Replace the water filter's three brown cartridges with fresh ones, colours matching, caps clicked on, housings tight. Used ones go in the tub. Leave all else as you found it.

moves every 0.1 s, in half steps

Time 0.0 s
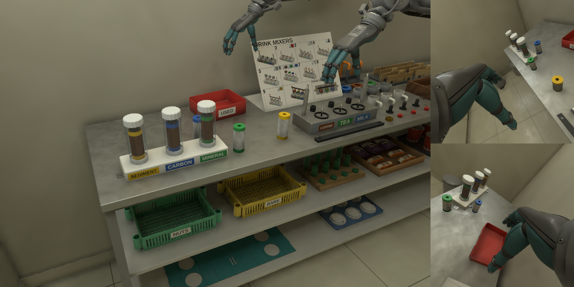C531 R525584564500600499408500460096t515488623i521606624m504606625r487607622e618530631 L589578473500600499592500540096t515512623i521394624m504394625r487393622e702534480

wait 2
Ri501500500r500489501
Ri502500500m501500500r500458494
Rm502500500r502436467
Rm502500500r503447447
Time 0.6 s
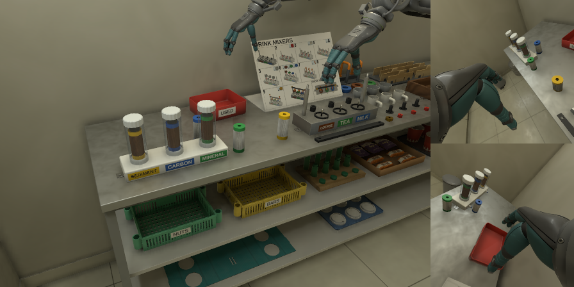C531 R525584564500600499408500460096t515488623i523605624m505606625r488565615e618530631 L589578473500600499592500540096t515512623i521394624m504394625r487393622e702534480

Ri501500500r502475456
Rr501495477
Rr500499493
Rt500501500i500499500m500499500r500500494 Lt500499500i500501500m500501500r500501500
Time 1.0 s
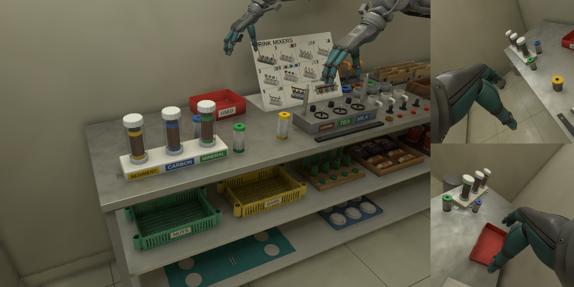C531 R526584564500600499408500460096t515488623i524605624m506606625r490539570e618530631 L589578473500600499592500540096t515512623i521394624m504394625r487393622e702534480

R513502494t500512501i500485501m500488500r500501496 L508502501500510500500t500489501i500512501m500512500r500512500
R532502484500502500500 L520504503500526500500i500513501
R567508467500504500500t500514501i500487500m500488500 L542508504500554500500t500490501i500512501m500512500r500512500
R600510451500508500500t500512500i500489500m500488500 L563512509500584500500t500494500i500505500m500505500r500505500
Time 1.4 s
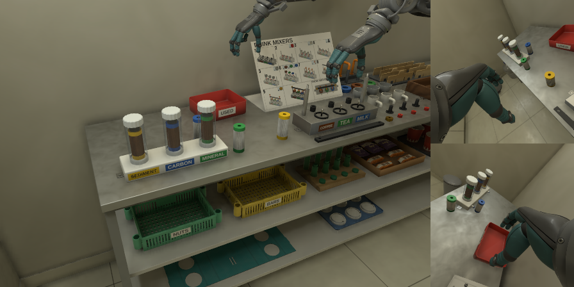C531 R532584561500600499408500461077t515500624i524591625m506595625r490540566e623531630 L593579474500600499598500520080t515501624i521407625m504405625r487405622e707531471

R623514442500508500500t500513500i500488500m500488500 L578512509500602500500t500498500i500501500m500501500r500504500
R629514445500506500500t500513500i500489500m500488500 L581514511502608500500t500486501i500507500m500503500
R626512453t500505500i500495500m500495500 L579512511504608501500t500493501i500503500m500502500
R625510459t500503500i500497500m500495500e570494507 L577512511502604500500t500482500i500509500m500506500e468394377
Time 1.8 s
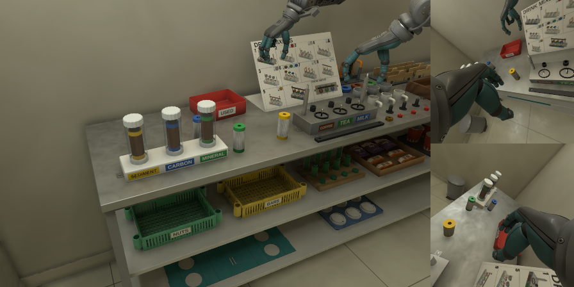C531 R559587549500600499406500465051t515514624i523578625m506581625r490540566e643533626 L609581476499600499585500447065t515491625i521413626m504409625r488409622e712511439

R628512465t500499500i500499500m500499500e560488520 L578512509502604500500t500505499i500496500m500501500e449408402
R629514475502496500500t501514498i500492499m500492498r500500498e568482521 L578514509502606500500i500496500e452438439
R636514480500494500500t500502500i500498500m500498500r500500499e578476519 L582516507502608498500m500498500e463476473
R641512489500490500500t501517497i499492499m500491498r500500498 L585516514502612498500
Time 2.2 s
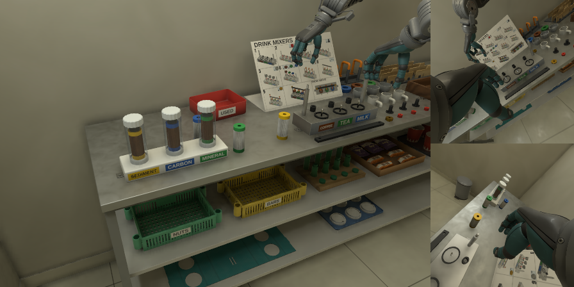C531 R586589543500600499407500464038t516521624i524573625m506576624r490540565e658530630 L626584478499600499525499403069t515495624i521410626m504410625r488409622e703497425

R643514499500486500500t499495501i500504501m500502501r500500501 L583514515502614498500t500502500
R643514505500484500500 L583514513500614500500
R640514509500482498500 L583514513500616500500
R633512514500482498500e547454543 L583514513500616498500
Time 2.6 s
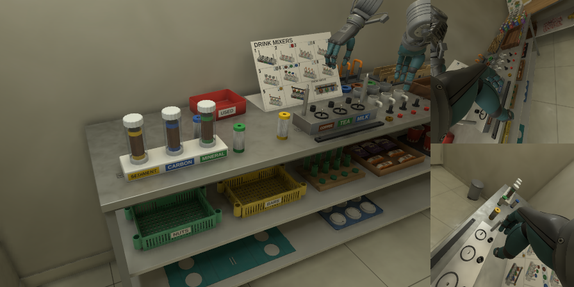C531 R617592544500600500411500454044t515517625i523577626m506577625r490540566e674521637 L644587481499600500445500416072t515497624i521410626m504410625r488409622e698500426

R617510516500482500500e535458539 L583514511500614498500
R585508512500486500500e524470528 L583516513498614500500
R554506507500492500500e514482514 L583516513498616500500
R522502505 L583514511498616500500
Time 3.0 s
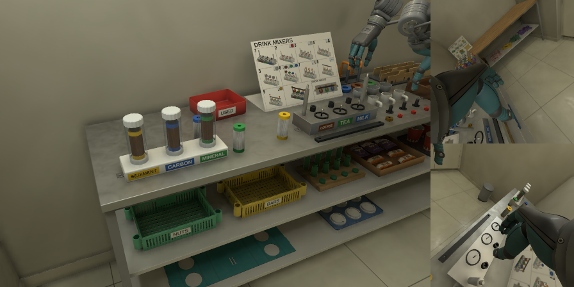C531 R636593546499600500416499445046t515516625i523577626m506578625r490540566e680514643 L661591483500600500401500484072t515497624i521410626m504410625r488409622e693505428

R506500501 L581514511500612500500
R500500498 L577514511500606500500
L565510511500592500500
L545506508498566500500
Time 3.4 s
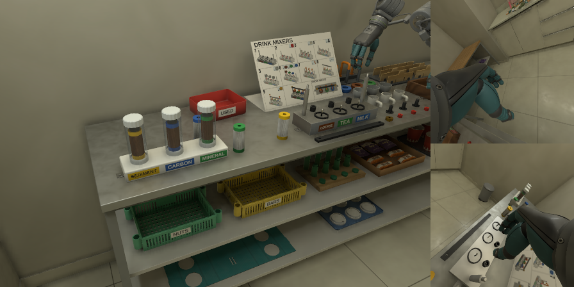C531 R637593546500600500416499445046t515516625i523577626m506578625r490540566e680514643 L676593485500600501414500550072t515497624i521410626m504410625r488409622e692508431

L528504504498538500500
L512502504500516500500
L504500501500504500500
hold
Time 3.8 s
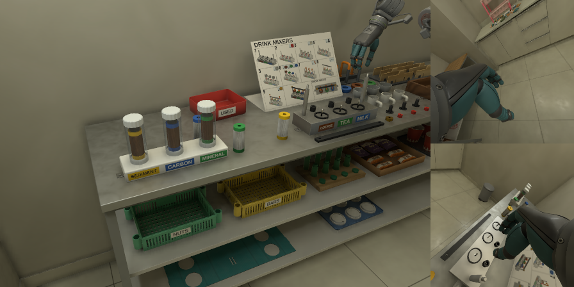C531 R637593546500600500416500445046t515516625i523577626m506578625r490540566e680514643 L681594486500600500429500570072t515497624i521410626m504410625r488409622e692509432

hold
B500500499
B502500495
B506500488
B511500481
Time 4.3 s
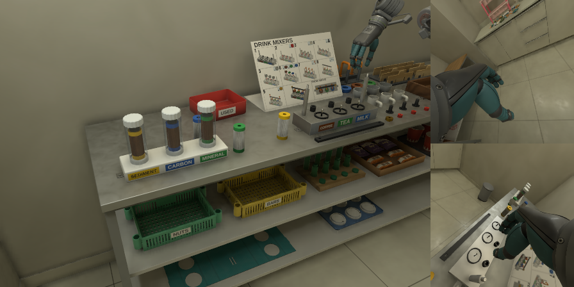C531 R636593546500600500416500446046t515516625i523577626m506578625r490540566e680514643 L679594486500600500430500571072t515497624i521410626m504410625r488409622e689509431

B515500473
B519501465
B523502458
B528502452
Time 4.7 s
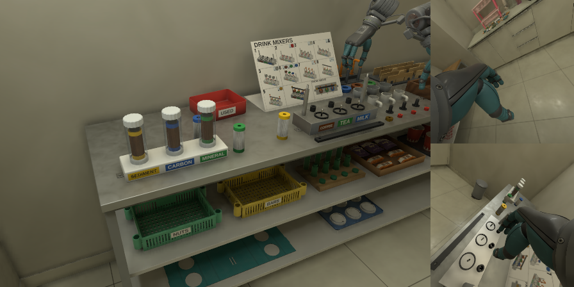C531 R628593547500600500411500455046t515516625i523577626m506578625r490540566e682514638 L666594482500600500437500578072t515497624i521410626m504410625r488409622e670509427

B532503446
B536506440
B539508435
B543510430
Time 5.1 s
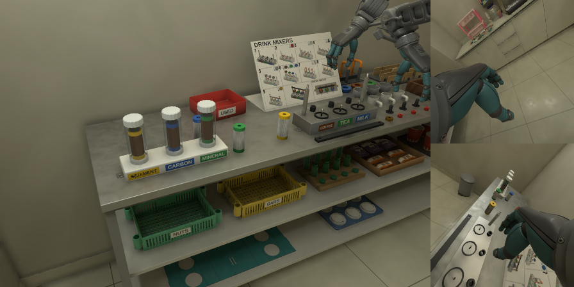C531 R616593547500600500405500469046t515516625i523577626m506578625r490540566e683514628 L644594477500600500449500586072t515497624i521410626m504410625r488409622e635509422

B546514425
B548518422
L499500498 B549521419
B550524417
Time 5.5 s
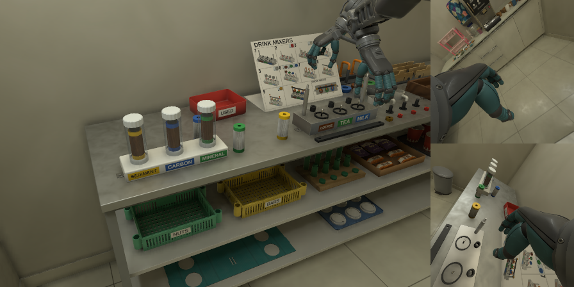C531 R596593546500600500400500493046t515516625i523577626m506578625r490540566e682514609 L606594472500600500473500596072t515497624i521410626m504410625r488409622e588509419

B550528415
B549532414
B547536414
B544538415
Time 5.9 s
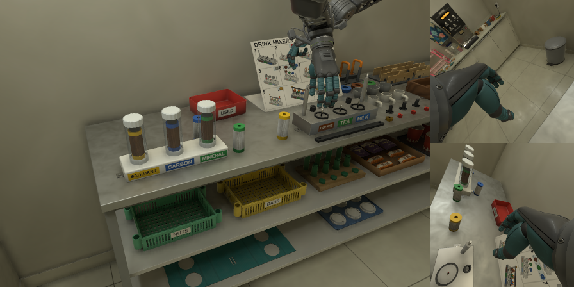C531 R577593545500600500402500519046t515516625i523577626m506578625r490540566e676514584 L568594471500600500498500600072t515497624i521410626m504410625r488409622e538509424

B540540416
B536541418
B533541420
B529540423
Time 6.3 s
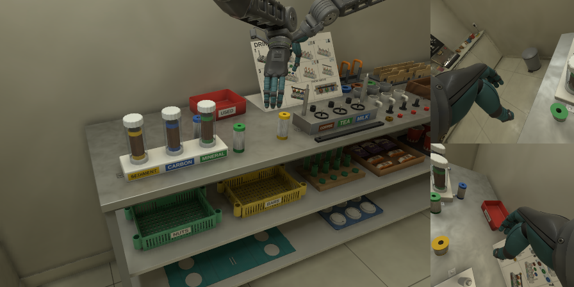C531 R561593542499600500409500542046t515516625i523577626m506578625r490540566e667514556 L534594472500600500522500598072t515497624i521410626m504410625r488409622e494509434

B524539427
B520537431
B516535436
B513532442
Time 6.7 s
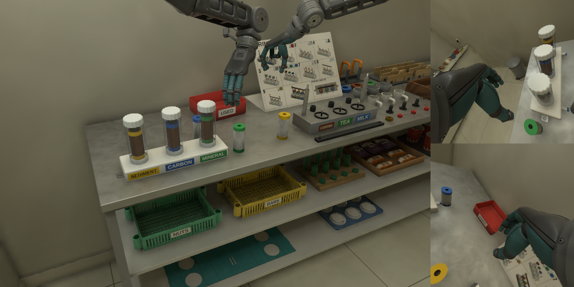C531 R550593539499600500420499560046t515516625i523577626m506578625r490540566e657514531 L509594477500600500542500591072t515497624i521410626m504410625r488409622e462509448

B510528448
B508524454
B506520461
B504517468
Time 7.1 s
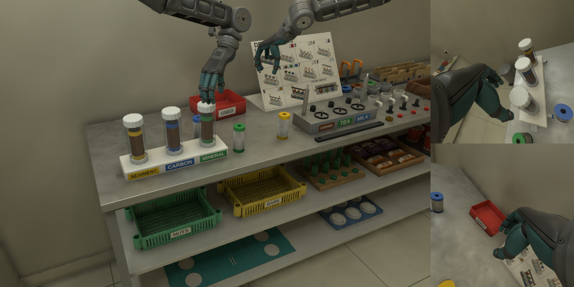C531 R545593537500600500429500570046t515516625i523577626m506578625r490540566e649514515 L495594481500600500554500584072t515497624i521410626m504410625r488409622e445509459

B502513476
B502509483
B501504490
hold
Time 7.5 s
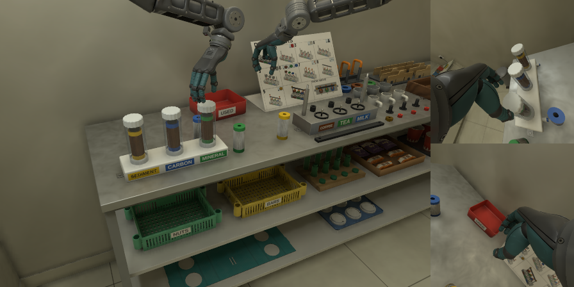C531 R542593536500600500433499574046t515516625i523577626m506578625r490540566e645514508 L490594483500600500558500581072t515497624i521410626m504410625r488409622e438509463

hold
hold
hold
hold
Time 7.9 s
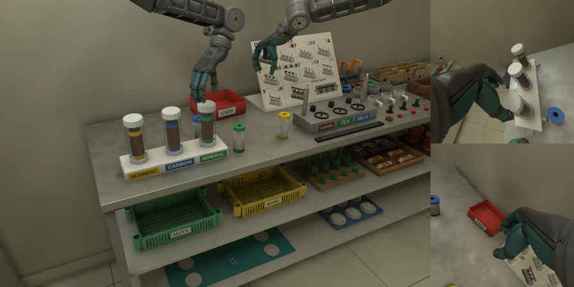C531 R543593536500600500433500574046t515516625i523577626m506578625r490540566e645514508 L491594483500600500558500581072t515497624i521410626m504410625r488409622e439509463

hold
E501500
E515503
E539509
E560513
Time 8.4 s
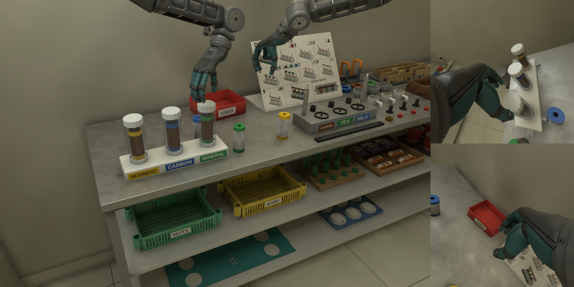C531 R543593536500600500433500574046t515516625i523577626m506578625r490540566e645514508 L491594483500600500559500581072t515497624i521410626m504410625r488409622e439509463

E562514
E544510
hold
hold
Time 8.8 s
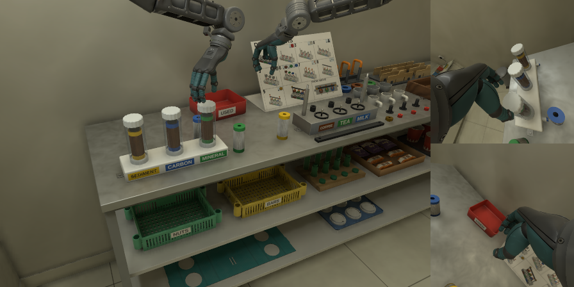C531 R543593536500600500433500574046t515516625i523577626m506578625r490540566e645514508 L491594483500600500559500581072t515497624i521410626m504410625r488409622e439509463

hold
hold
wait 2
L499514502
L501528503
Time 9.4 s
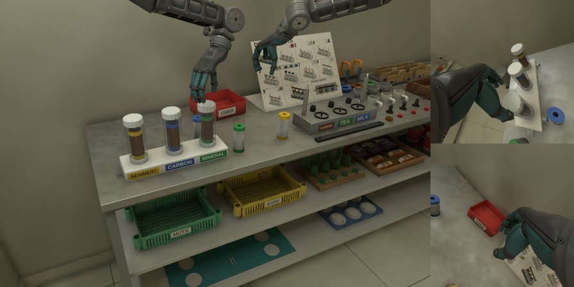C531 R543593536500600500433500574046t515516625i523577626m506578625r490540566e645514508 L491594483500600500559500581072t515497624i521410626m504410625r488409622e439509464

L501542503
L501546506t500495500i500504500m500505500r500505500
L500542504500506500500
L501530503500510500500t500495500m500505500r500505500
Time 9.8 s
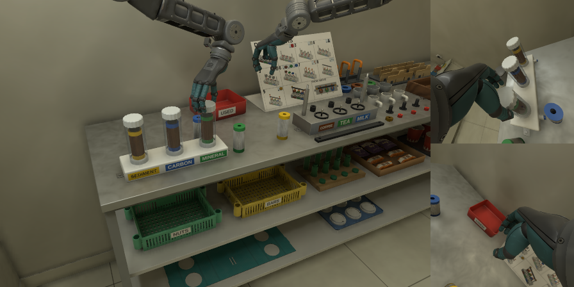C531 R543593536500600500433500574046t515516625i523577626m506578625r490540566e645514508 L490603484500600500559500581068t515495624i521412626m504412625r488411622e442513466

L500516500500506500500t500495500i500504500m500505500r500505500
L499506502500498500500t500495500i500504500m500505500r500505500
L500500500500496500500i500504500m500505500r500505500
L500500500500496500500t500501500i500504500m500505500r500505500
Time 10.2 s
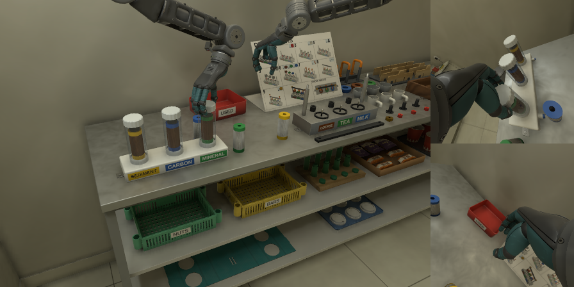C531 R543593536500600500433500574046t515516625i523577626m506578625r490540566e645514508 L491606484500600500561500579056t515489624i521417626m504419625r488418622e442513467

L500500500500494500500i500505500m500505500r500505500
Li500505500m500502500r500505500
Li500505500m500499500r500505500
Lt501491500m500503499r500504500
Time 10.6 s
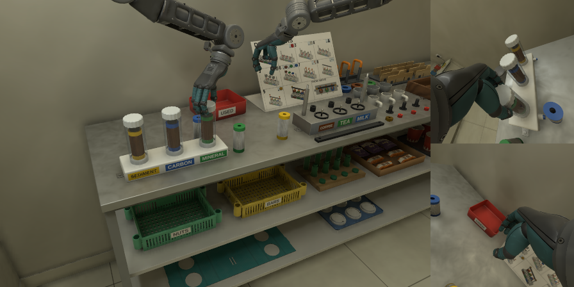C531 R543593536500600500433500574046t515516625i523577626m506578625r490540566e645514508 L490606484500600500559500581055t515491624i521421626m504421626r488423622e442513466

Lt502471496i500515497m500509498
Lt504454487i499525493m500515496
L500500500500498500500t504451483i499529492m500516496
Lt505450482i499531491m501519495r500502500
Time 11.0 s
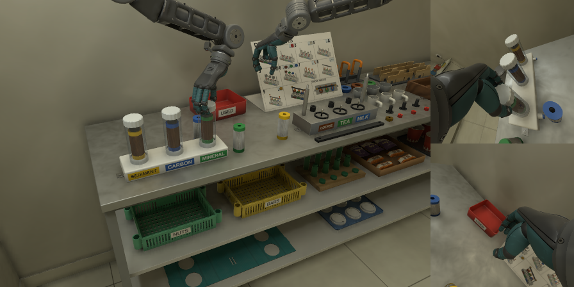C531 R543593536500600500433500574046t515516625i523577626m506578625r490540566e645514508 L491606484500600500559500581049t515487624i521422625m504422625r488426622e442513466

L499500497500500500500i499532491r500503500e495498508
Le489494529
Le484490544
Le483488553
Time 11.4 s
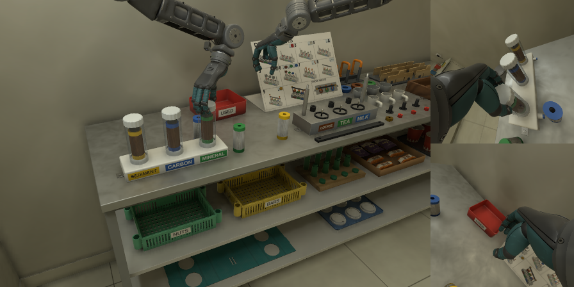C531 R543593536500600500433500574046t515516625i523577626m506578625r490540566e645514508 L491606484500600500558500581049t515486625i522422625m504422625r488429622e440512472

L498500499e486488555
Le488488556
Le491486558
Lt504455484i498529492m501517495e493486560
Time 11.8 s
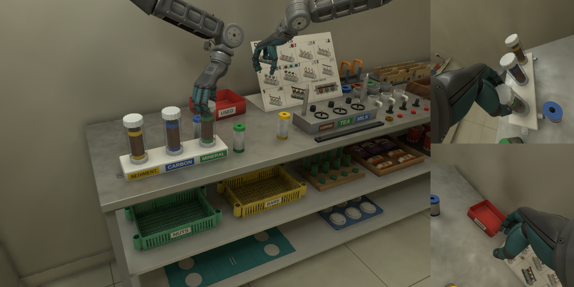C531 R543593536500600500433500574046t515516625i523577626m506578625r490540566e645514508 L491606484500600500558500581049t515486625i522422625m504422625r488429622e438510483

L498500499499482502500t504456485i498528492e492486535
L497500498499456502500t504455484i498529492
L499500497498424499500t506450482i498531491m500519495
L500498496499398497500t511450482i497530491r500501500
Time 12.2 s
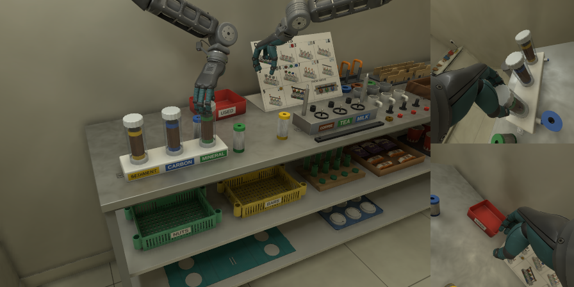C531 R543593536500600500433499574046t515516625i523577626m506578625r490540566e645514508 L490606484499600500532500595049t508487624i523424625m505422625r488429622e435506484

L503498495501384498500t514450482r500508498
L504498498500382500500t514450481
L501500498500382500500t510449481r500504499
L499500497500382500500r500495501
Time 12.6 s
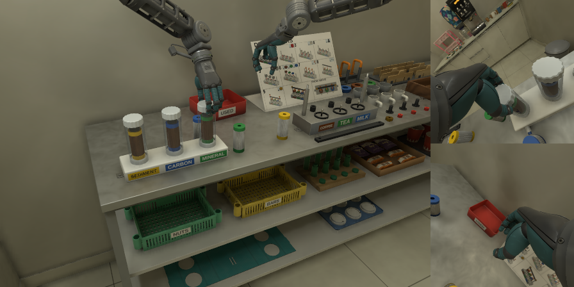C531 R543593536500600500433500574046t515516625i523577626m506578625r490540566e645514508 L491606484500600500450500587049t517487624i521423626m503423625r487434621e430499467

L499500497500382500500e487450423
L499500497500382500500
L499500497500382500500t504450481m501517495r501506498
L499500497500384500500
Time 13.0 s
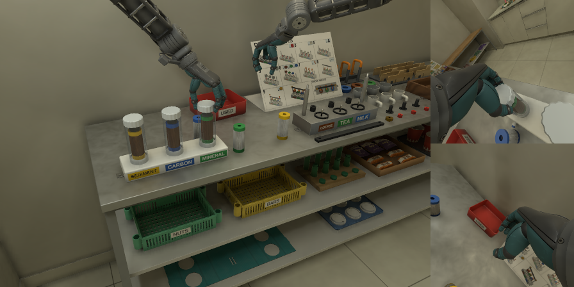C531 R543593536500600500433500574046t515516625i523577626m506578625r490540566e645514508 L491606484500600500404500529049t517487624i521423626m503423625r487429622e428489452

L498500496500406500500
L498500496500442500500r500501500
L498500496500466500500
L498500496500474500500
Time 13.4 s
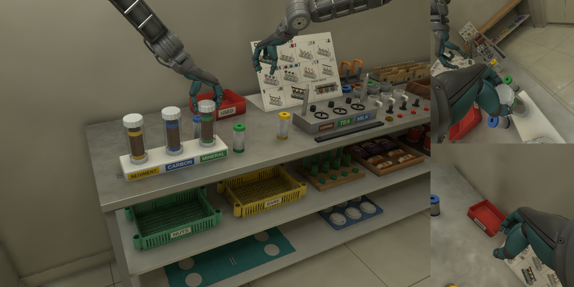C531 R543593536500600500433500574046t515516625i523577626m506578625r490540566e645514508 L491606484500600500405500469049t516486624i521422626m503423626r488432621e429484445

L498500496500476500500
L498500496500476500500
L500500496502476501500
L500500496500476500500t504451481i499532490m502519494r500502500e497496501
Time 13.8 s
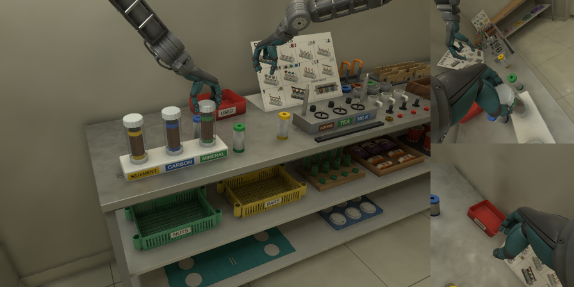C531 R543593536500600500433500574046t515516625i523577626m506578625r490540566e645514508 L491606484500600500413500452049t516486624i521422626m503422626r488432621e430483443

L502498497500476500500e490498515
L499500497500460500500e493496512
L499500497499434502500t504451481r500501500
L502500497499412502500
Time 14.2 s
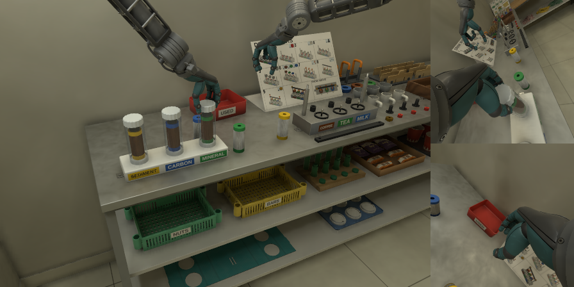C531 R543593536500600500433500574046t515516625i523577626m506578625r490540566e645514508 L491606484501600500427501432049t516486624i521422626m504422626r488432621e429483444

L501500498499398502500r500499500
L501500498500388500500
L501500498500384500500
L501500498499384502500t503451481r500503499
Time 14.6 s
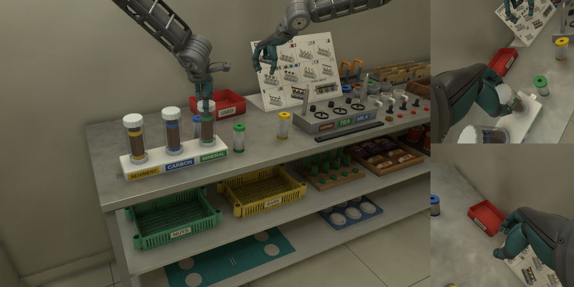C531 R543593536500600500433500574046t515516625i523577626m506578625r490540566e645514508 L491605484501600501505501400049t516486624i522422626m504422626r487431621e434490441

L501500498497384501500
L501500498497382501500
L501500498499382502500
L501500498499386502500t502461489i499524494m501514496r500501500
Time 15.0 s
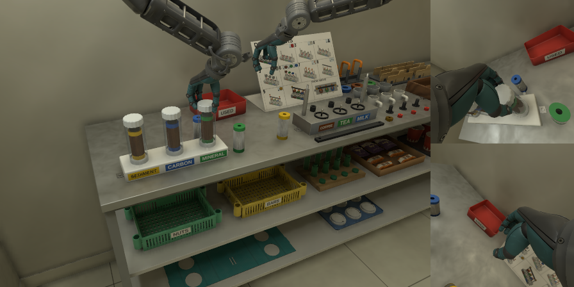C531 R543593536500600500433500574046t515516625i523577626m506578625r490540566e645514508 L491605484500600501579500439049t515486624i522422626m504422625r487432621e444503440

L501500498498400499500t501486498i499508499m500505499r500501500
L501500498498418499500t500501500i500499500m500499500r500499500
L503500499498448499500t500503500i500497500m500497500r500497500
L503502499498482499500t500504499i500495500m500495500r500494500
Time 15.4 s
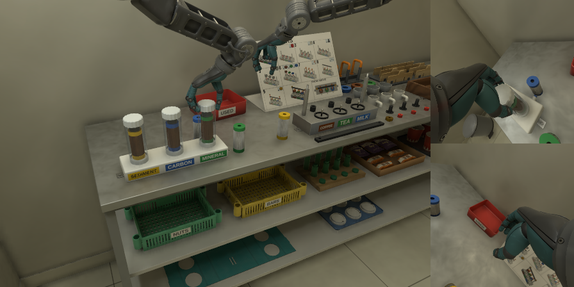C531 R543593536500600500433500574046t515516625i523577626m506578625r490540566e645514508 L491605484500600500600500491052t515488624i522420626m504421626r487431621e453511439

L503502499500528500500t500512499i499488500m500488500r500484501e495488490
L501500498500570500500t500508500i499487500m500489500r500484500
L501500498500598500500t500503501i499494500m500496500r500487500
L498500503503612499500i500503500
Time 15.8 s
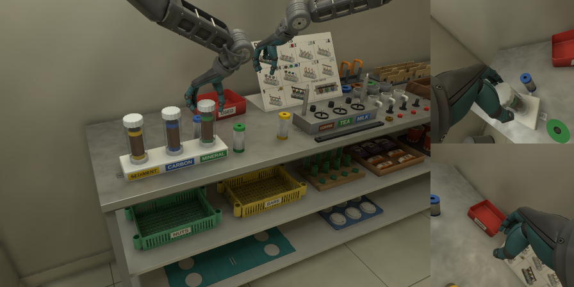C531 R543593536500600500433500574046t515516625i523577626m506578625r490540566e645513508 L491605484500600499589500455074t515497624i521407626m504409626r487414621e449506437

L500500500503618499500t500497501m500503500
L499498497501618498500t500498500m500502500
L500498500501618498500
L500498500501618498500
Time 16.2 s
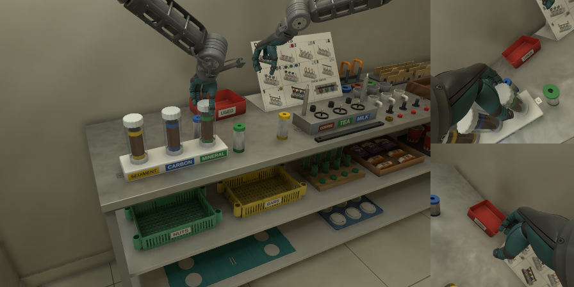C531 R543593536500600500433499574046t515516625i523577626m506578625r490540566e645513508 L491605484500600500525500403067t515494625i521412626m504412626r487412621e437493438

L499500497501618498500
L498500499501618498500
L498498499501610498500e471468524
L498498499500600500500
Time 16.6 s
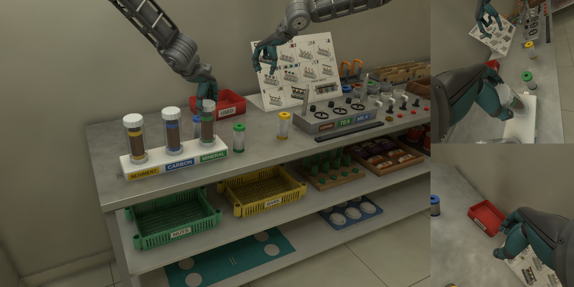C531 R543593536500600500433499574046t515516625i523577626m506578625r490540566e645514508 L491605483500600500445500417066t515494625i521413626m504412626r487412621e431484441

L497500501500584500500e478494538
L502500501499560497500e476498549
L501498503499544497500e476498560
L499498502500538500500
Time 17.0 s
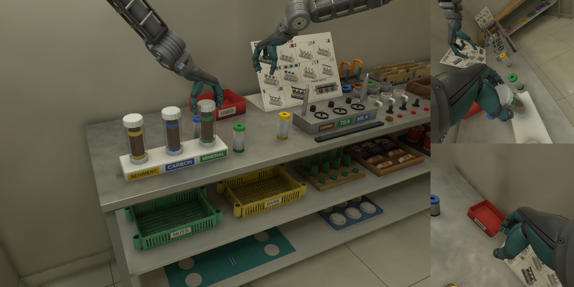C531 R543593536500600500433500574046t515516625i523577626m506578625r490540566e645514508 L491605483500600500412500452066t515494625i521413626m504412626r487412621e426482451

L497500501500538500500
L498502499500538500500e489502540
L498500499500550500500e496506521
L500500500500578500500e504518512
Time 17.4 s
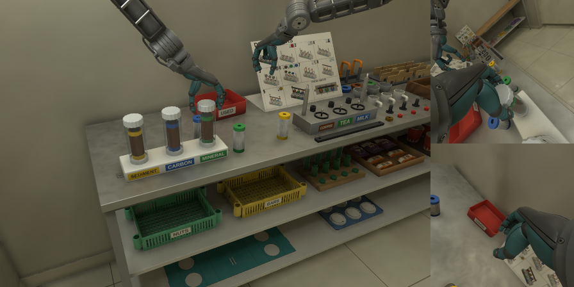C531 R543593536500600500433500574046t515516625i523577626m506578625r490540566e645514508 L491605483500600501402500482066t515494625i521413626m504412626r487412621e423482459

L499500502500604500500e509534523
L499500502500616500500
L496500502499618502500e507542571
L498500503499618502500
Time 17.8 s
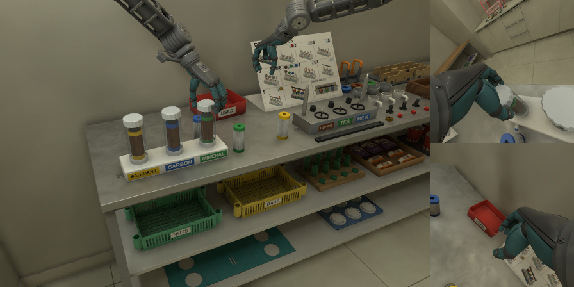C531 R543593536500600500433499574046t515516625i523577626m506578625r490540566e645514508 L491605483500600501419500558066t515494625i521413626m504412626r487412621e424490469

L499500502498616499500e520546581
L501500503498618499500e528548572
L502500501500618500500t500498500i500499500m500501500r500502500e534552562
L504500500500618500500t500486499i499506499m500504499e540552549
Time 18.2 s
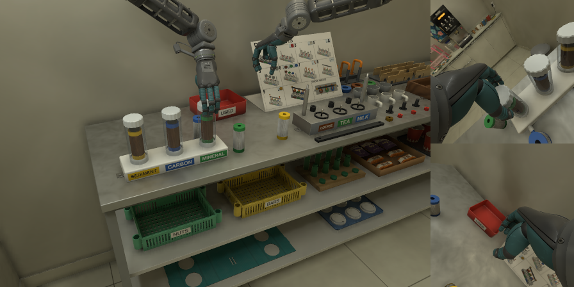C531 R543593536500600500433500574046t515516625i523577626m506578625r490540566e645514508 L490605484500600500491500600066t515494625i521412626m504413626r487412621e430499484

L503500502500610500500t500496500i500503500m500505500r500505500e539548539
L504498500499592502500t500496500i500504500m500505500r500505500e534536529
L505498496499566502500t499503500i500505500m500505500r500505500e525528509
L505500496498534499500i500504500m500505500r500505500
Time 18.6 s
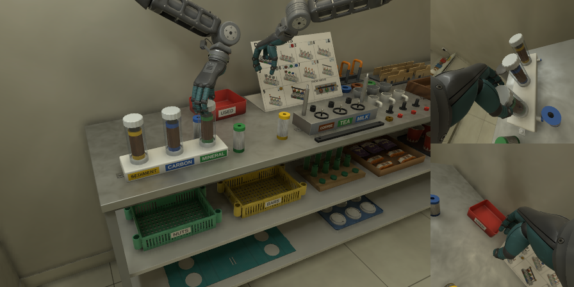C531 R543593536500600500433500574046t515516625i523577626m506578625r490540566e645513508 L490605484500600500551500586057t516489625i521416626m504418625r487417621e436507489

Li500505500m500505500r500505500
Lt499500500i500505500m500505500r500505500
L501500498i500505500m501500500r500505500
Lt500495500i500503500m500502500r500505500
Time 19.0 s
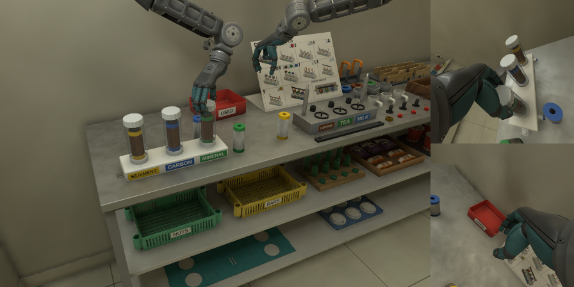C531 R543593536500600500433500574046t515516625i523577626m506578625r490540566e645514508 L490605484500600500558500581054t516491624i521423626m504422626r487424621e437508489

L502500501500498500500t501475497i499512498m500507498
L503500499500478500500t503459490i499521495m500512497
L501500498500450500500t502462491
L500500496500418500500t502466492i499522495m501514497r500503500
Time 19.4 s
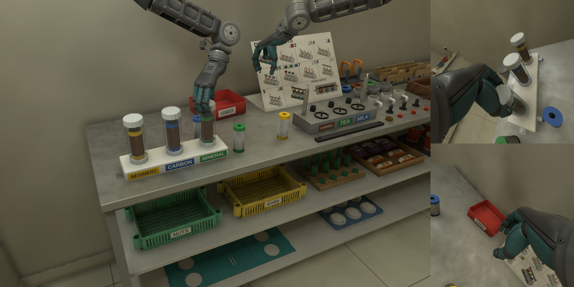C531 R543593536500600500433500574046t515516625i523577626m506578625r490540566e645514508 L490605484500600500543500590049t516487624i521423626m504422625r487427621e436507486

L500500496500396500500t502468493i499521495
L502500497500384500500t502470494i499520496m500513497
L502500497500382500500t502470494i499519496m500512497
L501500498500384500500t501471494i499518496
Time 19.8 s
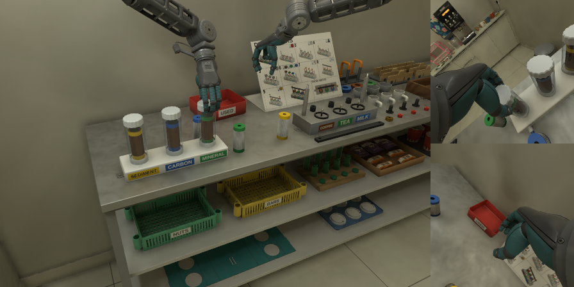C531 R543593536500600500433500574046t515516625i523577626m506578625r490540566e645514508 L491605483500600500465500594050t516487625i521423626m504422626r487430621e430500470

L503500499501384498500t501472494
L503500499501384498500
L502500501500384500500
L502500501500384500500i500517496m501511497
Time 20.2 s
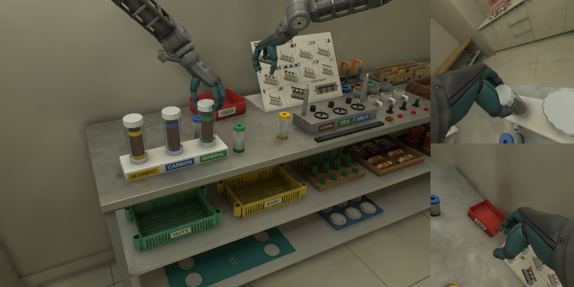C531 R543593536500600500433500574046t515516625i523577626m506578625r490540566e645514508 L491605483500600500410500545050t515488624i521423625m504422626r487430621e428490454

L500500500500386500500t502473495i500517497
L497500501502412501500
L497500501502448501500r501504499
L498500499502470501500e499492494
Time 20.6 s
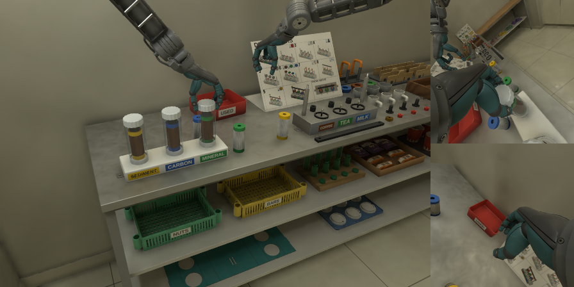C531 R543593536500600500433500574046t515516625i523577626m506578625r490540566e645514508 L491605483500600500404500472050t515487624i522423626m504421626r487430621e429484444

L498500499500474500500
L498500499500474500500
L497502498500474500500
L497502498502476501500
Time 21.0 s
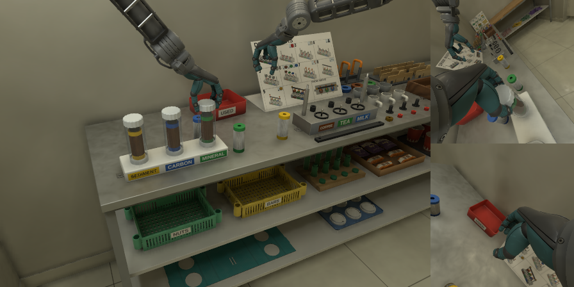C531 R543593536500600500433500574046t515516625i523577626m506578625r490540566e645514508 L491605484501600500412500453050t516487624i522423626m504422626r488431621e429483443

L499502497502476501500e511500479
L499502497499476502500e522502462
L499500497499476502500i498518496m500512497r500502500
L499502497500478500500
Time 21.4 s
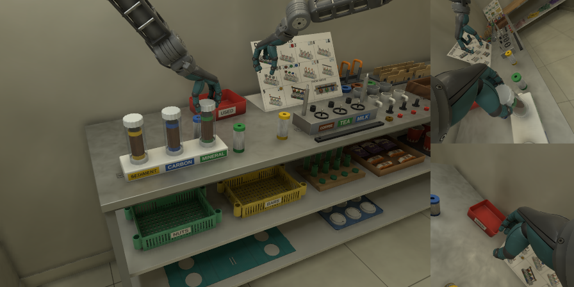C531 R543593536500600500433500574046t515516625i523577626m506578625r490540566e645514508 L491605484501600500422500437050t516487624i522423626m504422626r488431621e433483437

L499502497500480500500
L499502497501480503500r500501500
L499502497501480503500
L498502496499480502500e540504459
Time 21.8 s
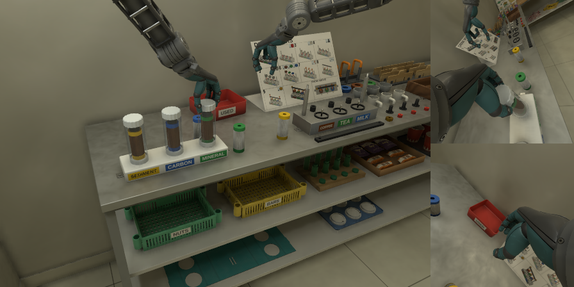C531 R543593536500600500433500574046t515516625i523577626m506578625r490540566e645514508 L492605484501600500433501426050t516487624i521423625m504422625r487431622e441484427

L498502496499480502500
L498502496500478500500
L498502496500478500500
L498502496499480502500
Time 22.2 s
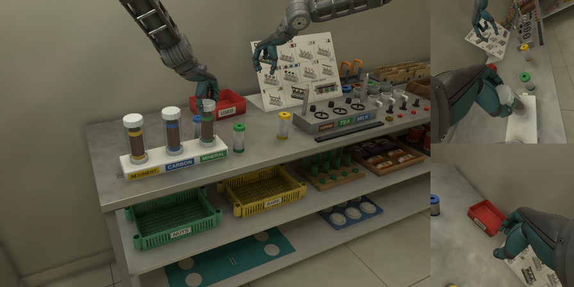C531 R543593536500600500433500574046t515516625i523577626m506578625r490540566e645514508 L492605484501600500446501416050t516487624i521422626m504422625r487431622e449484419

L498502496499480502500e551504464
L498502496499478502500e555504466
L498502496499476502500
L498502496499474502500e564504467
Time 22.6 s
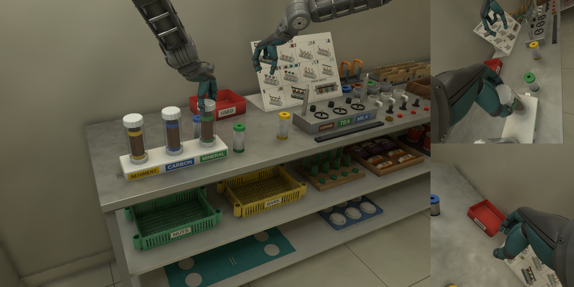C531 R543593536500600500433500574046t515516625i523577626m506578625r490540566e645513508 L491605484501600500460501408050t517487624i521422625m504422625r487431622e461485412

L498502496499474502500
L498502496499476502500
L499502494499476502500
L499502494499476502500e567504481
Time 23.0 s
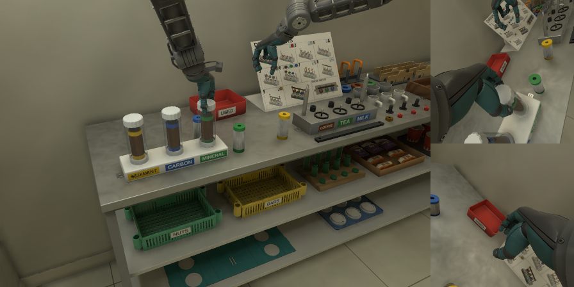C531 R543593536500600500433500574046t515516625i523577626m506578625r490540566e645514508 L491605484501600501478501402050t517487624i521422625m504422625r487431622e474486406

L499502494499474502500e558504487
L498502496499476502500t499474495e543502492
L498502496499484502500e521502497
hold
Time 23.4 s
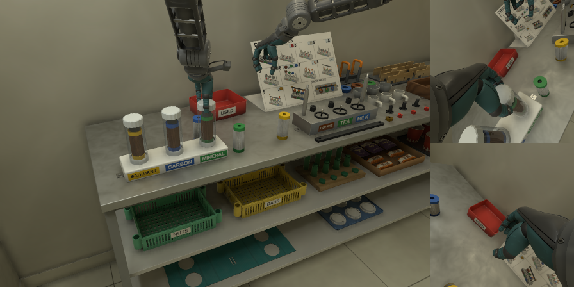C531 R543593536500600500433500574046t515516625i523577626m506578625r490540566e645514508 L491605484500600501495501400050t517487624i521422625m504422625r487431622e483486404

hold
hold
L499502494499500502500
hold
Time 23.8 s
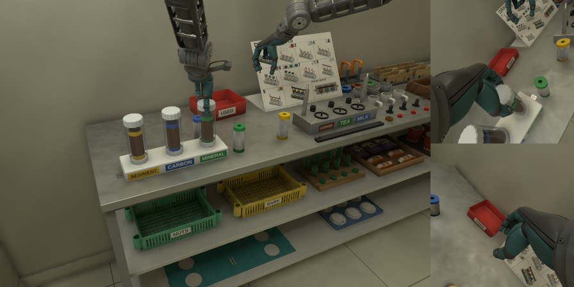C531 R543593536500600500433500574046t515516625i523577626m506578625r490540566e645514508 L491605484500600501495501400050t517487624i521422625m504422625r487431622e483486404

Lt498474495
hold
hold
L498500499500500500500
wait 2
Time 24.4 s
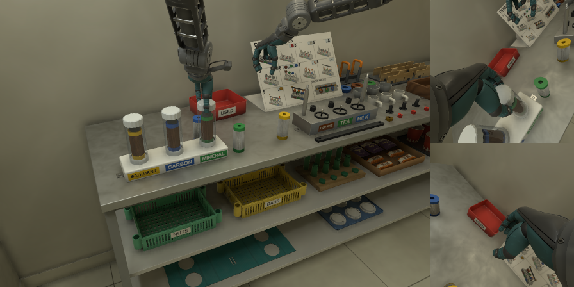C531 R543593536500600500433500574046t515516625i523577626m506578625r490540566e645514508 L491605484501600501496501400050t517487624i522422626m504421625r487431621e483486404

hold
Lt498483497i500512498m500508498r500500499
Lt499496500i500503500m500502500r500500499
Lt500502500i500498500m500499500r500498500
Lt500504500i499496500m500497500r500496501
L499500497t500506500i499494500m500494500r500491501
Lt499512499i499487499m500487499r500483501
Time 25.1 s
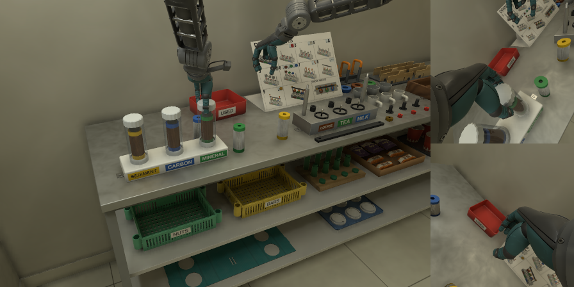C531 R543593536500600500433500574046t515516625i523577626m506578625r490540566e645514508 L491605484501600501496501400060t517492625i521416626m504417626r487424622e483486404

Lt499508500i500487499r500484500
Li500493500m500494500r500487499
Lt499500500i500500501
Li500503500
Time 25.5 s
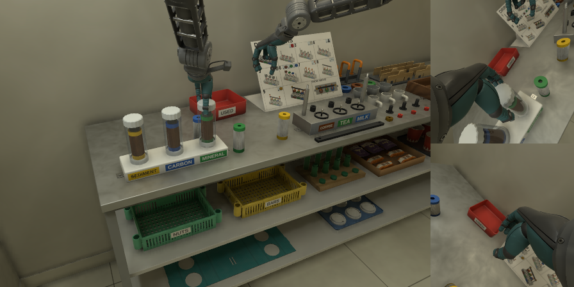C531 R543593536500600500433500574046t515516625i523577626m506578625r490540566e645514508 L491605484500600501496501400076t516498624i521407626m504408626r487409621e483486404

Li500502500m500501500
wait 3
L499500502497500501500
L499500502497502501500 B500500502
L500500504 B500500503
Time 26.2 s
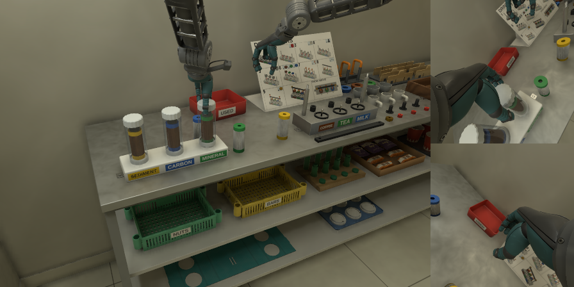C531 R543593536500600500433500574046t515516625i523577626m506578625r490540566e645514508 L491605484500600500495500400074t515498624i521409625m504409625r487408621e483486404

L498500503500502500500 B500500504
L497500505500502500500 B500499505
L497500505500502500500 B500499507
L498500506500504500500 B500499508
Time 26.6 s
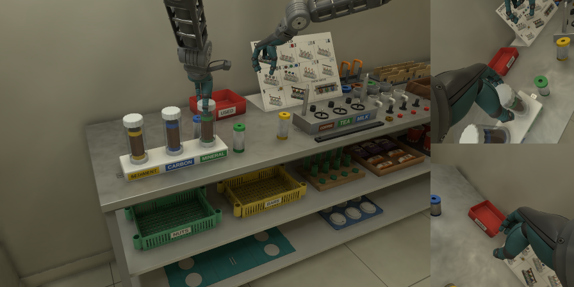C531 R543593536500600500432500573046t515516625i523577626m506578625r490540566e645514509 L491605484500600500495500400074t515498624i521409625m504409625r487408621e483487404

L497500508 B500500509
L496500509500504500500 B500500510
L496500509500504500500 B500499511
L495500511500506500500 B500499512
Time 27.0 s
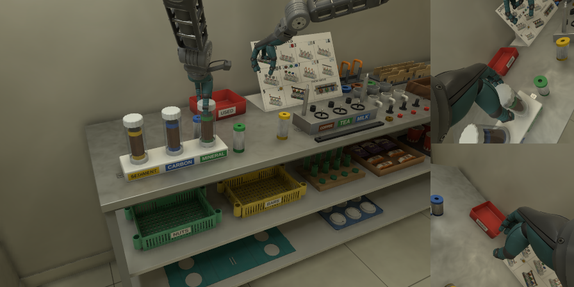C531 R542593535500600500430500571046t515516625i523577626m506578625r490540566e645514512 L491605484500600500495500400074t515498624i521409625m504409625r487408621e482488403

L495500511500506500500 B499499513
L493500510500506500500 B499499514
L496500512500506500500 B500499515
L492500517500506500500 B500499516
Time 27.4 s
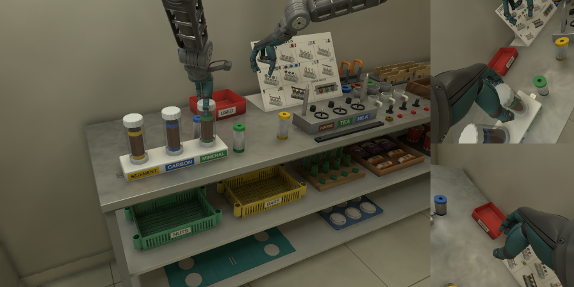C531 R541593535500600500427500568046t515516625i523577626m506578625r490540566e645514516 L491605484500600500495500400074t515498624i521409625m504409625r487408621e482489402

L493500515500506500500 B500499516
L495500513501508498500 B500498517
L492500517501508498500 B500498519
L492500516500508500500 B499498520
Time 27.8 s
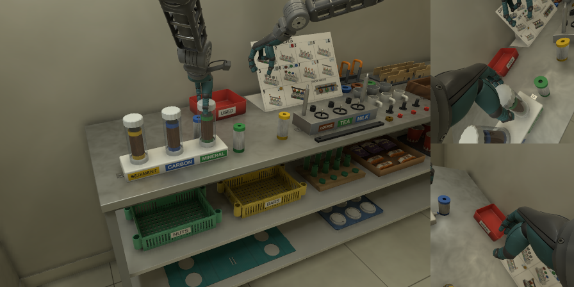C531 R540593535500600500423499564046t515516625i523577626m506578625r490540566e645514521 L491605484500600500495500400074t515498624i521409625m504409625r487408621e481490401

L493500518500508500500 B499499520
L493500518500508500500 B500499520
L488500519500508500500 B500498521
L489500520500508500500 B499498522
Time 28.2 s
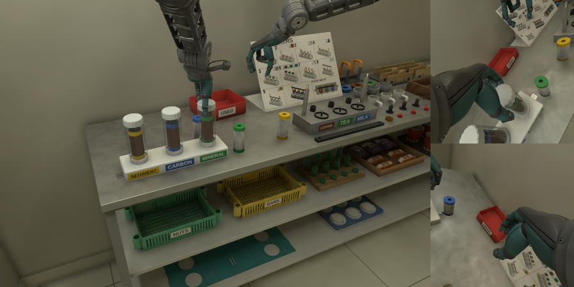C531 R538593534500600500420499559046t515516625i523577626m506578625r490540566e644514526 L491605484500600500495500400074t515498624i521409625m504409625r487408621e481491399

L492500520500510500500 B499498523
L492500520500510500500 B499498523
L490500521500510500500 B499498524
L492500521500510500500 B500498524
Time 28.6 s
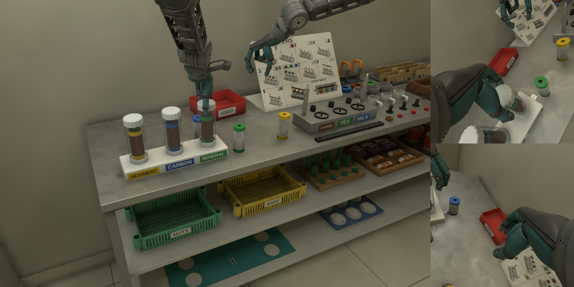C531 R537593533500600500416499555046t515516625i523577626m506578625r490540566e644514533 L491605484500600500495500400074t515498624i521409625m504409625r487408621e481492398

L489498524500510500500 B500499525
L489498523500510500500 B499499525
L491500521500510500500 B499498525
L489500524500510500500 B499498525
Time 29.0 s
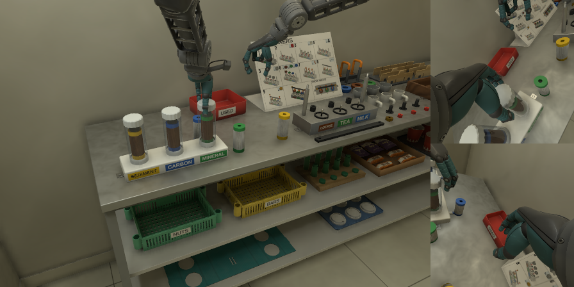C531 R536593531500600500412500548046t515516625i523577626m506578625r490540566e642514539 L491605484500600500495500400074t515498624i521409625m504409625r487408621e482494397

L489500524502510499500 B499498526
L490500520500510500500 B499498526
L490500524500510500500 B499498526
L492500523500510500500 B499498525
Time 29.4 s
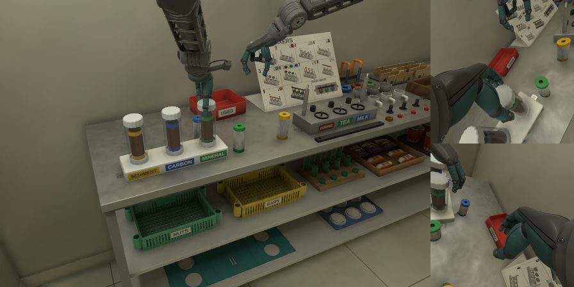C531 R535593530500600500409500541046t515516625i523577626m506578625r490540566e640514546 L491605485500600500495500400074t515498624i521409625m504409625r487408621e484495395

L487500523500512500500 B499498525
L489500524500512500500 B498499526
L489500523500510500500 B498499526
L492500521500510500500 B499498525
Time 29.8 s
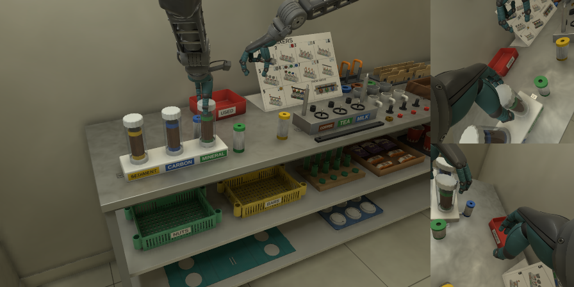C531 R534593528500600500406500533046t515516625i523577626m506578625r490540566e637514552 L491605484500600500495500400074t515498624i521409625m504409625r487408621e487496394

L490498526502510499500 B499498525
L490500524500510500500 B499498525
L490500521500510500500 B499498525
L490500525500510500500 B499499524
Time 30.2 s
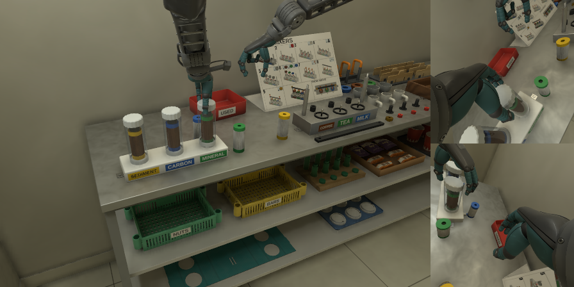C531 R533593527500600500404499526046t515516625i523577626m506578625r490540566e634514558 L491605485500600500495500400074t515498624i521409625m504409625r487408621e490497394

L490500522499510498500 B499499523
L489500520500510500500 B499499523
L488500523500508500500e472502521 B498499523
L492500518500508500500 B498498522
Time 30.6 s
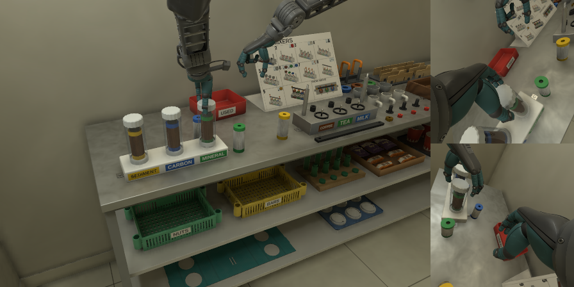C531 R532593525500600500402500520046t515516625i523577626m506578625r490540566e631514563 L491605484500600500495500400074t515498624i521409625m504409625r487408621e493498393

L491498521500508500500 B499498521
L493500522500508500500 B499499521
L491500518500508500500 B499499520
L491500518500508500500 B499499519
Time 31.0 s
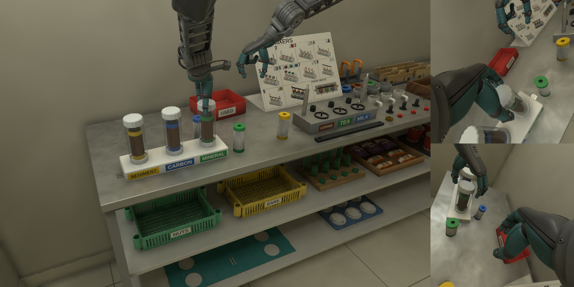C531 R532593523500600500401500514046t515516625i523577626m506578625r490540566e628514568 L491605484500600500495500400074t515498624i521409625m504409625r487408621e496498393

L492500521500508500500 B499499518
L494500514500508500500 B499499518
L492500515500506500500 B499499517
L494500514500506500500 B499499516
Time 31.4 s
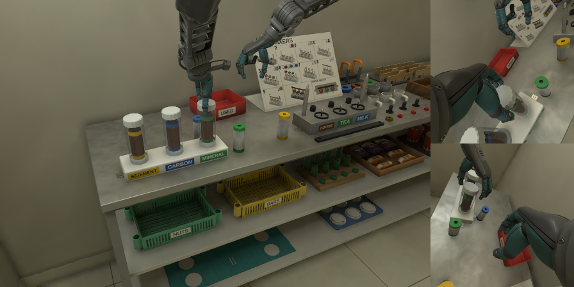C531 R531593522500600500400500508046t515516625i523577626m506578625r490540566e625514571 L491605485500600500495500400074t515498624i521409625m504409625r487408621e499499393

L493500514500506500500 B499500514
L493498514500506500500 B499500513
L496500511500506500500 B499499513
L495500513500504500500 B499499512
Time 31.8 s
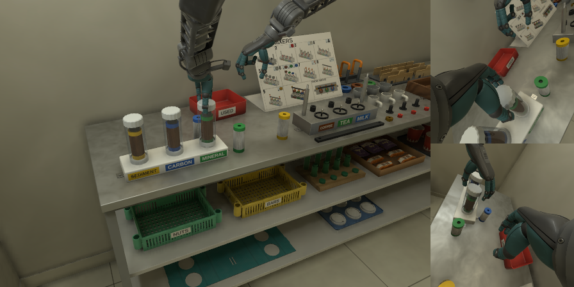C531 R531593521500600500400500504046t515516625i523577626m506578625r490540566e623514574 L491605484500600500494500400074t515498624i521409625m504409625r487408621e501500393

L496500509500504500500 B499500511
L495500507500504500500 B500500510
L495500507 B500499509
L496500511500502500500 B500499507
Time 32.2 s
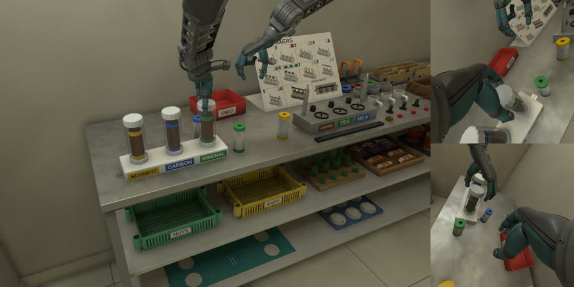C531 R531593520499600500400499501046t515516625i523577626m506578625r490540566e621514576 L491605484500600500495500400074t515498624i521409625m504409625r487408621e503500393

L499500506500504500500 B499500506
L497500505 B499500505
B500500504
L499500504 B500500503
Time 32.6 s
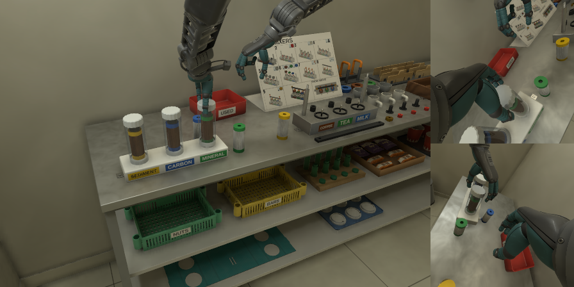C531 R531593520500600500400500500046t515516625i523577626m506578625r490540566e620514577 L491605484500600500495500400074t515498624i521409625m504409625r487408621e504501393

hold
L500500502
hold
hold
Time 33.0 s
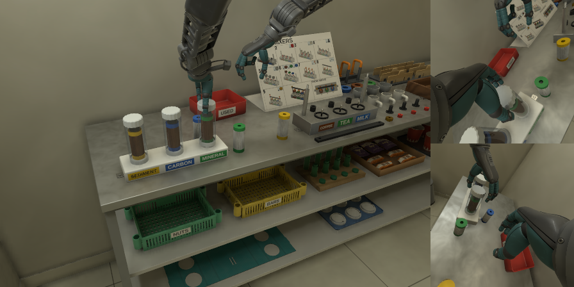C531 R531593519500600500400500499046t515516625i523577626m506578625r490540566e620514577 L491605485500600500495500400074t515498624i521409625m504409625r487408621e504501393

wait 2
R500498500 L500498500
Re504510501 Le501508494
Re507520503 Le502514488
Re509524505 Le504518485
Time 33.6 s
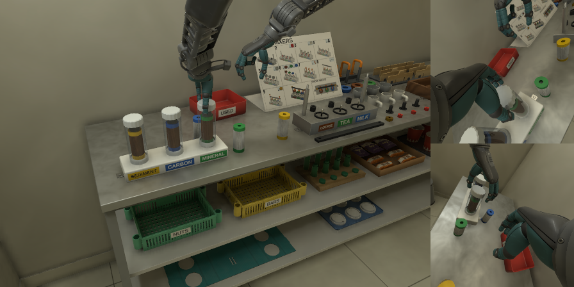C531 R531593519499600500400499500046t515516625i523577626m506578625r490540566e621516577 L491605485500600500495500400074t515498624i521409625m504409625r487408621e504502392

Re509524503 Le504518485
Re509528503 Le504520485
Re509530503 Le504522485
Re508530501 Le502522486
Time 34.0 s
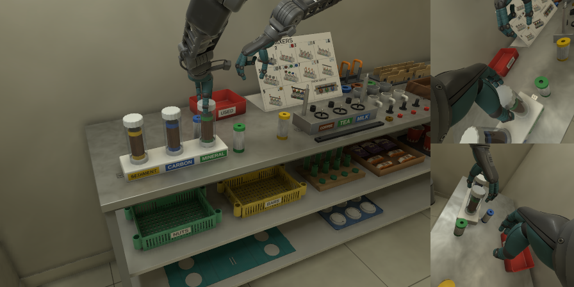C531 R531593519499600500400499499046t515516625i523577626m506578625r490540566e623521578 L491605485500600500495500400074t515498624i521409625m504409625r487408621e505507388

R500500500e508526501 Le502518488
Re506522501 L500500500e502516489
R500502500e504516499 L500502500e501512494
Re502510500 Le499508496
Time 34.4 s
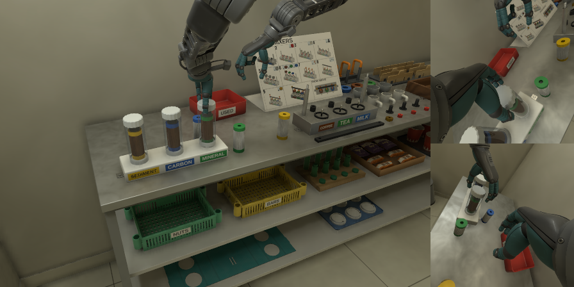C531 R531593519500600500400500499046t515516625i523577626m506578625r490540566e624526578 L491605484500600500495500400074t515498624i521409625m504409625r487408621e505510386

hold
hold
hold
hold
R500500500 L499502496500528500500t500499500i500501500m500501500r500501500
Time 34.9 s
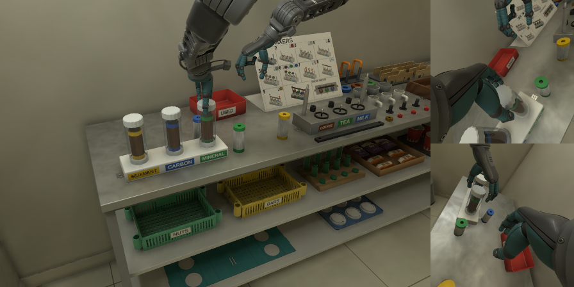C531 R531593519500600500400500499046t515516625i523577626m506578625r490540566e624527578 L491605485500600500495500400074t515498624i521409625m504409625r487408621e505510386

L499502494500558500500
L495500497500576500500
L500500498500586498500
L502500500500594498500
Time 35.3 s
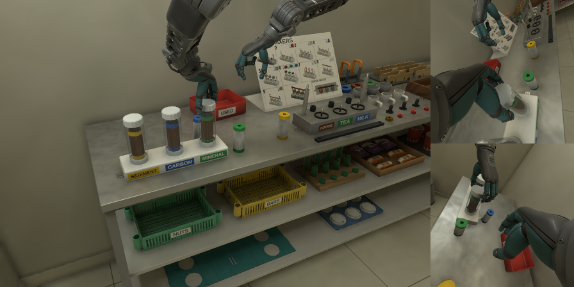C531 R531593519499600500400499499046t515516625i523577626m506578625r490540566e624526578 L491605484500600500447500415073t515497624i521409625m504409625r487409621e496509393

L498500500500606500500
L498500500500614500500
L498498500500616500500
L498500498500616500500e446506590
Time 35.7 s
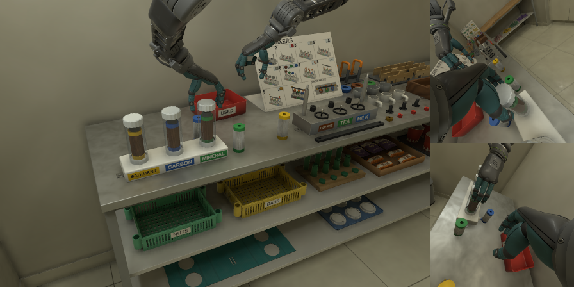C531 R531593519499600500400499500046t515516625i523577626m506578625r490540566e624526578 L491605484500600501402500478073t515497624i521409625m504409625r487409621e485513408

L498502498498618500500
L496500499498618500500
L498500500498616500500e464492585
L496502501498616502500
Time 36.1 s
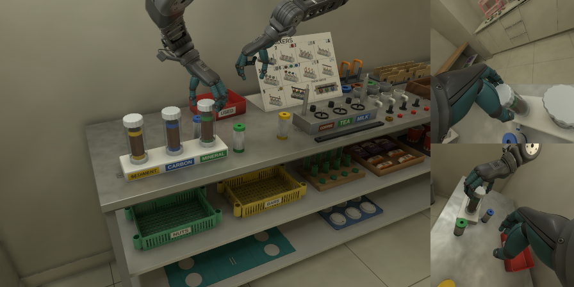C531 R531593519500600500400500499046t515516625i523577626m506578625r490540566e624527578 L491605483501600500419501559073t515497624i521409625m504409625r487409621e476512426

L496502501500616502500
L498500500500608502500
L500500500500590500500e484480547
L500500502498562500500
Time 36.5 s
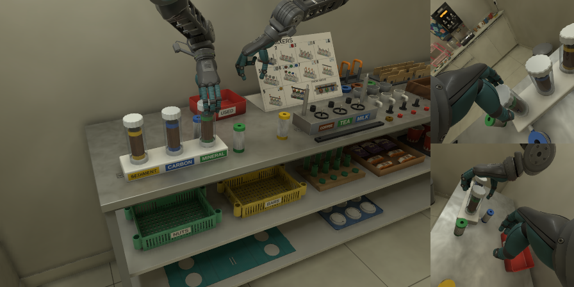C531 R531593519500600500400500499046t515516625i523577626m506578625r490540566e624527578 L490605484500600500484500599073t515497624i521409625m504409625r487409621e472509438

L500500502500530500500
hold
hold
hold
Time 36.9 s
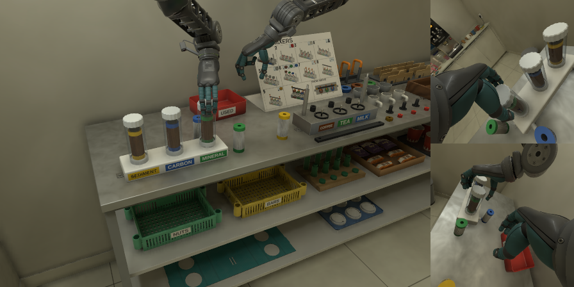C531 R531593519500600500400500499046t515516625i523577626m506578625r490540566e624526578 L490605484500600500497500600073t515497624i521409625m504409625r487409621e471508440

L502500500500504502500t500494500i500505500m500505500r500506500
L504498497498508502500
Lt500494500i500505500m500505500
L500500500500498500500t499495500i500505500m500505500r500505500
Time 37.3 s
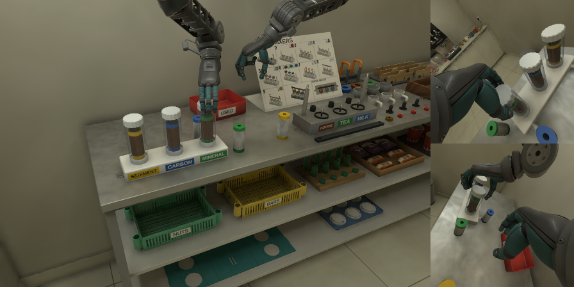C531 R531593519500600500400500499046t515516625i523577626m506578625r490540566e624526578 L491605484499600500501500600063t516492624i521414625m504414625r487415621e471507441

Lt499495500i500505500m500505500r500505500
L500500500500494500500t500495500i500505500m500505500r500505500
L502500500500494500500t500501500i500505500m500505500r500505500
L500500498500496500500t500501500i500505500m500505500r500505500
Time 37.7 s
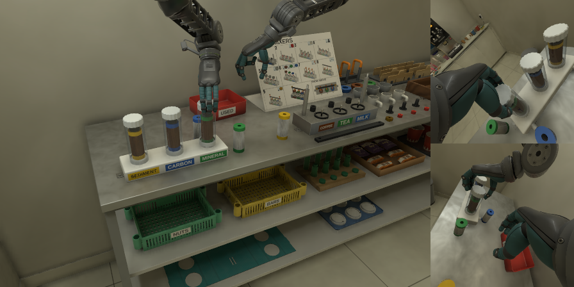C531 R531593519500600500400500499046t515516625i523577626m506578625r490540566e624526578 L491605484499600500497500600054t515489624i521419625m504419626r487420621e471508440

L500500500500498500500t500495500i500502500m500501500
Lt501482498i500505499m500502499
Lt502473496i500510499m500504499
Lt502473495i500513498m500507498
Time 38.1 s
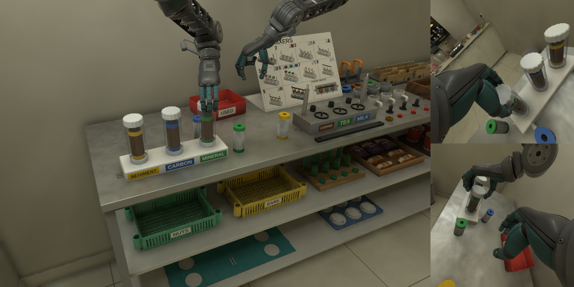C531 R531593519500600500400500499046t515516625i523577626m506578625r490540566e624526578 L491605484499600500496500600052t515487624i521420625m504420626r487424621e471508440

L500500498500494500500t502473495i499516498m500510498r500502500
L502500498500472500500m500511498r500503500
L502500498500444500500
L502500498500414500500
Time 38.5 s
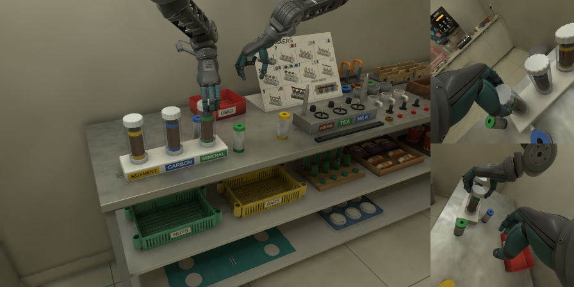C531 R531593519500600500400500499046t515516625i523577626m506578625r490540566e624526578 L491605484499600500476500597050t515486624i521421625m504420625r487426621e472509438

L502500498500392500500
L502500498500384500500e523514431
L502500500500384500500
L504500499502384500500
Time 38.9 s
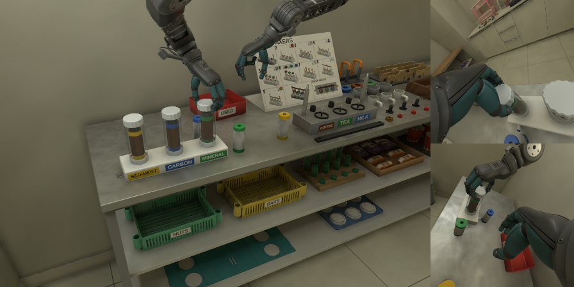C531 R531593519500600500400500499046t515516625i523577626m506578625r490540566e624527578 L491605483499600499413500549050t515486624i521421626m504420625r487427621e477513424

L504500499502382500500e540500412
L502500502500382500500
L502502502500384500500
L502502502502384500500
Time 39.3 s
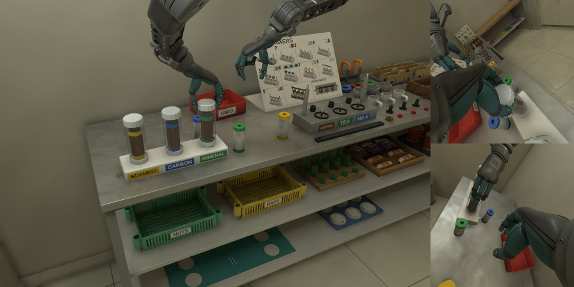C531 R531593519500600500400500499046t515516625i523577626m506578625r490540566e624526578 L491604483500600499406500466050t515486624i521421626m504421625r487427621e487512405

L502502502502384500500e560484419
L502502502500392500500
L502502502500400500500e557490442
L501502504500410502500e571508452
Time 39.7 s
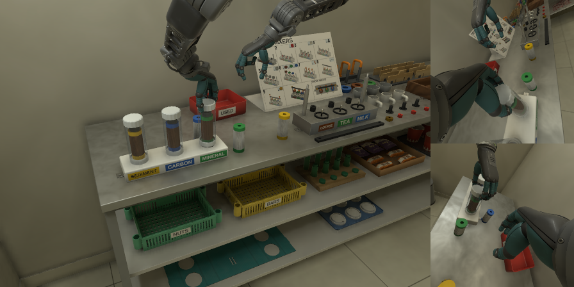C531 R531593519500600500400500499046t515516625i523577626m506578625r490540566e624527578 L491604483501600499451500413050t515486624i521421626m503420625r487427621e499510390

L501502504500420502500e581524462
L500502502500426502500
L500502502500428500500e576530481
L501502504500428500500
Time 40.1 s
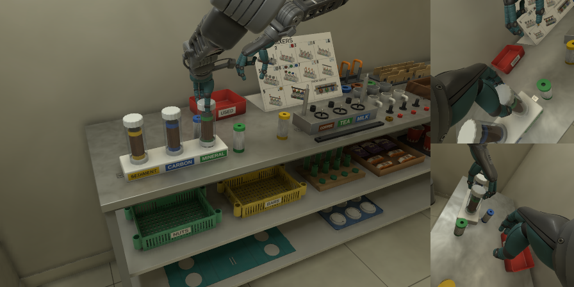C531 R531593519500600500400500499046t515516625i523577626m506578625r490540566e624527578 L491604484501600500514500401050t515486624i521421626m503421625r487427621e515514383

L501502504500426502500
L501502504498420502500
L501502504498410500500
L499502504498400500500
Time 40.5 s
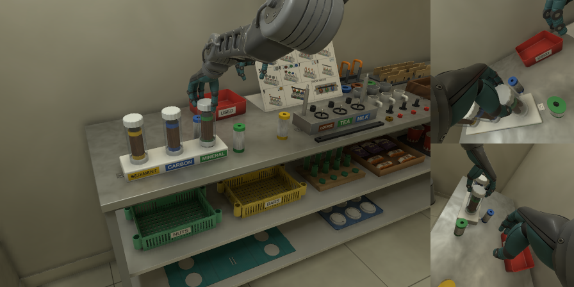C531 R531593519500600500400500499046t515516625i523577626m506578625r490540566e624527578 L491604484501600501566500425050t514486624i521421626m503420625r487427621e536524385

L499502504498392500500
L498502502498384500500t504473494m501509498e629576606
L498502502498382500500
L498502502498382500500t503478496i499512498m501507498
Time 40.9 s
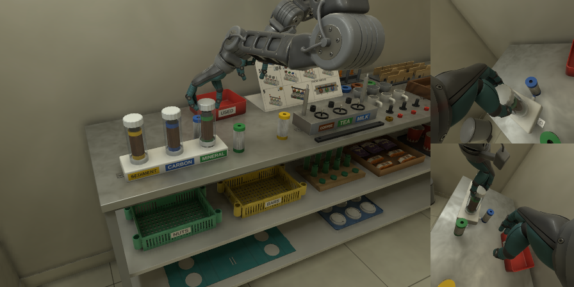C531 R531593519500600500400500499046t515516625i523577626m506578625r490540566e624527578 L491604484500600502600500497050t515486624i521421626m504421625r487427621e562539405

L498502502498394500500t500491500i500505500m500503500e566546643
L499502504498414498500t499501500i500499500m500499500r500499500
L499500504498444498500t499503500i500497500m500497500r500497500e509520576
L501502504t500504500i500495500m500495500r500494500
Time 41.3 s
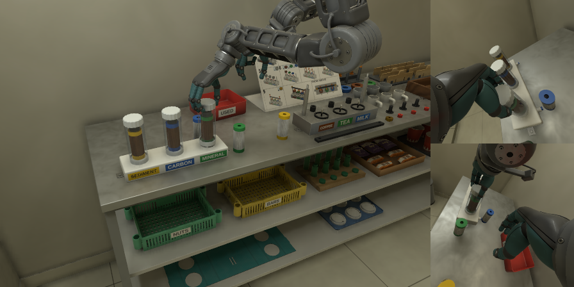C531 R531593520500600500400500500046t515516625i523577626m506578625r490540566e624527578 L491604484499600501583500556054t513489624i521420626m504419625r487426621e572546428

R500500498 L500502502498524500500t501508500i500491500m500491500r500486500e480498465
L502500502500566500500t501506500i500494500m500494500r500488500
L502498498500594500500t501503500m500497500e448466373
L502498502500610500500m500501500
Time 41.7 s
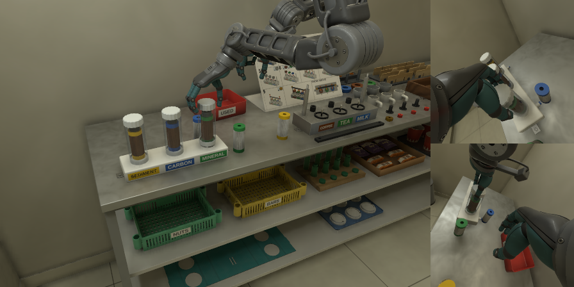C531 R531593519500600500400500499046t515516625i523577626m506578625r490540566e624527578 L491604484500600500598500521068t514495624i521412626m504412625r487413621e565543413

L500498502500618500500t501499500i500501500
L502498500502618500500e381426380
L502498500502614500500
L500498500502608500500
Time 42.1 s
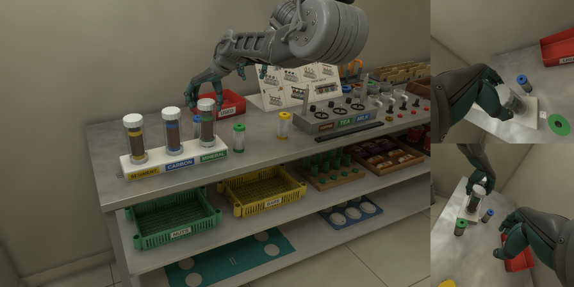C531 R531593519499600500400499499046t515516625i523577626m506578625r490540566e624527578 L491604484500600500581500441066t515494624i521413626m504413625r487412621e543529389

L500500502502598498500
L500500498502588498500
L500498498502582500500
L500498498502578500500
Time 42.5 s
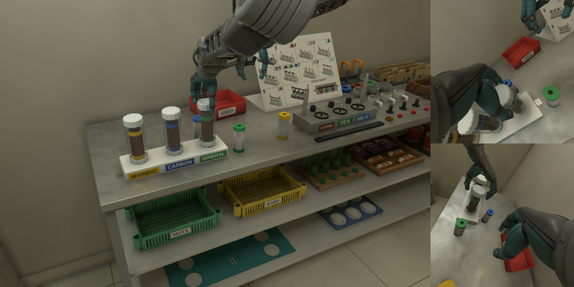C531 R531593519499600500400499499046t515516625i523577626m506578625r490540566e624527578 L492604484500600500528500404066t515494624i521413626m504413625r487412621e520516383

L498498500502576500500
L498500500500576500500
L500500500500580500500
L500498502500588498500
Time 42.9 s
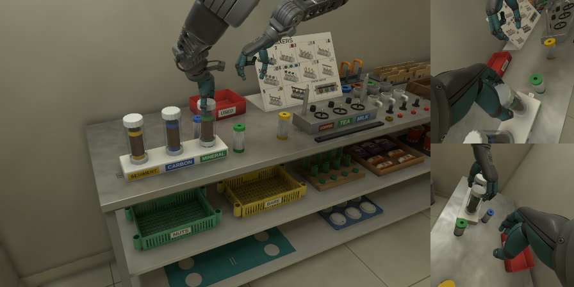C531 R531593519499600500400499499046t515516625i523577626m506578625r490540566e624527578 L491604483500600500473500404066t515494624i521413626m504413625r487412621e504511387

L500498502500596498500
L500498502502608498500
L500500500502616498500
L498498500500618500500
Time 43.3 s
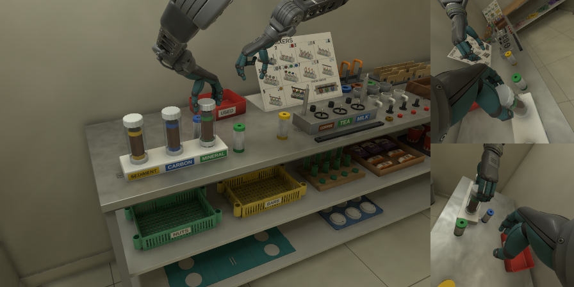C531 R531593519499600500400499499046t515516625i523577626m506578625r490540566e624527578 L492604483501600500414501448066t515494624i521413626m504413625r487412621e493515400

L498500500498618500500
L498500500498618500500e444504592
L498500500498618500500
L496500501500618502500e452488587
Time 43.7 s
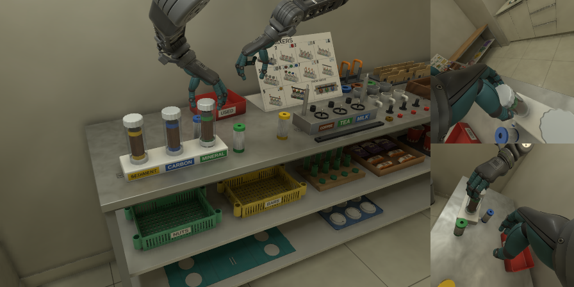C531 R531593519499600500400499500046t515516625i523577626m506578625r490540566e624526578 L491604483500600500405500531066t515494624i521413626m504413625r487412621e482516418

L498500502500620502500t500499500r500502500
L498500500498620502500t500492500i500503500m500502500e464480577
L500500502498614500500t500495500i500504500m500505500r500505500
L498500500498598500500t500495500i500504500r500505500
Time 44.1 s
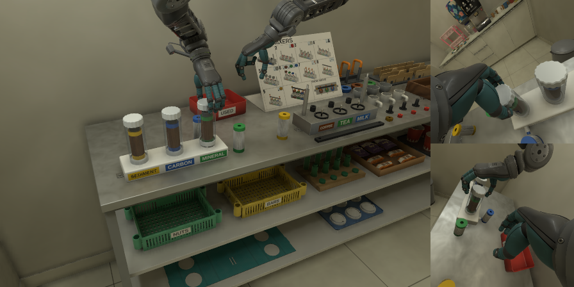C531 R531593519500600500400500499046t515516625i523577626m506578625r490540566e624526578 L491604484500600500461500592060t515490624i521415626m504414625r487414621e474512433

L500500500500576500500t500501500i500504500m500505500r500505500
L502500500500542500500i500505500m500505500r500505500
Li500505500m500505500r500505500
Li500505500m500505500r500505500
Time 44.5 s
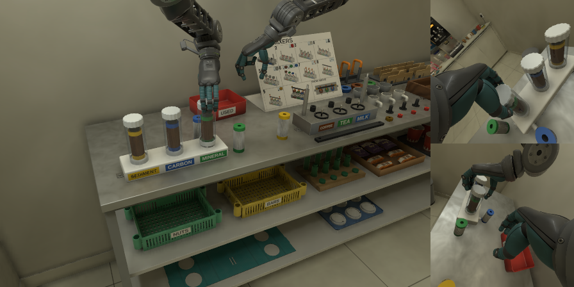C531 R531593519500600500400500499046t515516625i523577626m506578625r490540566e624527578 L491604484500600500496500600055t516490624i521420626m504420625r487421621e473510438

Lt500499500i500501500m500501500r500505500
L500500502500496500500t500489499i500505499m500503499
L500500502500472500500t501478497i499511498m500505498
L500500502500442500500t501473496i499515498m500508498
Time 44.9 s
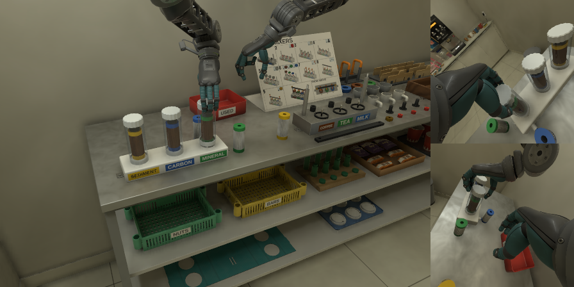C531 R531593519500600500400500499046t515516625i523577626m506578625r490540566e624527578 L491604484500600500488500599052t515488624i521421625m504421625r487426621e473511437

L500498500500412500500t502475496i499515498
L502498500500394500500t502474496i499518497m501511498r500503500e519514446
L502500500500386500500
L502500500500384500500
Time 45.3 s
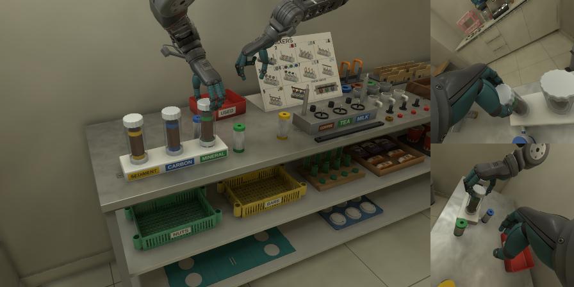C531 R531593519500600500400500499046t515516625i523577626m506578625r490540566e624527578 L491604483500600499425500567050t515487624i521421626m504421625r487428621e477514426

L502500500500382500500
L502500500500382500500e540500414
L502500500500384500500
L500500500500384500500
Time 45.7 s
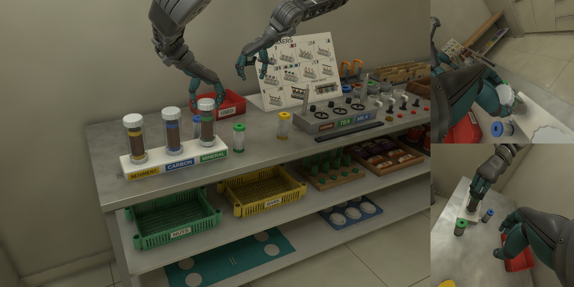C531 R531593519500600500400500499046t515516625i523577626m506578625r490540566e624527578 L491604483500600499401500487050t515487625i521422626m504422625r487429621e486515409

L500500502500384500500
L500500502500384500500e559480419
L500500500500390502500
L500500500500396502500
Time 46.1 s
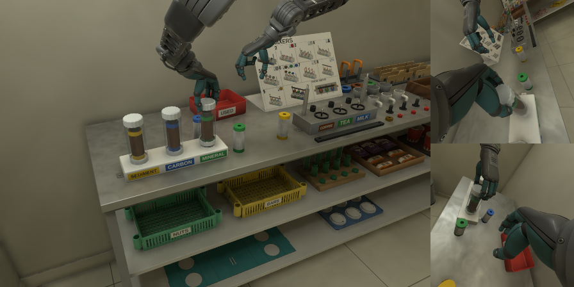C531 R531593519500600500400500499046t515516625i523577626m506578625r490540566e624527578 L491604484501600499444500417050t515487625i521422626m504422625r487429621e498512392

L502500502502406500500e569500452
L500500502502420500500e575516465
L500502500500428500500
L500502502498428500500
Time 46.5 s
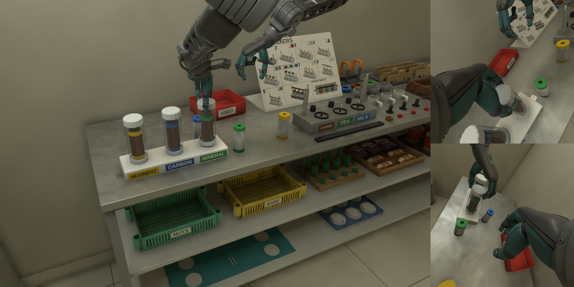C531 R531593519500600500400500499046t515516625i523577626m506578625r490540566e624526578 L491604484501600500502500400050t515487625i521422626m504422625r487429621e512513384

L502502502498426500500
L502502502500424500500
L502502502500420500500
L501500504500410500500
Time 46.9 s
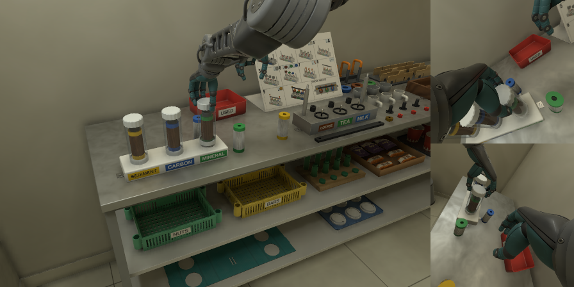C531 R531593519500600500400500499046t515516625i523577626m506578625r490540566e624526578 L491604484501600501554500416050t515487625i521422625m504422625r487429621e530521384

L500500502498400500500
L500500502498390500500
L500498502498384500500
L500496502498380500500
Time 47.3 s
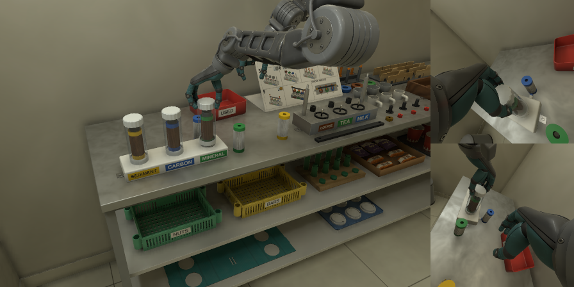C531 R531593519500600500400500499046t515516625i523577626m506578625r490540566e624526578 L491603484500600501594500467050t515487625i521422626m504422625r487429621e557536398

L500496502498382500500e594560649
L501494504498396498500
L501496504500418498500e526532607
L501498506500452498500
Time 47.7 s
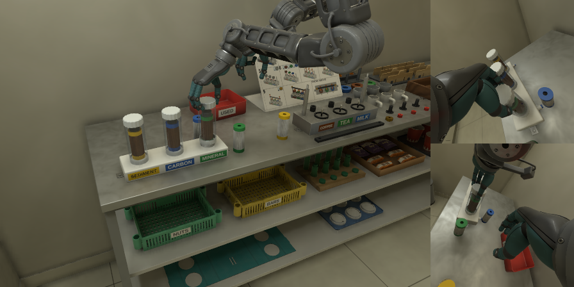C531 R531593519500600500400500499046t515516625i523577626m506578625r490540566e624527578 L491603484500600501587500550050t515487625i521422625m504422625r487429621e571545425

L499498504498482500500
hold
L500500502
Lt503473495i500516497m500510498
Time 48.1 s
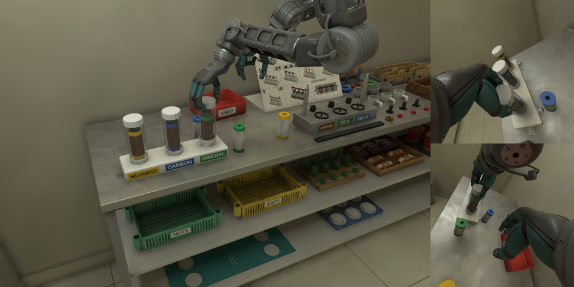C531 R531593519500600500400500499046t515516625i523577626m506578625r490540566e624527578 L491603484499600500583501556050t515487625i521422625m504422625r487429621e571546428

hold
L500488500
L500468500e497498494
L500434500e499498496
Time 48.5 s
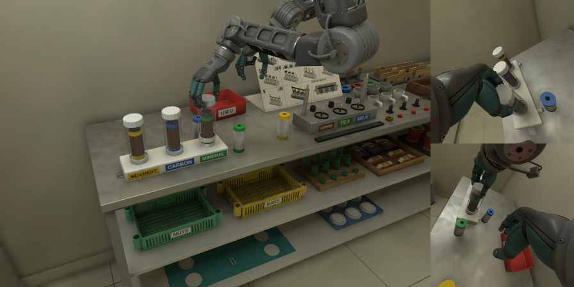C531 R531593519500600500400500499046t515516625i523577626m506578625r490540566e624527578 L491600484499600500583501556050t516488625i522422626m504422626r487429621e571546428

L498396500e501500504
R490502491500494500500 L500376500e498504512
R476504478500482500500 L500372500e491508522
R448508454500466500500 L496400478500490500500e493508519
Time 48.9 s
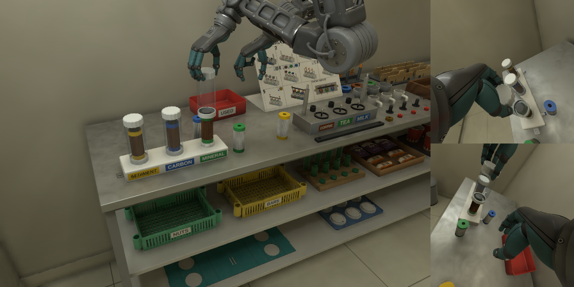C531 R530594518500600500400500496046t515516625i523577626m506578625r490540566e622529578 L491579484499600500583501556050t516488625i522422626m504422626r487429621e570547430

R421512428500446500500 L490442443500474500500e503500506
R402516409498434502500 L486486405500460498500e519492493
R394516402498428502500 L484516381500448498500e528486487
R397516406498428500500 L484536369500442500500e531486491
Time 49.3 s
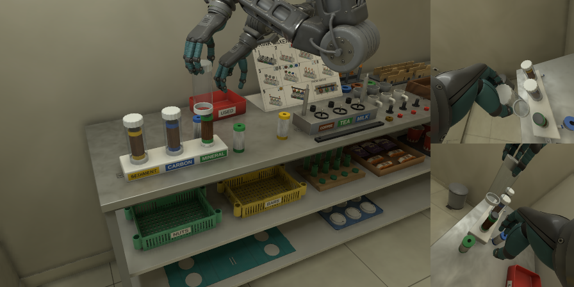C531 R510597500498600500413498451046t515516625i523577626m506578625r490540566e595547578 L488570466500600501565500576050t516488625i522422626m504422626r487429621e573546430

R400514409498432500500 L482542365498442500500e524490498
R416512425498444500500 L483546371498444500500e513496508
R442508447498460500500 L484546381498446500500t501473495e502500514
R471504470498478498500 L490540402498456500500e496504513
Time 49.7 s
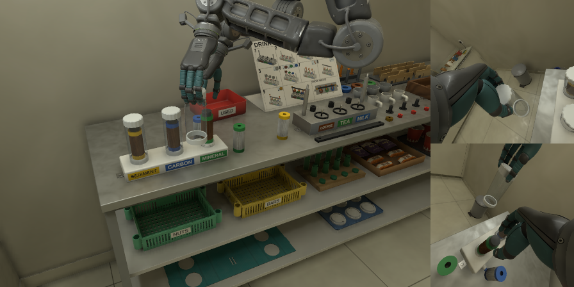C531 R493599484498600499439498420046t515516625i523577626m506578625r490540566e565553575 L485579439499600500528500596050t516488625i522422626m504422626r487429621e577544431

R490502488 L493528434500470500500
L496516464500484500500
L498506486
hold
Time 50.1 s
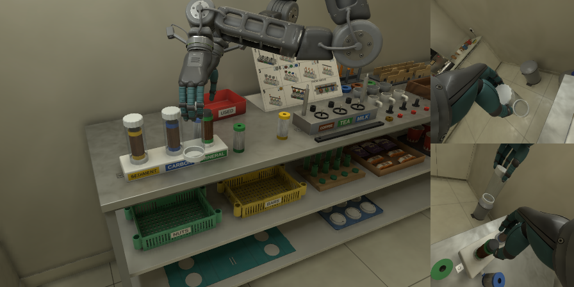C531 R492600482498600498442498418046t515516625i523577626m506578625r490540566e562553574 L484583430499600501514500599050t516488625i522422626m504422626r487429621e576545432

L500500500498500500500
hold
hold
R500520502500498500500
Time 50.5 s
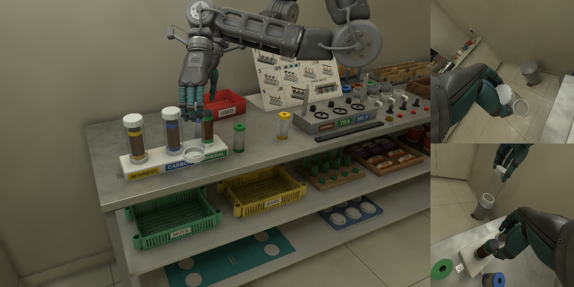C531 R492600483498600498442497418046t515516625i523577626m506578625r490540566e562553574 L484584429499600500514500599050t516488625i522422626m504422626r487429621e576545432

R500540502500500500500t500507500i500494500m500495500
R500550502500506500500
R500544500500512500500i500494500m500495500
R500526500t500505500i500493500m500495500
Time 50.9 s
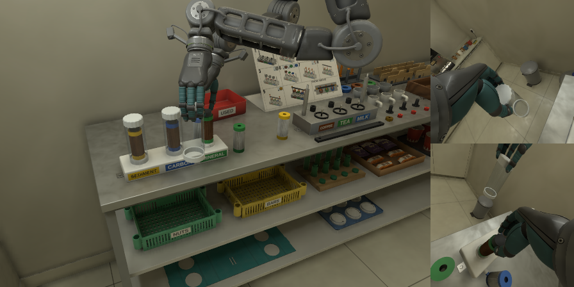C531 R492609483499600498439498421034t515523625i523571626m506573625r490540566e563553573 L484584429499600500514501599050t516488625i522422626m504422626r487429621e576545432

Rt500505500i500493500m500495500
R500500500500496502500i500493500m500495500
Rt500506500i500498499m500495500 Lt500473495
R500502500500496500500t500502499m500495500
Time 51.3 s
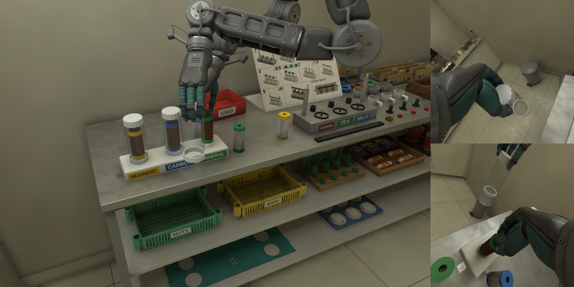C531 R492609483498600498439497420027t515524625i524567626m506567625r490540566e563553573 L484584429499600500514500599050t516487625i522422626m504422626r487429621e576545432

R500502500500494498500m500498500
R500502500500494500500t501514496i499491498m500495497r500500499
R500502500500496500500t503526492i498486496m500490495r500500497
Rt504534488i498482495m500486494
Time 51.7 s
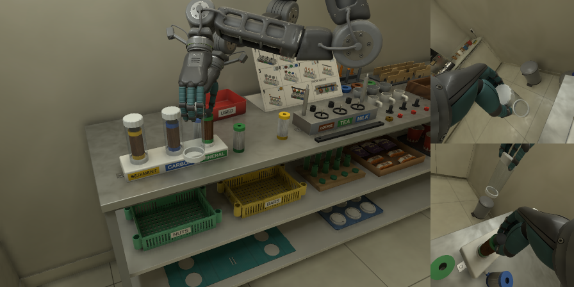C531 R492610483498600498442497418024t515526624i524565625m506566625r490540565e562553574 L484584429499600500514500599050t515487625i522422626m504422626r487429621e576545432

R498502500500498500500r500500497
Rt503532488r500500497
Rm499486494
R500502500r500500497
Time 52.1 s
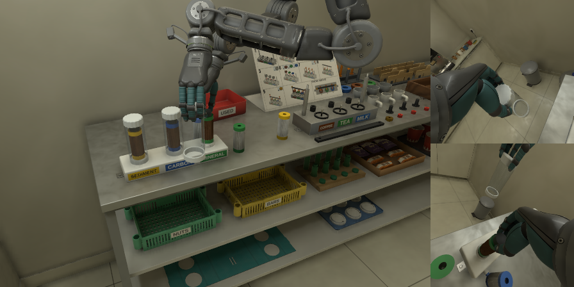C531 R492610483498600498443497418023t516526624i525564625m506566625r490540561e562553574 L484584430499600500514500599050t515487625i522422626m504422626r487429621e576545432

R500500500
R498496500r500501497
R498494500
R498490500
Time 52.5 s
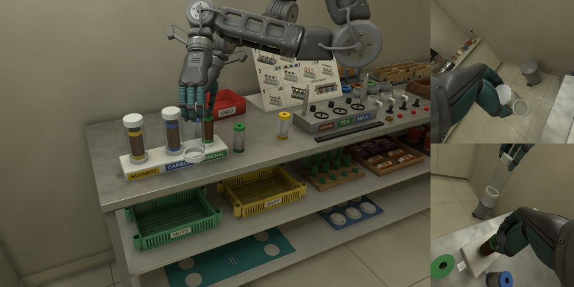C531 R492609483498600498443497418023t515527624i525564626m505566625r490541558e562553574 L484584429499600500514500599050t515487625i522422626m504422626r487429621e576545432

R498488498i497483494r500501498 Lt503473495
R498486498
R498482498
R500484500
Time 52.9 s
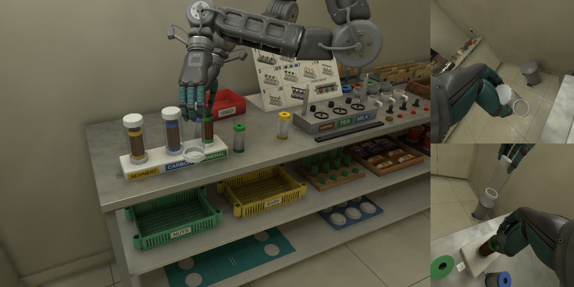C531 R491607483498600498443497418021t514528624i525564626m505565625r490542556e562553574 L484583430499600500514500599050t516487625i522422626m504422626r487429621e576545432

R500490500
R502492502
R500494502t505530489i496482494r500501500
hold
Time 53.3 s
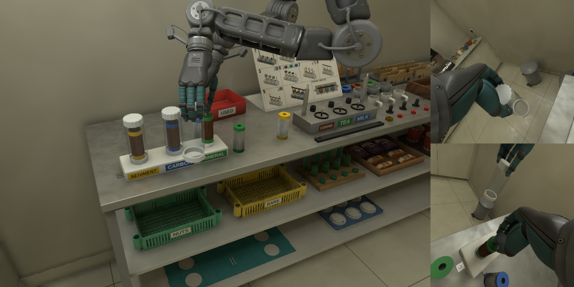C531 R492605483498600498443497418021t513528624i525564626m505565625r490542556e562553575 L484584429499600500514500599050t516487625i522422626m504422626r487429621e576545432

hold
hold
R502484502500502500500t505527491i496483494m501489496
R506470511500508500500t505524492i496485494m501491496
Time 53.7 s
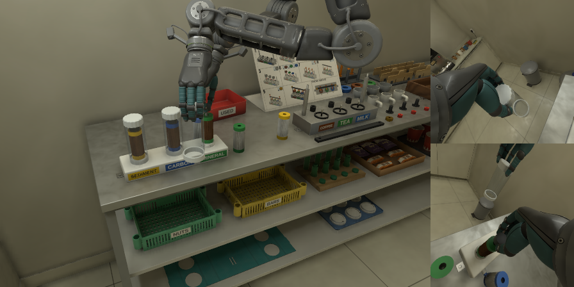C531 R492604483498600498443497418022t513528624i525564626m505565625r490543556e562553575 L484584429499600500514500599050t516487625i522422626m504422626r487429621e576545432

R519478539500524500500t505522493i496486495m501492497
R534504571500542500500t504521494
R547538589500554500500t503520494i497487496m500493497
R548566593500556500500
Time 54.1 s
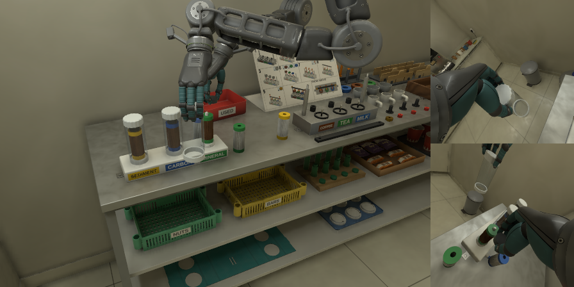C531 R498604496498600498423497436023t515527624i524564626m506565625r490543556e579551579 L484584430499600500514500599050t516487625i522422626m504422626r487429621e576545432

R543588586500552502500t503520495m500494498
R537604575502546502500t503519495i498487496
R530614558500536500500e537488482
R521618541500526500500e507500483
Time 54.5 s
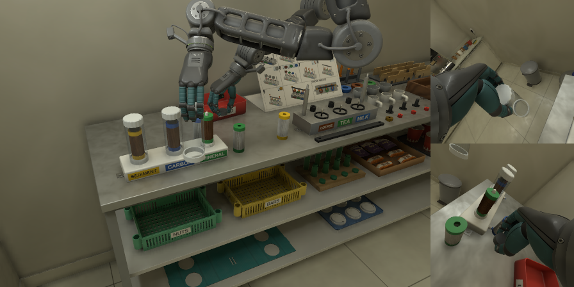C531 R506625512498600499406498466023t515527625i524565626m506565625r490543556e595547576 L484584429499600500514500599050t516487625i522422626m504422626r487429621e576545432

R511604527500514502500t502516496i498489497m500495499e491506473
R508584509500506500500t502517495i498488496m500495498e486506466
R502558502500504500500t502518495m500494498e487506470
R498536502t502514496i498490497m500495498
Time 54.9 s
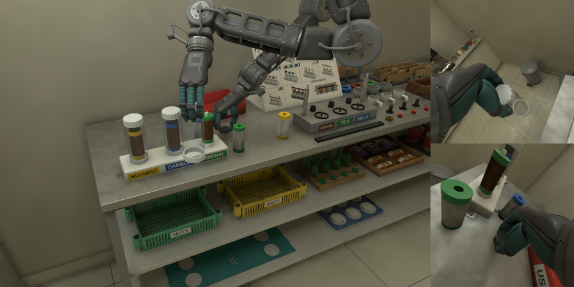C531 R507644515497600499404497473023t515527625i525564626m506565625r490543556e593548571 L484584429499600500514501599050t516487625i522422626m504422626r487429621e576545432

R500518500t501505499i499497499m500499499
R500506500500498500500t500499500i500501500m500501500
Rt500497500i500504500m500504500
Rt500495500i500505500m500505500
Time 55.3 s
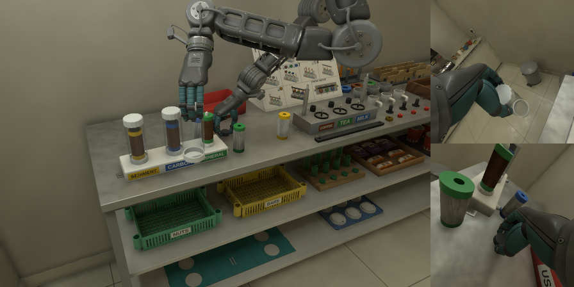C531 R507646515497600499404497472027t515525625i525567626m506567625r490543556e592549570 L484584429499600500514500599050t516487625i522422626m504422626r487429621e576545432

Rt500494500i499508500m500507500r500498504
Rt500493500i499505500m500504500r500497506
R502500500t500494500r500498508
R502486500t500485499i500508499m500509500 Lt501473495i499516497
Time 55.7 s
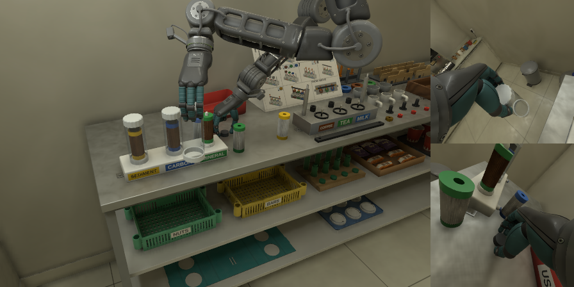C531 R507646515497600499404497472037t515521624i524573626m506573625r490540560e592549570 L484584429499600500514500599050t516487625i522422626m504422626r487429621e576545432

R500466500t500485499r500500504
R495434497500498500500t500493500i500507500m500507500
R494404491502494500500t500501501
R488384478500488500500
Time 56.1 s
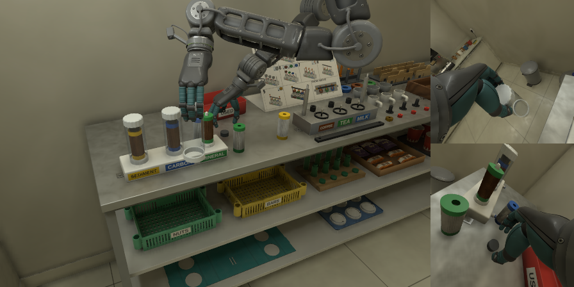C531 R507636515497600499404497471058t515508624i524581625m506581625r490540565e595547575 L484584429499600500514500599050t516487625i521422626m504422626r487429621e576545432

R484382464500480500500t500503500
R473390446500468498500t500502500e453512532
R464402429502458498500e420522521
R455422412502448498500
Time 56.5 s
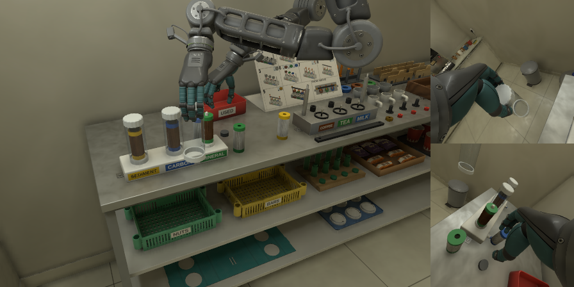C531 R502609504498600499413498450054t515512624i524581626m506581625r490540566e586549581 L484584430499600500514500599050t516487625i521422626m504422626r487429621e576545432

R451448399502440498500
R452486405500444498500
R461522423500454498500
R478552453500472498500
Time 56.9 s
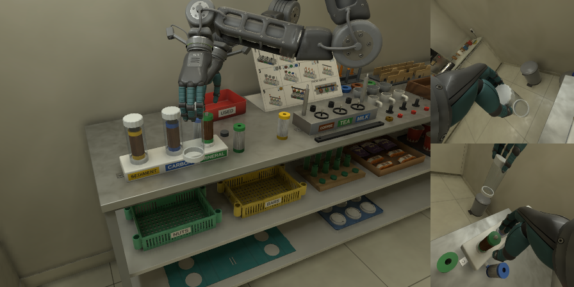C531 R493604487499600500436499423054t515512624i524581626m506581625r490540566e562553576 L484584429499600499514501599050t516487625i521422626m504422626r487429621e576545432

R491566481t500503500i500496500m500497500
R498560498498504498500t500505500i500495500m500495500
R500542502500510500500i500495500
R500520500t500504500i500494500m500495500
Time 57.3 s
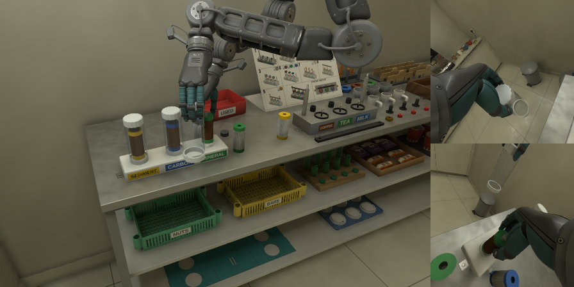C531 R492616483500600500440500420046t515516624i524577626m506577625r490540566e559553573 L484584430499600500514501599050t516487625i521422626m504422626r487429621e576545432

Rt500504500i500494500m500495500
R498502502500498500500t500504500i500494500m500495500
R498502500500494500500t500504500i500494500m500495500
Rt500504500i500494500m500495500
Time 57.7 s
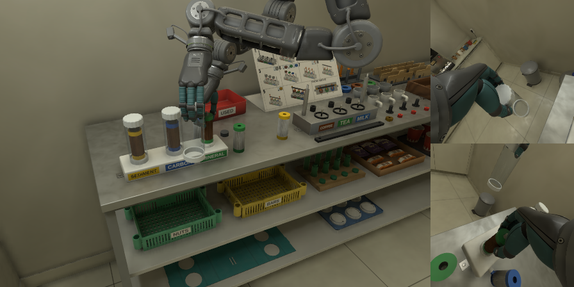C531 R492617483500600500441500419036t515520625i524571626m506571625r490540566e559553573 L484584429499600500514500599050t516487625i521422626m504422626r487429621e576545432

R500500500500496500500t500499500i500499500m500495500
Rm500498500
Rt501508499i499495499m500498499
R500500500t501516497i499492498m500496498r500500497
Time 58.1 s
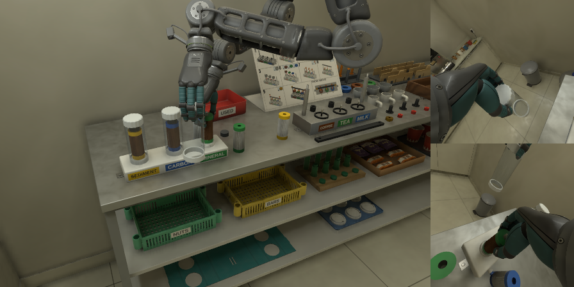C531 R491617483500600500442500418034t515519625i524569626m506569625r490540566e558553574 L484584429499600500514500599050t516487625i521422626m504422626r487429621e576545432

Ri499492498
R500498500t501515497i499491498m500494498r500500497
R500482500r500500497
R500458500
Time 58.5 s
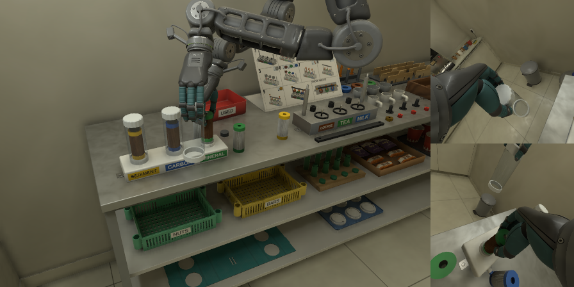C531 R492615483500600500442500418033t515521624i524568626m506569625r490540561e558553574 L484584429499600500514500599050t516487625i521422626m504422626r487429621e576545432

R498418498r500500497
R500384498t502516497i499491498m500493498r500501497
R498372500t502518496i499490497
R499384506500502500500t502519496i498489497m499492497r500501497
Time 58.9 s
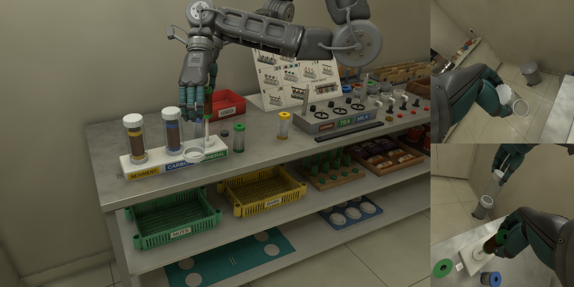C531 R491592483499600500442500418033t515521624i524568626m507569625r490541558e558553575 L484584429499600500514500599050t516487625i521422626m504422626r487429621e576545432

R500424536500520500500r500501498
R502472575500542500500
R504514611500560500500r500501499
R503536629500568500500
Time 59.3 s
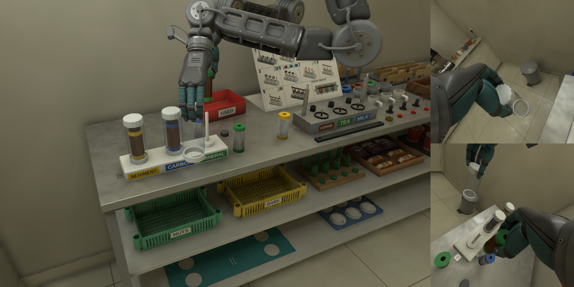C531 R492587500500600500419500441033t515521624i523568626m506568625r490542556e569552580 L484584429499600500514500599050t516487625i521422626m504422626r487429621e576545432

R504550635500572500500
R502554633500574500500
R502558633502574502500
R502560632502572502500
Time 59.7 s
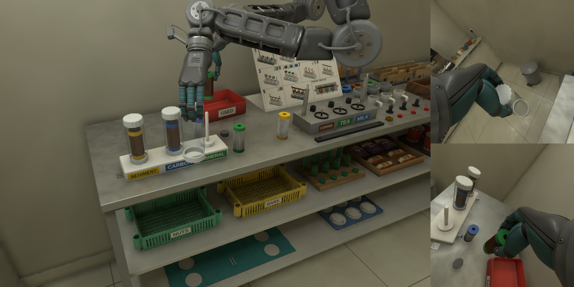C531 R492597525500600499401500484033t515521624i523568626m506568625r490543556e589548585 L484584429499600500514500599050t516487625i521422626m504422626r487429621e576545432

R505560625502568502500
R503556617502564500500e539488477
R501546591500550500500e523494480
R500532561500534502500e512498484
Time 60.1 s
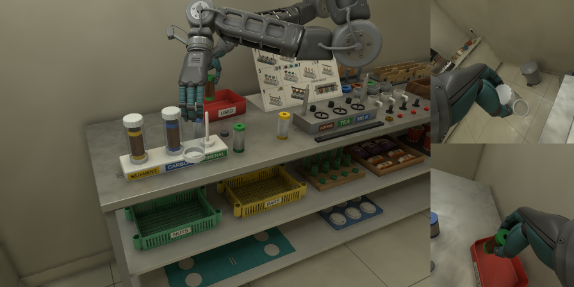C531 R493609550500600499405500532033t515521624i523568626m506568625r490543556e598545581 L484584430499600500514500599050t516487625i521422626m504422626r487429621e576545432

R501516528502518500500
R502506510502506500500
hold
hold
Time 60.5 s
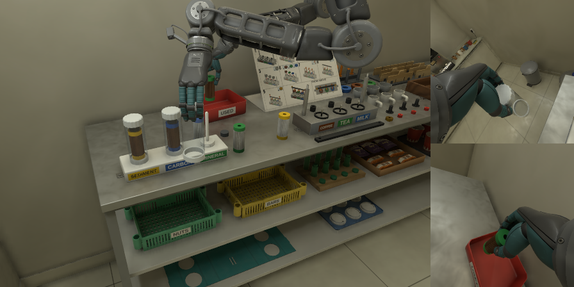C531 R493610553500600500407500536033t515521624i523568626m506568625r490543556e599545580 L484584429499600500514500599050t516487625i521422626m504422626r487429621e576545432

R500524498
R498550498500500498500
R498572498
R498578500498500498500
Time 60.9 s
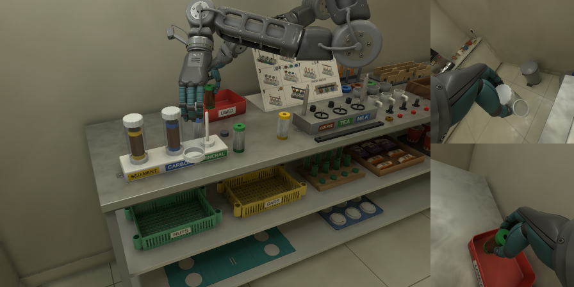C531 R492622553501600500407501536033t515521624i523568626m506568625r490543556e597546578 L484584429499600500514501599050t516487625i521422626m504422626r487429621e576545432

R500564500498502498500
R500542500t501514497i499492498m500495499e481506505
R500520500t500505499i500497499m500498499e486502514
R500506502500498500500t500499500i500501500m500501500e494500513
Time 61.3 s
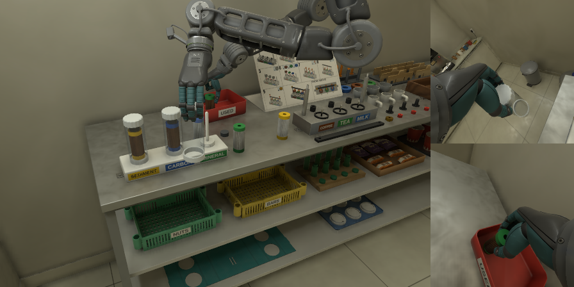C531 R493630553501600499407502537033t515520624i524568626m506569625r490543556e593547579 L484584429499600500514501599050t516487625i521422626m504422626r487429621e576545432

Rt500497500i500503500m500503500
Rt500495500i500505500m500505500
Ri500508500m500507500r500499504
Rt500499500i500506500m500505500r500499505
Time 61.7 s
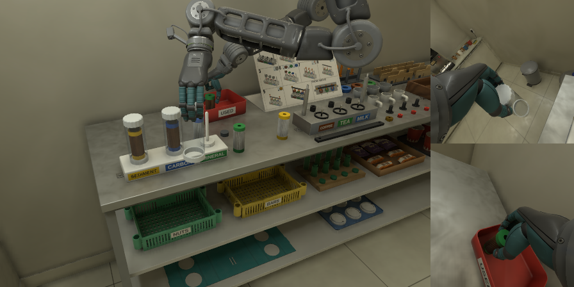C531 R493630552501600499407502536045t514515624i524575626m506575625r490542558e593547579 L484584429499600500514500599050t516487625i521422626m504422626r487429621e576545432

R500496500t501498500i500506500m501506500r500500506
R500478500t501497500i500505500m501505500r500499506
R502456498500498500500r500499505
R509440480500490500500t500498500
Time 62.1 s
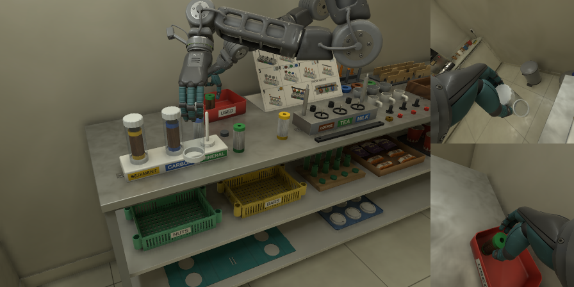C531 R493625552501600499407502536052t515513624i524580626m507580625r490541564e594547580 L484584429499600500514500599050t516487625i521422626m504422626r487429621e576545432

R519438454500480500500m500501500
R533454415500464500500
R545476383500450500500e506496513
R553494367500442500500e496500511
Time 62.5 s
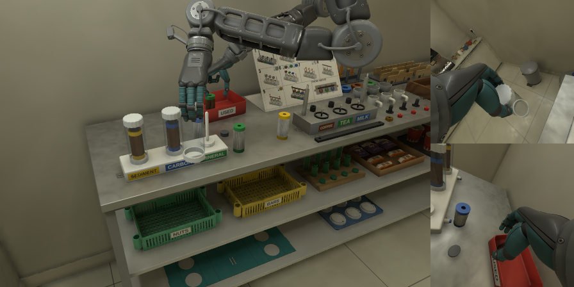C531 R501615532501600500400501507054t515512624i524581626m507581625r490541566e598545582 L484584429499600500514500599050t516487625i521422626m504422626r487429621e576545432

R553502366500440502500e487506504
R553506367500440502500e477510498
R553508367500440500500
R550510374498444500500
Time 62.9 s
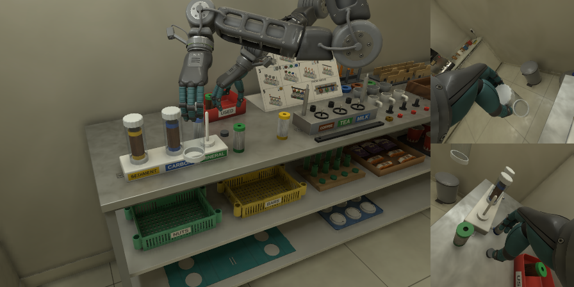C531 R512616505500600501407500464054t515512624i524581626m507581625r490541566e593547582 L484584429499600500514501599050t516487625i521422626m504422626r487429621e576545432

R546510385498450500500
R534508413498462498500
R521504444498474498500
R508502474
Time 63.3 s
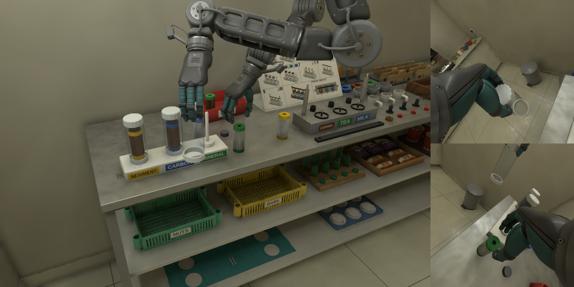C531 R518617488500600500419500442054t515512624i524581626m507581625r490541566e587550578 L484584429499600500514501599050t516487625i521422626m504422626r487429621e576545432

R503500493500496500500
hold
hold
hold
hold
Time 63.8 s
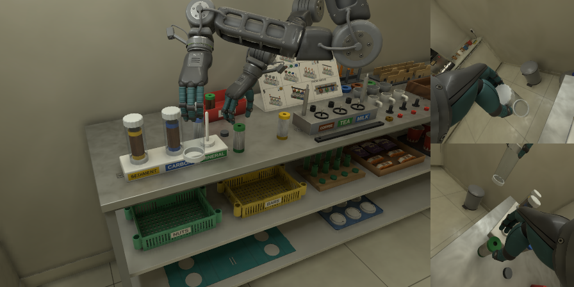C531 R518617488500600500419500441054t515512624i524581626m507581625r490541566e587550577 L484584429499600500514500599050t516487625i521422626m504422626r487429621e576545432

R500514500
R498530500
R498546500
R498554500500502500500t500505500i500495500m500495500
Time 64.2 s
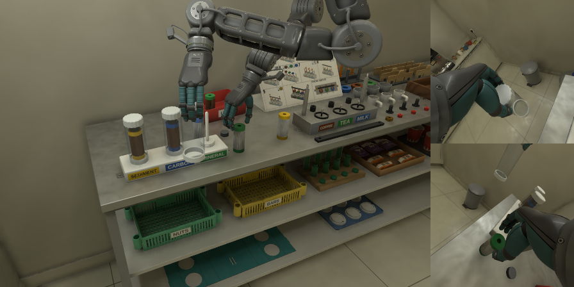C531 R518624488500600500419500441053t515512624i524581626m507581625r490541566e586550576 L484584429499600500514500599050t516487625i521422626m504422626r487429621e576545432

R498548500500506500500
R500532500500510500500t500505500i500495500
R500516500t500504500i500494500m500496500
R502504500500500500500t500504500i500494500m500496501
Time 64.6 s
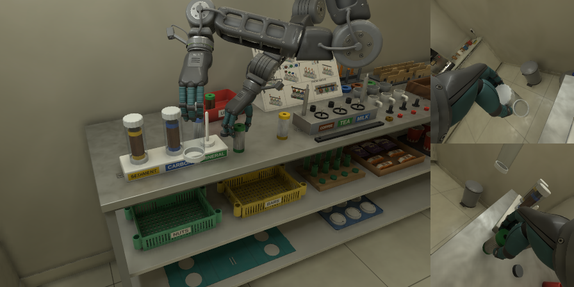C531 R518630488500600500416500445041t515518625i524574626m507575625r490541566e586550572 L484584429499600500514501599050t516487625i521422626m504422626r487429621e576545432

R500500500500496500500t500504500i500494500m500496501
R500500500500494500500t500504500i500494500m500495500
R500500500500494500500t500499500i500497500m500494500
Rt500499500i500499500m500494500
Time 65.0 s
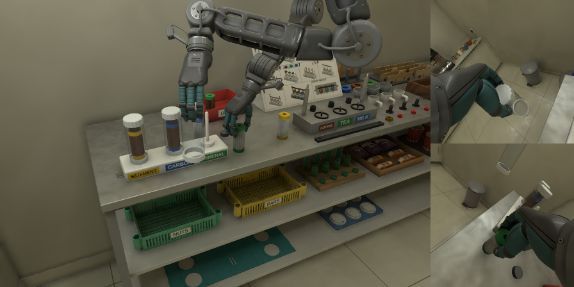C531 R518630488500600500418500443035t515519625i524570626m506570626r490541566e585550574 L484584429499600500514500599050t516487625i521422626m504422626r487429621e576545432

R500500500500498500500m500494500
Rt500505499i500496499m500499499
Rt501512498i499494498m500497498r500500499
Rt501518496i499491498m500495497r500500497
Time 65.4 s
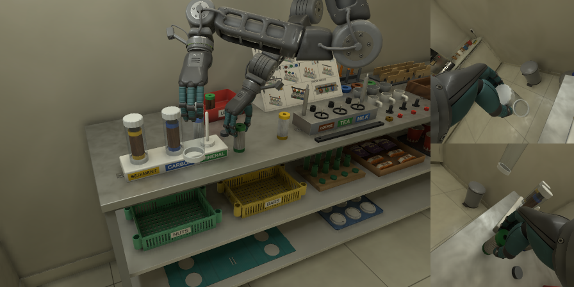C531 R518630488500600500419500442034t515519624i524568625m507568625r490541565e585551574 L484584429499600500514500599050t516487625i521422626m504422626r487429621e576545432

R500496500t501515498i499493499
R498482500r500500497
R498462500t501513498r500500497e499498516
R496426499500498500500
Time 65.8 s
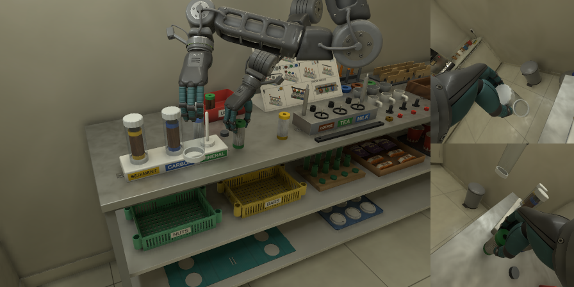C531 R518625488500600500419500442033t515520625i524568626m507568625r490541561e585550575 L484584429499600500514500599050t516487625i521422626m504422626r487429621e576545432

R489396498500496500500r500500497
R479382493500492500500t501514497i499492498r500501497
R464382492500488500500t501516497i499491498m499494498
R443388487500480500500t501517496i499490497m499493497r500501498
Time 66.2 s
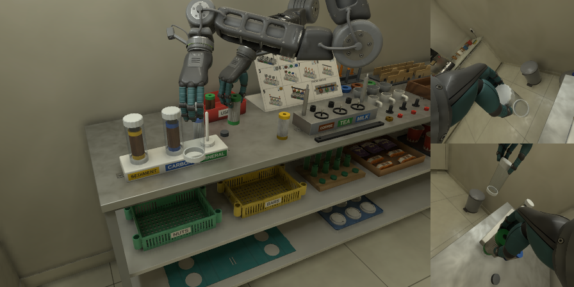C531 R514603487500600500422500437033t515520625i524568626m507568625r490541558e583550579 L484584429499600500514500599050t516487625i521422626m504422626r487429621e576545432

R426400484500474500500t502518496m499492497r500501498
R414424480500470500500i498490497
R414448480500468498500m500493498r500501499
R433476487500476498500
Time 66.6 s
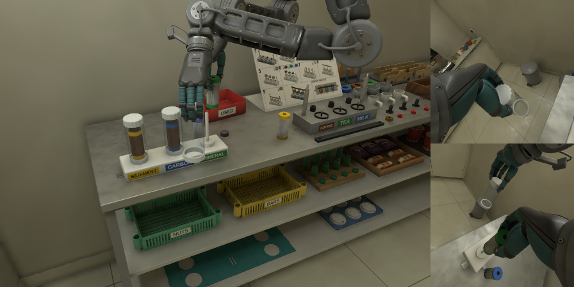C531 R495586483500600500439500421032t515520624i524568626m506567625r490543556e563553576 L484584429499600500514501599050t516487625i521422626m504422626r487429621e576545432

R458496491500486500500
R483504495500492500500
R494502499
hold
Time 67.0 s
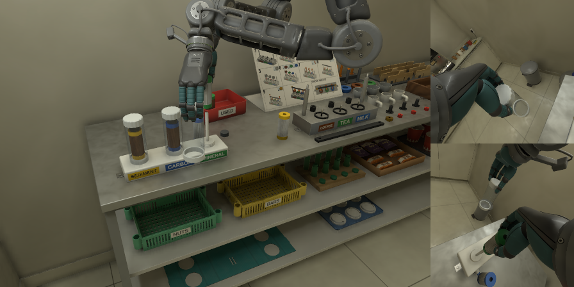C531 R491586483500600500443500418032t515520624i524568626m506567625r490543556e556552575 L484584429499600500514501599050t516487625i521422626m504422626r487429621e576545432

hold
hold
hold
R500510498500502498500
R500522498
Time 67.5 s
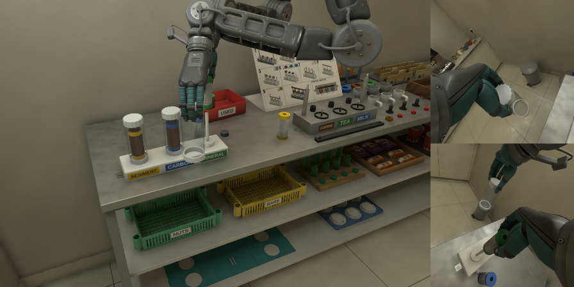C531 R491587482500600500443500418032t515520624i524568626m506567625r490543556e556552575 L484584429499600500514500599050t516487625i521422626m504422626r487429621e576545432

R500528498500500498500
R500532500
R500542500500500498500 Lt500473494i499516497m501510497
R500554500
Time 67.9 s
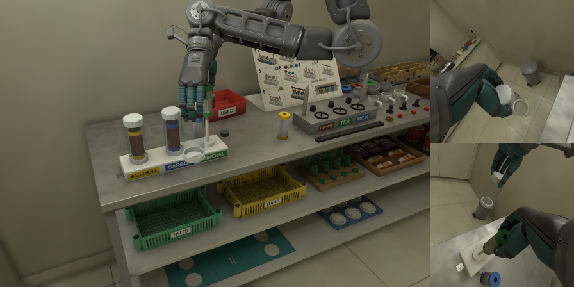C531 R491594482502600500443501418032t515520624i524568626m506567625r490543556e557552575 L484584429499600500514500599050t515487625i521422626m504422626r487429621e576545432

R500574500
R500588502
R500580502
R500562500
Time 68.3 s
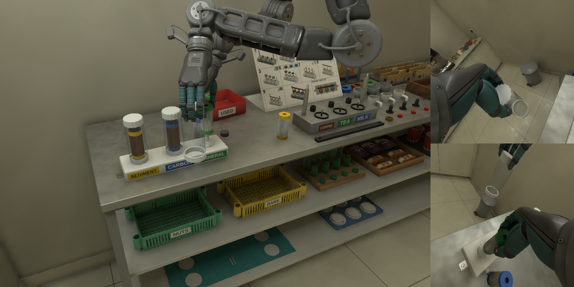C531 R491611482502600500443501418032t515520624i524568626m506567625r490543556e557553575 L484584429499600500514501599050t514487624i521422625m504422625r487429621e576545432

R500544500
R500528500 Lt503474495
R500512500
hold
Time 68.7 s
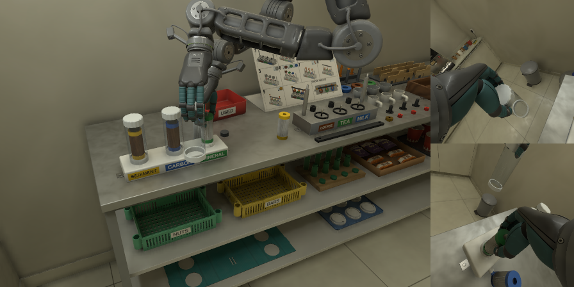C531 R491617482502600500443501418032t515520624i524568625m506567625r490543556e557553574 L484584429499600500514500599050t515487624i521422625m504422625r487429621e576545432

hold
R500502500500496500500t500514497i499492498m500495498
Rt500505499i500497499m500498499
Rt500499500i500501500m500501500
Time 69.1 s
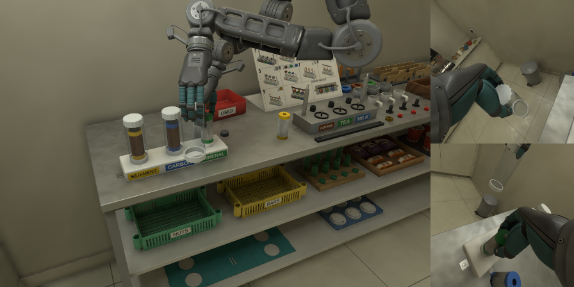C531 R491617482502600500444501417033t515520624i524568625m506567625r490543556e556552574 L484584429499600500514500599050t515487624i521422625m504422625r487429621e576545432

R500498500500502500500t500497500i500504500m500503500
R500482500t500495500i500505500m500505500
R502460500500502500500t501494500i500510500m500510500r500498504
R503434506500504500500t501498500i500507500m500508500r500497506
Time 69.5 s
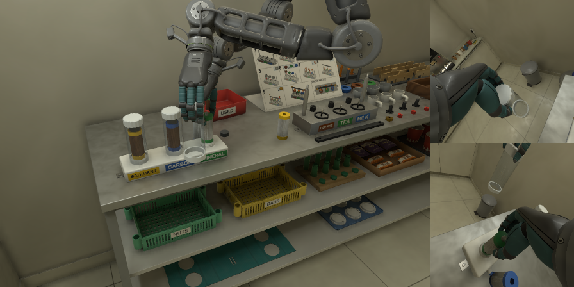C531 R491614482502600500443501418043t515515624i524574625m506573625r490542557e557553575 L484584429499600500514500599050t515487624i521422625m504422625r487429621e576545432

R507422519500512500500t500501500i500504500m500505500r500498508
R523444551500530500500m500501500
R540484584500550502500i500499500r500500504
R552528603502560502500
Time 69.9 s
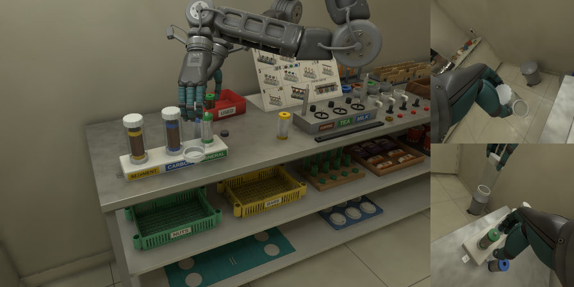C531 R496603492501600499427500431047t515516624i524578625m506578625r490540565e570552580 L484584429499600500514500599050t515487624i521422625m504422625r487429621e576545432

R549560601502560502500
R541588588502552502500
R537606573502542502500e570480492
R526612548500530502500e537490480
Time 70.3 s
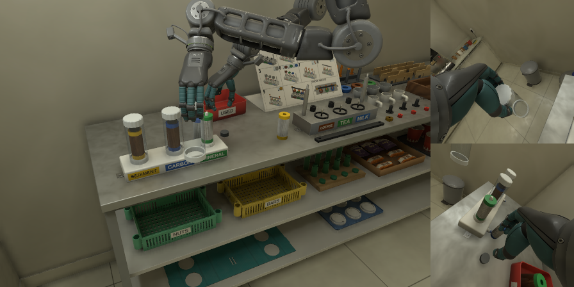C531 R505619511501600500407500464046t515516624i524577625m506578625r490540566e591548581 L484584429499600500514500599050t515487624i521422625m504422625r487429621e576545432

R515604530500518502500
R506578513
R503550506
R500524502500502500500
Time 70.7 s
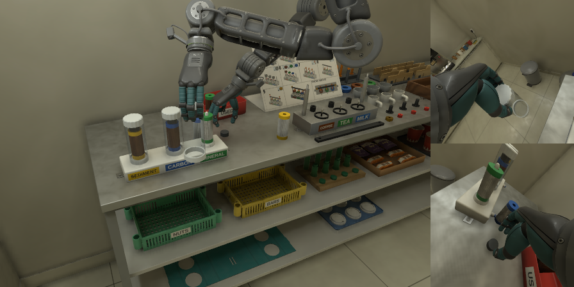C531 R507636515500600500404500471046t515516624i524577625m506578625r490540566e592548577 L484584429499600500514501599050t515487624i521422625m504422625r487429621e576545432

hold
hold
hold
R500518500
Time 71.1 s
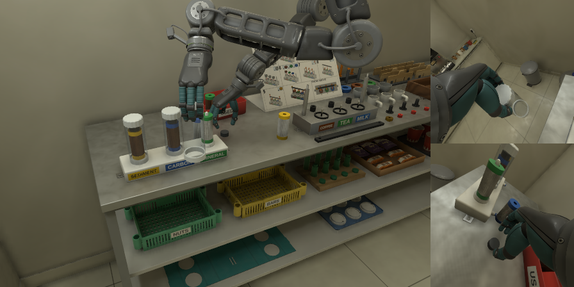C531 R507637515500600500404500472046t515516624i524577625m506578625r490540566e592548576 L484584429499600500514500599050t515487624i521422625m504422625r487429621e576545432

R498538500t500505500i500495500m500495500
R496544501500506500500
R498538498500510500500t500505500i500495500
R502524498t500504500i500495500m500495500
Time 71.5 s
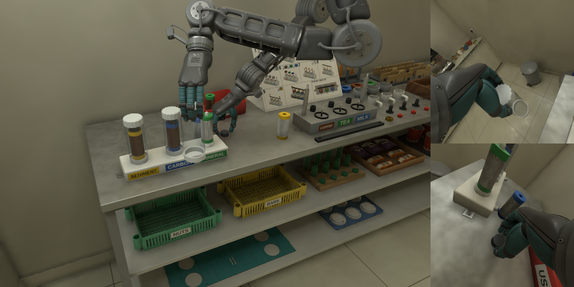C531 R506645515500600500403500476037t515520625i524573625m506573625r490540566e590549571 L484584429499600500514501599050t515487624i521422625m504422625r487429621e576545432

R502508500500500500500t500504500i500495500
R501502504502496500500t501505500i500495500m500495500
R500502502502494500500t500505500i500494500m500495500
R498502502500494500500t500506500i500494500m500495500
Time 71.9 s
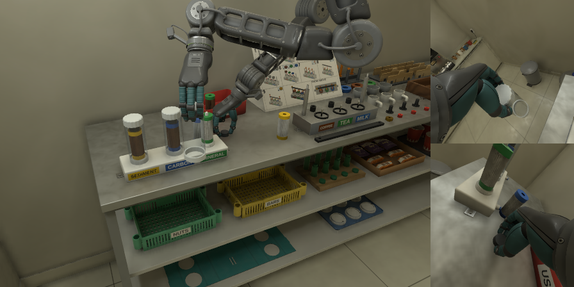C531 R506646515500600500403500474029t515523625i524567626m506568625r490540566e589549571 L484584429499600500514501599050t515487624i521422625m504422625r487429621e576545432

Rt500506500i500494500m500495500
R502504502500498500500t500501499i500499499m500495500
Rt500506499i499497499m500499500
Rt500512497i499495498m500497498r500500498
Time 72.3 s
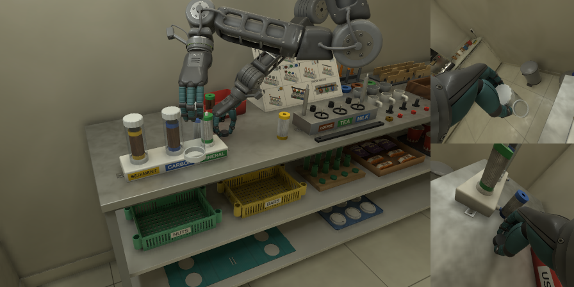C531 R506646515500600500404500473026t515524625i524565626m506565626r490540566e589549572 L484584429499600500514500599050t515487624i521422625m504422625r487429621e576545432

Rt501517496i498492498m500495497r500500497
R502500502m500494497 Lt503473495m500510498
R500482502i499492498r500500497
R498456500500498502500r500500497
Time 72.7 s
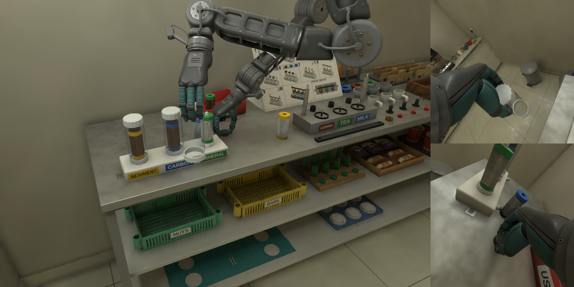C531 R506645515500600500404500473024t515526624i524564625m506565625r490540562e589549573 L484584429499600500514500599050t516487624i521422625m504422625r487429621e576545432

R495416493500496502500
R493386485500490500500r500501497e512492545
R487370468500482500500e489498546
R476374453500472500500e465508534
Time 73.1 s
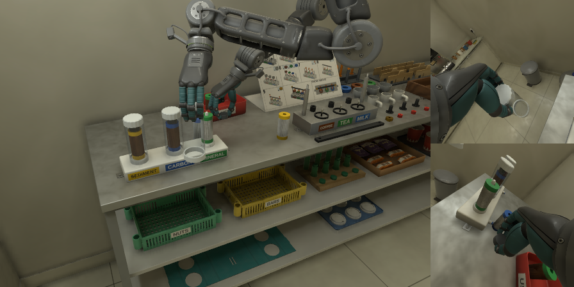C531 R505623512499600500406499466023t515526624i524564625m506565625r490541559e591548581 L484584430499600500514500599050t517487624i521422625m504422625r487429621e576545432

R465390427500458498500r500501498
R458410408500446498500
R451438399500440500500
R453468400500440500500r500501498
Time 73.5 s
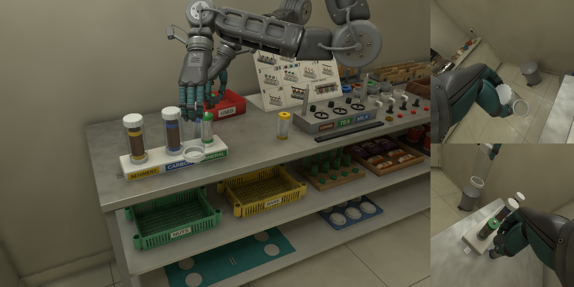C531 R497604494499600500425500434023t515526624i524564625m506565625r490542557e572552581 L484584429499600500514501599050t517487624i521422625m504422625r487429621e576545432

R463492423500454498500
R476506451500470498500 Lt501473495m501509498
R490508477
R497504494498496500500
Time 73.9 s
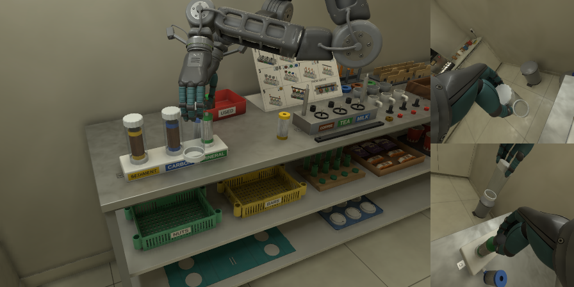C531 R492603483500600501443500418023t515526624i524564625m506565625r490543555e557553576 L484584429499600500514501599050t516487624i521422625m504422625r487429621e576545432

R500502500
hold
hold
R500508500
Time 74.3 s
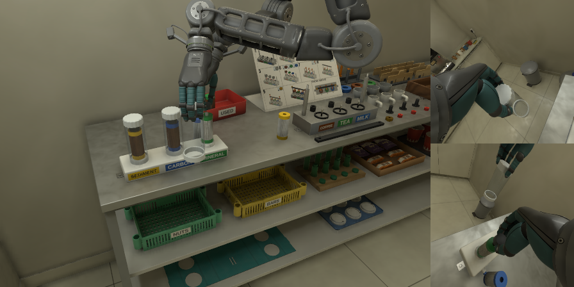C531 R492603483500600500443500418023t515526624i524564625m506565625r490543555e557553577 L484584429499600500514501599050t516487624i521422625m504422625r487429621e576545432

R500516500
R500520498
R500518498
R500516500 Lt500473495
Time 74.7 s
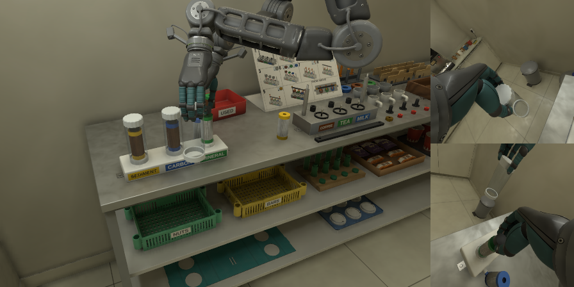C531 R492607483500600500443500418023t515526624i524564625m506565625r490543555e557553576 L484584429499600500514500599050t516487624i521422625m504422625r487429621e576545432

R500514500
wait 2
R500500500
hold
Rt502511497i499494498m500495498
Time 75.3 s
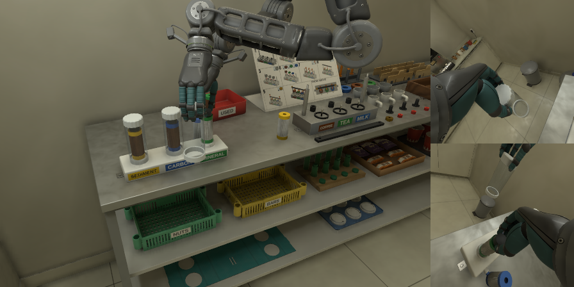C531 R492609483500600500443500418023t515526624i524564625m506565625r490543555e558553576 L484584429499600500514500599050t515487624i521422625m504422625r487429621e576545432

R500500500500498500500t500504499i500498499m500498499
R500500500500496500500t500499500i500501500m500501500
R498500500500498500500t500497500i500503500m500503500
R500498500500502500500t500496500i500504500m500504500
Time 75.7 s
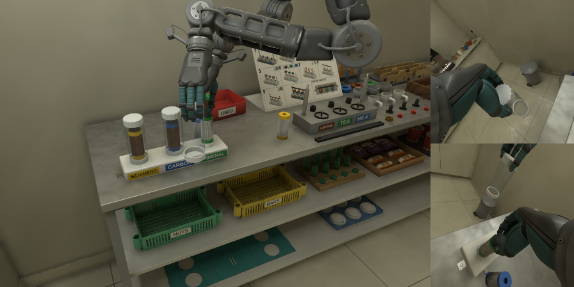C531 R492609483500600500444500417027t515524624i525566625m506566625r490543555e557553576 L484584429499600500514500599050t515487624i521422625m504422625r487429621e576545432

R500490500500504500500
R500482500t500499500i500504500r500499502
R495474497t500501500m500502500r500499505
R492472491i499502500r500499506
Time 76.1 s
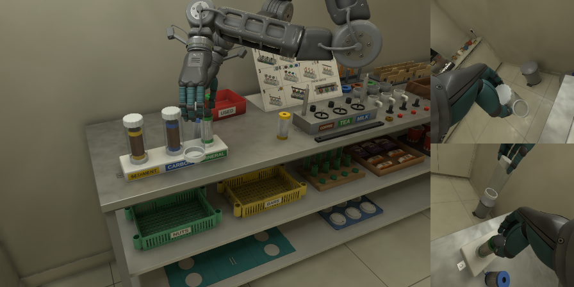C531 R491605483500600500443500418033t515522624i525570625m506570625r490542557e557553576 L484584429499600500514500599050t515487624i521422625m504422625r487429621e576545432

R480482475r500499505
R472498464r500499505
R477510473r500499504
R492518491r500499504
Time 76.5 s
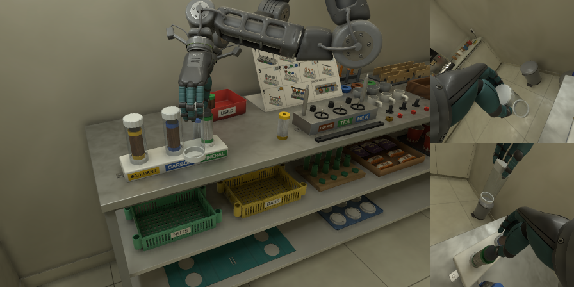C531 R487604477500600500443500418033t515522624i524571625m506571625r490541563e553552571 L484584429499600500514501599050t515487624i521422625m504422625r487429621e576545432

R500522502
R502522500r500500501
R502528502 Lt503473495m500510498
R505532505
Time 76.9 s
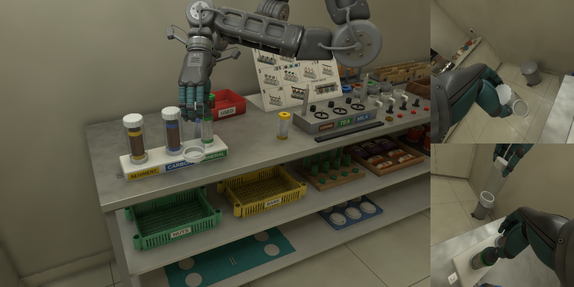C531 R486605476500600500443500418036t515520624i524571625m506571625r490540566e552552570 L484584429499600500514501599050t515487624i521422625m504422625r487429621e576545432

R505532507t500504500
Rt500506500
hold
Rt500507500
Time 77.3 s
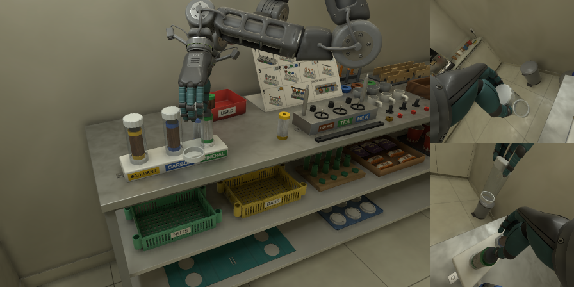C531 R486606476501600501443501418037t515519624i524571625m506571625r490540566e552552569 L484584429499600500514500599050t516487624i521422625m504422626r487429621e576545432

R505528507t500501501i500506500m500507500
R505514507t500500501
R508496509 L500498502
R519474519496506503500t499498500i500502500 L503494518500508500500
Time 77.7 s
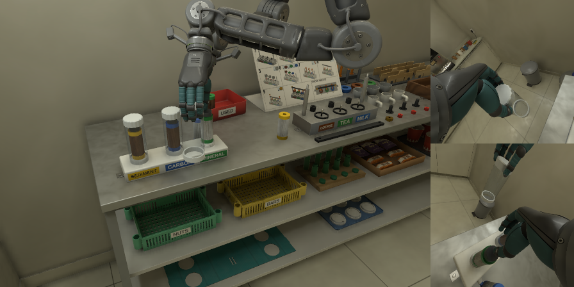C531 R487605477500600501443501418042t515520625i524577625m506578625r490540566e552552570 L484583430499600500515501599050t516487624i521422625m504422626r487429621e576545432

R536456531496516503500t500497500 L504490538500516500500
R563468552498528502500 L509486567500530500500
R585488569500536500500t500498500 L512480593500542500500t501473495e506492485
R597506581500542500500 L517476613500548498500e499496482
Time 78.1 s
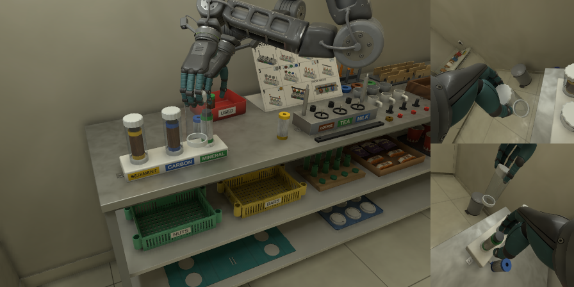C531 R501599489500600500426500433045t515517625i524577625m506578625r490540566e570553577 L486580446499600499538501592050t516487624i521422625m504422626r487429621e577544430

R597514581500542500500 L515474617500550500500e490500488
R597518581502542500500 L514474619502552500500
R594520580502542502500 L514474617502552500500
R589522572500540502500 L512476609500548500500
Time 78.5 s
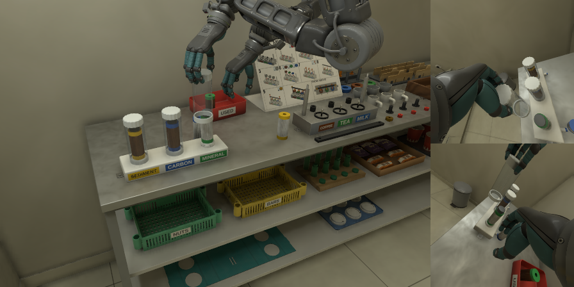C531 R521603506500600500409500459046t515517625i524577625m506578625r490540566e598544586 L489574471500600499569501572050t516487624i521422625m504422626r487429621e574545430

R578522564500534500500e585446526 L512480595500542500500
R554516546502524500500 L507486568500532500500
R533510529502516500500 L503490542502520500500
R516506512 L501496518
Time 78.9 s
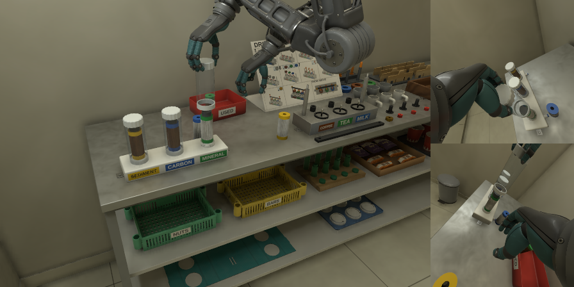C531 R532606515500600500403500474046t515517625i524577625m506578625r490540566e611535590 L490572484499600499582501557050t516487624i521422625m504422626r487429621e571547432

hold
L500500500500500500500
hold
L500502498t500473495
L499512496e496498488
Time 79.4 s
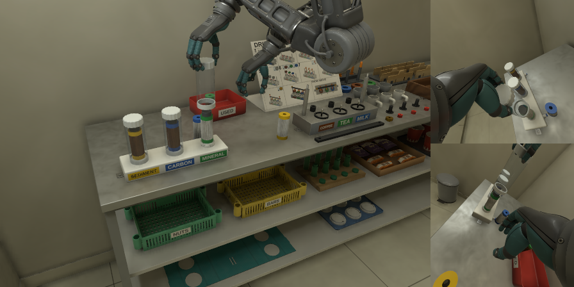C531 R532606515500600500403500474046t515517625i524577625m506578625r490540566e612535590 L490572484499600499583501556050t516487624i521422625m504422626r487429621e571547433

L499528494
L497554494
L500578498
L500596500
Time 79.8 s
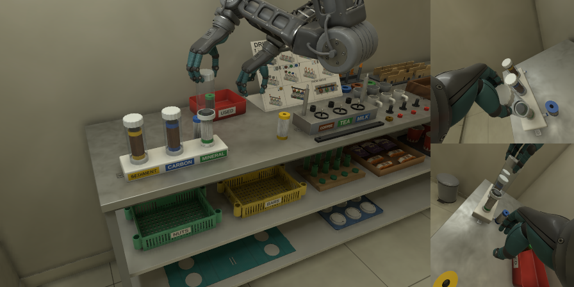C531 R532606515500600500403500474046t515517625i524577625m506578625r490540566e612535590 L490583483500600499583501556050t515487624i521422625m504422626r487429621e571546429

L500602500e498498490
L500586500500500500500e493500493
L500560500
L500538500
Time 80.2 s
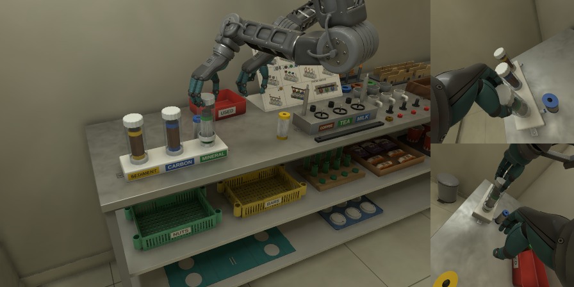C531 R532606515500600500403500474046t515517625i524577625m506578625r490540566e612535590 L490601483500600499583501556050t515487624i521422625m504422626r487429621e571546428

L500526500
L500514500
hold
hold
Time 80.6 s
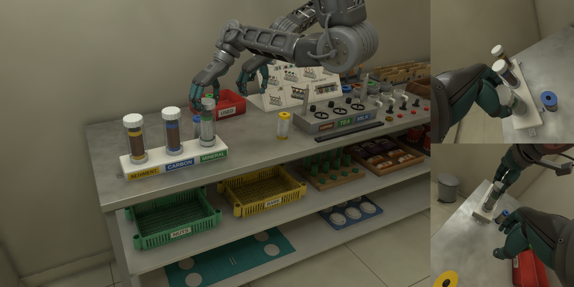C531 R532606515500600500403500474046t515517625i524577625m506578625r490540566e612534590 L490604483500600499583501556050t515488624i521423625m504423625r487429621e571546428

R500500500 L500504498500528500500
L500504498500560500500
L500504498500590500500t503472495i500514498e454470380
L500506498500608500500
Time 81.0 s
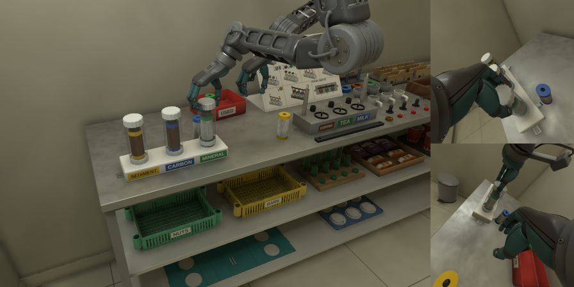C531 R532606515500600500403500474046t515517625i524577625m506578625r490540566e612535590 L490604484499600500598501522050t515488624i521423625m504423625r487429621e566543414

L502504498500618500500e402438360
L502504500500618500500
L502506500500614500500
L504506499502610500500
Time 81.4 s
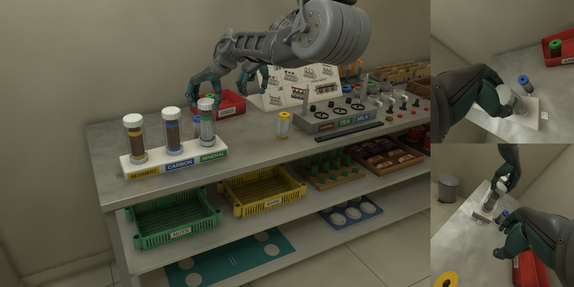C531 R532606515500600500403500474046t515517625i524577625m506578625r490540566e612535590 L491604484499600499587501451050t516488624i521423625m504423625r487429621e544530389

L504504497502600500500
L503504495502588500500
L504506497500582500500
L501506496500578498500
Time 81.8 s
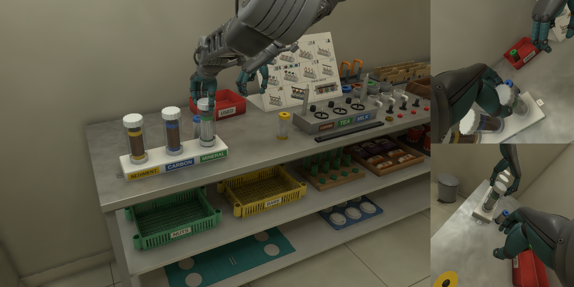C531 R532606515500600500403500474046t515517625i524577625m506578625r490540566e612535590 L491604484499600500529501404050t516488624i521423626m504423626r487429621e521517383

L501504496500574498500
L501504496500572500500
L501504496500578500500
L501504496500586498500
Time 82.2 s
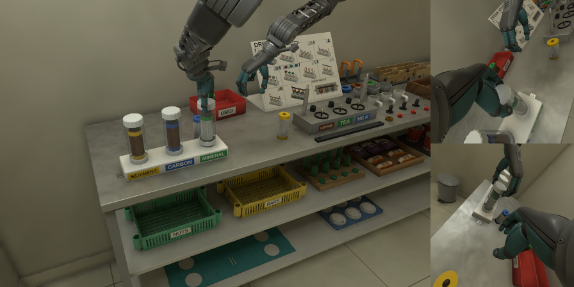C531 R532606515500600500403500474046t515517625i524577625m506578625r490540566e612535590 L491604484499600501476500403050t516487624i522422626m504422626r487429621e505511387

L501504496500592498500t500474495i499516497
L501504496500602500500
L501504496500612500500
L499504496500620500500e435516584
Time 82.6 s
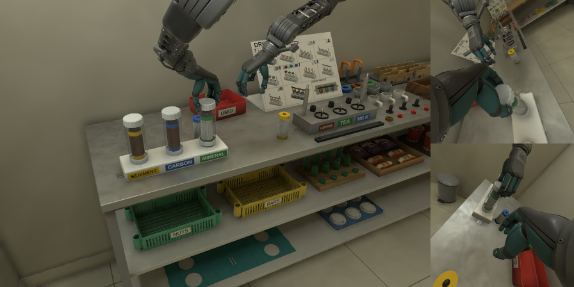C531 R532606515500600500403500474046t515517625i524577625m506578625r490540566e612535590 L491604483500600501418500443050t516487624i521422626m504422626r487429621e494514398

L500504498500620500500
L500504498498620500500
L500504498498620500500
L500504498498620498500e454496591
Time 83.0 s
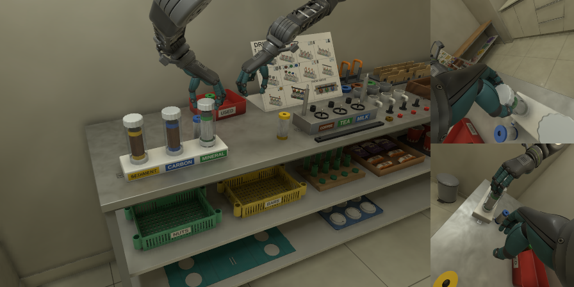C531 R532606515500600500403500474046t515517625i524577625m506578625r490540566e612535590 L491604483500600501403500525050t516487624i521422625m504422626r487429621e483516416

L498504498498620500500
L498504500498622500500
L500504500500620500500t501479496i500513498m501508498
L500504500498606500500t500492499i500505499m500503499
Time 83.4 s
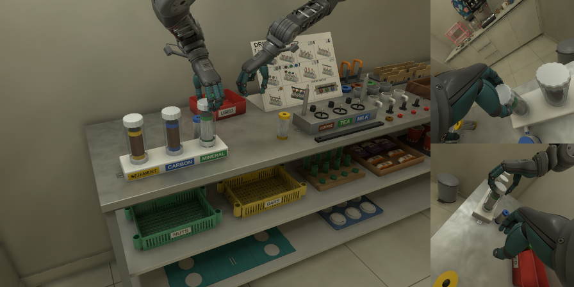C531 R532606515500600500403500474046t515517625i524577625m506578625r490540566e612534590 L491604483501600500456500590050t515487624i521422625m504422626r487429621e476514431

L500504500498588500500t500501500i500499500m500499500r500499500e479480544
L500502502500558500500t500503500i500497500m500497500r500497500
L500498502500524502500t500504500i500495500m500495500r500494500
L502498500500478502500t500507500i500491500m500491500r500485500
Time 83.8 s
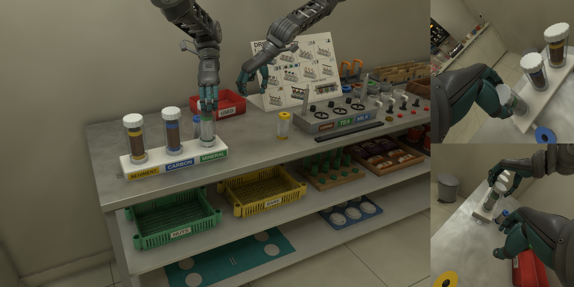C531 R532606515500600500403500474046t515517625i524577625m506578625r490540566e612535590 L491605484500600500497500600055t516490624i521419625m504420625r487427621e473511437

L502498500500436500500t500505500i500493500m500493500
L500500498500406500500t500502500i500496500r500490500
L500500498500390500500m500499500
L502500498500384500500
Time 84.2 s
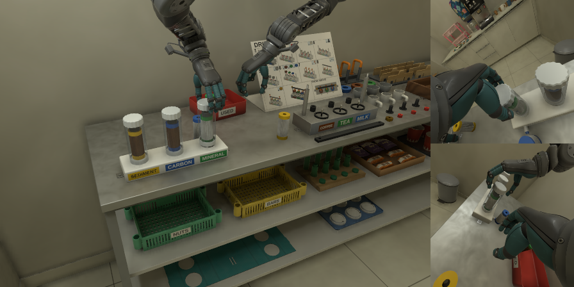C531 R532606515500600500403500474046t515517625i524577625m506578625r490540566e612535590 L491604484499600500440500580067t515495624i521412625m504412625r487413622e477515429

L501500496500384500500e531508428
L502500498500384500500
L500500498500384500500
L502500500500384500500
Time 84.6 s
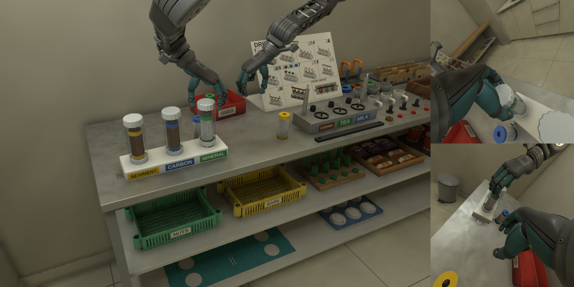C531 R532606515500600500403500474046t515517625i524577625m506578625r490540566e612535590 L491604483500600499400500507067t515494624i521412625m504412625r487412622e485516413

L502500500502384500500e554490412
L502502500502384500500
L502502500500384500500
L502500502500390500500
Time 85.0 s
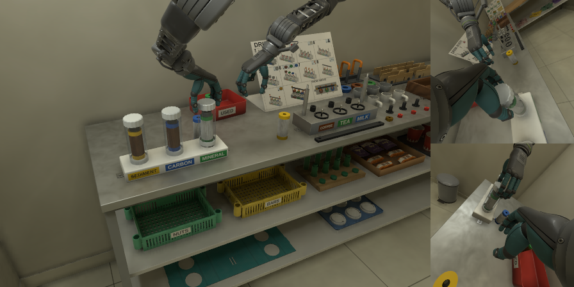C531 R532606515500600500403500474046t515517625i524577625m506578625r490540566e612535590 L491604483501600499423500437067t515494624i521412625m504412625r487412622e497514395

L502500502502398502500
L502500502502408502500e563494453
L505498503502418502500e571510464
L503498504500426502500
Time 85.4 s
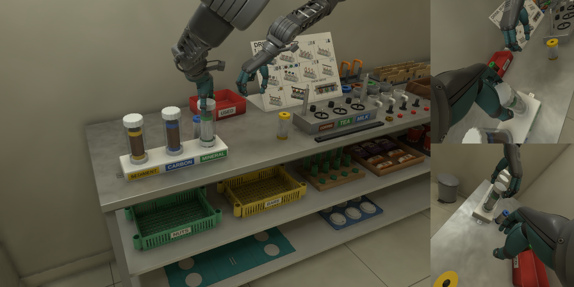C531 R532606515500600500403500474046t515517625i524577625m506578625r490540566e612535590 L491604483501600500484500401067t515494624i521412625m503412625r487412622e510513385

L502500502500426500500
L501500504500424500500e586536492
L503502504500422500500
L503500504500418502500
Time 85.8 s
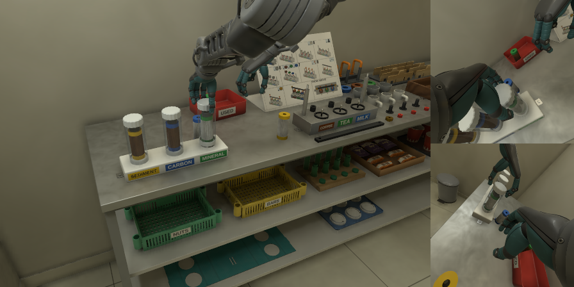C531 R532606515500600500403500474046t515517625i524577625m506578625r490540566e612535590 L491604483501600500544500410067t515494624i521412625m503412625r487412622e527520383

L498500502498408502500
L498500500498396500500
L498500502498386500500
L498500500498382500500t500497500i500501500r500502500e634572622
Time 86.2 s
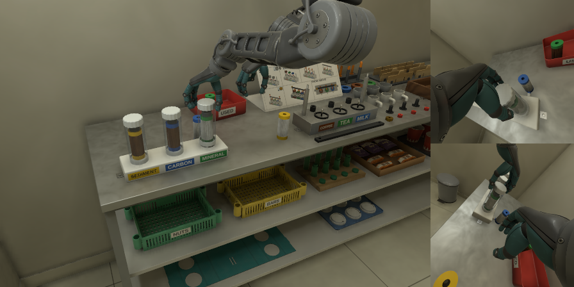C531 R532606515500600500403500474046t515517625i524577625m506578625r490540566e612535590 L491604483501600501593500463067t515494624i521412625m503412625r487412622e554534395

L498500502498382500500t500490500i500504500m501502500
L498500502498386500500t500494500i500505500m501505500r500505500
L501498504498402500500t500499500i500505500r500505500e555536637
L499498504498426500500i500505500m500505500r500505500e516526595
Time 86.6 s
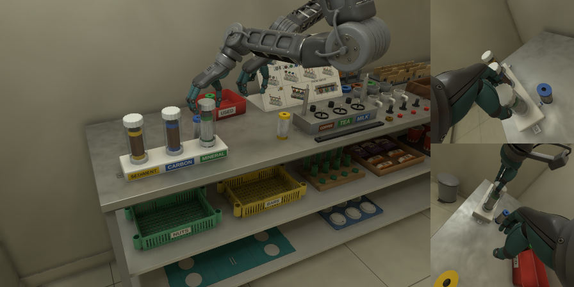C531 R532606515500600500403500474046t515517625i524577625m506578625r490540566e612535590 L491605483500600501594499534060t514490624i521416625m504415626r487416622e573544424

L498498502498460500500i500505500m500505500r500505500
L501498504498486500500i500505500m500505500r500505500
Li500505500m500505500r500505500
Li500505500m500505500r500505500
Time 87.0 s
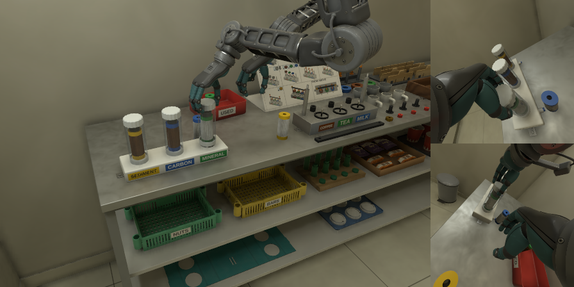C531 R532606515500600500403500474046t515517625i524577625m506578625r490540566e612535590 L491604483499600500582501557055t514492624i521422625m504422626r487422622e574546430

Li499500500m500505500r500505500
Lt501498501i500501500m500501500r500505500
L501500504500518500500t501487500i500506499m500503499r500503500
L500500502500546500500t502477498i500513498m500505498e481488434
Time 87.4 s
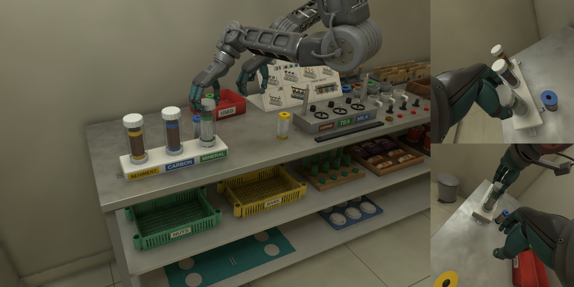C531 R532606515500600500403500474046t515517625i524577625m506578625r490540566e612535590 L490604483499600500585501553053t514490625i521422626m504423626r487428622e573546428

L500502500502576500500t502472495i500517497m500509497
L500502500502600500500e439462364
L502500500500614500500t501473495i499518497m500510498r500502500
L502500500500618500500e386434365
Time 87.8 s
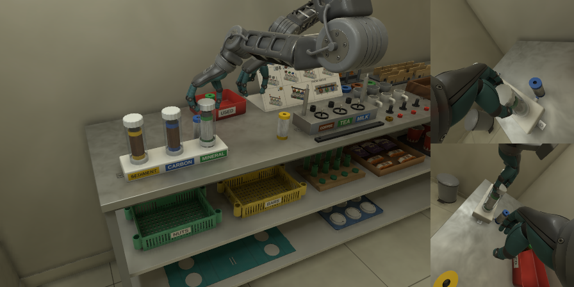C531 R532606515500600500403500474046t515517625i524577625m506578625r490540566e612535590 L491604483500600500599500488050t515488624i521422626m504423625r487429622e561538403

L502500500502614500500
L504500499502610500500
L504502499502602498500
L504502497502592498500
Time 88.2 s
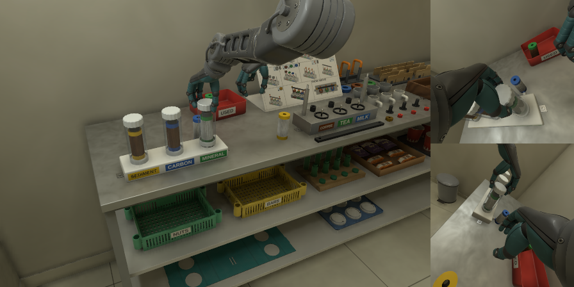C531 R532606515500600500403500474046t515517625i524577625m506578625r490540566e612535590 L491604484500600500560500420050t514487624i521422626m503423626r487430622e534524385

L504500497500582498500
L501500496500578498500
L501500496500576498500
L501500496500574498500
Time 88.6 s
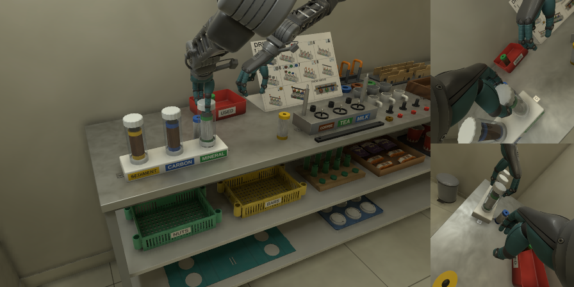C531 R532606515500600500403500474046t515517625i524577625m506578625r490540566e612535590 L491604484500600500513500401050t514487624i521421626m503422626r487430622e514514384

L501500496500576498500t501476496i500520496m501512497
L501500496500584498500
L501500496498592500500
L501500496498602500500
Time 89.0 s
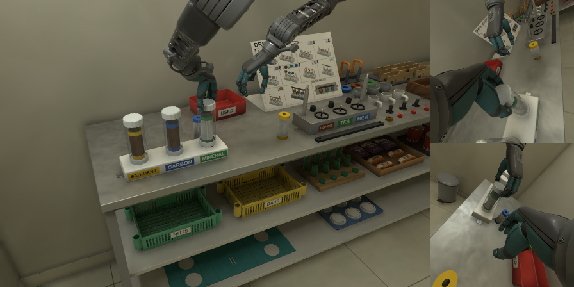C531 R532606515500600500403500474046t515517625i524577625m506578625r490540566e612535590 L491605484500600500450500413050t514487624i521422626m503422626r487430622e502513391

L499500496498612498500
L499500496498618498500
L499500496498620500500
L498500498498620500500e440508591
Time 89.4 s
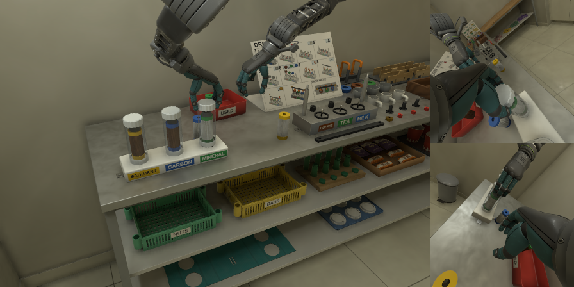C531 R532606515500600500403500474046t515517625i524577625m506578625r490540566e612535590 L491605483500600500402500479050t513488624i521422626m503423626r487430622e490517406

L498500498498620500500
L498500498498618500500
L496500501500616500500e463492579
L496500501500616500500
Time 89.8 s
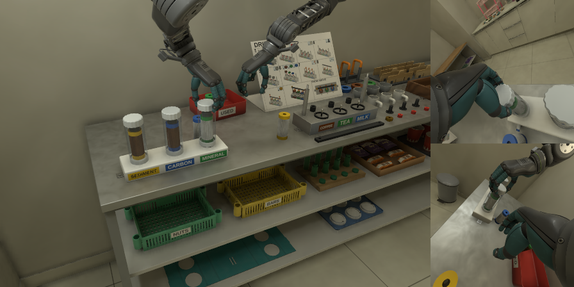C531 R532606515500600500403500474046t515517625i524577625m506578625r490540566e612535590 L491605483500600500421500561050t513488624i521423626m503423626r487430622e480517424

L496500501500616500500t502476496i499516497m501510497
L498500502500606500500t501489499i500507499m501504499
L498500502500590500500t500501500i500499500m500499500
L498498502500560500500t500503500i500497500m500497500r500497500
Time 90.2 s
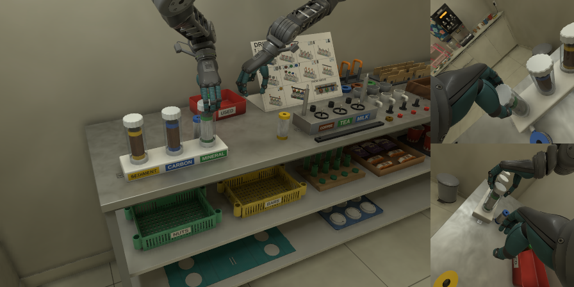C531 R532606515500600500403500474046t515517625i524577625m506578625r490540566e612534590 L491605483500600500485500599052t513489624i521422626m504422626r487430622e475514434

L500498502500530502500t500504500i500496500m500496500r500495500
L500500502500486500500t501508500i500491500m500490500r500482500
L500500500500442500500t501504500r500485500
L500500498500408500500i500495500m500494500r500488500e516516465
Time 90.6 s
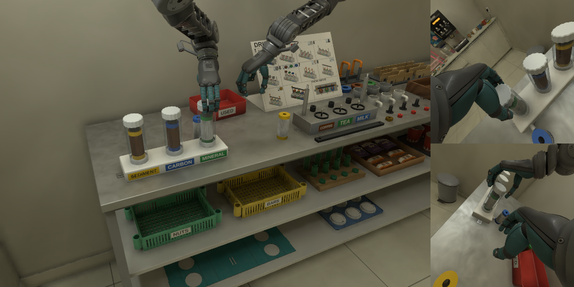C531 R532606515500600500403500474046t515517625i524577625m506578625r490540566e612534590 L491605484500600500480500598067t514495624i521413626m503413626r487416622e476514434

L502500498500392500500t501499500m500499500
L502500498500384500500t501499500i500501500
L502502498500382500500
L502502498500384500500t500499500e534504425
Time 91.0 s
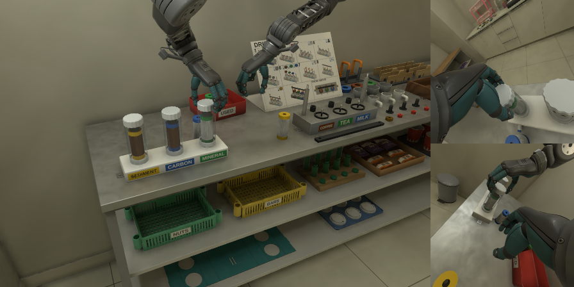C531 R532606515500600500403500474046t515517625i524577625m506578625r490540566e612535590 L491605483499600499414500551067t515494624i521413626m503412626r487412622e482518422

L502500500500384500500
L500498500502384500500
L502500500502384500500
L502500500500384500500e559486413
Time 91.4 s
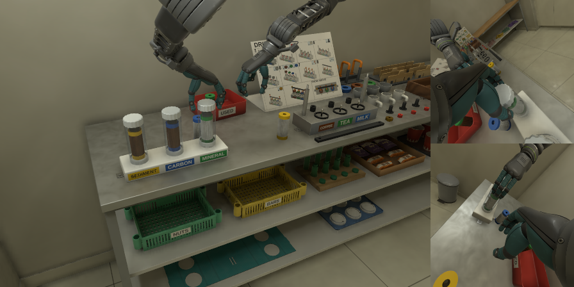C531 R532606515500600500403500474046t515517625i524577625m506578625r490540566e612535590 L491605483500600499405500469066t515494624i521413626m503412626r487412622e491518405

L502500500500384500500
L500500500502390500500
L502502500502398502500
L503500504500408502500
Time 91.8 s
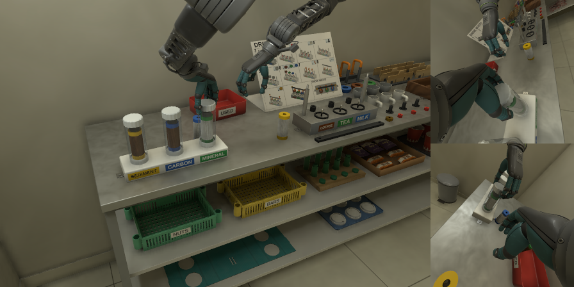C531 R532606515500600500403500474046t515517625i524577625m506578625r490540566e612535590 L491605483501600499449500414066t515494624i521413626m503412626r487412622e504514390

L503498504500418502500e557498464
L503498504502424502500
L504500501502426500500
L503500504500426500500
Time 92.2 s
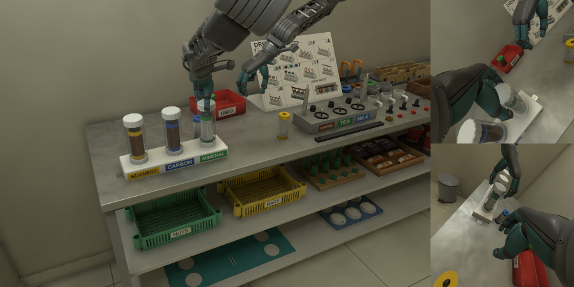C531 R532606515500600500403500474046t515517625i524577625m506578625r490540566e612535590 L491605483501600500513500401066t515494624i521413626m503412626r487412622e516515383

L501500504500422500500
L500502502500420500500
L500502502500410500500e627564530
L498500502498398502500
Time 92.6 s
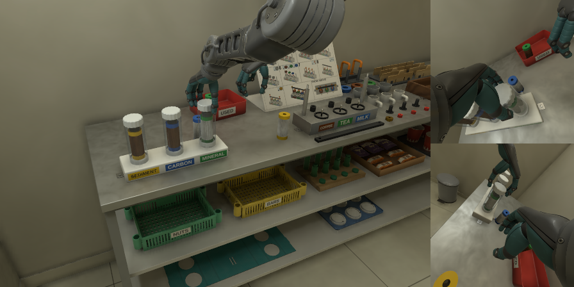C531 R532606515500600500403500474046t515517625i524577625m506578625r490540566e612535590 L491605484501600501566500425066t515494624i521413626m503412626r487412622e537525385

L500500500498388500500
L498500500498384500500t500498500i500502500m501502499r500502500e636572613
L498500500498382500500t500494500
L498500502496382501500t500498500i500501500m500502500e595554655
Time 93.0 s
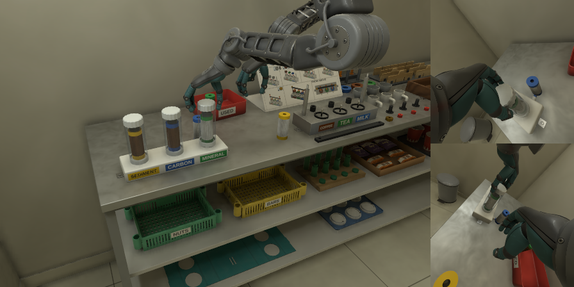C531 R532606515500600500403500474046t515517625i524577625m506578625r490540566e612535590 L490605483500600501600500498063t515492624i521414626m504414625r487413622e565540407

L500500502498396500500t500495500i500504500m500505500r500505500
L499498504498418500500t501501500e529528611
L500498502498450498500i500504500m500505500r500505500e502518562
L499498504498480500500t501501500i500505500m500505500r500505500
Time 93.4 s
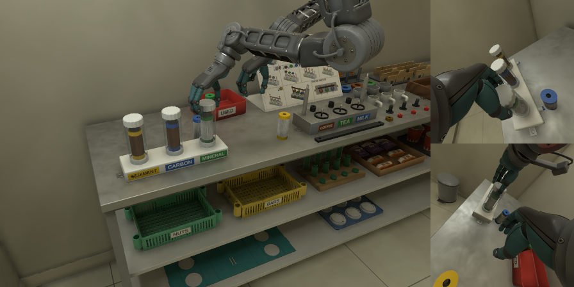C531 R532606515500600500403500474046t515517625i524577625m506578625r490540566e612535590 L491605483500600501584500555059t514492624i521418626m504418625r487418622e574546429

Lm500505500r500505500
Li500505500m500505500r500505500
Li500505500m500505500r500505500
Li500502500m499500500r500505500
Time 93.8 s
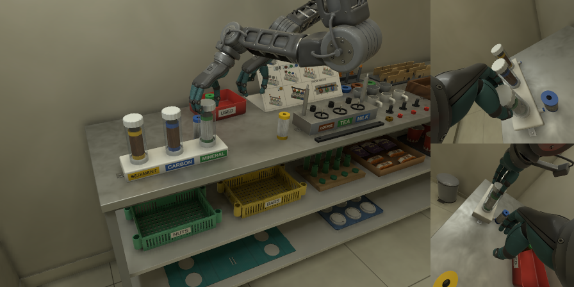C531 R532606515500600500403500474046t515517625i524577625m506578625r490540566e612535590 L490605483499600500583501556054t515492624i521422626m504423626r487424622e573546430

L501500504t501490500i500505499m500502499
Lt501480498i500510498m500504498
L501500504t502472496i500515497m501508498
hold
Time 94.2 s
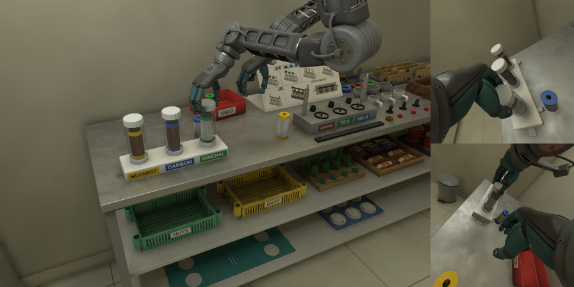C531 R532606515500600500403500474046t515517625i524577625m506578625r490540566e612535590 L490605483499600500583501556051t515489624i521423625m504423625r487427622e573546430

Lt502474496i499518497m501511498r500503500
hold
L500500502500510500500
L500500502502536500500
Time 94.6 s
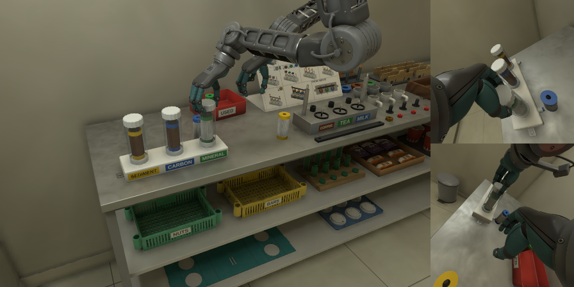C531 R532606515500600500403500474046t515517625i524577625m506578625r490540566e612535590 L490605483499600500584501554050t514489624i521423626m504423625r487430622e573546429

L500500502502566500500
L502500502500594500500e446468371
L502500502500612500500
L504500501502618500500
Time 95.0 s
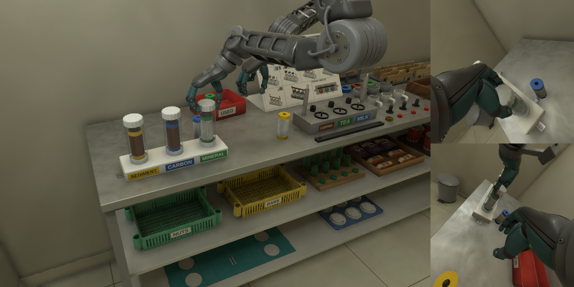C531 R532606515500600500403500474046t515517625i524577625m506578625r490540566e612535590 L490605484499600500600501494050t514489624i521423626m504423625r487430622e563540406

L504500501502616500500
L504502501502612498500e363426405
L504502499502606498500
L504500497502594498500
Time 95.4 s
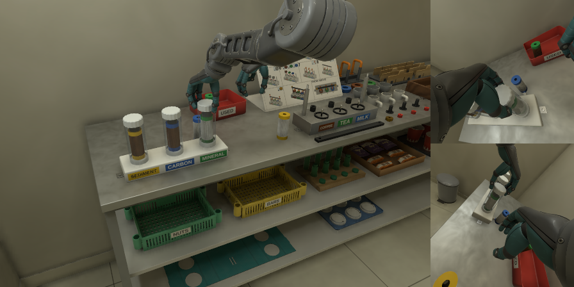C531 R532606515500600500403500474046t515517625i524577625m506578625r490540566e612535590 L491605484500600500564500423050t514489624i521423626m504423626r487430622e536525386

L504500497500584498500
L504502497500578498500
L503500495500576500500
L501500496500574500500
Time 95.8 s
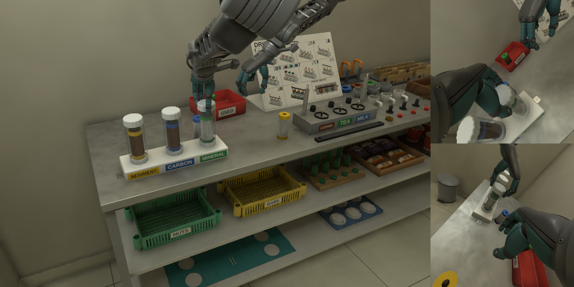C531 R532606515500600500403500474046t515517625i524577625m506578625r490540566e612535590 L491605484500600500518500402050t514488624i521423626m504423626r487430622e515515384

L501500496500574498500
L501500496500582498500
L501500496500590498500
L499500496498600498500
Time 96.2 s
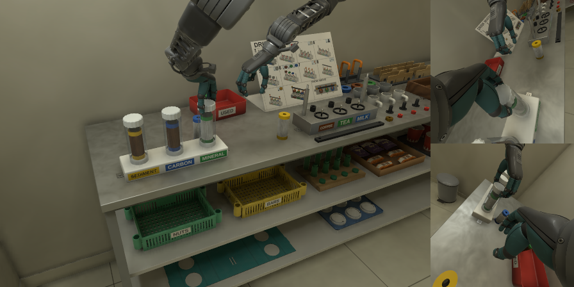C531 R532606515500600500403500474046t515517625i524577625m506578625r490540566e612535590 L491605484500600501454501411050t515488624i521422626m504423626r487430622e502513390

L499500496498610500500
L500500498500616500500
L498500498498620500500
L498500498498620500500
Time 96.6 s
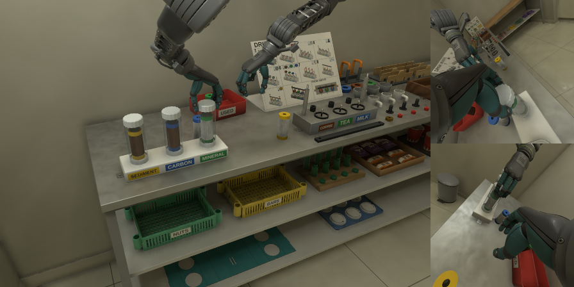C531 R532606515500600500403500474046t515517625i524577625m506578625r490540566e612535590 L491605483500600500404500473050t514488624i521423626m504423626r487430622e490517405

L498500498498618500500e444502590
L496500501498618500500
L496500501498618500500
L496500503500618500500
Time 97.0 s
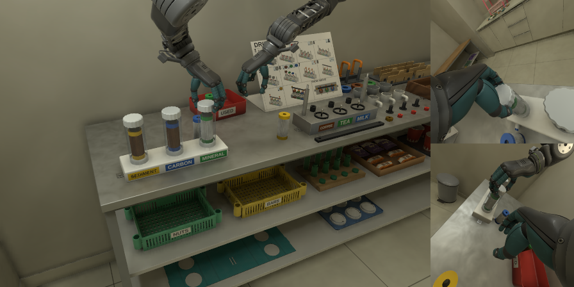C531 R532606515500600500403500474046t515517625i524577625m506578625r490540566e612535590 L491606483500600500411500546050t515488624i521423626m504423626r487430622e480517423

L496500503500618502500e469484568
L497500505500610502500t501486498i500510498m500506498
L499500504500594500500t500499500i500501500m500501500
L499500504500570500500t500502500i500498500m500498500r500498500
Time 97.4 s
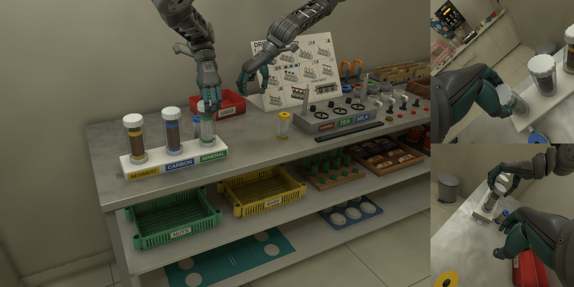C531 R532606515500600500403500474046t515517625i524577625m506578625r490540566e612535590 L491606483500600500481500598051t515489624i521422626m503422626r487430622e475514435

L499500504500540500500t500504500i500496500m500496500r500495500
L501500504500500500500t500508500i500490500m500490500r500486500
L500500502500454500500t500506500i500490499m501490499r500485500
L502500500500416500500t500502500i500494499m501493499r500487500
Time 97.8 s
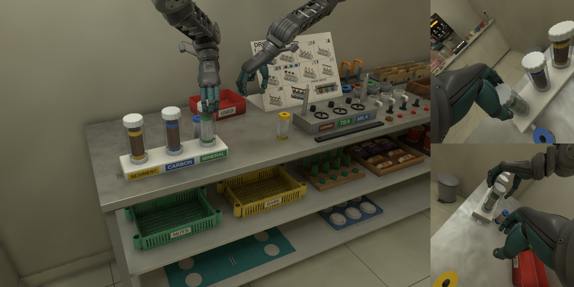C531 R532606515500600500403500474046t515517625i524577625m506578625r490540566e612535590 L491606484500600499484501599067t515495624i521413626m503413626r487419622e475514436

L502500498500394500500i500500499m501499500
L502500498500384500500m500501500
L500500498500380500500t500499500e529508430
L500500498500380500500
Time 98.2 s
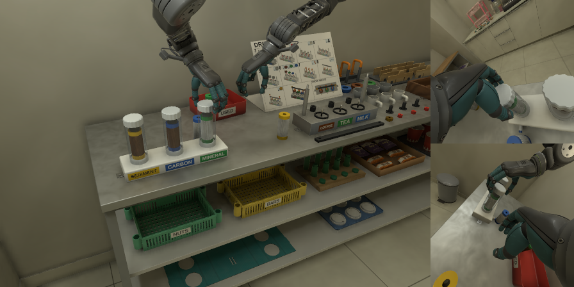C531 R532606515500600500403500474046t515517625i524577625m506578625r490540566e612535590 L491606484500600499417501555067t515494624i521413625m504412625r487412622e481518424

L500500500500380502500
L504500499500380500500
L502500500502380500500e554490408
L500500500502380502500
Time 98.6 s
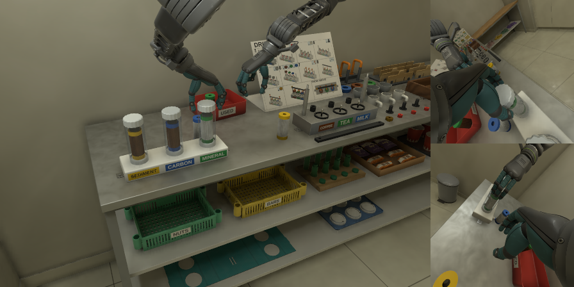C531 R532606515500600500403500474046t515517625i524577625m506578625r490540566e612535590 L491606483501600499404500471067t515494624i521413625m504412625r487412622e490517406

L500500500500380502500
L504500499500386500500
L502500502502398500500
L503500504502406502500e561492451
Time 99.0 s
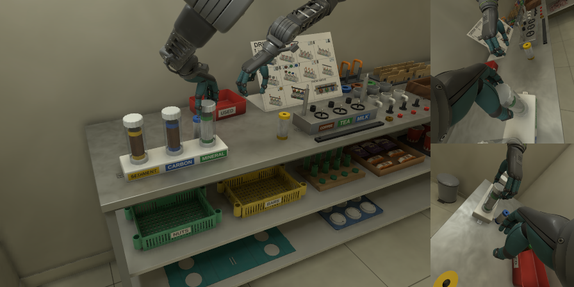C531 R532606515500600500403500474046t515517625i524577625m506578625r490540566e612535590 L491606483501600499449499414067t515494624i521413625m504412625r487412622e503514390

L503500504502414502500e573508462
L505500503502420502500
L502500502500424502500e578524481
L501498504500424502500
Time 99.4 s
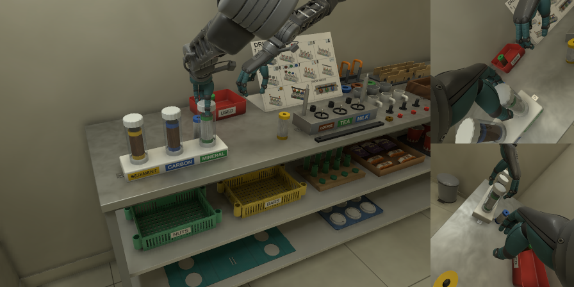C531 R532606515500600500403500474046t515517625i524577625m506578625r490540566e612535590 L491606483501600500516500401067t515494624i521413625m504412625r487412622e518517384

L503500504500420500500
L501500504500418500500
L499500504498408502500
L499498504498396502500t500499500i500502500m500501500r500501500
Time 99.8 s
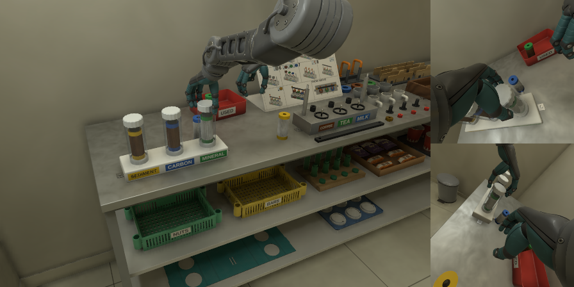C531 R532606515500600500403500474046t515517625i524577625m506578625r490540566e612535590 L491606484501600501569500428067t515494624i521413625m504412625r487412622e541527387

L500500502498384502500t500496500i500504500r500502500
L498500498498380502500t501487500i500508501m500504500r500506500
L498500498498390500500t500495500m500505500r500505500
L498498500498410500500t500501500i500506500m500505500r500505500
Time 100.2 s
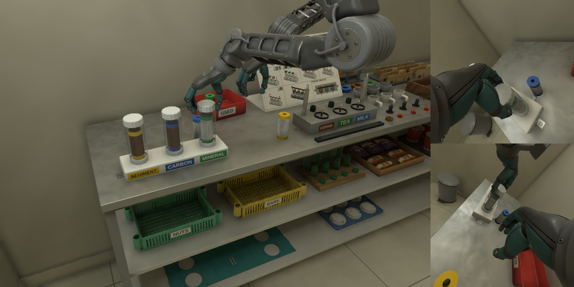C531 R532606515500600500403500474046t515517625i524577625m506578625r490540566e612535590 L491606483501600502600499502056t514488625i521419626m504415625r487417622e571540412

L496496503496442501500i499500500m500505500r500505500
L499496504498474500500i500499500m500505500r500505500
L500498502m500505500r500505500
Lm500505500r500506500
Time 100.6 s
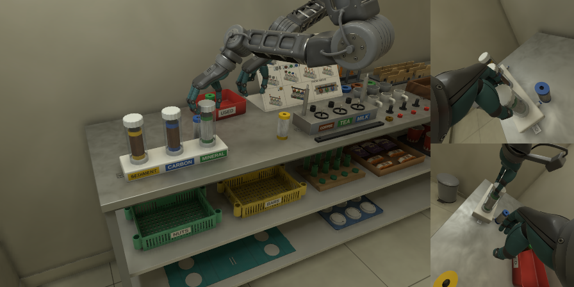C531 R532606515500600500403500474046t515517625i524577625m506578625r490540566e612535590 L491606483500600501596500528056t515491625i521419626m504421625r487422622e576543423

Lm500502500r500506500
L500500502500518500500t501483499i499509499m500504499r500502500e485496472
L502500502500544500500t503465493i499519496m500509497
L502500500500574502500t504450484i499528493m501515496
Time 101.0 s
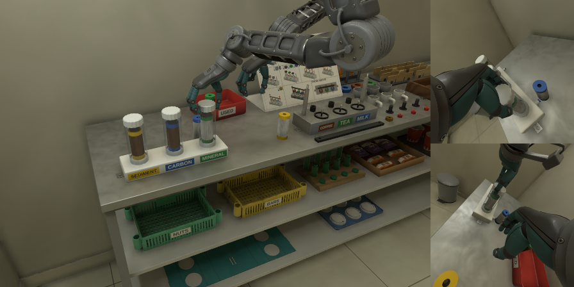C531 R532606515500600500403500474046t515517625i524577625m506578625r490540566e612535590 L491606483500600501598500519052t515488625i521421626m504422625r487427622e573542417

L500500500500596502500m501516496e412460371
L500500502500610500500t504451482i499531492m501520495r500503500
L500500502502614500500i499531491
L500500500502606500500
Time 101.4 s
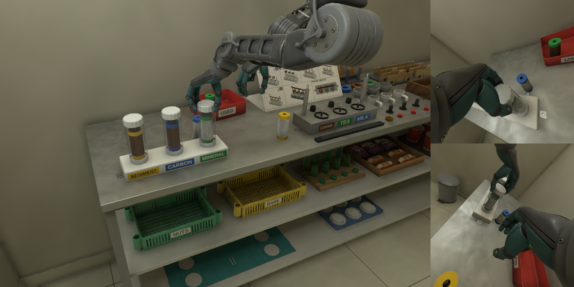C531 R532606515500600500403500474046t515517625i524577625m506578625r490540566e612535590 L491606484500600500582500442049t516486625i521422625m503422625r487428622e550532392

L500500500502594500500
L502500500502586500500
L502500500502582498500
L500500500502578498500
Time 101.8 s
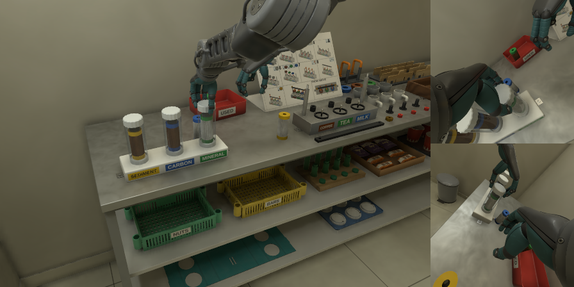C531 R532606515500600500403500474046t515517625i524577625m506578625r490540566e612535590 L491606484500600500530500405049t516486625i521422625m503421626r487429622e524519384

L500500500502576500500
L500500498500576500500
L500500500500580498500
L500500500502586498500
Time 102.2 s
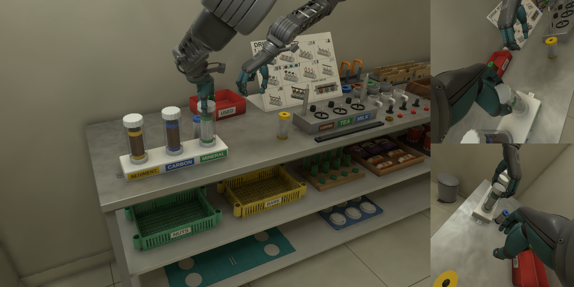C531 R532606515500600500403500474046t515517625i524577625m506578625r490540566e612535590 L491606483500600499475499403049t516485625i522421625m503421626r487429622e508514387

L500500500502596500500t503452481m502521493
L502500500500606500500
L500498500500602498500
L500498500500588498500
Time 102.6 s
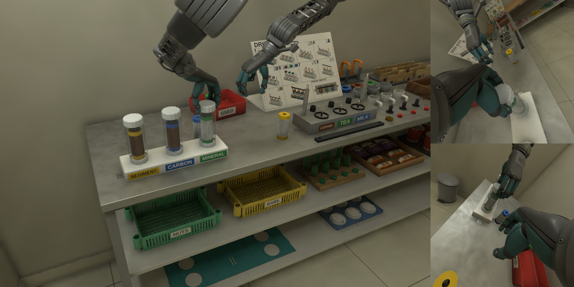C531 R532606515500600500403500474046t515517625i524577625m506578625r490540566e612535590 L491606483500600500418500443049t515486624i522422625m503421626r487429622e497518399

L500498500500574500500
L500498500500564500500
L500498500500558500500
L500498500500556500500
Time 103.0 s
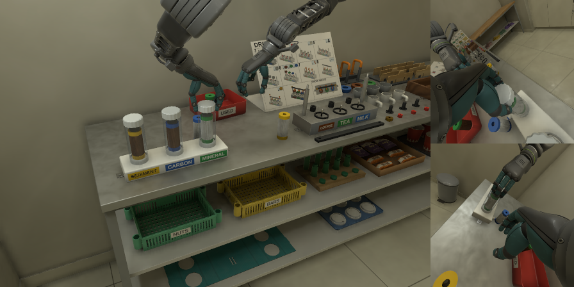C531 R532606515500600500403500474046t515517625i524577625m506578625r490540566e612535590 L491606483500600500401500489049t516486624i521422625m503421626r487429622e490520409

L500498500500556498500
L500498500500558498500e471496543
L500498500500558500500
L500498498498554500500t498452482m502520494
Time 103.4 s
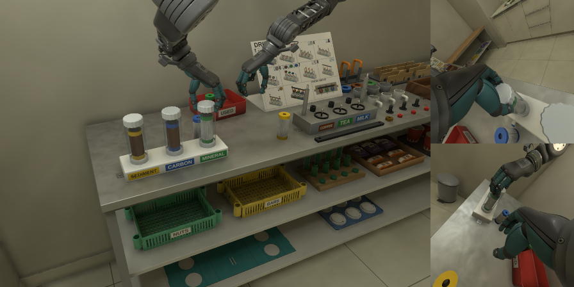C531 R532606515500600500403500474046t515517625i524577625m506578625r490540566e612535590 L491606484500600500405500530048t521485624i520421625m503423625r487429622e485520417

L500498498498542500500
L497498496498530500500t491452481i501532491m502517494
L497500496500494500500t487452481
Lt484451481m503516495
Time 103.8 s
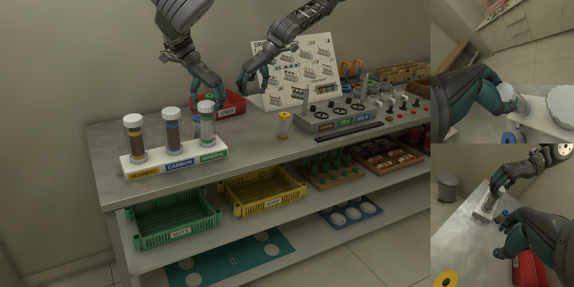C531 R532606515500600500403500474046t515517625i524577625m506578625r490540566e612535590 L492606484500600500412500547046t529485624i519421625m502425625r487429622e484520421

hold
Lt486452481
hold
Lt491462489i501523495m502513496
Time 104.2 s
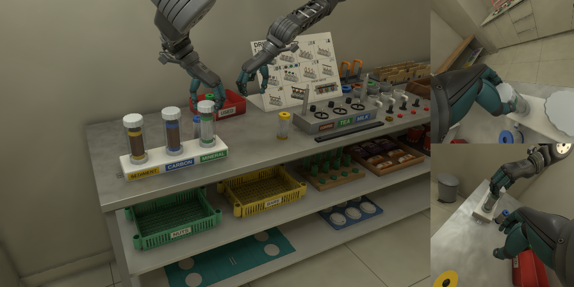C531 R532606515500600500403500474046t515517625i524577625m506578625r490540566e612535590 L491606484500600500408500540048t525485624i520421625m503424626r487429622e484520420

L500500498498502500500t495489499i500507499m501504499
L500500498498500500500t500501500i500499500m500499500r500499500
L500500498500498500500t500503500i500497500m500497500r500496500
L499500496500498500500t499505499i500495500m500495500r500493500
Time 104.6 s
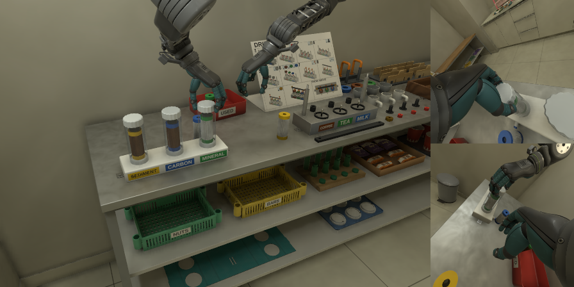C531 R532606515500600500403500474046t515517625i524577625m506578625r490540566e612535590 L491606484500600500408500538053t525488624i520418625m503421626r487427622e484520420

L500500498500502500500t494515499i501484499m501484499r500484500
L500496502500504500500t492512500i501488500m501486500r500484500
L500482502500506500500t492506501i501495500m501492500r500487499
L500466498500510500500i500503500
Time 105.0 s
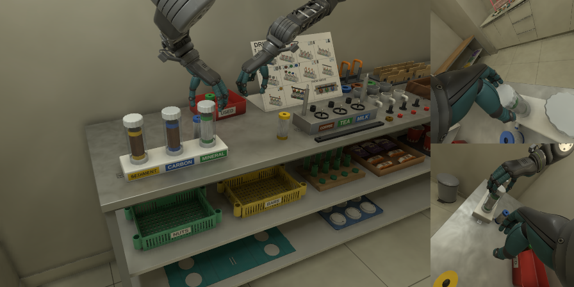C531 R532606515500600500403500474046t515517625i524577625m506578625r490540566e612535590 L491605484500600500409500540078t518500624i521406625m504408625r487411622e484520419

L499456492500526500500t497497500i500504500
L498456488500548500500m500501500
L499468482500574500500
L500480476500590500500e472474525
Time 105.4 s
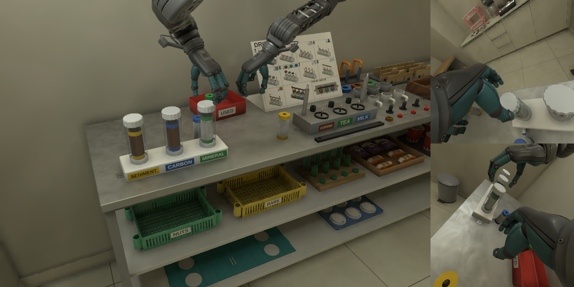C531 R532606515500600500403500474046t515517625i524577625m506578625r490540566e612535590 L491596481499600500433499575072t515497624i521410625m504409626r487409621e480515420

L500488476498590500500e463458531
L500492478498580500500e466458528
L499496484498558500500e477470520
L500498490500536498500e484478515
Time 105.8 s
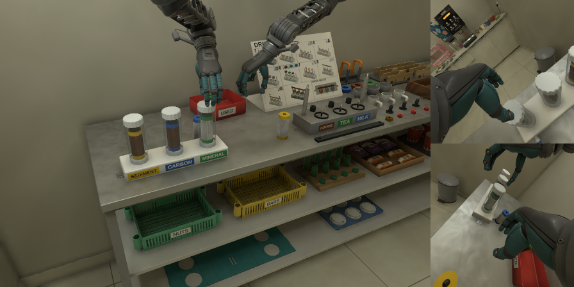C531 R532606515500600500403500474046t515517625i524577625m506578625r490540566e612535590 L491594477499600500479500598072t515497624i521410625m504409626r487409621e474508425

L499498496500516500500e489484510
L500500498
hold
hold
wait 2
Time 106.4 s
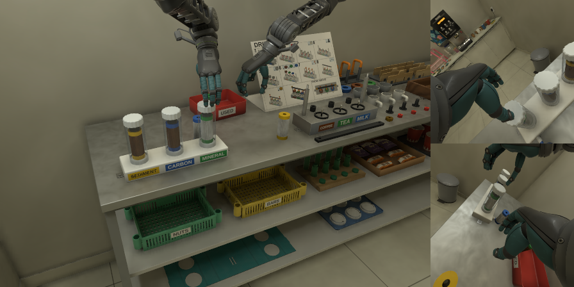C531 R532606515500600500403500474046t515517625i524577625m506578625r490540566e612535590 L491594476499600500483500599072t515497624i521410625m504409626r487409621e473506427

L500500498
hold
hold
hold
B504503498
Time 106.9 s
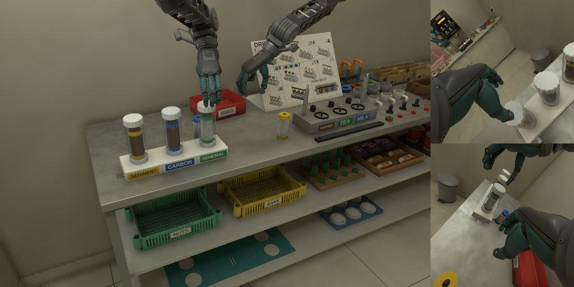C531 R532606515500600500403500474046t515517625i524577625m506578625r490540566e612535590 L491594476499600500483500599072t515497624i521410625m504409626r487409621e473506426

B515510493
B529519488
B539526483
L495498497 B542528482
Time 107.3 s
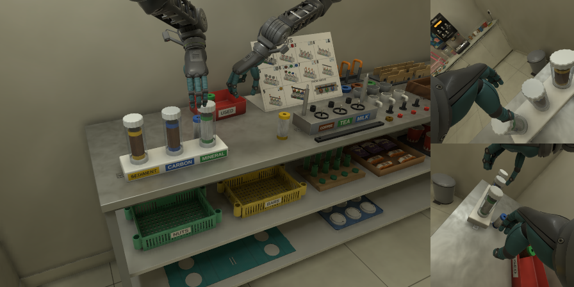C531 R521606511500600500403500477046t515517625i524577625m506578625r490540566e603535584 L479594473499600500486500599072t515497624i521410625m504409626r487409621e459506424

B537526483
B526519488
B512509494
hold
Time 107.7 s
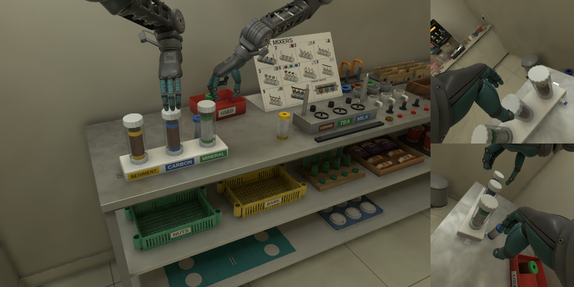C531 R508606506500600500402500481046t515517625i524577625m506578625r490540566e593535576 L464594470499600500490500599072t515497624i521410625m504409626r487409621e443506422

hold
hold
hold
hold
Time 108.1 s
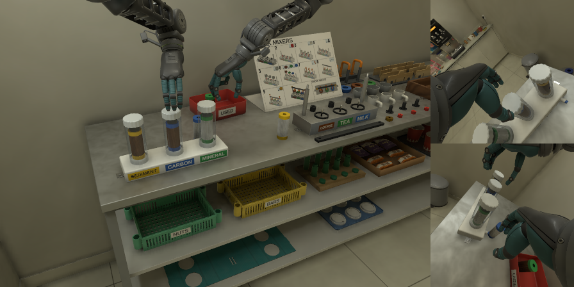C531 R509606507500600500402500481046t515517625i524577625m506578625r490540566e593535576 L465594470499600500490500599072t515497624i521410625m504409626r487409621e444506422

L497512505500498500500
L496526509500496498500
L498540509
L499548504t500494500i500506500m500505500r500506500
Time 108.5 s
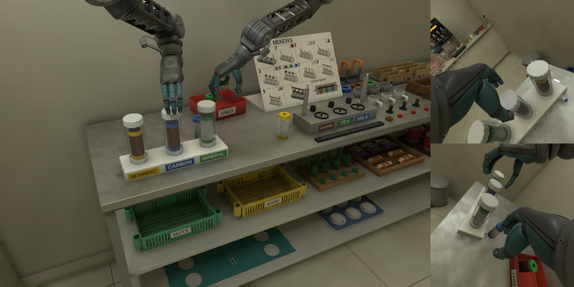C531 R509606507500600500402500481046t515517625i524577625m506578625r490540566e593535576 L465598472500600500488500599072t515497624i521410625m504409626r487409621e444508424

L500542500500506500500
L500530500500510500500t500494500i500506500m500505500r500506500
L500514502t500495500i500505500m500505500r500505500
L500506500500500500500t499495500i500505500m500505500r500505500
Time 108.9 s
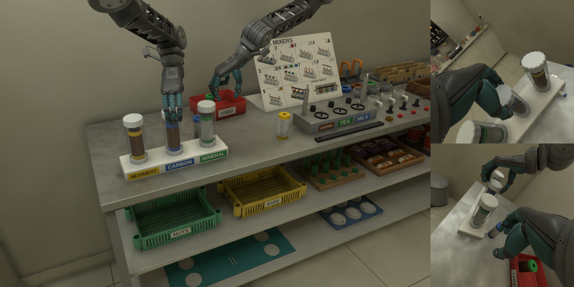C531 R509606507500600500402500481046t515517625i524577625m506578625r490540566e593535576 L465606472500600499492501600060t516491624i521417625m504415626r487415621e445511427

L500500500502496500500t499495500i500505500m500505500r500505500
L500500498500496500500t500501500i500505500m500505500r500505500
L500500498500496500500i501500500m500505500r500505500
L500500500500496500500i500499500m500506500r500505500
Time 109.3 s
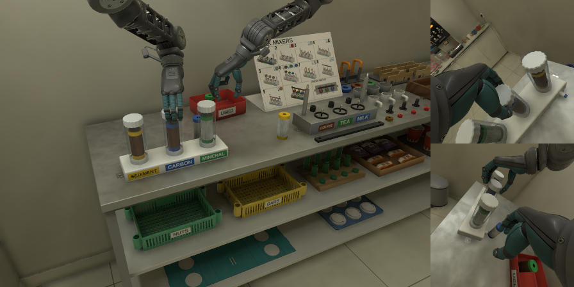C531 R509606507500600500402500481046t515517625i524577625m506578625r490540566e593535576 L465606472500600500490500599055t515491624i521421625m504421626r487422621e446511426

L500500500500496500500t500499500i500501500m500501499r500505500
Lt501480498i499511499m500505498
Lt503461491i499522496m501510497
Lt505449483i499529493m501516496
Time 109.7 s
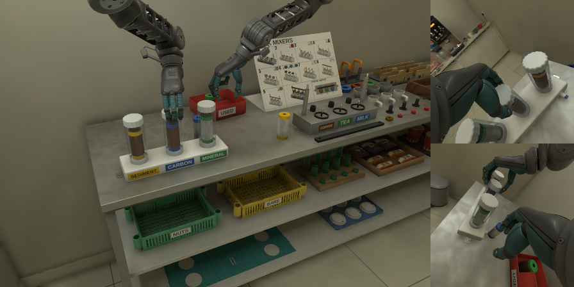C531 R509606507500600500402500481046t515517625i524577625m506578625r490540566e593535576 L465606472500600500488500599051t515488624i521422625m504422625r487426621e446512426

L500500500500496500500i499528492
L501500498500472500500t505450482i499531491m500519495r500503500
L501500498500442500500
L503500497500412500500i499531491
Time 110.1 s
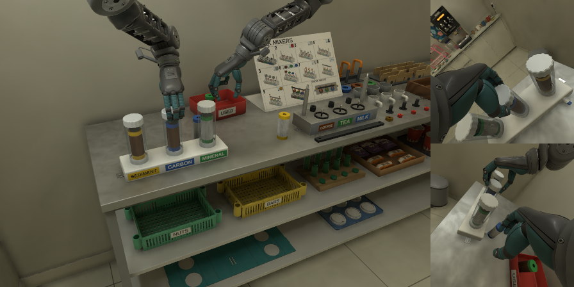C531 R508606507500600500402500481046t515517625i524577625m506578625r490540566e593535576 L464606472500600500468500595049t510486624i521423625m504421625r487428621e447513423

L506500499500392500500t512450481m501520494
L506500501500382500500e527506430
L504500499500382500500
L502500500500382500500
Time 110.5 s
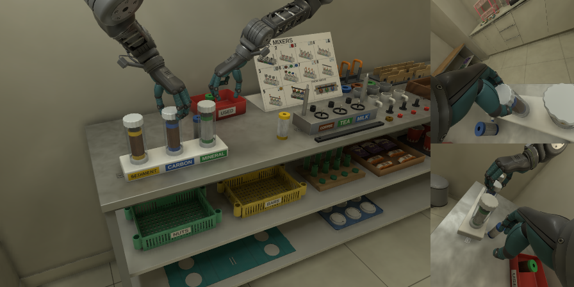C531 R509606507500600500402500481046t515517625i524577625m506578625r490540566e593535576 L465606472500600500414500552049t515487624i521422625m504422625r487429621e452515410

L503500497500382500500
L501500498502382500500e549486410
L502500500500382500500
L502500500500380500500
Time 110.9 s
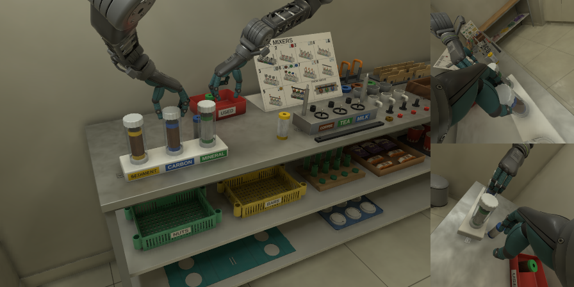C531 R509606507500600500402500481046t515517625i524577625m506578625r490540566e593534576 L465606472500600500409500459049t515486624i521422625m503422625r487429621e462513392

L503500497500382500500
L503500497500394500500
L504500499500406500500
L504500499502416500500e562500457
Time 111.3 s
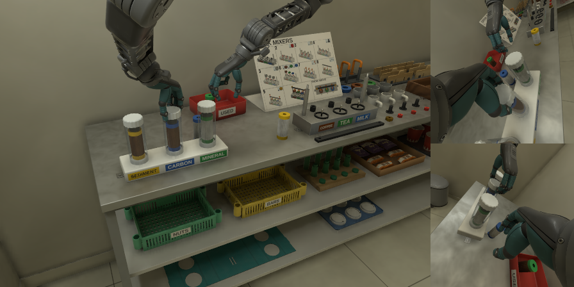C531 R508606507500600500402500481046t515517625i524577625m506578625r490540566e593534576 L465606472500600499464499407049t515486624i521422625m503422625r487429621e473509379

L504500499502424500500e576518464
L504500499500430500500
L504502499498432500500
L504502501498428500500e586536490
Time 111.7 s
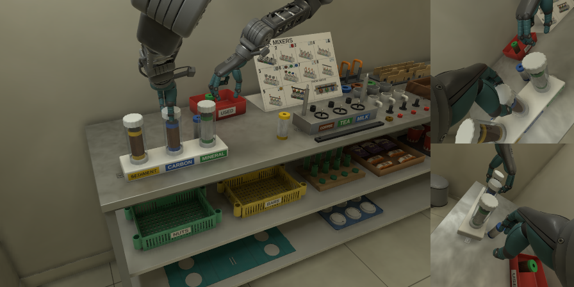C531 R508606507500600500402500481046t515517625i524577625m506578625r490540566e593535576 L465606472501600500516500401049t515486624i521422625m503422625r487429621e488513373

L504502501500424500500
L504502501500420502500m501518495
L505502503498410500500
L502500501498396500500
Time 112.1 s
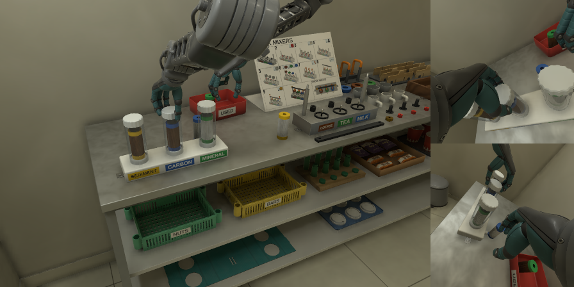C531 R508606506500600500402500481046t515517625i524577625m506578625r490540566e593535576 L465605472500600500568500426049t515486624i521422625m503422625r487429621e511524375

L502500501498386500500
L502502501498382500500e653574626
L502500501498382500500
L502500501498382500500t506454485i499528492m501517496e600552661
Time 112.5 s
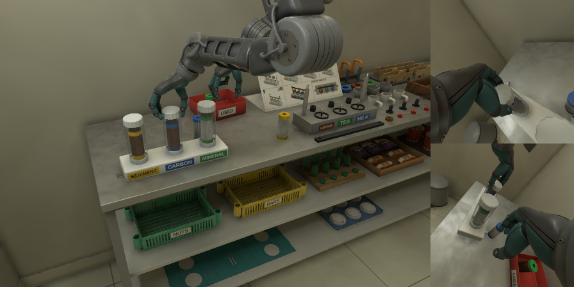C531 R509606506500600500402500481046t515517625i524577625m506578625r490540566e593535576 L465605472500600501600500490049t515486624i521422625m503422625r487429621e541538399

L502502501498392499500t502478497i499513498m501508499e542542632
L502500501498408499500t499501500i500499500m500499500e501534598
L502500501498438499500t500503500i500498500m500498500r500497500
L503502503500468498500t500504499i500496500m500496500r500495500
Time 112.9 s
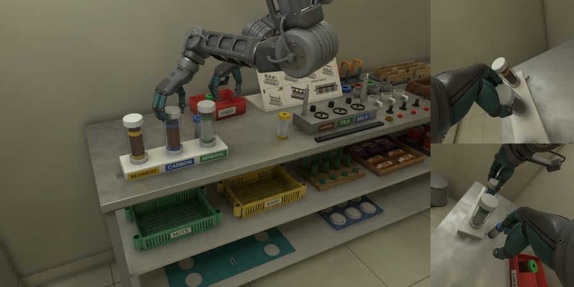C531 R508606507500600500402500481046t515517625i524577625m506578625r490540566e593535576 L465605472500600500579500561053t515488624i522420625m503420626r487429621e547545420

L502500501500514500500t500512499i500488500m500488500r500485500
L502500501500558500500t500509500i499488500m500488500r500485500e479486419
L501500498500590500500t500504500i499492500m501491499
L498500499500608500500t500498501i500502500m501501500e432456354
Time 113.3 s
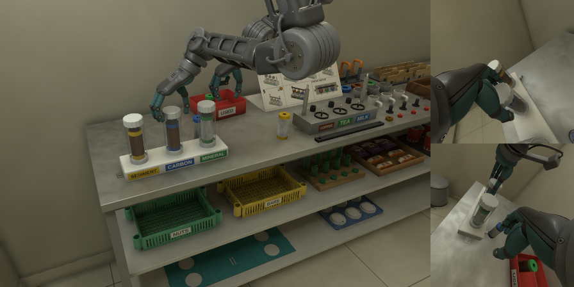C531 R509606506500600500402500481046t515517625i524577625m506578625r490540566e593535576 L465606472500600500595500532075t515498624i521408625m503408626r487413621e543543408

L500500500502616500500t500497500i500505500m501505500
L500498500502618500500t500498500
L502498500502618500500m500502500e364422384
L500498502502618500500t500499500
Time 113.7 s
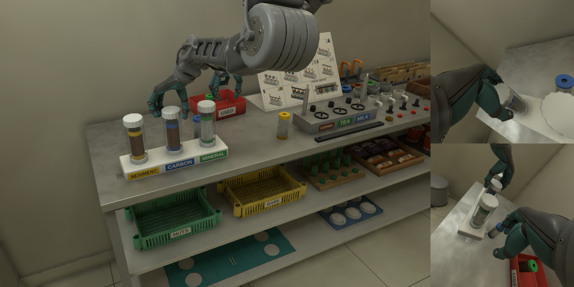C531 R509606506500600500402500481046t515517625i524577625m506578625r490540566e593535576 L465606472500600499592500460067t515495624i521412625m504412626r487412621e520529380

L500498498502606500500
L498498499504588499500
L500498498504578499500
L498498499502574500500
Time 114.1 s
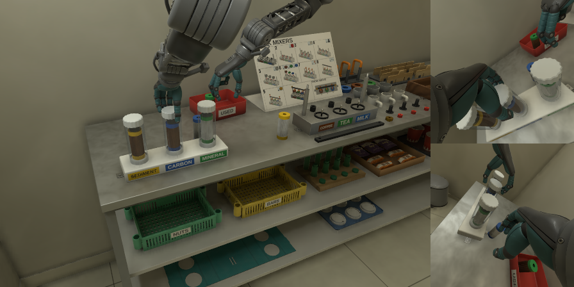C531 R509606506500600500402500481046t515517625i524577625m506578625r490540566e593535576 L466606472500600500536500407066t515494624i521412625m504412626r487412621e495516372

L498498499500570500500
L498498499502568500500
L498498500502568500500
L498500500500574500500
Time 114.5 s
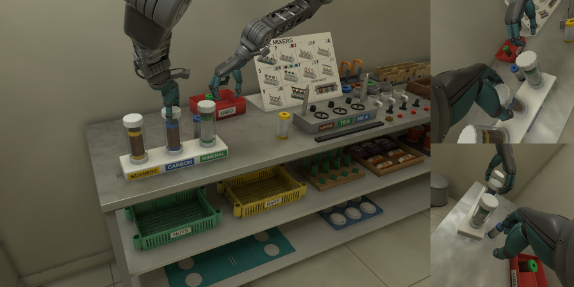C531 R509606506500600500402500481046t515517625i524577625m506578625r490540566e593535576 L465606471499600500487500401066t515494624i521412625m504412626r487412621e479509375

L500500502500580498500
L500498502501584498500
L498498500502598500500
L498500500500610500500
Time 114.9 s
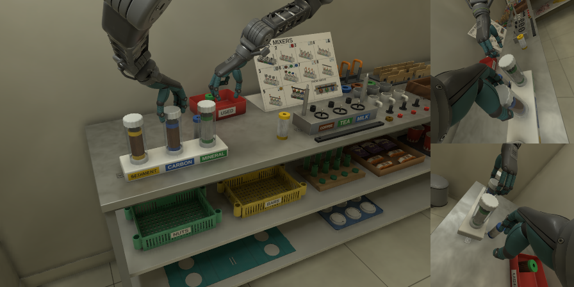C531 R509606506500600500402500481046t515517625i524577625m506578625r490540566e593535576 L465606471500600500431500427066t515494624i521412625m504412626r487412621e469511384

L499500502500616500500
L498498500500618500500
L498500500500620500500e445512587
L496500501498618500500
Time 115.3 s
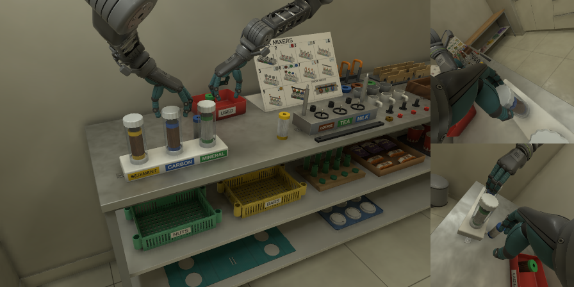C531 R509606506500600500402500481046t515517625i524577625m506578625r490540566e593535576 L465605471500600501400501493066t515494624i521412625m504412626r487412621e458516401

L496500501499618502500
L498500500499618502500t500499500r500502500
L498502500500618502500t500491500i500505500m500503499e468492573
L499502502500614502500t500495500m500505500r500505500
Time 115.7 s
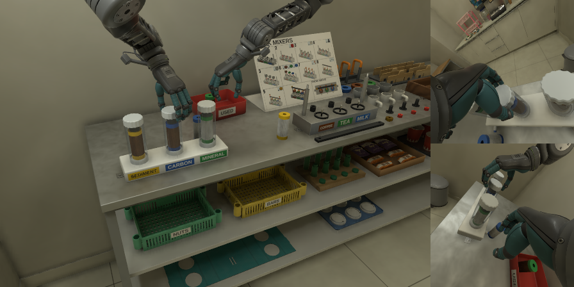C531 R509606507500600500402500481046t515517625i524577625m506578625r490540566e593535576 L465605472501600500438500578064t515492624i521413625m504413625r487413621e450515417

L499500502499596502500t500495500m500505500r500505500
L502500500498572500500t499501500i500505500m500505500r500505500
L500500500500540500500i500505500m500505500r500505500
Lt499501500i500505500m500505500r500505500
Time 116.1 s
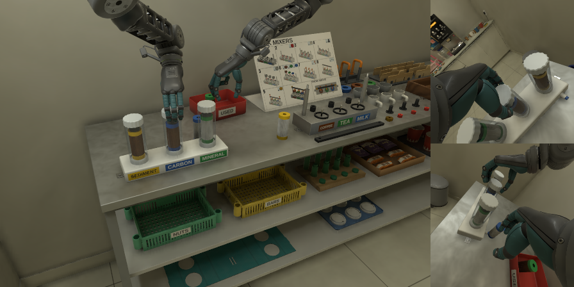C531 R509606507500600500402500481046t515517625i524577625m506578625r490540566e593535576 L465605472500600500487500599056t516491624i521420626m504419625r488419621e447513424

Li500505500m500505500r500505500
Li501500500m500505500r500505500
Lt500486499i500507499m500503499r500504500
Lt502466494i499517497m500508498
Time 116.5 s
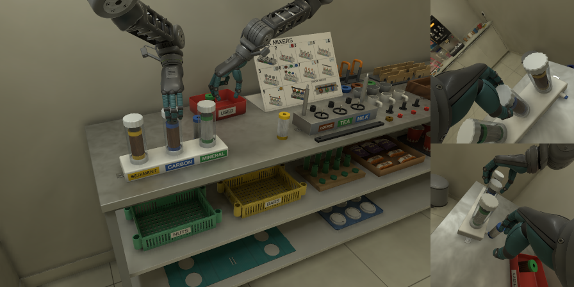C531 R509606506500600500402500481046t515517625i524577625m506578625r490540566e593535576 L465605472500600500488500599053t515490624i521422626m504422626r488425621e447513424

L500500502500482500500t504454487i499525494m500512496
L502500500500456500500t503461490i499522495m500512497
L501500498500424500500t503464491i499523495m500514497r500503500
L503500497500400500500t502467492i499522495m500513497
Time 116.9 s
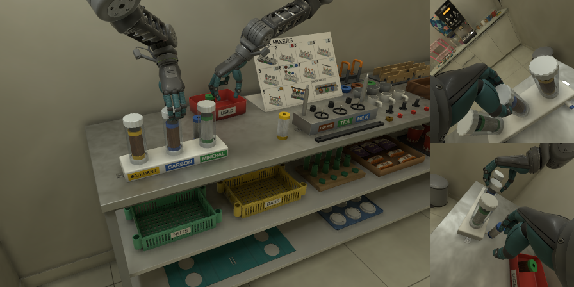C531 R509606507500600500402500481046t515517625i524577625m506578625r490540566e593535576 L464605472500600500459500591050t515487624i521422625m504422625r488427621e449515420

L503500497500386500500t502469493i499521496e525508441
L504500499500384500500t502470493i499520496m501512497
L504500499500382500500t502471494i500519497m501511498
L502500500500382500500
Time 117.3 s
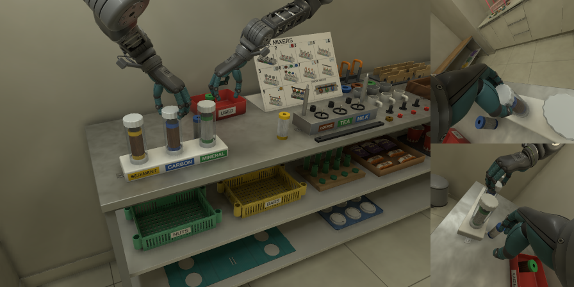C531 R509606506500600500402500481046t515517625i524577625m506578625r490540566e593534576 L465605472500600500404500530050t515488624i521422625m504422625r488429621e455516406

L502500500502384500500i499517497e546490415
L502500500502384500500t503472494
L502502500500382500500
L502502500500382500500t503473495
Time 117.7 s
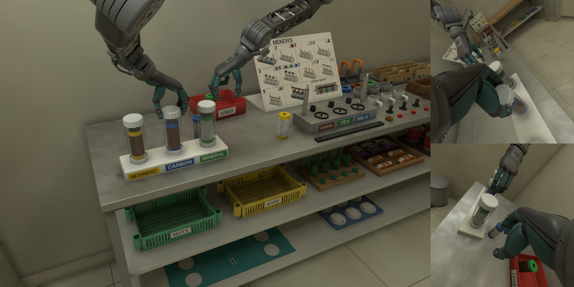C531 R509606507500600500402500481046t515517625i524577625m506578625r490540566e593535576 L465605472500600500415500447050t515488624i521422626m504422626r488429621e466514389

L502502500500390502500e552472434
L502502500500402502500
L502502500500410500500e555492456
L502502500500420500500e567510463
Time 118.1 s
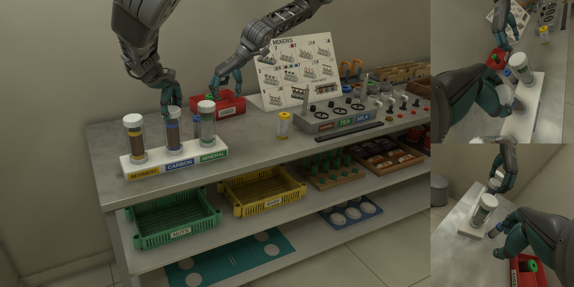C531 R509606507500600500402500481046t515517625i524577625m506578625r490540566e593535576 L465605472501600500474500403050t515488624i521422626m504422626r488429621e477510377

L501502498500428502500
L502502500499432502500
L504502499498432500500
L504502499498426500500e596542496
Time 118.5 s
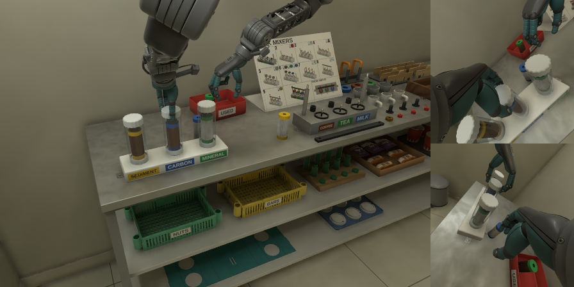C531 R508606507500600500402500481046t515517625i524577625m506578625r490540566e593535576 L465605472501600500525500403050t515487624i521422626m504422626r488429621e491514372

L502502500498422500500
L502502501498414500500
L502502501498398500500
L502502500498386500500
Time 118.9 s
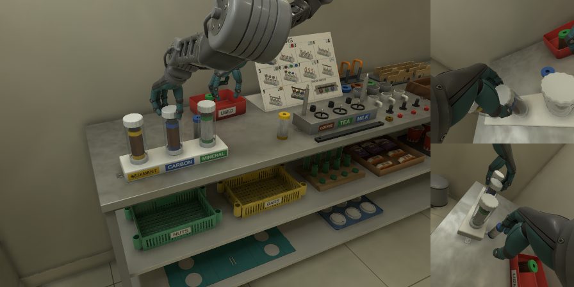C531 R508606506500600500402500481046t515517625i524577625m506578625r490540566e593535576 L465605473501600501578500437050t514488624i521422626m504422626r488429621e516526377

L502502500496380501500
L502502500496380501500e638570646
L502502500496380499500
L502502500498390499500t502486499i500509499m500505499e564544649
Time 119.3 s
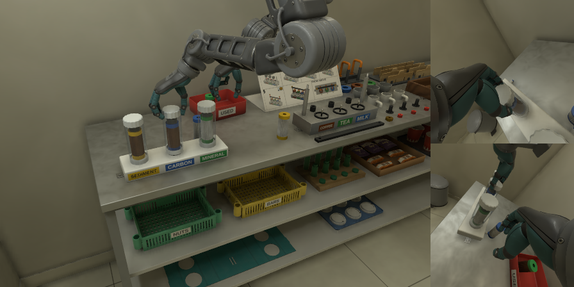C531 R509606507500600500402500481046t515517625i524577625m506578625r490540566e593535576 L464605472500600501600500507050t515488624i521422626m504422626r488429621e545540405

L504502501498406499500t499500500i500500501m500500501e511534606
L504500501498432499500t499502500i500498500m500498500r500498500e487526567
L503502503498462499500t499504500i500496500m500496500r500495500
L503502503498504499500t500508499i499491499m500491499r500485500
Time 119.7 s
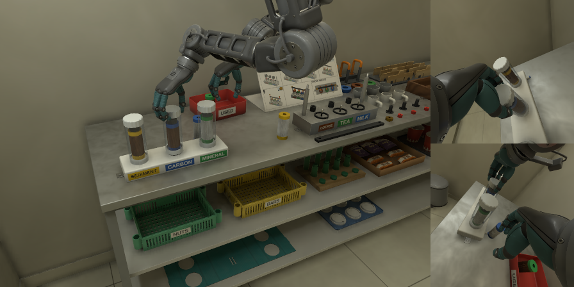C531 R508606507500600500402500481046t515517625i524577625m506578625r490540566e593535576 L465605472499600500577500564056t515490624i521419626m504419626r488427621e546546421

L502500501500548498500t500506500i499491499m500491499r500485500
L501498498500584500500t500503500i500494499e464472383
L500498498500606502500t500499500i500499500m500499500
L500498500500616502500e411444351
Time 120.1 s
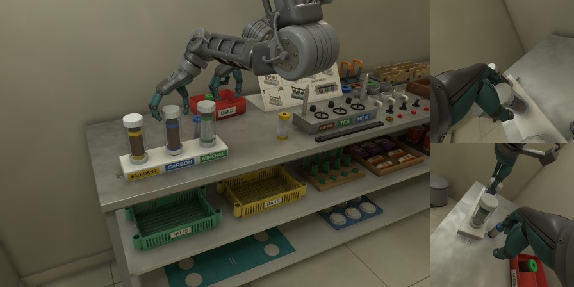C531 R509606506500600500402500481046t515517625i524577625m506578625r490540566e593535576 L465605472500600500599500517069t515495624i521411625m504411625r487413621e539541401

L500498502502618500500i500502500m500502500
L500498500502618500500
L500498502502620500500
L502498500502610500500
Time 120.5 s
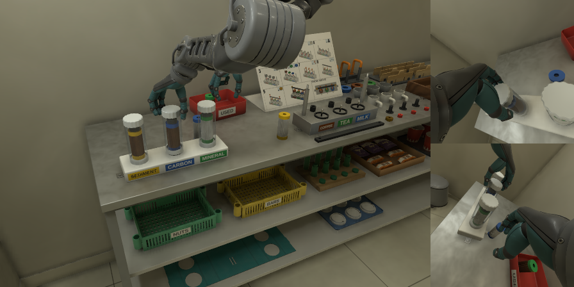C531 R509606506500600500402500481046t515517625i524577625m506578625r490540566e593535576 L466605473500600499577500436066t515494624i521413625m504412625r488412621e514526377

L500498498502592500500
L500498498502578500500
L500500498502574500500
L498500499502572500500
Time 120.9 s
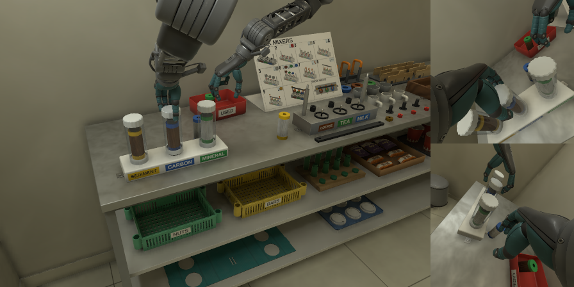C531 R509606506500600500402500481046t515517625i524577625m506578625r490540566e593535576 L466605472500600500526500404066t515494624i521413625m504412625r488412621e491514372

L496498499500568500500
L498498500500568500500
L500500500500574498500
L500500502501578498500
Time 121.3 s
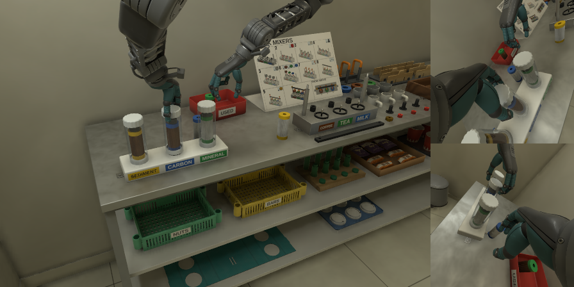C531 R509606506500600500402500481046t515517625i524577625m506578625r490540566e593535576 L465605472499600500483500401066t515494624i521413625m504412625r488412621e477509376

L500498502501582498500
L500498502500596500500
L498498500500610500500
L498500500502616500500
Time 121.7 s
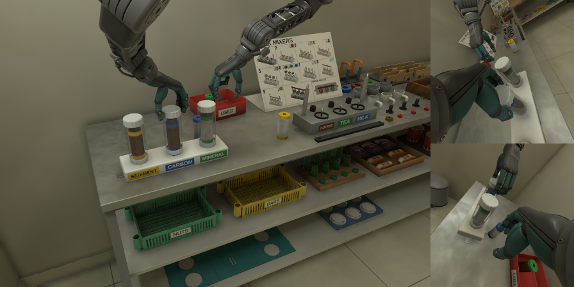C531 R509606506500600500402500481046t515517625i524577625m506578625r490540566e593535576 L465605471500600500420500440066t515494624i521413625m504412625r488412621e467513387

L498500500500618500500e440518586
L498500500498618500500
L496500501498618500500
L498502500500618500500e456504584
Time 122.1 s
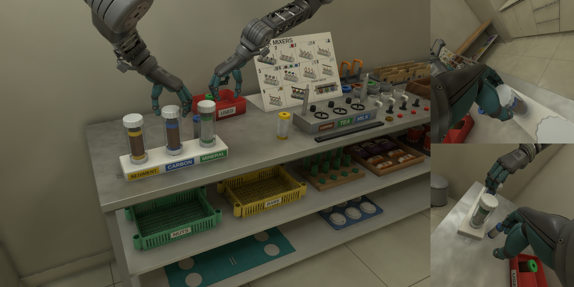C531 R509606507500600500402500481046t515517625i524577625m506578625r490540566e593535576 L465605472500600500401500511066t515494624i521413625m504412625r488412621e456516404

L498500500500618502500t500498500i500501500r500502500e454490583
L496500501499618502500t501493500i500504500m500502500
L498500500499616502500t500495500i500505500m500504500r500504500
L500500502500600500500t500494500i500506500m500505500r500505500e478486555
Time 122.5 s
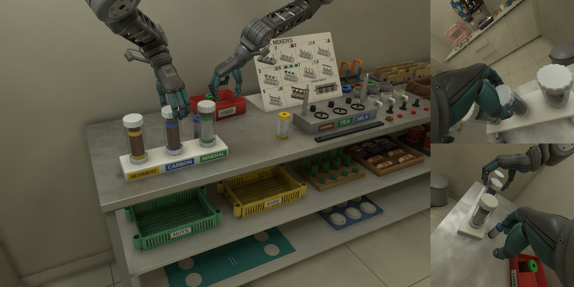C531 R509606507500600500402500481046t515517625i524577625m506578625r490540566e593535576 L465605472500600500452500588060t515490624i521416625m504414625r488414621e448514419

L500500502500578500500t499500500i500506500m500505500r500505500
L500500500500546500500t500501500i500505500m500505500r500505500
Lt499501500i500505500m500505500r500505500
L500500500500502502500i500499500m500505500r500505500
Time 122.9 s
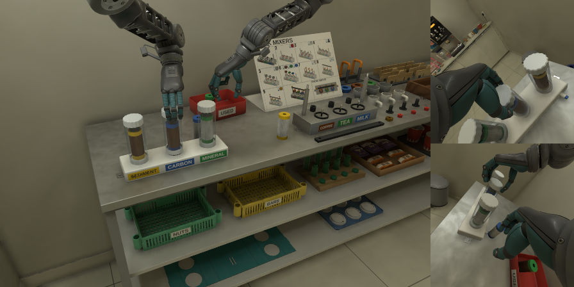C531 R509606506500600500402500481046t515517625i524577625m506578625r490540566e593535576 L465605472501600500488500599055t516491624i521421625m504420625r488421621e446512424

Lm500505500r500505500
Lm500501500r500505500
Lt500490500i500506500m500502500r500503500
Lt501480498i500512499m500505499
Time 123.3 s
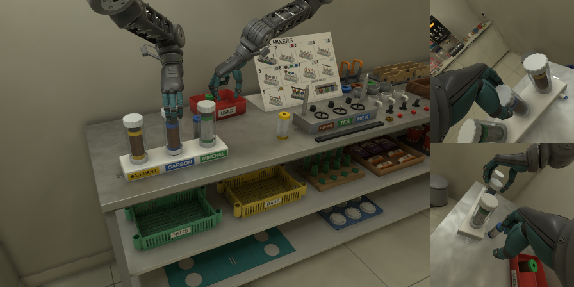C531 R509606506500600500402500481046t515517625i524577625m506578625r490540566e593535576 L465605472500600500488500599054t515490624i521420625m504422625r488426621e446512425

L500502502t502472496i500516498m500508498
hold
Lt501473495i500517497m500511497r500502500
hold
Lm500510498
Li499517497
L502500501500488500500
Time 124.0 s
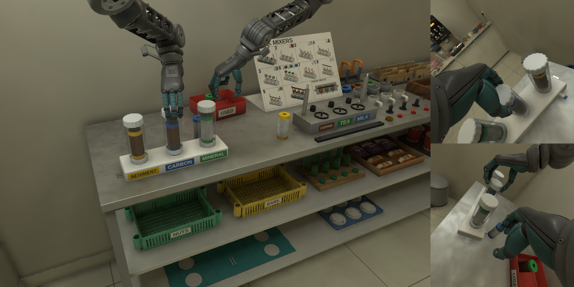C531 R509606506500600500402500481046t515517625i524577625m506578625r490540566e593535576 L465605472500600500488500599050t515487624i521422625m504422625r488428621e446512425

L502500500500462500500
L502502500500430500500
L502502500500404498500
L502500500500388498500
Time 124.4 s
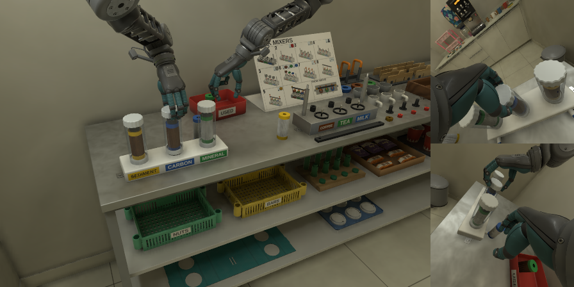C531 R508606506500600500402500481046t515517625i524577625m506578625r490540566e593535576 L465605472500600500445500584050t515487624i521421625m504422625r488428621e449514419

L502500500500382500500e527504432
L504502499500382500500
L504502501500384500500
L504500501500384500500
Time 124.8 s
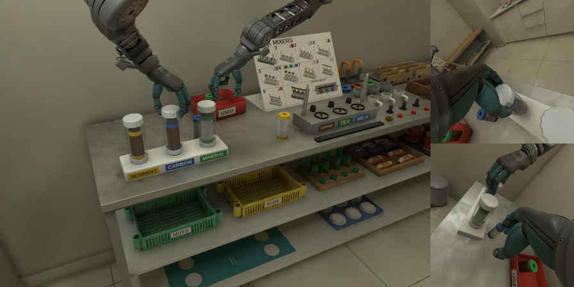C531 R508606506500600500402500481046t515517625i524577625m506578625r490540566e593535576 L465605472500600500403500523050t515487624i521422625m504422625r488428621e456515403

L502502501500384500500e551486414
L502502501500384500500
L502502500500382500500
L502502500500388502500
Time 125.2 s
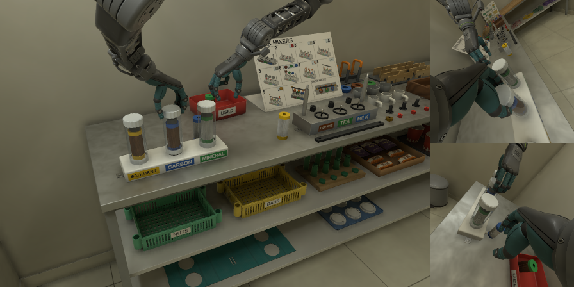C531 R509606506500600500402500481046t515517625i524577625m506578625r490540566e593534576 L465604472500600499419500442050t514488624i521422625m504422625r488428621e468512386

L502502500500398502500t504473495m501510498
L502502501502408500500e557492454
L502502501502418500500e569510461
L504502499500426502500e575520470
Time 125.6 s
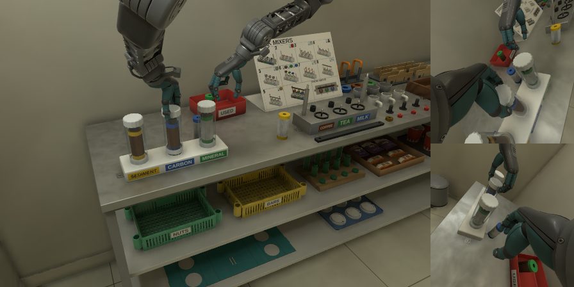C531 R508606506500600500402500481046t515517625i524577625m506578625r490540566e593535576 L465604472501600500485501401050t515487624i521422625m504422625r488428621e480510375

L504502499499430502500
L504502501498430500500
L504504501498426500500
L504504501500422500500e609552507
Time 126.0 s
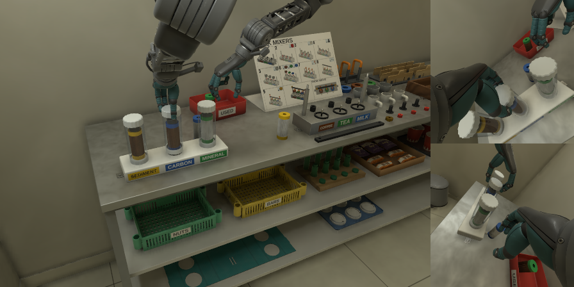C531 R508606506500600500402500481046t515517625i524577625m506578625r490540566e593535576 L465604472500600500530500405050t514487624i521422625m504422626r488428621e496516372

L505502503500414500500
L505502503498400500500
L502502501496386501500
L502502501498380500500t506473495e663578622
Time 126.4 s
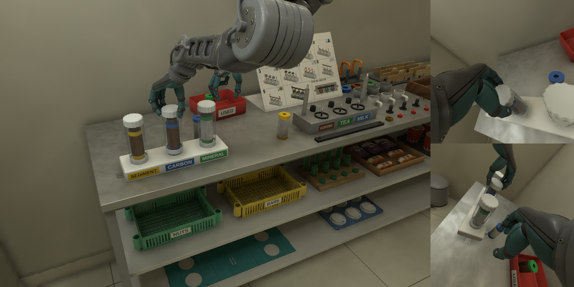C531 R508606506500600500402500481046t515517625i524577625m506578625r490540566e593535576 L465604473500600501588500453050t514487624i521422625m504422626r488428621e525531382

L502502501498380500500
L502502501498380499500e609556663
L505502503498388499500t502485498i499509499m500506499e560546648
L505502503498404499500t499499500i500501500m500501500e509536609
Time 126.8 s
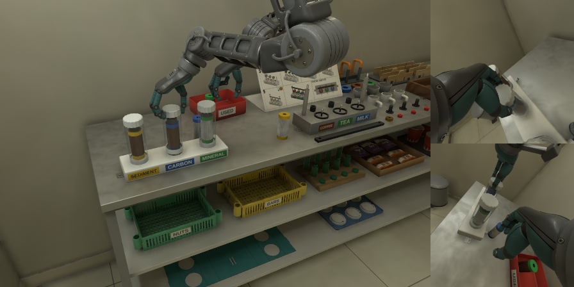C531 R509606507500600500402500481046t515517625i524577625m506578625r490540566e593535576 L464604472499600501594500535050t515487624i521421625m504422626r488428621e548542411

L503502503498428499500t499502500i500498500m500498500r500498500e492526580
L503502503498458499500t499504500i500497500m500496500r500495500
L505502503498498499500t500508500i500492500m500491500r500486500
L502500501498544499500t501506500i500492500m500491500r500486500
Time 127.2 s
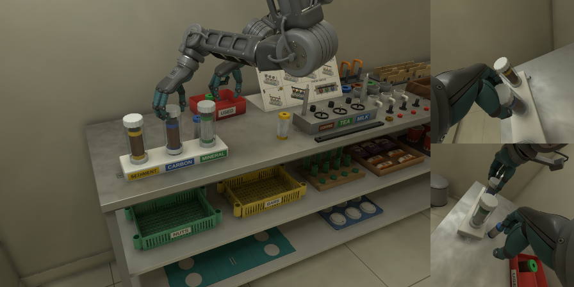C531 R509606507500600500402500481046t515517625i524577625m506578625r490540566e593535576 L465604472499600500577500564057t514490624i521418625m504418626r488425621e547545421

L502500500500580498500t501503500i500493500r500489500e468478390
L501500498500602500500i500499500m500499500
L502500500502612500500e417448351
L502498500502616500500t500499500i500502500
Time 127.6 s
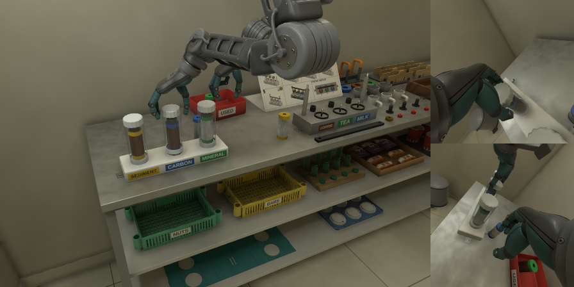C531 R509606506500600500402500481046t515517625i524577625m506578625r490540566e593535576 L465605472500600500600500499068t515494624i521412625m504411626r488412622e536538395

L500498500502616500500
L500498502502616500500e353418401
L500498500502610500500
L497498497502594500500
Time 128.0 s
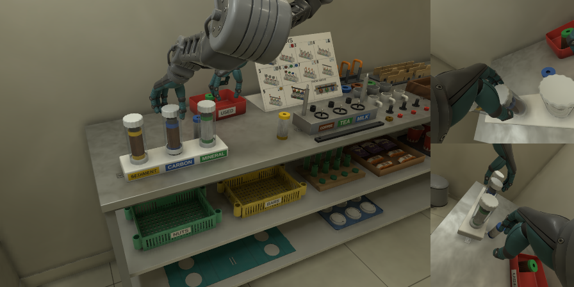C531 R509606506500600500402500481046t515517625i524577625m506578625r490540566e593534576 L466604473500600499567500425066t515494624i521412625m504412626r488412622e508522374

L500500498502580500500
L500500498502574500500
L498498499502572500500
L495498497500570500500
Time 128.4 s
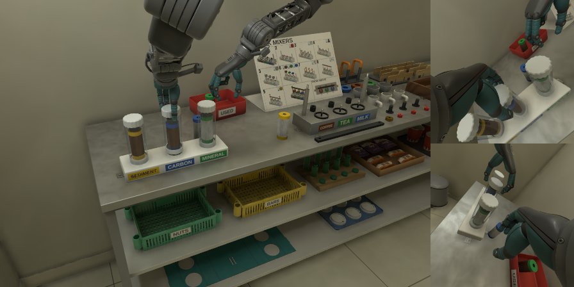C531 R509606506500600500402500481046t515517625i524577625m506578625r490540566e593534576 L466604472500600500517500402066t515494624i521412625m504412626r488412622e488512373

L498500499500568500500
L500500500500572500500
L500500502502576500500
L500498502501580498500
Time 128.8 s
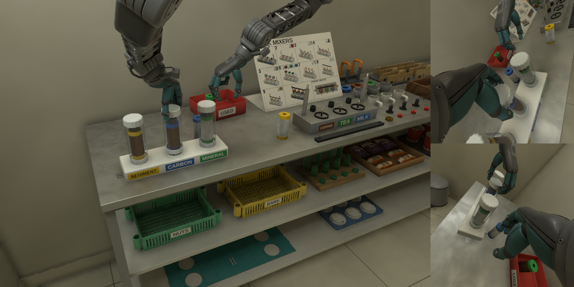C531 R509606506500600500402500481046t515517625i524577625m506578625r490540566e593534576 L465604472499600500466500406066t515494624i521412625m504412626r488412622e476509377

L500500500500592498500
L500500500500606500500r500502500
L499498502500614500500t500493500i500504500m500502499
L498498500500614500500t500496500m500504500r500504500
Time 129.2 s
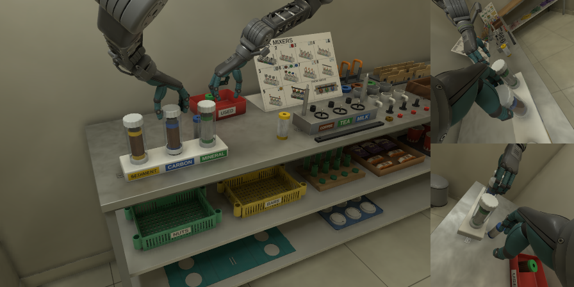C531 R509606506500600500402500481046t515517625i524577625m506578625r490540566e593534576 L465604472500600500412500453065t515493624i521413625m504412626r488413622e466514389

L498500500500600500500t500495500i500505500m500505500r500505500
L498500500498578500500t500501500i500505500m500505500r500505500
L500500500498546500500i500505500m500505500r500505500
Li500505500m500505500r500505500
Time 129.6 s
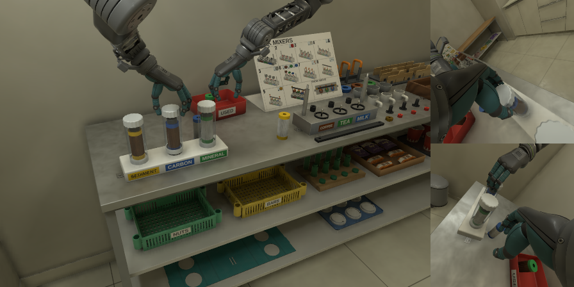C531 R509606507500600500402500481046t515517625i524577625m506578625r490540566e593534576 L465604472500600500400500508057t515491624i521419625m504418625r488419622e459516401

Li500505500m500505500r500505500
Li500505500m500505500r500505500
L498502500500498500500i500499500m500505500r500505500
L498502500500476500500t500494500i500502500m500501500
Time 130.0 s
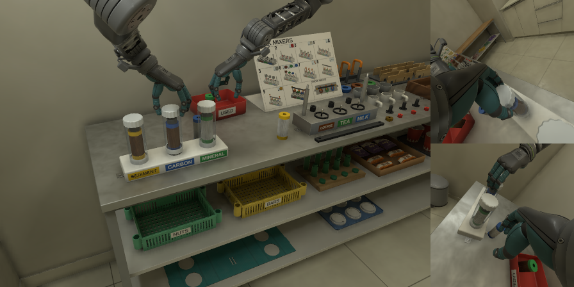C531 R509606506500600500402500481046t515517625i524577625m506578625r490540566e593534576 L465604472501600500400501508054t515492624i521422626m504423626r488425622e459517401

L498500500500446500500t501484499i500508499m500503499
L500500500500416500500t501475497i500514498m500507498
L502500500500396500500t502474496i499516497m500509497e546480425
L502500500498386500500t502473496i499518497m500511498r500503500
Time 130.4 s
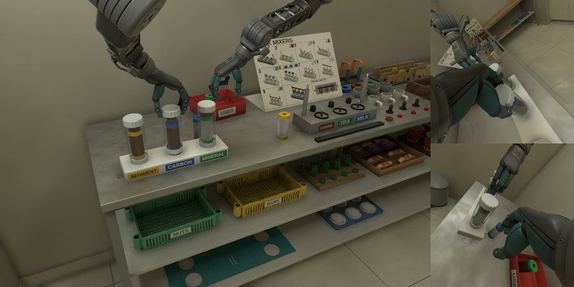C531 R509606507500600500402500481046t515517625i524577625m506578625r490540566e593535576 L465604472500600500411500455051t514488624i521422625m504422625r488427622e466515390

L502500501500386500500
L502500500500396500500
L502500500500406500500t504473495
L502502500500414500500e557496462
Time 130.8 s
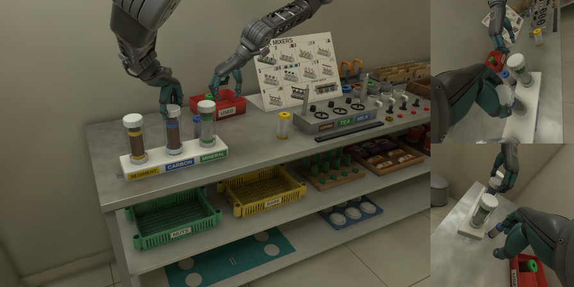C531 R509606507500600500402500481046t515517625i524577625m506578625r490540566e593535576 L465604472500600500466500406050t514488625i521423626m504423626r488430622e476510377

L502502500500422500500e569512469
L504502499500428500500
L504502499500430500500
L504502499498428500500
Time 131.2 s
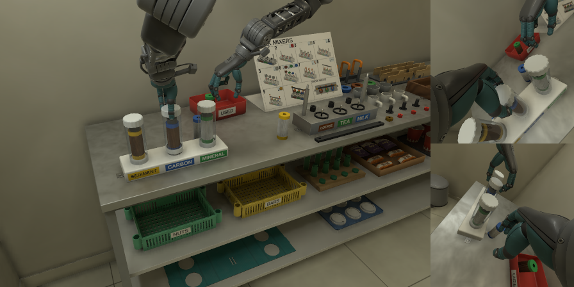C531 R508606507500600500402500481046t515517625i524577625m506578625r490540566e593534576 L465604472500600501520501402050t514488624i521422626m503423626r488430622e490513372

L504502501498424500500
L504502501498418500500e617558515
L505502503498406500500
L504502501498392500500
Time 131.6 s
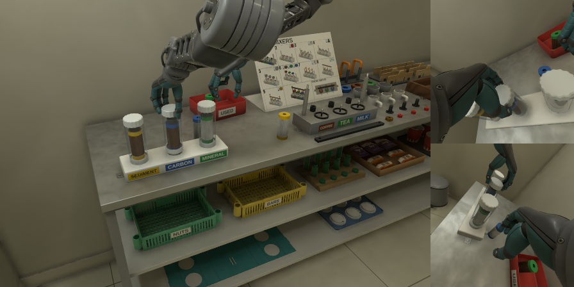C531 R508606506500600500402500481046t515517625i524577625m506578625r490540566e593535576 L465604473500600501564500423050t514488624i521422626m503423626r488430622e513524376

L504500501498384500500
L504498501498382499500e646572632
L502498501500382498500
L502496501500384498500e587548658
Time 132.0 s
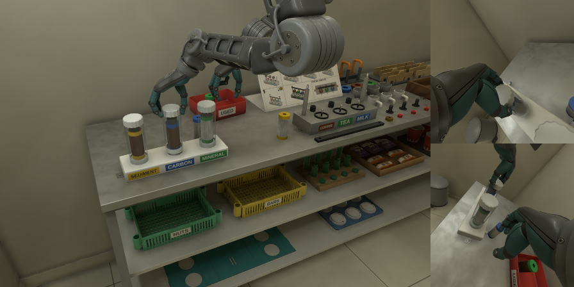C531 R508606506500600500402500481046t515517625i524577625m506578625r490540566e593535576 L464604472500600501600500506050t515488624i521422626m503423626r488430622e543539400

L504496501498396499500e529540621
L503496503498414499500e476536572
L502496501498448499500e467524533
L503498503
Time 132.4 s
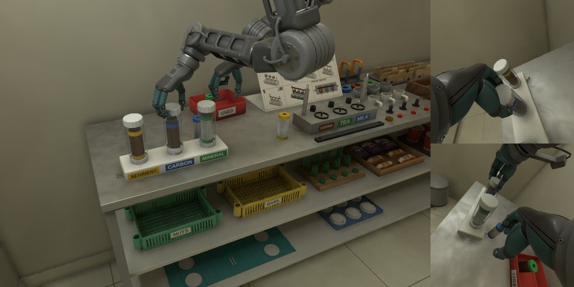C531 R508606507500600500402500481046t515517625i524577625m506578625r490540566e593535576 L465603472499600500579501562050t516488624i521422626m503423626r488430622e543546417

hold
hold
L500482500
L500460500
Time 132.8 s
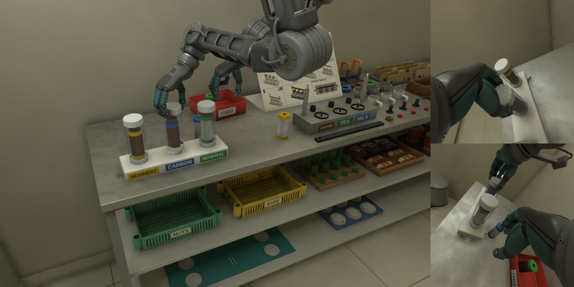C531 R509606507500600500402500481046t515517625i524577625m506578625r490540566e593535576 L465602472500600500578501563050t516488624i521422626m503423626r488430622e543546418

L500424500
R500496500 L500396500e499500504
R495482497500498500500 L498382500t500474495m501510497e494504510
R485466487500494500500 L497386497500498500500e490508517
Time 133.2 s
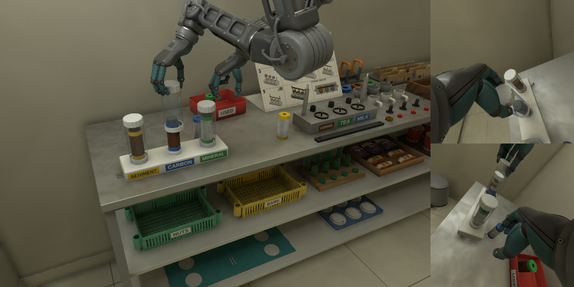C531 R508604506500600500402500480046t515517625i524577625m506578625r490540566e593535576 L465582472500600500578501563050t516488624i521422626m504423626r488430622e543546419

R457454465500482500500 L496412482500492500500e494508516
R428452441500470500500 L494444458500482500500e500502508
R408464425499460502500 L486486425500466498500e514494497
R401480419499456502500 L482518397500454498500e524488490
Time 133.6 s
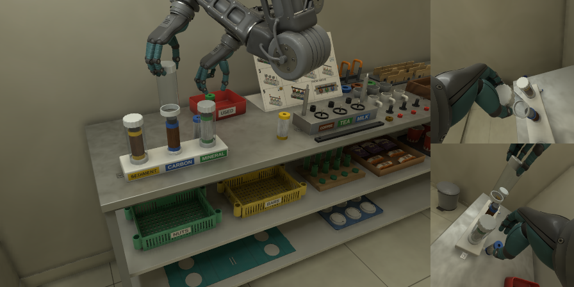C531 R495596496499600500408499461046t515517625i524577625m506578625r490540566e580544572 L463569464500600500569500573050t515489624i521423626m504423626r488430622e543546420

R396496416498456500500 L483538385500448500500e529486491
R396504416498456500500 L482546381498448500500e526490496
R403512422498458500500 L480552383498448500500e516494506
R416518434498464500500 L481552387498448500500e507500513
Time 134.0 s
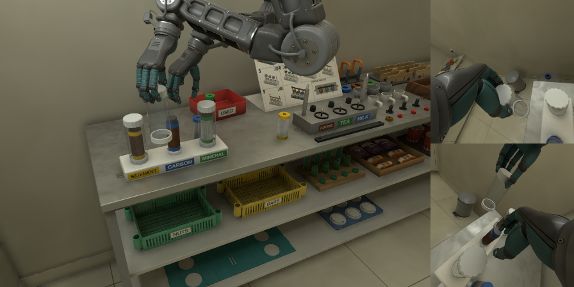C531 R474596478498600499425498434046t515517625i524577625m506578625r490540566e551553564 L459579439500600500537500593050t515489624i521423626m504423626r488430622e549544420

R440522455498474500500 L485550395500452500500e497504515
R465522473498484500500 L486546407500458500500e489508513
R487514491 L490534432498470500500
L492520459498482500500
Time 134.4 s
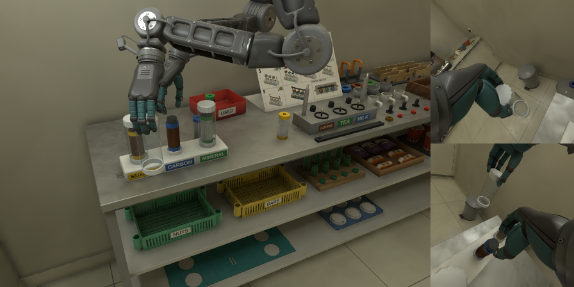C531 R465600471498600499435498424046t515517625i524577625m506578625r490540566e539553561 L457588421500600501509499600050t515489624i521423626m504423626r488430622e547545422

L497510480
hold
hold
hold
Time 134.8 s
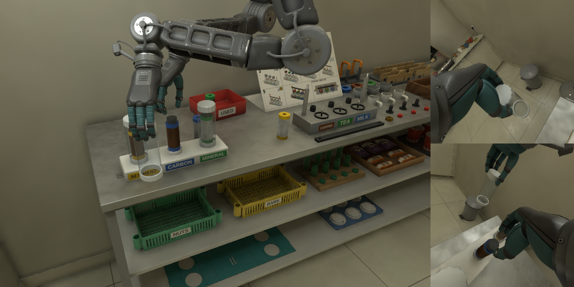C531 R465600471498600498435497424046t515517625i524577625m506578625r490540566e539553561 L456589417500600500504500600050t515489624i521423626m504423626r488430622e547546423

R500522500
R500542500t500506500i500495500m500496500
R500550500500508500500
R500542500500514500500i500495500m500496500
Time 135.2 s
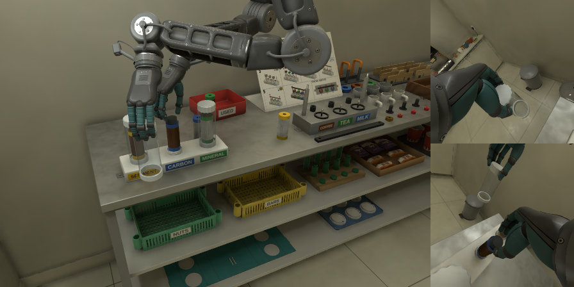C531 R465606471498600498433497426039t515520625i524573625m506575625r490540566e540553560 L456589417500600500504500600050t515489624i521423626m504423626r488430622e547546423

R502526500t500505499i500495500m500496500
R500510500500500500500t500505499i500495500m500496500 L500500500500498500500
R498502500500496500500t500499500i500495500m500496500
R498500500500496500500t500498500i500495500m500496500
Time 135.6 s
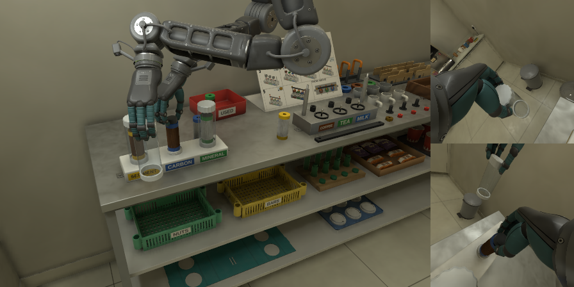C531 R465610471498600498431498428031t515524624i524568625m506570625r490540566e540553559 L456589417500600500503500600050t515489624i521423626m504423626r488430622e547546423

R498500500500496500500i500501500m500496500
R500500502500494500500i500501500m500496500
R500500502500494500500m500496500
R500500500500496500500m500496500
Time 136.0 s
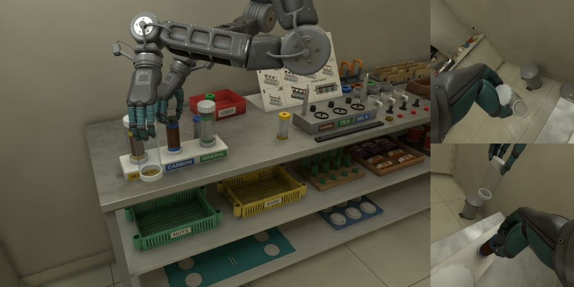C531 R465610471498600498434497425031t515522624i524568625m506567625r490540566e539553560 L456589417500600500503500600050t515489624i521423626m504423626r488430622e547546423

R500502500500498500500m500498500
Rt501511498i499494499m500496498r500500499
Rt502523494i499488497m500491496r500500497
Rt503531490i498485495m499486494
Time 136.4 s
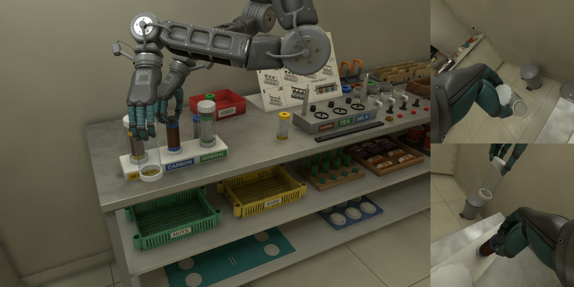C531 R465610471498600498434497425026t515525624i524566625m506566625r490540565e539553560 L456589417500600500503500600050t515489624i521423626m504423626r488430622e547546423

Rr500500497
R500498500t503529490i498486495m499484493r500500497
R500496500
R500494500t503525492i498487496m500486494r500500497
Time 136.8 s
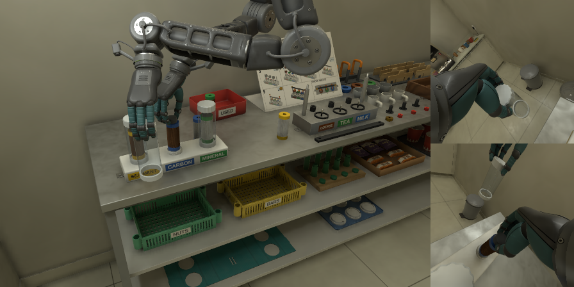C531 R465609471498600498434498425023t514527623i524565625m506565625r490540561e539553560 L456589417500600500503500600050t515489624i521423626m504423626r488430622e547546423

R501492498t503518495i498489497m500489496r500501497
R501490498t504521493i498487496m500488495 L500498500
R500490498t505525492i498486496m500489496r500501497
R500490500i498485495r500501498
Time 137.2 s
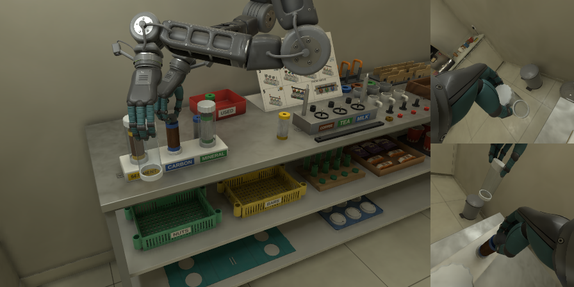C531 R465608471498600498434497425022t514527624i524565625m506563624r490541558e539553560 L456589417500600500503500600050t515489624i521423626m504423626r488430622e547546423

R500490500t504526491i497485495r500501498
R500490500t504526491i497484495m499489495r500501499
R500490500m499488495r500501499
Rt505527490
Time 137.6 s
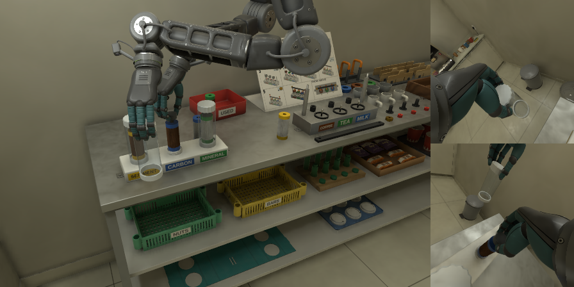C531 R465606471498600498434497425022t514527624i524566625m506562624r490543556e539553560 L456589417500600500503500600050t515489624i521423626m504423626r488430622e546546423

R500498500
hold
L500500500
R498496500t504525491m500490495
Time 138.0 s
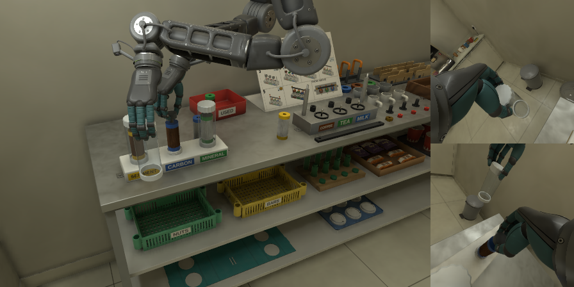C531 R465605471498600498434497425021t515527624i524566625m505562624r490543556e539553560 L456589417500600500503500600050t515489624i521423626m504423626r488430622e546546423

R499482504500502500500t503522493i497486495m500491496
R497472513500506500500t503520494i497487496m500493497
R492488543500520500500t503518494i498488496
R484516578500534500500t503517495m500494498
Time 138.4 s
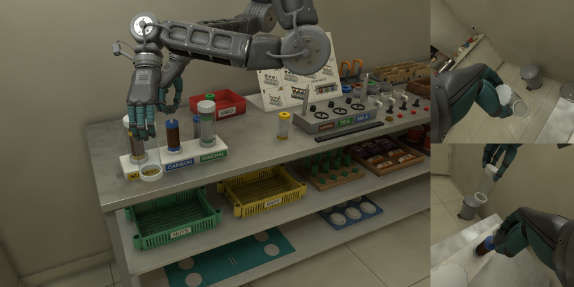C531 R464602475498600498430497429022t515527624i523566625m505562624r490543556e541553562 L456589417500600500503500600050t515489624i521423626m504423626r488430622e546546423

R482548599500544500500i499489497
R481568603500546500500t502516496m501495498
R482584599502544501500
R481594593502542501500t502515496
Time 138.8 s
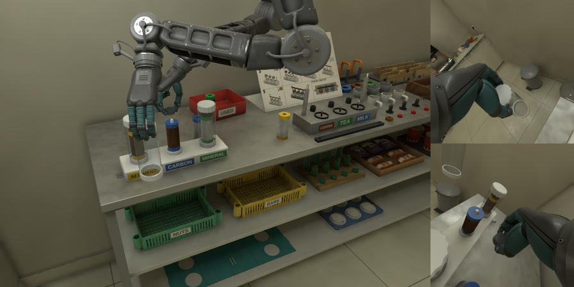C531 R460615496498600499411498455023t515526624i524566625m506563625r490543556e552553565 L456589417500600500503500600050t515489624i521423626m504423626r488430622e546546423

R484604578500536500500i498490497
R488608562500528500500 Lt500473495m501509498
R493598541500518502500
R498582519500510502500
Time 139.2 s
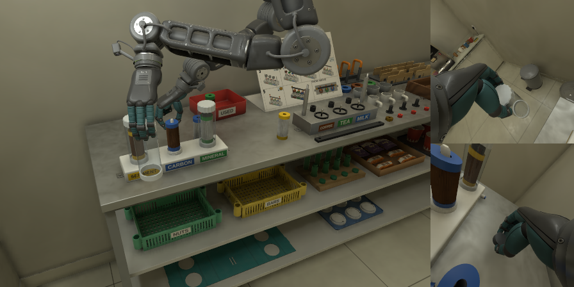C531 R457637510498600499403498475023t515526624i524566625m507563625r490543556e553553560 L456589417500600500503500600050t514488624i521423626m504423626r488430622e546546423

R497558507500506500500
R498536500500504500500t502511497i499493498m500497498
R500518500t501504499i499498499m500499499
R502506500500498500500t500499500i500501500m500501500
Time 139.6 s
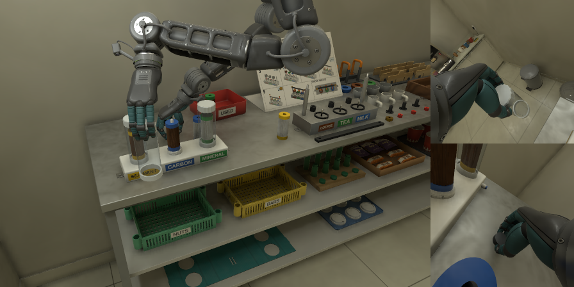C531 R457646510498600499402497478023t515526624i524566625m507563624r490543556e550553556 L456589417500600500503500600050t514488624i521423626m504423626r488430622e546546423

R500500502t500497500i500503500m500503500
R499500502502498500500t500495500i500505500m500505500
Ri500504500
Rt500496500 Lt503473495
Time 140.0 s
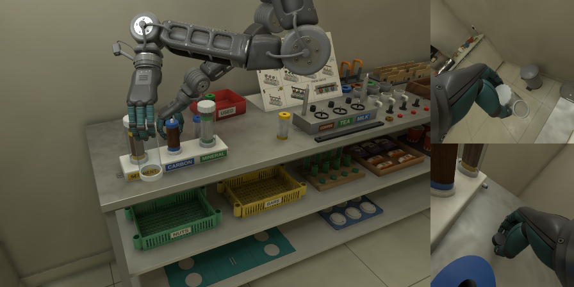C531 R457646511498600500403498477032t515523624i524571625m507568624r490543556e550553557 L456589417500600500503500600050t514488624i521423626m504423626r488430622e546546423

R500496500t500492500i500505500m500508500r500499502
R501482498t500486501i500510500m500512501r500499505
R501462496t500491501m500511501r500499506
R503430485500494500500t500496500r500499505
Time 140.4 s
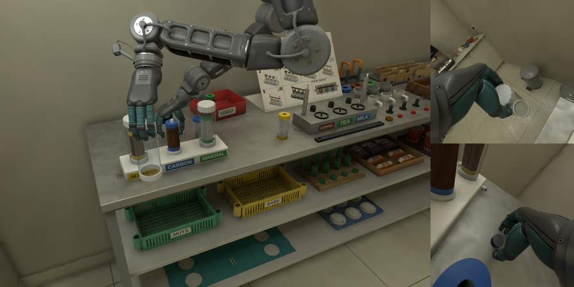C531 R457642510498600500403498477053t515511624i524579625m507579625r490542560e551553558 L456589417500600500503500600050t515488624i521423626m504423626r488430622e546546423

R505404470500486500500t500501500m500503500r500499505e515498538
R510394446500476500500r500499504
R512396429500468498500r500499503
R515404414500462498500
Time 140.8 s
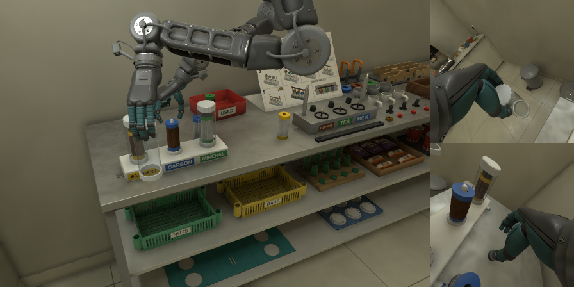C531 R459621500498600499408498461054t515512624i524581625m507581625r490540565e553553564 L456589417500600500503500600050t515488624i521423626m504423626r488430622e546546423

R517412408501458498500
R518426401501456498500
R517442399501454498500
R515478414500460498500
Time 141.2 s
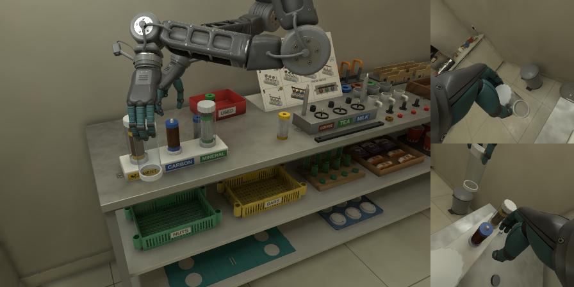C531 R463605480499600500425500434054t515512624i524581625m507582625r490540566e543553562 L456589417500600500503500600050t515488624i521423626m504423626r488430622e546546423

R513516435500472498500
R508550465500484498500
R501562487t500505500i500495500m500495500
R500554500500506500500
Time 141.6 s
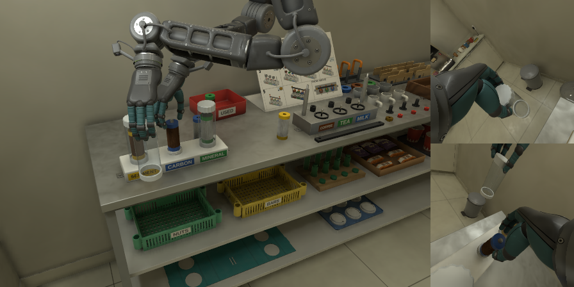C531 R465611471500600501435500424054t515512624i524581625m507582625r490540566e537553558 L456589417500600500503500600050t515488624i521423626m504423626r488430622e547546423

R500536500500512500500t500505500i500495500m500495500
R502518500t500504500i500495500m500495500
R499506502498500500500t500504500i500495500m500495500
R499500502500496500500t500504500i500495500m500495500
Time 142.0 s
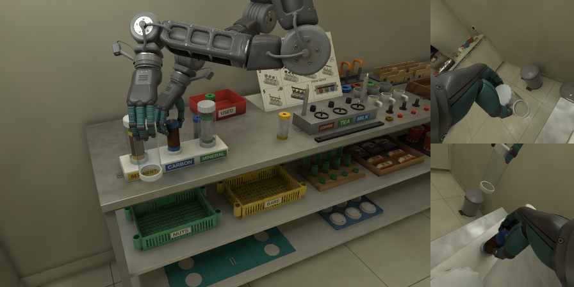C531 R465617471500600500431500428042t515518624i524574625m507575625r490540566e539553557 L456589417500600500503500600050t515488624i521423626m504423626r488430622e546546423

R500500500500494500500t500504500i500495500m500495500
R500500498500494500500t500499500i500495500m500495500
R500500500500496500500i500495500m500495500
R500500500500498500500t500505499i499499499m500499499
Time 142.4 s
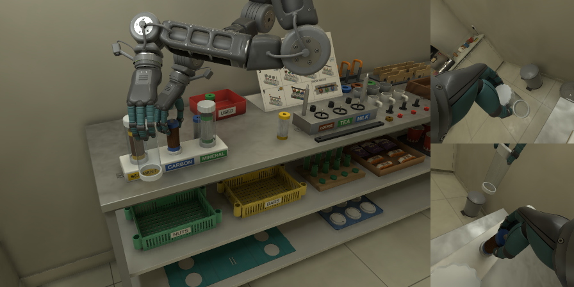C531 R465617471500600500434500425036t515518625i524568625m507569626r490540566e537553558 L456589417500600500503500600050t515488624i521423626m504423626r488430622e546546423

Rt501514498i499498499m499498499r500500498
Rt501521496i499496499m499495498r500500497
Ri499492498m499492497
R500496500i499491498m500491497r500500497
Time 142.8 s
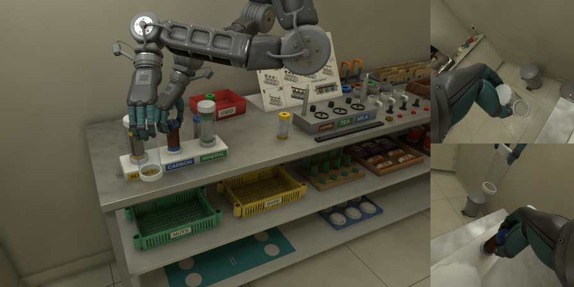C531 R465617471500600500434500424033t515522624i524569625m506570625r490540563e537553558 L456589417500600500503500600050t515488624i521423626m504423626r488430622e546546423

R498478500r500500497
R498452500
R498412499r500501497
R498380499
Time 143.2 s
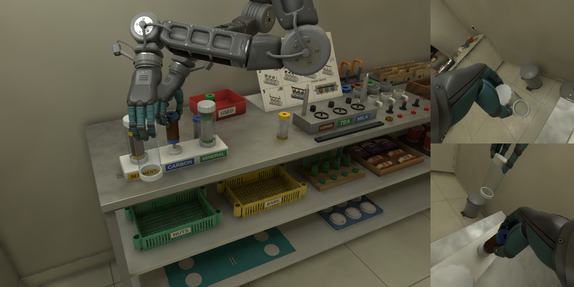C531 R465607471500600500434500424033t515521624i524569625m506569625r490540560e538553559 L456589417500600500503500600050t515488624i521423626m504423626r488430622e546546423

R500372500
R502386508500508500500t501518496r500501498
R509424545500534500500 Lt503473495i499518496m500510498
R516464587500562500500
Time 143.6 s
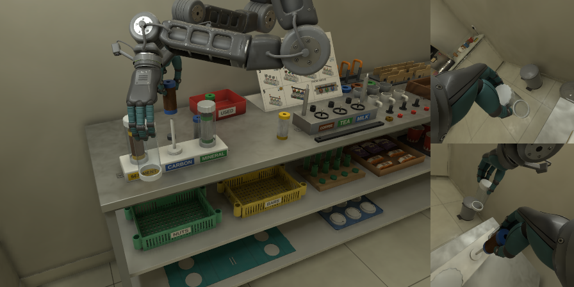C531 R465585475500600500427499431032t515521624i524569625m506569625r490542557e541553559 L456589417500600500503500600050t515488624i521423626m504423626r488430622e546546423

R525498622502586500500r500501499e611496519
R528514635502598500500e602488531
R527522640500602500500e593482527
R526526642500602502500e590478505
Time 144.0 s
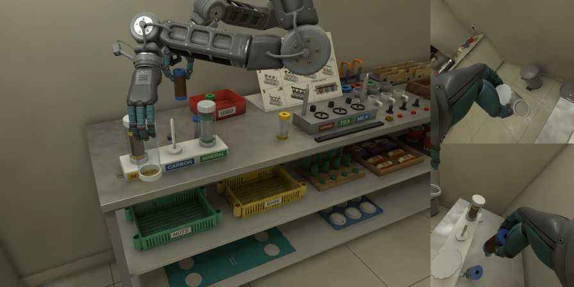C531 R470585498501600500402501482032t515521624i524569625m506569625r490543556e562551565 L456589417500600500503500600050t516489624i521423626m504423626r488430622e546546423

R527532640502600501500e578478492
R528536637502600501500e549484501
R525538638502600501500e534488494
R525540638502600500500e516494498
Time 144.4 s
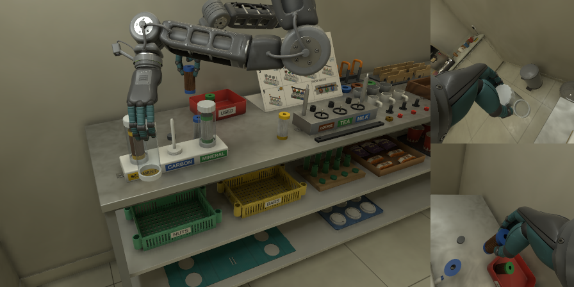C531 R476593531500600499420501560032t515521624i524569625m506569625r490543556e575547564 L456589417500600500503500600050t516489624i521423626m504424626r488430622e546546423

R528544635502600500500e501498498
R526546636502598500500e489504505 Lt500473495
R524552626502590500500e482508502
R520552610502580500500e475510506
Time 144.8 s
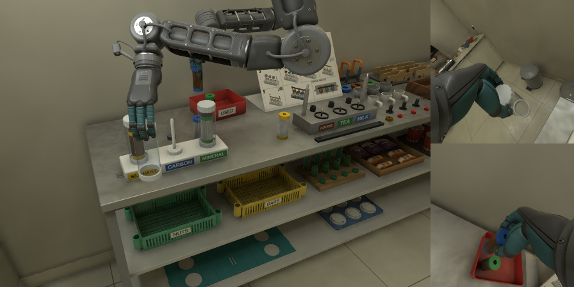C531 R482603558500600499477501597032t515521624i524569625m506569625r490543556e574548565 L456589417500600500503500600050t516489624i521423626m504423626r488430622e547546423

R514546577502556500500e478508501
R508534543502532500500e487504497
R504520516
hold
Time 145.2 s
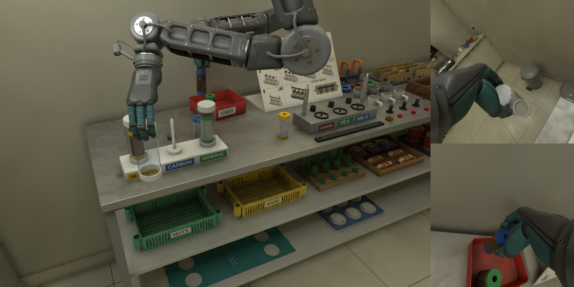C531 R484610569500600500505500600032t515521624i524569625m506569625r490543556e571549565 L456589417500600500503500600050t515489624i521423626m504423626r488430622e547546423

hold
R500500500500500500500
R500504500
R500524500e493502512
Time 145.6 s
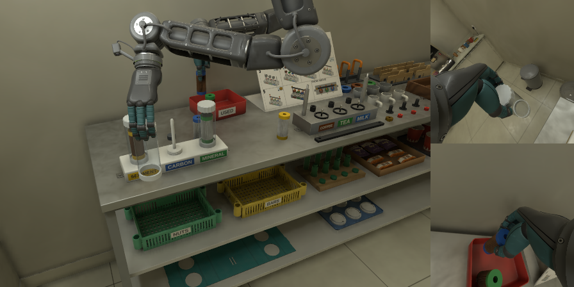C531 R484611569500600500505500600032t515521624i524569625m506569625r490543556e571549565 L456589417500600500503500600050t515489624i521423626m504423626r488430622e546546423

R500546500e483504525
R499568502500500498500e479504517
R498580500498500499500e478506501
R499566496498502500500e480506494
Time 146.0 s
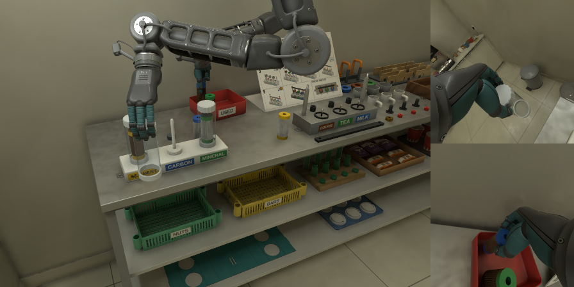C531 R484626569501600499505501600032t515521624i524569625m506569625r490543556e566550568 L456589417500600500503500600050t515489624i521423626m504423626r488430622e546546423

R500542498498504500500t500513497i499494499m500494498e484504504
R500518500498502500500t500505499i500498499m500498499e490500511
R499506502500498500500t500499500i500501500m500501500e498500509
R500500500500496500500t500497500i500503500m500503500
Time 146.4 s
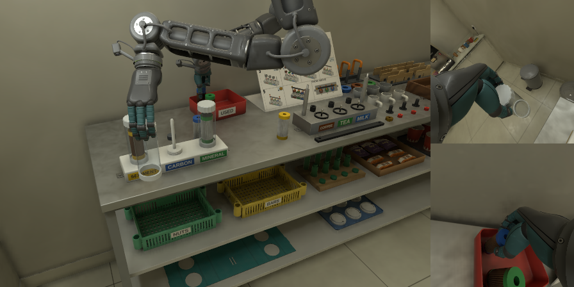C531 R483630569501600499506501600034t515520624i524570625m506570625r490543556e564550569 L456589417500600500503500600050t515489624i521423626m504423626r488430622e546546423

Rt500495500i500505500m500505500
hold
Rt500498500i500503500m500504500r500499501
R500496500t500496500i500506500m500506500r500499505
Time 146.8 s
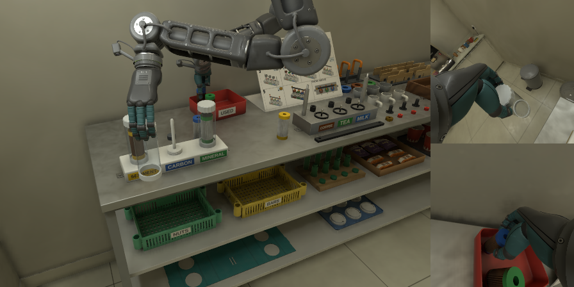C531 R483630569501600498505502600044t515516624i524575625m506576625r490542557e565550569 L456589417500600500503500600050t515489624i521423626m504423626r488430622e546546423

R500480500t500496500i500507500m500506500r500498506
R500460498500498500500r500498506
R500442484500488500500r500499505
R501436461500472500500
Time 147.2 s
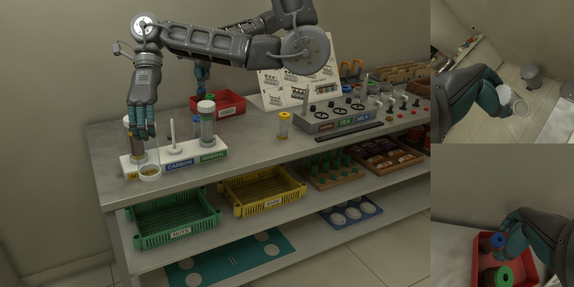C531 R483620567501600498499502600054t514512624i524581625m506581625r490540564e567549570 L456589417500600500503500600050t515489624i521423626m504423626r488430622e546546423

R499452420500444500500r500500502e519490526
R497474385502418500500r500500501e508490535
R499492367502406500500r500500501e498492533
R500500362500402500500e488496529
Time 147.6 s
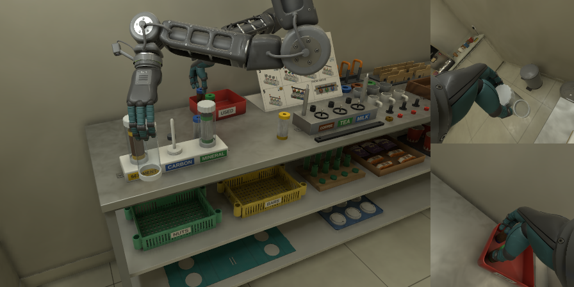C531 R483615543501600500444501583054t515512624i524581625m506581625r490540566e569547576 L456589417500600500503500600050t515489624i521423626m504423626r488430622e546546423

R498506363498400500500e477500526
R499510365498402500500e466504522
R498512371498408500500e459506516
R499512385498416500500e455508509
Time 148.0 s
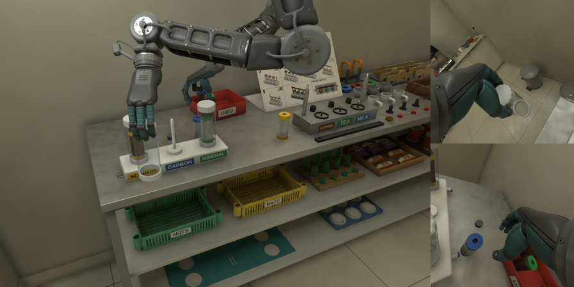C531 R483616518500600501406500535054t515512624i524581625m506581625r490540566e563548580 L456589417500600500503500600050t515489624i521423626m504423626r488430622e546546423

R498508414498438500500e462506505
R500504447498460500500
R498500474498480499500
hold
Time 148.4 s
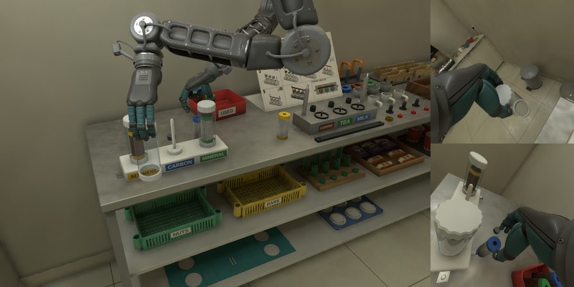C531 R484617505500600500400500502054t515512624i524581625m506581625r490540566e557549581 L456589417500600500503500600050t515489624i521423626m504423626r488430622e546546423

R498500499500500500500
hold
hold
R500514502
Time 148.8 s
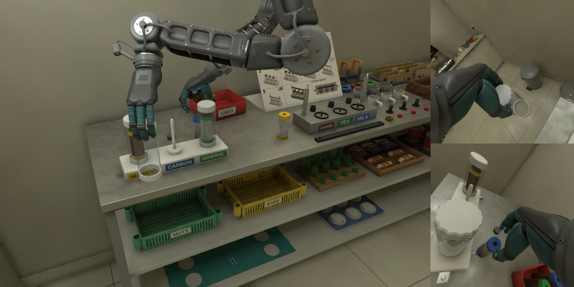C531 R483617505500600501400500502054t515512624i524581625m506581625r490540566e557549580 L456589417500600500503500600050t515489624i521423626m504423626r488430622e546546423

R500530502
R500546500
R498556500t500505500i500495500m500495500
R498548500498506500500
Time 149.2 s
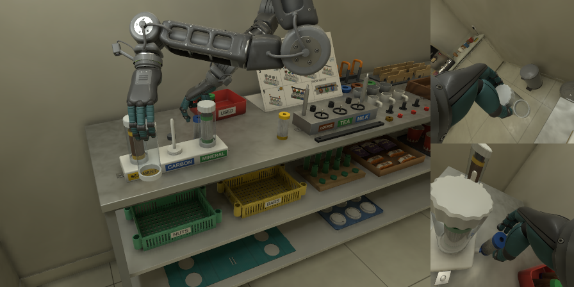C531 R483626505500600500400500502053t515513624i524581625m506580625r490540566e556550578 L456589417500600500503500600050t515489624i521423626m504423626r488430622e546546423

R500532500500510500500t500505500i500495500m500495500
R502516500500506500500t500504500i500495500m500495500
R500506500500500500500t500504500i500496500m500495500
R499500502500496500500t500504500i500496500m500495500
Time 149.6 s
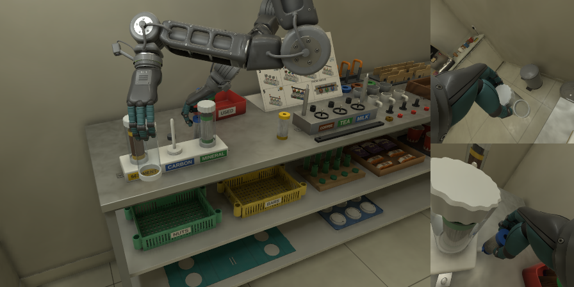C531 R483631505500600500400500505039t515519624i524573625m506573625r490540566e556550576 L456589417500600500503500600050t515489624i521423626m504423626r488430622e546546423

R498500500500496500500t500504500i500496500m500495500
R500500500500496500500t500504500i500496500m500495500
R500500500500496500500t500499500i500496500m500499500
R500500500500496500500t500503499i499500500m500499499
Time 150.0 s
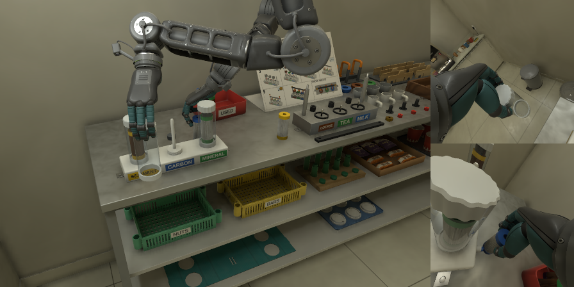C531 R483631505500600500400500502035t515519625i524570625m506570626r490540566e556550577 L456589417500600500503500600050t515489624i521423626m504423626r488430622e546546423

Rt501511498i499497499m500496498r500500498
Rt502518497i499495499m500493498r500500497
Rt502518496i499493498m500492497
R500496500t501517496i499492498m500491497r500500497 Lt500473495i500517496
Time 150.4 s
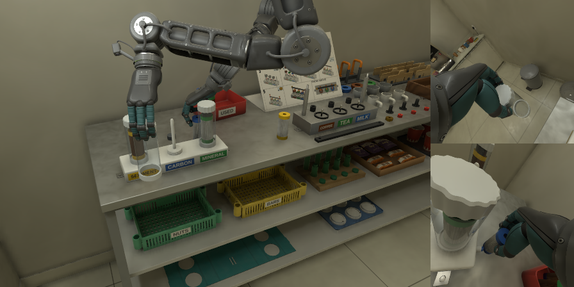C531 R483631505500600500400500502032t515523624i523571625m507570625r490540563e556550577 L456589417500600500503500600050t515489624i521423626m504423626r488430622e546546423

R500478500i499491498r500500497
R499454496500498500500e499496515
R492420485500490500500r500500497e492496520
R483392471500480500500e482498521
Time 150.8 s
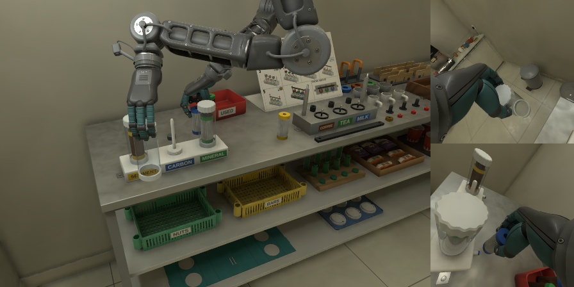C531 R482618503500600500400500497032t515523624i524570625m507569625r490540560e555550580 L456589417500600500503500600050t514489624i522423625m504423626r488430622e546546423

R471382449500466500500e460502512
R463386433500452500500r500501497e434504499
R456396418500440500500e411504488
R452408409500434498500e392500476
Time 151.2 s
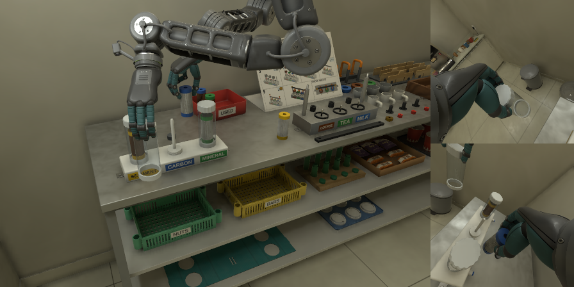C531 R474595489500600500408500461032t515522624i524570625m507569625r490541557e543550580 L456589417500600500503500600050t514489624i522423625m504423626r488430622e547546423

R449426405500430498500e382494469
R450444409500434500500r500502499e384486464 Lt503473495
R463472433500450500500
R478496458500470498500
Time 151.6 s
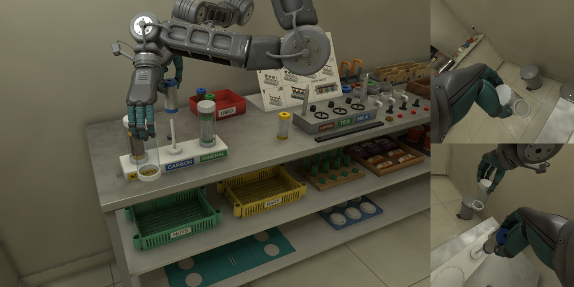C531 R466585472500600501432500427032t515523624i524570625m507569625r490543556e520548573 L456589417500600500503500600050t515489624i522423625m504423626r488430622e547546423

R490508484500486498500
R497504495
R500502500498500500500
hold
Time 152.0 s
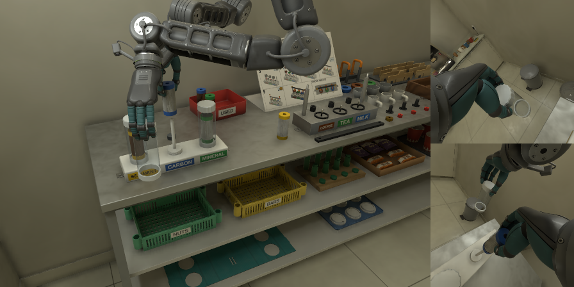C531 R465586471500600500435500424032t515523624i524570625m507569625r490543556e518547572 L456589417500600500503500600050t515489624i522423625m504423626r488430622e547546423

R500500500
R500500500
R502510500
R504520501
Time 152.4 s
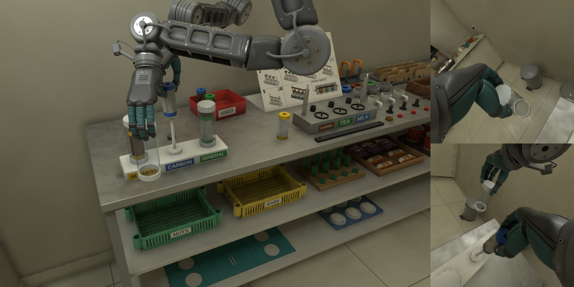C531 R465588471500600500435500424032t515523624i524570625m507569625r490543556e518547572 L456589417500600500503500600050t515489624i522423625m504423626r488430622e546546423

R504528501
R502534501500500502500
R500542500
R500554500
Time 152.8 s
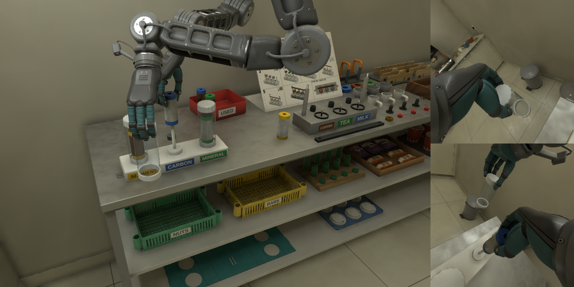C531 R466596471499600500435500424032t515523624i524570625m507569625r490543556e520548572 L456589417500600500503500600050t515489624i522423625m504423626r488430622e546546423

R498572500
R498588500
R499582502
R500564502500500500500
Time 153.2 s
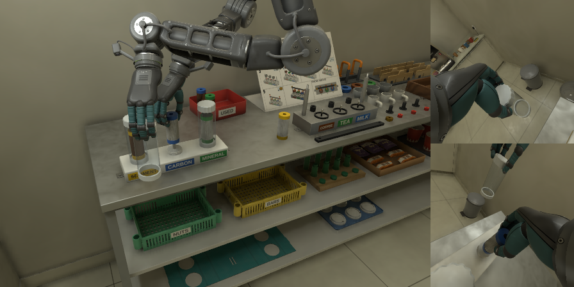C531 R465612471499600500435500424032t515522624i523570625m507569625r490543556e522549570 L456589417500600500503500600050t515489624i522423625m504423626r488430622e546546423

R500544500
R500528498
R500512500
hold
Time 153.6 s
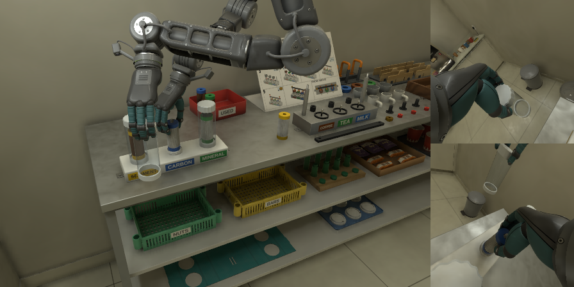C531 R465618471499600500435500424032t515522624i523570625m507569625r490543556e523550568 L456589417500600500503500600050t515489624i522423625m504423626r488430622e546546423

Rt500517496i500492499m499491498
R500500500
Rt500513498i500494499m499494499
R500502500500498500500t501504499i499498499m500498499
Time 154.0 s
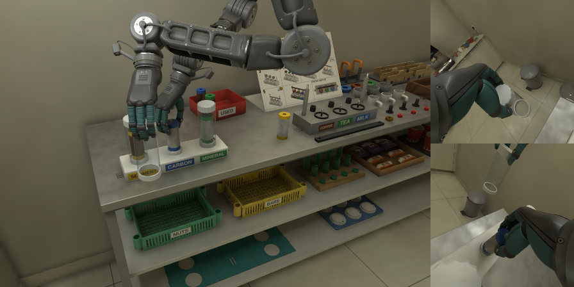C531 R465618471499600500435500424033t514522624i524570625m506569625r490543556e523550568 L456589417500600500503500600050t515489624i522423625m504423626r488430622e546546423

R500502500500496500500t501499500i499501500m501501500
R498502500500500500500t501497500i499504500m501503500
R500498500t500496500i500506500m501505500
R502480500500502500500t500495500i500506500m500507500r500498504e495498505 Lt503473495m500510497
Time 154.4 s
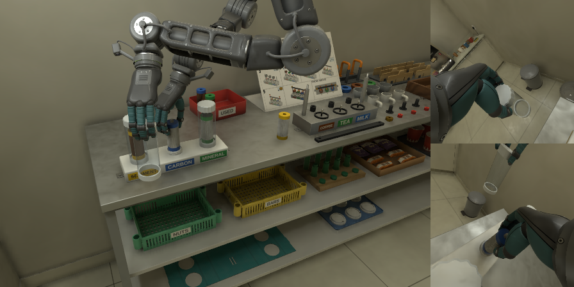C531 R465617471499600500435500424040t515518624i523575625m507573625r490543556e523549568 L456589417500600500503500600050t515489624i522423625m504423626r488430622e546546423

R500460500t500497500r500497506
R497436505500504500500r500497507
R495426514500508500500r500499506
R490454545500522500500r500500505
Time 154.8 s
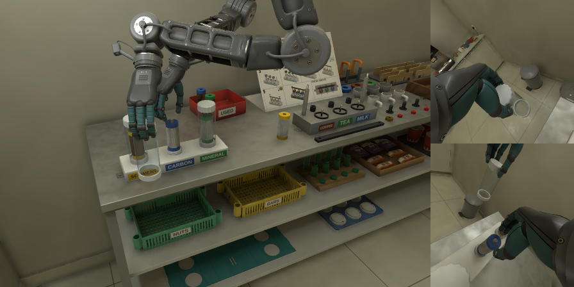C531 R465604473499600500431499427046t515516624i524577625m507577625r490540564e522549572 L456589417500600500503500600050t516489624i522423625m504424626r488430622e546546423

R484498580500536500500
R481540603501546498500
R478564606500548500500e553502531
R479584602500546500500
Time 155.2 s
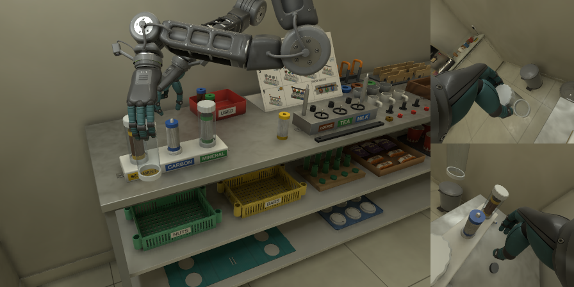C531 R460613494500600500412500453046t515516624i524577625m507577625r490540566e533549579 L456589417500600500503500600050t516489624i522423625m504424626r488430622e546546423

R481592595500542500500
R487596575500534500500
R489592556500526502500 Lt500472496i499517497
R493570532500516502500
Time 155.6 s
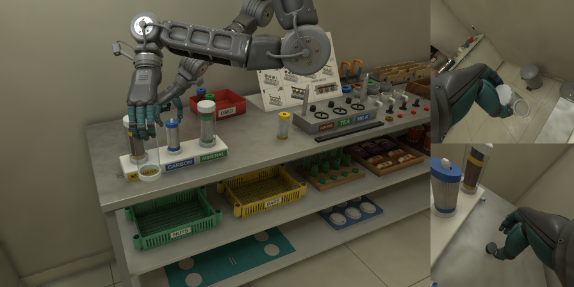C531 R457633509500600500403500475046t515516624i524577625m507577625r490540566e539551578 L456589417500600500503500600050t516489624i521423625m504424626r488430622e546546423

R497546513
R499522502500502500500
hold
R500500500
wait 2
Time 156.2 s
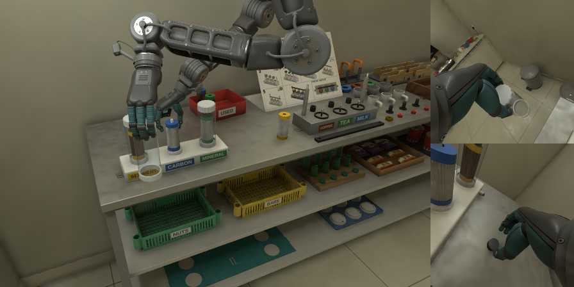C531 R457637510500600500403500477046t515516624i524577625m507577625r490540566e540551575 L456589417500600500503500600050t515489625i521423625m504424626r488430622e546546423

hold
R502518500
R502538500t500505500i500495500m500495500
R502544500500506500500e492504475
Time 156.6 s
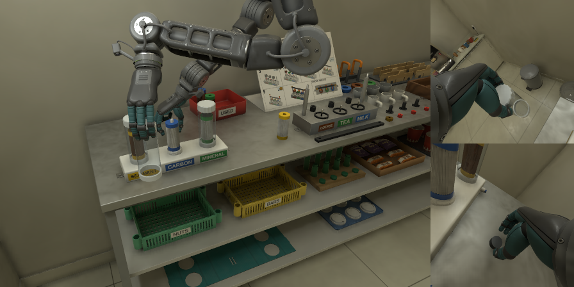C531 R457642510500600500403500477042t515518624i524575625m507575625r490540566e539552573 L456589417500600500503500600050t515489625i521423625m504424626r488430622e546546423

R500538498500510500500t500505500m500495500
R500524500t500504500i500495500m500495500
R500510500500500500500t500504500m500495500
R500502502500496500500i500495500m500495500
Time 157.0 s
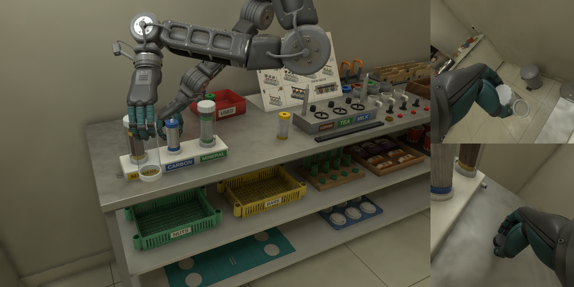C531 R457646510500600500402500480033t515521625i524570625m507569625r490540566e538552570 L456589417500600500503500600050t515489625i521423625m504424626r488430622e546546423

R500502502500494500500t500505500i500495500m500495500
Rt500506500i500495500m500495500
R499502502500496500500i500495500m500495500
Rt500502500i500495500m500494500
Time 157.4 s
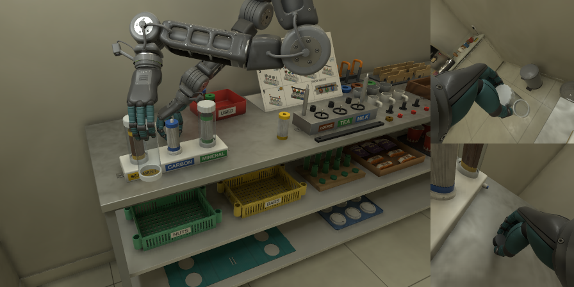C531 R457646510501600499403501477027t515523625i524564626m507564626r490540566e537552571 L456589417500600500503500600050t515489625i521423625m504424626r488430622e546546423

R500502502502498501500t500504499i500499500m500499499
Rt500510498i500498499m499497499r500500499
Rt501516496i499496498m499496497r500500497
R500500502t501518496i499493498m499493497
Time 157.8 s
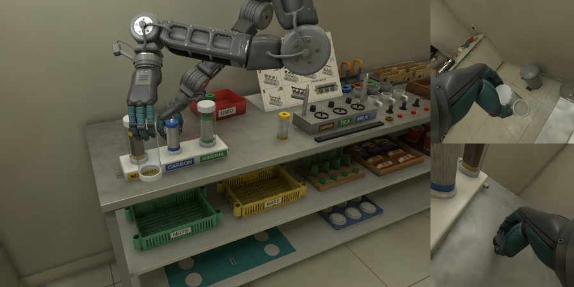C531 R457646510500600500403500477024t515525624i524565625m506564625r490540564e538552571 L456589417500600500503500600050t515489625i521423625m504424626r488430622e546546423

R500480500t501516496r500500497
R500454498500498500500i499492498r500500497
R502416483500492500500m500493498
R505388468500486500500r500500497e498490544
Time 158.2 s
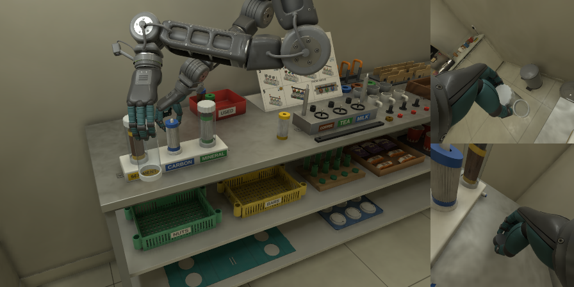C531 R458633508500600500404500473023t515526624i524565625m506564625r490540561e539551575 L456589417500600500503500600050t515489625i521423625m504424626r488430622e546546423

R509378444500476500500
R513384425500466500500m500492497r500501497
R519396405500458498500
R520408394500452498500
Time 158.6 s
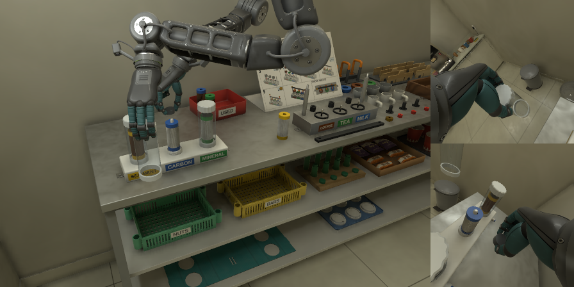C531 R461610491500600501414500449023t515526624i524565625m506564626r490541558e534550579 L456589417500600500503500600050t515489625i521423625m504424626r488430622e546546423

R519430391500450498500r500501498
R520452394500452500500e432494465
R515484424500464500500e450494471
R509508459500480498500
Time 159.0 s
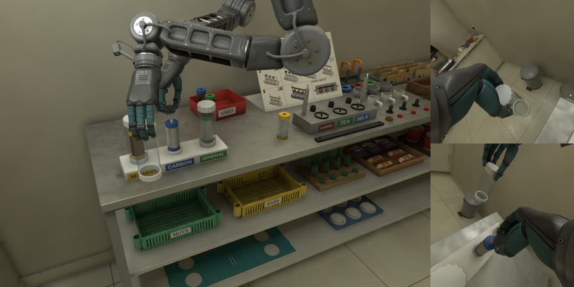C531 R465602473499600501432500427023t515526624i524565625m506564626r490542556e522549573 L456589417500600500503500600050t515489625i521423625m504424626r488430622e546546423

R504514483498492499500
Lt500472495m501509498
hold
hold
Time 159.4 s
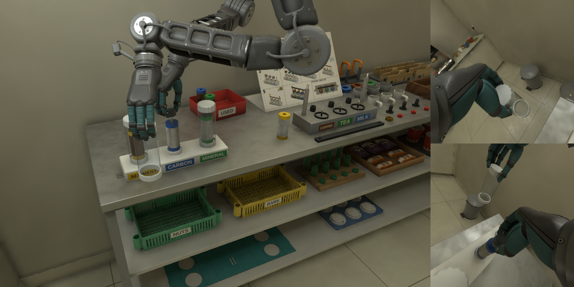C531 R465603471500600500434500424023t515526624i524565625m506564626r490542556e521548571 L456589417500600500503500600050t514489625i521423625m504423626r488430622e546546423

hold
hold
R498508500
R498516500
R500520500
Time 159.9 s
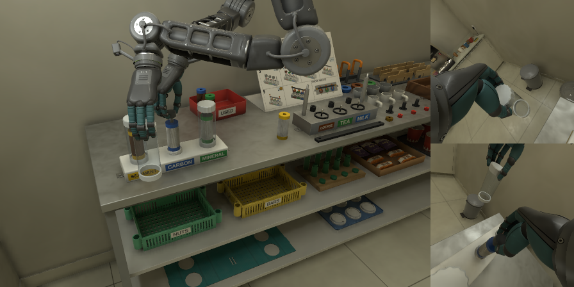C531 R465605471500600500434500425023t515526624i524565625m506564626r490542556e521549571 L456589417500600500503500600050t514489625i521423625m504423626r488430622e546546423

R500518500
R500516500 Lt503473495
R500514500
hold
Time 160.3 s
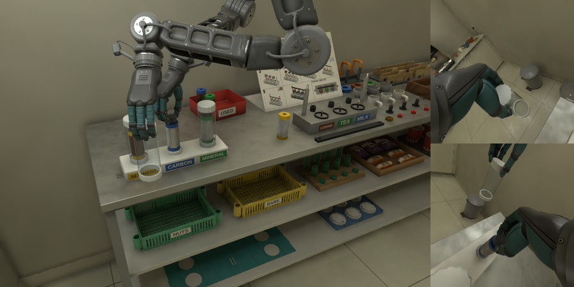C531 R465608471500600500434500425023t515526624i524564625m506564625r490542556e521549570 L456589417500600500503500600050t515489625i521423625m504423626r488430622e546546423

R498504500
hold
Rt502514497i498491497r500501500
Rt502511498i499493498m500495498
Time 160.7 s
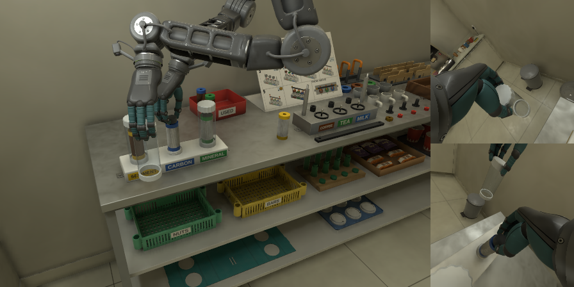C531 R465609471500600500434500425023t515525624i524564625m506563625r490542556e522549570 L456589417500600500503500600050t515489625i521423625m504423626r488430622e546546423

R498500500500498500500t500504499i500498499m500498499
R498500500500496500500t499499500i500501500m500501500r500499500
Rt499497500i500504500m500504500
R500498500500502500500t500496500i500505500m500505500
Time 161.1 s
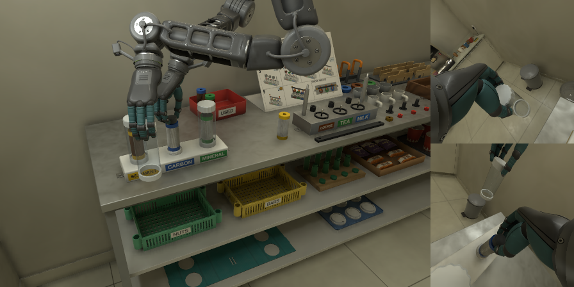C531 R465609471500600500436500423027t515523625i524565625m506564625r490542556e521549571 L456589417500600500503500600050t515489625i521423625m504423626r488430622e546546423

R500490500
R501480498t500499500i500504500m500505500r500500502
R497474497t500502500r500499505
R492472492r500498506
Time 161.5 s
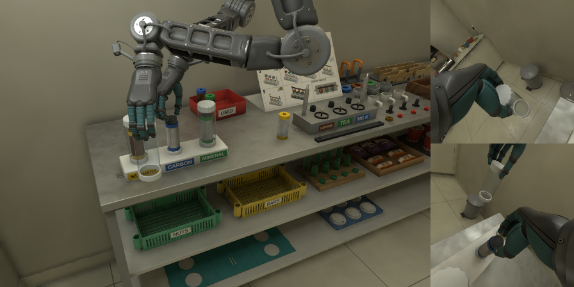C531 R465606471500600500435500424035t515520625i524570625m506570625r490542557e521549571 L456589417500600500503500600050t515489625i521423625m504423626r488430622e546546423

R478484478r500498506
R469498466r500499505
R477510473
R489516490
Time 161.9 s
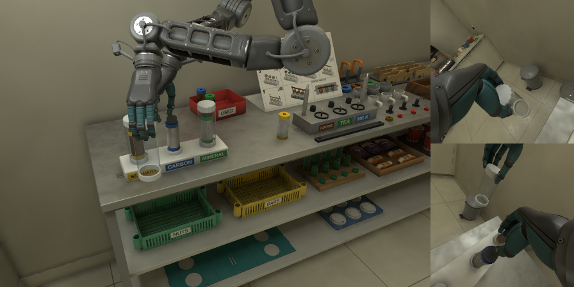C531 R460604466500600500435500424034t515522625i524571625m506571625r490540564e517548565 L456589417500600500503500600050t515489625i521423625m504423626r488430622e546546423

R499520502r500500501
R500520502
R503528503t500501500
R503532505t500502500
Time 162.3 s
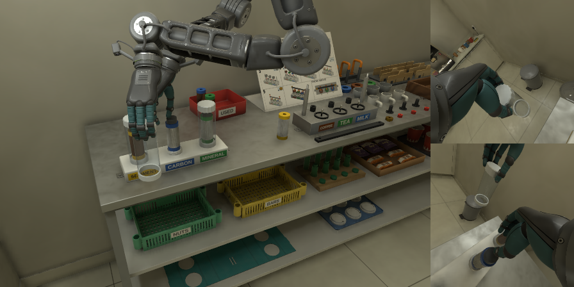C531 R459605465500600500435500424037t515519624i524571625m506571625r490540566e517548564 L456589417500600500503500600050t515489625i521423625m504423626r488430622e546546423

Rt500504500
Rt501506500
R506532509t501507500
Rt501508500
R506528509t501502500i500506500m500506500
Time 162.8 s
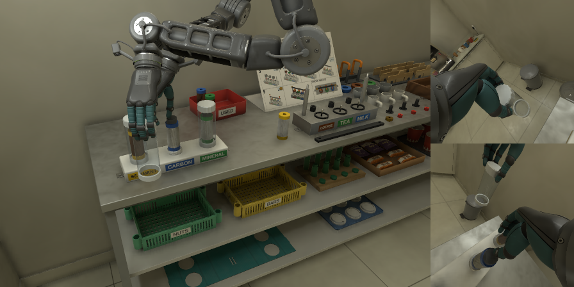C531 R459606465501600500435501424038t515518624i524571625m506571625r490540566e516548563 L456589417500600500503500600050t515489625i521423625m504423626r488430622e546546423

R506510509
R510486508499502502500t501501500
R534458506499506502500t501499500e521504520
R564442503499508502500t500497500e539508524 L500498502500502500500
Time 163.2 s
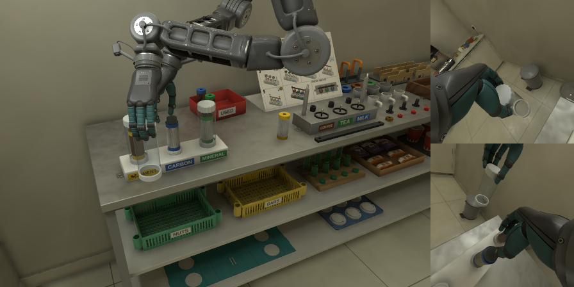C531 R461603466501600501434501425042t515520624i524577625m507577625r490540566e518548566 L456589417500600500503500600050t515489625i521423625m504423626r488430622e546546423

R605460502499512502500t500497500e569516521 L502494516500508500500
R632490502500516502500t499497500e594520517 L507488537500516500500
R645510503500518500500e606516514 L512478569500530498500
R643522503500518500500e606510512 L516470595500544498500
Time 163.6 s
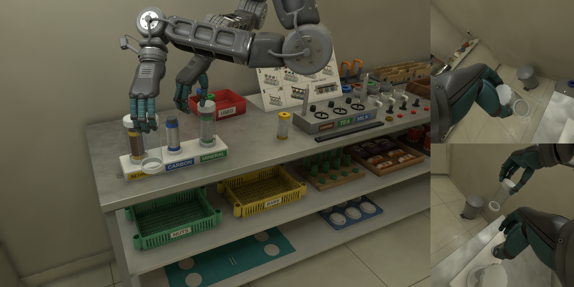C531 R487598466500600500426500433045t515517624i524577625m507577625r490540566e536552569 L457587425500600500516500599050t515489625i521423626m504423626r488430622e548545422

R641532504500518500500e603502508 L516464611500550500500
R636540503500516500500e598496506 L518464617500552500500
R626548503500514500500e587490504 L516462620502554500500
R610552503500514500500e570490500 L516464618501554498500
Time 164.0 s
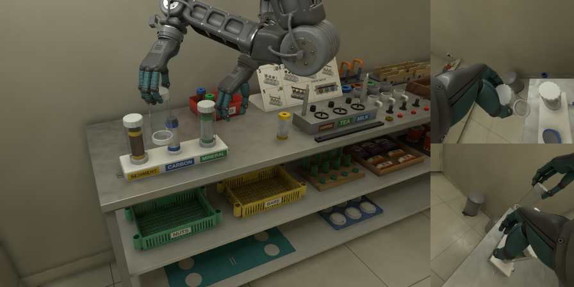C531 R513604467500600500419500441045t515517624i524577625m507577625r490540566e556551571 L461580446501600499547501588050t515489625i521423626m504423626r488430622e548544419

R574546501 L516466609500548498500
R539536501500504500500 L515470597500542500500
R513522501 L509476572502532500500
L506486544502520500500
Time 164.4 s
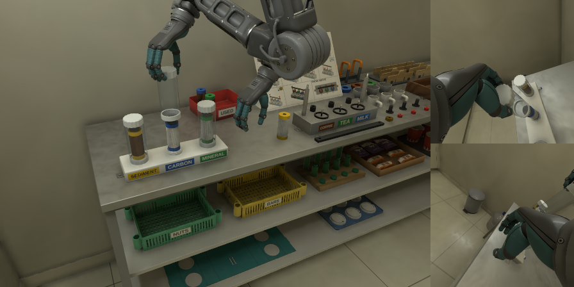C531 R527613467500600500416500446045t515516624i524577625m507577625r490540566e563550570 L464573470501600498575501566050t515489625i521423626m504423626r488430622e543547422

L503494520500510500500
hold
hold
R500500500
L500500498502500500500
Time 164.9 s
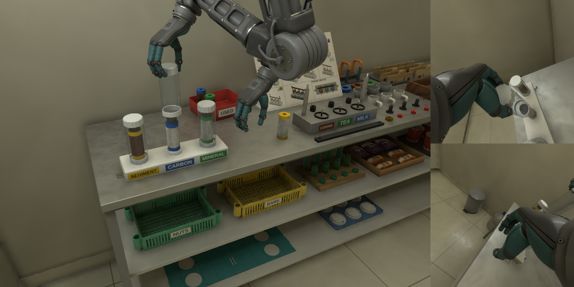C531 R527613467500600500416500446045t515517624i524577625m507577625r490540566e563550570 L464572472501600498578501563050t515489625i521423626m504423626r488430622e542547422

hold
L500506498
L497518497
L495540495e499496486
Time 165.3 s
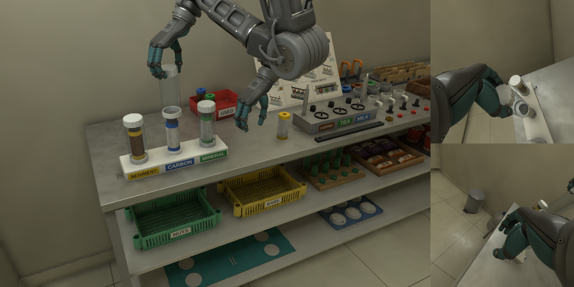C531 R527613467500600500416500446045t515517624i524577625m507577625r490540566e563550570 L464574472501600499578500563050t515489625i521423626m504423626r488430622e543547422

L497566497e500496484
L500588498e505494486
L502604500e504496491
L500596500e499498494
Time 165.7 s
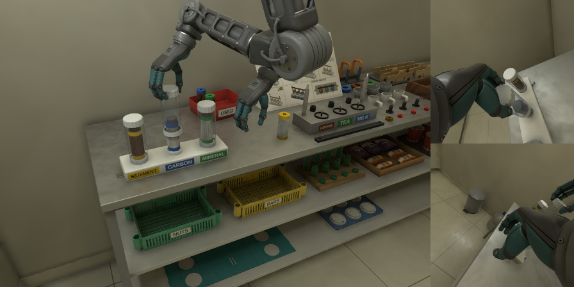C531 R527613467500600500416500446045t515517624i524577625m507577625r490540566e563550570 L464588471501600498578500563050t515489625i521423626m504423626r488430622e543546419

L500572500e498500499
L500548500e496500501
L500532500
L500518500
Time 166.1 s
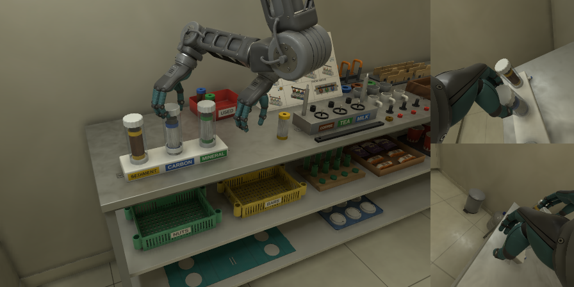C531 R527613467500600500416500446045t515517624i524577625m507577625r490540566e563550570 L464603471501600499578500563050t515489625i521423626m504423626r488430622e543546418

L500508500
hold
hold
L500504500500528500500
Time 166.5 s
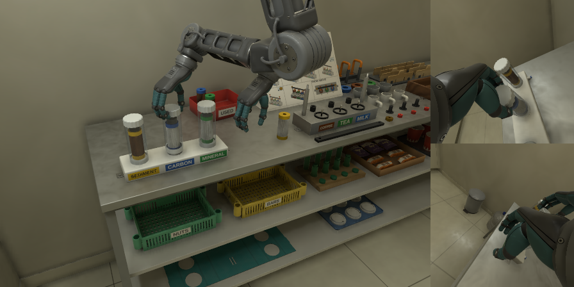C531 R527613467500600500416500446045t515517624i524577625m507577625r490540566e563550570 L464604472501600499579500561050t515490624i521424625m504424625r488430622e543546419

L500506500500560500500
L500506500500588500500e456468383
L500506502500606500500
L502506500500618500500
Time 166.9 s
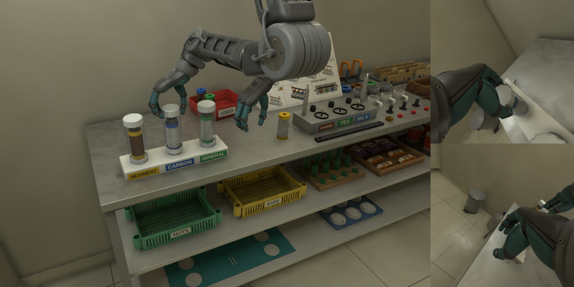C531 R527613467500600500416500446045t515517624i524577625m507577625r490540566e563550570 L464604472500600498599501510050t515490624i521424625m504425625r488430622e534540397

L504506501500620500500e387424373
L504506501500620500500
L506506499500616500500
L506506499502602500500
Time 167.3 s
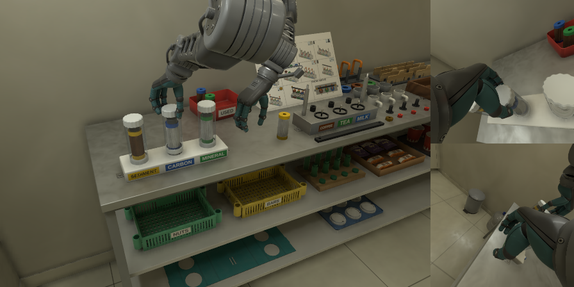C531 R527613467500600500416500446045t515516624i524577625m507577625r490540566e563550570 L464604473498600499566501425050t516490624i521424625m504424625r488430622e509524376

L505506497501588498500
L505506497500578498500
L505506497500572500500
L503506495500570500500
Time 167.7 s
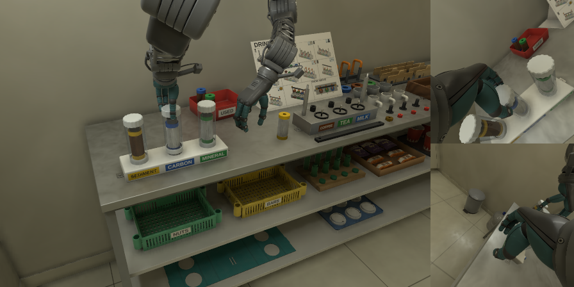C531 R527613467500600500416500446045t515517624i524577625m507577625r490540566e563550570 L465604473498600500517501401050t516489624i521424625m504424626r488430622e489513372

L503506495500568498500
L503506495500568498500
L503506495500570500500
L503506495500574500500
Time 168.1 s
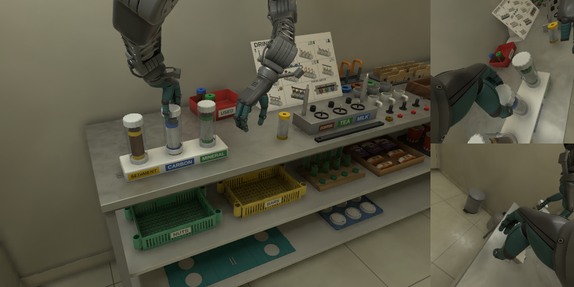C531 R527613467500600500416500446045t515516624i524577625m507577625r490540566e563550570 L465604472498600501469500405050t516489624i521423625m504424626r488430622e476508377

L503506495500580500500
L503506495500596500500
L503506495500612500500
L503506495500620498500
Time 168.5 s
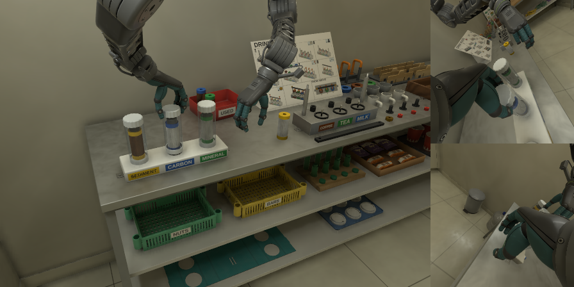C531 R527613467500600500416500446045t515517624i524577625m507577625r490540566e563550570 L465604472499600503414500449050t516489624i521423625m504424626r488430622e466511386

L501506496498620499500t500473496m501509498e440520586
L501504496498620500500
L501504496500620500500
L499506496500620500500e457506586
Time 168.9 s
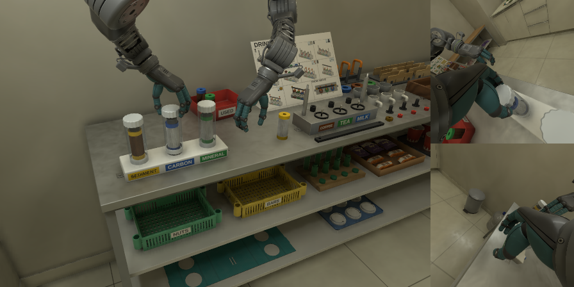C531 R527613467500600500416500446045t515517624i524577625m507577625r490540566e563550570 L465604472501600503405500531050t515489624i521423625m505424626r488430622e456515403

L500506498498620500500
L500504498498622500500
L498506499498618500500t501480498i499512498m500506499
L498506500498604500500t500494500i500503500m500502500e477488557
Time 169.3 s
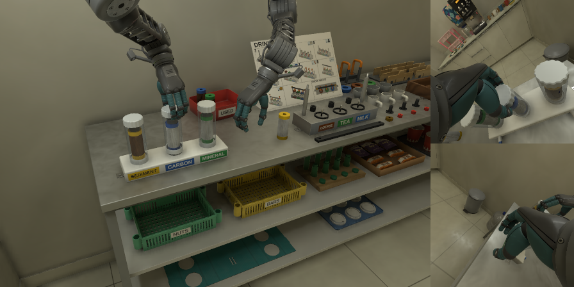C531 R527613467500600500416500446045t515517624i524577625m507577625r490540566e563550570 L465605472502600501460500592051t515489624i521423625m504423626r488430622e449514419

L500504500498582500500t500501500i500499500m500499500r500499500
L500502502499552502500t500503500i500497500m500496500r500496500
L501498504499516502500t500505500i500494500m500493500r500493500
L500498502500470502500t500507500i500489500m500488500r500485500
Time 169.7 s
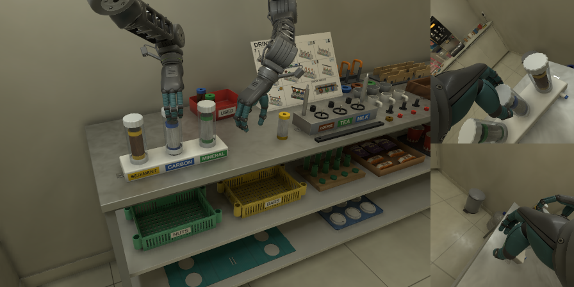C531 R527613467500600500416500446045t515517624i524577625m507577625r490540566e563550570 L465604472500600500485500599060t515493624i521418626m504418626r488425622e446512425

L500498500500430502500t500503500i500491500m500492500r500486500
R500500500 L501500498500402500500t500500499i500496500
L502500500500388500500t500498500m500500499
L501500498500384500500e527506434
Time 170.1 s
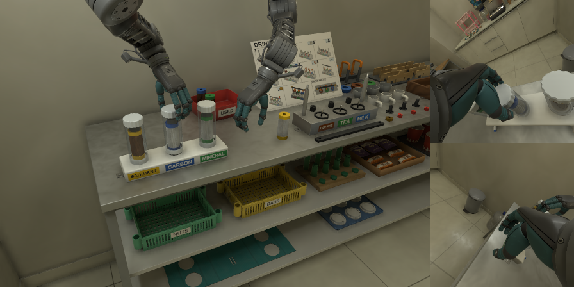C531 R527613467500600500416500446045t515517624i524577625m507577625r490540566e563550571 L465604472500600500423500564067t515495624i521412626m504412625r488413622e450515415

L501500498500384498500
L500500498502384500500t500499500
L502502500500384500500e544492416
L502500500500384500500
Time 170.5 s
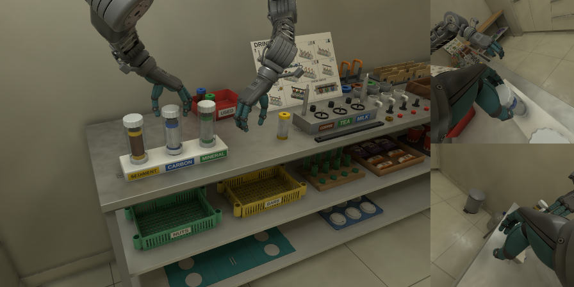C531 R527613467500600500416500446045t515517624i524577625m507577625r490540566e563550571 L465605472500600499401500484066t515494624i521412626m504412625r488412622e458515399

L500500502502384500500
L502500500502384500500
L504500499500386500500e557472427
L502500501500398502500
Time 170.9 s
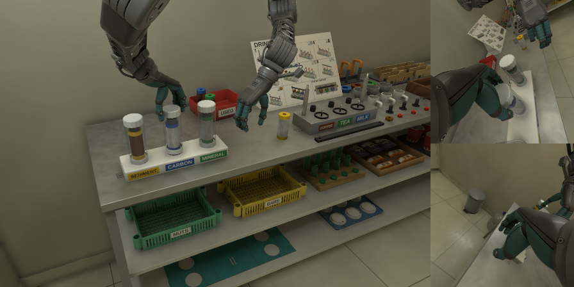C531 R527613467500600500416500446045t515517624i524577625m507577625r490540566e563550571 L465605471501600499438500421066t515494624i521412626m504412625r488412622e470510382

L502500501502410501500e551486453
L505500503502418501500e565504460
L505498503500426500500e575520470
L503500503500432500500
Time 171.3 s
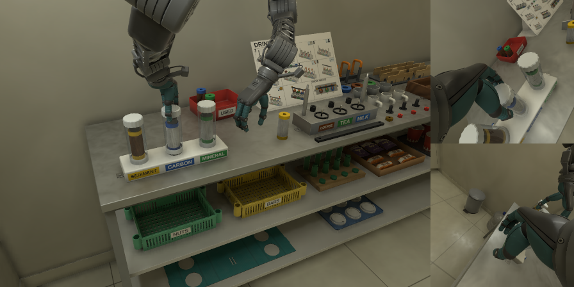C531 R527613467500600500416500446045t515517624i524577625m507577625r490540566e563550571 L465604472501600500501500400066t515494624i521412626m504412625r488412622e483510374

L500502502500432502500
L500500502500430502500e584536492
L503500503500426500500
L501500504500420500500
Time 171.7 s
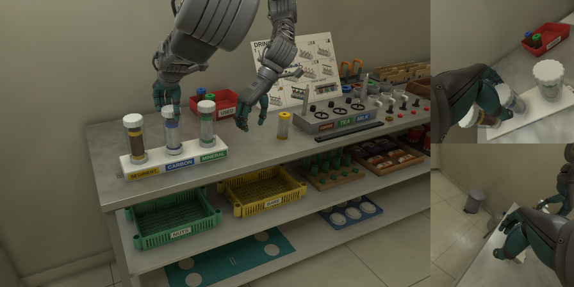C531 R527613467500600500416500446045t515517624i524577625m507577625r490540566e563550571 L465605472501600500551500414066t515494624i521412626m504412625r488412622e500518372

L499500502500408500500
L499500502498392500500
L498500500498384500500
L498500500498380500500t500498500i500502500m500502500r500502500e647574634
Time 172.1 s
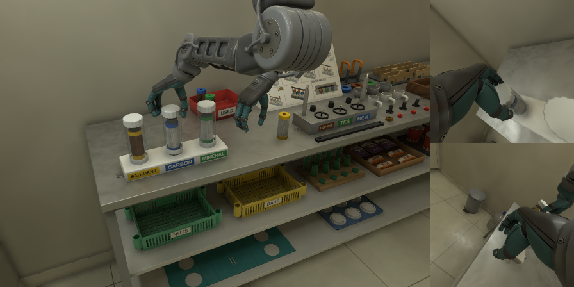C531 R527613467501600500416500446045t515517624i524577625m507577625r490540566e563550570 L465604472501600501593500464066t515494624i521412626m504412625r488412622e530532385

L498500500498380500500t500495500m500501500
L499498502498382500500t500497500i500501500m500502500r500502500e588550664
L501498506498398499500t500495500i500504500m500505500r500505500e535538629
L499498506498418500500t501500500r500505500e484532580
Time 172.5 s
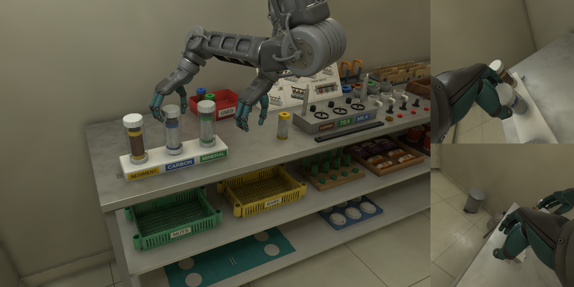C531 R527613468500600500416500446045t515517624i524577625m507577625r490540566e563550570 L465605471500600501586499551059t515490624i521415626m504416625r488416622e548543415

L497498505498450500500t500501500i500504500m500505500r500505500e472522538
Lt501501500i500504500m500505500r500505500
Li500505500m500505500r500505500
Li500505500m500505500r500505500
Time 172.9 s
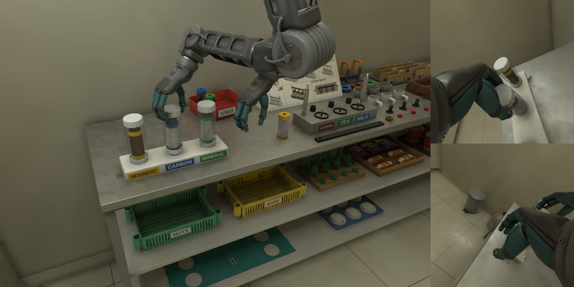C531 R527613467500600500416500446045t515517624i524577625m507577625r490540566e563550570 L464605471500600500578500563056t514491624i521420626m504421625r488422622e545545419

Li500505500m500505500r500505500
Lt500497500i500501500m499500500
L500500502500510500500t501486499i500506499m500502499
L500500502500536500500t502476498i500511498m500505499
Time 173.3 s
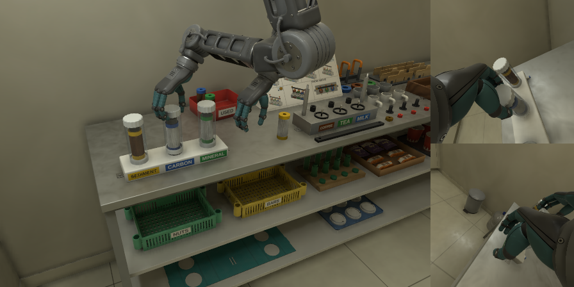C531 R527613467500600500416500446045t515517624i524577625m507577625r490540566e563550571 L464605472500600500579500561053t515490624i521422626m504422625r488426622e544545418

L500500502500566500500t502473496i499515497m501508498
L500500500500594500500e449464372
L502500500502610500500t501473495i499518497m501511498r500503500
L502500500502616500500e396434358
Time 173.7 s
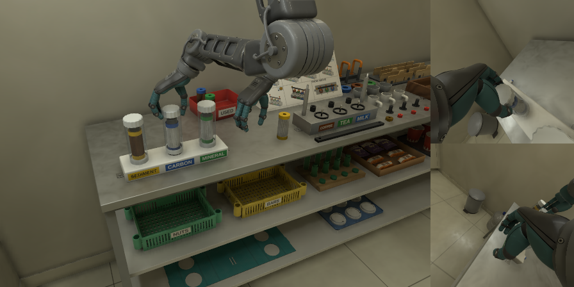C531 R527613467500600500416500446045t515517624i524577625m507577625r490540566e563550571 L464605472500600500600500492050t515487624i521422626m504422625r488428622e535538395

L502500500502618500500
L504500499502618500500t501474495
L504500499502612500500
L503500497502594500500
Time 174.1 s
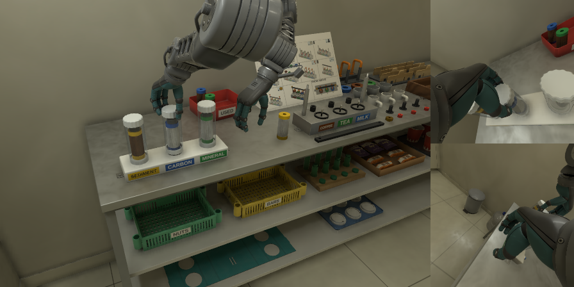C531 R527613467500600500416500446045t515517624i524577625m507577625r490540566e563550571 L465605472499600500562500421050t515487624i521421626m504422626r488429622e508523374

L503500497501580498500
L503500497500574498500
L501500498500570498500
L501500498500568498500
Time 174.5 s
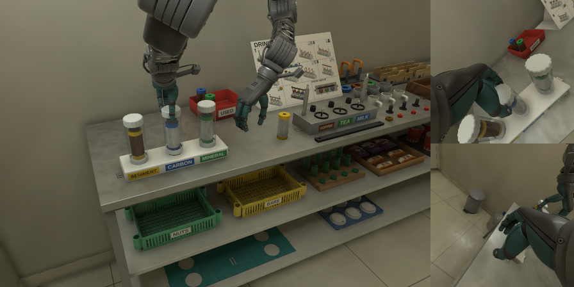C531 R527613467500600500416500446045t515517624i524577625m507577625r490540566e563550571 L465605472499600500514500401050t515487624i521421626m504421626r488429622e488512373

L501500496500568498500
L501500496500570498500
L501500496500574498500
L501500498500576498500
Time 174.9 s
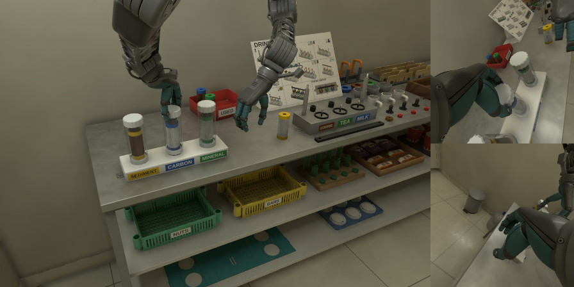C531 R527613468500600500416500446045t515517624i524577625m507577625r490540566e563550571 L465605472499600500463500407050t515487624i521421626m504421626r488429622e476509377

L501500498500586498500
L501500498500604500500
L501500498500616500500
L500500498500618498500e437520583
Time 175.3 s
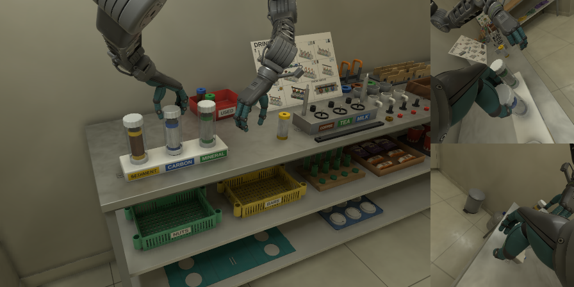C531 R527613468500600500416500446045t515517624i524577625m507577625r490540566e563550571 L465605472499600501415500448050t514487624i521422626m504422626r488429622e466513388

L500500498498618499500
L500498498498618500500
L500498498500618500500
L500500500500616500500e460500582
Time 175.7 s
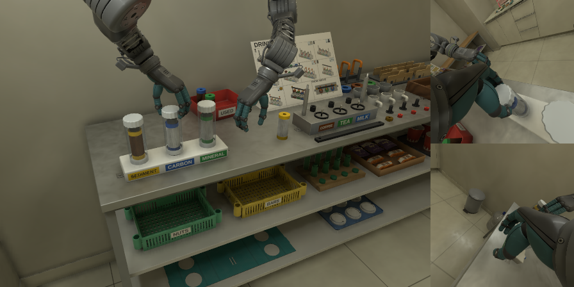C531 R527613467500600500416500446045t515517624i524577625m507577625r490540566e563550570 L465605472500600501409500541050t514488624i521422626m504422626r488429622e455516406

L498500500498616500500
L498498500498616500500
L499498502500608500500t501486499i500509499m500506499
L500500502500594500500t500501500i500501500m500501500
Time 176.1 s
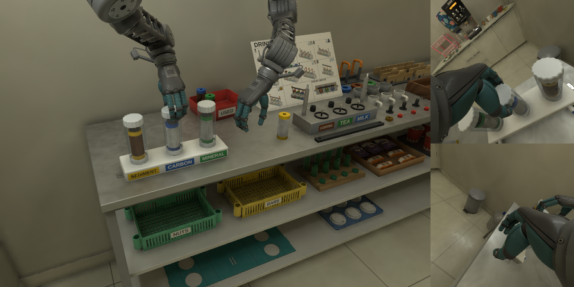C531 R527613467500600500416500446045t515517624i524577625m507577625r490540566e563550570 L465605472500600500467500595051t515488624i521422626m504422626r488429622e449515420

L500498502500568500500t500502500i500498500m500498500r500498500
L500500502500536500500t499504500i500496500m500496500r500495500
L500500500500494500500t499508500i500491500m500490500r500485500
L500500500500450500500t500506500i500491499m500491499r500485500e506504482
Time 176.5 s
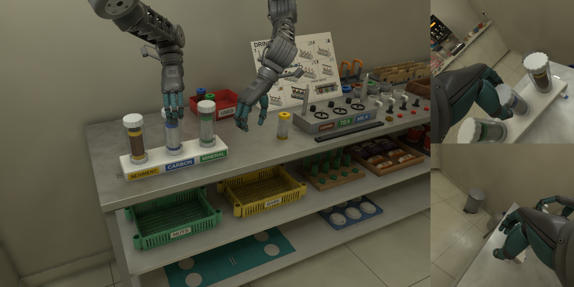C531 R527613467500600500416500446045t515517624i524577625m507577625r490540566e563550571 L465605472500600500487500599060t515493624i521417626m504418626r488424622e447514424

L500500498500414500500t500502500i500495500m500494500r500488500
L500500498500394500500
L501500498500384500500t500498500i500501500m500501500
L501500498500382500500
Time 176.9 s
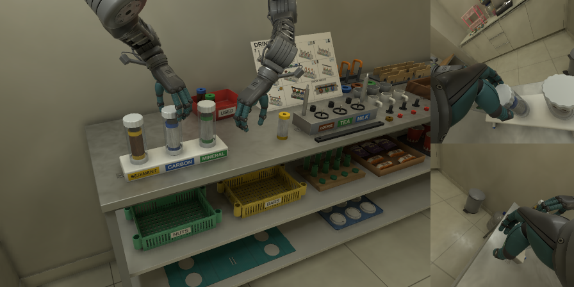C531 R527613467500600500416500446045t515517624i524577625m507577625r490540566e563550571 L465605472500600500418500557067t515494624i521413626m504412626r488412622e452516414

L501500498500384500500e533498424
L502500500500384500500
L500500500502384500500
L502500500502382500500
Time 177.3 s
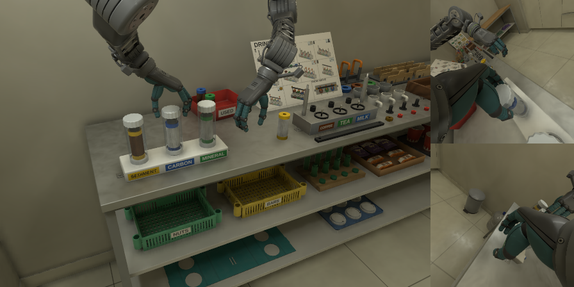C531 R527613467500600500416500446045t515517624i524577625m507577625r490540566e563550571 L465605472500600499403500476066t515494624i521413625m504413625r488412622e460516397

L502500500500382500500e556478415
L502500500500384500500
L500500500502390501500
L502500501502402501500
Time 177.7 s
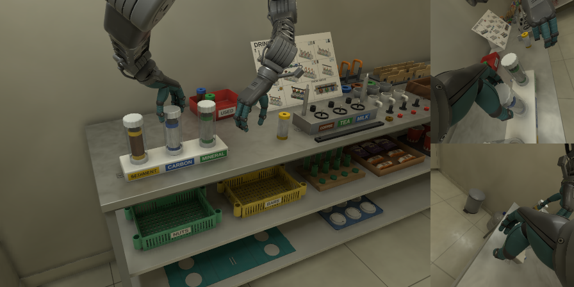C531 R527613467500600500416500446045t515517624i524577625m507577625r490540566e563550571 L465605471500600499452500412066t515494624i521413625m504413625r488412622e472511381

L503500503502410501500e558494458
L503500505502420501500e570510465
L504500501500428500500e576522474
L502500501500432500500
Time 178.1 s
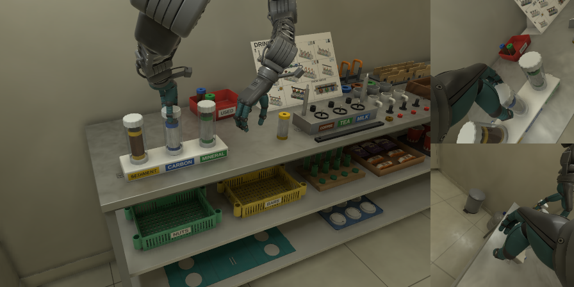C531 R527613467500600500416500446045t515517624i524577625m507577625r490540566e563550571 L465605471500600500507500400066t515494624i521413625m504413625r488412622e485512374

L500500502500430500500
L501500504500426500500e597542500
L501500504500422500500
L500500502500412502500
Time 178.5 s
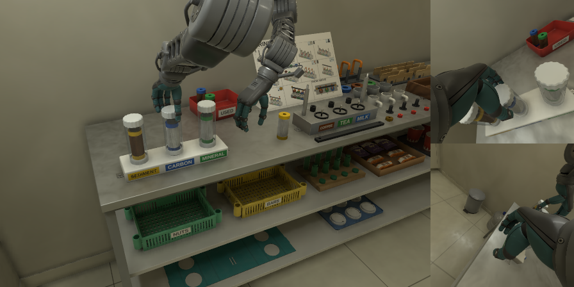C531 R527613467500600500416500446045t515517624i524577625m507577625r490540566e563550571 L465605472501600500552500414066t515494624i521413625m504413625r488412622e504520373

L498500500499398502500
L498500500498386500500e672580601
L498502500498380500500
L498500500498380500500t500497500i500501500m500501500r500502500e636562659
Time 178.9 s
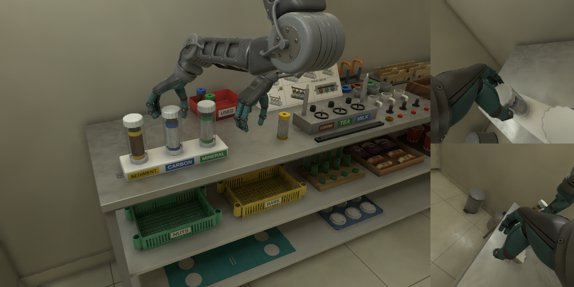C531 R527613467500600500416500446045t515517624i524577625m507577625r490540566e563550571 L464605471500600501599500487066t515494624i521413625m504413625r488412622e538535392

L500500502498382499500t501489500i500506500m500503500e595548665
L499500504498390499500t500495500i500505500m500505500r500505500e531542628
L499498506498408500500t500496500i500505500m500505500r500505500e478536579
L495496503498436500500t500503500i500505500m500505500r500505500e462528540
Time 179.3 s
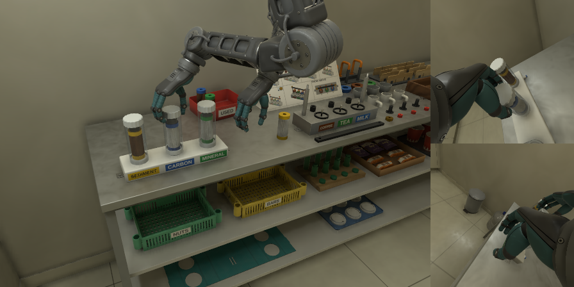C531 R527613467500600500416500446045t515517624i524577625m507577625r490540566e563550570 L465605471500600500582500557057t513490624i521418625m504418625r488417622e548544417

L497496505500470500500i500505500m500505500r500505500
Li500505500m500505500r500505500
Li500505500m500505500r500505500
L499500504i500501500m500505500r500505500
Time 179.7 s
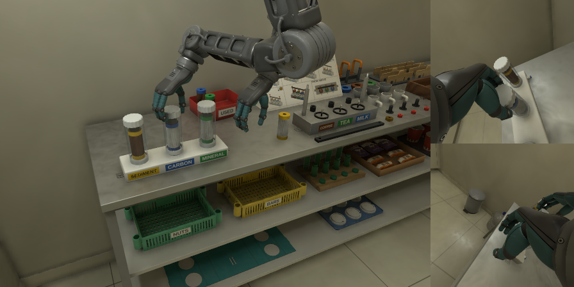C531 R527613467500600500416500446045t515517624i524577625m507577625r490540566e563550571 L464605471500600500578500563054t514492624i521422626m504423626r488423622e545545419

Lt501499500i500501500m500501500r500506500
L501500504500504500500t501489499i500506499m500502499
L501500504500526500500t502479498i500512498m500505498
L500500502500554500500t502473496i499516497m501508498
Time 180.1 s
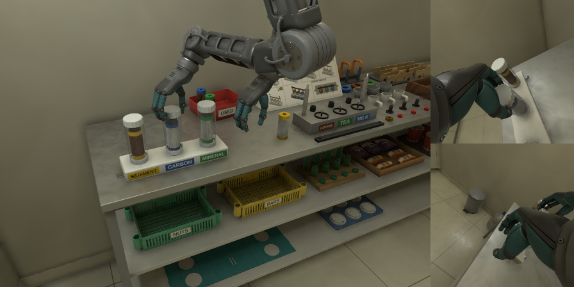C531 R527613467500600500416500446045t515517624i524577625m507577625r490540566e563550571 L464605472500600500585500552051t514489624i521422625m503423625r488428622e544545417

L500500502500584500500m501509498e458472385
L502500501500604500500t502473496i499518497m501511498r500502500
L502500500502614500500t502474496e406438356
L504502499502618500500
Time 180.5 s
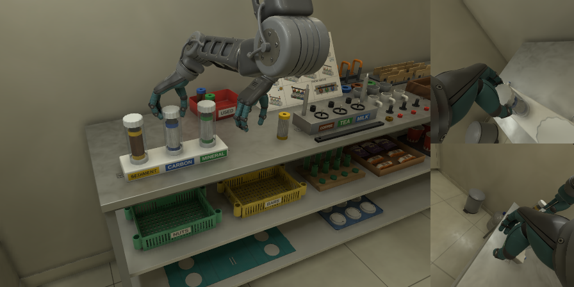C531 R527613467500600500416500446045t515517624i524577625m507577625r490540566e563550571 L464605472500600500600500490051t515488624i521422626m504423626r488430622e531537391

L504502499502618500500
L504502501501616498500
L504502499501602498500
L505502497502584500500
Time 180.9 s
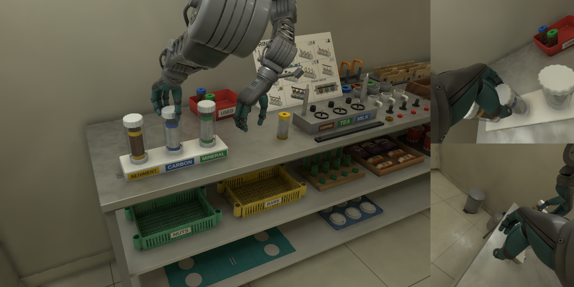C531 R527613467500600500416500446045t515517624i524577625m507577625r490540566e563550571 L465605472499600500554500416050t515488624i521422626m504422626r488430622e504521374

L505502497500574500500
L503502497500570498500
L503502495500568498500
L503500495500566498500
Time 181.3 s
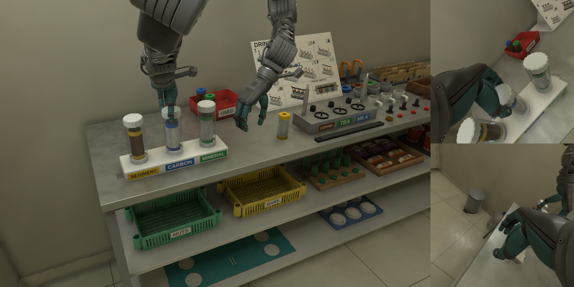C531 R527613468500600500416500446045t515517624i524577625m507577625r490540566e563550571 L465605472499600500513501401050t514488624i521422626m504422626r488430622e485511373

L503500495500566498500t502475496i500519496m501513497
L503502495500570498500
L503500495500576498500
L503500495498580499500
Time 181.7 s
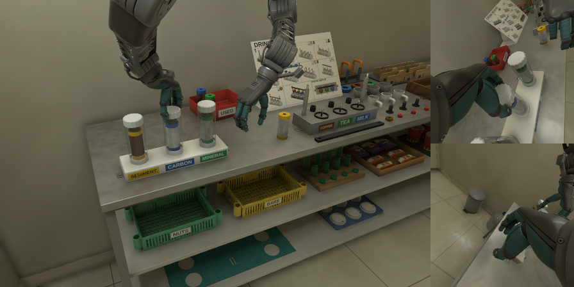C531 R527613468500600500416500446045t515517624i524577625m507577625r490540566e563550571 L465605472499600501457501410050t513487624i522422626m504422626r488430622e474509378

L501502496498594499500
L501500496498610499500
L501500496500618498500
L499500496500620500500
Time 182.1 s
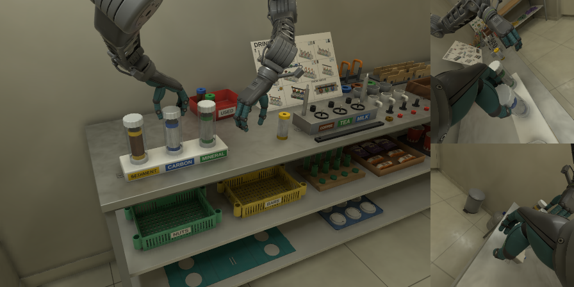C531 R527613468500600500416500446045t515517624i524577625m507577625r490540566e563550570 L465606472500600501406500467050t513488624i522423626m504422626r488430622e464514391

L499500496498620500500e443512590
L498500499498618500500
L498500499498618500500t505474495
L498500499498618500500e462498581
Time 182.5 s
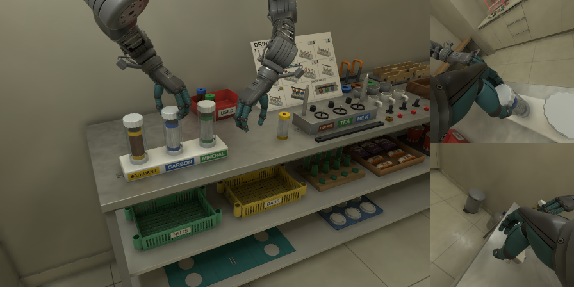C531 R527613467500600500416500446045t515517624i524577625m507577625r490540566e563550570 L465606472500600501414500551050t514489624i522423626m504423626r488430622e454516409

L496500501498616500500
L496500501500614500500t502479498i499513498m500508498
L497500503500600500500t500493500i500505500m500503500
L499500502500582500500t499501500i500499500m500499500r500499500
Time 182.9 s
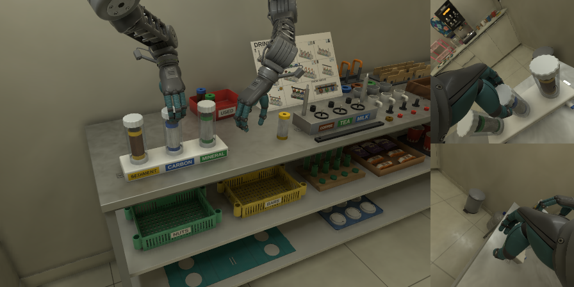C531 R527613467500600500416500446045t515517624i524577625m507577625r490540566e563550570 L465606472500600500467500595051t515489624i522423626m504423626r488430622e448514422

L499500502500552500500t499503500i500497500m500497500r500496500
L499500502500518500500t500505500i500495500m500495500r500494500
L500500502500470500500t500508500i500490500m500489499r500485500
L502500500500428500500t501504500i500492500m500491499r500485500
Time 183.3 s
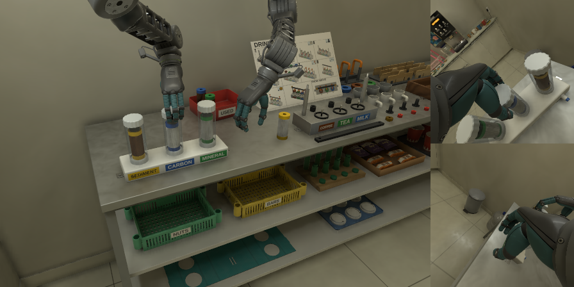C531 R527613467500600500416500446045t515517624i524577625m507577625r490540566e563550570 L465606472500600500474500597066t514496625i522414626m504414626r488420622e447513424

L501500498500400500500t501500500i499496499m500495499e516510455
L501500498500386500500
L502500500500380500500
L501500498500380500500m500501500
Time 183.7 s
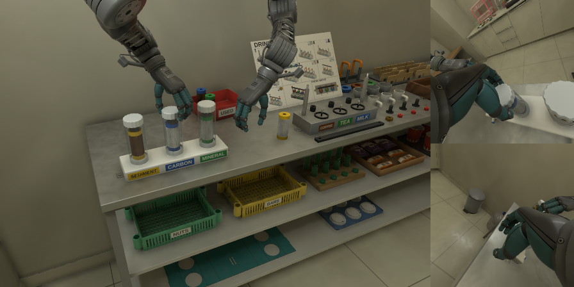C531 R527613467500600500416500446045t515517624i524577625m507577625r490540566e563550571 L465606472500600499411500546067t515494624i521413625m504412625r488412622e452516412

L501500498500380500500e540496417
L502500500502380500500
L502500500502380500500
L502500500500380500500
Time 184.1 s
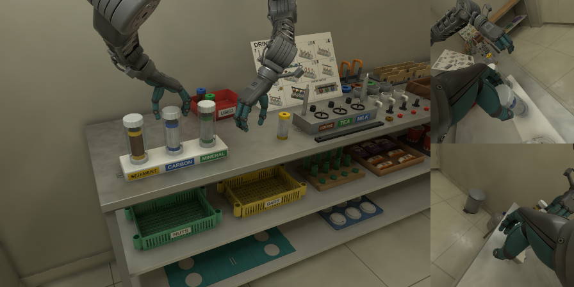C531 R527613467500600500416500446045t515517624i524577625m507577625r490540566e563550571 L465606471500600499408500461066t515494624i521413625m504412625r488412622e462515394

L502500500500380500500e557474419
L500500502500384502500
L500500502502396501500
L503500503502410501500e555490454
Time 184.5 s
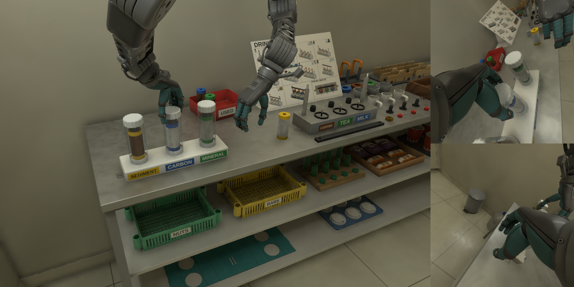C531 R527613467500600500416500446045t515517624i524577625m507577625r490540566e563550571 L465606471500600499464499407066t515494624i521413625m504412625r488412622e473510380

L503500503502420501500e567508461
L505500503502426500500e579522469
L502500501500430500500
L500500502500434502500
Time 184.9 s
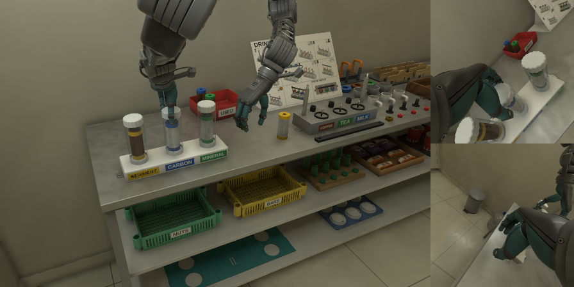C531 R527613467500600500416500446045t515517624i524577625m507577625r490540566e563550571 L465606472501600500517500401066t515494624i521413625m504412625r488412622e488513373

L501498504500432502500e587536494
L502500501500426500500
L500500502500420500500
L499500502500412502500
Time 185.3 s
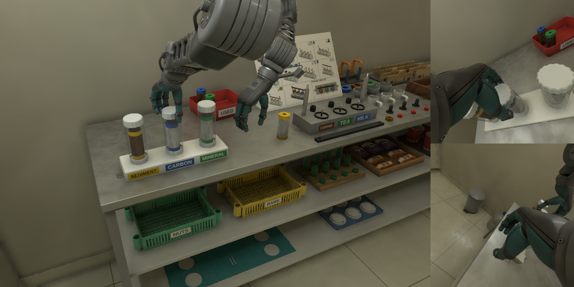C531 R527613467500600500416500446045t515517624i524577625m507577625r490540566e563550571 L465606472501600500559500420066t515494624i521413625m504412625r488412622e508522374

L499500502498396500500
L500500500498384500500t500498500i500503500m500501500r500502500
L498500500498378500500t500489500i500507501m500503500
L498500500498388500500t500495500m500505500r500505500e619552657
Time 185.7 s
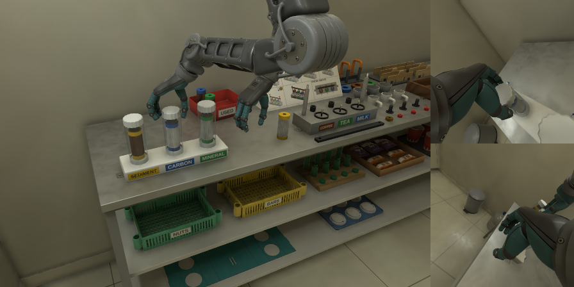C531 R527613467501600500416500446045t515517624i524577625m507577625r490540566e563550571 L464606471500600501600500497059t515489625i521417625m504414625r488413622e541537396

L499500502498406500500t500496500i500505500m500505500e571536633
L499498502498434500500t501502500i500505500m500505500r500505500e527524586
L499498504498468500500i500500499m500505500r500505500
Li500499500m500505500r500505500
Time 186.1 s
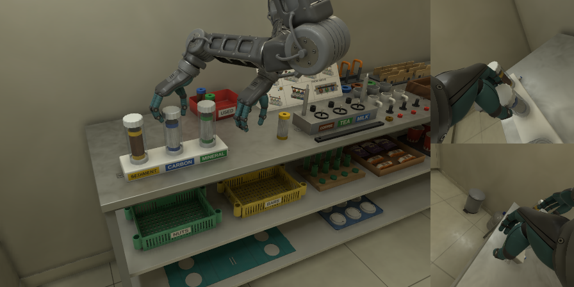C531 R527613467500600500416500446045t515517624i524577625m507577625r490540566e563550570 L464606471500600500593500536056t514491624i521420626m504420625r488419622e550542414

Lt501500500m500505500r500505500
Lm500505500r500505500
L500500502500512500500t501494500i500504500m500502500r500504500
L500500502500538500500t502477497i500513498m501506498
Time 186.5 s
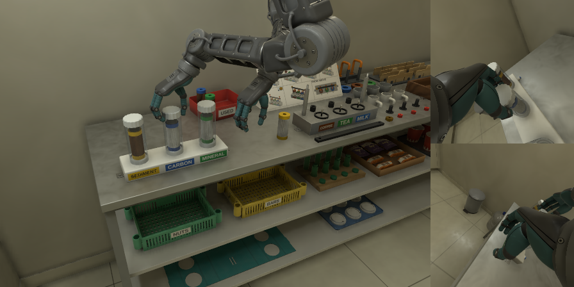C531 R527613467500600500416500446045t515517624i524577625m507577625r490540566e563550571 L464606472499600500596501530053t515490625i521420625m503423626r488425622e550542413

L502500501500568500500t503459490i499523495m501511496
L502500501502592500500t504451484i499528493m501516495e422464371
L502500501502606500500
L502500501502612500500t505451482i499531491m501521494r500504500
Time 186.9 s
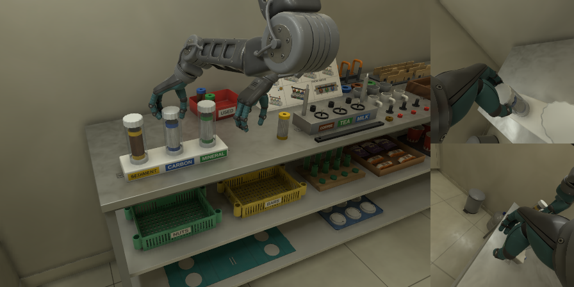C531 R527613467500600500416500446045t515517624i524577625m507577625r490540566e563550571 L465606472499600500593500462049t515486624i521421625m503422625r488426622e535535390

L502500501502608500500
L502500501501596498500i499532491
L502500501501588498500
L504500499502580500500
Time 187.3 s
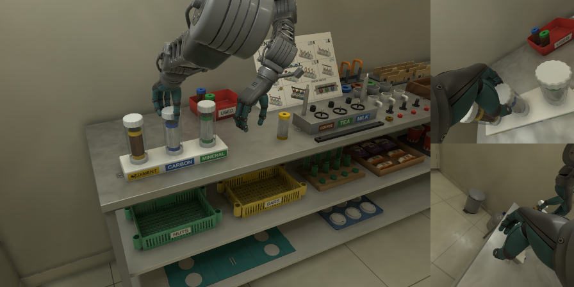C531 R527613467500600500416500446045t515517624i524577625m507577625r490540566e563550571 L465606472500600500553500415049t514486624i521421625m502422625r488429622e505521373

L504500499502574500500
L504500499500570498500
L503500497500570498500
L503500497500570498500
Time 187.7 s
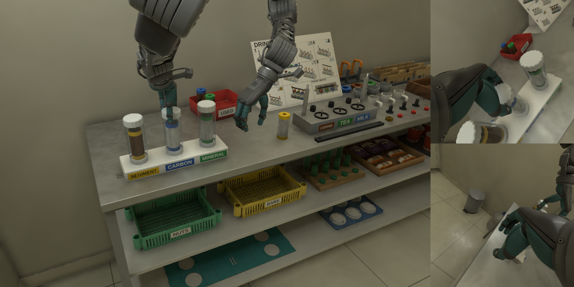C531 R527613468500600500416500446045t515517624i524577625m507577625r490540566e563550571 L465606472499600500497500400049t515485624i521421625m502422626r488429622e485512374

L503500497500570498500
L503500497500574498500
L503500497500588498500
L503500497500600498500
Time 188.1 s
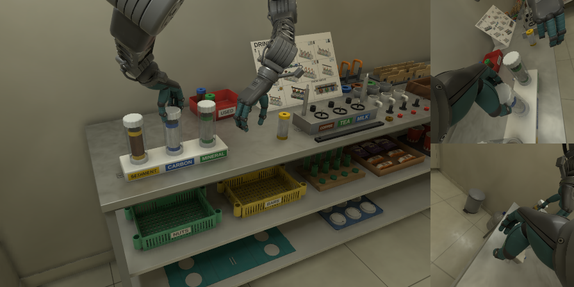C531 R527613468500600500416500446045t515517624i524577625m507577625r490540566e563550571 L465606472500600500443500418049t514485624i521421625m502422626r488429622e475512380

L503500497500598498500
L503500497500588500500
L503498497500576500500
L501498498500564498500
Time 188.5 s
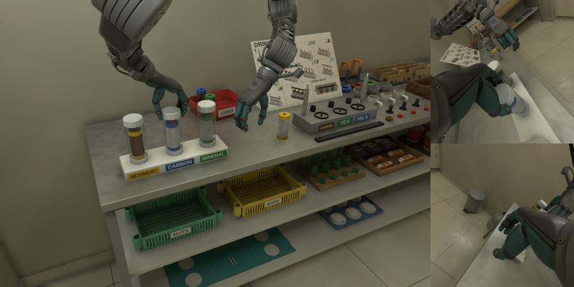C531 R527613468500600500416500446045t515517624i524577625m507577625r490540566e563550571 L465606472500600501406500466049t514486624i521421625m502422626r488429622e466517391

L501498498498558499500e467506545
L501498498498558500500
L501498498498558500500
L501498496500558500500t502452482
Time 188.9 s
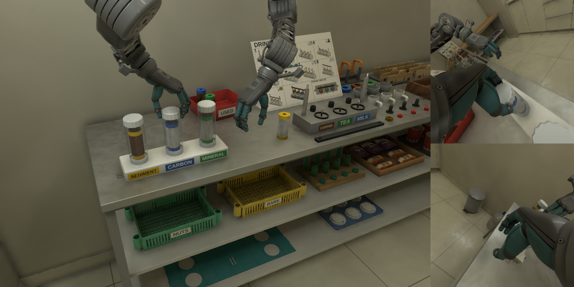C531 R527613468500600500416500446045t515517624i524577625m507577625r490540566e563550571 L465606472500600501400500506049t518486625i520421625m502423626r488429622e460518400

L501498496500560498500
L501498496498556499500t499452482
L500498492498544500500t494452482
L499500496500500500500t489452482m504517494
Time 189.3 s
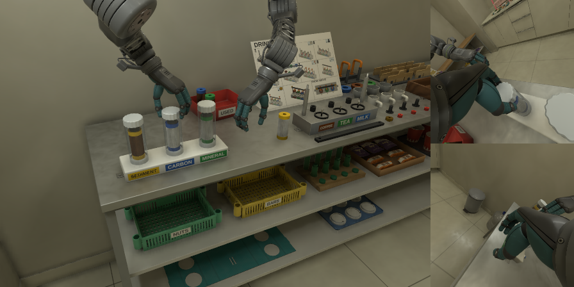C531 R527613468500600500416500446045t515517624i524577625m507577625r490540566e563550571 L465606473500600501407500536046t528485624i517421625m501426625r488430622e457519407

hold
Lt485452481
hold
Lt485452481i502533491
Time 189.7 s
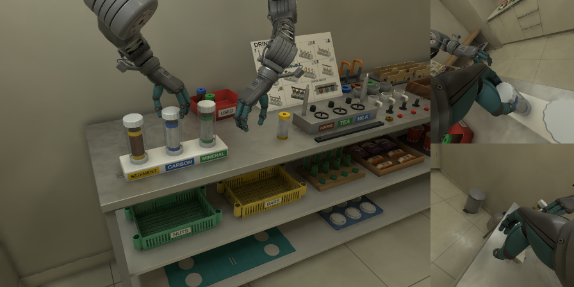C531 R527613468500600500416500446045t515517624i524577625m507577625r490540566e563550571 L465606473500600502404500528047t525485624i519421625m502425626r488430622e458519406

L500500498500500500500
hold
hold
hold
hold
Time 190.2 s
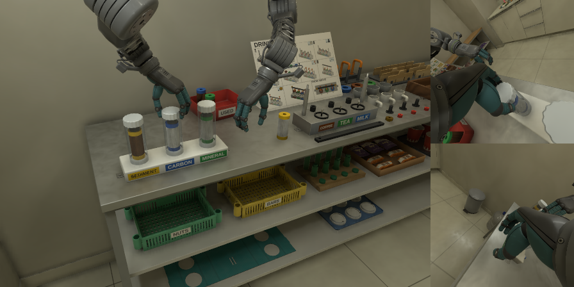C531 R527613468500600500416500446045t515517624i524577625m507577625r490540566e563550571 L465606473501600502403500526048t524485624i520420625m503424626r488430622e458519405

L500500498500500500500
hold
hold
hold
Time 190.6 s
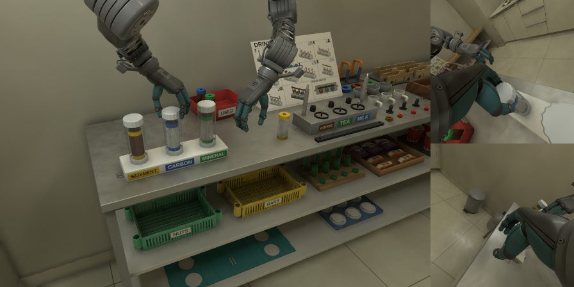C531 R527613468500600500416500446045t515517624i524577625m507577625r490540566e563550571 L465606473501600502403500523048t522485624i520420625m503424626r488430622e458519405

L501500498498508500500t491466491i501522496m502513497
L501500496498510500500t497492499i500505499m501503499
L501500496498508500500t500502500i500498500m500499500r500498500
L501500496498504500500t499503500i500497500m500496500r500496500
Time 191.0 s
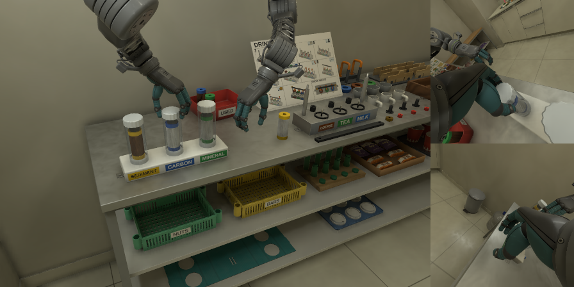C531 R527613468500600500416500446045t515517624i524577625m507577625r490540566e563550571 L465606473501600501403500525051t524487624i519419625m502423626r488429622e458519405

L501500498498504500500t498507499i500494500m500494499r500491500
L500496502500506500500t495514499i501484500m501484499r500481500
L500478502500506500500t494511500i501489500m501488500r500484500
L502458501500512500500t495505500i501497500m501493500
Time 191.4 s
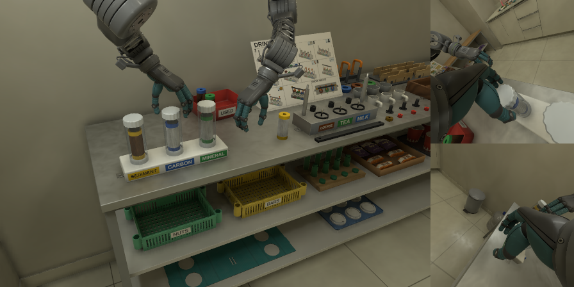C531 R527613467500600500416500446045t515517624i524577625m507577625r490540566e563550571 L465603472501600501404500529078t518500624i520405626m503408625r488411622e458519405

L506454501500538500500t497499501m501500500
L513460503500568500500t498497500
L522474507500596500500
L526484506499610502500e463486568
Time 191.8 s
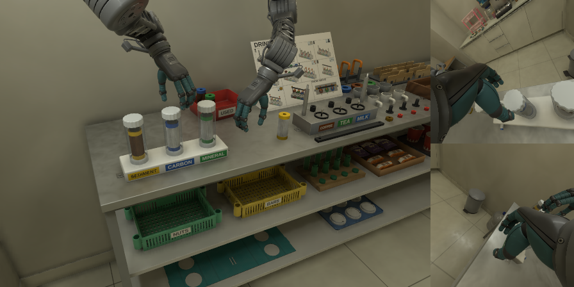C531 R527613467500600500416500446045t515517624i524577625m507577625r490540566e563550571 L468596473501600501434500575073t516497624i521409626m504409625r488410622e453517411

L526490506499612502500e446458585
L519492504499602502500e448450582
L513496501498576500500e469468559
L512498499498550500500
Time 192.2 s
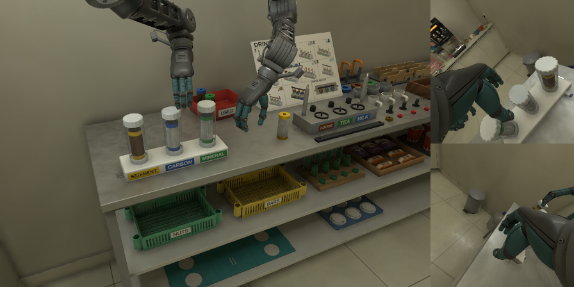C531 R527613467500600500416500446045t515517624i524577625m507577625r490540566e563550571 L472595474499600500494500600073t516497624i521409626m504409625r488410622e444509426

L506500501500524500500
hold
hold
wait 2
B503502500
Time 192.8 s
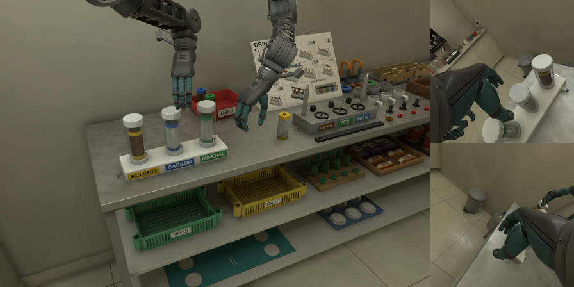C531 R527613467500600500416500446045t515517624i524577625m507577625r490540566e563550571 L473595474499600500500500600073t516497624i521409626m504409625r488410622e444509428

B512509500
B525519500
B536527500
B543533501
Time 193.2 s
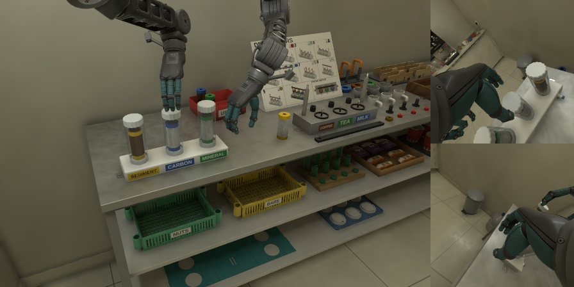C531 R520613464500600500416500446045t515516624i524577625m507577625r490540566e552550566 L465595471499600500500500600073t515497624i521409626m504409625r488410622e433509423

B545534501
B543532500
B535527500
B524519500
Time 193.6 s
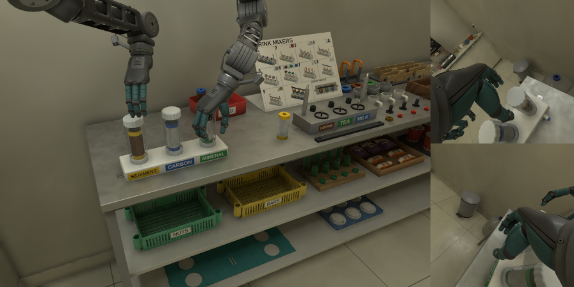C531 R495613454500600500416500446045t515516624i524577625m507577625r490540566e532550557 L441594460499600500500500600073t516497624i521409626m504409625r488410622e413509414

B512509500
hold
hold
hold
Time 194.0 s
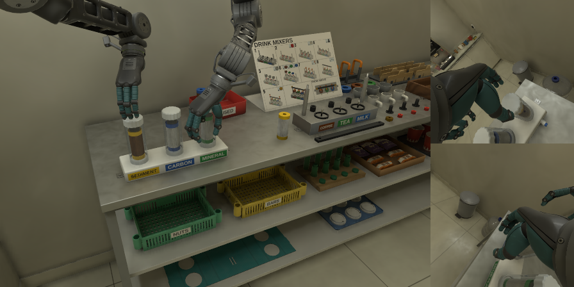C531 R493613452500600500416500446045t515516624i524577625m507577625r490540566e528550556 L439595459499600500500500600073t515497624i521409626m504409625r488410622e410509412

hold
hold
hold
L499512506500498500500
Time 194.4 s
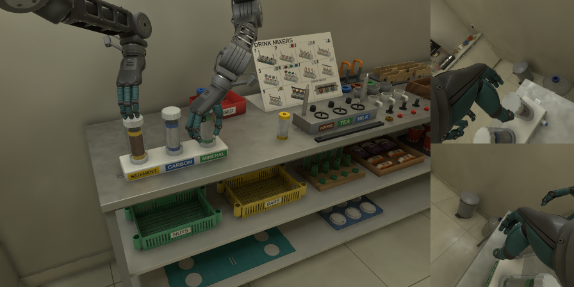C531 R493613452500600500416500446045t515516624i524577625m507577625r490540566e529550556 L439595459499600500500500600073t515497624i521409626m504409625r488410622e410509413

L498526511500496498500
L498538511
L499544504t500494500i500504500m500505500r500504500
L500540500500506500500
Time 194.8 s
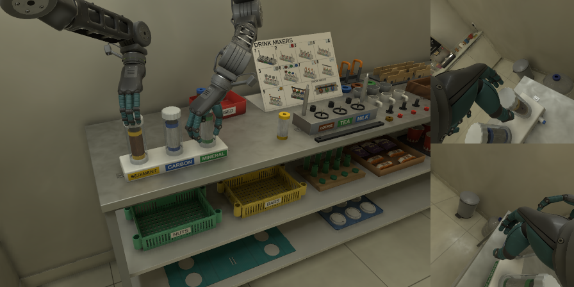C531 R493613452500600500416500446045t515516624i524577625m507577625r490540566e528550556 L438602460500600500498500600071t516496624i521410626m504410625r488410622e411512415

L500530500500510500500t499494500i500504500m500505500r500504500
L500516500t499495500i500504500m500505500r500504500
L500504500500500502500t500495500i500504500m500505500r500504500
L500500500502496500500t500495500i500504500m500505500r500505500
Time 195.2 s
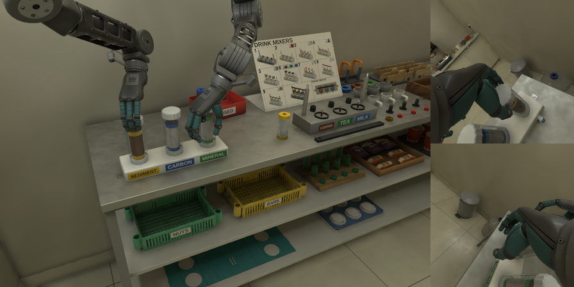C531 R493613452500600500416500446045t515516624i524577625m507577625r490540566e528550556 L438606461500600500502500600058t515490624i521415626m504417625r488416622e412514417

L500500498500494500500t500501500i500504500m500505500r500505500
L500500498500494500500i500505500m500505500r500505500
L500500500500496500500i500505500m500505500r500505500
Li500505500m500501500r500505500
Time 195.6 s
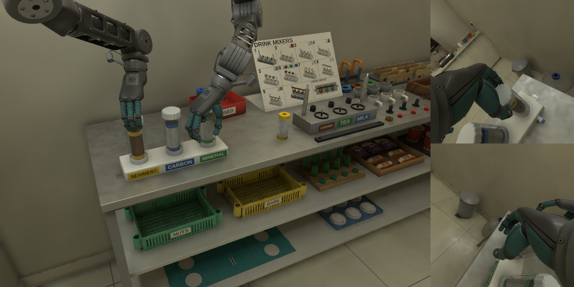C531 R493613452500600500416500446045t515516624i524577625m507577625r490540566e528550556 L438606460500600500499500600055t514491624i521420626m504421626r488421622e412514416

Lt501499501i501500500r500505500
Lt502480498i500510498m500506498
Lt503461492i500521496m500512497
L500500500500494500500t505449482i499529492m500517495
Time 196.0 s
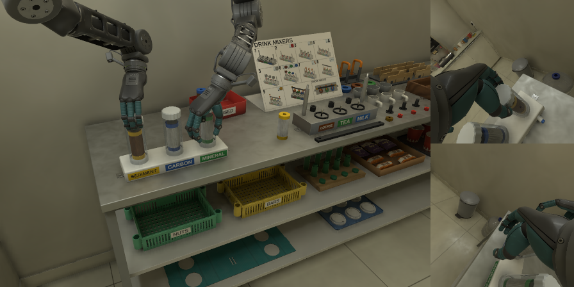C531 R493613452500600500416500446045t515516624i524577625m507577625r490540566e528550556 L438606460500600500498500600052t515488625i521421625m504422625r488426622e412514416

L500498500500470500500
L501498498500442500500t505450482i499531491m501519495r500503500
L503498497500414500500m501521494
L505498497500394500500t511451481m500521494
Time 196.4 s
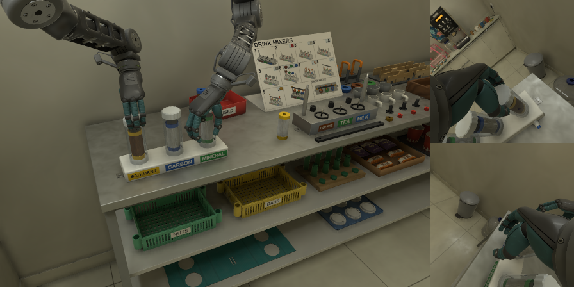C531 R493613452500600500416500446045t515516624i524577625m507577625r490540566e528550556 L438606460499600500462500592049t509486624i523423625m505421625r488428622e414516410

L506498499500382500500
L504500499500380500500e530504417
L504500499502382500500
L504498499502382500500
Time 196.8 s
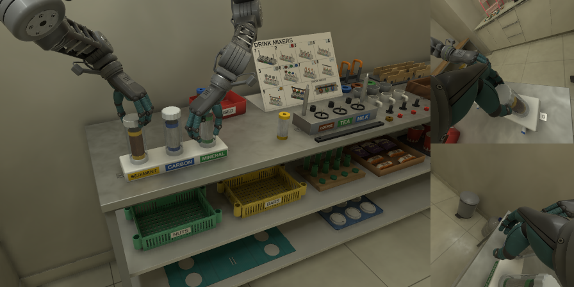C531 R493613452500600500416500446045t515516624i524577625m507577625r490540566e528550556 L438606460499600500405499532049t514486624i523422625m504422625r488429622e421518394

L504500499500382498500e548488407
L504500499500382498500
L504500499500382500500
L504500499500384500500
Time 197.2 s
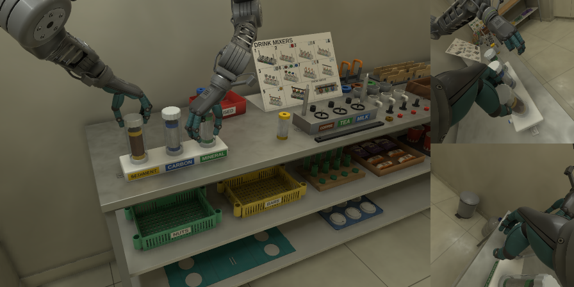C531 R493613452500600500416500446045t515516624i524577625m507577625r490540566e528550556 L439606460500600499409500458049t514487624i523422625m504422625r488429622e431515375

L504500499500394500500
L504500499500404500500
L504500499500414502500
L504500499500422502500t508450481
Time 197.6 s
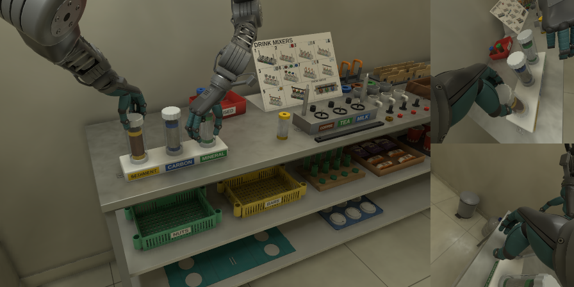C531 R493613452500600500416500446045t515516624i524577625m507577625r490540566e528550556 L439606461500600499469499405049t514486624i522422625m504422625r488429622e442512363

L504500499500426500500
L504500499500428500500
L504500501500426500500
L504500501500424500500
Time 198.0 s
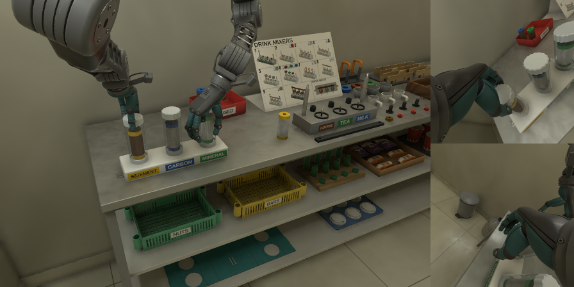C531 R493613452500600500416500446045t515516624i524577625m507577625r490540566e528550556 L439605461500600500515500401049t515486624i522422625m504422625r488429622e456515359

L504500501500422500500
L505500503498412500500
L505500503498400500500
L502500501500390500500e640570563
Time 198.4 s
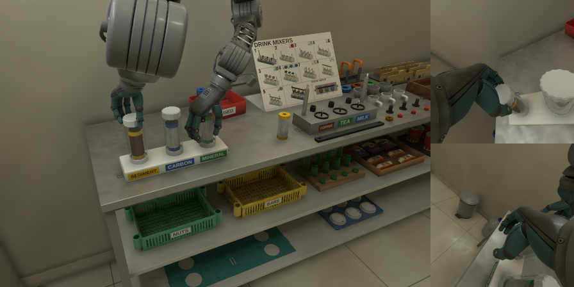C531 R492613452500600500416500446045t515516624i524577625m507577625r490540566e528550556 L438605461501600500575500434049t515486624i522422625m504422625r488429622e480526362

L502500501500384500500
L502500501498382500500e631566619
L503500503498382500500t507453484i498528492m501517495
L503500503498392499500t503478496i498513498m500508498e583544641
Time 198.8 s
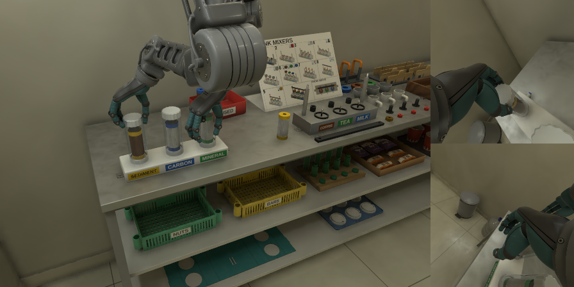C531 R493613452500600500416500446045t515516624i524577625m507577625r490540566e528550556 L438605460500600501599500512049t516486624i522422625m504422625r488429622e507539384

L503500503498408499500t500501500i500499500m500499500
L503500503498438499500t499503500i501498500m500498500r500497500e524520585
L503500503498468500500t500504499i501496500m500496500r500495500e500512537
L502500501500512500500t500513499i500489500m500489500r500483500
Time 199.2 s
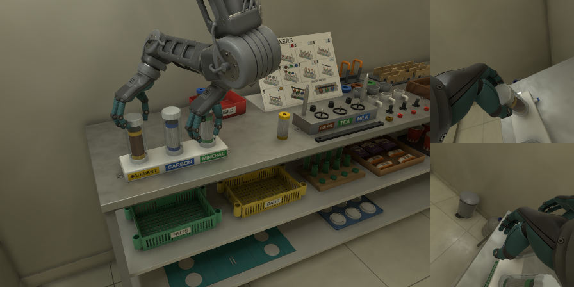C531 R493613452500600500416500446045t515516624i524577625m507577625r490540566e528550556 L438605461500600500583500556055t515489624i523419625m504418625r488427622e514544402

L502500501500556500500t500509500i499488500m500488500
L501500498500590500500t500504500i499493500m500491500e443470382
L500500500500608500500t500498501i499502500m500501500
L498498500502616500500t500496500m500505500
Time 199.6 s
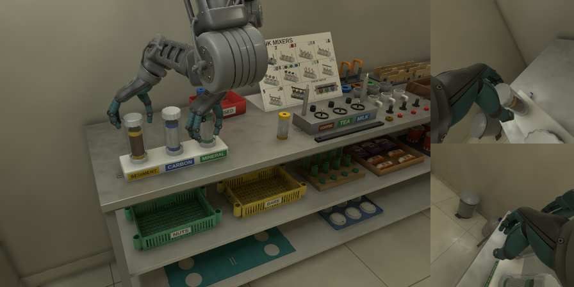C531 R493613452500600500416500446045t515516624i524577625m507577625r490540566e528550556 L439606461500600499600500503073t515497624i522409625m504408625r488412622e503538381

L500498500502618500500e375434380
L502498500502616500500
L500498498502614500500
L500498500502604500500
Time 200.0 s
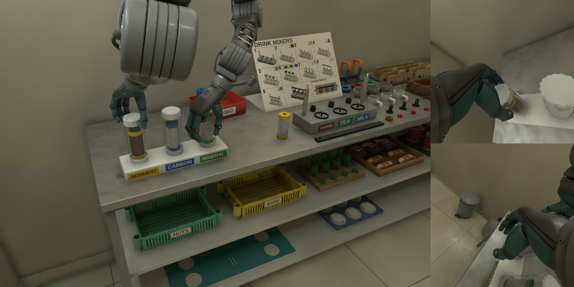C531 R493613452500600500416500446045t515516624i524577625m507577625r490540566e528550556 L439605461500600499568500427066t515494624i521412626m504413625r488412622e476525361

L498500499502588500500
L500500500501578498500
L498498500501574498500
L496498499502572500500
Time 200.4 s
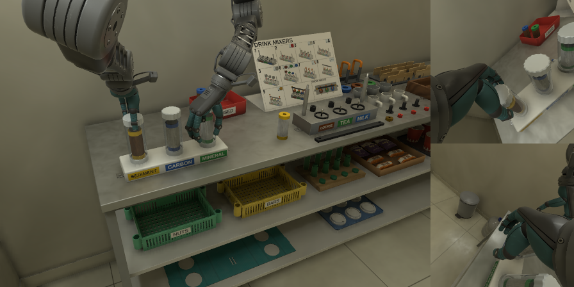C531 R493613452500600500416500446045t515516624i524577625m507577625r490540566e528550556 L439605461500600499515499401066t515494624i521412626m504413625r488412622e454514359

L498498499502572500500
L500500500500572500500
L499500502500578498500
L499500502500582498500
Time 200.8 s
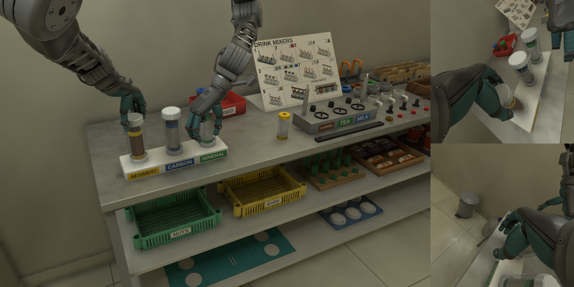C531 R493613452500600500416500446045t515516624i524577625m507577625r490540566e528550556 L439606460499600500470499405066t515494624i521412626m504413625r488412622e439510364

L499498502501590498500
L500498500502604500500
L498498500500614500500
L499500502500618500500e439516590
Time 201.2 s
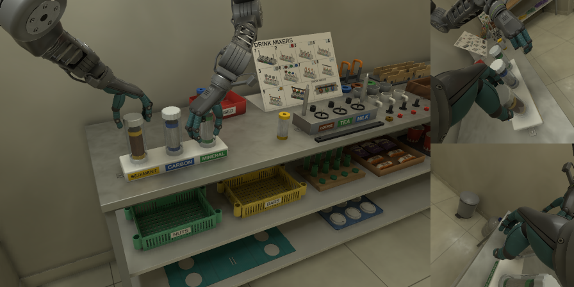C531 R493613452500600500416500446045t515516624i524577625m507577625r490540566e528550556 L439605460500600501416500446066t515494624i521412626m504413625r488412622e429513377

L499500502500618500500
L498500500498618500500
L498500500498618500500
L496500501499620502500e459498594
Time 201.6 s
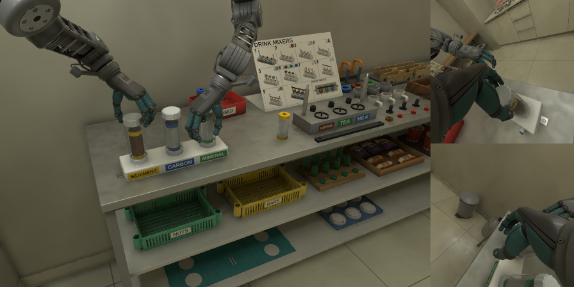C531 R493613452500600500416500446045t515516624i524577625m507577625r490540566e528550555 L439605460501600501408500538066t515494624i521412626m504413625r488412622e418515396

L496500501499620502500t500497500i500501500m500501500r500502500
L497500503499618502500t500489500i499505500m500503500
L499500502500610500500t500494500i500505500m500505500r500504500
L499500502500592500500t500499500i500505500m500505500r500504500
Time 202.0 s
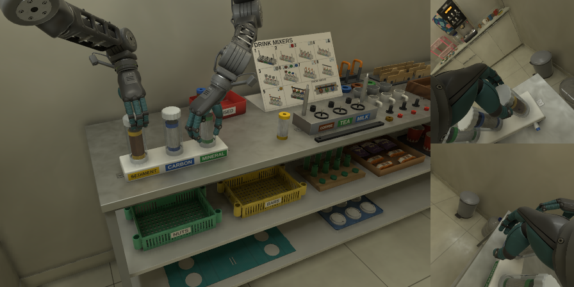C531 R493613452500600500416500446045t515516624i524577625m507577625r490540566e528550556 L438605460500600500468500595058t516489624i521416626m504415625r488414622e412513412

L502500500500566500500t499502500i500505500m500505500r500505500
L502500501500534502500i500505500m500505500r500505500
Li500505500m500505500r500505500
Li500505500m500505500r500505499
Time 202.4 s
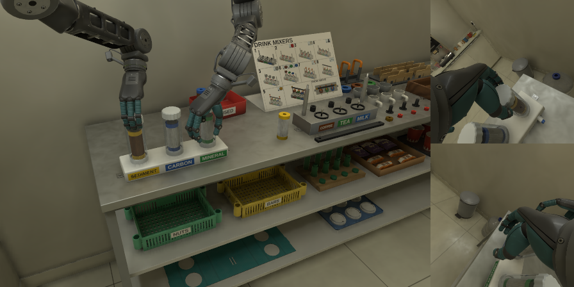C531 R493613452500600500416500446045t515516624i524577625m507577625r490540566e528550556 L438605460500600500498500600055t515491624i521421626m504421626r488420622e411512417

L500500500500500500500i500500499m500505500r500505499
L500500502500490500500t501483499i500508499m500504499r500505500e498496500
L500500502500464500500t502467494i499517497m500508497
L500500502500434500500t503462492i499520496m500510497
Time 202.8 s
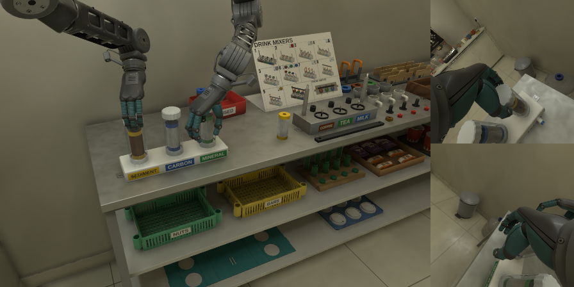C531 R493613452500600500416500446045t515516624i524577625m507577625r490540566e528550556 L438605461500600500487500599051t515488624i521421625m504422626r488426622e411512416

L500500498500406500500t503469493i499520496
L501498498500390500500i500521496m500513497r500503500
L501498498500384500500t503471494i500520496m501512497
L501500498500382500500t502472494e529502415
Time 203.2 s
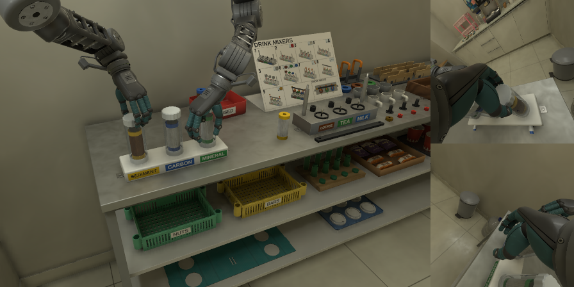C531 R493613452500600500416500446045t515516624i524577625m507577625r490540566e528550556 L439605460500600500423500563050t515487624i522422625m504422625r488428622e416515402

L501500498500382500500i499519496
L501500498500382500500t503472495i499518497
L502500500500382500500
L502500500500382500500t504473495i499517497m500511498e554482407
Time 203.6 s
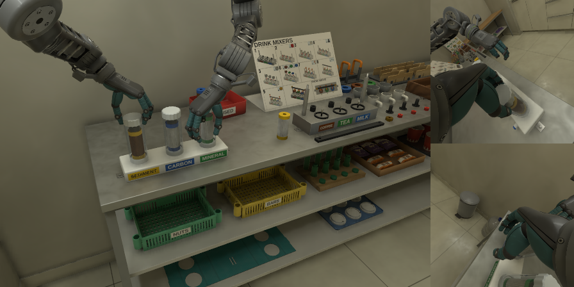C531 R493613452500600500416500446045t515516624i524577625m507577625r490540566e528550556 L439605460500600499402500482050t514488624i522422625m504422625r488429622e425515383

L501500498502382500500
L501500498502388500500t505473495
L501500498500402500500
L501500498500414500500
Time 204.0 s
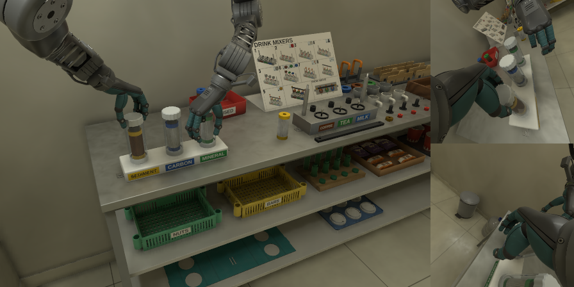C531 R493613452500600500416500446045t515516624i524577625m507577625r490540566e528550556 L439605461501600500444500417050t514487624i521422625m504422626r488429622e436511368

L503500497500420502500
L503500497500426502500
L504502499500430500500
L506502499500432500500
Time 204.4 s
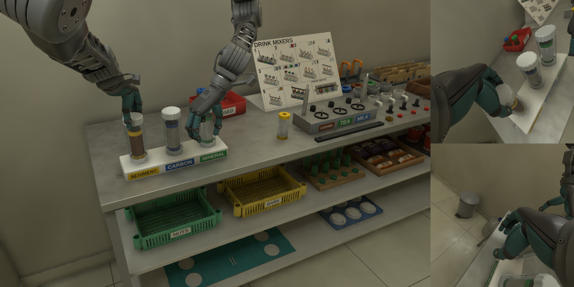C531 R493613452500600500416500446045t515516624i524577625m507577625r490540566e528550556 L438605461500600500496500400050t515487624i521422625m504422626r488429622e446511361

L506502499500428500500
L506502501498426500500
L506502501498422500500
L504502501498410500500
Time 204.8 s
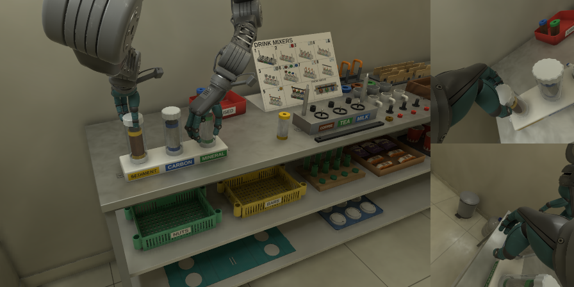C531 R492613452500600500416500446045t515516624i524577625m507577625r490540566e528550556 L438605461501600500541500409050t515487624i521422625m504422626r488429622e464519358

L504500501498396500500e621566535
L504500501498386500500
L504500501498382500500e629576585
L505500503498382500500
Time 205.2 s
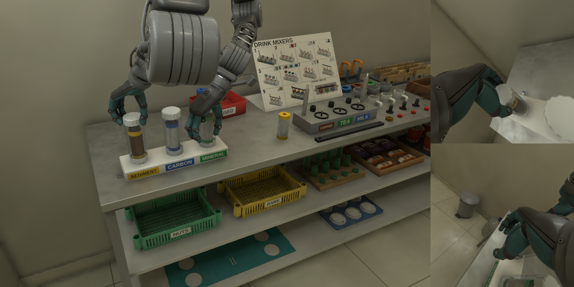C531 R493613452500600500416500446045t515516624i524577625m507577625r490540566e528550556 L438605461501600501596500472050t515487624i521422625m504422626r488429622e490533369

L503500503498382500500t503477497i499515498m500509498
L503500503498394500500t501490499i500506499m500504499e582552629
L503500503498410499500t500501500i500499500m500499500r500499500
L503500503498440499500t500503500i500497500m500497500r500497500
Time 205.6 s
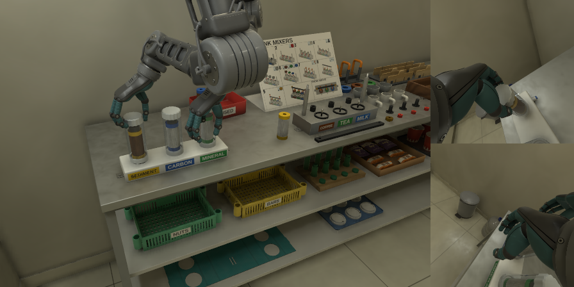C531 R493613452500600500416500446045t515516624i524577625m507577625r490540566e528550556 L438605460500600501589500546052t515488624i521421625m504422626r488429622e508544394

Lt500504500i500495500m500495500r500495500
L503500503500520500500t501508500i500491500m500490500r500485500
L502500501500560500500t500505500i500492500r500485500
L501500498500592500500t500502500i500496500m500495500e439464383
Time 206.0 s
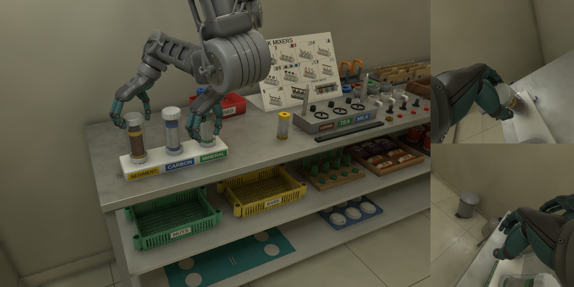C531 R493613453500600500416500446045t515516624i524577625m507577625r490540566e528550556 L439605461500600500589500545065t515494625i521414625m504414626r488420622e507543392

L500498500500610500500i500501500m500500499
L500498500502616500500
L502498501502618500500e380428391
L502498500502616500500
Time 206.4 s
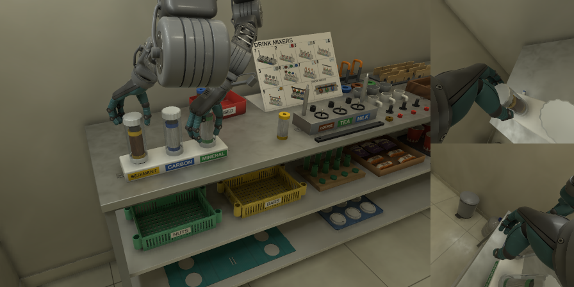C531 R493613452500600500416500446045t515516624i524577625m507577625r490540566e528550556 L439605461500600499591499459066t515494624i521413625m504412625r488412622e487531367

L500498498502614500500
L500498500504602499500
L498498499502586500500
L500500500502576500500
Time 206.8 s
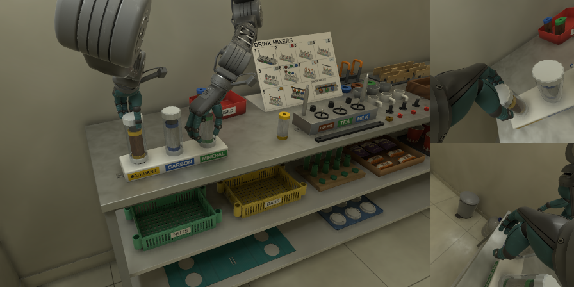C531 R493613452500600500416500446045t515516624i524577625m507577625r490540566e528550556 L439605460500600499540499408066t515494624i521413625m504412625r488412622e462518358

L500500500502574500500
L498498499502574500500
L496498501502572500500
L499498502500574498500
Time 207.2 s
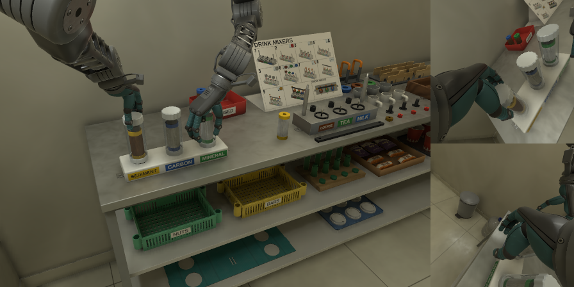C531 R493613452500600500416500446045t515516624i524577625m507577625r490540566e528550556 L439605460499600500488500401066t515494624i521413625m504412625r488412622e445510361

L500500502500578498500
L500498500500580498500
L500500500500586500500
L499500502500602500500
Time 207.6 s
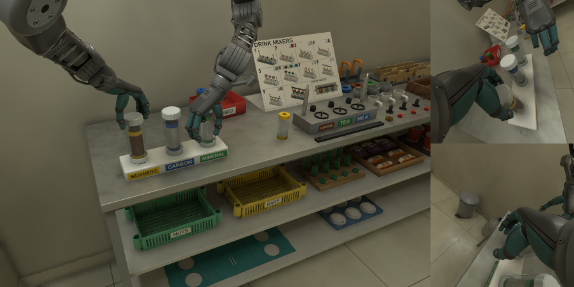C531 R493613452500600500416500446045t515516624i524577625m507577625r490540566e528550556 L439605460500600500436499424066t515494624i521413625m504412625r488412622e433509369

L499500502500614500500
L499498502500618498500e439516590
L498498500500618498500
L498500500500618500500
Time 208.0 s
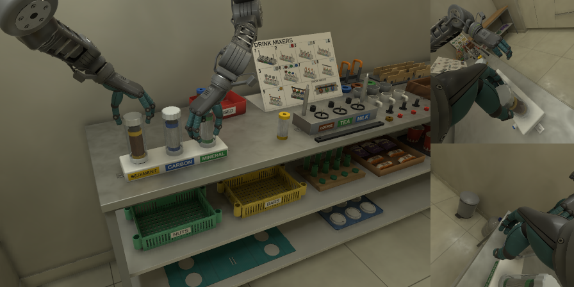C531 R493613452500600500416500446045t515516624i524577625m507577625r490540566e528550556 L439605460500600500401500486066t515494625i521413625m504412625r488412622e421513387

L498500500500618500500e455502597
L498500500499618502500
L496500501499618502500t500498500i499501500r500502500
L498502500500618502500t500490500i499505500m500503500
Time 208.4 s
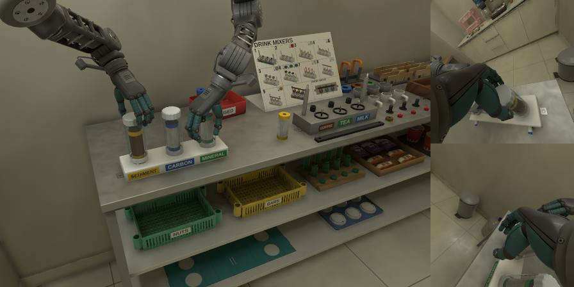C531 R493613452500600500416500446045t515516624i524577625m507577625r490540566e528550556 L438605460500600500432500573066t515494625i521413625m504412625r488412622e414513406

L499500502500612502500t500495500i500505500m500505500r500505500e479486575
L499500502499594502500t500496500i500505500
L500500502498566500500t499502500i500505500m500505500r500505500
L502500500500532500500i500505500m500505500r500505500
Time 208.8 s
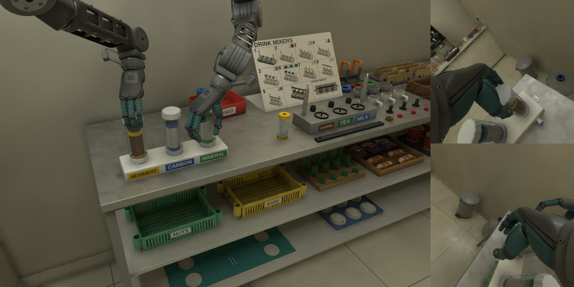C531 R493613452500600500416500446045t515516624i524577625m507577625r490540566e528550556 L438605461500600500494500600056t516490625i521419625m504417625r488417622e410510418

L500500500500510500500i500505500m500505500r500505500
L500500500i500499500m500505500r500505500
Li500499500m500505500r500505500
L500500502500488500500t500493500i500504500m500501500r500505500
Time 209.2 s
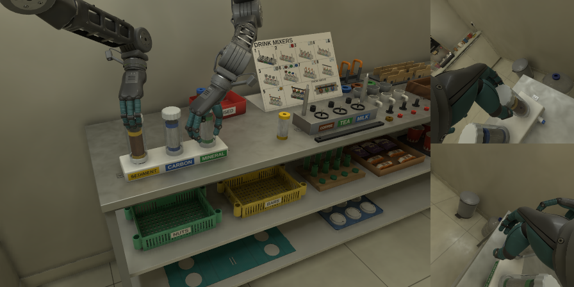C531 R493613452500600500416500446045t515516624i524577625m507577625r490540566e528550556 L438605460500600500498500600055t515491625i521420626m504422625r488422622e410510419

L500500502500462500500t501483498i500511498m500503499
L500500502500434500500t502474496i500516497m500506498
L502500500500406500500m500508498
L502500500500390500500t502474495i499518497m500511498r500503500
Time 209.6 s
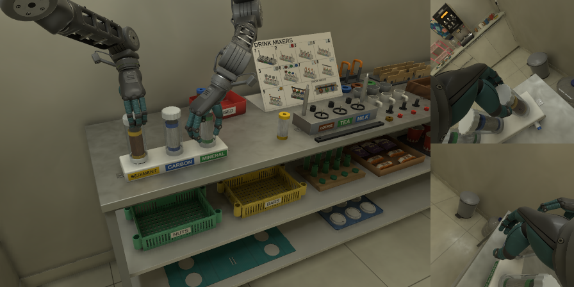C531 R493613452500600500416500446045t515516624i524577625m507577625r490540566e528550556 L438605460500600500465500594051t515487624i522421625m504422625r488426622e412513411

L501500498500384500500e522506421
L501500498500384500500
L502500500500384500500m501510498
L502500500500382500500
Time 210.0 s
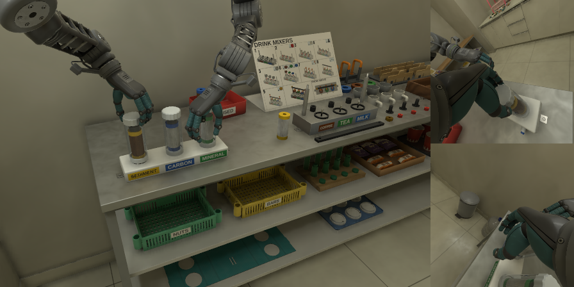C531 R493613452500600500416500446045t515516624i524577625m507577625r490540566e528550556 L439605460500600499406500535050t514488624i521422625m503423625r488429622e418514394

L502500500500382502500e547488405
L502500500500384502500
L502500500500384500500
L502500500500388500500t504474495
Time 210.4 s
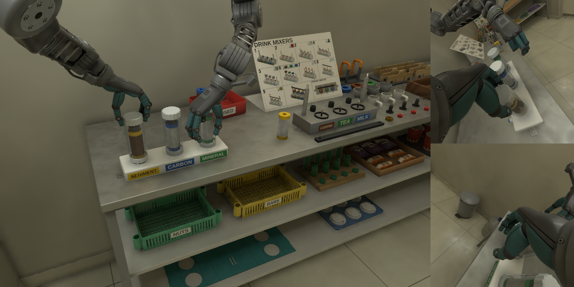C531 R493613452500600500416500446045t515516624i524577625m507577625r490540566e528550556 L439604460500600499418500443050t514488624i521422625m504423625r488429622e429511374

L501500498500398502500
L502500500500408502500
L501500498500418502500e558500458
L503500497500426502500
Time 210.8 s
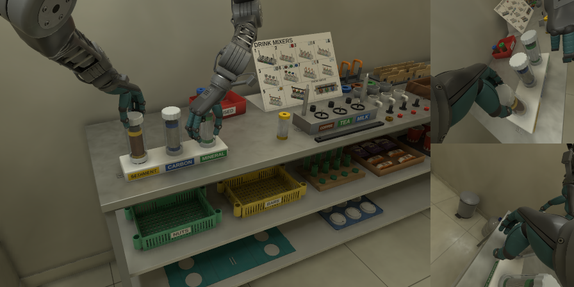C531 R493613452500600500416500446045t515516624i524577625m507577625r490540566e528550556 L439604461501600500474500404050t515487624i521422625m504422625r488429622e441509363

L504502499500430502500
L504502499498432500500
L504502499498430500500
L504502501498426500500
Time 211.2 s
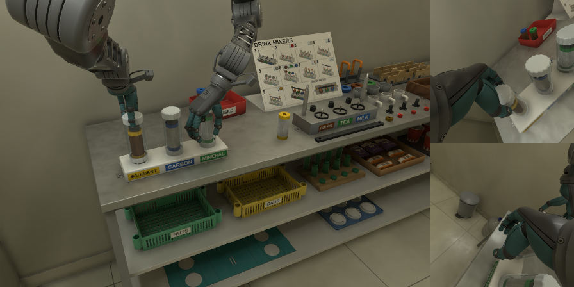C531 R493613452500600500416500446045t515516624i524577625m507577625r490540566e528550556 L439604461501600500524500403050t515487624i521422625m504422625r488429622e455514358

L504502501498420500500
L504502501498408500500
L504502501499394502500
L504500501498386500500
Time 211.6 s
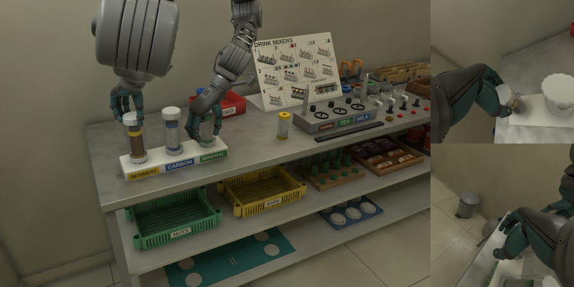C531 R492613452500600500416500446045t515516624i524577625m507577625r490540566e528550556 L438604461500600501578500438050t515487624i521422625m504422625r488429622e478526361

L504500501498382500500
L502500501496380501500e623574619
L502500501496384499500t503480497i499514498m501508498
L503500503498398499500t501493500i500505500m500503500
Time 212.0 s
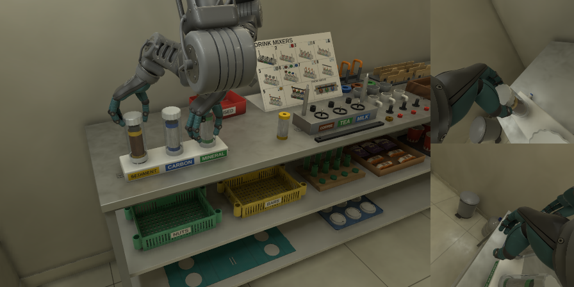C531 R493613452500600500416500446045t515516624i524577625m507577625r490540566e528550556 L438604461499600501600500508050t515487624i522422625m504422625r488429622e503540383

L505500503498416499500t500501500i500499500m500499500r500499500
L505500503498446499500t500503500i500497500m500497500r500496500e525518572
L503500505500480498500t500505500i500495500m500495500r500494500
L502500501500526500500t500508500i499492500m500491500r500485500
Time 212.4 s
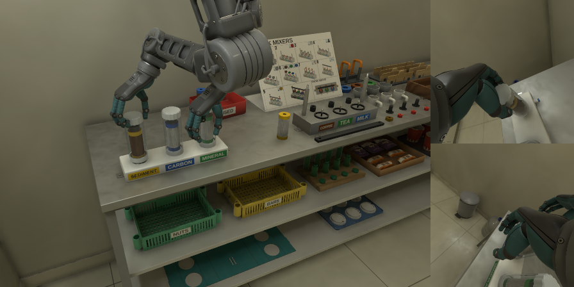C531 R493613452500600500416500446045t515516624i524577625m507577625r490540566e528550556 L438604461500600500583500556057t515490624i522418626m504419625r488426622e510544399

L502500501500568500500t500505500i499492500m500491500r500486500
L502500500500596500500t500502500i499496500m500494500
L500498500500610500500t500499500i500500499m500499500e412450371
L500498500500616500500i500502500m500502500
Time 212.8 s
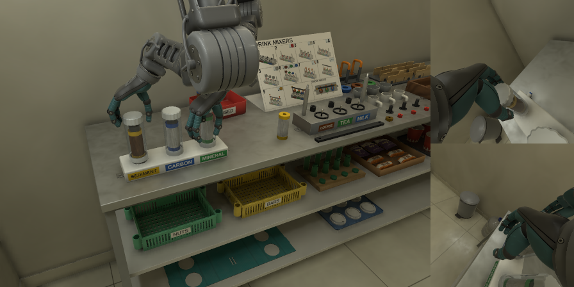C531 R493613452500600500416500446045t515516624i524577625m507577625r490540566e528550556 L439604461500600500600500497069t515495624i521412625m504411625r488412622e498537377

L500498500502616500500
L502498501502616500500e369422416
L500498500502614500500
L498498499502600500500
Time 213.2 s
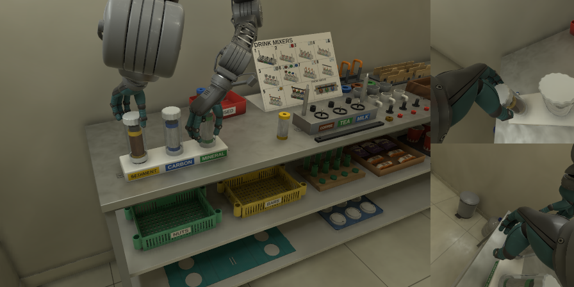C531 R493613452500600500416500446045t515516624i524577625m507577625r490540566e528550556 L439604461500600499572499431066t515494624i521413626m504412625r488412622e472522360

L500498498502584500500
L502500500502576500500
L498500500502574500500
L496498501502574500500
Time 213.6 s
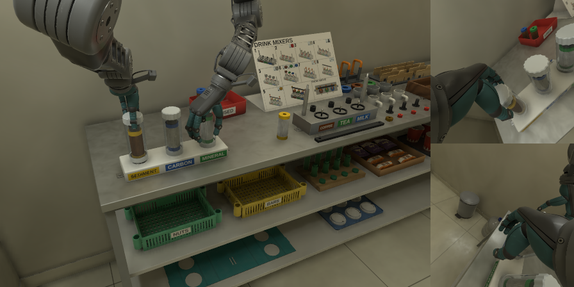C531 R493613452500600500416500446045t515516624i524577625m507577625r490540566e528550556 L439604460500600500513500401066t515494624i521413626m504413625r488412622e453513359

L498498500502574500500
L498498500500576500500
L499500502500578498500
L500500502500582498500
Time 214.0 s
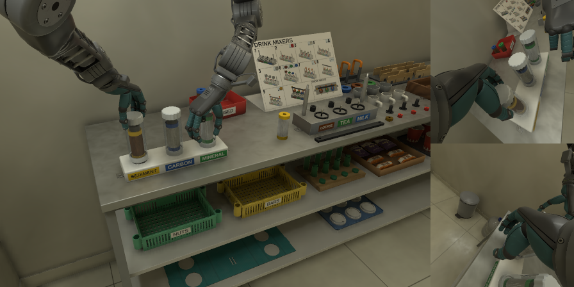C531 R493613452500600500416500446045t515516624i524577625m507577625r490540566e528550556 L439604460500600500460499408066t515494624i521413626m504413625r488412622e438508365

L500498502500594500500
L500498500500606500500t500498500i500502500m500502500r500502500
L498498500500614498500t500495500
L498500500500616498500t500498500m500502500
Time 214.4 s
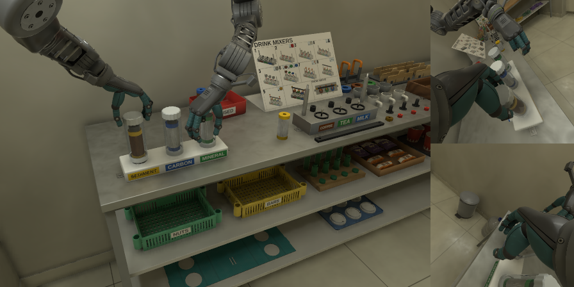C531 R493613452500600500416500446045t515516624i524577625m507577625r490540566e528550555 L439604460500600500409500459063t515493624i521414626m504414625r488413622e427512378

L499500502500602500500t500495500i500504500m500505500r500504500
L498500500500580500500t500496500i500504500m500505500r500505500
L498500500498550500500i500504500m500505500
Lt500501500i500505500m500505500r499505500
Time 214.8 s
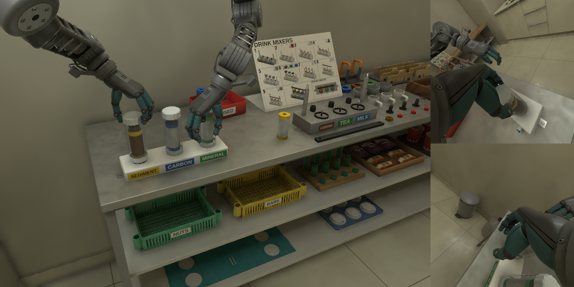C531 R493613452500600500416500446045t515516624i524577625m507577625r490540566e528550555 L438604460500600500401500517055t516489624i521418626m504419625r488418622e420514391

Li500505500m500505500r499505500
Li500501500m500505500r500505500
L500500500500498500500t500490499i500503499m500501499r500504500
L498500500500478500500t500480498i500508499m500504499e504494483
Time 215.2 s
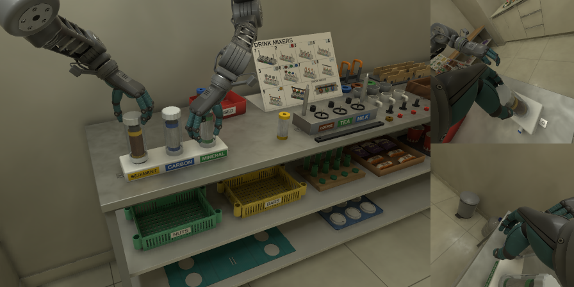C531 R493613452500600500416500446045t515516624i524577625m507577625r490540566e528550556 L439604460500600500402500518054t516491624i521420626m504422626r487423622e420514391

L500500500500450500500t501472495i500514498m501507498
L502500500500420500500t502475496
L504500499500398500500t503474495i499517497m500511497r500503500
L504500499500386500500e554480415
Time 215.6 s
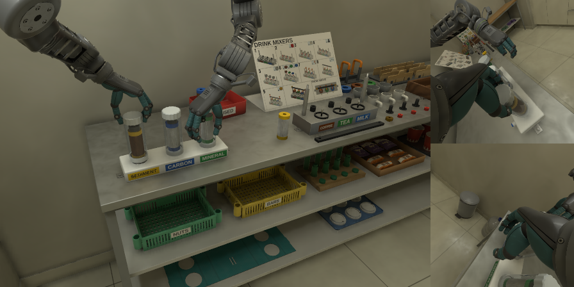C531 R493613452500600500416500446045t515516624i524577625m507577625r490540566e528550556 L439604460500600500406500466051t514487624i522421625m504421625r487425622e426513379

L504500499500384500500m500511498
L502500500500396500500
L502500500500412500500
L502500500500420500500
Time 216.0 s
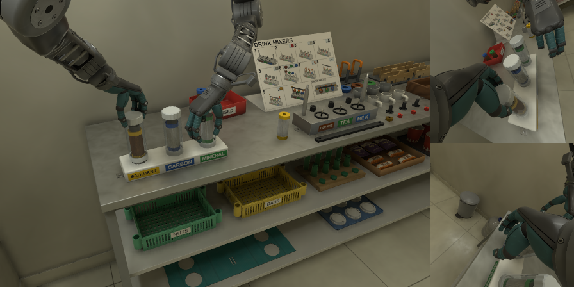C531 R493613452500600500416500446045t515516624i524577625m507577625r490540566e528550556 L439604460500600500454500411050t514487624i521421625m504422625r487427622e437509366

L502500500500424500500
L502500500500428500500
L502502500500430500500
L502502501500428502500
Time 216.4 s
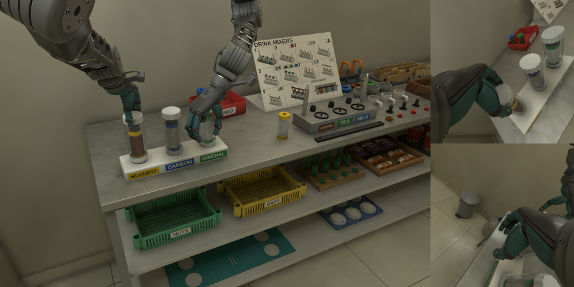C531 R493613452500600500416500446045t515516624i524577625m507577625r490540566e528550556 L439604461501600500505500400050t515487624i521421625m504422625r487427622e448511359

L502502501498426500500
L502500500498422500500
L502500500498412500500t505474495
L502502501498398500500
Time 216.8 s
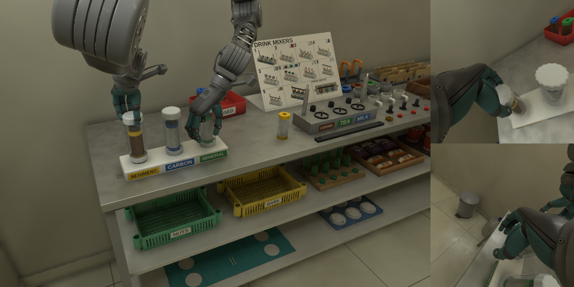C531 R493613452500600500416500446045t515516624i524577625m507577625r490540566e528550556 L439604461501600500558500419050t515487624i521421625m504422625r487427622e467520358

L502500501498388500500
L502498501498384500500e622578574
L502498501498382500500
L502496501498382500500e606570617
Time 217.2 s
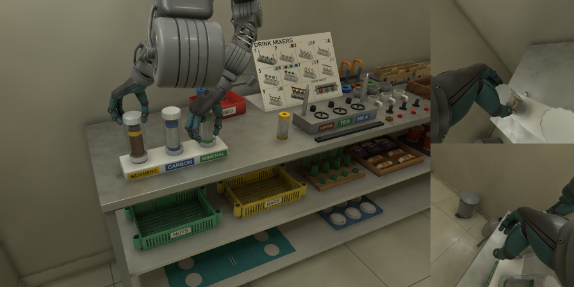C531 R493613452500600500416500446045t515516624i524577625m507577625r490540566e528550556 L438603461500600501599500487050t516487624i521421625m504422625r487427622e492535372

L502494501498390500500
L500496500498406500500
L502498500498434499500t500473495
L502498500498468499500
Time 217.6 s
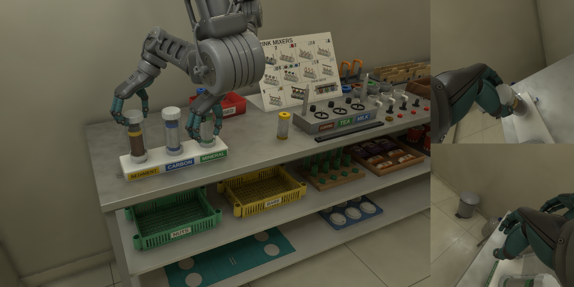C531 R493613452500600500416500446045t515516624i524577625m507577625r490540566e528550555 L438603461499600501588500548050t518487624i521421625m504422625r487427622e506544395

hold
L500500500
L500500502500500500500
L500488502
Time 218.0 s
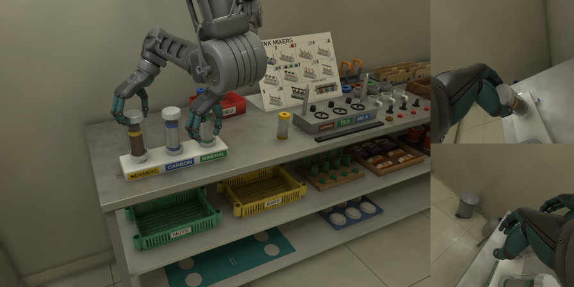C531 R493613452500600500416500446045t515516624i524577625m507577625r490540566e528550556 L438603461500600500584500555050t517487624i521421625m504422625r487427622e507545397

L500466500e497500495
L500432500e497500495
L498394500
L500374500e512502518
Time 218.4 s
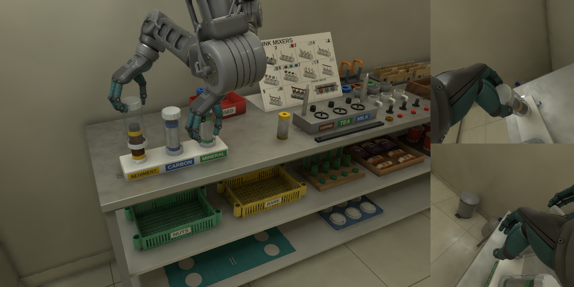C531 R493613452500600500416500446045t515516624i524577625m507577625r490540566e528550556 L438592461500600500584500555050t517487624i521421625m504422625r487427622e507545396

L500374498t500473495e511506528
R496490501 L487404480500490500500e502508524
R488474501 L465452449500476500500e496504511
R462458505 L447498416500462500500e498500500
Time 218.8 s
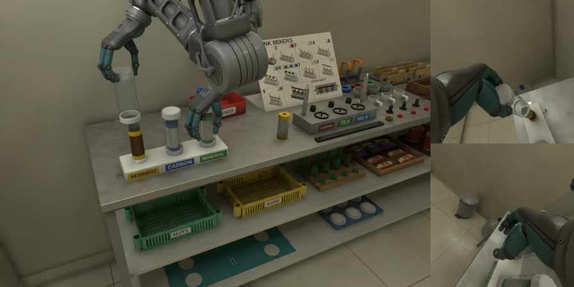C531 R492611453500600500416500446045t515516624i524577625m507577625r490540566e528550556 L435569456500600500579500561050t516487624i521421625m504422625r487427622e508546400

R428444509 L436530396500452498500
R396440514499500502500 L431548389498448500500
R380446516e437508505 L428556387498446500500e489506513
R375458517e426506501 L433558390498448500500e477512516
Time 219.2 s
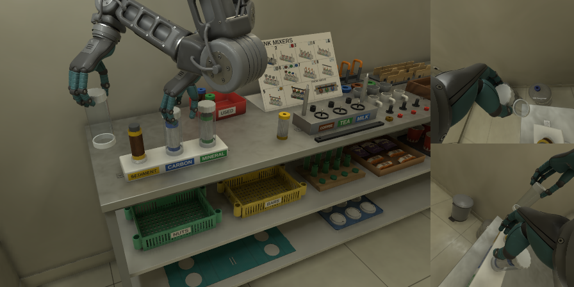C531 R473599455499600499416499446045t515516624i524577625m507577625r490540566e519552557 L422578433500600500552499586050t516487624i521421625m504422625r487427622e507546402

R368468517e423504498 L435556398498452500500e468514520
R372484516499500502500 L448548418498462500500e469514518
R382502515 L464534443500472502500e474510512
R411514513 L480520468500484502500
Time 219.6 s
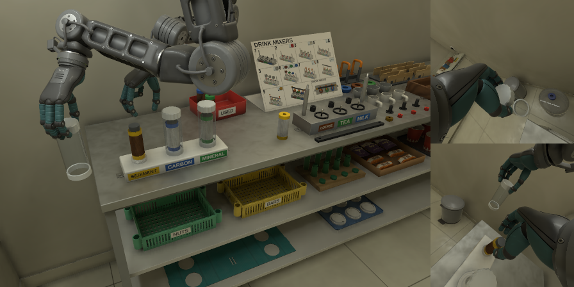C531 R449595458499600499416498446045t515516624i524577625m507577625r490540566e504552557 L411587417500600500527500596050t516487624i521421625m504422626r487427622e501549405

R448524508
R480522503 L500502498
R496512501
hold
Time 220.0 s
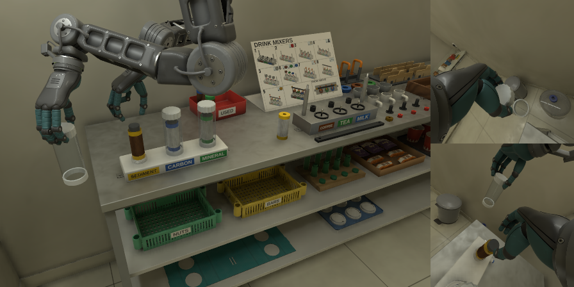C531 R439600460499600498416498446045t515516624i524577625m507577625r490540566e500552556 L409589414500600500523500597050t516487624i521421625m504422626r487427622e500549405

hold
hold
hold
Lt500474495
R502502500
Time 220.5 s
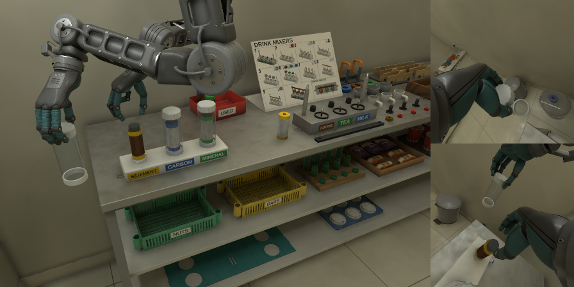C531 R439600460498600499416498446045t515516624i524577625m507577625r490540566e500552556 L409589414500600500523500597050t516487624i521421625m504422626r487427622e500549405

hold
R502500500
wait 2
R500522500
R500542500t500505500i500495500m500495500
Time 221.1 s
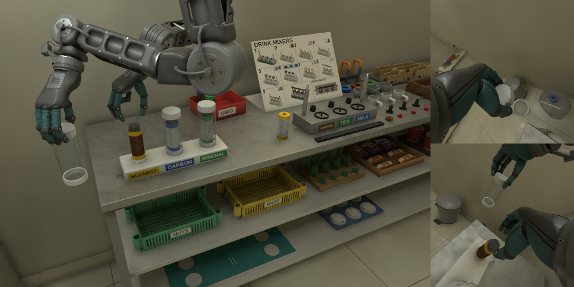C531 R439601460498600499416498446045t515516624i524577625m507577625r490540566e501552556 L409589414500600500523500597050t515487624i521421625m504422626r487427622e500549405

R500548500500506500500
R500542502500512500500t500505500i500495500m500495500
R500526502t500504500i500495500m500495500
Rt500504500i500495500m500495500
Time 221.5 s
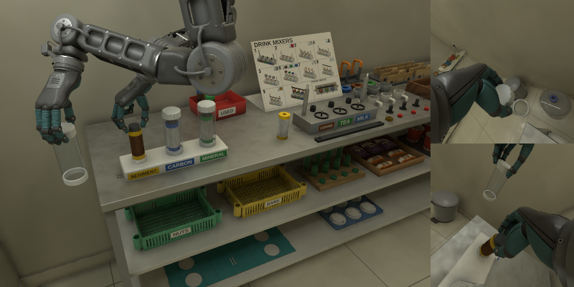C531 R439610460499600499413498451035t515522624i524571625m506571625r490540566e503552554 L409589414500600500523500597050t515487624i521421625m504422626r487427622e500549405

R498500500500496502500t500504500i500495500m500495500
Rt500504500i500495500m500495500
R500500500500496500500t500499500i500495500m500495500
R500500500500494498500i500495500m500500499
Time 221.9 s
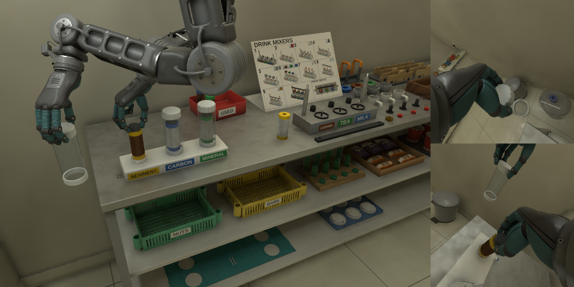C531 R439610460498600499414497449027t515524625i524566625m507566626r490540566e503552554 L409589414500600500523500597050t515487624i521421625m504422626r487427622e500549405

R500502500500494500500t500503500i499500500m500499500
R500502500500496500500t501515497i499495498m500494497r500501499
Rt502524493i498491496m499489496r500500497
Rt503526492i498488496m499487495
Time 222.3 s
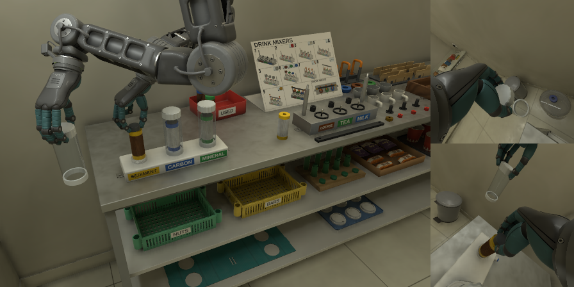C531 R439610460498600499416498446025t515525624i524564625m507566625r490540565e502552555 L409589414500600500523500597050t515487624i521421625m504422626r487427622e500549405

Rt503527491i498487496m499485494r500500497
Rt504529489i498485495m499484493r500500497
R500500500
R500498500r500500497
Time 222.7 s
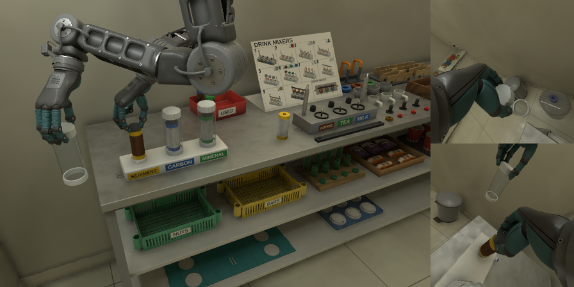C531 R439610460498600499416498446023t515527624i524564625m505566625r490540561e502552555 L409589414500600500523500597050t515487624i521421625m504422626r487427622e500549405

R500494500r500501497
R500492500
R500490498
R500486498t503528490r500501498
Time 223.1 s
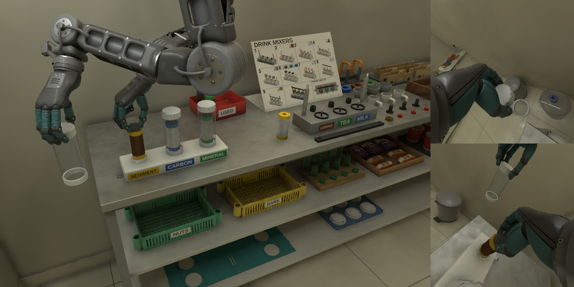C531 R439610460498600499416498446023t515527624i524565625m505566626r490541558e502552555 L409589414500600500523500597050t515487624i521421625m504422626r487427622e500549405

R500484498
R500482498
R500490500m501488495r500501499
R500492502
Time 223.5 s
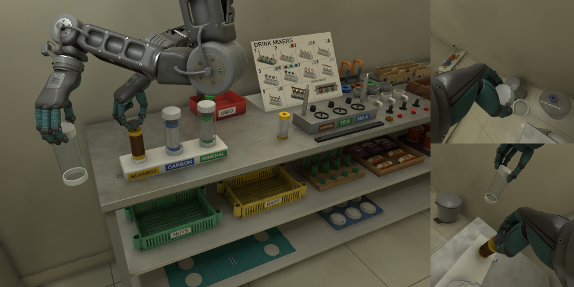C531 R439607460498600498416498446021t515527624i524565625m505563624r490542556e502552556 L409589414500600500523500597050t515487624i521421625m504422626r487427622e500549405

R500490500
hold
hold
hold
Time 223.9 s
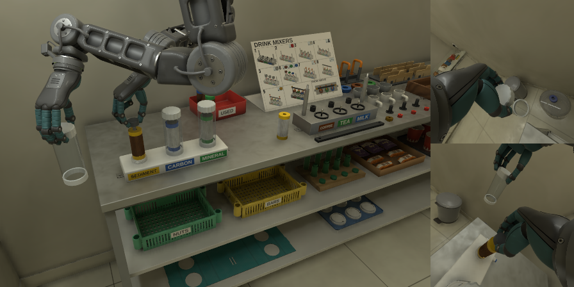C531 R439605460498600498416498446022t515527624i524565625m506563625r490543556e502552556 L409589414500600500523500597050t515487624i521421625m504422626r487427622e500549405

R497484505t502526491m500488495
R493470512500502500500t502523493i498487496m500490496
R476486539500512500500t501520494m500491496e497494523
R460514567500520500500t501519494i498488496m500492496 Lt502474495
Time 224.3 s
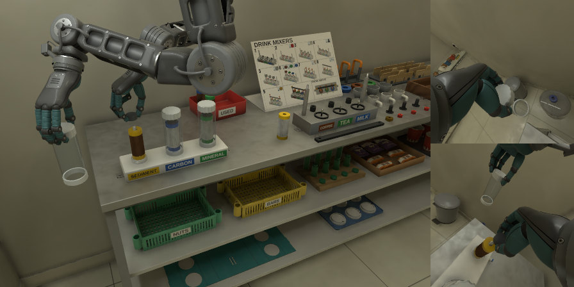C531 R437602463498600498414498449022t515527624i524564625m506563625r490543556e501551558 L409589414500600500523500597050t515487624i521421625m504422626r487427622e500549405

R448546586500526500500t501518495i498489497m500493497
R445570589500528500500i498490497
R448586584500526500500t502517495
R451594579500524502500i498491497
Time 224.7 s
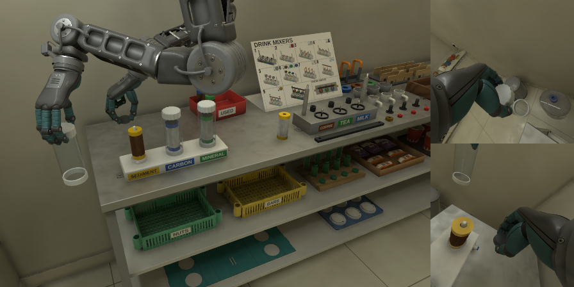C531 R427613479498600499407498464022t514526624i524564625m506564624r490543556e503550563 L409589414500600500523500597050t516487624i521421625m504422626r487427622e500549405

R459604569500522502500t502516495e494502491
R468608555500518500500t502516496m500494498
R479596534500510500500
R491580514500506500500
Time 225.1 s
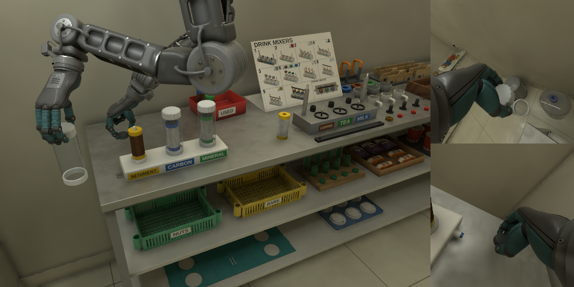C531 R419637493498600499402498478023t514526624i524564625m506564625r490543556e501551559 L409589414500600500523500597050t516487624i521421625m504422626r487427622e500549405

R497558505t502516496
R500536502500504502500t502512497i498493498m500495498
R498516500500502502500t500504499i499498499m500498499
R501506498500498500500t500499500i500501500m500501500
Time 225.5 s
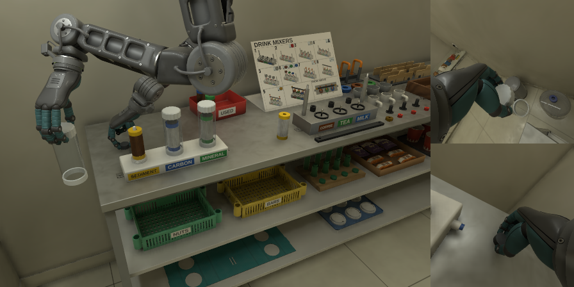C531 R418646494498600499402498481023t515526624i524565625m506564625r490543556e500552554 L409589414500600500523500597050t516487624i521421625m504422626r487427622e500549405

Rt500497500i500503500m500503500
Rt500495500i500505500m500505500
Rt500495500i500506500m500508500r500498504
Rt500495500m500506500r500497506
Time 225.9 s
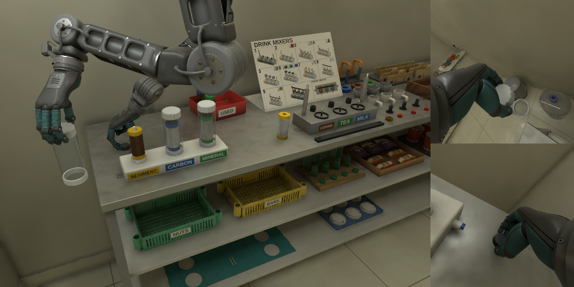C531 R418646493498600499402498480030t514523624i524569625m506568625r490543556e500552554 L409589414500600500523500597050t516487624i521421625m504422626r487427622e500549405

R498496500t501494500i500506500m500507500r500497507
R500478500t501491500i500510500m500510500r500499506
R503454495500498500500t500493500
R515424476500492500500t500496500r500501503e509496537
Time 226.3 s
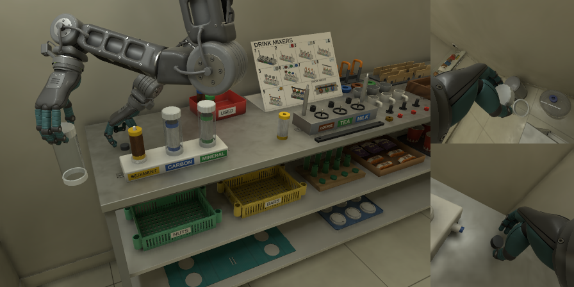C531 R418641493498600499402497479051t515513624i524580625m506580625r490540564e501551556 L409589414500600500523500597050t516487624i521421625m504422626r487427622e500549405

R528400452500484498500
R541392431501478498500
R550398416501476498500
R554406407501472498500
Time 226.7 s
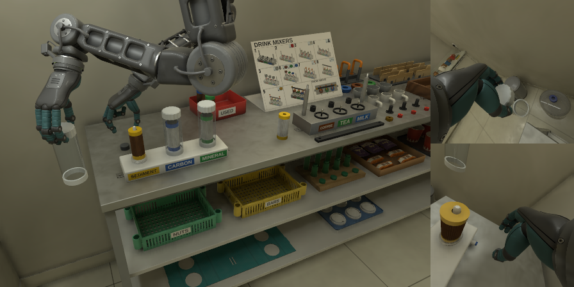C531 R425622482498600500405498467054t515512624i524581625m506582625r490540566e503551561 L409589414500600500523500597050t516487624i521421625m504422626r487427622e500549405

R556416407500472498500e488502482
R552440414500474498500
R544470426501476498500
R528516452501484498500
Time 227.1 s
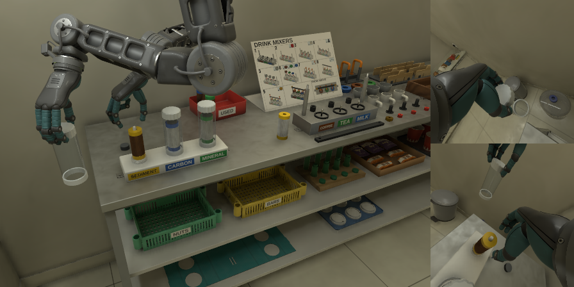C531 R438607462500600500415500448054t515512624i524581625m506582625r490540566e500552556 L409589414500600500523500597050t516487624i521421625m504422626r487427622e500549405

R512554481t500506500i500495500m500496500
R504558499500506500500
R502540500498510500500i500495500m500496500
R500520498t500504500i500495500m500496500
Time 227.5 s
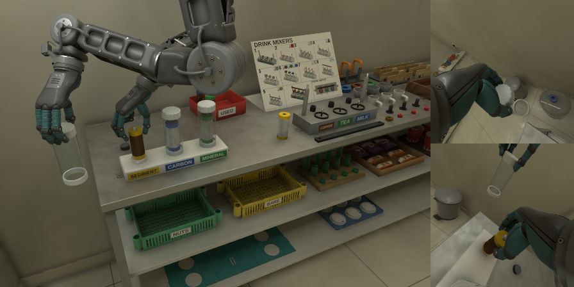C531 R439616460500600500415500448046t515517624i524577625m506578625r490540566e502552552 L409589414500600500523500597050t516487624i521421625m504422626r487427622e500549405

R497508503500500500500t500503500i500495500m500496500
R499500502500496500500t500503500m500496500
R500500500500496500500t500503500i500496500m500496500
R500500500500496500500t500504500i500496500m500496500
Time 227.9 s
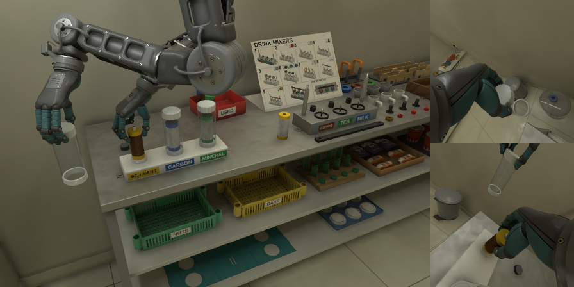C531 R439617460500600500415500448037t515520624i524572625m506573625r490540566e502552552 L409589414500600500523500597050t516487624i521421625m504422626r487427622e500549405

R498500500500496500500t500500501i500496500m500496500
R498500500500496500500t500499500i499501500m500496500
R500500500t500501500i499500500m500501500
Rt501509498i499497499m500499499r500500499
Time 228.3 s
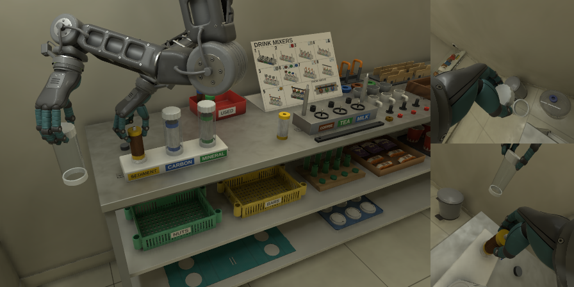C531 R439617460500600500416500446036t515519625i524571625m506570625r490540566e501552553 L409589414500600500523500597050t516487624i521421625m504422626r487427622e500549405

Rt501515497i499493499m500497499r500500497
R500496500t500509498i500496499m500497499
R500480500t500509498i500495499m500496499r500500497
R500458498t500510498i499494499m500495499r500500497
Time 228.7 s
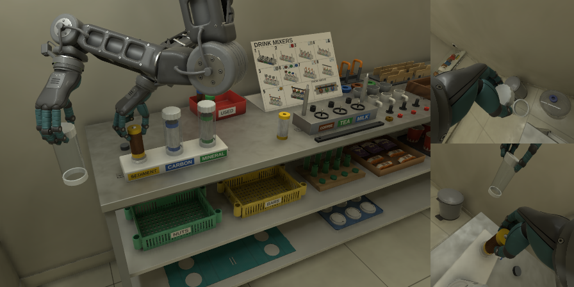C531 R439615460500600500416500445034t515522624i524570625m506571625r490540563e501552553 L409589414500600500523500597050t516487624i521421625m504422626r487427622e500549405

R498422499t501511498i499493499e491496512
R498390499t501512498r500500497e487496513
R498374500t501514497i499492498m500494498r500501497e485498508
R503378503500504500500t501516497m500493498e490500500
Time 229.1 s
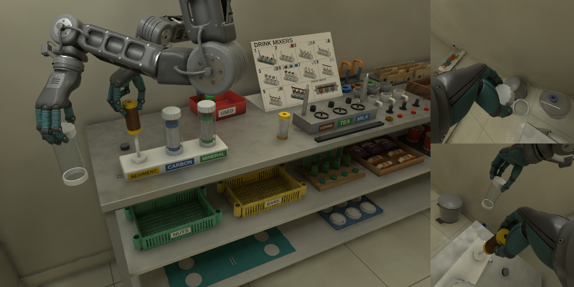C531 R439592460500600500416500446033t515522624i524570625m506570625r490541559e499551556 L409589414500600500523500597050t516487624i521421625m504422626r487427622e500549405

R521400526500518500500i499491498r500501497e515500505
R539432552500536500500r500501498e549502515
R562468580502554500500
R574490598502566500500
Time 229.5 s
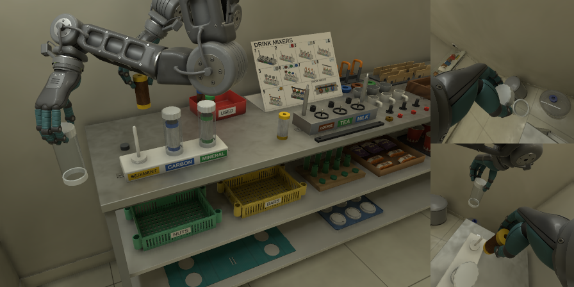C531 R448579472500600500404500473032t515522624i524570625m506570625r490542557e508552559 L409589414500600500523500597050t516487624i521421625m504422626r487427622e500549405

R581508606500572500500t502516496r500501499
R581518608500574500500e609474544
R581524606502574500500e598466543
R579526607502572501500e591460538
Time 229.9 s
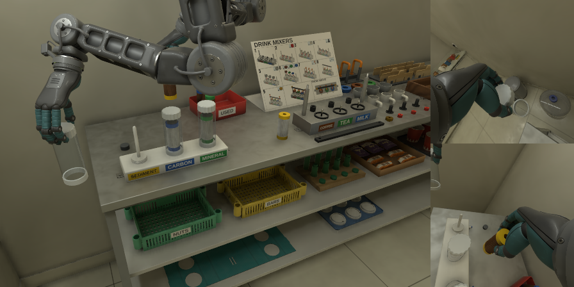C531 R465583495501600499403501525032t515523624i524570625m506570625r490543556e531547568 L409589414500600500523500597050t516487624i521421625m504422626r487427622e500549405

R579530607502572501500e586456535
R579534607502572500500e578452533
R578536605502572500500e569450531
R578536605502572501500e563448530
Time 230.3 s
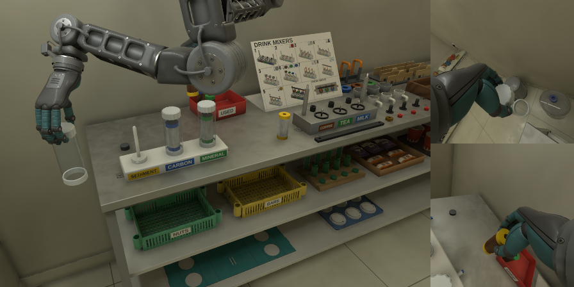C531 R481590517500600499429501570032t516523624i524570625m506570625r490543556e548537575 L409589414500600500523500597050t516487624i521421625m504422626r487427622e500549405

R578538605502570501500e556448530
R578540605500570500500e550446529
R578540605500570500500e543446527
R578540605502570500500e537448526
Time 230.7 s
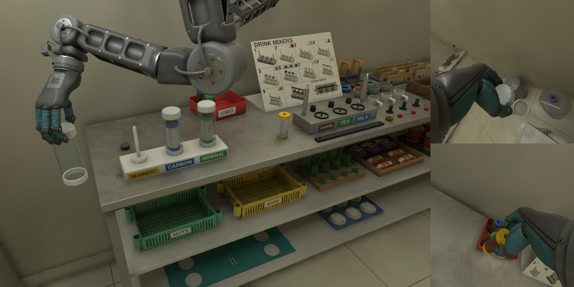C531 R497598539499600499473501596032t516523624i524570625m506570625r490543556e558525582 L409589414500600500523500597050t516487624i521421625m504422626r487427622e500549405

R578542603502570500500e532450523
R575544601502568500500e527452520
R570542595500564500500e522456515
R561538582500556500500e519462512
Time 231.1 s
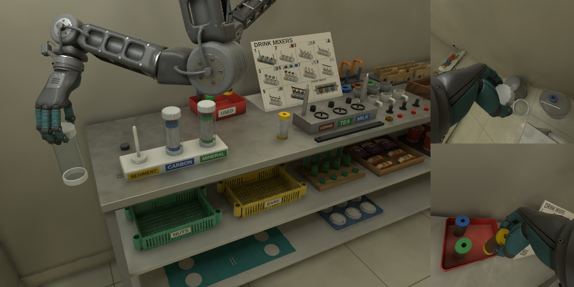C531 R511606557499600499516501599032t516523624i524570625m506570625r490543556e565514587 L409589414500600500523500597050t516487624i521421625m504422626r487427622e500549405

R543528560500540500500e512476505
R527520537502524500500e507488503 L500500500
R512510516500512500500
hold
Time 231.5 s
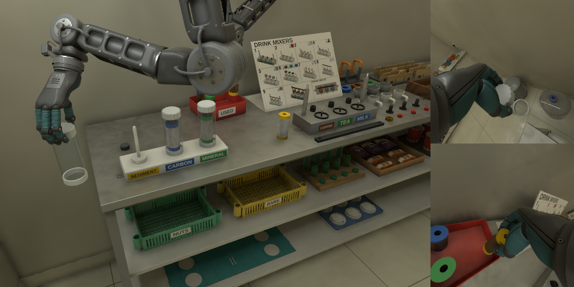C531 R518610566499600500537501593032t516523624i524570625m506570625r490543556e566511588 L409589414500600500523500597050t516487624i521421625m504422626r487427622e500549405

hold
hold
hold
R498524500501500498500
R498550500 Lt500473495i499516498
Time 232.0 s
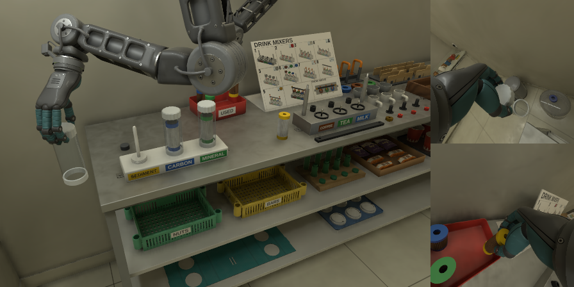C531 R518614566500600500537500593032t516523624i524570625m506570625r490543556e566512587 L409589414500600500523500597050t516487624i521421625m504422626r487427622e500549405

R497570497
R498578499
R498564500500502498500e484538475
R500542500t500512497i499493498m500494498e487526487
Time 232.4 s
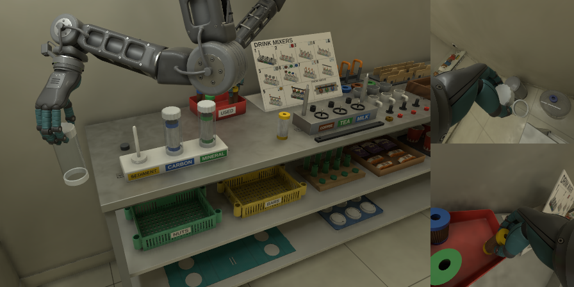C531 R517628566501600500537499593032t516523624i524570625m506570625r490543556e564521581 L409589414500600500523500597050t515487624i521421626m504422626r487427622e500549405

R500518500t500504499i500498499m500498499e493512496
R502506500500498500500t500499500i500501500m500501500
Rt500497500i500504500m500504500
Rt500496500i500505500m500505500
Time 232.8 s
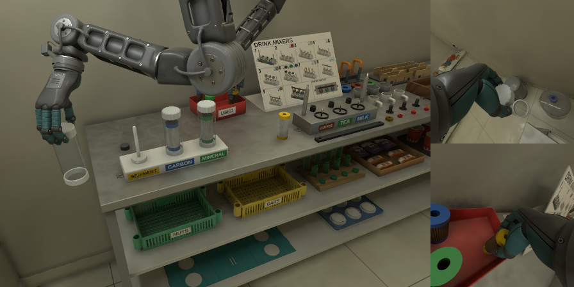C531 R517630566501600500536499593037t515520624i524572625m506573625r490543556e563522580 L409589414500600500523500597050t515487624i521421626m504422626r487427622e500549405

hold
Ri500503500r500499502
R500496500t500495500i500506500m500505500r500499505
R500482498t500495500m500506500r500499506
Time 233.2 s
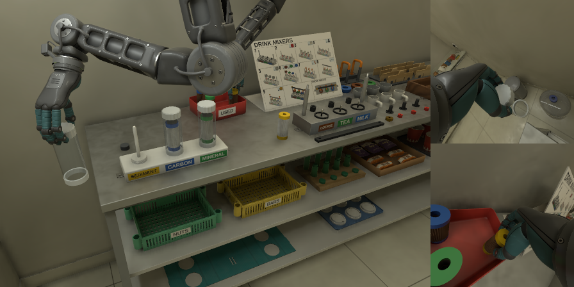C531 R517629566501600500536499593047t515516624i524578625m506578625r490542559e563522580 L409589414500600500523500597050t515487624i521421626m504422626r487427622e500549405

R501464498500498500500r500499505
R508446490500490500500i499502500r500499505 Lt502474495
R517438477500478500500r500499504
R539450448500452500500r500499503
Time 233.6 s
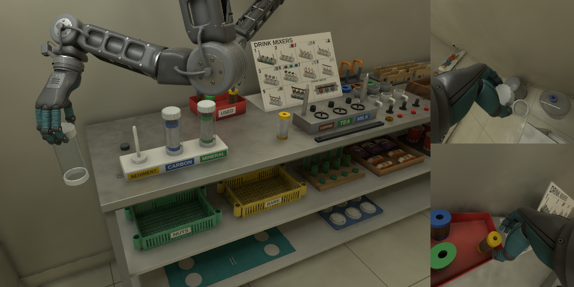C531 R520618562501600500525499597053t515513624i523581625m506582625r490541565e566516584 L409589414500600500523500597050t515487624i521421626m504422626r487427622e500549405

R561470420500428500500e508470519
R575488402500412500500e506482509
R577498398500406500500e505494497
R578502395498406500500
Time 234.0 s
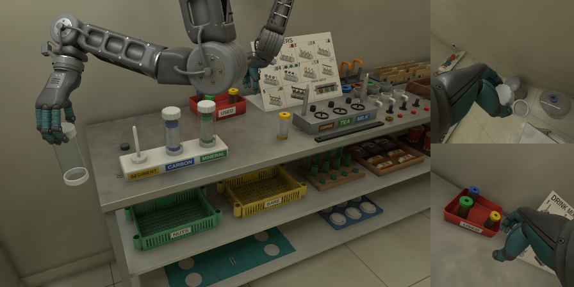C531 R535615542501600501462499592053t515513624i523581625m506582625r490540566e567512586 L409589414500600500523500597050t515487624i521421626m504422626r487427622e500549405

R577504398498406500500
R577508400498406500500
R575510400498408500500
R570510405498414500500
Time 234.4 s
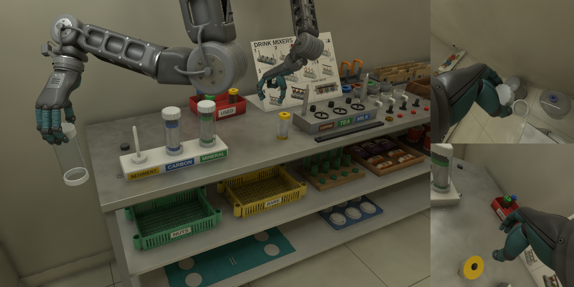C531 R552616520500600500412500548053t515513624i523581625m506582625r490540566e569514582 L409589414500600500523500597050t515487624i521421626m504422626r487427622e500549405

R561508418500424500500
R544506442500444498500
R527504465500466498500
R511502485498484500500
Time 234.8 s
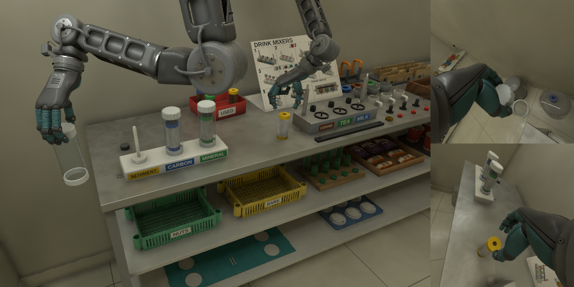C531 R560617509500600500401500513053t515513624i523581625m506582625r490540566e569516579 L409589414500600500523500597050t515487624i521421626m504422626r487427622e500549405

hold
R500500500
hold
hold
hold
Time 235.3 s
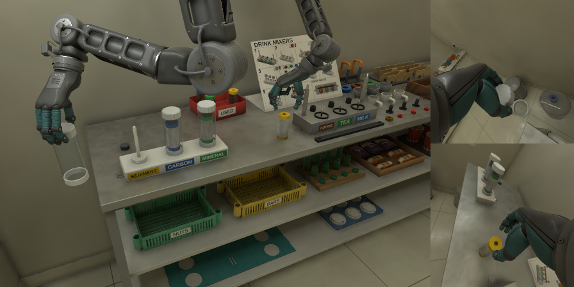C531 R560617509500600499401500512053t515513624i523581625m506582625r490540566e569516579 L409589414500600500523500597050t515487624i521421626m504422626r487427622e500549405

R498514500
R499528502
R497546503
R499554504501502498500t500505500i500495500m500495500
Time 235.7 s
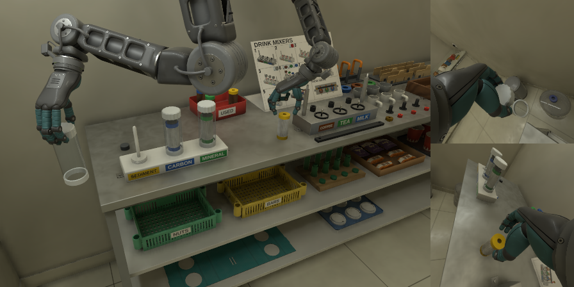C531 R560624509500600500401500513053t515513624i523581625m506581625r490540566e568519576 L409589414500600500523500597050t515487624i521421626m504422626r487427622e500549405

R499548502500506498500
R500532500500510500500t500505500i500495500
R498516500500506500500t500504500i500495500m500495500
R498506500500500500500t500503500i500495500
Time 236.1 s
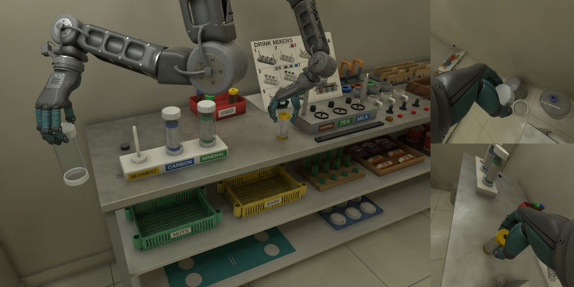C531 R560630509500600499402500517043t515518624i523575625m506576625r490540566e568522572 L409589414500600500523500597050t515487624i521421626m504422626r487427622e500549405

R500500502500496500500t500503500m500496500
R502500500500494500500t500503500i500496500m500496500
R500500500500494500500t500504500i500496500m500496500
R498500500500496500500i500496500m500496500
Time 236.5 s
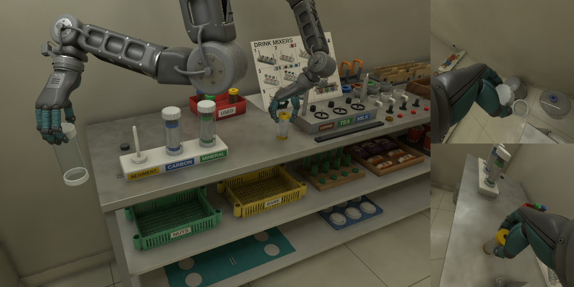C531 R560630510500600500401500513035t515520624i523570625m506571625r490540566e567522573 L409589414500600500523500597050t515487624i521421626m504422626r487427622e500549405

Rt500502500i500499500m500499500
Rt500509498i500497499m500497499r500500499
Rt501516497i499494499m500494498r500500497
Rt501518496i499493498
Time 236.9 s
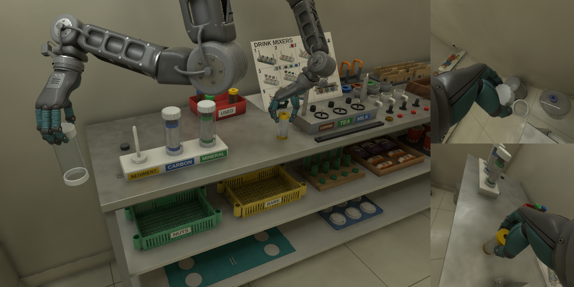C531 R559630510500600499401500513033t515522624i524570625m506571625r490540564e567522573 L409589414500600500523500597050t515487624i521421626m504422626r487427622e500549405

R502496500t501517496i499491498m500491497r500500497
R500480500r500500497
R500458500
R493424497500498500500r500500497e503468540
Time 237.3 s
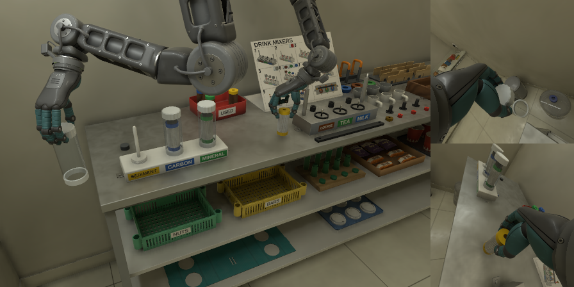C531 R559624510500600500401500513032t515523624i524570625m506570625r490540560e568520575 L409589414500600500523500597050t515487624i521421626m504422626r487427622e500549405

R482394492500496500500e504458550
R463382484500494500500t502517496r500501497e501456549
R443388475500490500500
R422400467500488502500
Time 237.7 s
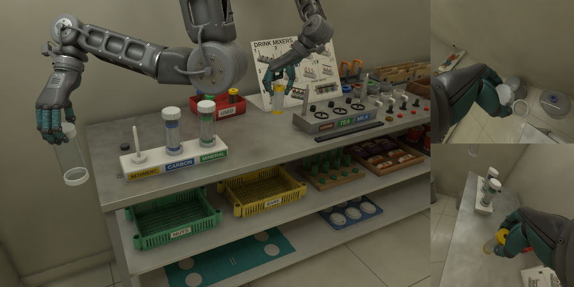C531 R550600506501600500400501507032t515523624i524570625m506570625r490541557e568512585 L409589414500600500523500597050t515487624i521421626m504422626r487427622e500549405

R409412462500486502500r500501499
R399426456500484502500
R390440454500482500500
R386450451500480500500r500501499
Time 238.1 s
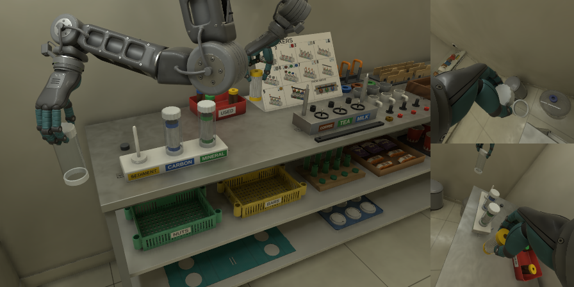C531 R528585497501600500400501495032t515523624i524570625m506570625r490542557e567511586 L409589414500600500523500597050t515487624i521421626m504422626r487427622e500549405

R384458451500480502500
R379468450500480502500e486556458
R379474450500480500500e475568448
R377480449500480500500
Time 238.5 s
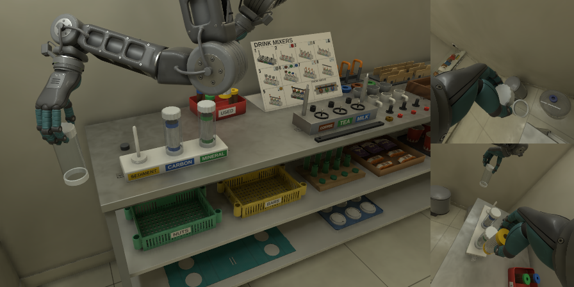C531 R506579487501600500402501482032t515523624i524570625m506570625r490543556e564523577 L409589414500600500523500597050t515487624i521421626m504422626r487427622e501549405

R377484449500480500500 Lt503473495
R377490449500478500500
R377496449500478500500e423578428
R377502449498480500500e410574431
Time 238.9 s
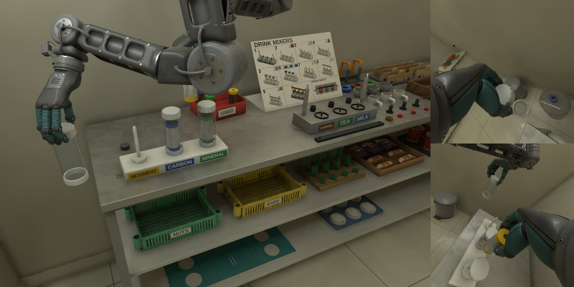C531 R477577475501600500406501465032t515523624i524570625m506570625r490543556e553539561 L409589414500600500523500597050t516487624i521421626m504422626r487427622e501549405

R377506451498480500500e400564433
R379510450500480500500e395552437
R379516450500480500500
R389524454498482500500
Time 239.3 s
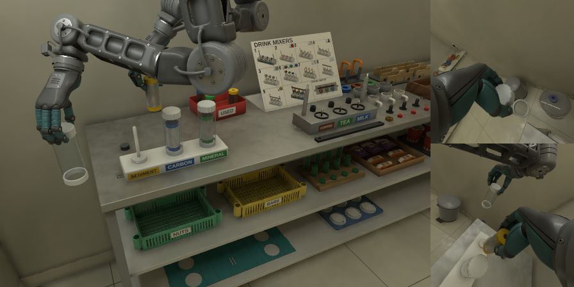C531 R451580464501600500412501452032t515523624i524570625m506570625r490543556e530551547 L409589414500600500523500597050t516487624i521421626m504422626r487427622e501549405

R403530461498484500500
R436532474500490500500 Lt500474495i500516497
R466528485500494500500
R489518496
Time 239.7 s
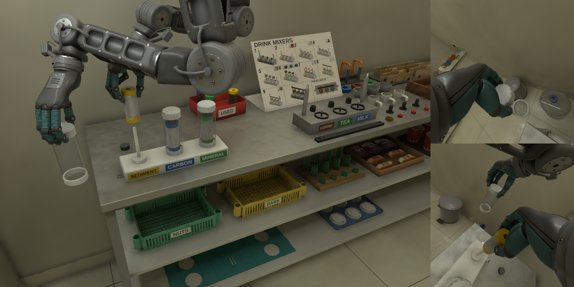C531 R439586459501600500416501446032t516523624i524570625m506570625r490543556e517553542 L409589414500600500523500597050t516487624i521421625m504422626r487427622e500549405

hold
hold
hold
R502514500499500502500
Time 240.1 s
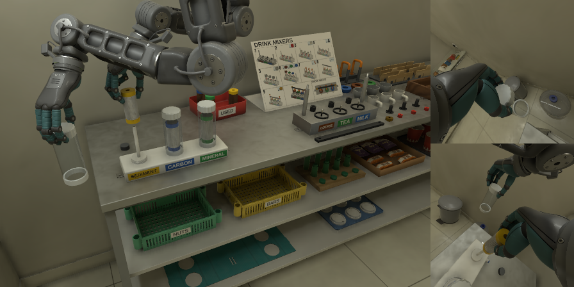C531 R439586460501600500416501446032t515523624i524570625m506570625r490543556e516553542 L409589414500600500523500597050t515487624i521421625m504422626r487427622e500549405

R501526498
R504536499
R502542500
R500566502
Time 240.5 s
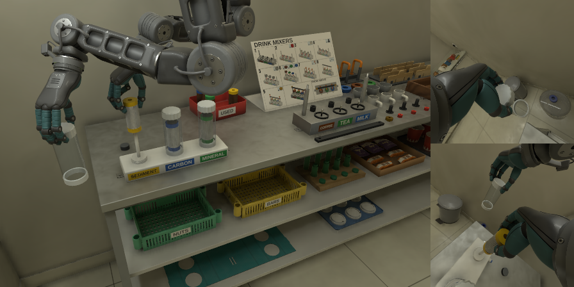C531 R439595459500600500416499446032t515523624i524570625m506570625r490543556e518553543 L409589414500600500523500597050t515487624i521421625m504422626r487427622e500549405

R500588502
R502596501
R502586501
R500562500
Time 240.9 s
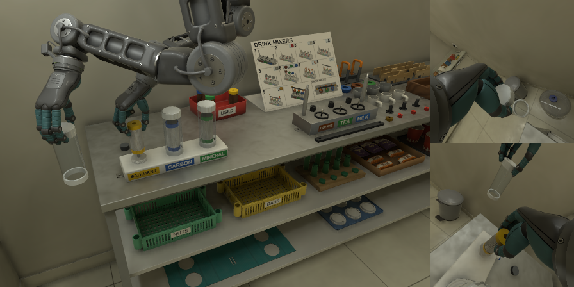C531 R439612460500600500416500446032t515523624i524570625m506570625r490543556e517553543 L409589414500600500523500597050t515487624i521421625m504422626r487427622e500549405

R500540500
R500518500
hold
hold
R500502500500498500500t501513497i499493498m500493498
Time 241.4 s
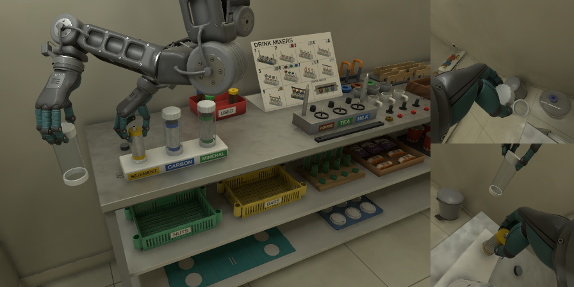C531 R439617460500600499416499446032t515522624i524570625m506570625r490543556e517553542 L409589414500600500523500597050t515487624i521421625m504422626r487427622e500549405

R500502500500496500500t500504499i500498499m500498499
R500502500500498500500t500499500i500501500m500501500
R502498500500502500500t500497500i500504500m500504500
R502482500t500496500i500505500m500505500
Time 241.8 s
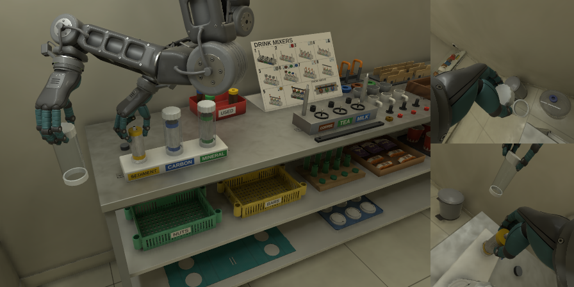C531 R440617460500600499416499445037t515520624i524572625m506573625r490543556e517553543 L409589414500600500523500597050t515487624i521421625m504422626r487427622e500549405

R500462500t500495500i500507500m500506500r500498504
R497440503500502500500t500497500r500497506
R492434510500504500500i500503500r500498508
R477466534502510500500e498500517
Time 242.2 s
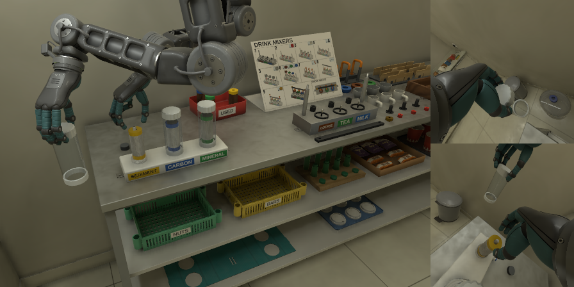C531 R438605461500600499415499447046t515516624i524578625m507578625r490540563e518553544 L409589414500600500523500597050t515487624i521421625m504422626r487427622e500549405

R461510561502518500500r500500504e493500522
R449546580500524500500
R448568584500528500500
R448582586500528500500r500500501
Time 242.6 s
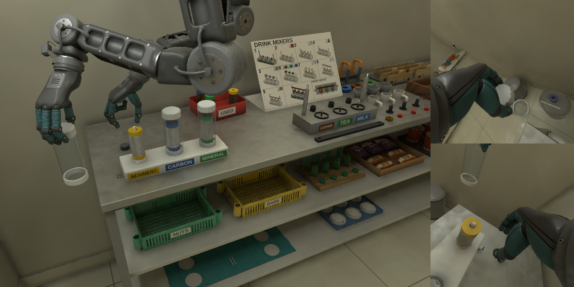C531 R428616478500600500407500463046t515516624i524578625m507578625r490540565e517553548 L409589414500600500523500597050t515487624i521421625m504422626r487427622e500549405

R449586582500526500500 Lt502473494
R455586572500522500500
R462580558500518500500
R476560539500512500500
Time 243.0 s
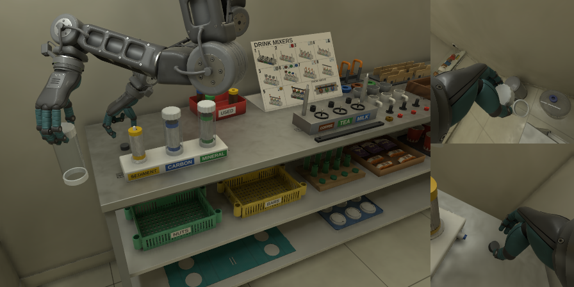C531 R419634492501600500402501478046t515516624i524578625m507578625r490540566e513553547 L409589414500600500523500597050t516487624i521421625m504422626r487427622e500549405

R488540519
R495518505
R499506502
hold
hold
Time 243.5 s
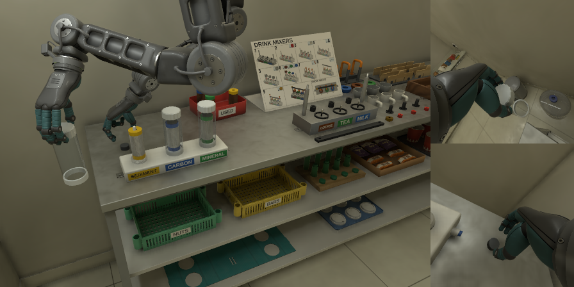C531 R418637493500600500402500479046t515516624i524578625m507578625r490540566e511553546 L409589414500600500523500597050t516487624i521421625m504422626r487427622e500549405

R501518498
R501536498500502500500t500505500i500496500m500496500
R500544498500506500500
R500538498500510500500i500496500m500496500
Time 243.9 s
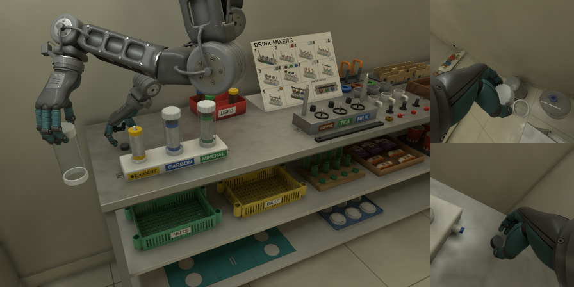C531 R418643493501600500402500481041t515519624i524575625m506575625r490540566e509553543 L409589414500600500523500597050t516487624i521421625m504422626r487427622e500549405

R500522500t500503500i500496500m500496500
R502508500500500500500t500503500i500496500m500496500
R500500500500496500500t500503500i500496500m500496500
R500500500500494500500t500503500i500496500m500496500
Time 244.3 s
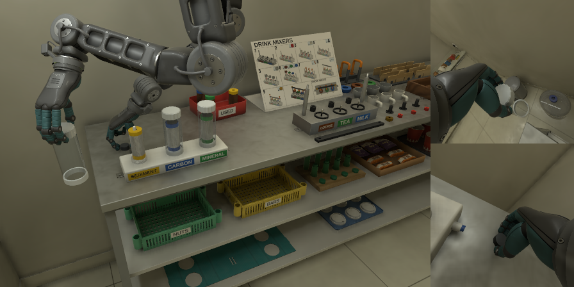C531 R418646493500600499401500483034t515522624i524571625m506571625r490540566e509553541 L409589414500600500523500597050t516487624i521421625m504422626r487427622e500549405

Rt500504500i500496500m500496500
R500500502500496500500i500496500m500496500
Rt500499500i500496500m500496500
Ri500496500m500501500
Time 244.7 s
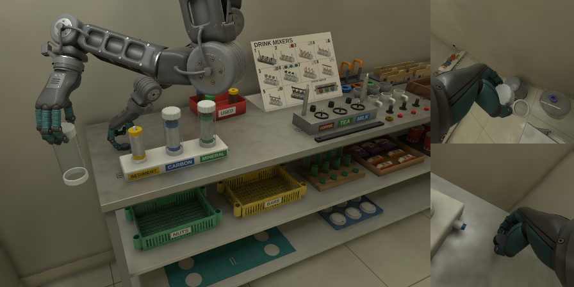C531 R418646493501600500402500480027t516525624i524567625m506567625r490540566e508553543 L409589414500600500523500597050t516487624i521421625m504422626r487427622e500549405

Rt500503500i499500500m500499500
Rt500511498i499499500m500497499r500500498
R500498500t501513497i499499499r500500497
R500480498t500508498
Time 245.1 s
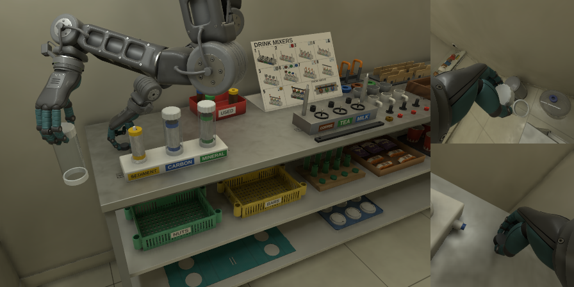C531 R418646493501600500402500480025t515526624i524566625m506566625r490540565e508553543 L409589414500600500523500597050t516487624i521421625m504422626r487427622e500549405

R501454496500498500500t500507499i500496499r500500497
R508420484500494500500t500507499m500495498r500500497e526500531
R520392471500490500500t500508498i499495499e531498534
R531382449500486500500t501510498i499495499m499494498r500500497e530498522
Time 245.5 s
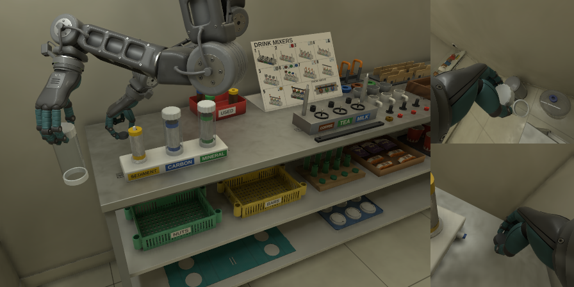C531 R419633491500600500403500477025t515526624i524566625m507566625r490540561e513553548 L409589414500600500523500597050t516487624i521421625m504422626r487427622e500549405

R540386433500480500500t501512497i499494498
R549398419500474500500t501513497i499493498m499493498r500501497
R553410411500472500500
R558430406500472498500m500494498r500501498
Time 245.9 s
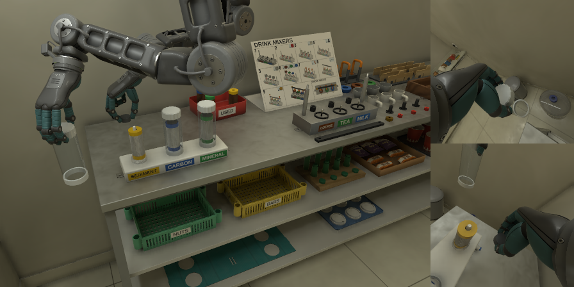C531 R430608474500600500409500459024t515526624i523566625m506565625r490541558e518553548 L409589414500600500523500597050t516487624i521421625m504422626r487427622e500549405

R555450411500472498500t501514497r500501498
R540480435500480500500
R522506464500488500500
R509514486r500501500
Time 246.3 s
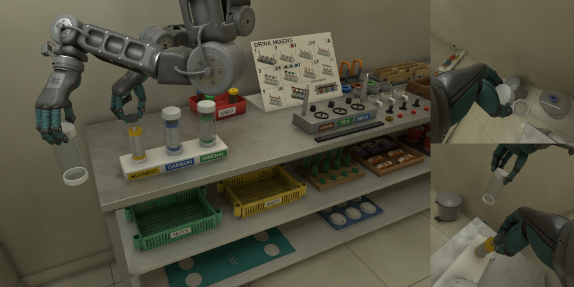C531 R439602460500600500416500446024t515527624i523566625m506565625r490542556e518553543 L409589414500600500523500597050t516487624i521421625m504422626r487427622e500549405

hold
R500500500
hold
R500502500
R500508500
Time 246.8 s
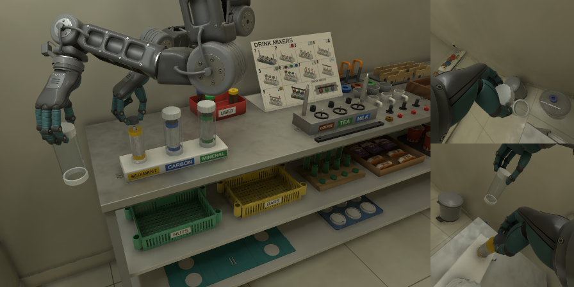C531 R439603460500600500416500446024t515527624i523566625m506565625r490543556e518553543 L409589414500600500523500597050t516487624i521421625m504422626r487427622e500549405

R500516502
R500520502
R500520500
R500516500
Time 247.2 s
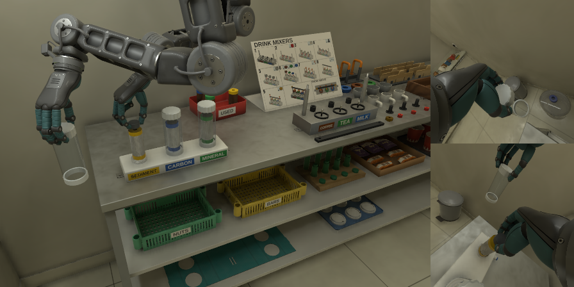C531 R439607460500600500416500446024t515527624i523566625m506565625r490543556e518553543 L409589414500600500523500597050t516487624i521421625m504422626r487427622e500549405

R500514500t500513496
hold
hold
hold
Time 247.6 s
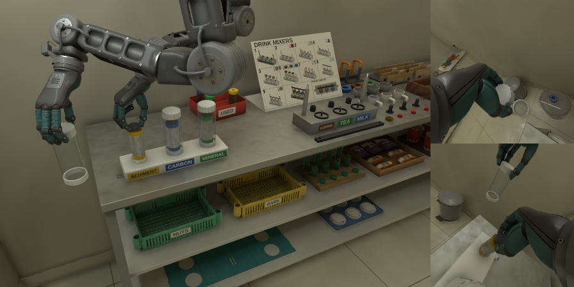C531 R439609460500600500416500446024t515527624i523566625m506565625r490543556e517553543 L409589414500600500523500597050t516487624i521421625m504422626r487427622e500549405

R500500500500498500500t500510498i500495499m500495499
R500500500500496500500t500503500i500498500m500498500
R500500500500498500500t500499500i500501500m500501500
R500500500500502500500t500497500i500503500m500503500
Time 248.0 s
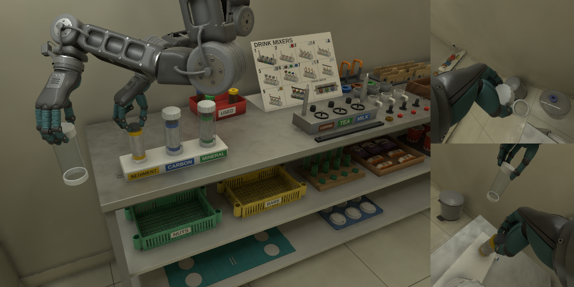C531 R439609460500600500417500444026t515525624i524566625m506566625r490543556e517553544 L409589414500600500523500597050t516487624i521421625m504422626r487427622e500549405

R500492500
R500482500i500502500
R495474497m500502500r500499502
R490472494i500501500m500502500r500499505
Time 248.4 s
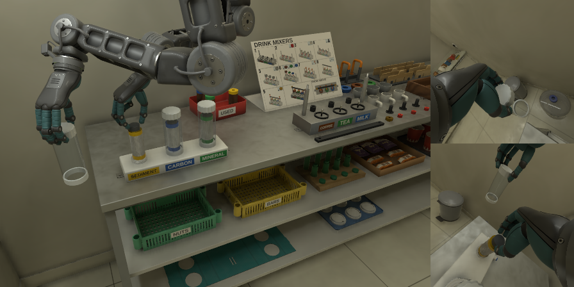C531 R439606460500600500416500445030t515523624i524569625m506569625r490543556e517553543 L409589414500600500523500597050t516487624i521421625m504422626r487427622e500549405

R472482484i500501500r500499505
R458496477i500501500r500499506
R467508481i500501500r500499505
R488516493r500499504
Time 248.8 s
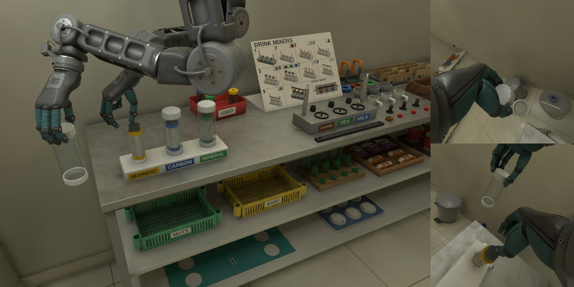C531 R433604456500600500416500445032t515523624i524570625m506570625r490541563e512553539 L409589414500600500523500597050t516487624i521421625m504422626r487427622e500549405

R500522502
R500522502
R502528501r500500501
R503532505
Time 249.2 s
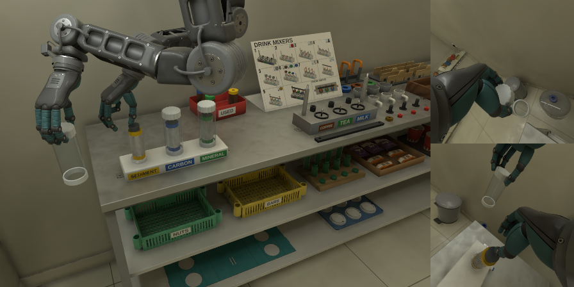C531 R432605455500600499416500445034t514521624i524570625m506570625r490540565e511553538 L409589414500600500523500597050t516487624i521421625m504422626r487427622e500549405

R506532507
Rt502504501
hold
Rt502505501
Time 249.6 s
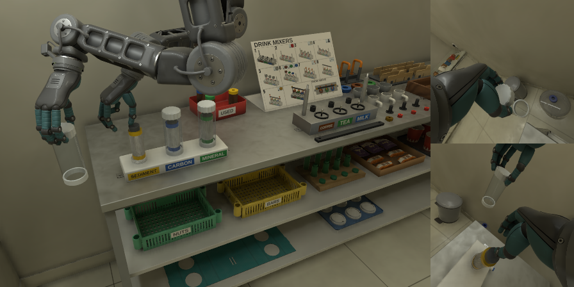C531 R432605455501600500416501445035t514520624i524570625m506570625r490540566e511553538 L409589414500600500523500597050t516487624i521421625m504422626r487427622e500549405

R508528508t503498501i500507500m500507500
R508514508
R510496508t503496501e507500513
R528470504e518500516
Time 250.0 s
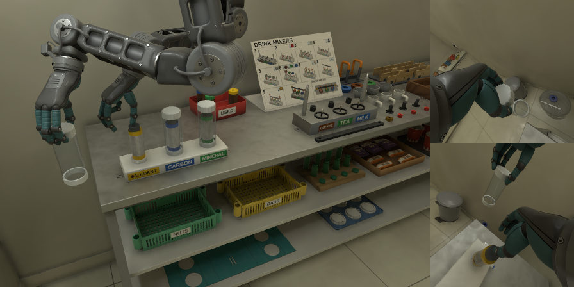C531 R433604456501600500416501445044t516518625i524577625m506577625r490540566e511553539 L409589414500600500523500597050t516487624i521421625m504422626r487427622e500549405

R547448497499496502500t501496500 L503498503
R583456493499490502500t499498499 L510494514500506500500
R612478494500486502500t498499499 L519488530500514500500
R630498494500486500500 L539480559498528499500
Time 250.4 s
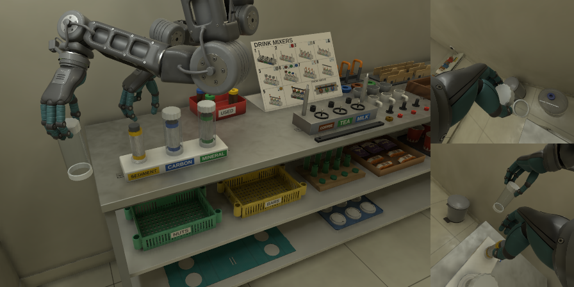C531 R452597455500600500421500439046t516516624i524577625m506577625r490540566e521553544 L412587418500600500530500596050t516487624i521421625m504422626r487427622e502549405

R630508492500486500500t499500500 L550470581498538500500
R628514492500484500500 L557464595500544500500e529484477
R628520492500484498500 L563462600500548500500e521486477
R625526491500486498500 L563462602500548500500
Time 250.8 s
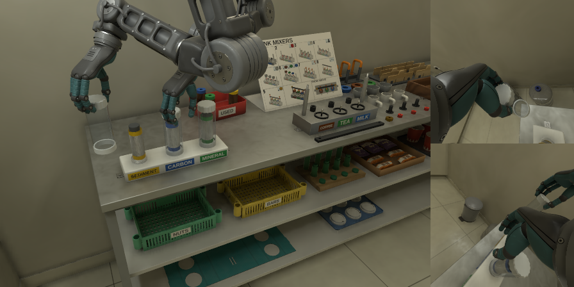C531 R479600453500600500428500431046t515516624i524577625m506577625r490540566e536549551 L425580439499600499559501581050t516487624i521421625m504422626r487427622e508546401

R624532493500486500500e550478527 L563464600500546500500e521492503
R612538494500486500500e539480524 L557466593500544500500e526492516
R594542496500490500500e530484515 L548470583500538500500e521496518
R563538495500494500500 L535478560501528498500
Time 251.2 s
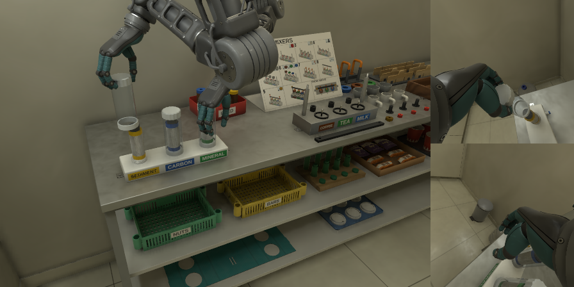C531 R501608452500600500433500425046t515516624i524577625m506577625r490540566e545544556 L436573458499600498580502560050t516487624i521421625m504422626r487427622e513545403

R530530497500496500500 L523488536501518498500
R508516498 L510494516500508500500
R502506500
hold
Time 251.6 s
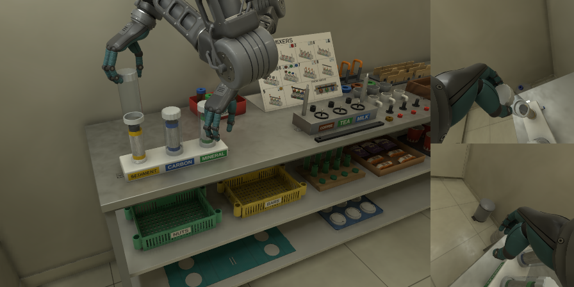C531 R503611452500600500434500424046t515516624i524577625m506577625r490540566e546544556 L438572461499600498584501555050t516487624i521421625m504422626r487427622e513545404

hold
hold
hold
L497512497
L495528495
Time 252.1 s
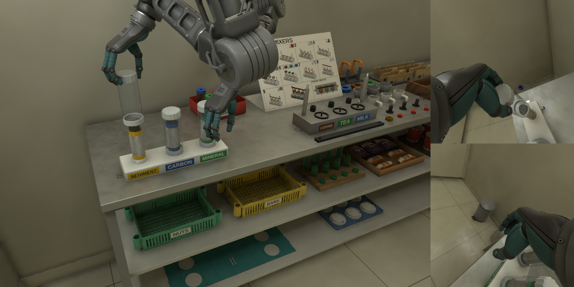C531 R503611452500600500434500425046t515516624i524577625m506577625r490540566e546544556 L438574460499600499583501555050t516487624i521421625m504422626r487427622e513545403

L495554497
L498578499
L502598500e498496484
L502602500e493498487
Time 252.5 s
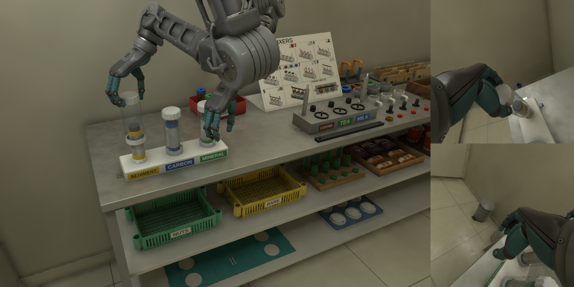C531 R504611452500600500434500425046t515516624i524577625m506577625r490540566e546544556 L438591460500600498583501555050t516487624i521421625m504422626r487427622e513544401

L500584500
L500560500
L500540500
L500526500
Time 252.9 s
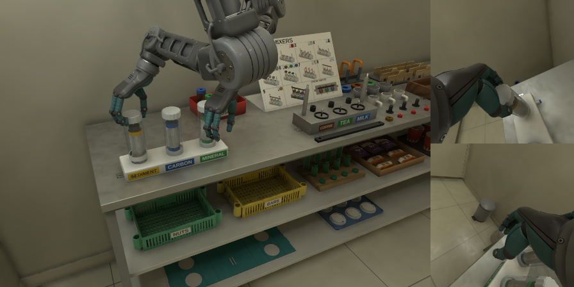C531 R503611452500600500434500425046t515516624i524577625m506577625r490540566e546544556 L438602460499600499583501555050t516487624i521421625m504422626r487427622e512544401

L500512500
hold
hold
L500504498500528500500
L500504498500560500500
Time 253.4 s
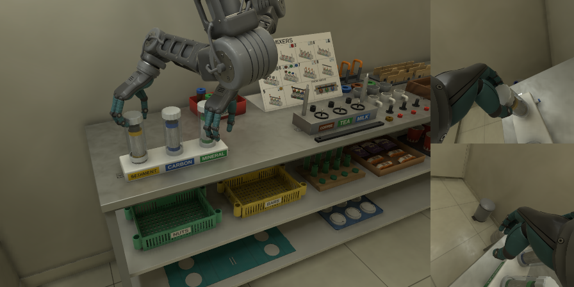C531 R504611452500600500434500425046t515516624i524577625m506577625r490540566e546544556 L438604460499600499587501549050t516488624i521422625m504423625r487427622e511543398

L500504498500590500500e441468382
L500504498500608500500
L501504498500618500500e392440365
L503506497500618500500
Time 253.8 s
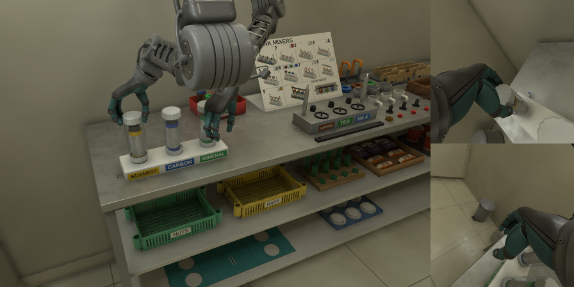C531 R504611452500600500434500425046t515516624i524577625m506577625r490540566e546544556 L438604461499600499598501478050t517488624i521422625m504423625r487427622e496535373

L503504497502616500500
L503504497502614500500
L503506497500600500500
L503504495500584500500t500473495i499516498m501510497
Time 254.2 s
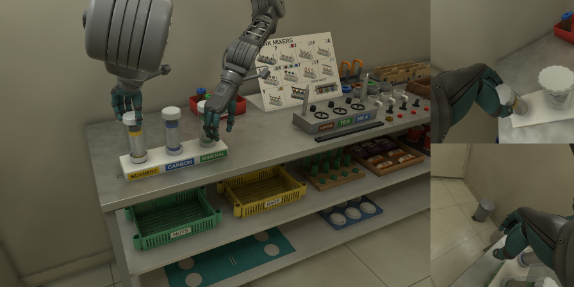C531 R503611452500600500434500425046t515516624i524577625m506577625r490540566e546544556 L438604461498600501559501420050t517487624i521421625m504423625r487427622e469520358

L503504495500574498500
L503504495500572498500
L501504496500572500500
L501504496500570500500
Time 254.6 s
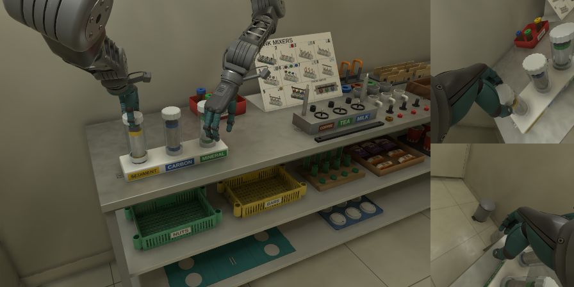C531 R503611452500600500434500425046t515516624i524577625m506577625r490540566e546544556 L439604461499600501510501400050t516487624i521421626m504422625r487427622e450512359

L501504496500570498500
L501504496500574498500
L501504496500578500500t499474495i499517497
L501504496500582500500
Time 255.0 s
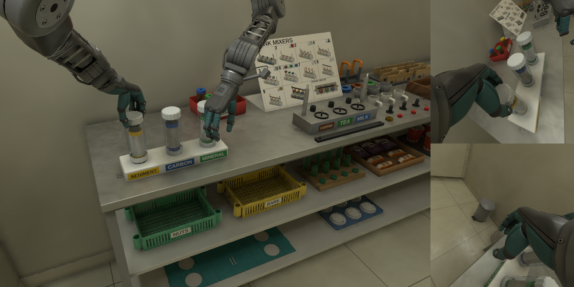C531 R503611452500600500434500425046t515516624i524577625m506577625r490540566e546544556 L439604460499600502453501412050t516486624i521421626m504422625r487427622e437509365

L501504496500596500500
L501504496500612500500e438518576
L499504496500620500500
L500504498498620499500
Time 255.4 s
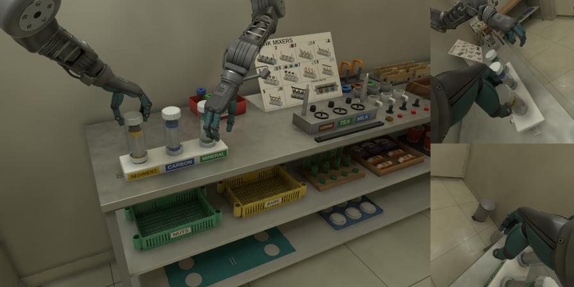C531 R503611452500600500434500425046t515516624i524577625m506577625r490540566e546544556 L439604460500600502405501468050t515487624i520421625m504421625r487427622e426512379

L500504498498620500500
L500504498500620500500e452506600
L500504498500620500500
L500502500498620500500
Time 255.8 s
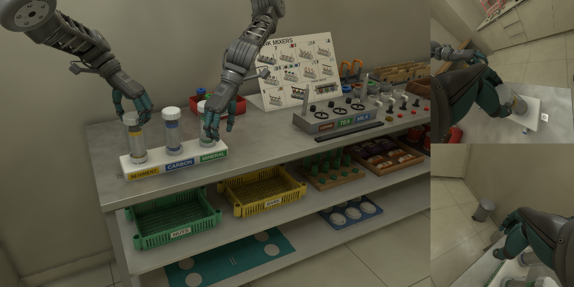C531 R503611452500600500434500425046t515516624i524577625m506577625r490540566e546544556 L438604460501600501413500550050t514487624i520421625m504422625r487427622e416514399

L500502500498622500500
L500504500498618500500t501481498i500511499m501508499e475488584
L500504500498602500500t500495500i500503500m500502500
L500502500498582500500t500501500i500499500m500499500r500499500
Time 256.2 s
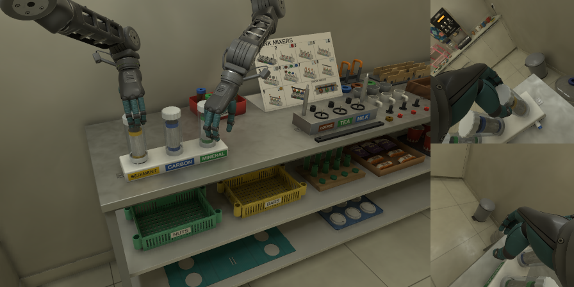C531 R503611452500600500434500425046t515516624i524577625m506577625r490540566e546544556 L438604460501600500477501597051t514488624i521421625m504422625r487427622e411512415

L502500500500552500500t500503500i500497500m500496500r500496500
L502498500502516501500t500505500i500495500m500494500r500493500
L501498498500470502500t500507500i500491500m500491500r500485500
L501500498500430500500t500505500i500494500m500494500r500488500
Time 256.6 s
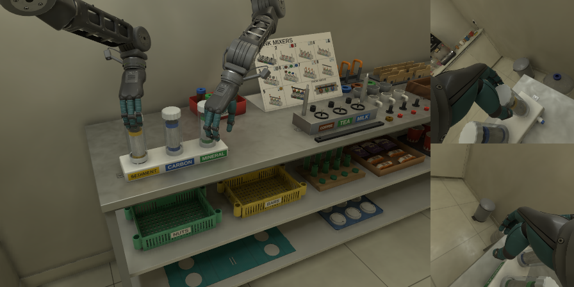C531 R503611452500600500434500425046t515516624i524577625m506577625r490540566e546544556 L438604460500600500489500599062t515493624i521415626m504416625r487420622e410511417

L502500500500402500500t500502500
L500500498500388500500t500499500
L500500498500384500500e525506422
L500500498500384500500
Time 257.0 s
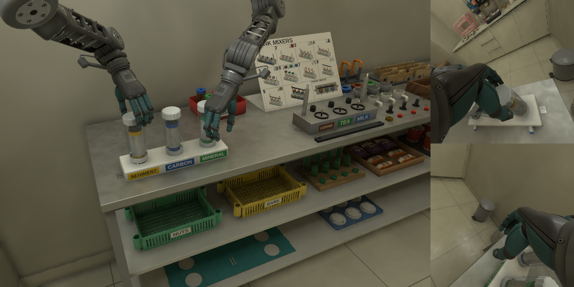C531 R503611452500600500434500424046t515516624i524577625m506577625r490540566e546544556 L438604460500600500423500563067t515494624i521412625m504412625r487412622e415514403

L500500500500384500500
L501502498502384500500e541496406
L502500500502384500500
L502500500502384500500
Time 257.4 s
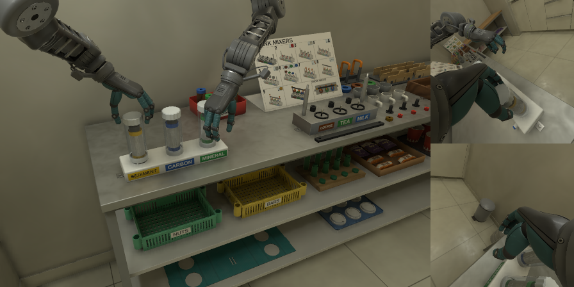C531 R503611452500600500434500425046t515516624i524577625m506577625r490540566e546544556 L438604460500600499401500483066t515494624i521412625m504412625r487412622e423513383

L504500499500382500500
L504500499500386500500e557476421
L502500501502398501500
L503500503502410501500
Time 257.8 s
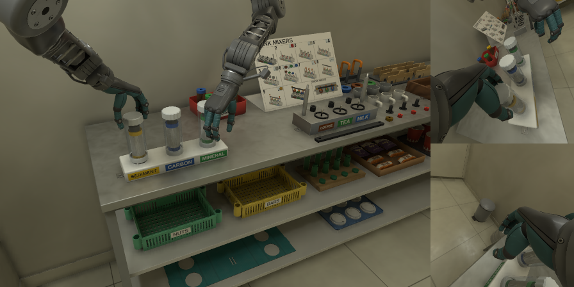C531 R503611452500600500434500424046t515516624i524577625m506577625r490540566e546544556 L438604460500600499445499416066t515494624i521412625m504412625r487412622e435509367

L503500503502418501500e560502459
L503498503502426500500
L502500501500430500500
L500500502500432500500
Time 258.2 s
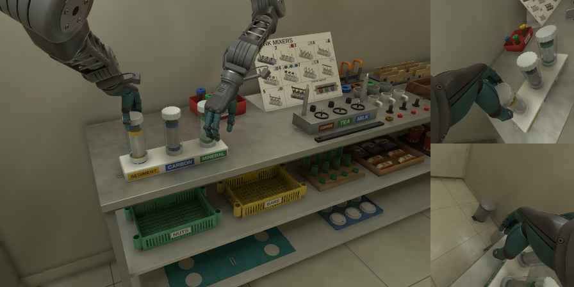C531 R503611452500600500434500425046t515516624i524577625m506577625r490540566e546544556 L438604460501600500498500400066t515494624i521412625m504412625r487412622e447511360

L503500503500428500500
L502500501500426500500
L500500502500422502500
L499500502499410502500
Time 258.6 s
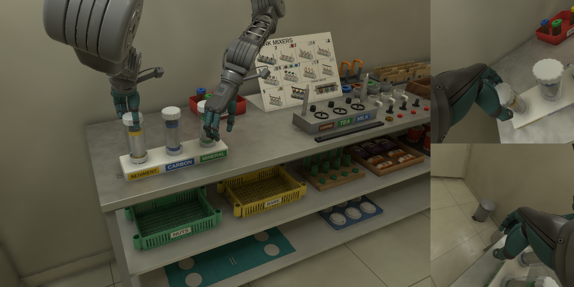C531 R503611452500600500434500424046t515516624i524577625m506577625r490540566e546544556 L439604460501600500543500410066t515494624i521412625m504412625r487412622e465518358

L499500502498394500500
L499500502498384500500
L498500500498380500500t500498500i501503500m500502500r500502500e635578593
L500500502498380500500t501493500
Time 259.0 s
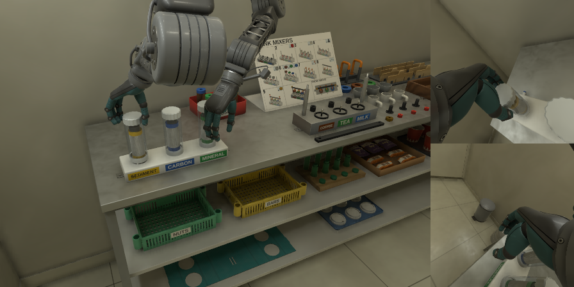C531 R504611452500600500434500424046t515516624i524577625m506577625r490540566e546544556 L438604460501600501597499475066t515494624i521413625m504412625r487412622e492533370

L499500502498382500500t500497500i500502500e604564634
L500500502498398500500t500495500i500505500m500505500r500504500
L499498504498418500500t501500500r500505500
L499498504498450500500i500505500m500505500
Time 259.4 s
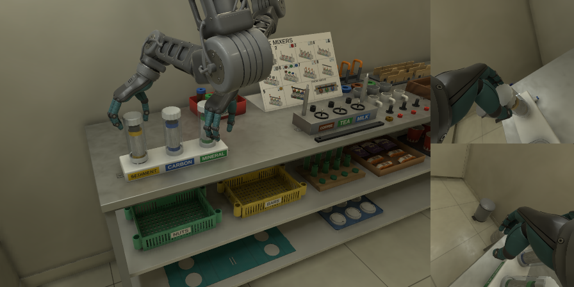C531 R504611452500600500434500425046t515516624i524577625m506577625r490540566e546544556 L438604459500600500588500547058t514491624i521418625m504417625r487417622e509543395

L499500504500478500500i500505500m500505500r500505500
Li500505500m500505500r500505500
Li500505500m500505500r500505500
Li500505500m500505500r500506500
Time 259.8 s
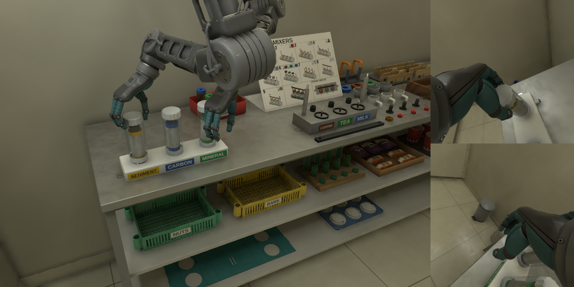C531 R503611452500600500434500425046t515516624i524577625m506577625r490540566e546544556 L438604460499600500583500555054t514492624i521422626m504423625r487422622e511544399

Li500500499m500505500r500506500
L501500504500512500500t501494500i500502499m500501499
L501500504500538500500t502484499i500507499m501503499e478492450
L502500501500566500500t502475497i500514498m501506498
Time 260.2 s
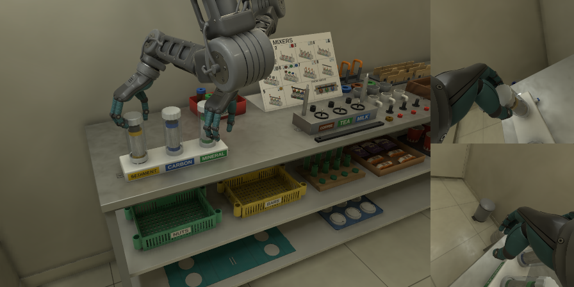C531 R504611452500600500434500425046t515516624i524577625m506577625r490540566e546544556 L438604460500600500589500545052t514490624i521422625m503423625r487428622e509543394

L500500500500594500500t502473496i499517497m501509498
L500500502500610500500t502473496i499518497m500510498r500502500e408444372
L502500501502616500500
L504500499502618500500
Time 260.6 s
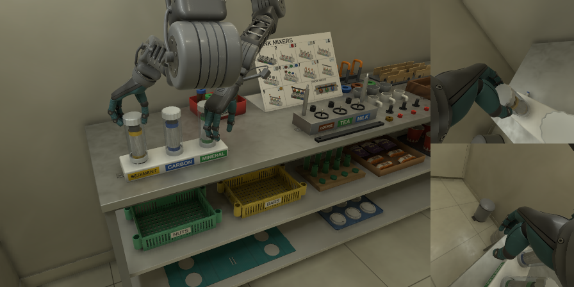C531 R504611452500600500434500425046t515516624i524577625m506577625r490540566e546544556 L438604460499600499598500482050t515488624i521422625m503424626r487429622e491533370

L504500499502618500500m501510497
L504502499501610498500
L505502497500594498500
L505500497500580498500t500475495i500520496m501511497
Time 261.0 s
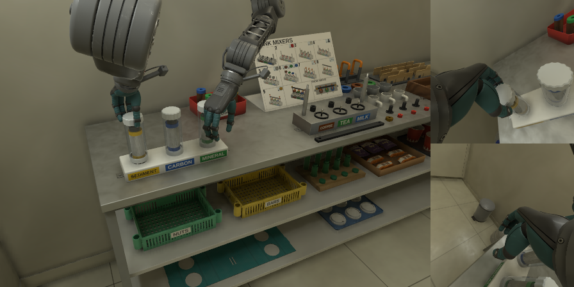C531 R503611452500600500434500425046t515516624i524577625m506577625r490540566e546544556 L438604461499600500547500412050t515487624i521422626m503423626r487430622e466519358

L505500497500574498500
L503500495501572498500
L503500495500572498500
L503500495500572498500
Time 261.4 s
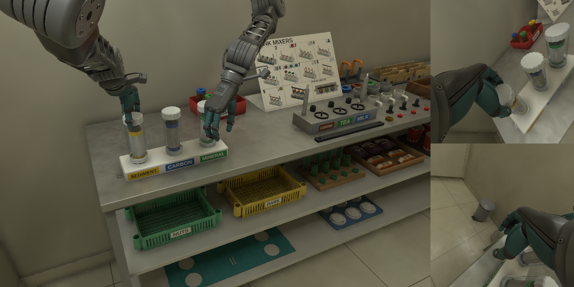C531 R503611452500600500434500425046t515516624i524577625m506577625r490540566e546544556 L438605461499600501497500400050t513487624i522422626m503422626r487430622e448511360

L503500493500576498500
L503500493498580499500
L503500493498584499500t503476496m501513497
L501500494498596499500
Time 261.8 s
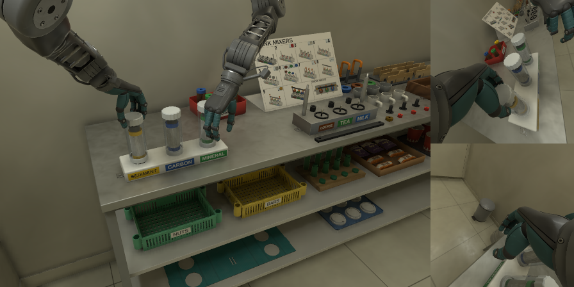C531 R503611452500600500434500425046t515516624i524577625m506577625r490540566e546544556 L438605461500600501444500417050t513487624i522422626m503422626r487430622e435510367

L501500494498610500500
L501500494498618500500
L499500494498620499500e438514593
L497500495498620499500t505475496i498519496
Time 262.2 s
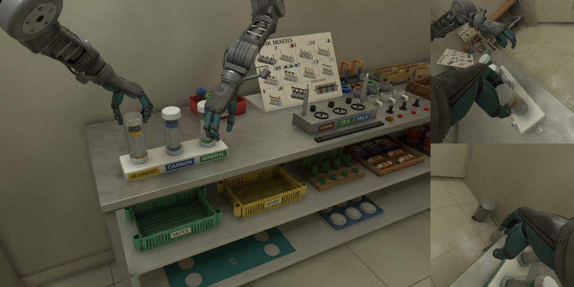C531 R503611452500600500434500425046t515516624i524577625m506577625r490540566e546544556 L439605460500600501404500474050t512488624i522422626m504423626r487430622e424514383

L497500497498620500500
L497500497499620502500e457502596
L497500497497620503500
L496500499496618501500
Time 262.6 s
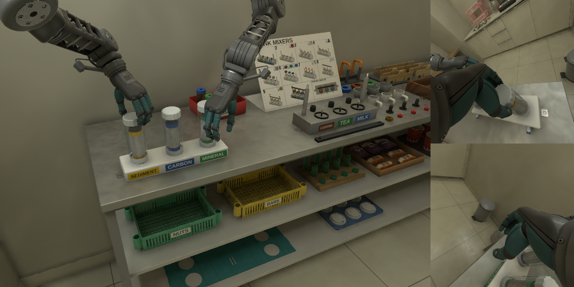C531 R504611452500600500434500425046t515516624i524577625m506577625r490540566e546544556 L439605460500600501424499565050t514488624i520423625m503424626r487430622e415514403

L496500499498616500500t502479497i500515498m501508498
L496498501500602500500t501492499i500506499m500503499
L496498501500584500500t500501500i500499500m500499500r500499500e484482553
L496500501499554502500t500503500i500497500m500497500r500497500
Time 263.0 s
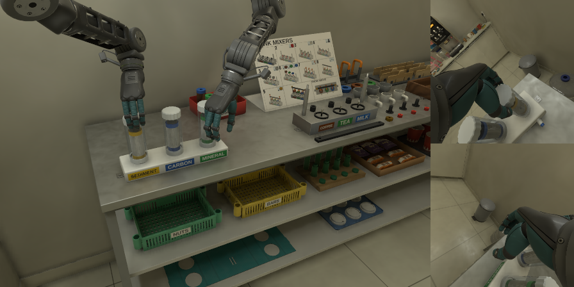C531 R504611452500600500434500424046t515516624i524577625m506577625r490540566e546544556 L439605460501600500489500599052t515490624i521422625m503423626r487430622e411512416

Lt500504500i500495500m500495500r500494500
L500500502500476500500t500507500i500490500m501488500r500482500
L502500500502436500500t500504500i500492500m501490499r500485500
L501500498500406500500t500501500i500496500m501494499
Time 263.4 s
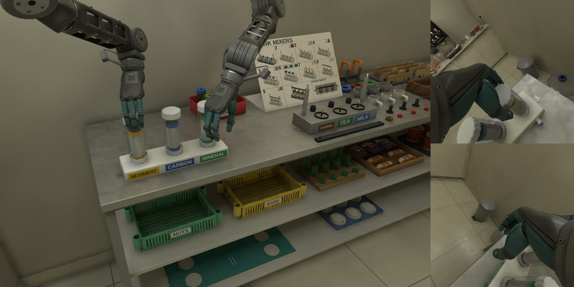C531 R503611452500600500434500425046t515516624i524577625m506577625r490540566e546544556 L438605461499600500478500598068t514496624i521413626m504413626r487415622e411512415

L501500498500390498500
L502500500500382498500t501498500m500501500
L501500498500382500500e527502415
L501500498500384500500
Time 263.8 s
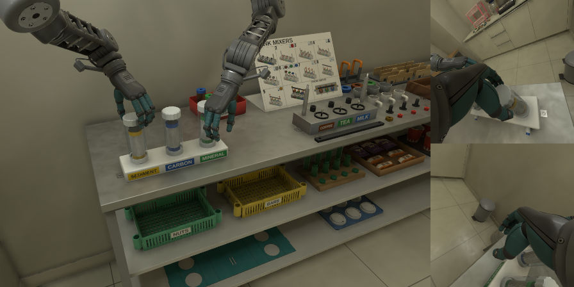C531 R503611452500600500434500425046t515516624i524577625m506577625r490540566e546544556 L439605460500600499413500549066t515494624i521413626m504412625r487413622e417515399

L500500500502384500500
L502500500502384500500
L502500500500382500500e552484406
L502500500500382500500
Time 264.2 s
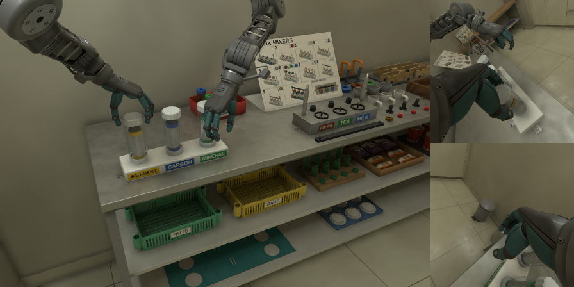C531 R503611452500600500434500424046t515516624i524577625m506577625r490540566e546544556 L438605460500600499406500466066t515494624i521413626m504412625r487413622e426513380

L502500501500384502500
L502500501500396502500
L502500501502410501500
L503498503502418501500e557496456
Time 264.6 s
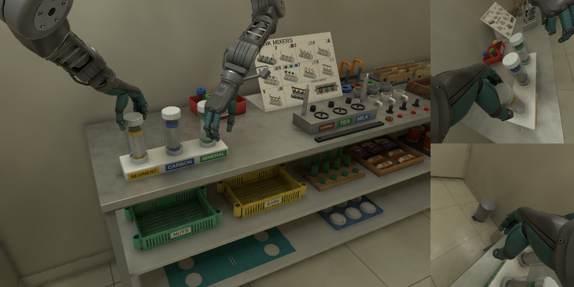C531 R503611452500600500434500424046t515516624i524577625m506577625r490540566e546544556 L438605460500600499456499410066t515494624i521413626m504412625r487413622e438510365

L502498501502422500500
L502500501502428500500
L501500504500432500500
L503500503500430500500
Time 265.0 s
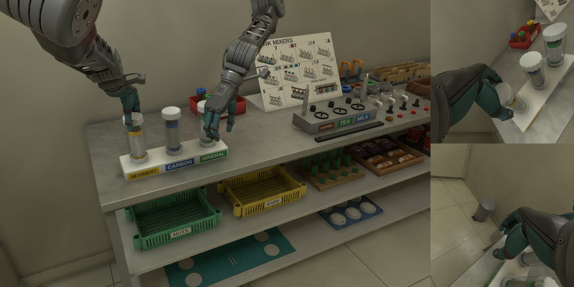C531 R503611452500600500434500425046t515516624i524577625m506577625r490540566e546544556 L438605460501600500508500400066t515494624i521413626m504412625r487413622e450512359

L503500503500426500500
L500500502500424502500
L499500502499414502500
L498500500498400500500
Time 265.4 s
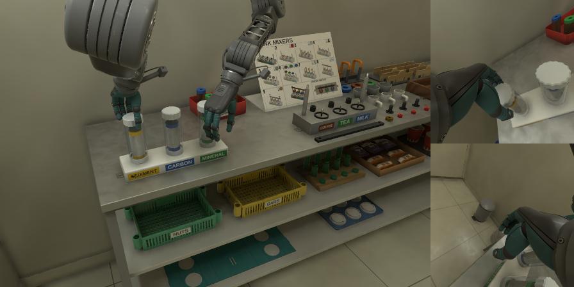C531 R503611452500600500434500425046t515516624i524577625m506577625r490540566e546544556 L438605460500600500560500420066t515494624i521413626m504412625r487413622e470521359

L498500500500388500500
L498500500498382500500
L500502500498380500500t500496500m500501500r500502500
L500500502498382500500t500488500i500505500m500503500e614564635
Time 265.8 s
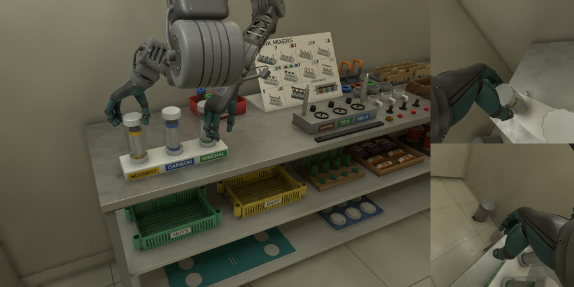C531 R503611452500600500434500424046t515516624i524577625m506577625r490540566e546544556 L438605460500600501600500490065t515493624i521413626m504412625r487413622e499536375

L500500502498392500500t500495500i500504500m500505500r500504500
L499498504498410500500t500501500i500504500m500505500r500505500
L497498505498440500500t502501500i500504500m500505500e528522584
L497500505498472499500i501505500m500505500r500505500
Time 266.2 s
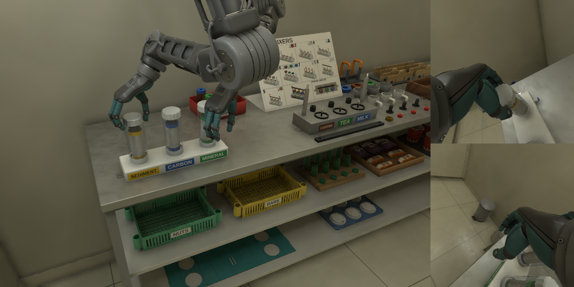C531 R504611452500600500434500425046t515516624i524577625m506577625r490540566e546544556 L438605460499600501585500552058t514491624i520417626m504418625r487418622e512543398

Lt501500500m500505500r500505500
Li500505500m500505500r500505500
L500500502500500500500i500505500m500505500r500506500
L500500502500516500500i500502500m500505500r500506500
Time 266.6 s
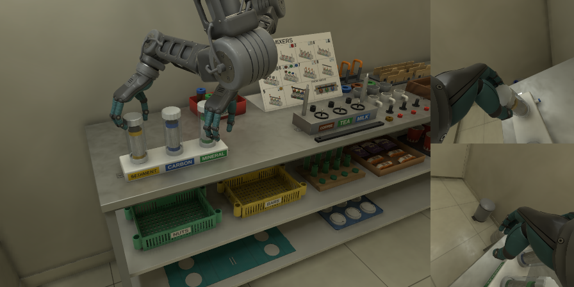C531 R503611452500600500434500425046t515516624i524577625m506577625r490540566e546544556 L438605460500600500584500555054t514492624i521422626m504423625r487424622e512544400

L502500501500542500500t501489499i500504499m500502499
L502500501502572500500t501479498i500509498m500504499
L502500501502598500500t501471496i499515497m500506498e431460372
L502500500502612500500t501474496m500508498
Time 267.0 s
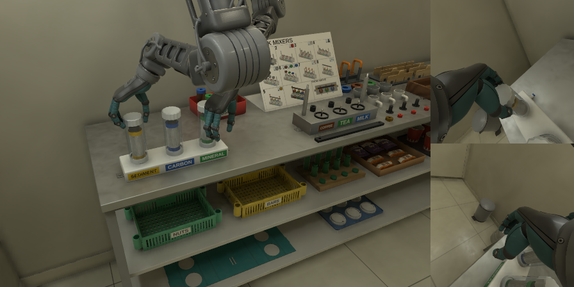C531 R504611452500600500434500425046t515516624i524577625m506577625r490540566e546544556 L438605460500600500600500510051t515488624i521422625m504423625r487428622e504539383

L502500500502618500500t501473496i499518497m501511498r500502500e382434376
L504500499502616500500
L503500497502614500500t500474496
L504500499502606500500i499519496
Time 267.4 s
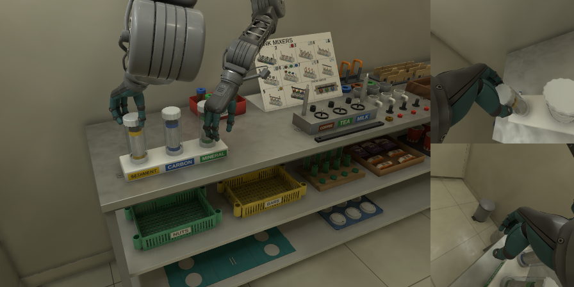C531 R503611452500600500434500425046t515516624i524577625m506577625r490540566e546544556 L438605461500600500573500432050t515487624i521421626m504422626r487430622e478525361

L503502497500590500500
L503502497500578498500
L503500495500574498500
L501500496501572498500
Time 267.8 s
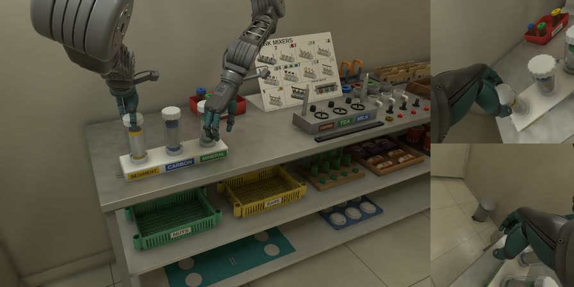C531 R503611452500600500434500425046t515516624i524577625m506577625r490540566e546544556 L438605461499600500521500402050t514487624i521421625m504422626r487430622e457515358

L501500496500572498500
L501500494500572498500
L501500494500576498500
L501500494500580498500t501476495m501513496
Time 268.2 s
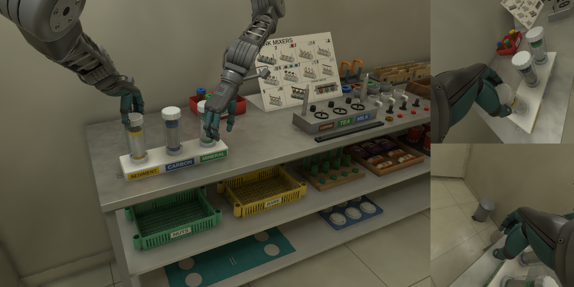C531 R503611452500600500434500425046t515516624i524577625m506577625r490540566e546544556 L439605460500600500469500405050t514486624i521421625m504422626r487430622e441510363

L501500496500586500500
L501500496500598500500
L499500496498612499500
L499500496498618499500e436518587
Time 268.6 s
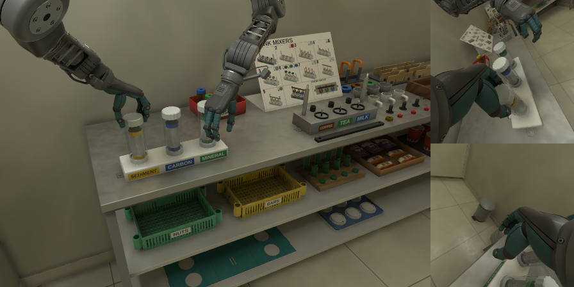C531 R504611452500600500434500425046t515516624i524577625m506577625r490540566e546544556 L439605460499600501422500438050t513487624i521422625m504422626r487430622e430513375

L497498497498620499500
L497498497498620500500t504474496
L498498499500618500500e453506595
L498498499500616500500
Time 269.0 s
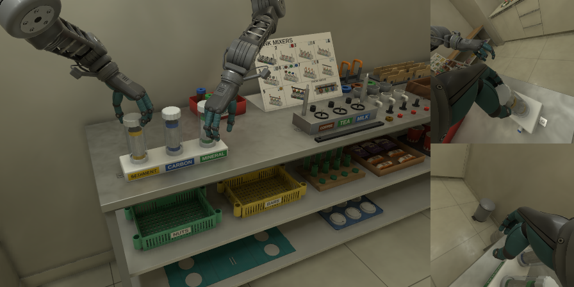C531 R504611452500600500434500425046t515516624i524577625m506577625r490540566e546544556 L439606460500600501405500530050t513488624i521423625m504423625r487430622e419515394

L496498499498616500500
L498498500498618500500
L498498500498614500500t503480497i500513498m501508498e473486578
L498498500500600500500t500493500i500504500m500503500
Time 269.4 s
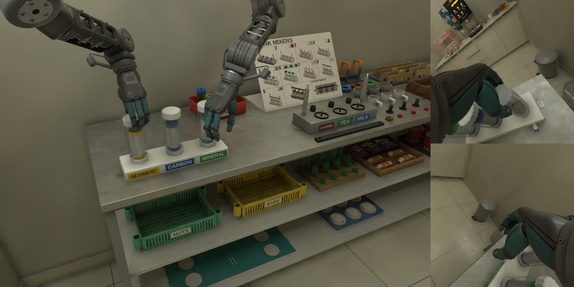C531 R504611452500600500434500425046t515516624i524577625m506577625r490540566e546544556 L439606460500600500451500587050t514488624i521423625m504423625r487430622e413514411

L499498502500582500500t499501500i500499500m500499500r500499500
L499498502498552500500t499503500i499497500m500497500r500496500
L499500502498518500500t499505500i500495500m500495500r500494500
L500500500500470500500t500507500i500491500m500490500r500485500
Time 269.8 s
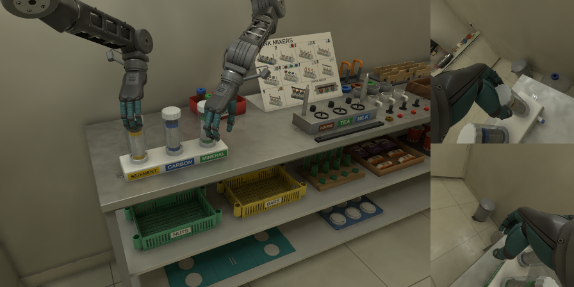C531 R504611452500600500434500425046t515516624i524577625m506577625r490540566e546544556 L438606461499600500500500600057t513491624i521419625m503420626r487427622e411512418

L501500498500428500500t501504500m501490499r500485500
L501500498500400498500t501501500i500496500m501495500
L502500500502386500500
L501500498500380500500t501498500e524506420
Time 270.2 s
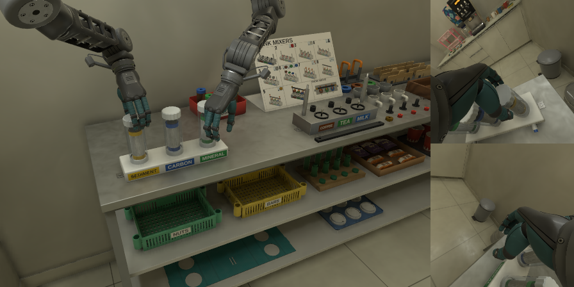C531 R503611452500600500434500425046t515516624i524577625m506577625r490540566e546544556 L438605460500600500448500585068t514495624i521412626m504411625r487413622e414515407

L501500498500380500500t501499500m500501500
L500500500502380500500
L501502498502382500500
L501502498500382500500e550488406
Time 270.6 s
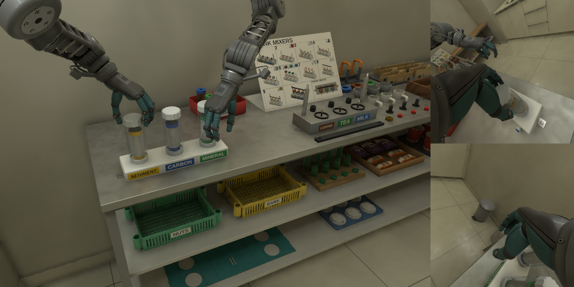C531 R503611452500600500434500424046t515516624i524577625m506577625r490540566e546544556 L438606460500600500400500503067t515494624i521412626m504412626r487412622e422515388

L502500501500380500500
L502500501502380500500
L502500500502382500500
L502500500500398502500
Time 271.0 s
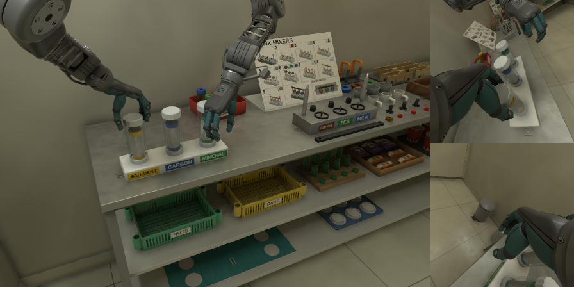C531 R503611452500600500434500424046t515516624i524577625m506577625r490540566e546544556 L438606460501600499434500425067t515494624i521412626m504412626r487412622e434512370

L503498503500416502500
L503498503502424501500e551500463
L502500501502426500500
L502500500502428500500
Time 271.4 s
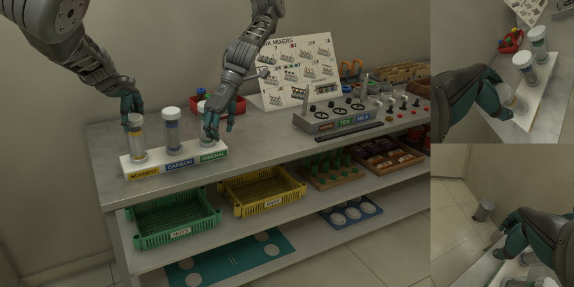C531 R503611452500600500434500424046t515516624i524577625m506577625r490540566e546544556 L439606460500600499486500401067t515494624i521412626m504412626r487412622e445511361

L501500504500430500500
L503500503500428500500
L501500504500424500500
L498500500500422502500
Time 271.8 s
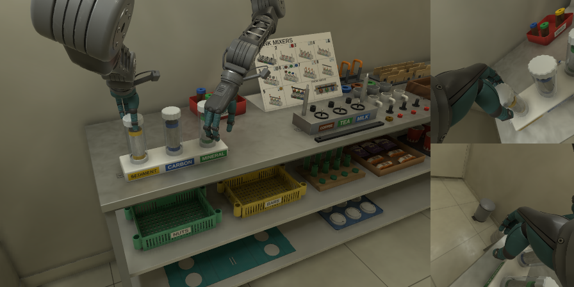C531 R503611452500600500434500424046t515516624i524577625m506577625r490540566e546544556 L439606460501600500538500407067t515494624i521412626m504412626r487412622e462517358

L498500500499416502500
L499502502498400500500
L499502502498384500500t500498500r500502500
L498500500498378500500t500490500i500505500m500503500
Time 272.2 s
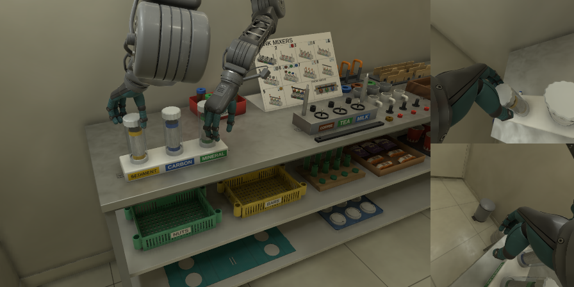C531 R503611452500600500434500424046t515516624i524577625m506577625r490540566e546544556 L438606460500600501589500454066t515494624i521412626m504412626r487412622e488530366

L500500498498384500500t500495500i500504500m500505500r500504500
L500500500498404500500t500496500i500504500m500505500r500504500
L500500502498432500500t501502500i500504500m500505500r500505500
L499500502498464500500i500505500m500505500r500505500
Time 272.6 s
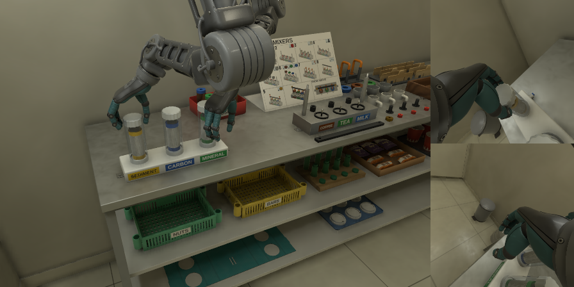C531 R504611452500600500434500425046t515516624i524577625m506577625r490540566e546544556 L438606460500600501599500517058t514490624i521417626m504417626r487416622e509540387

Lt501501500i500505500m500505500r500505500
Li500505500m500506500r500505500
Li500505500m500506500r500505500
L500500502500510500500i500501500m500506500r500506500e486496485
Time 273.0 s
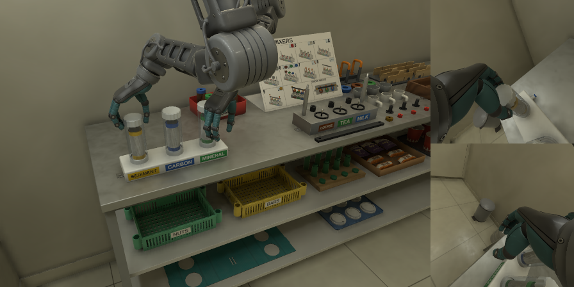C531 R503611452500600500434500425046t515516624i524577625m506577625r490540566e546544556 L438605460499600500596500526054t514492624i521422626m504424626r487423622e510541390

L502500501500536500500t501488499i500506499m500503499r500505500e468486452
L502502501500564500500t502469495i500516497m500507497
L504502501500590498500t504453487i499526493m500513495
L502500501501606498500t504451484i499530491m500515495e385442389
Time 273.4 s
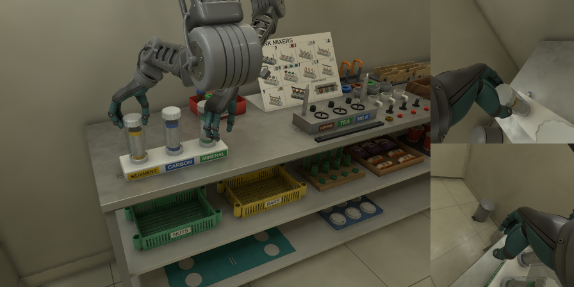C531 R504611452500600500434500425046t515516624i524577625m506577625r490540566e546544556 L438606460500600499599500484049t515487624i521422625m504424625r487428622e500536375

L502500501502612500500t505451482i499533490m501519494r500503500
L504500501502610500500
L504500499501598498500
L504500499501588498500m501520494
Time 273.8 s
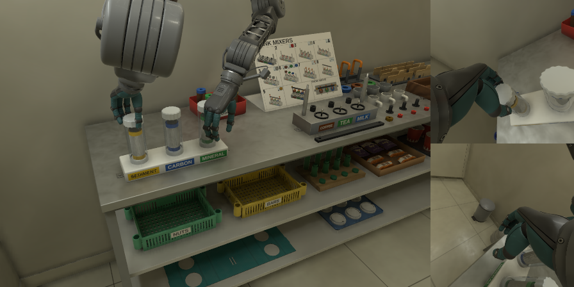C531 R503611452500600500434500425046t515516624i524577625m506577625r490540566e546544556 L438606460500600500559500419048t514486624i522422626m504423625r487431622e472522359

L506500499501582498500
L505500497500576498500
L505502497500572498500
L505500497500572498500
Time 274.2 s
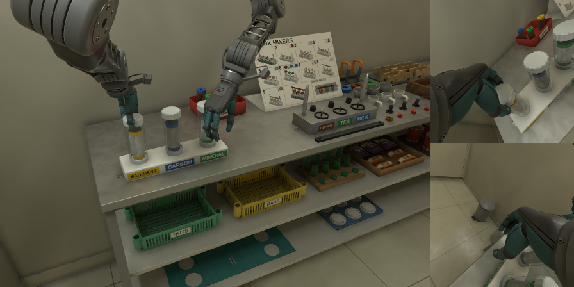C531 R503611452500600500434500425046t515516624i524577625m506577625r490540566e546544556 L438606461499600500507500400048t514486624i522421626m504423626r487431622e452513359

L505500495500572498500
L505500495500572498500
L505500495498580499500
L505500495498596499500
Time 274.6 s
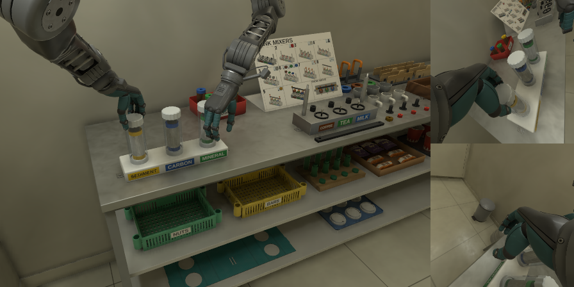C531 R503611452500600500434500425046t515516624i524577625m506577625r490540566e546544556 L438606461500600501463501407048t514485624i522421626m504422626r487431622e438510366

L503500495498604499500
L503500493500600498500
L503500493498588499500
L501500494498574500500e460508557
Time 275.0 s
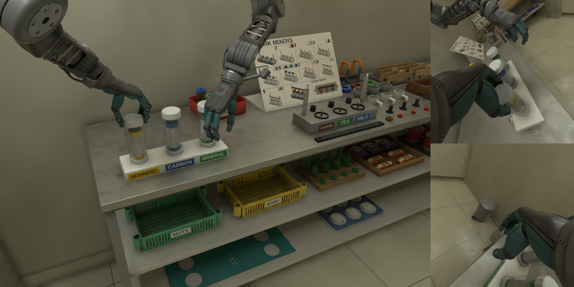C531 R503611452500600500434500425046t515516624i524577625m506577625r490540566e546544556 L438606461500600501408501460049t512486624i522422626m504423626r487431622e428514378

L501500494498564500500
L501498494498560500500
L501498494496558501500t508452483i499534489m501521493
L499500494496560501500
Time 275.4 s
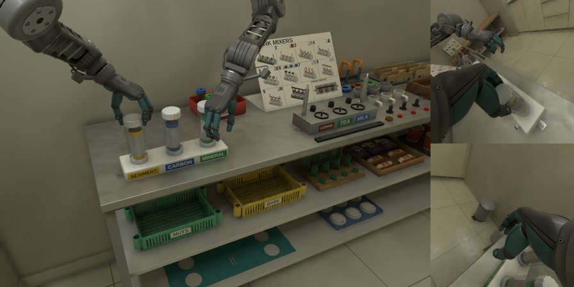C531 R504611452500600500434500425046t515516624i524577625m506577625r490540566e546544556 L439606461500600501400500502049t514486624i521422626m503423626r487431622e422515388

L499498494496560501500
L498498492496560501500
L496498491496554501500
L496498491496542501500t500451482m502518494
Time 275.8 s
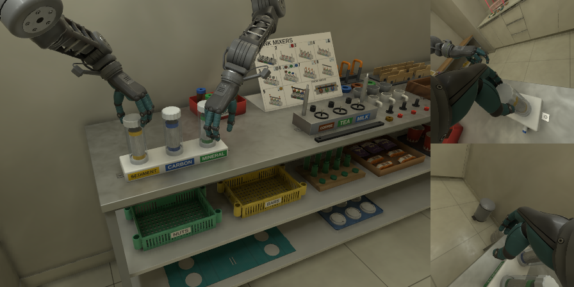C531 R504611452500600500434500425046t515516624i524577625m506577625r490540566e546544556 L439606461500600501408500540048t523487624i520422626m503426626r487431622e418516397

L493498489496530501500t495451482e487494524
L497500495500496500500t491451482m502515494e501500498
hold
L496498493498498500500t488451482
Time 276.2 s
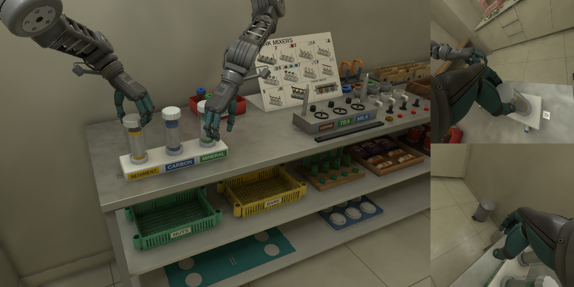C531 R504611452500600500434500424046t515516624i524577625m506577625r490540566e546544556 L439606462501600503409499541047t524486624i520422626m503426625r487431622e418516397

hold
Lt489451482i500535489m502517494
L499500496500500500500
Lt488451481
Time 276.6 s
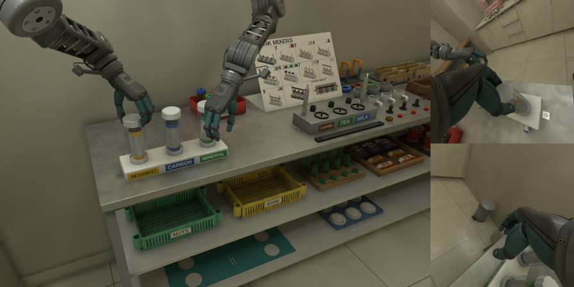C531 R504611452500600500434500425046t515516624i524577625m506577625r490540566e546544556 L439606461500600502409499540047t522486624i518422625m503426626r487431622e418516396

hold
L500500500t488451482
L500500500500500500500
hold
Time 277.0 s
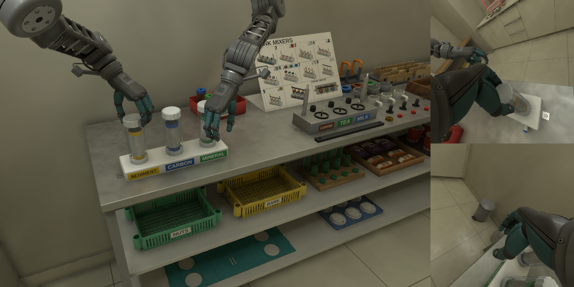C531 R503611452500600500434500425046t515516624i524577625m506577625r490540566e546544556 L439606461500600503408499538048t520486624i518422625m502425626r487431622e419516396

hold
L500500500
hold
L500500500498508500500t494474495i501518497m502509498
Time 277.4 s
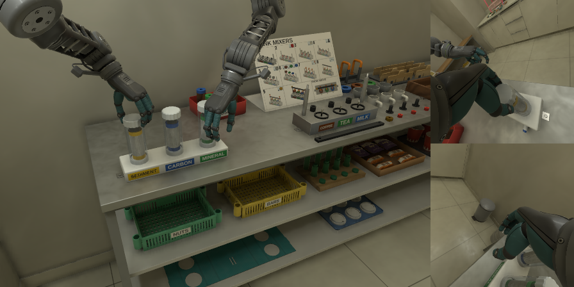C531 R503611452500600500434500425046t515516624i524577625m506577625r490540566e546544556 L439606461500600503407499537048t520487624i518422625m502425626r487431622e419516395

L500500500498510500500t500499500i500500501m500501500
Lt500502500i500498500m500498500r500498500
L500500498498504500500t499504500i500496500m500496500r500495500
Lt497509499i500490499m501489499r500486500
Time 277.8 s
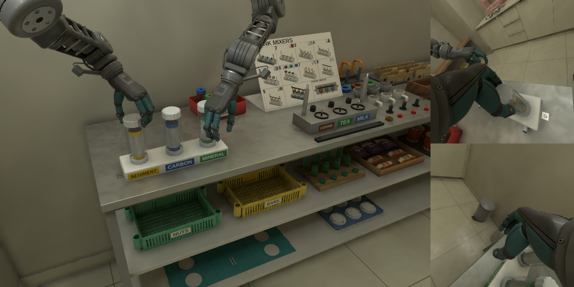C531 R503611452500600500434500425046t515516624i524577625m506577625r490540566e546544556 L439606461500600501408499540055t521490625i518418626m502422626r487428622e419516396

L500500500500504500500t495514499i502483499m501483499r500484500
L500488500500506500500t495508499i502490499m501487499r500484500
L500466500500506500500t496502500i502499500m501494500r500490499
L498436499498504500500t498497500m501500500
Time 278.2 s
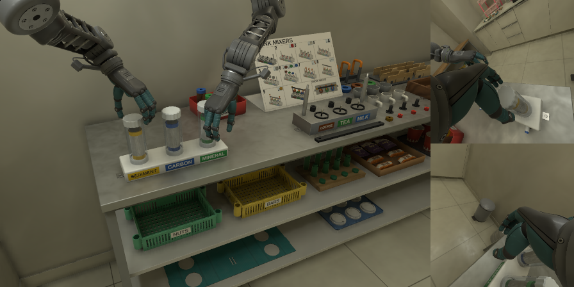C531 R503611452500600500434500425046t515516624i524577625m506577625r490540566e546544556 L439601461500600501410499543076t516499624i520408625m503408625r487410622e418515396

L496408493
L498406490496500499500i501501500m500501500
L498428490m500501500e488466484
L499458494t500499500
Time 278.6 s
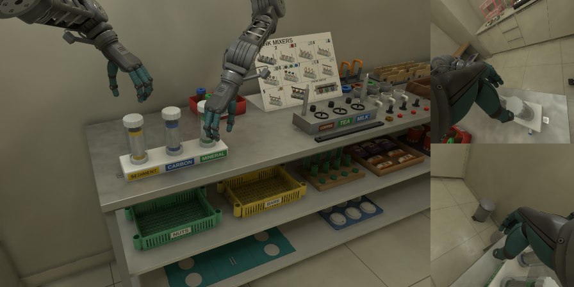C531 R503611452500600500434500425046t515516624i524577625m506577625r490540566e546544556 L438584459500600500410500544073t515497624i521410625m504409625r487409621e415508391

hold
L502498500
hold
hold
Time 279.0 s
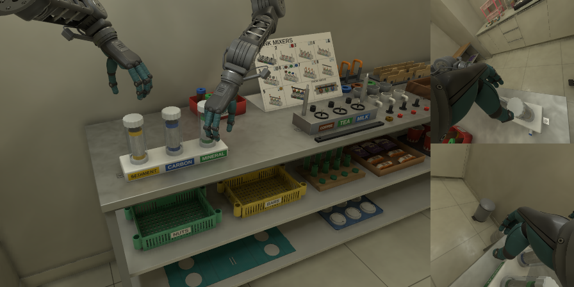C531 R503611452500600500434500425046t515516624i524577625m506577625r490540566e546544556 L439583459500600499410500544072t515497624i521410625m504410625r487409621e415506391

hold
L500500500
hold
hold
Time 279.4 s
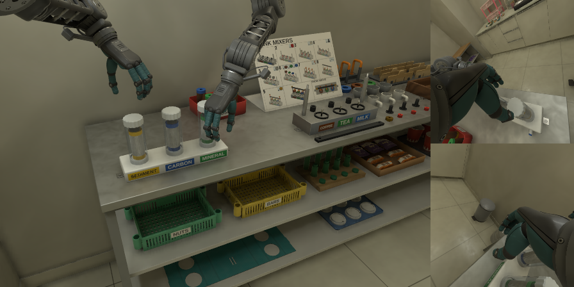C531 R503611452500600500434500425046t515516624i524577625m506577625r490540566e546544556 L439583459500600499410501544072t515497624i521410625m504410625r487409621e415506391

hold
hold
hold
hold
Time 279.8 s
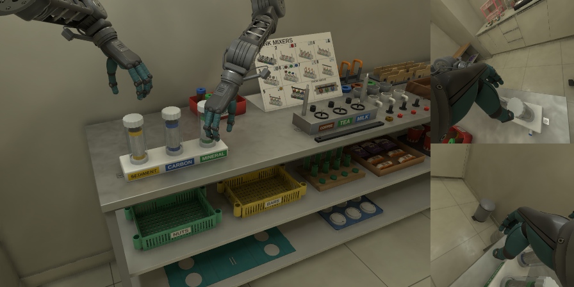C531 R503611452500600500434500425046t515516624i524577625m506577625r490540566e546544556 L439583459500600499410501544072t515497624i521410625m504410625r487409621e415506391

done
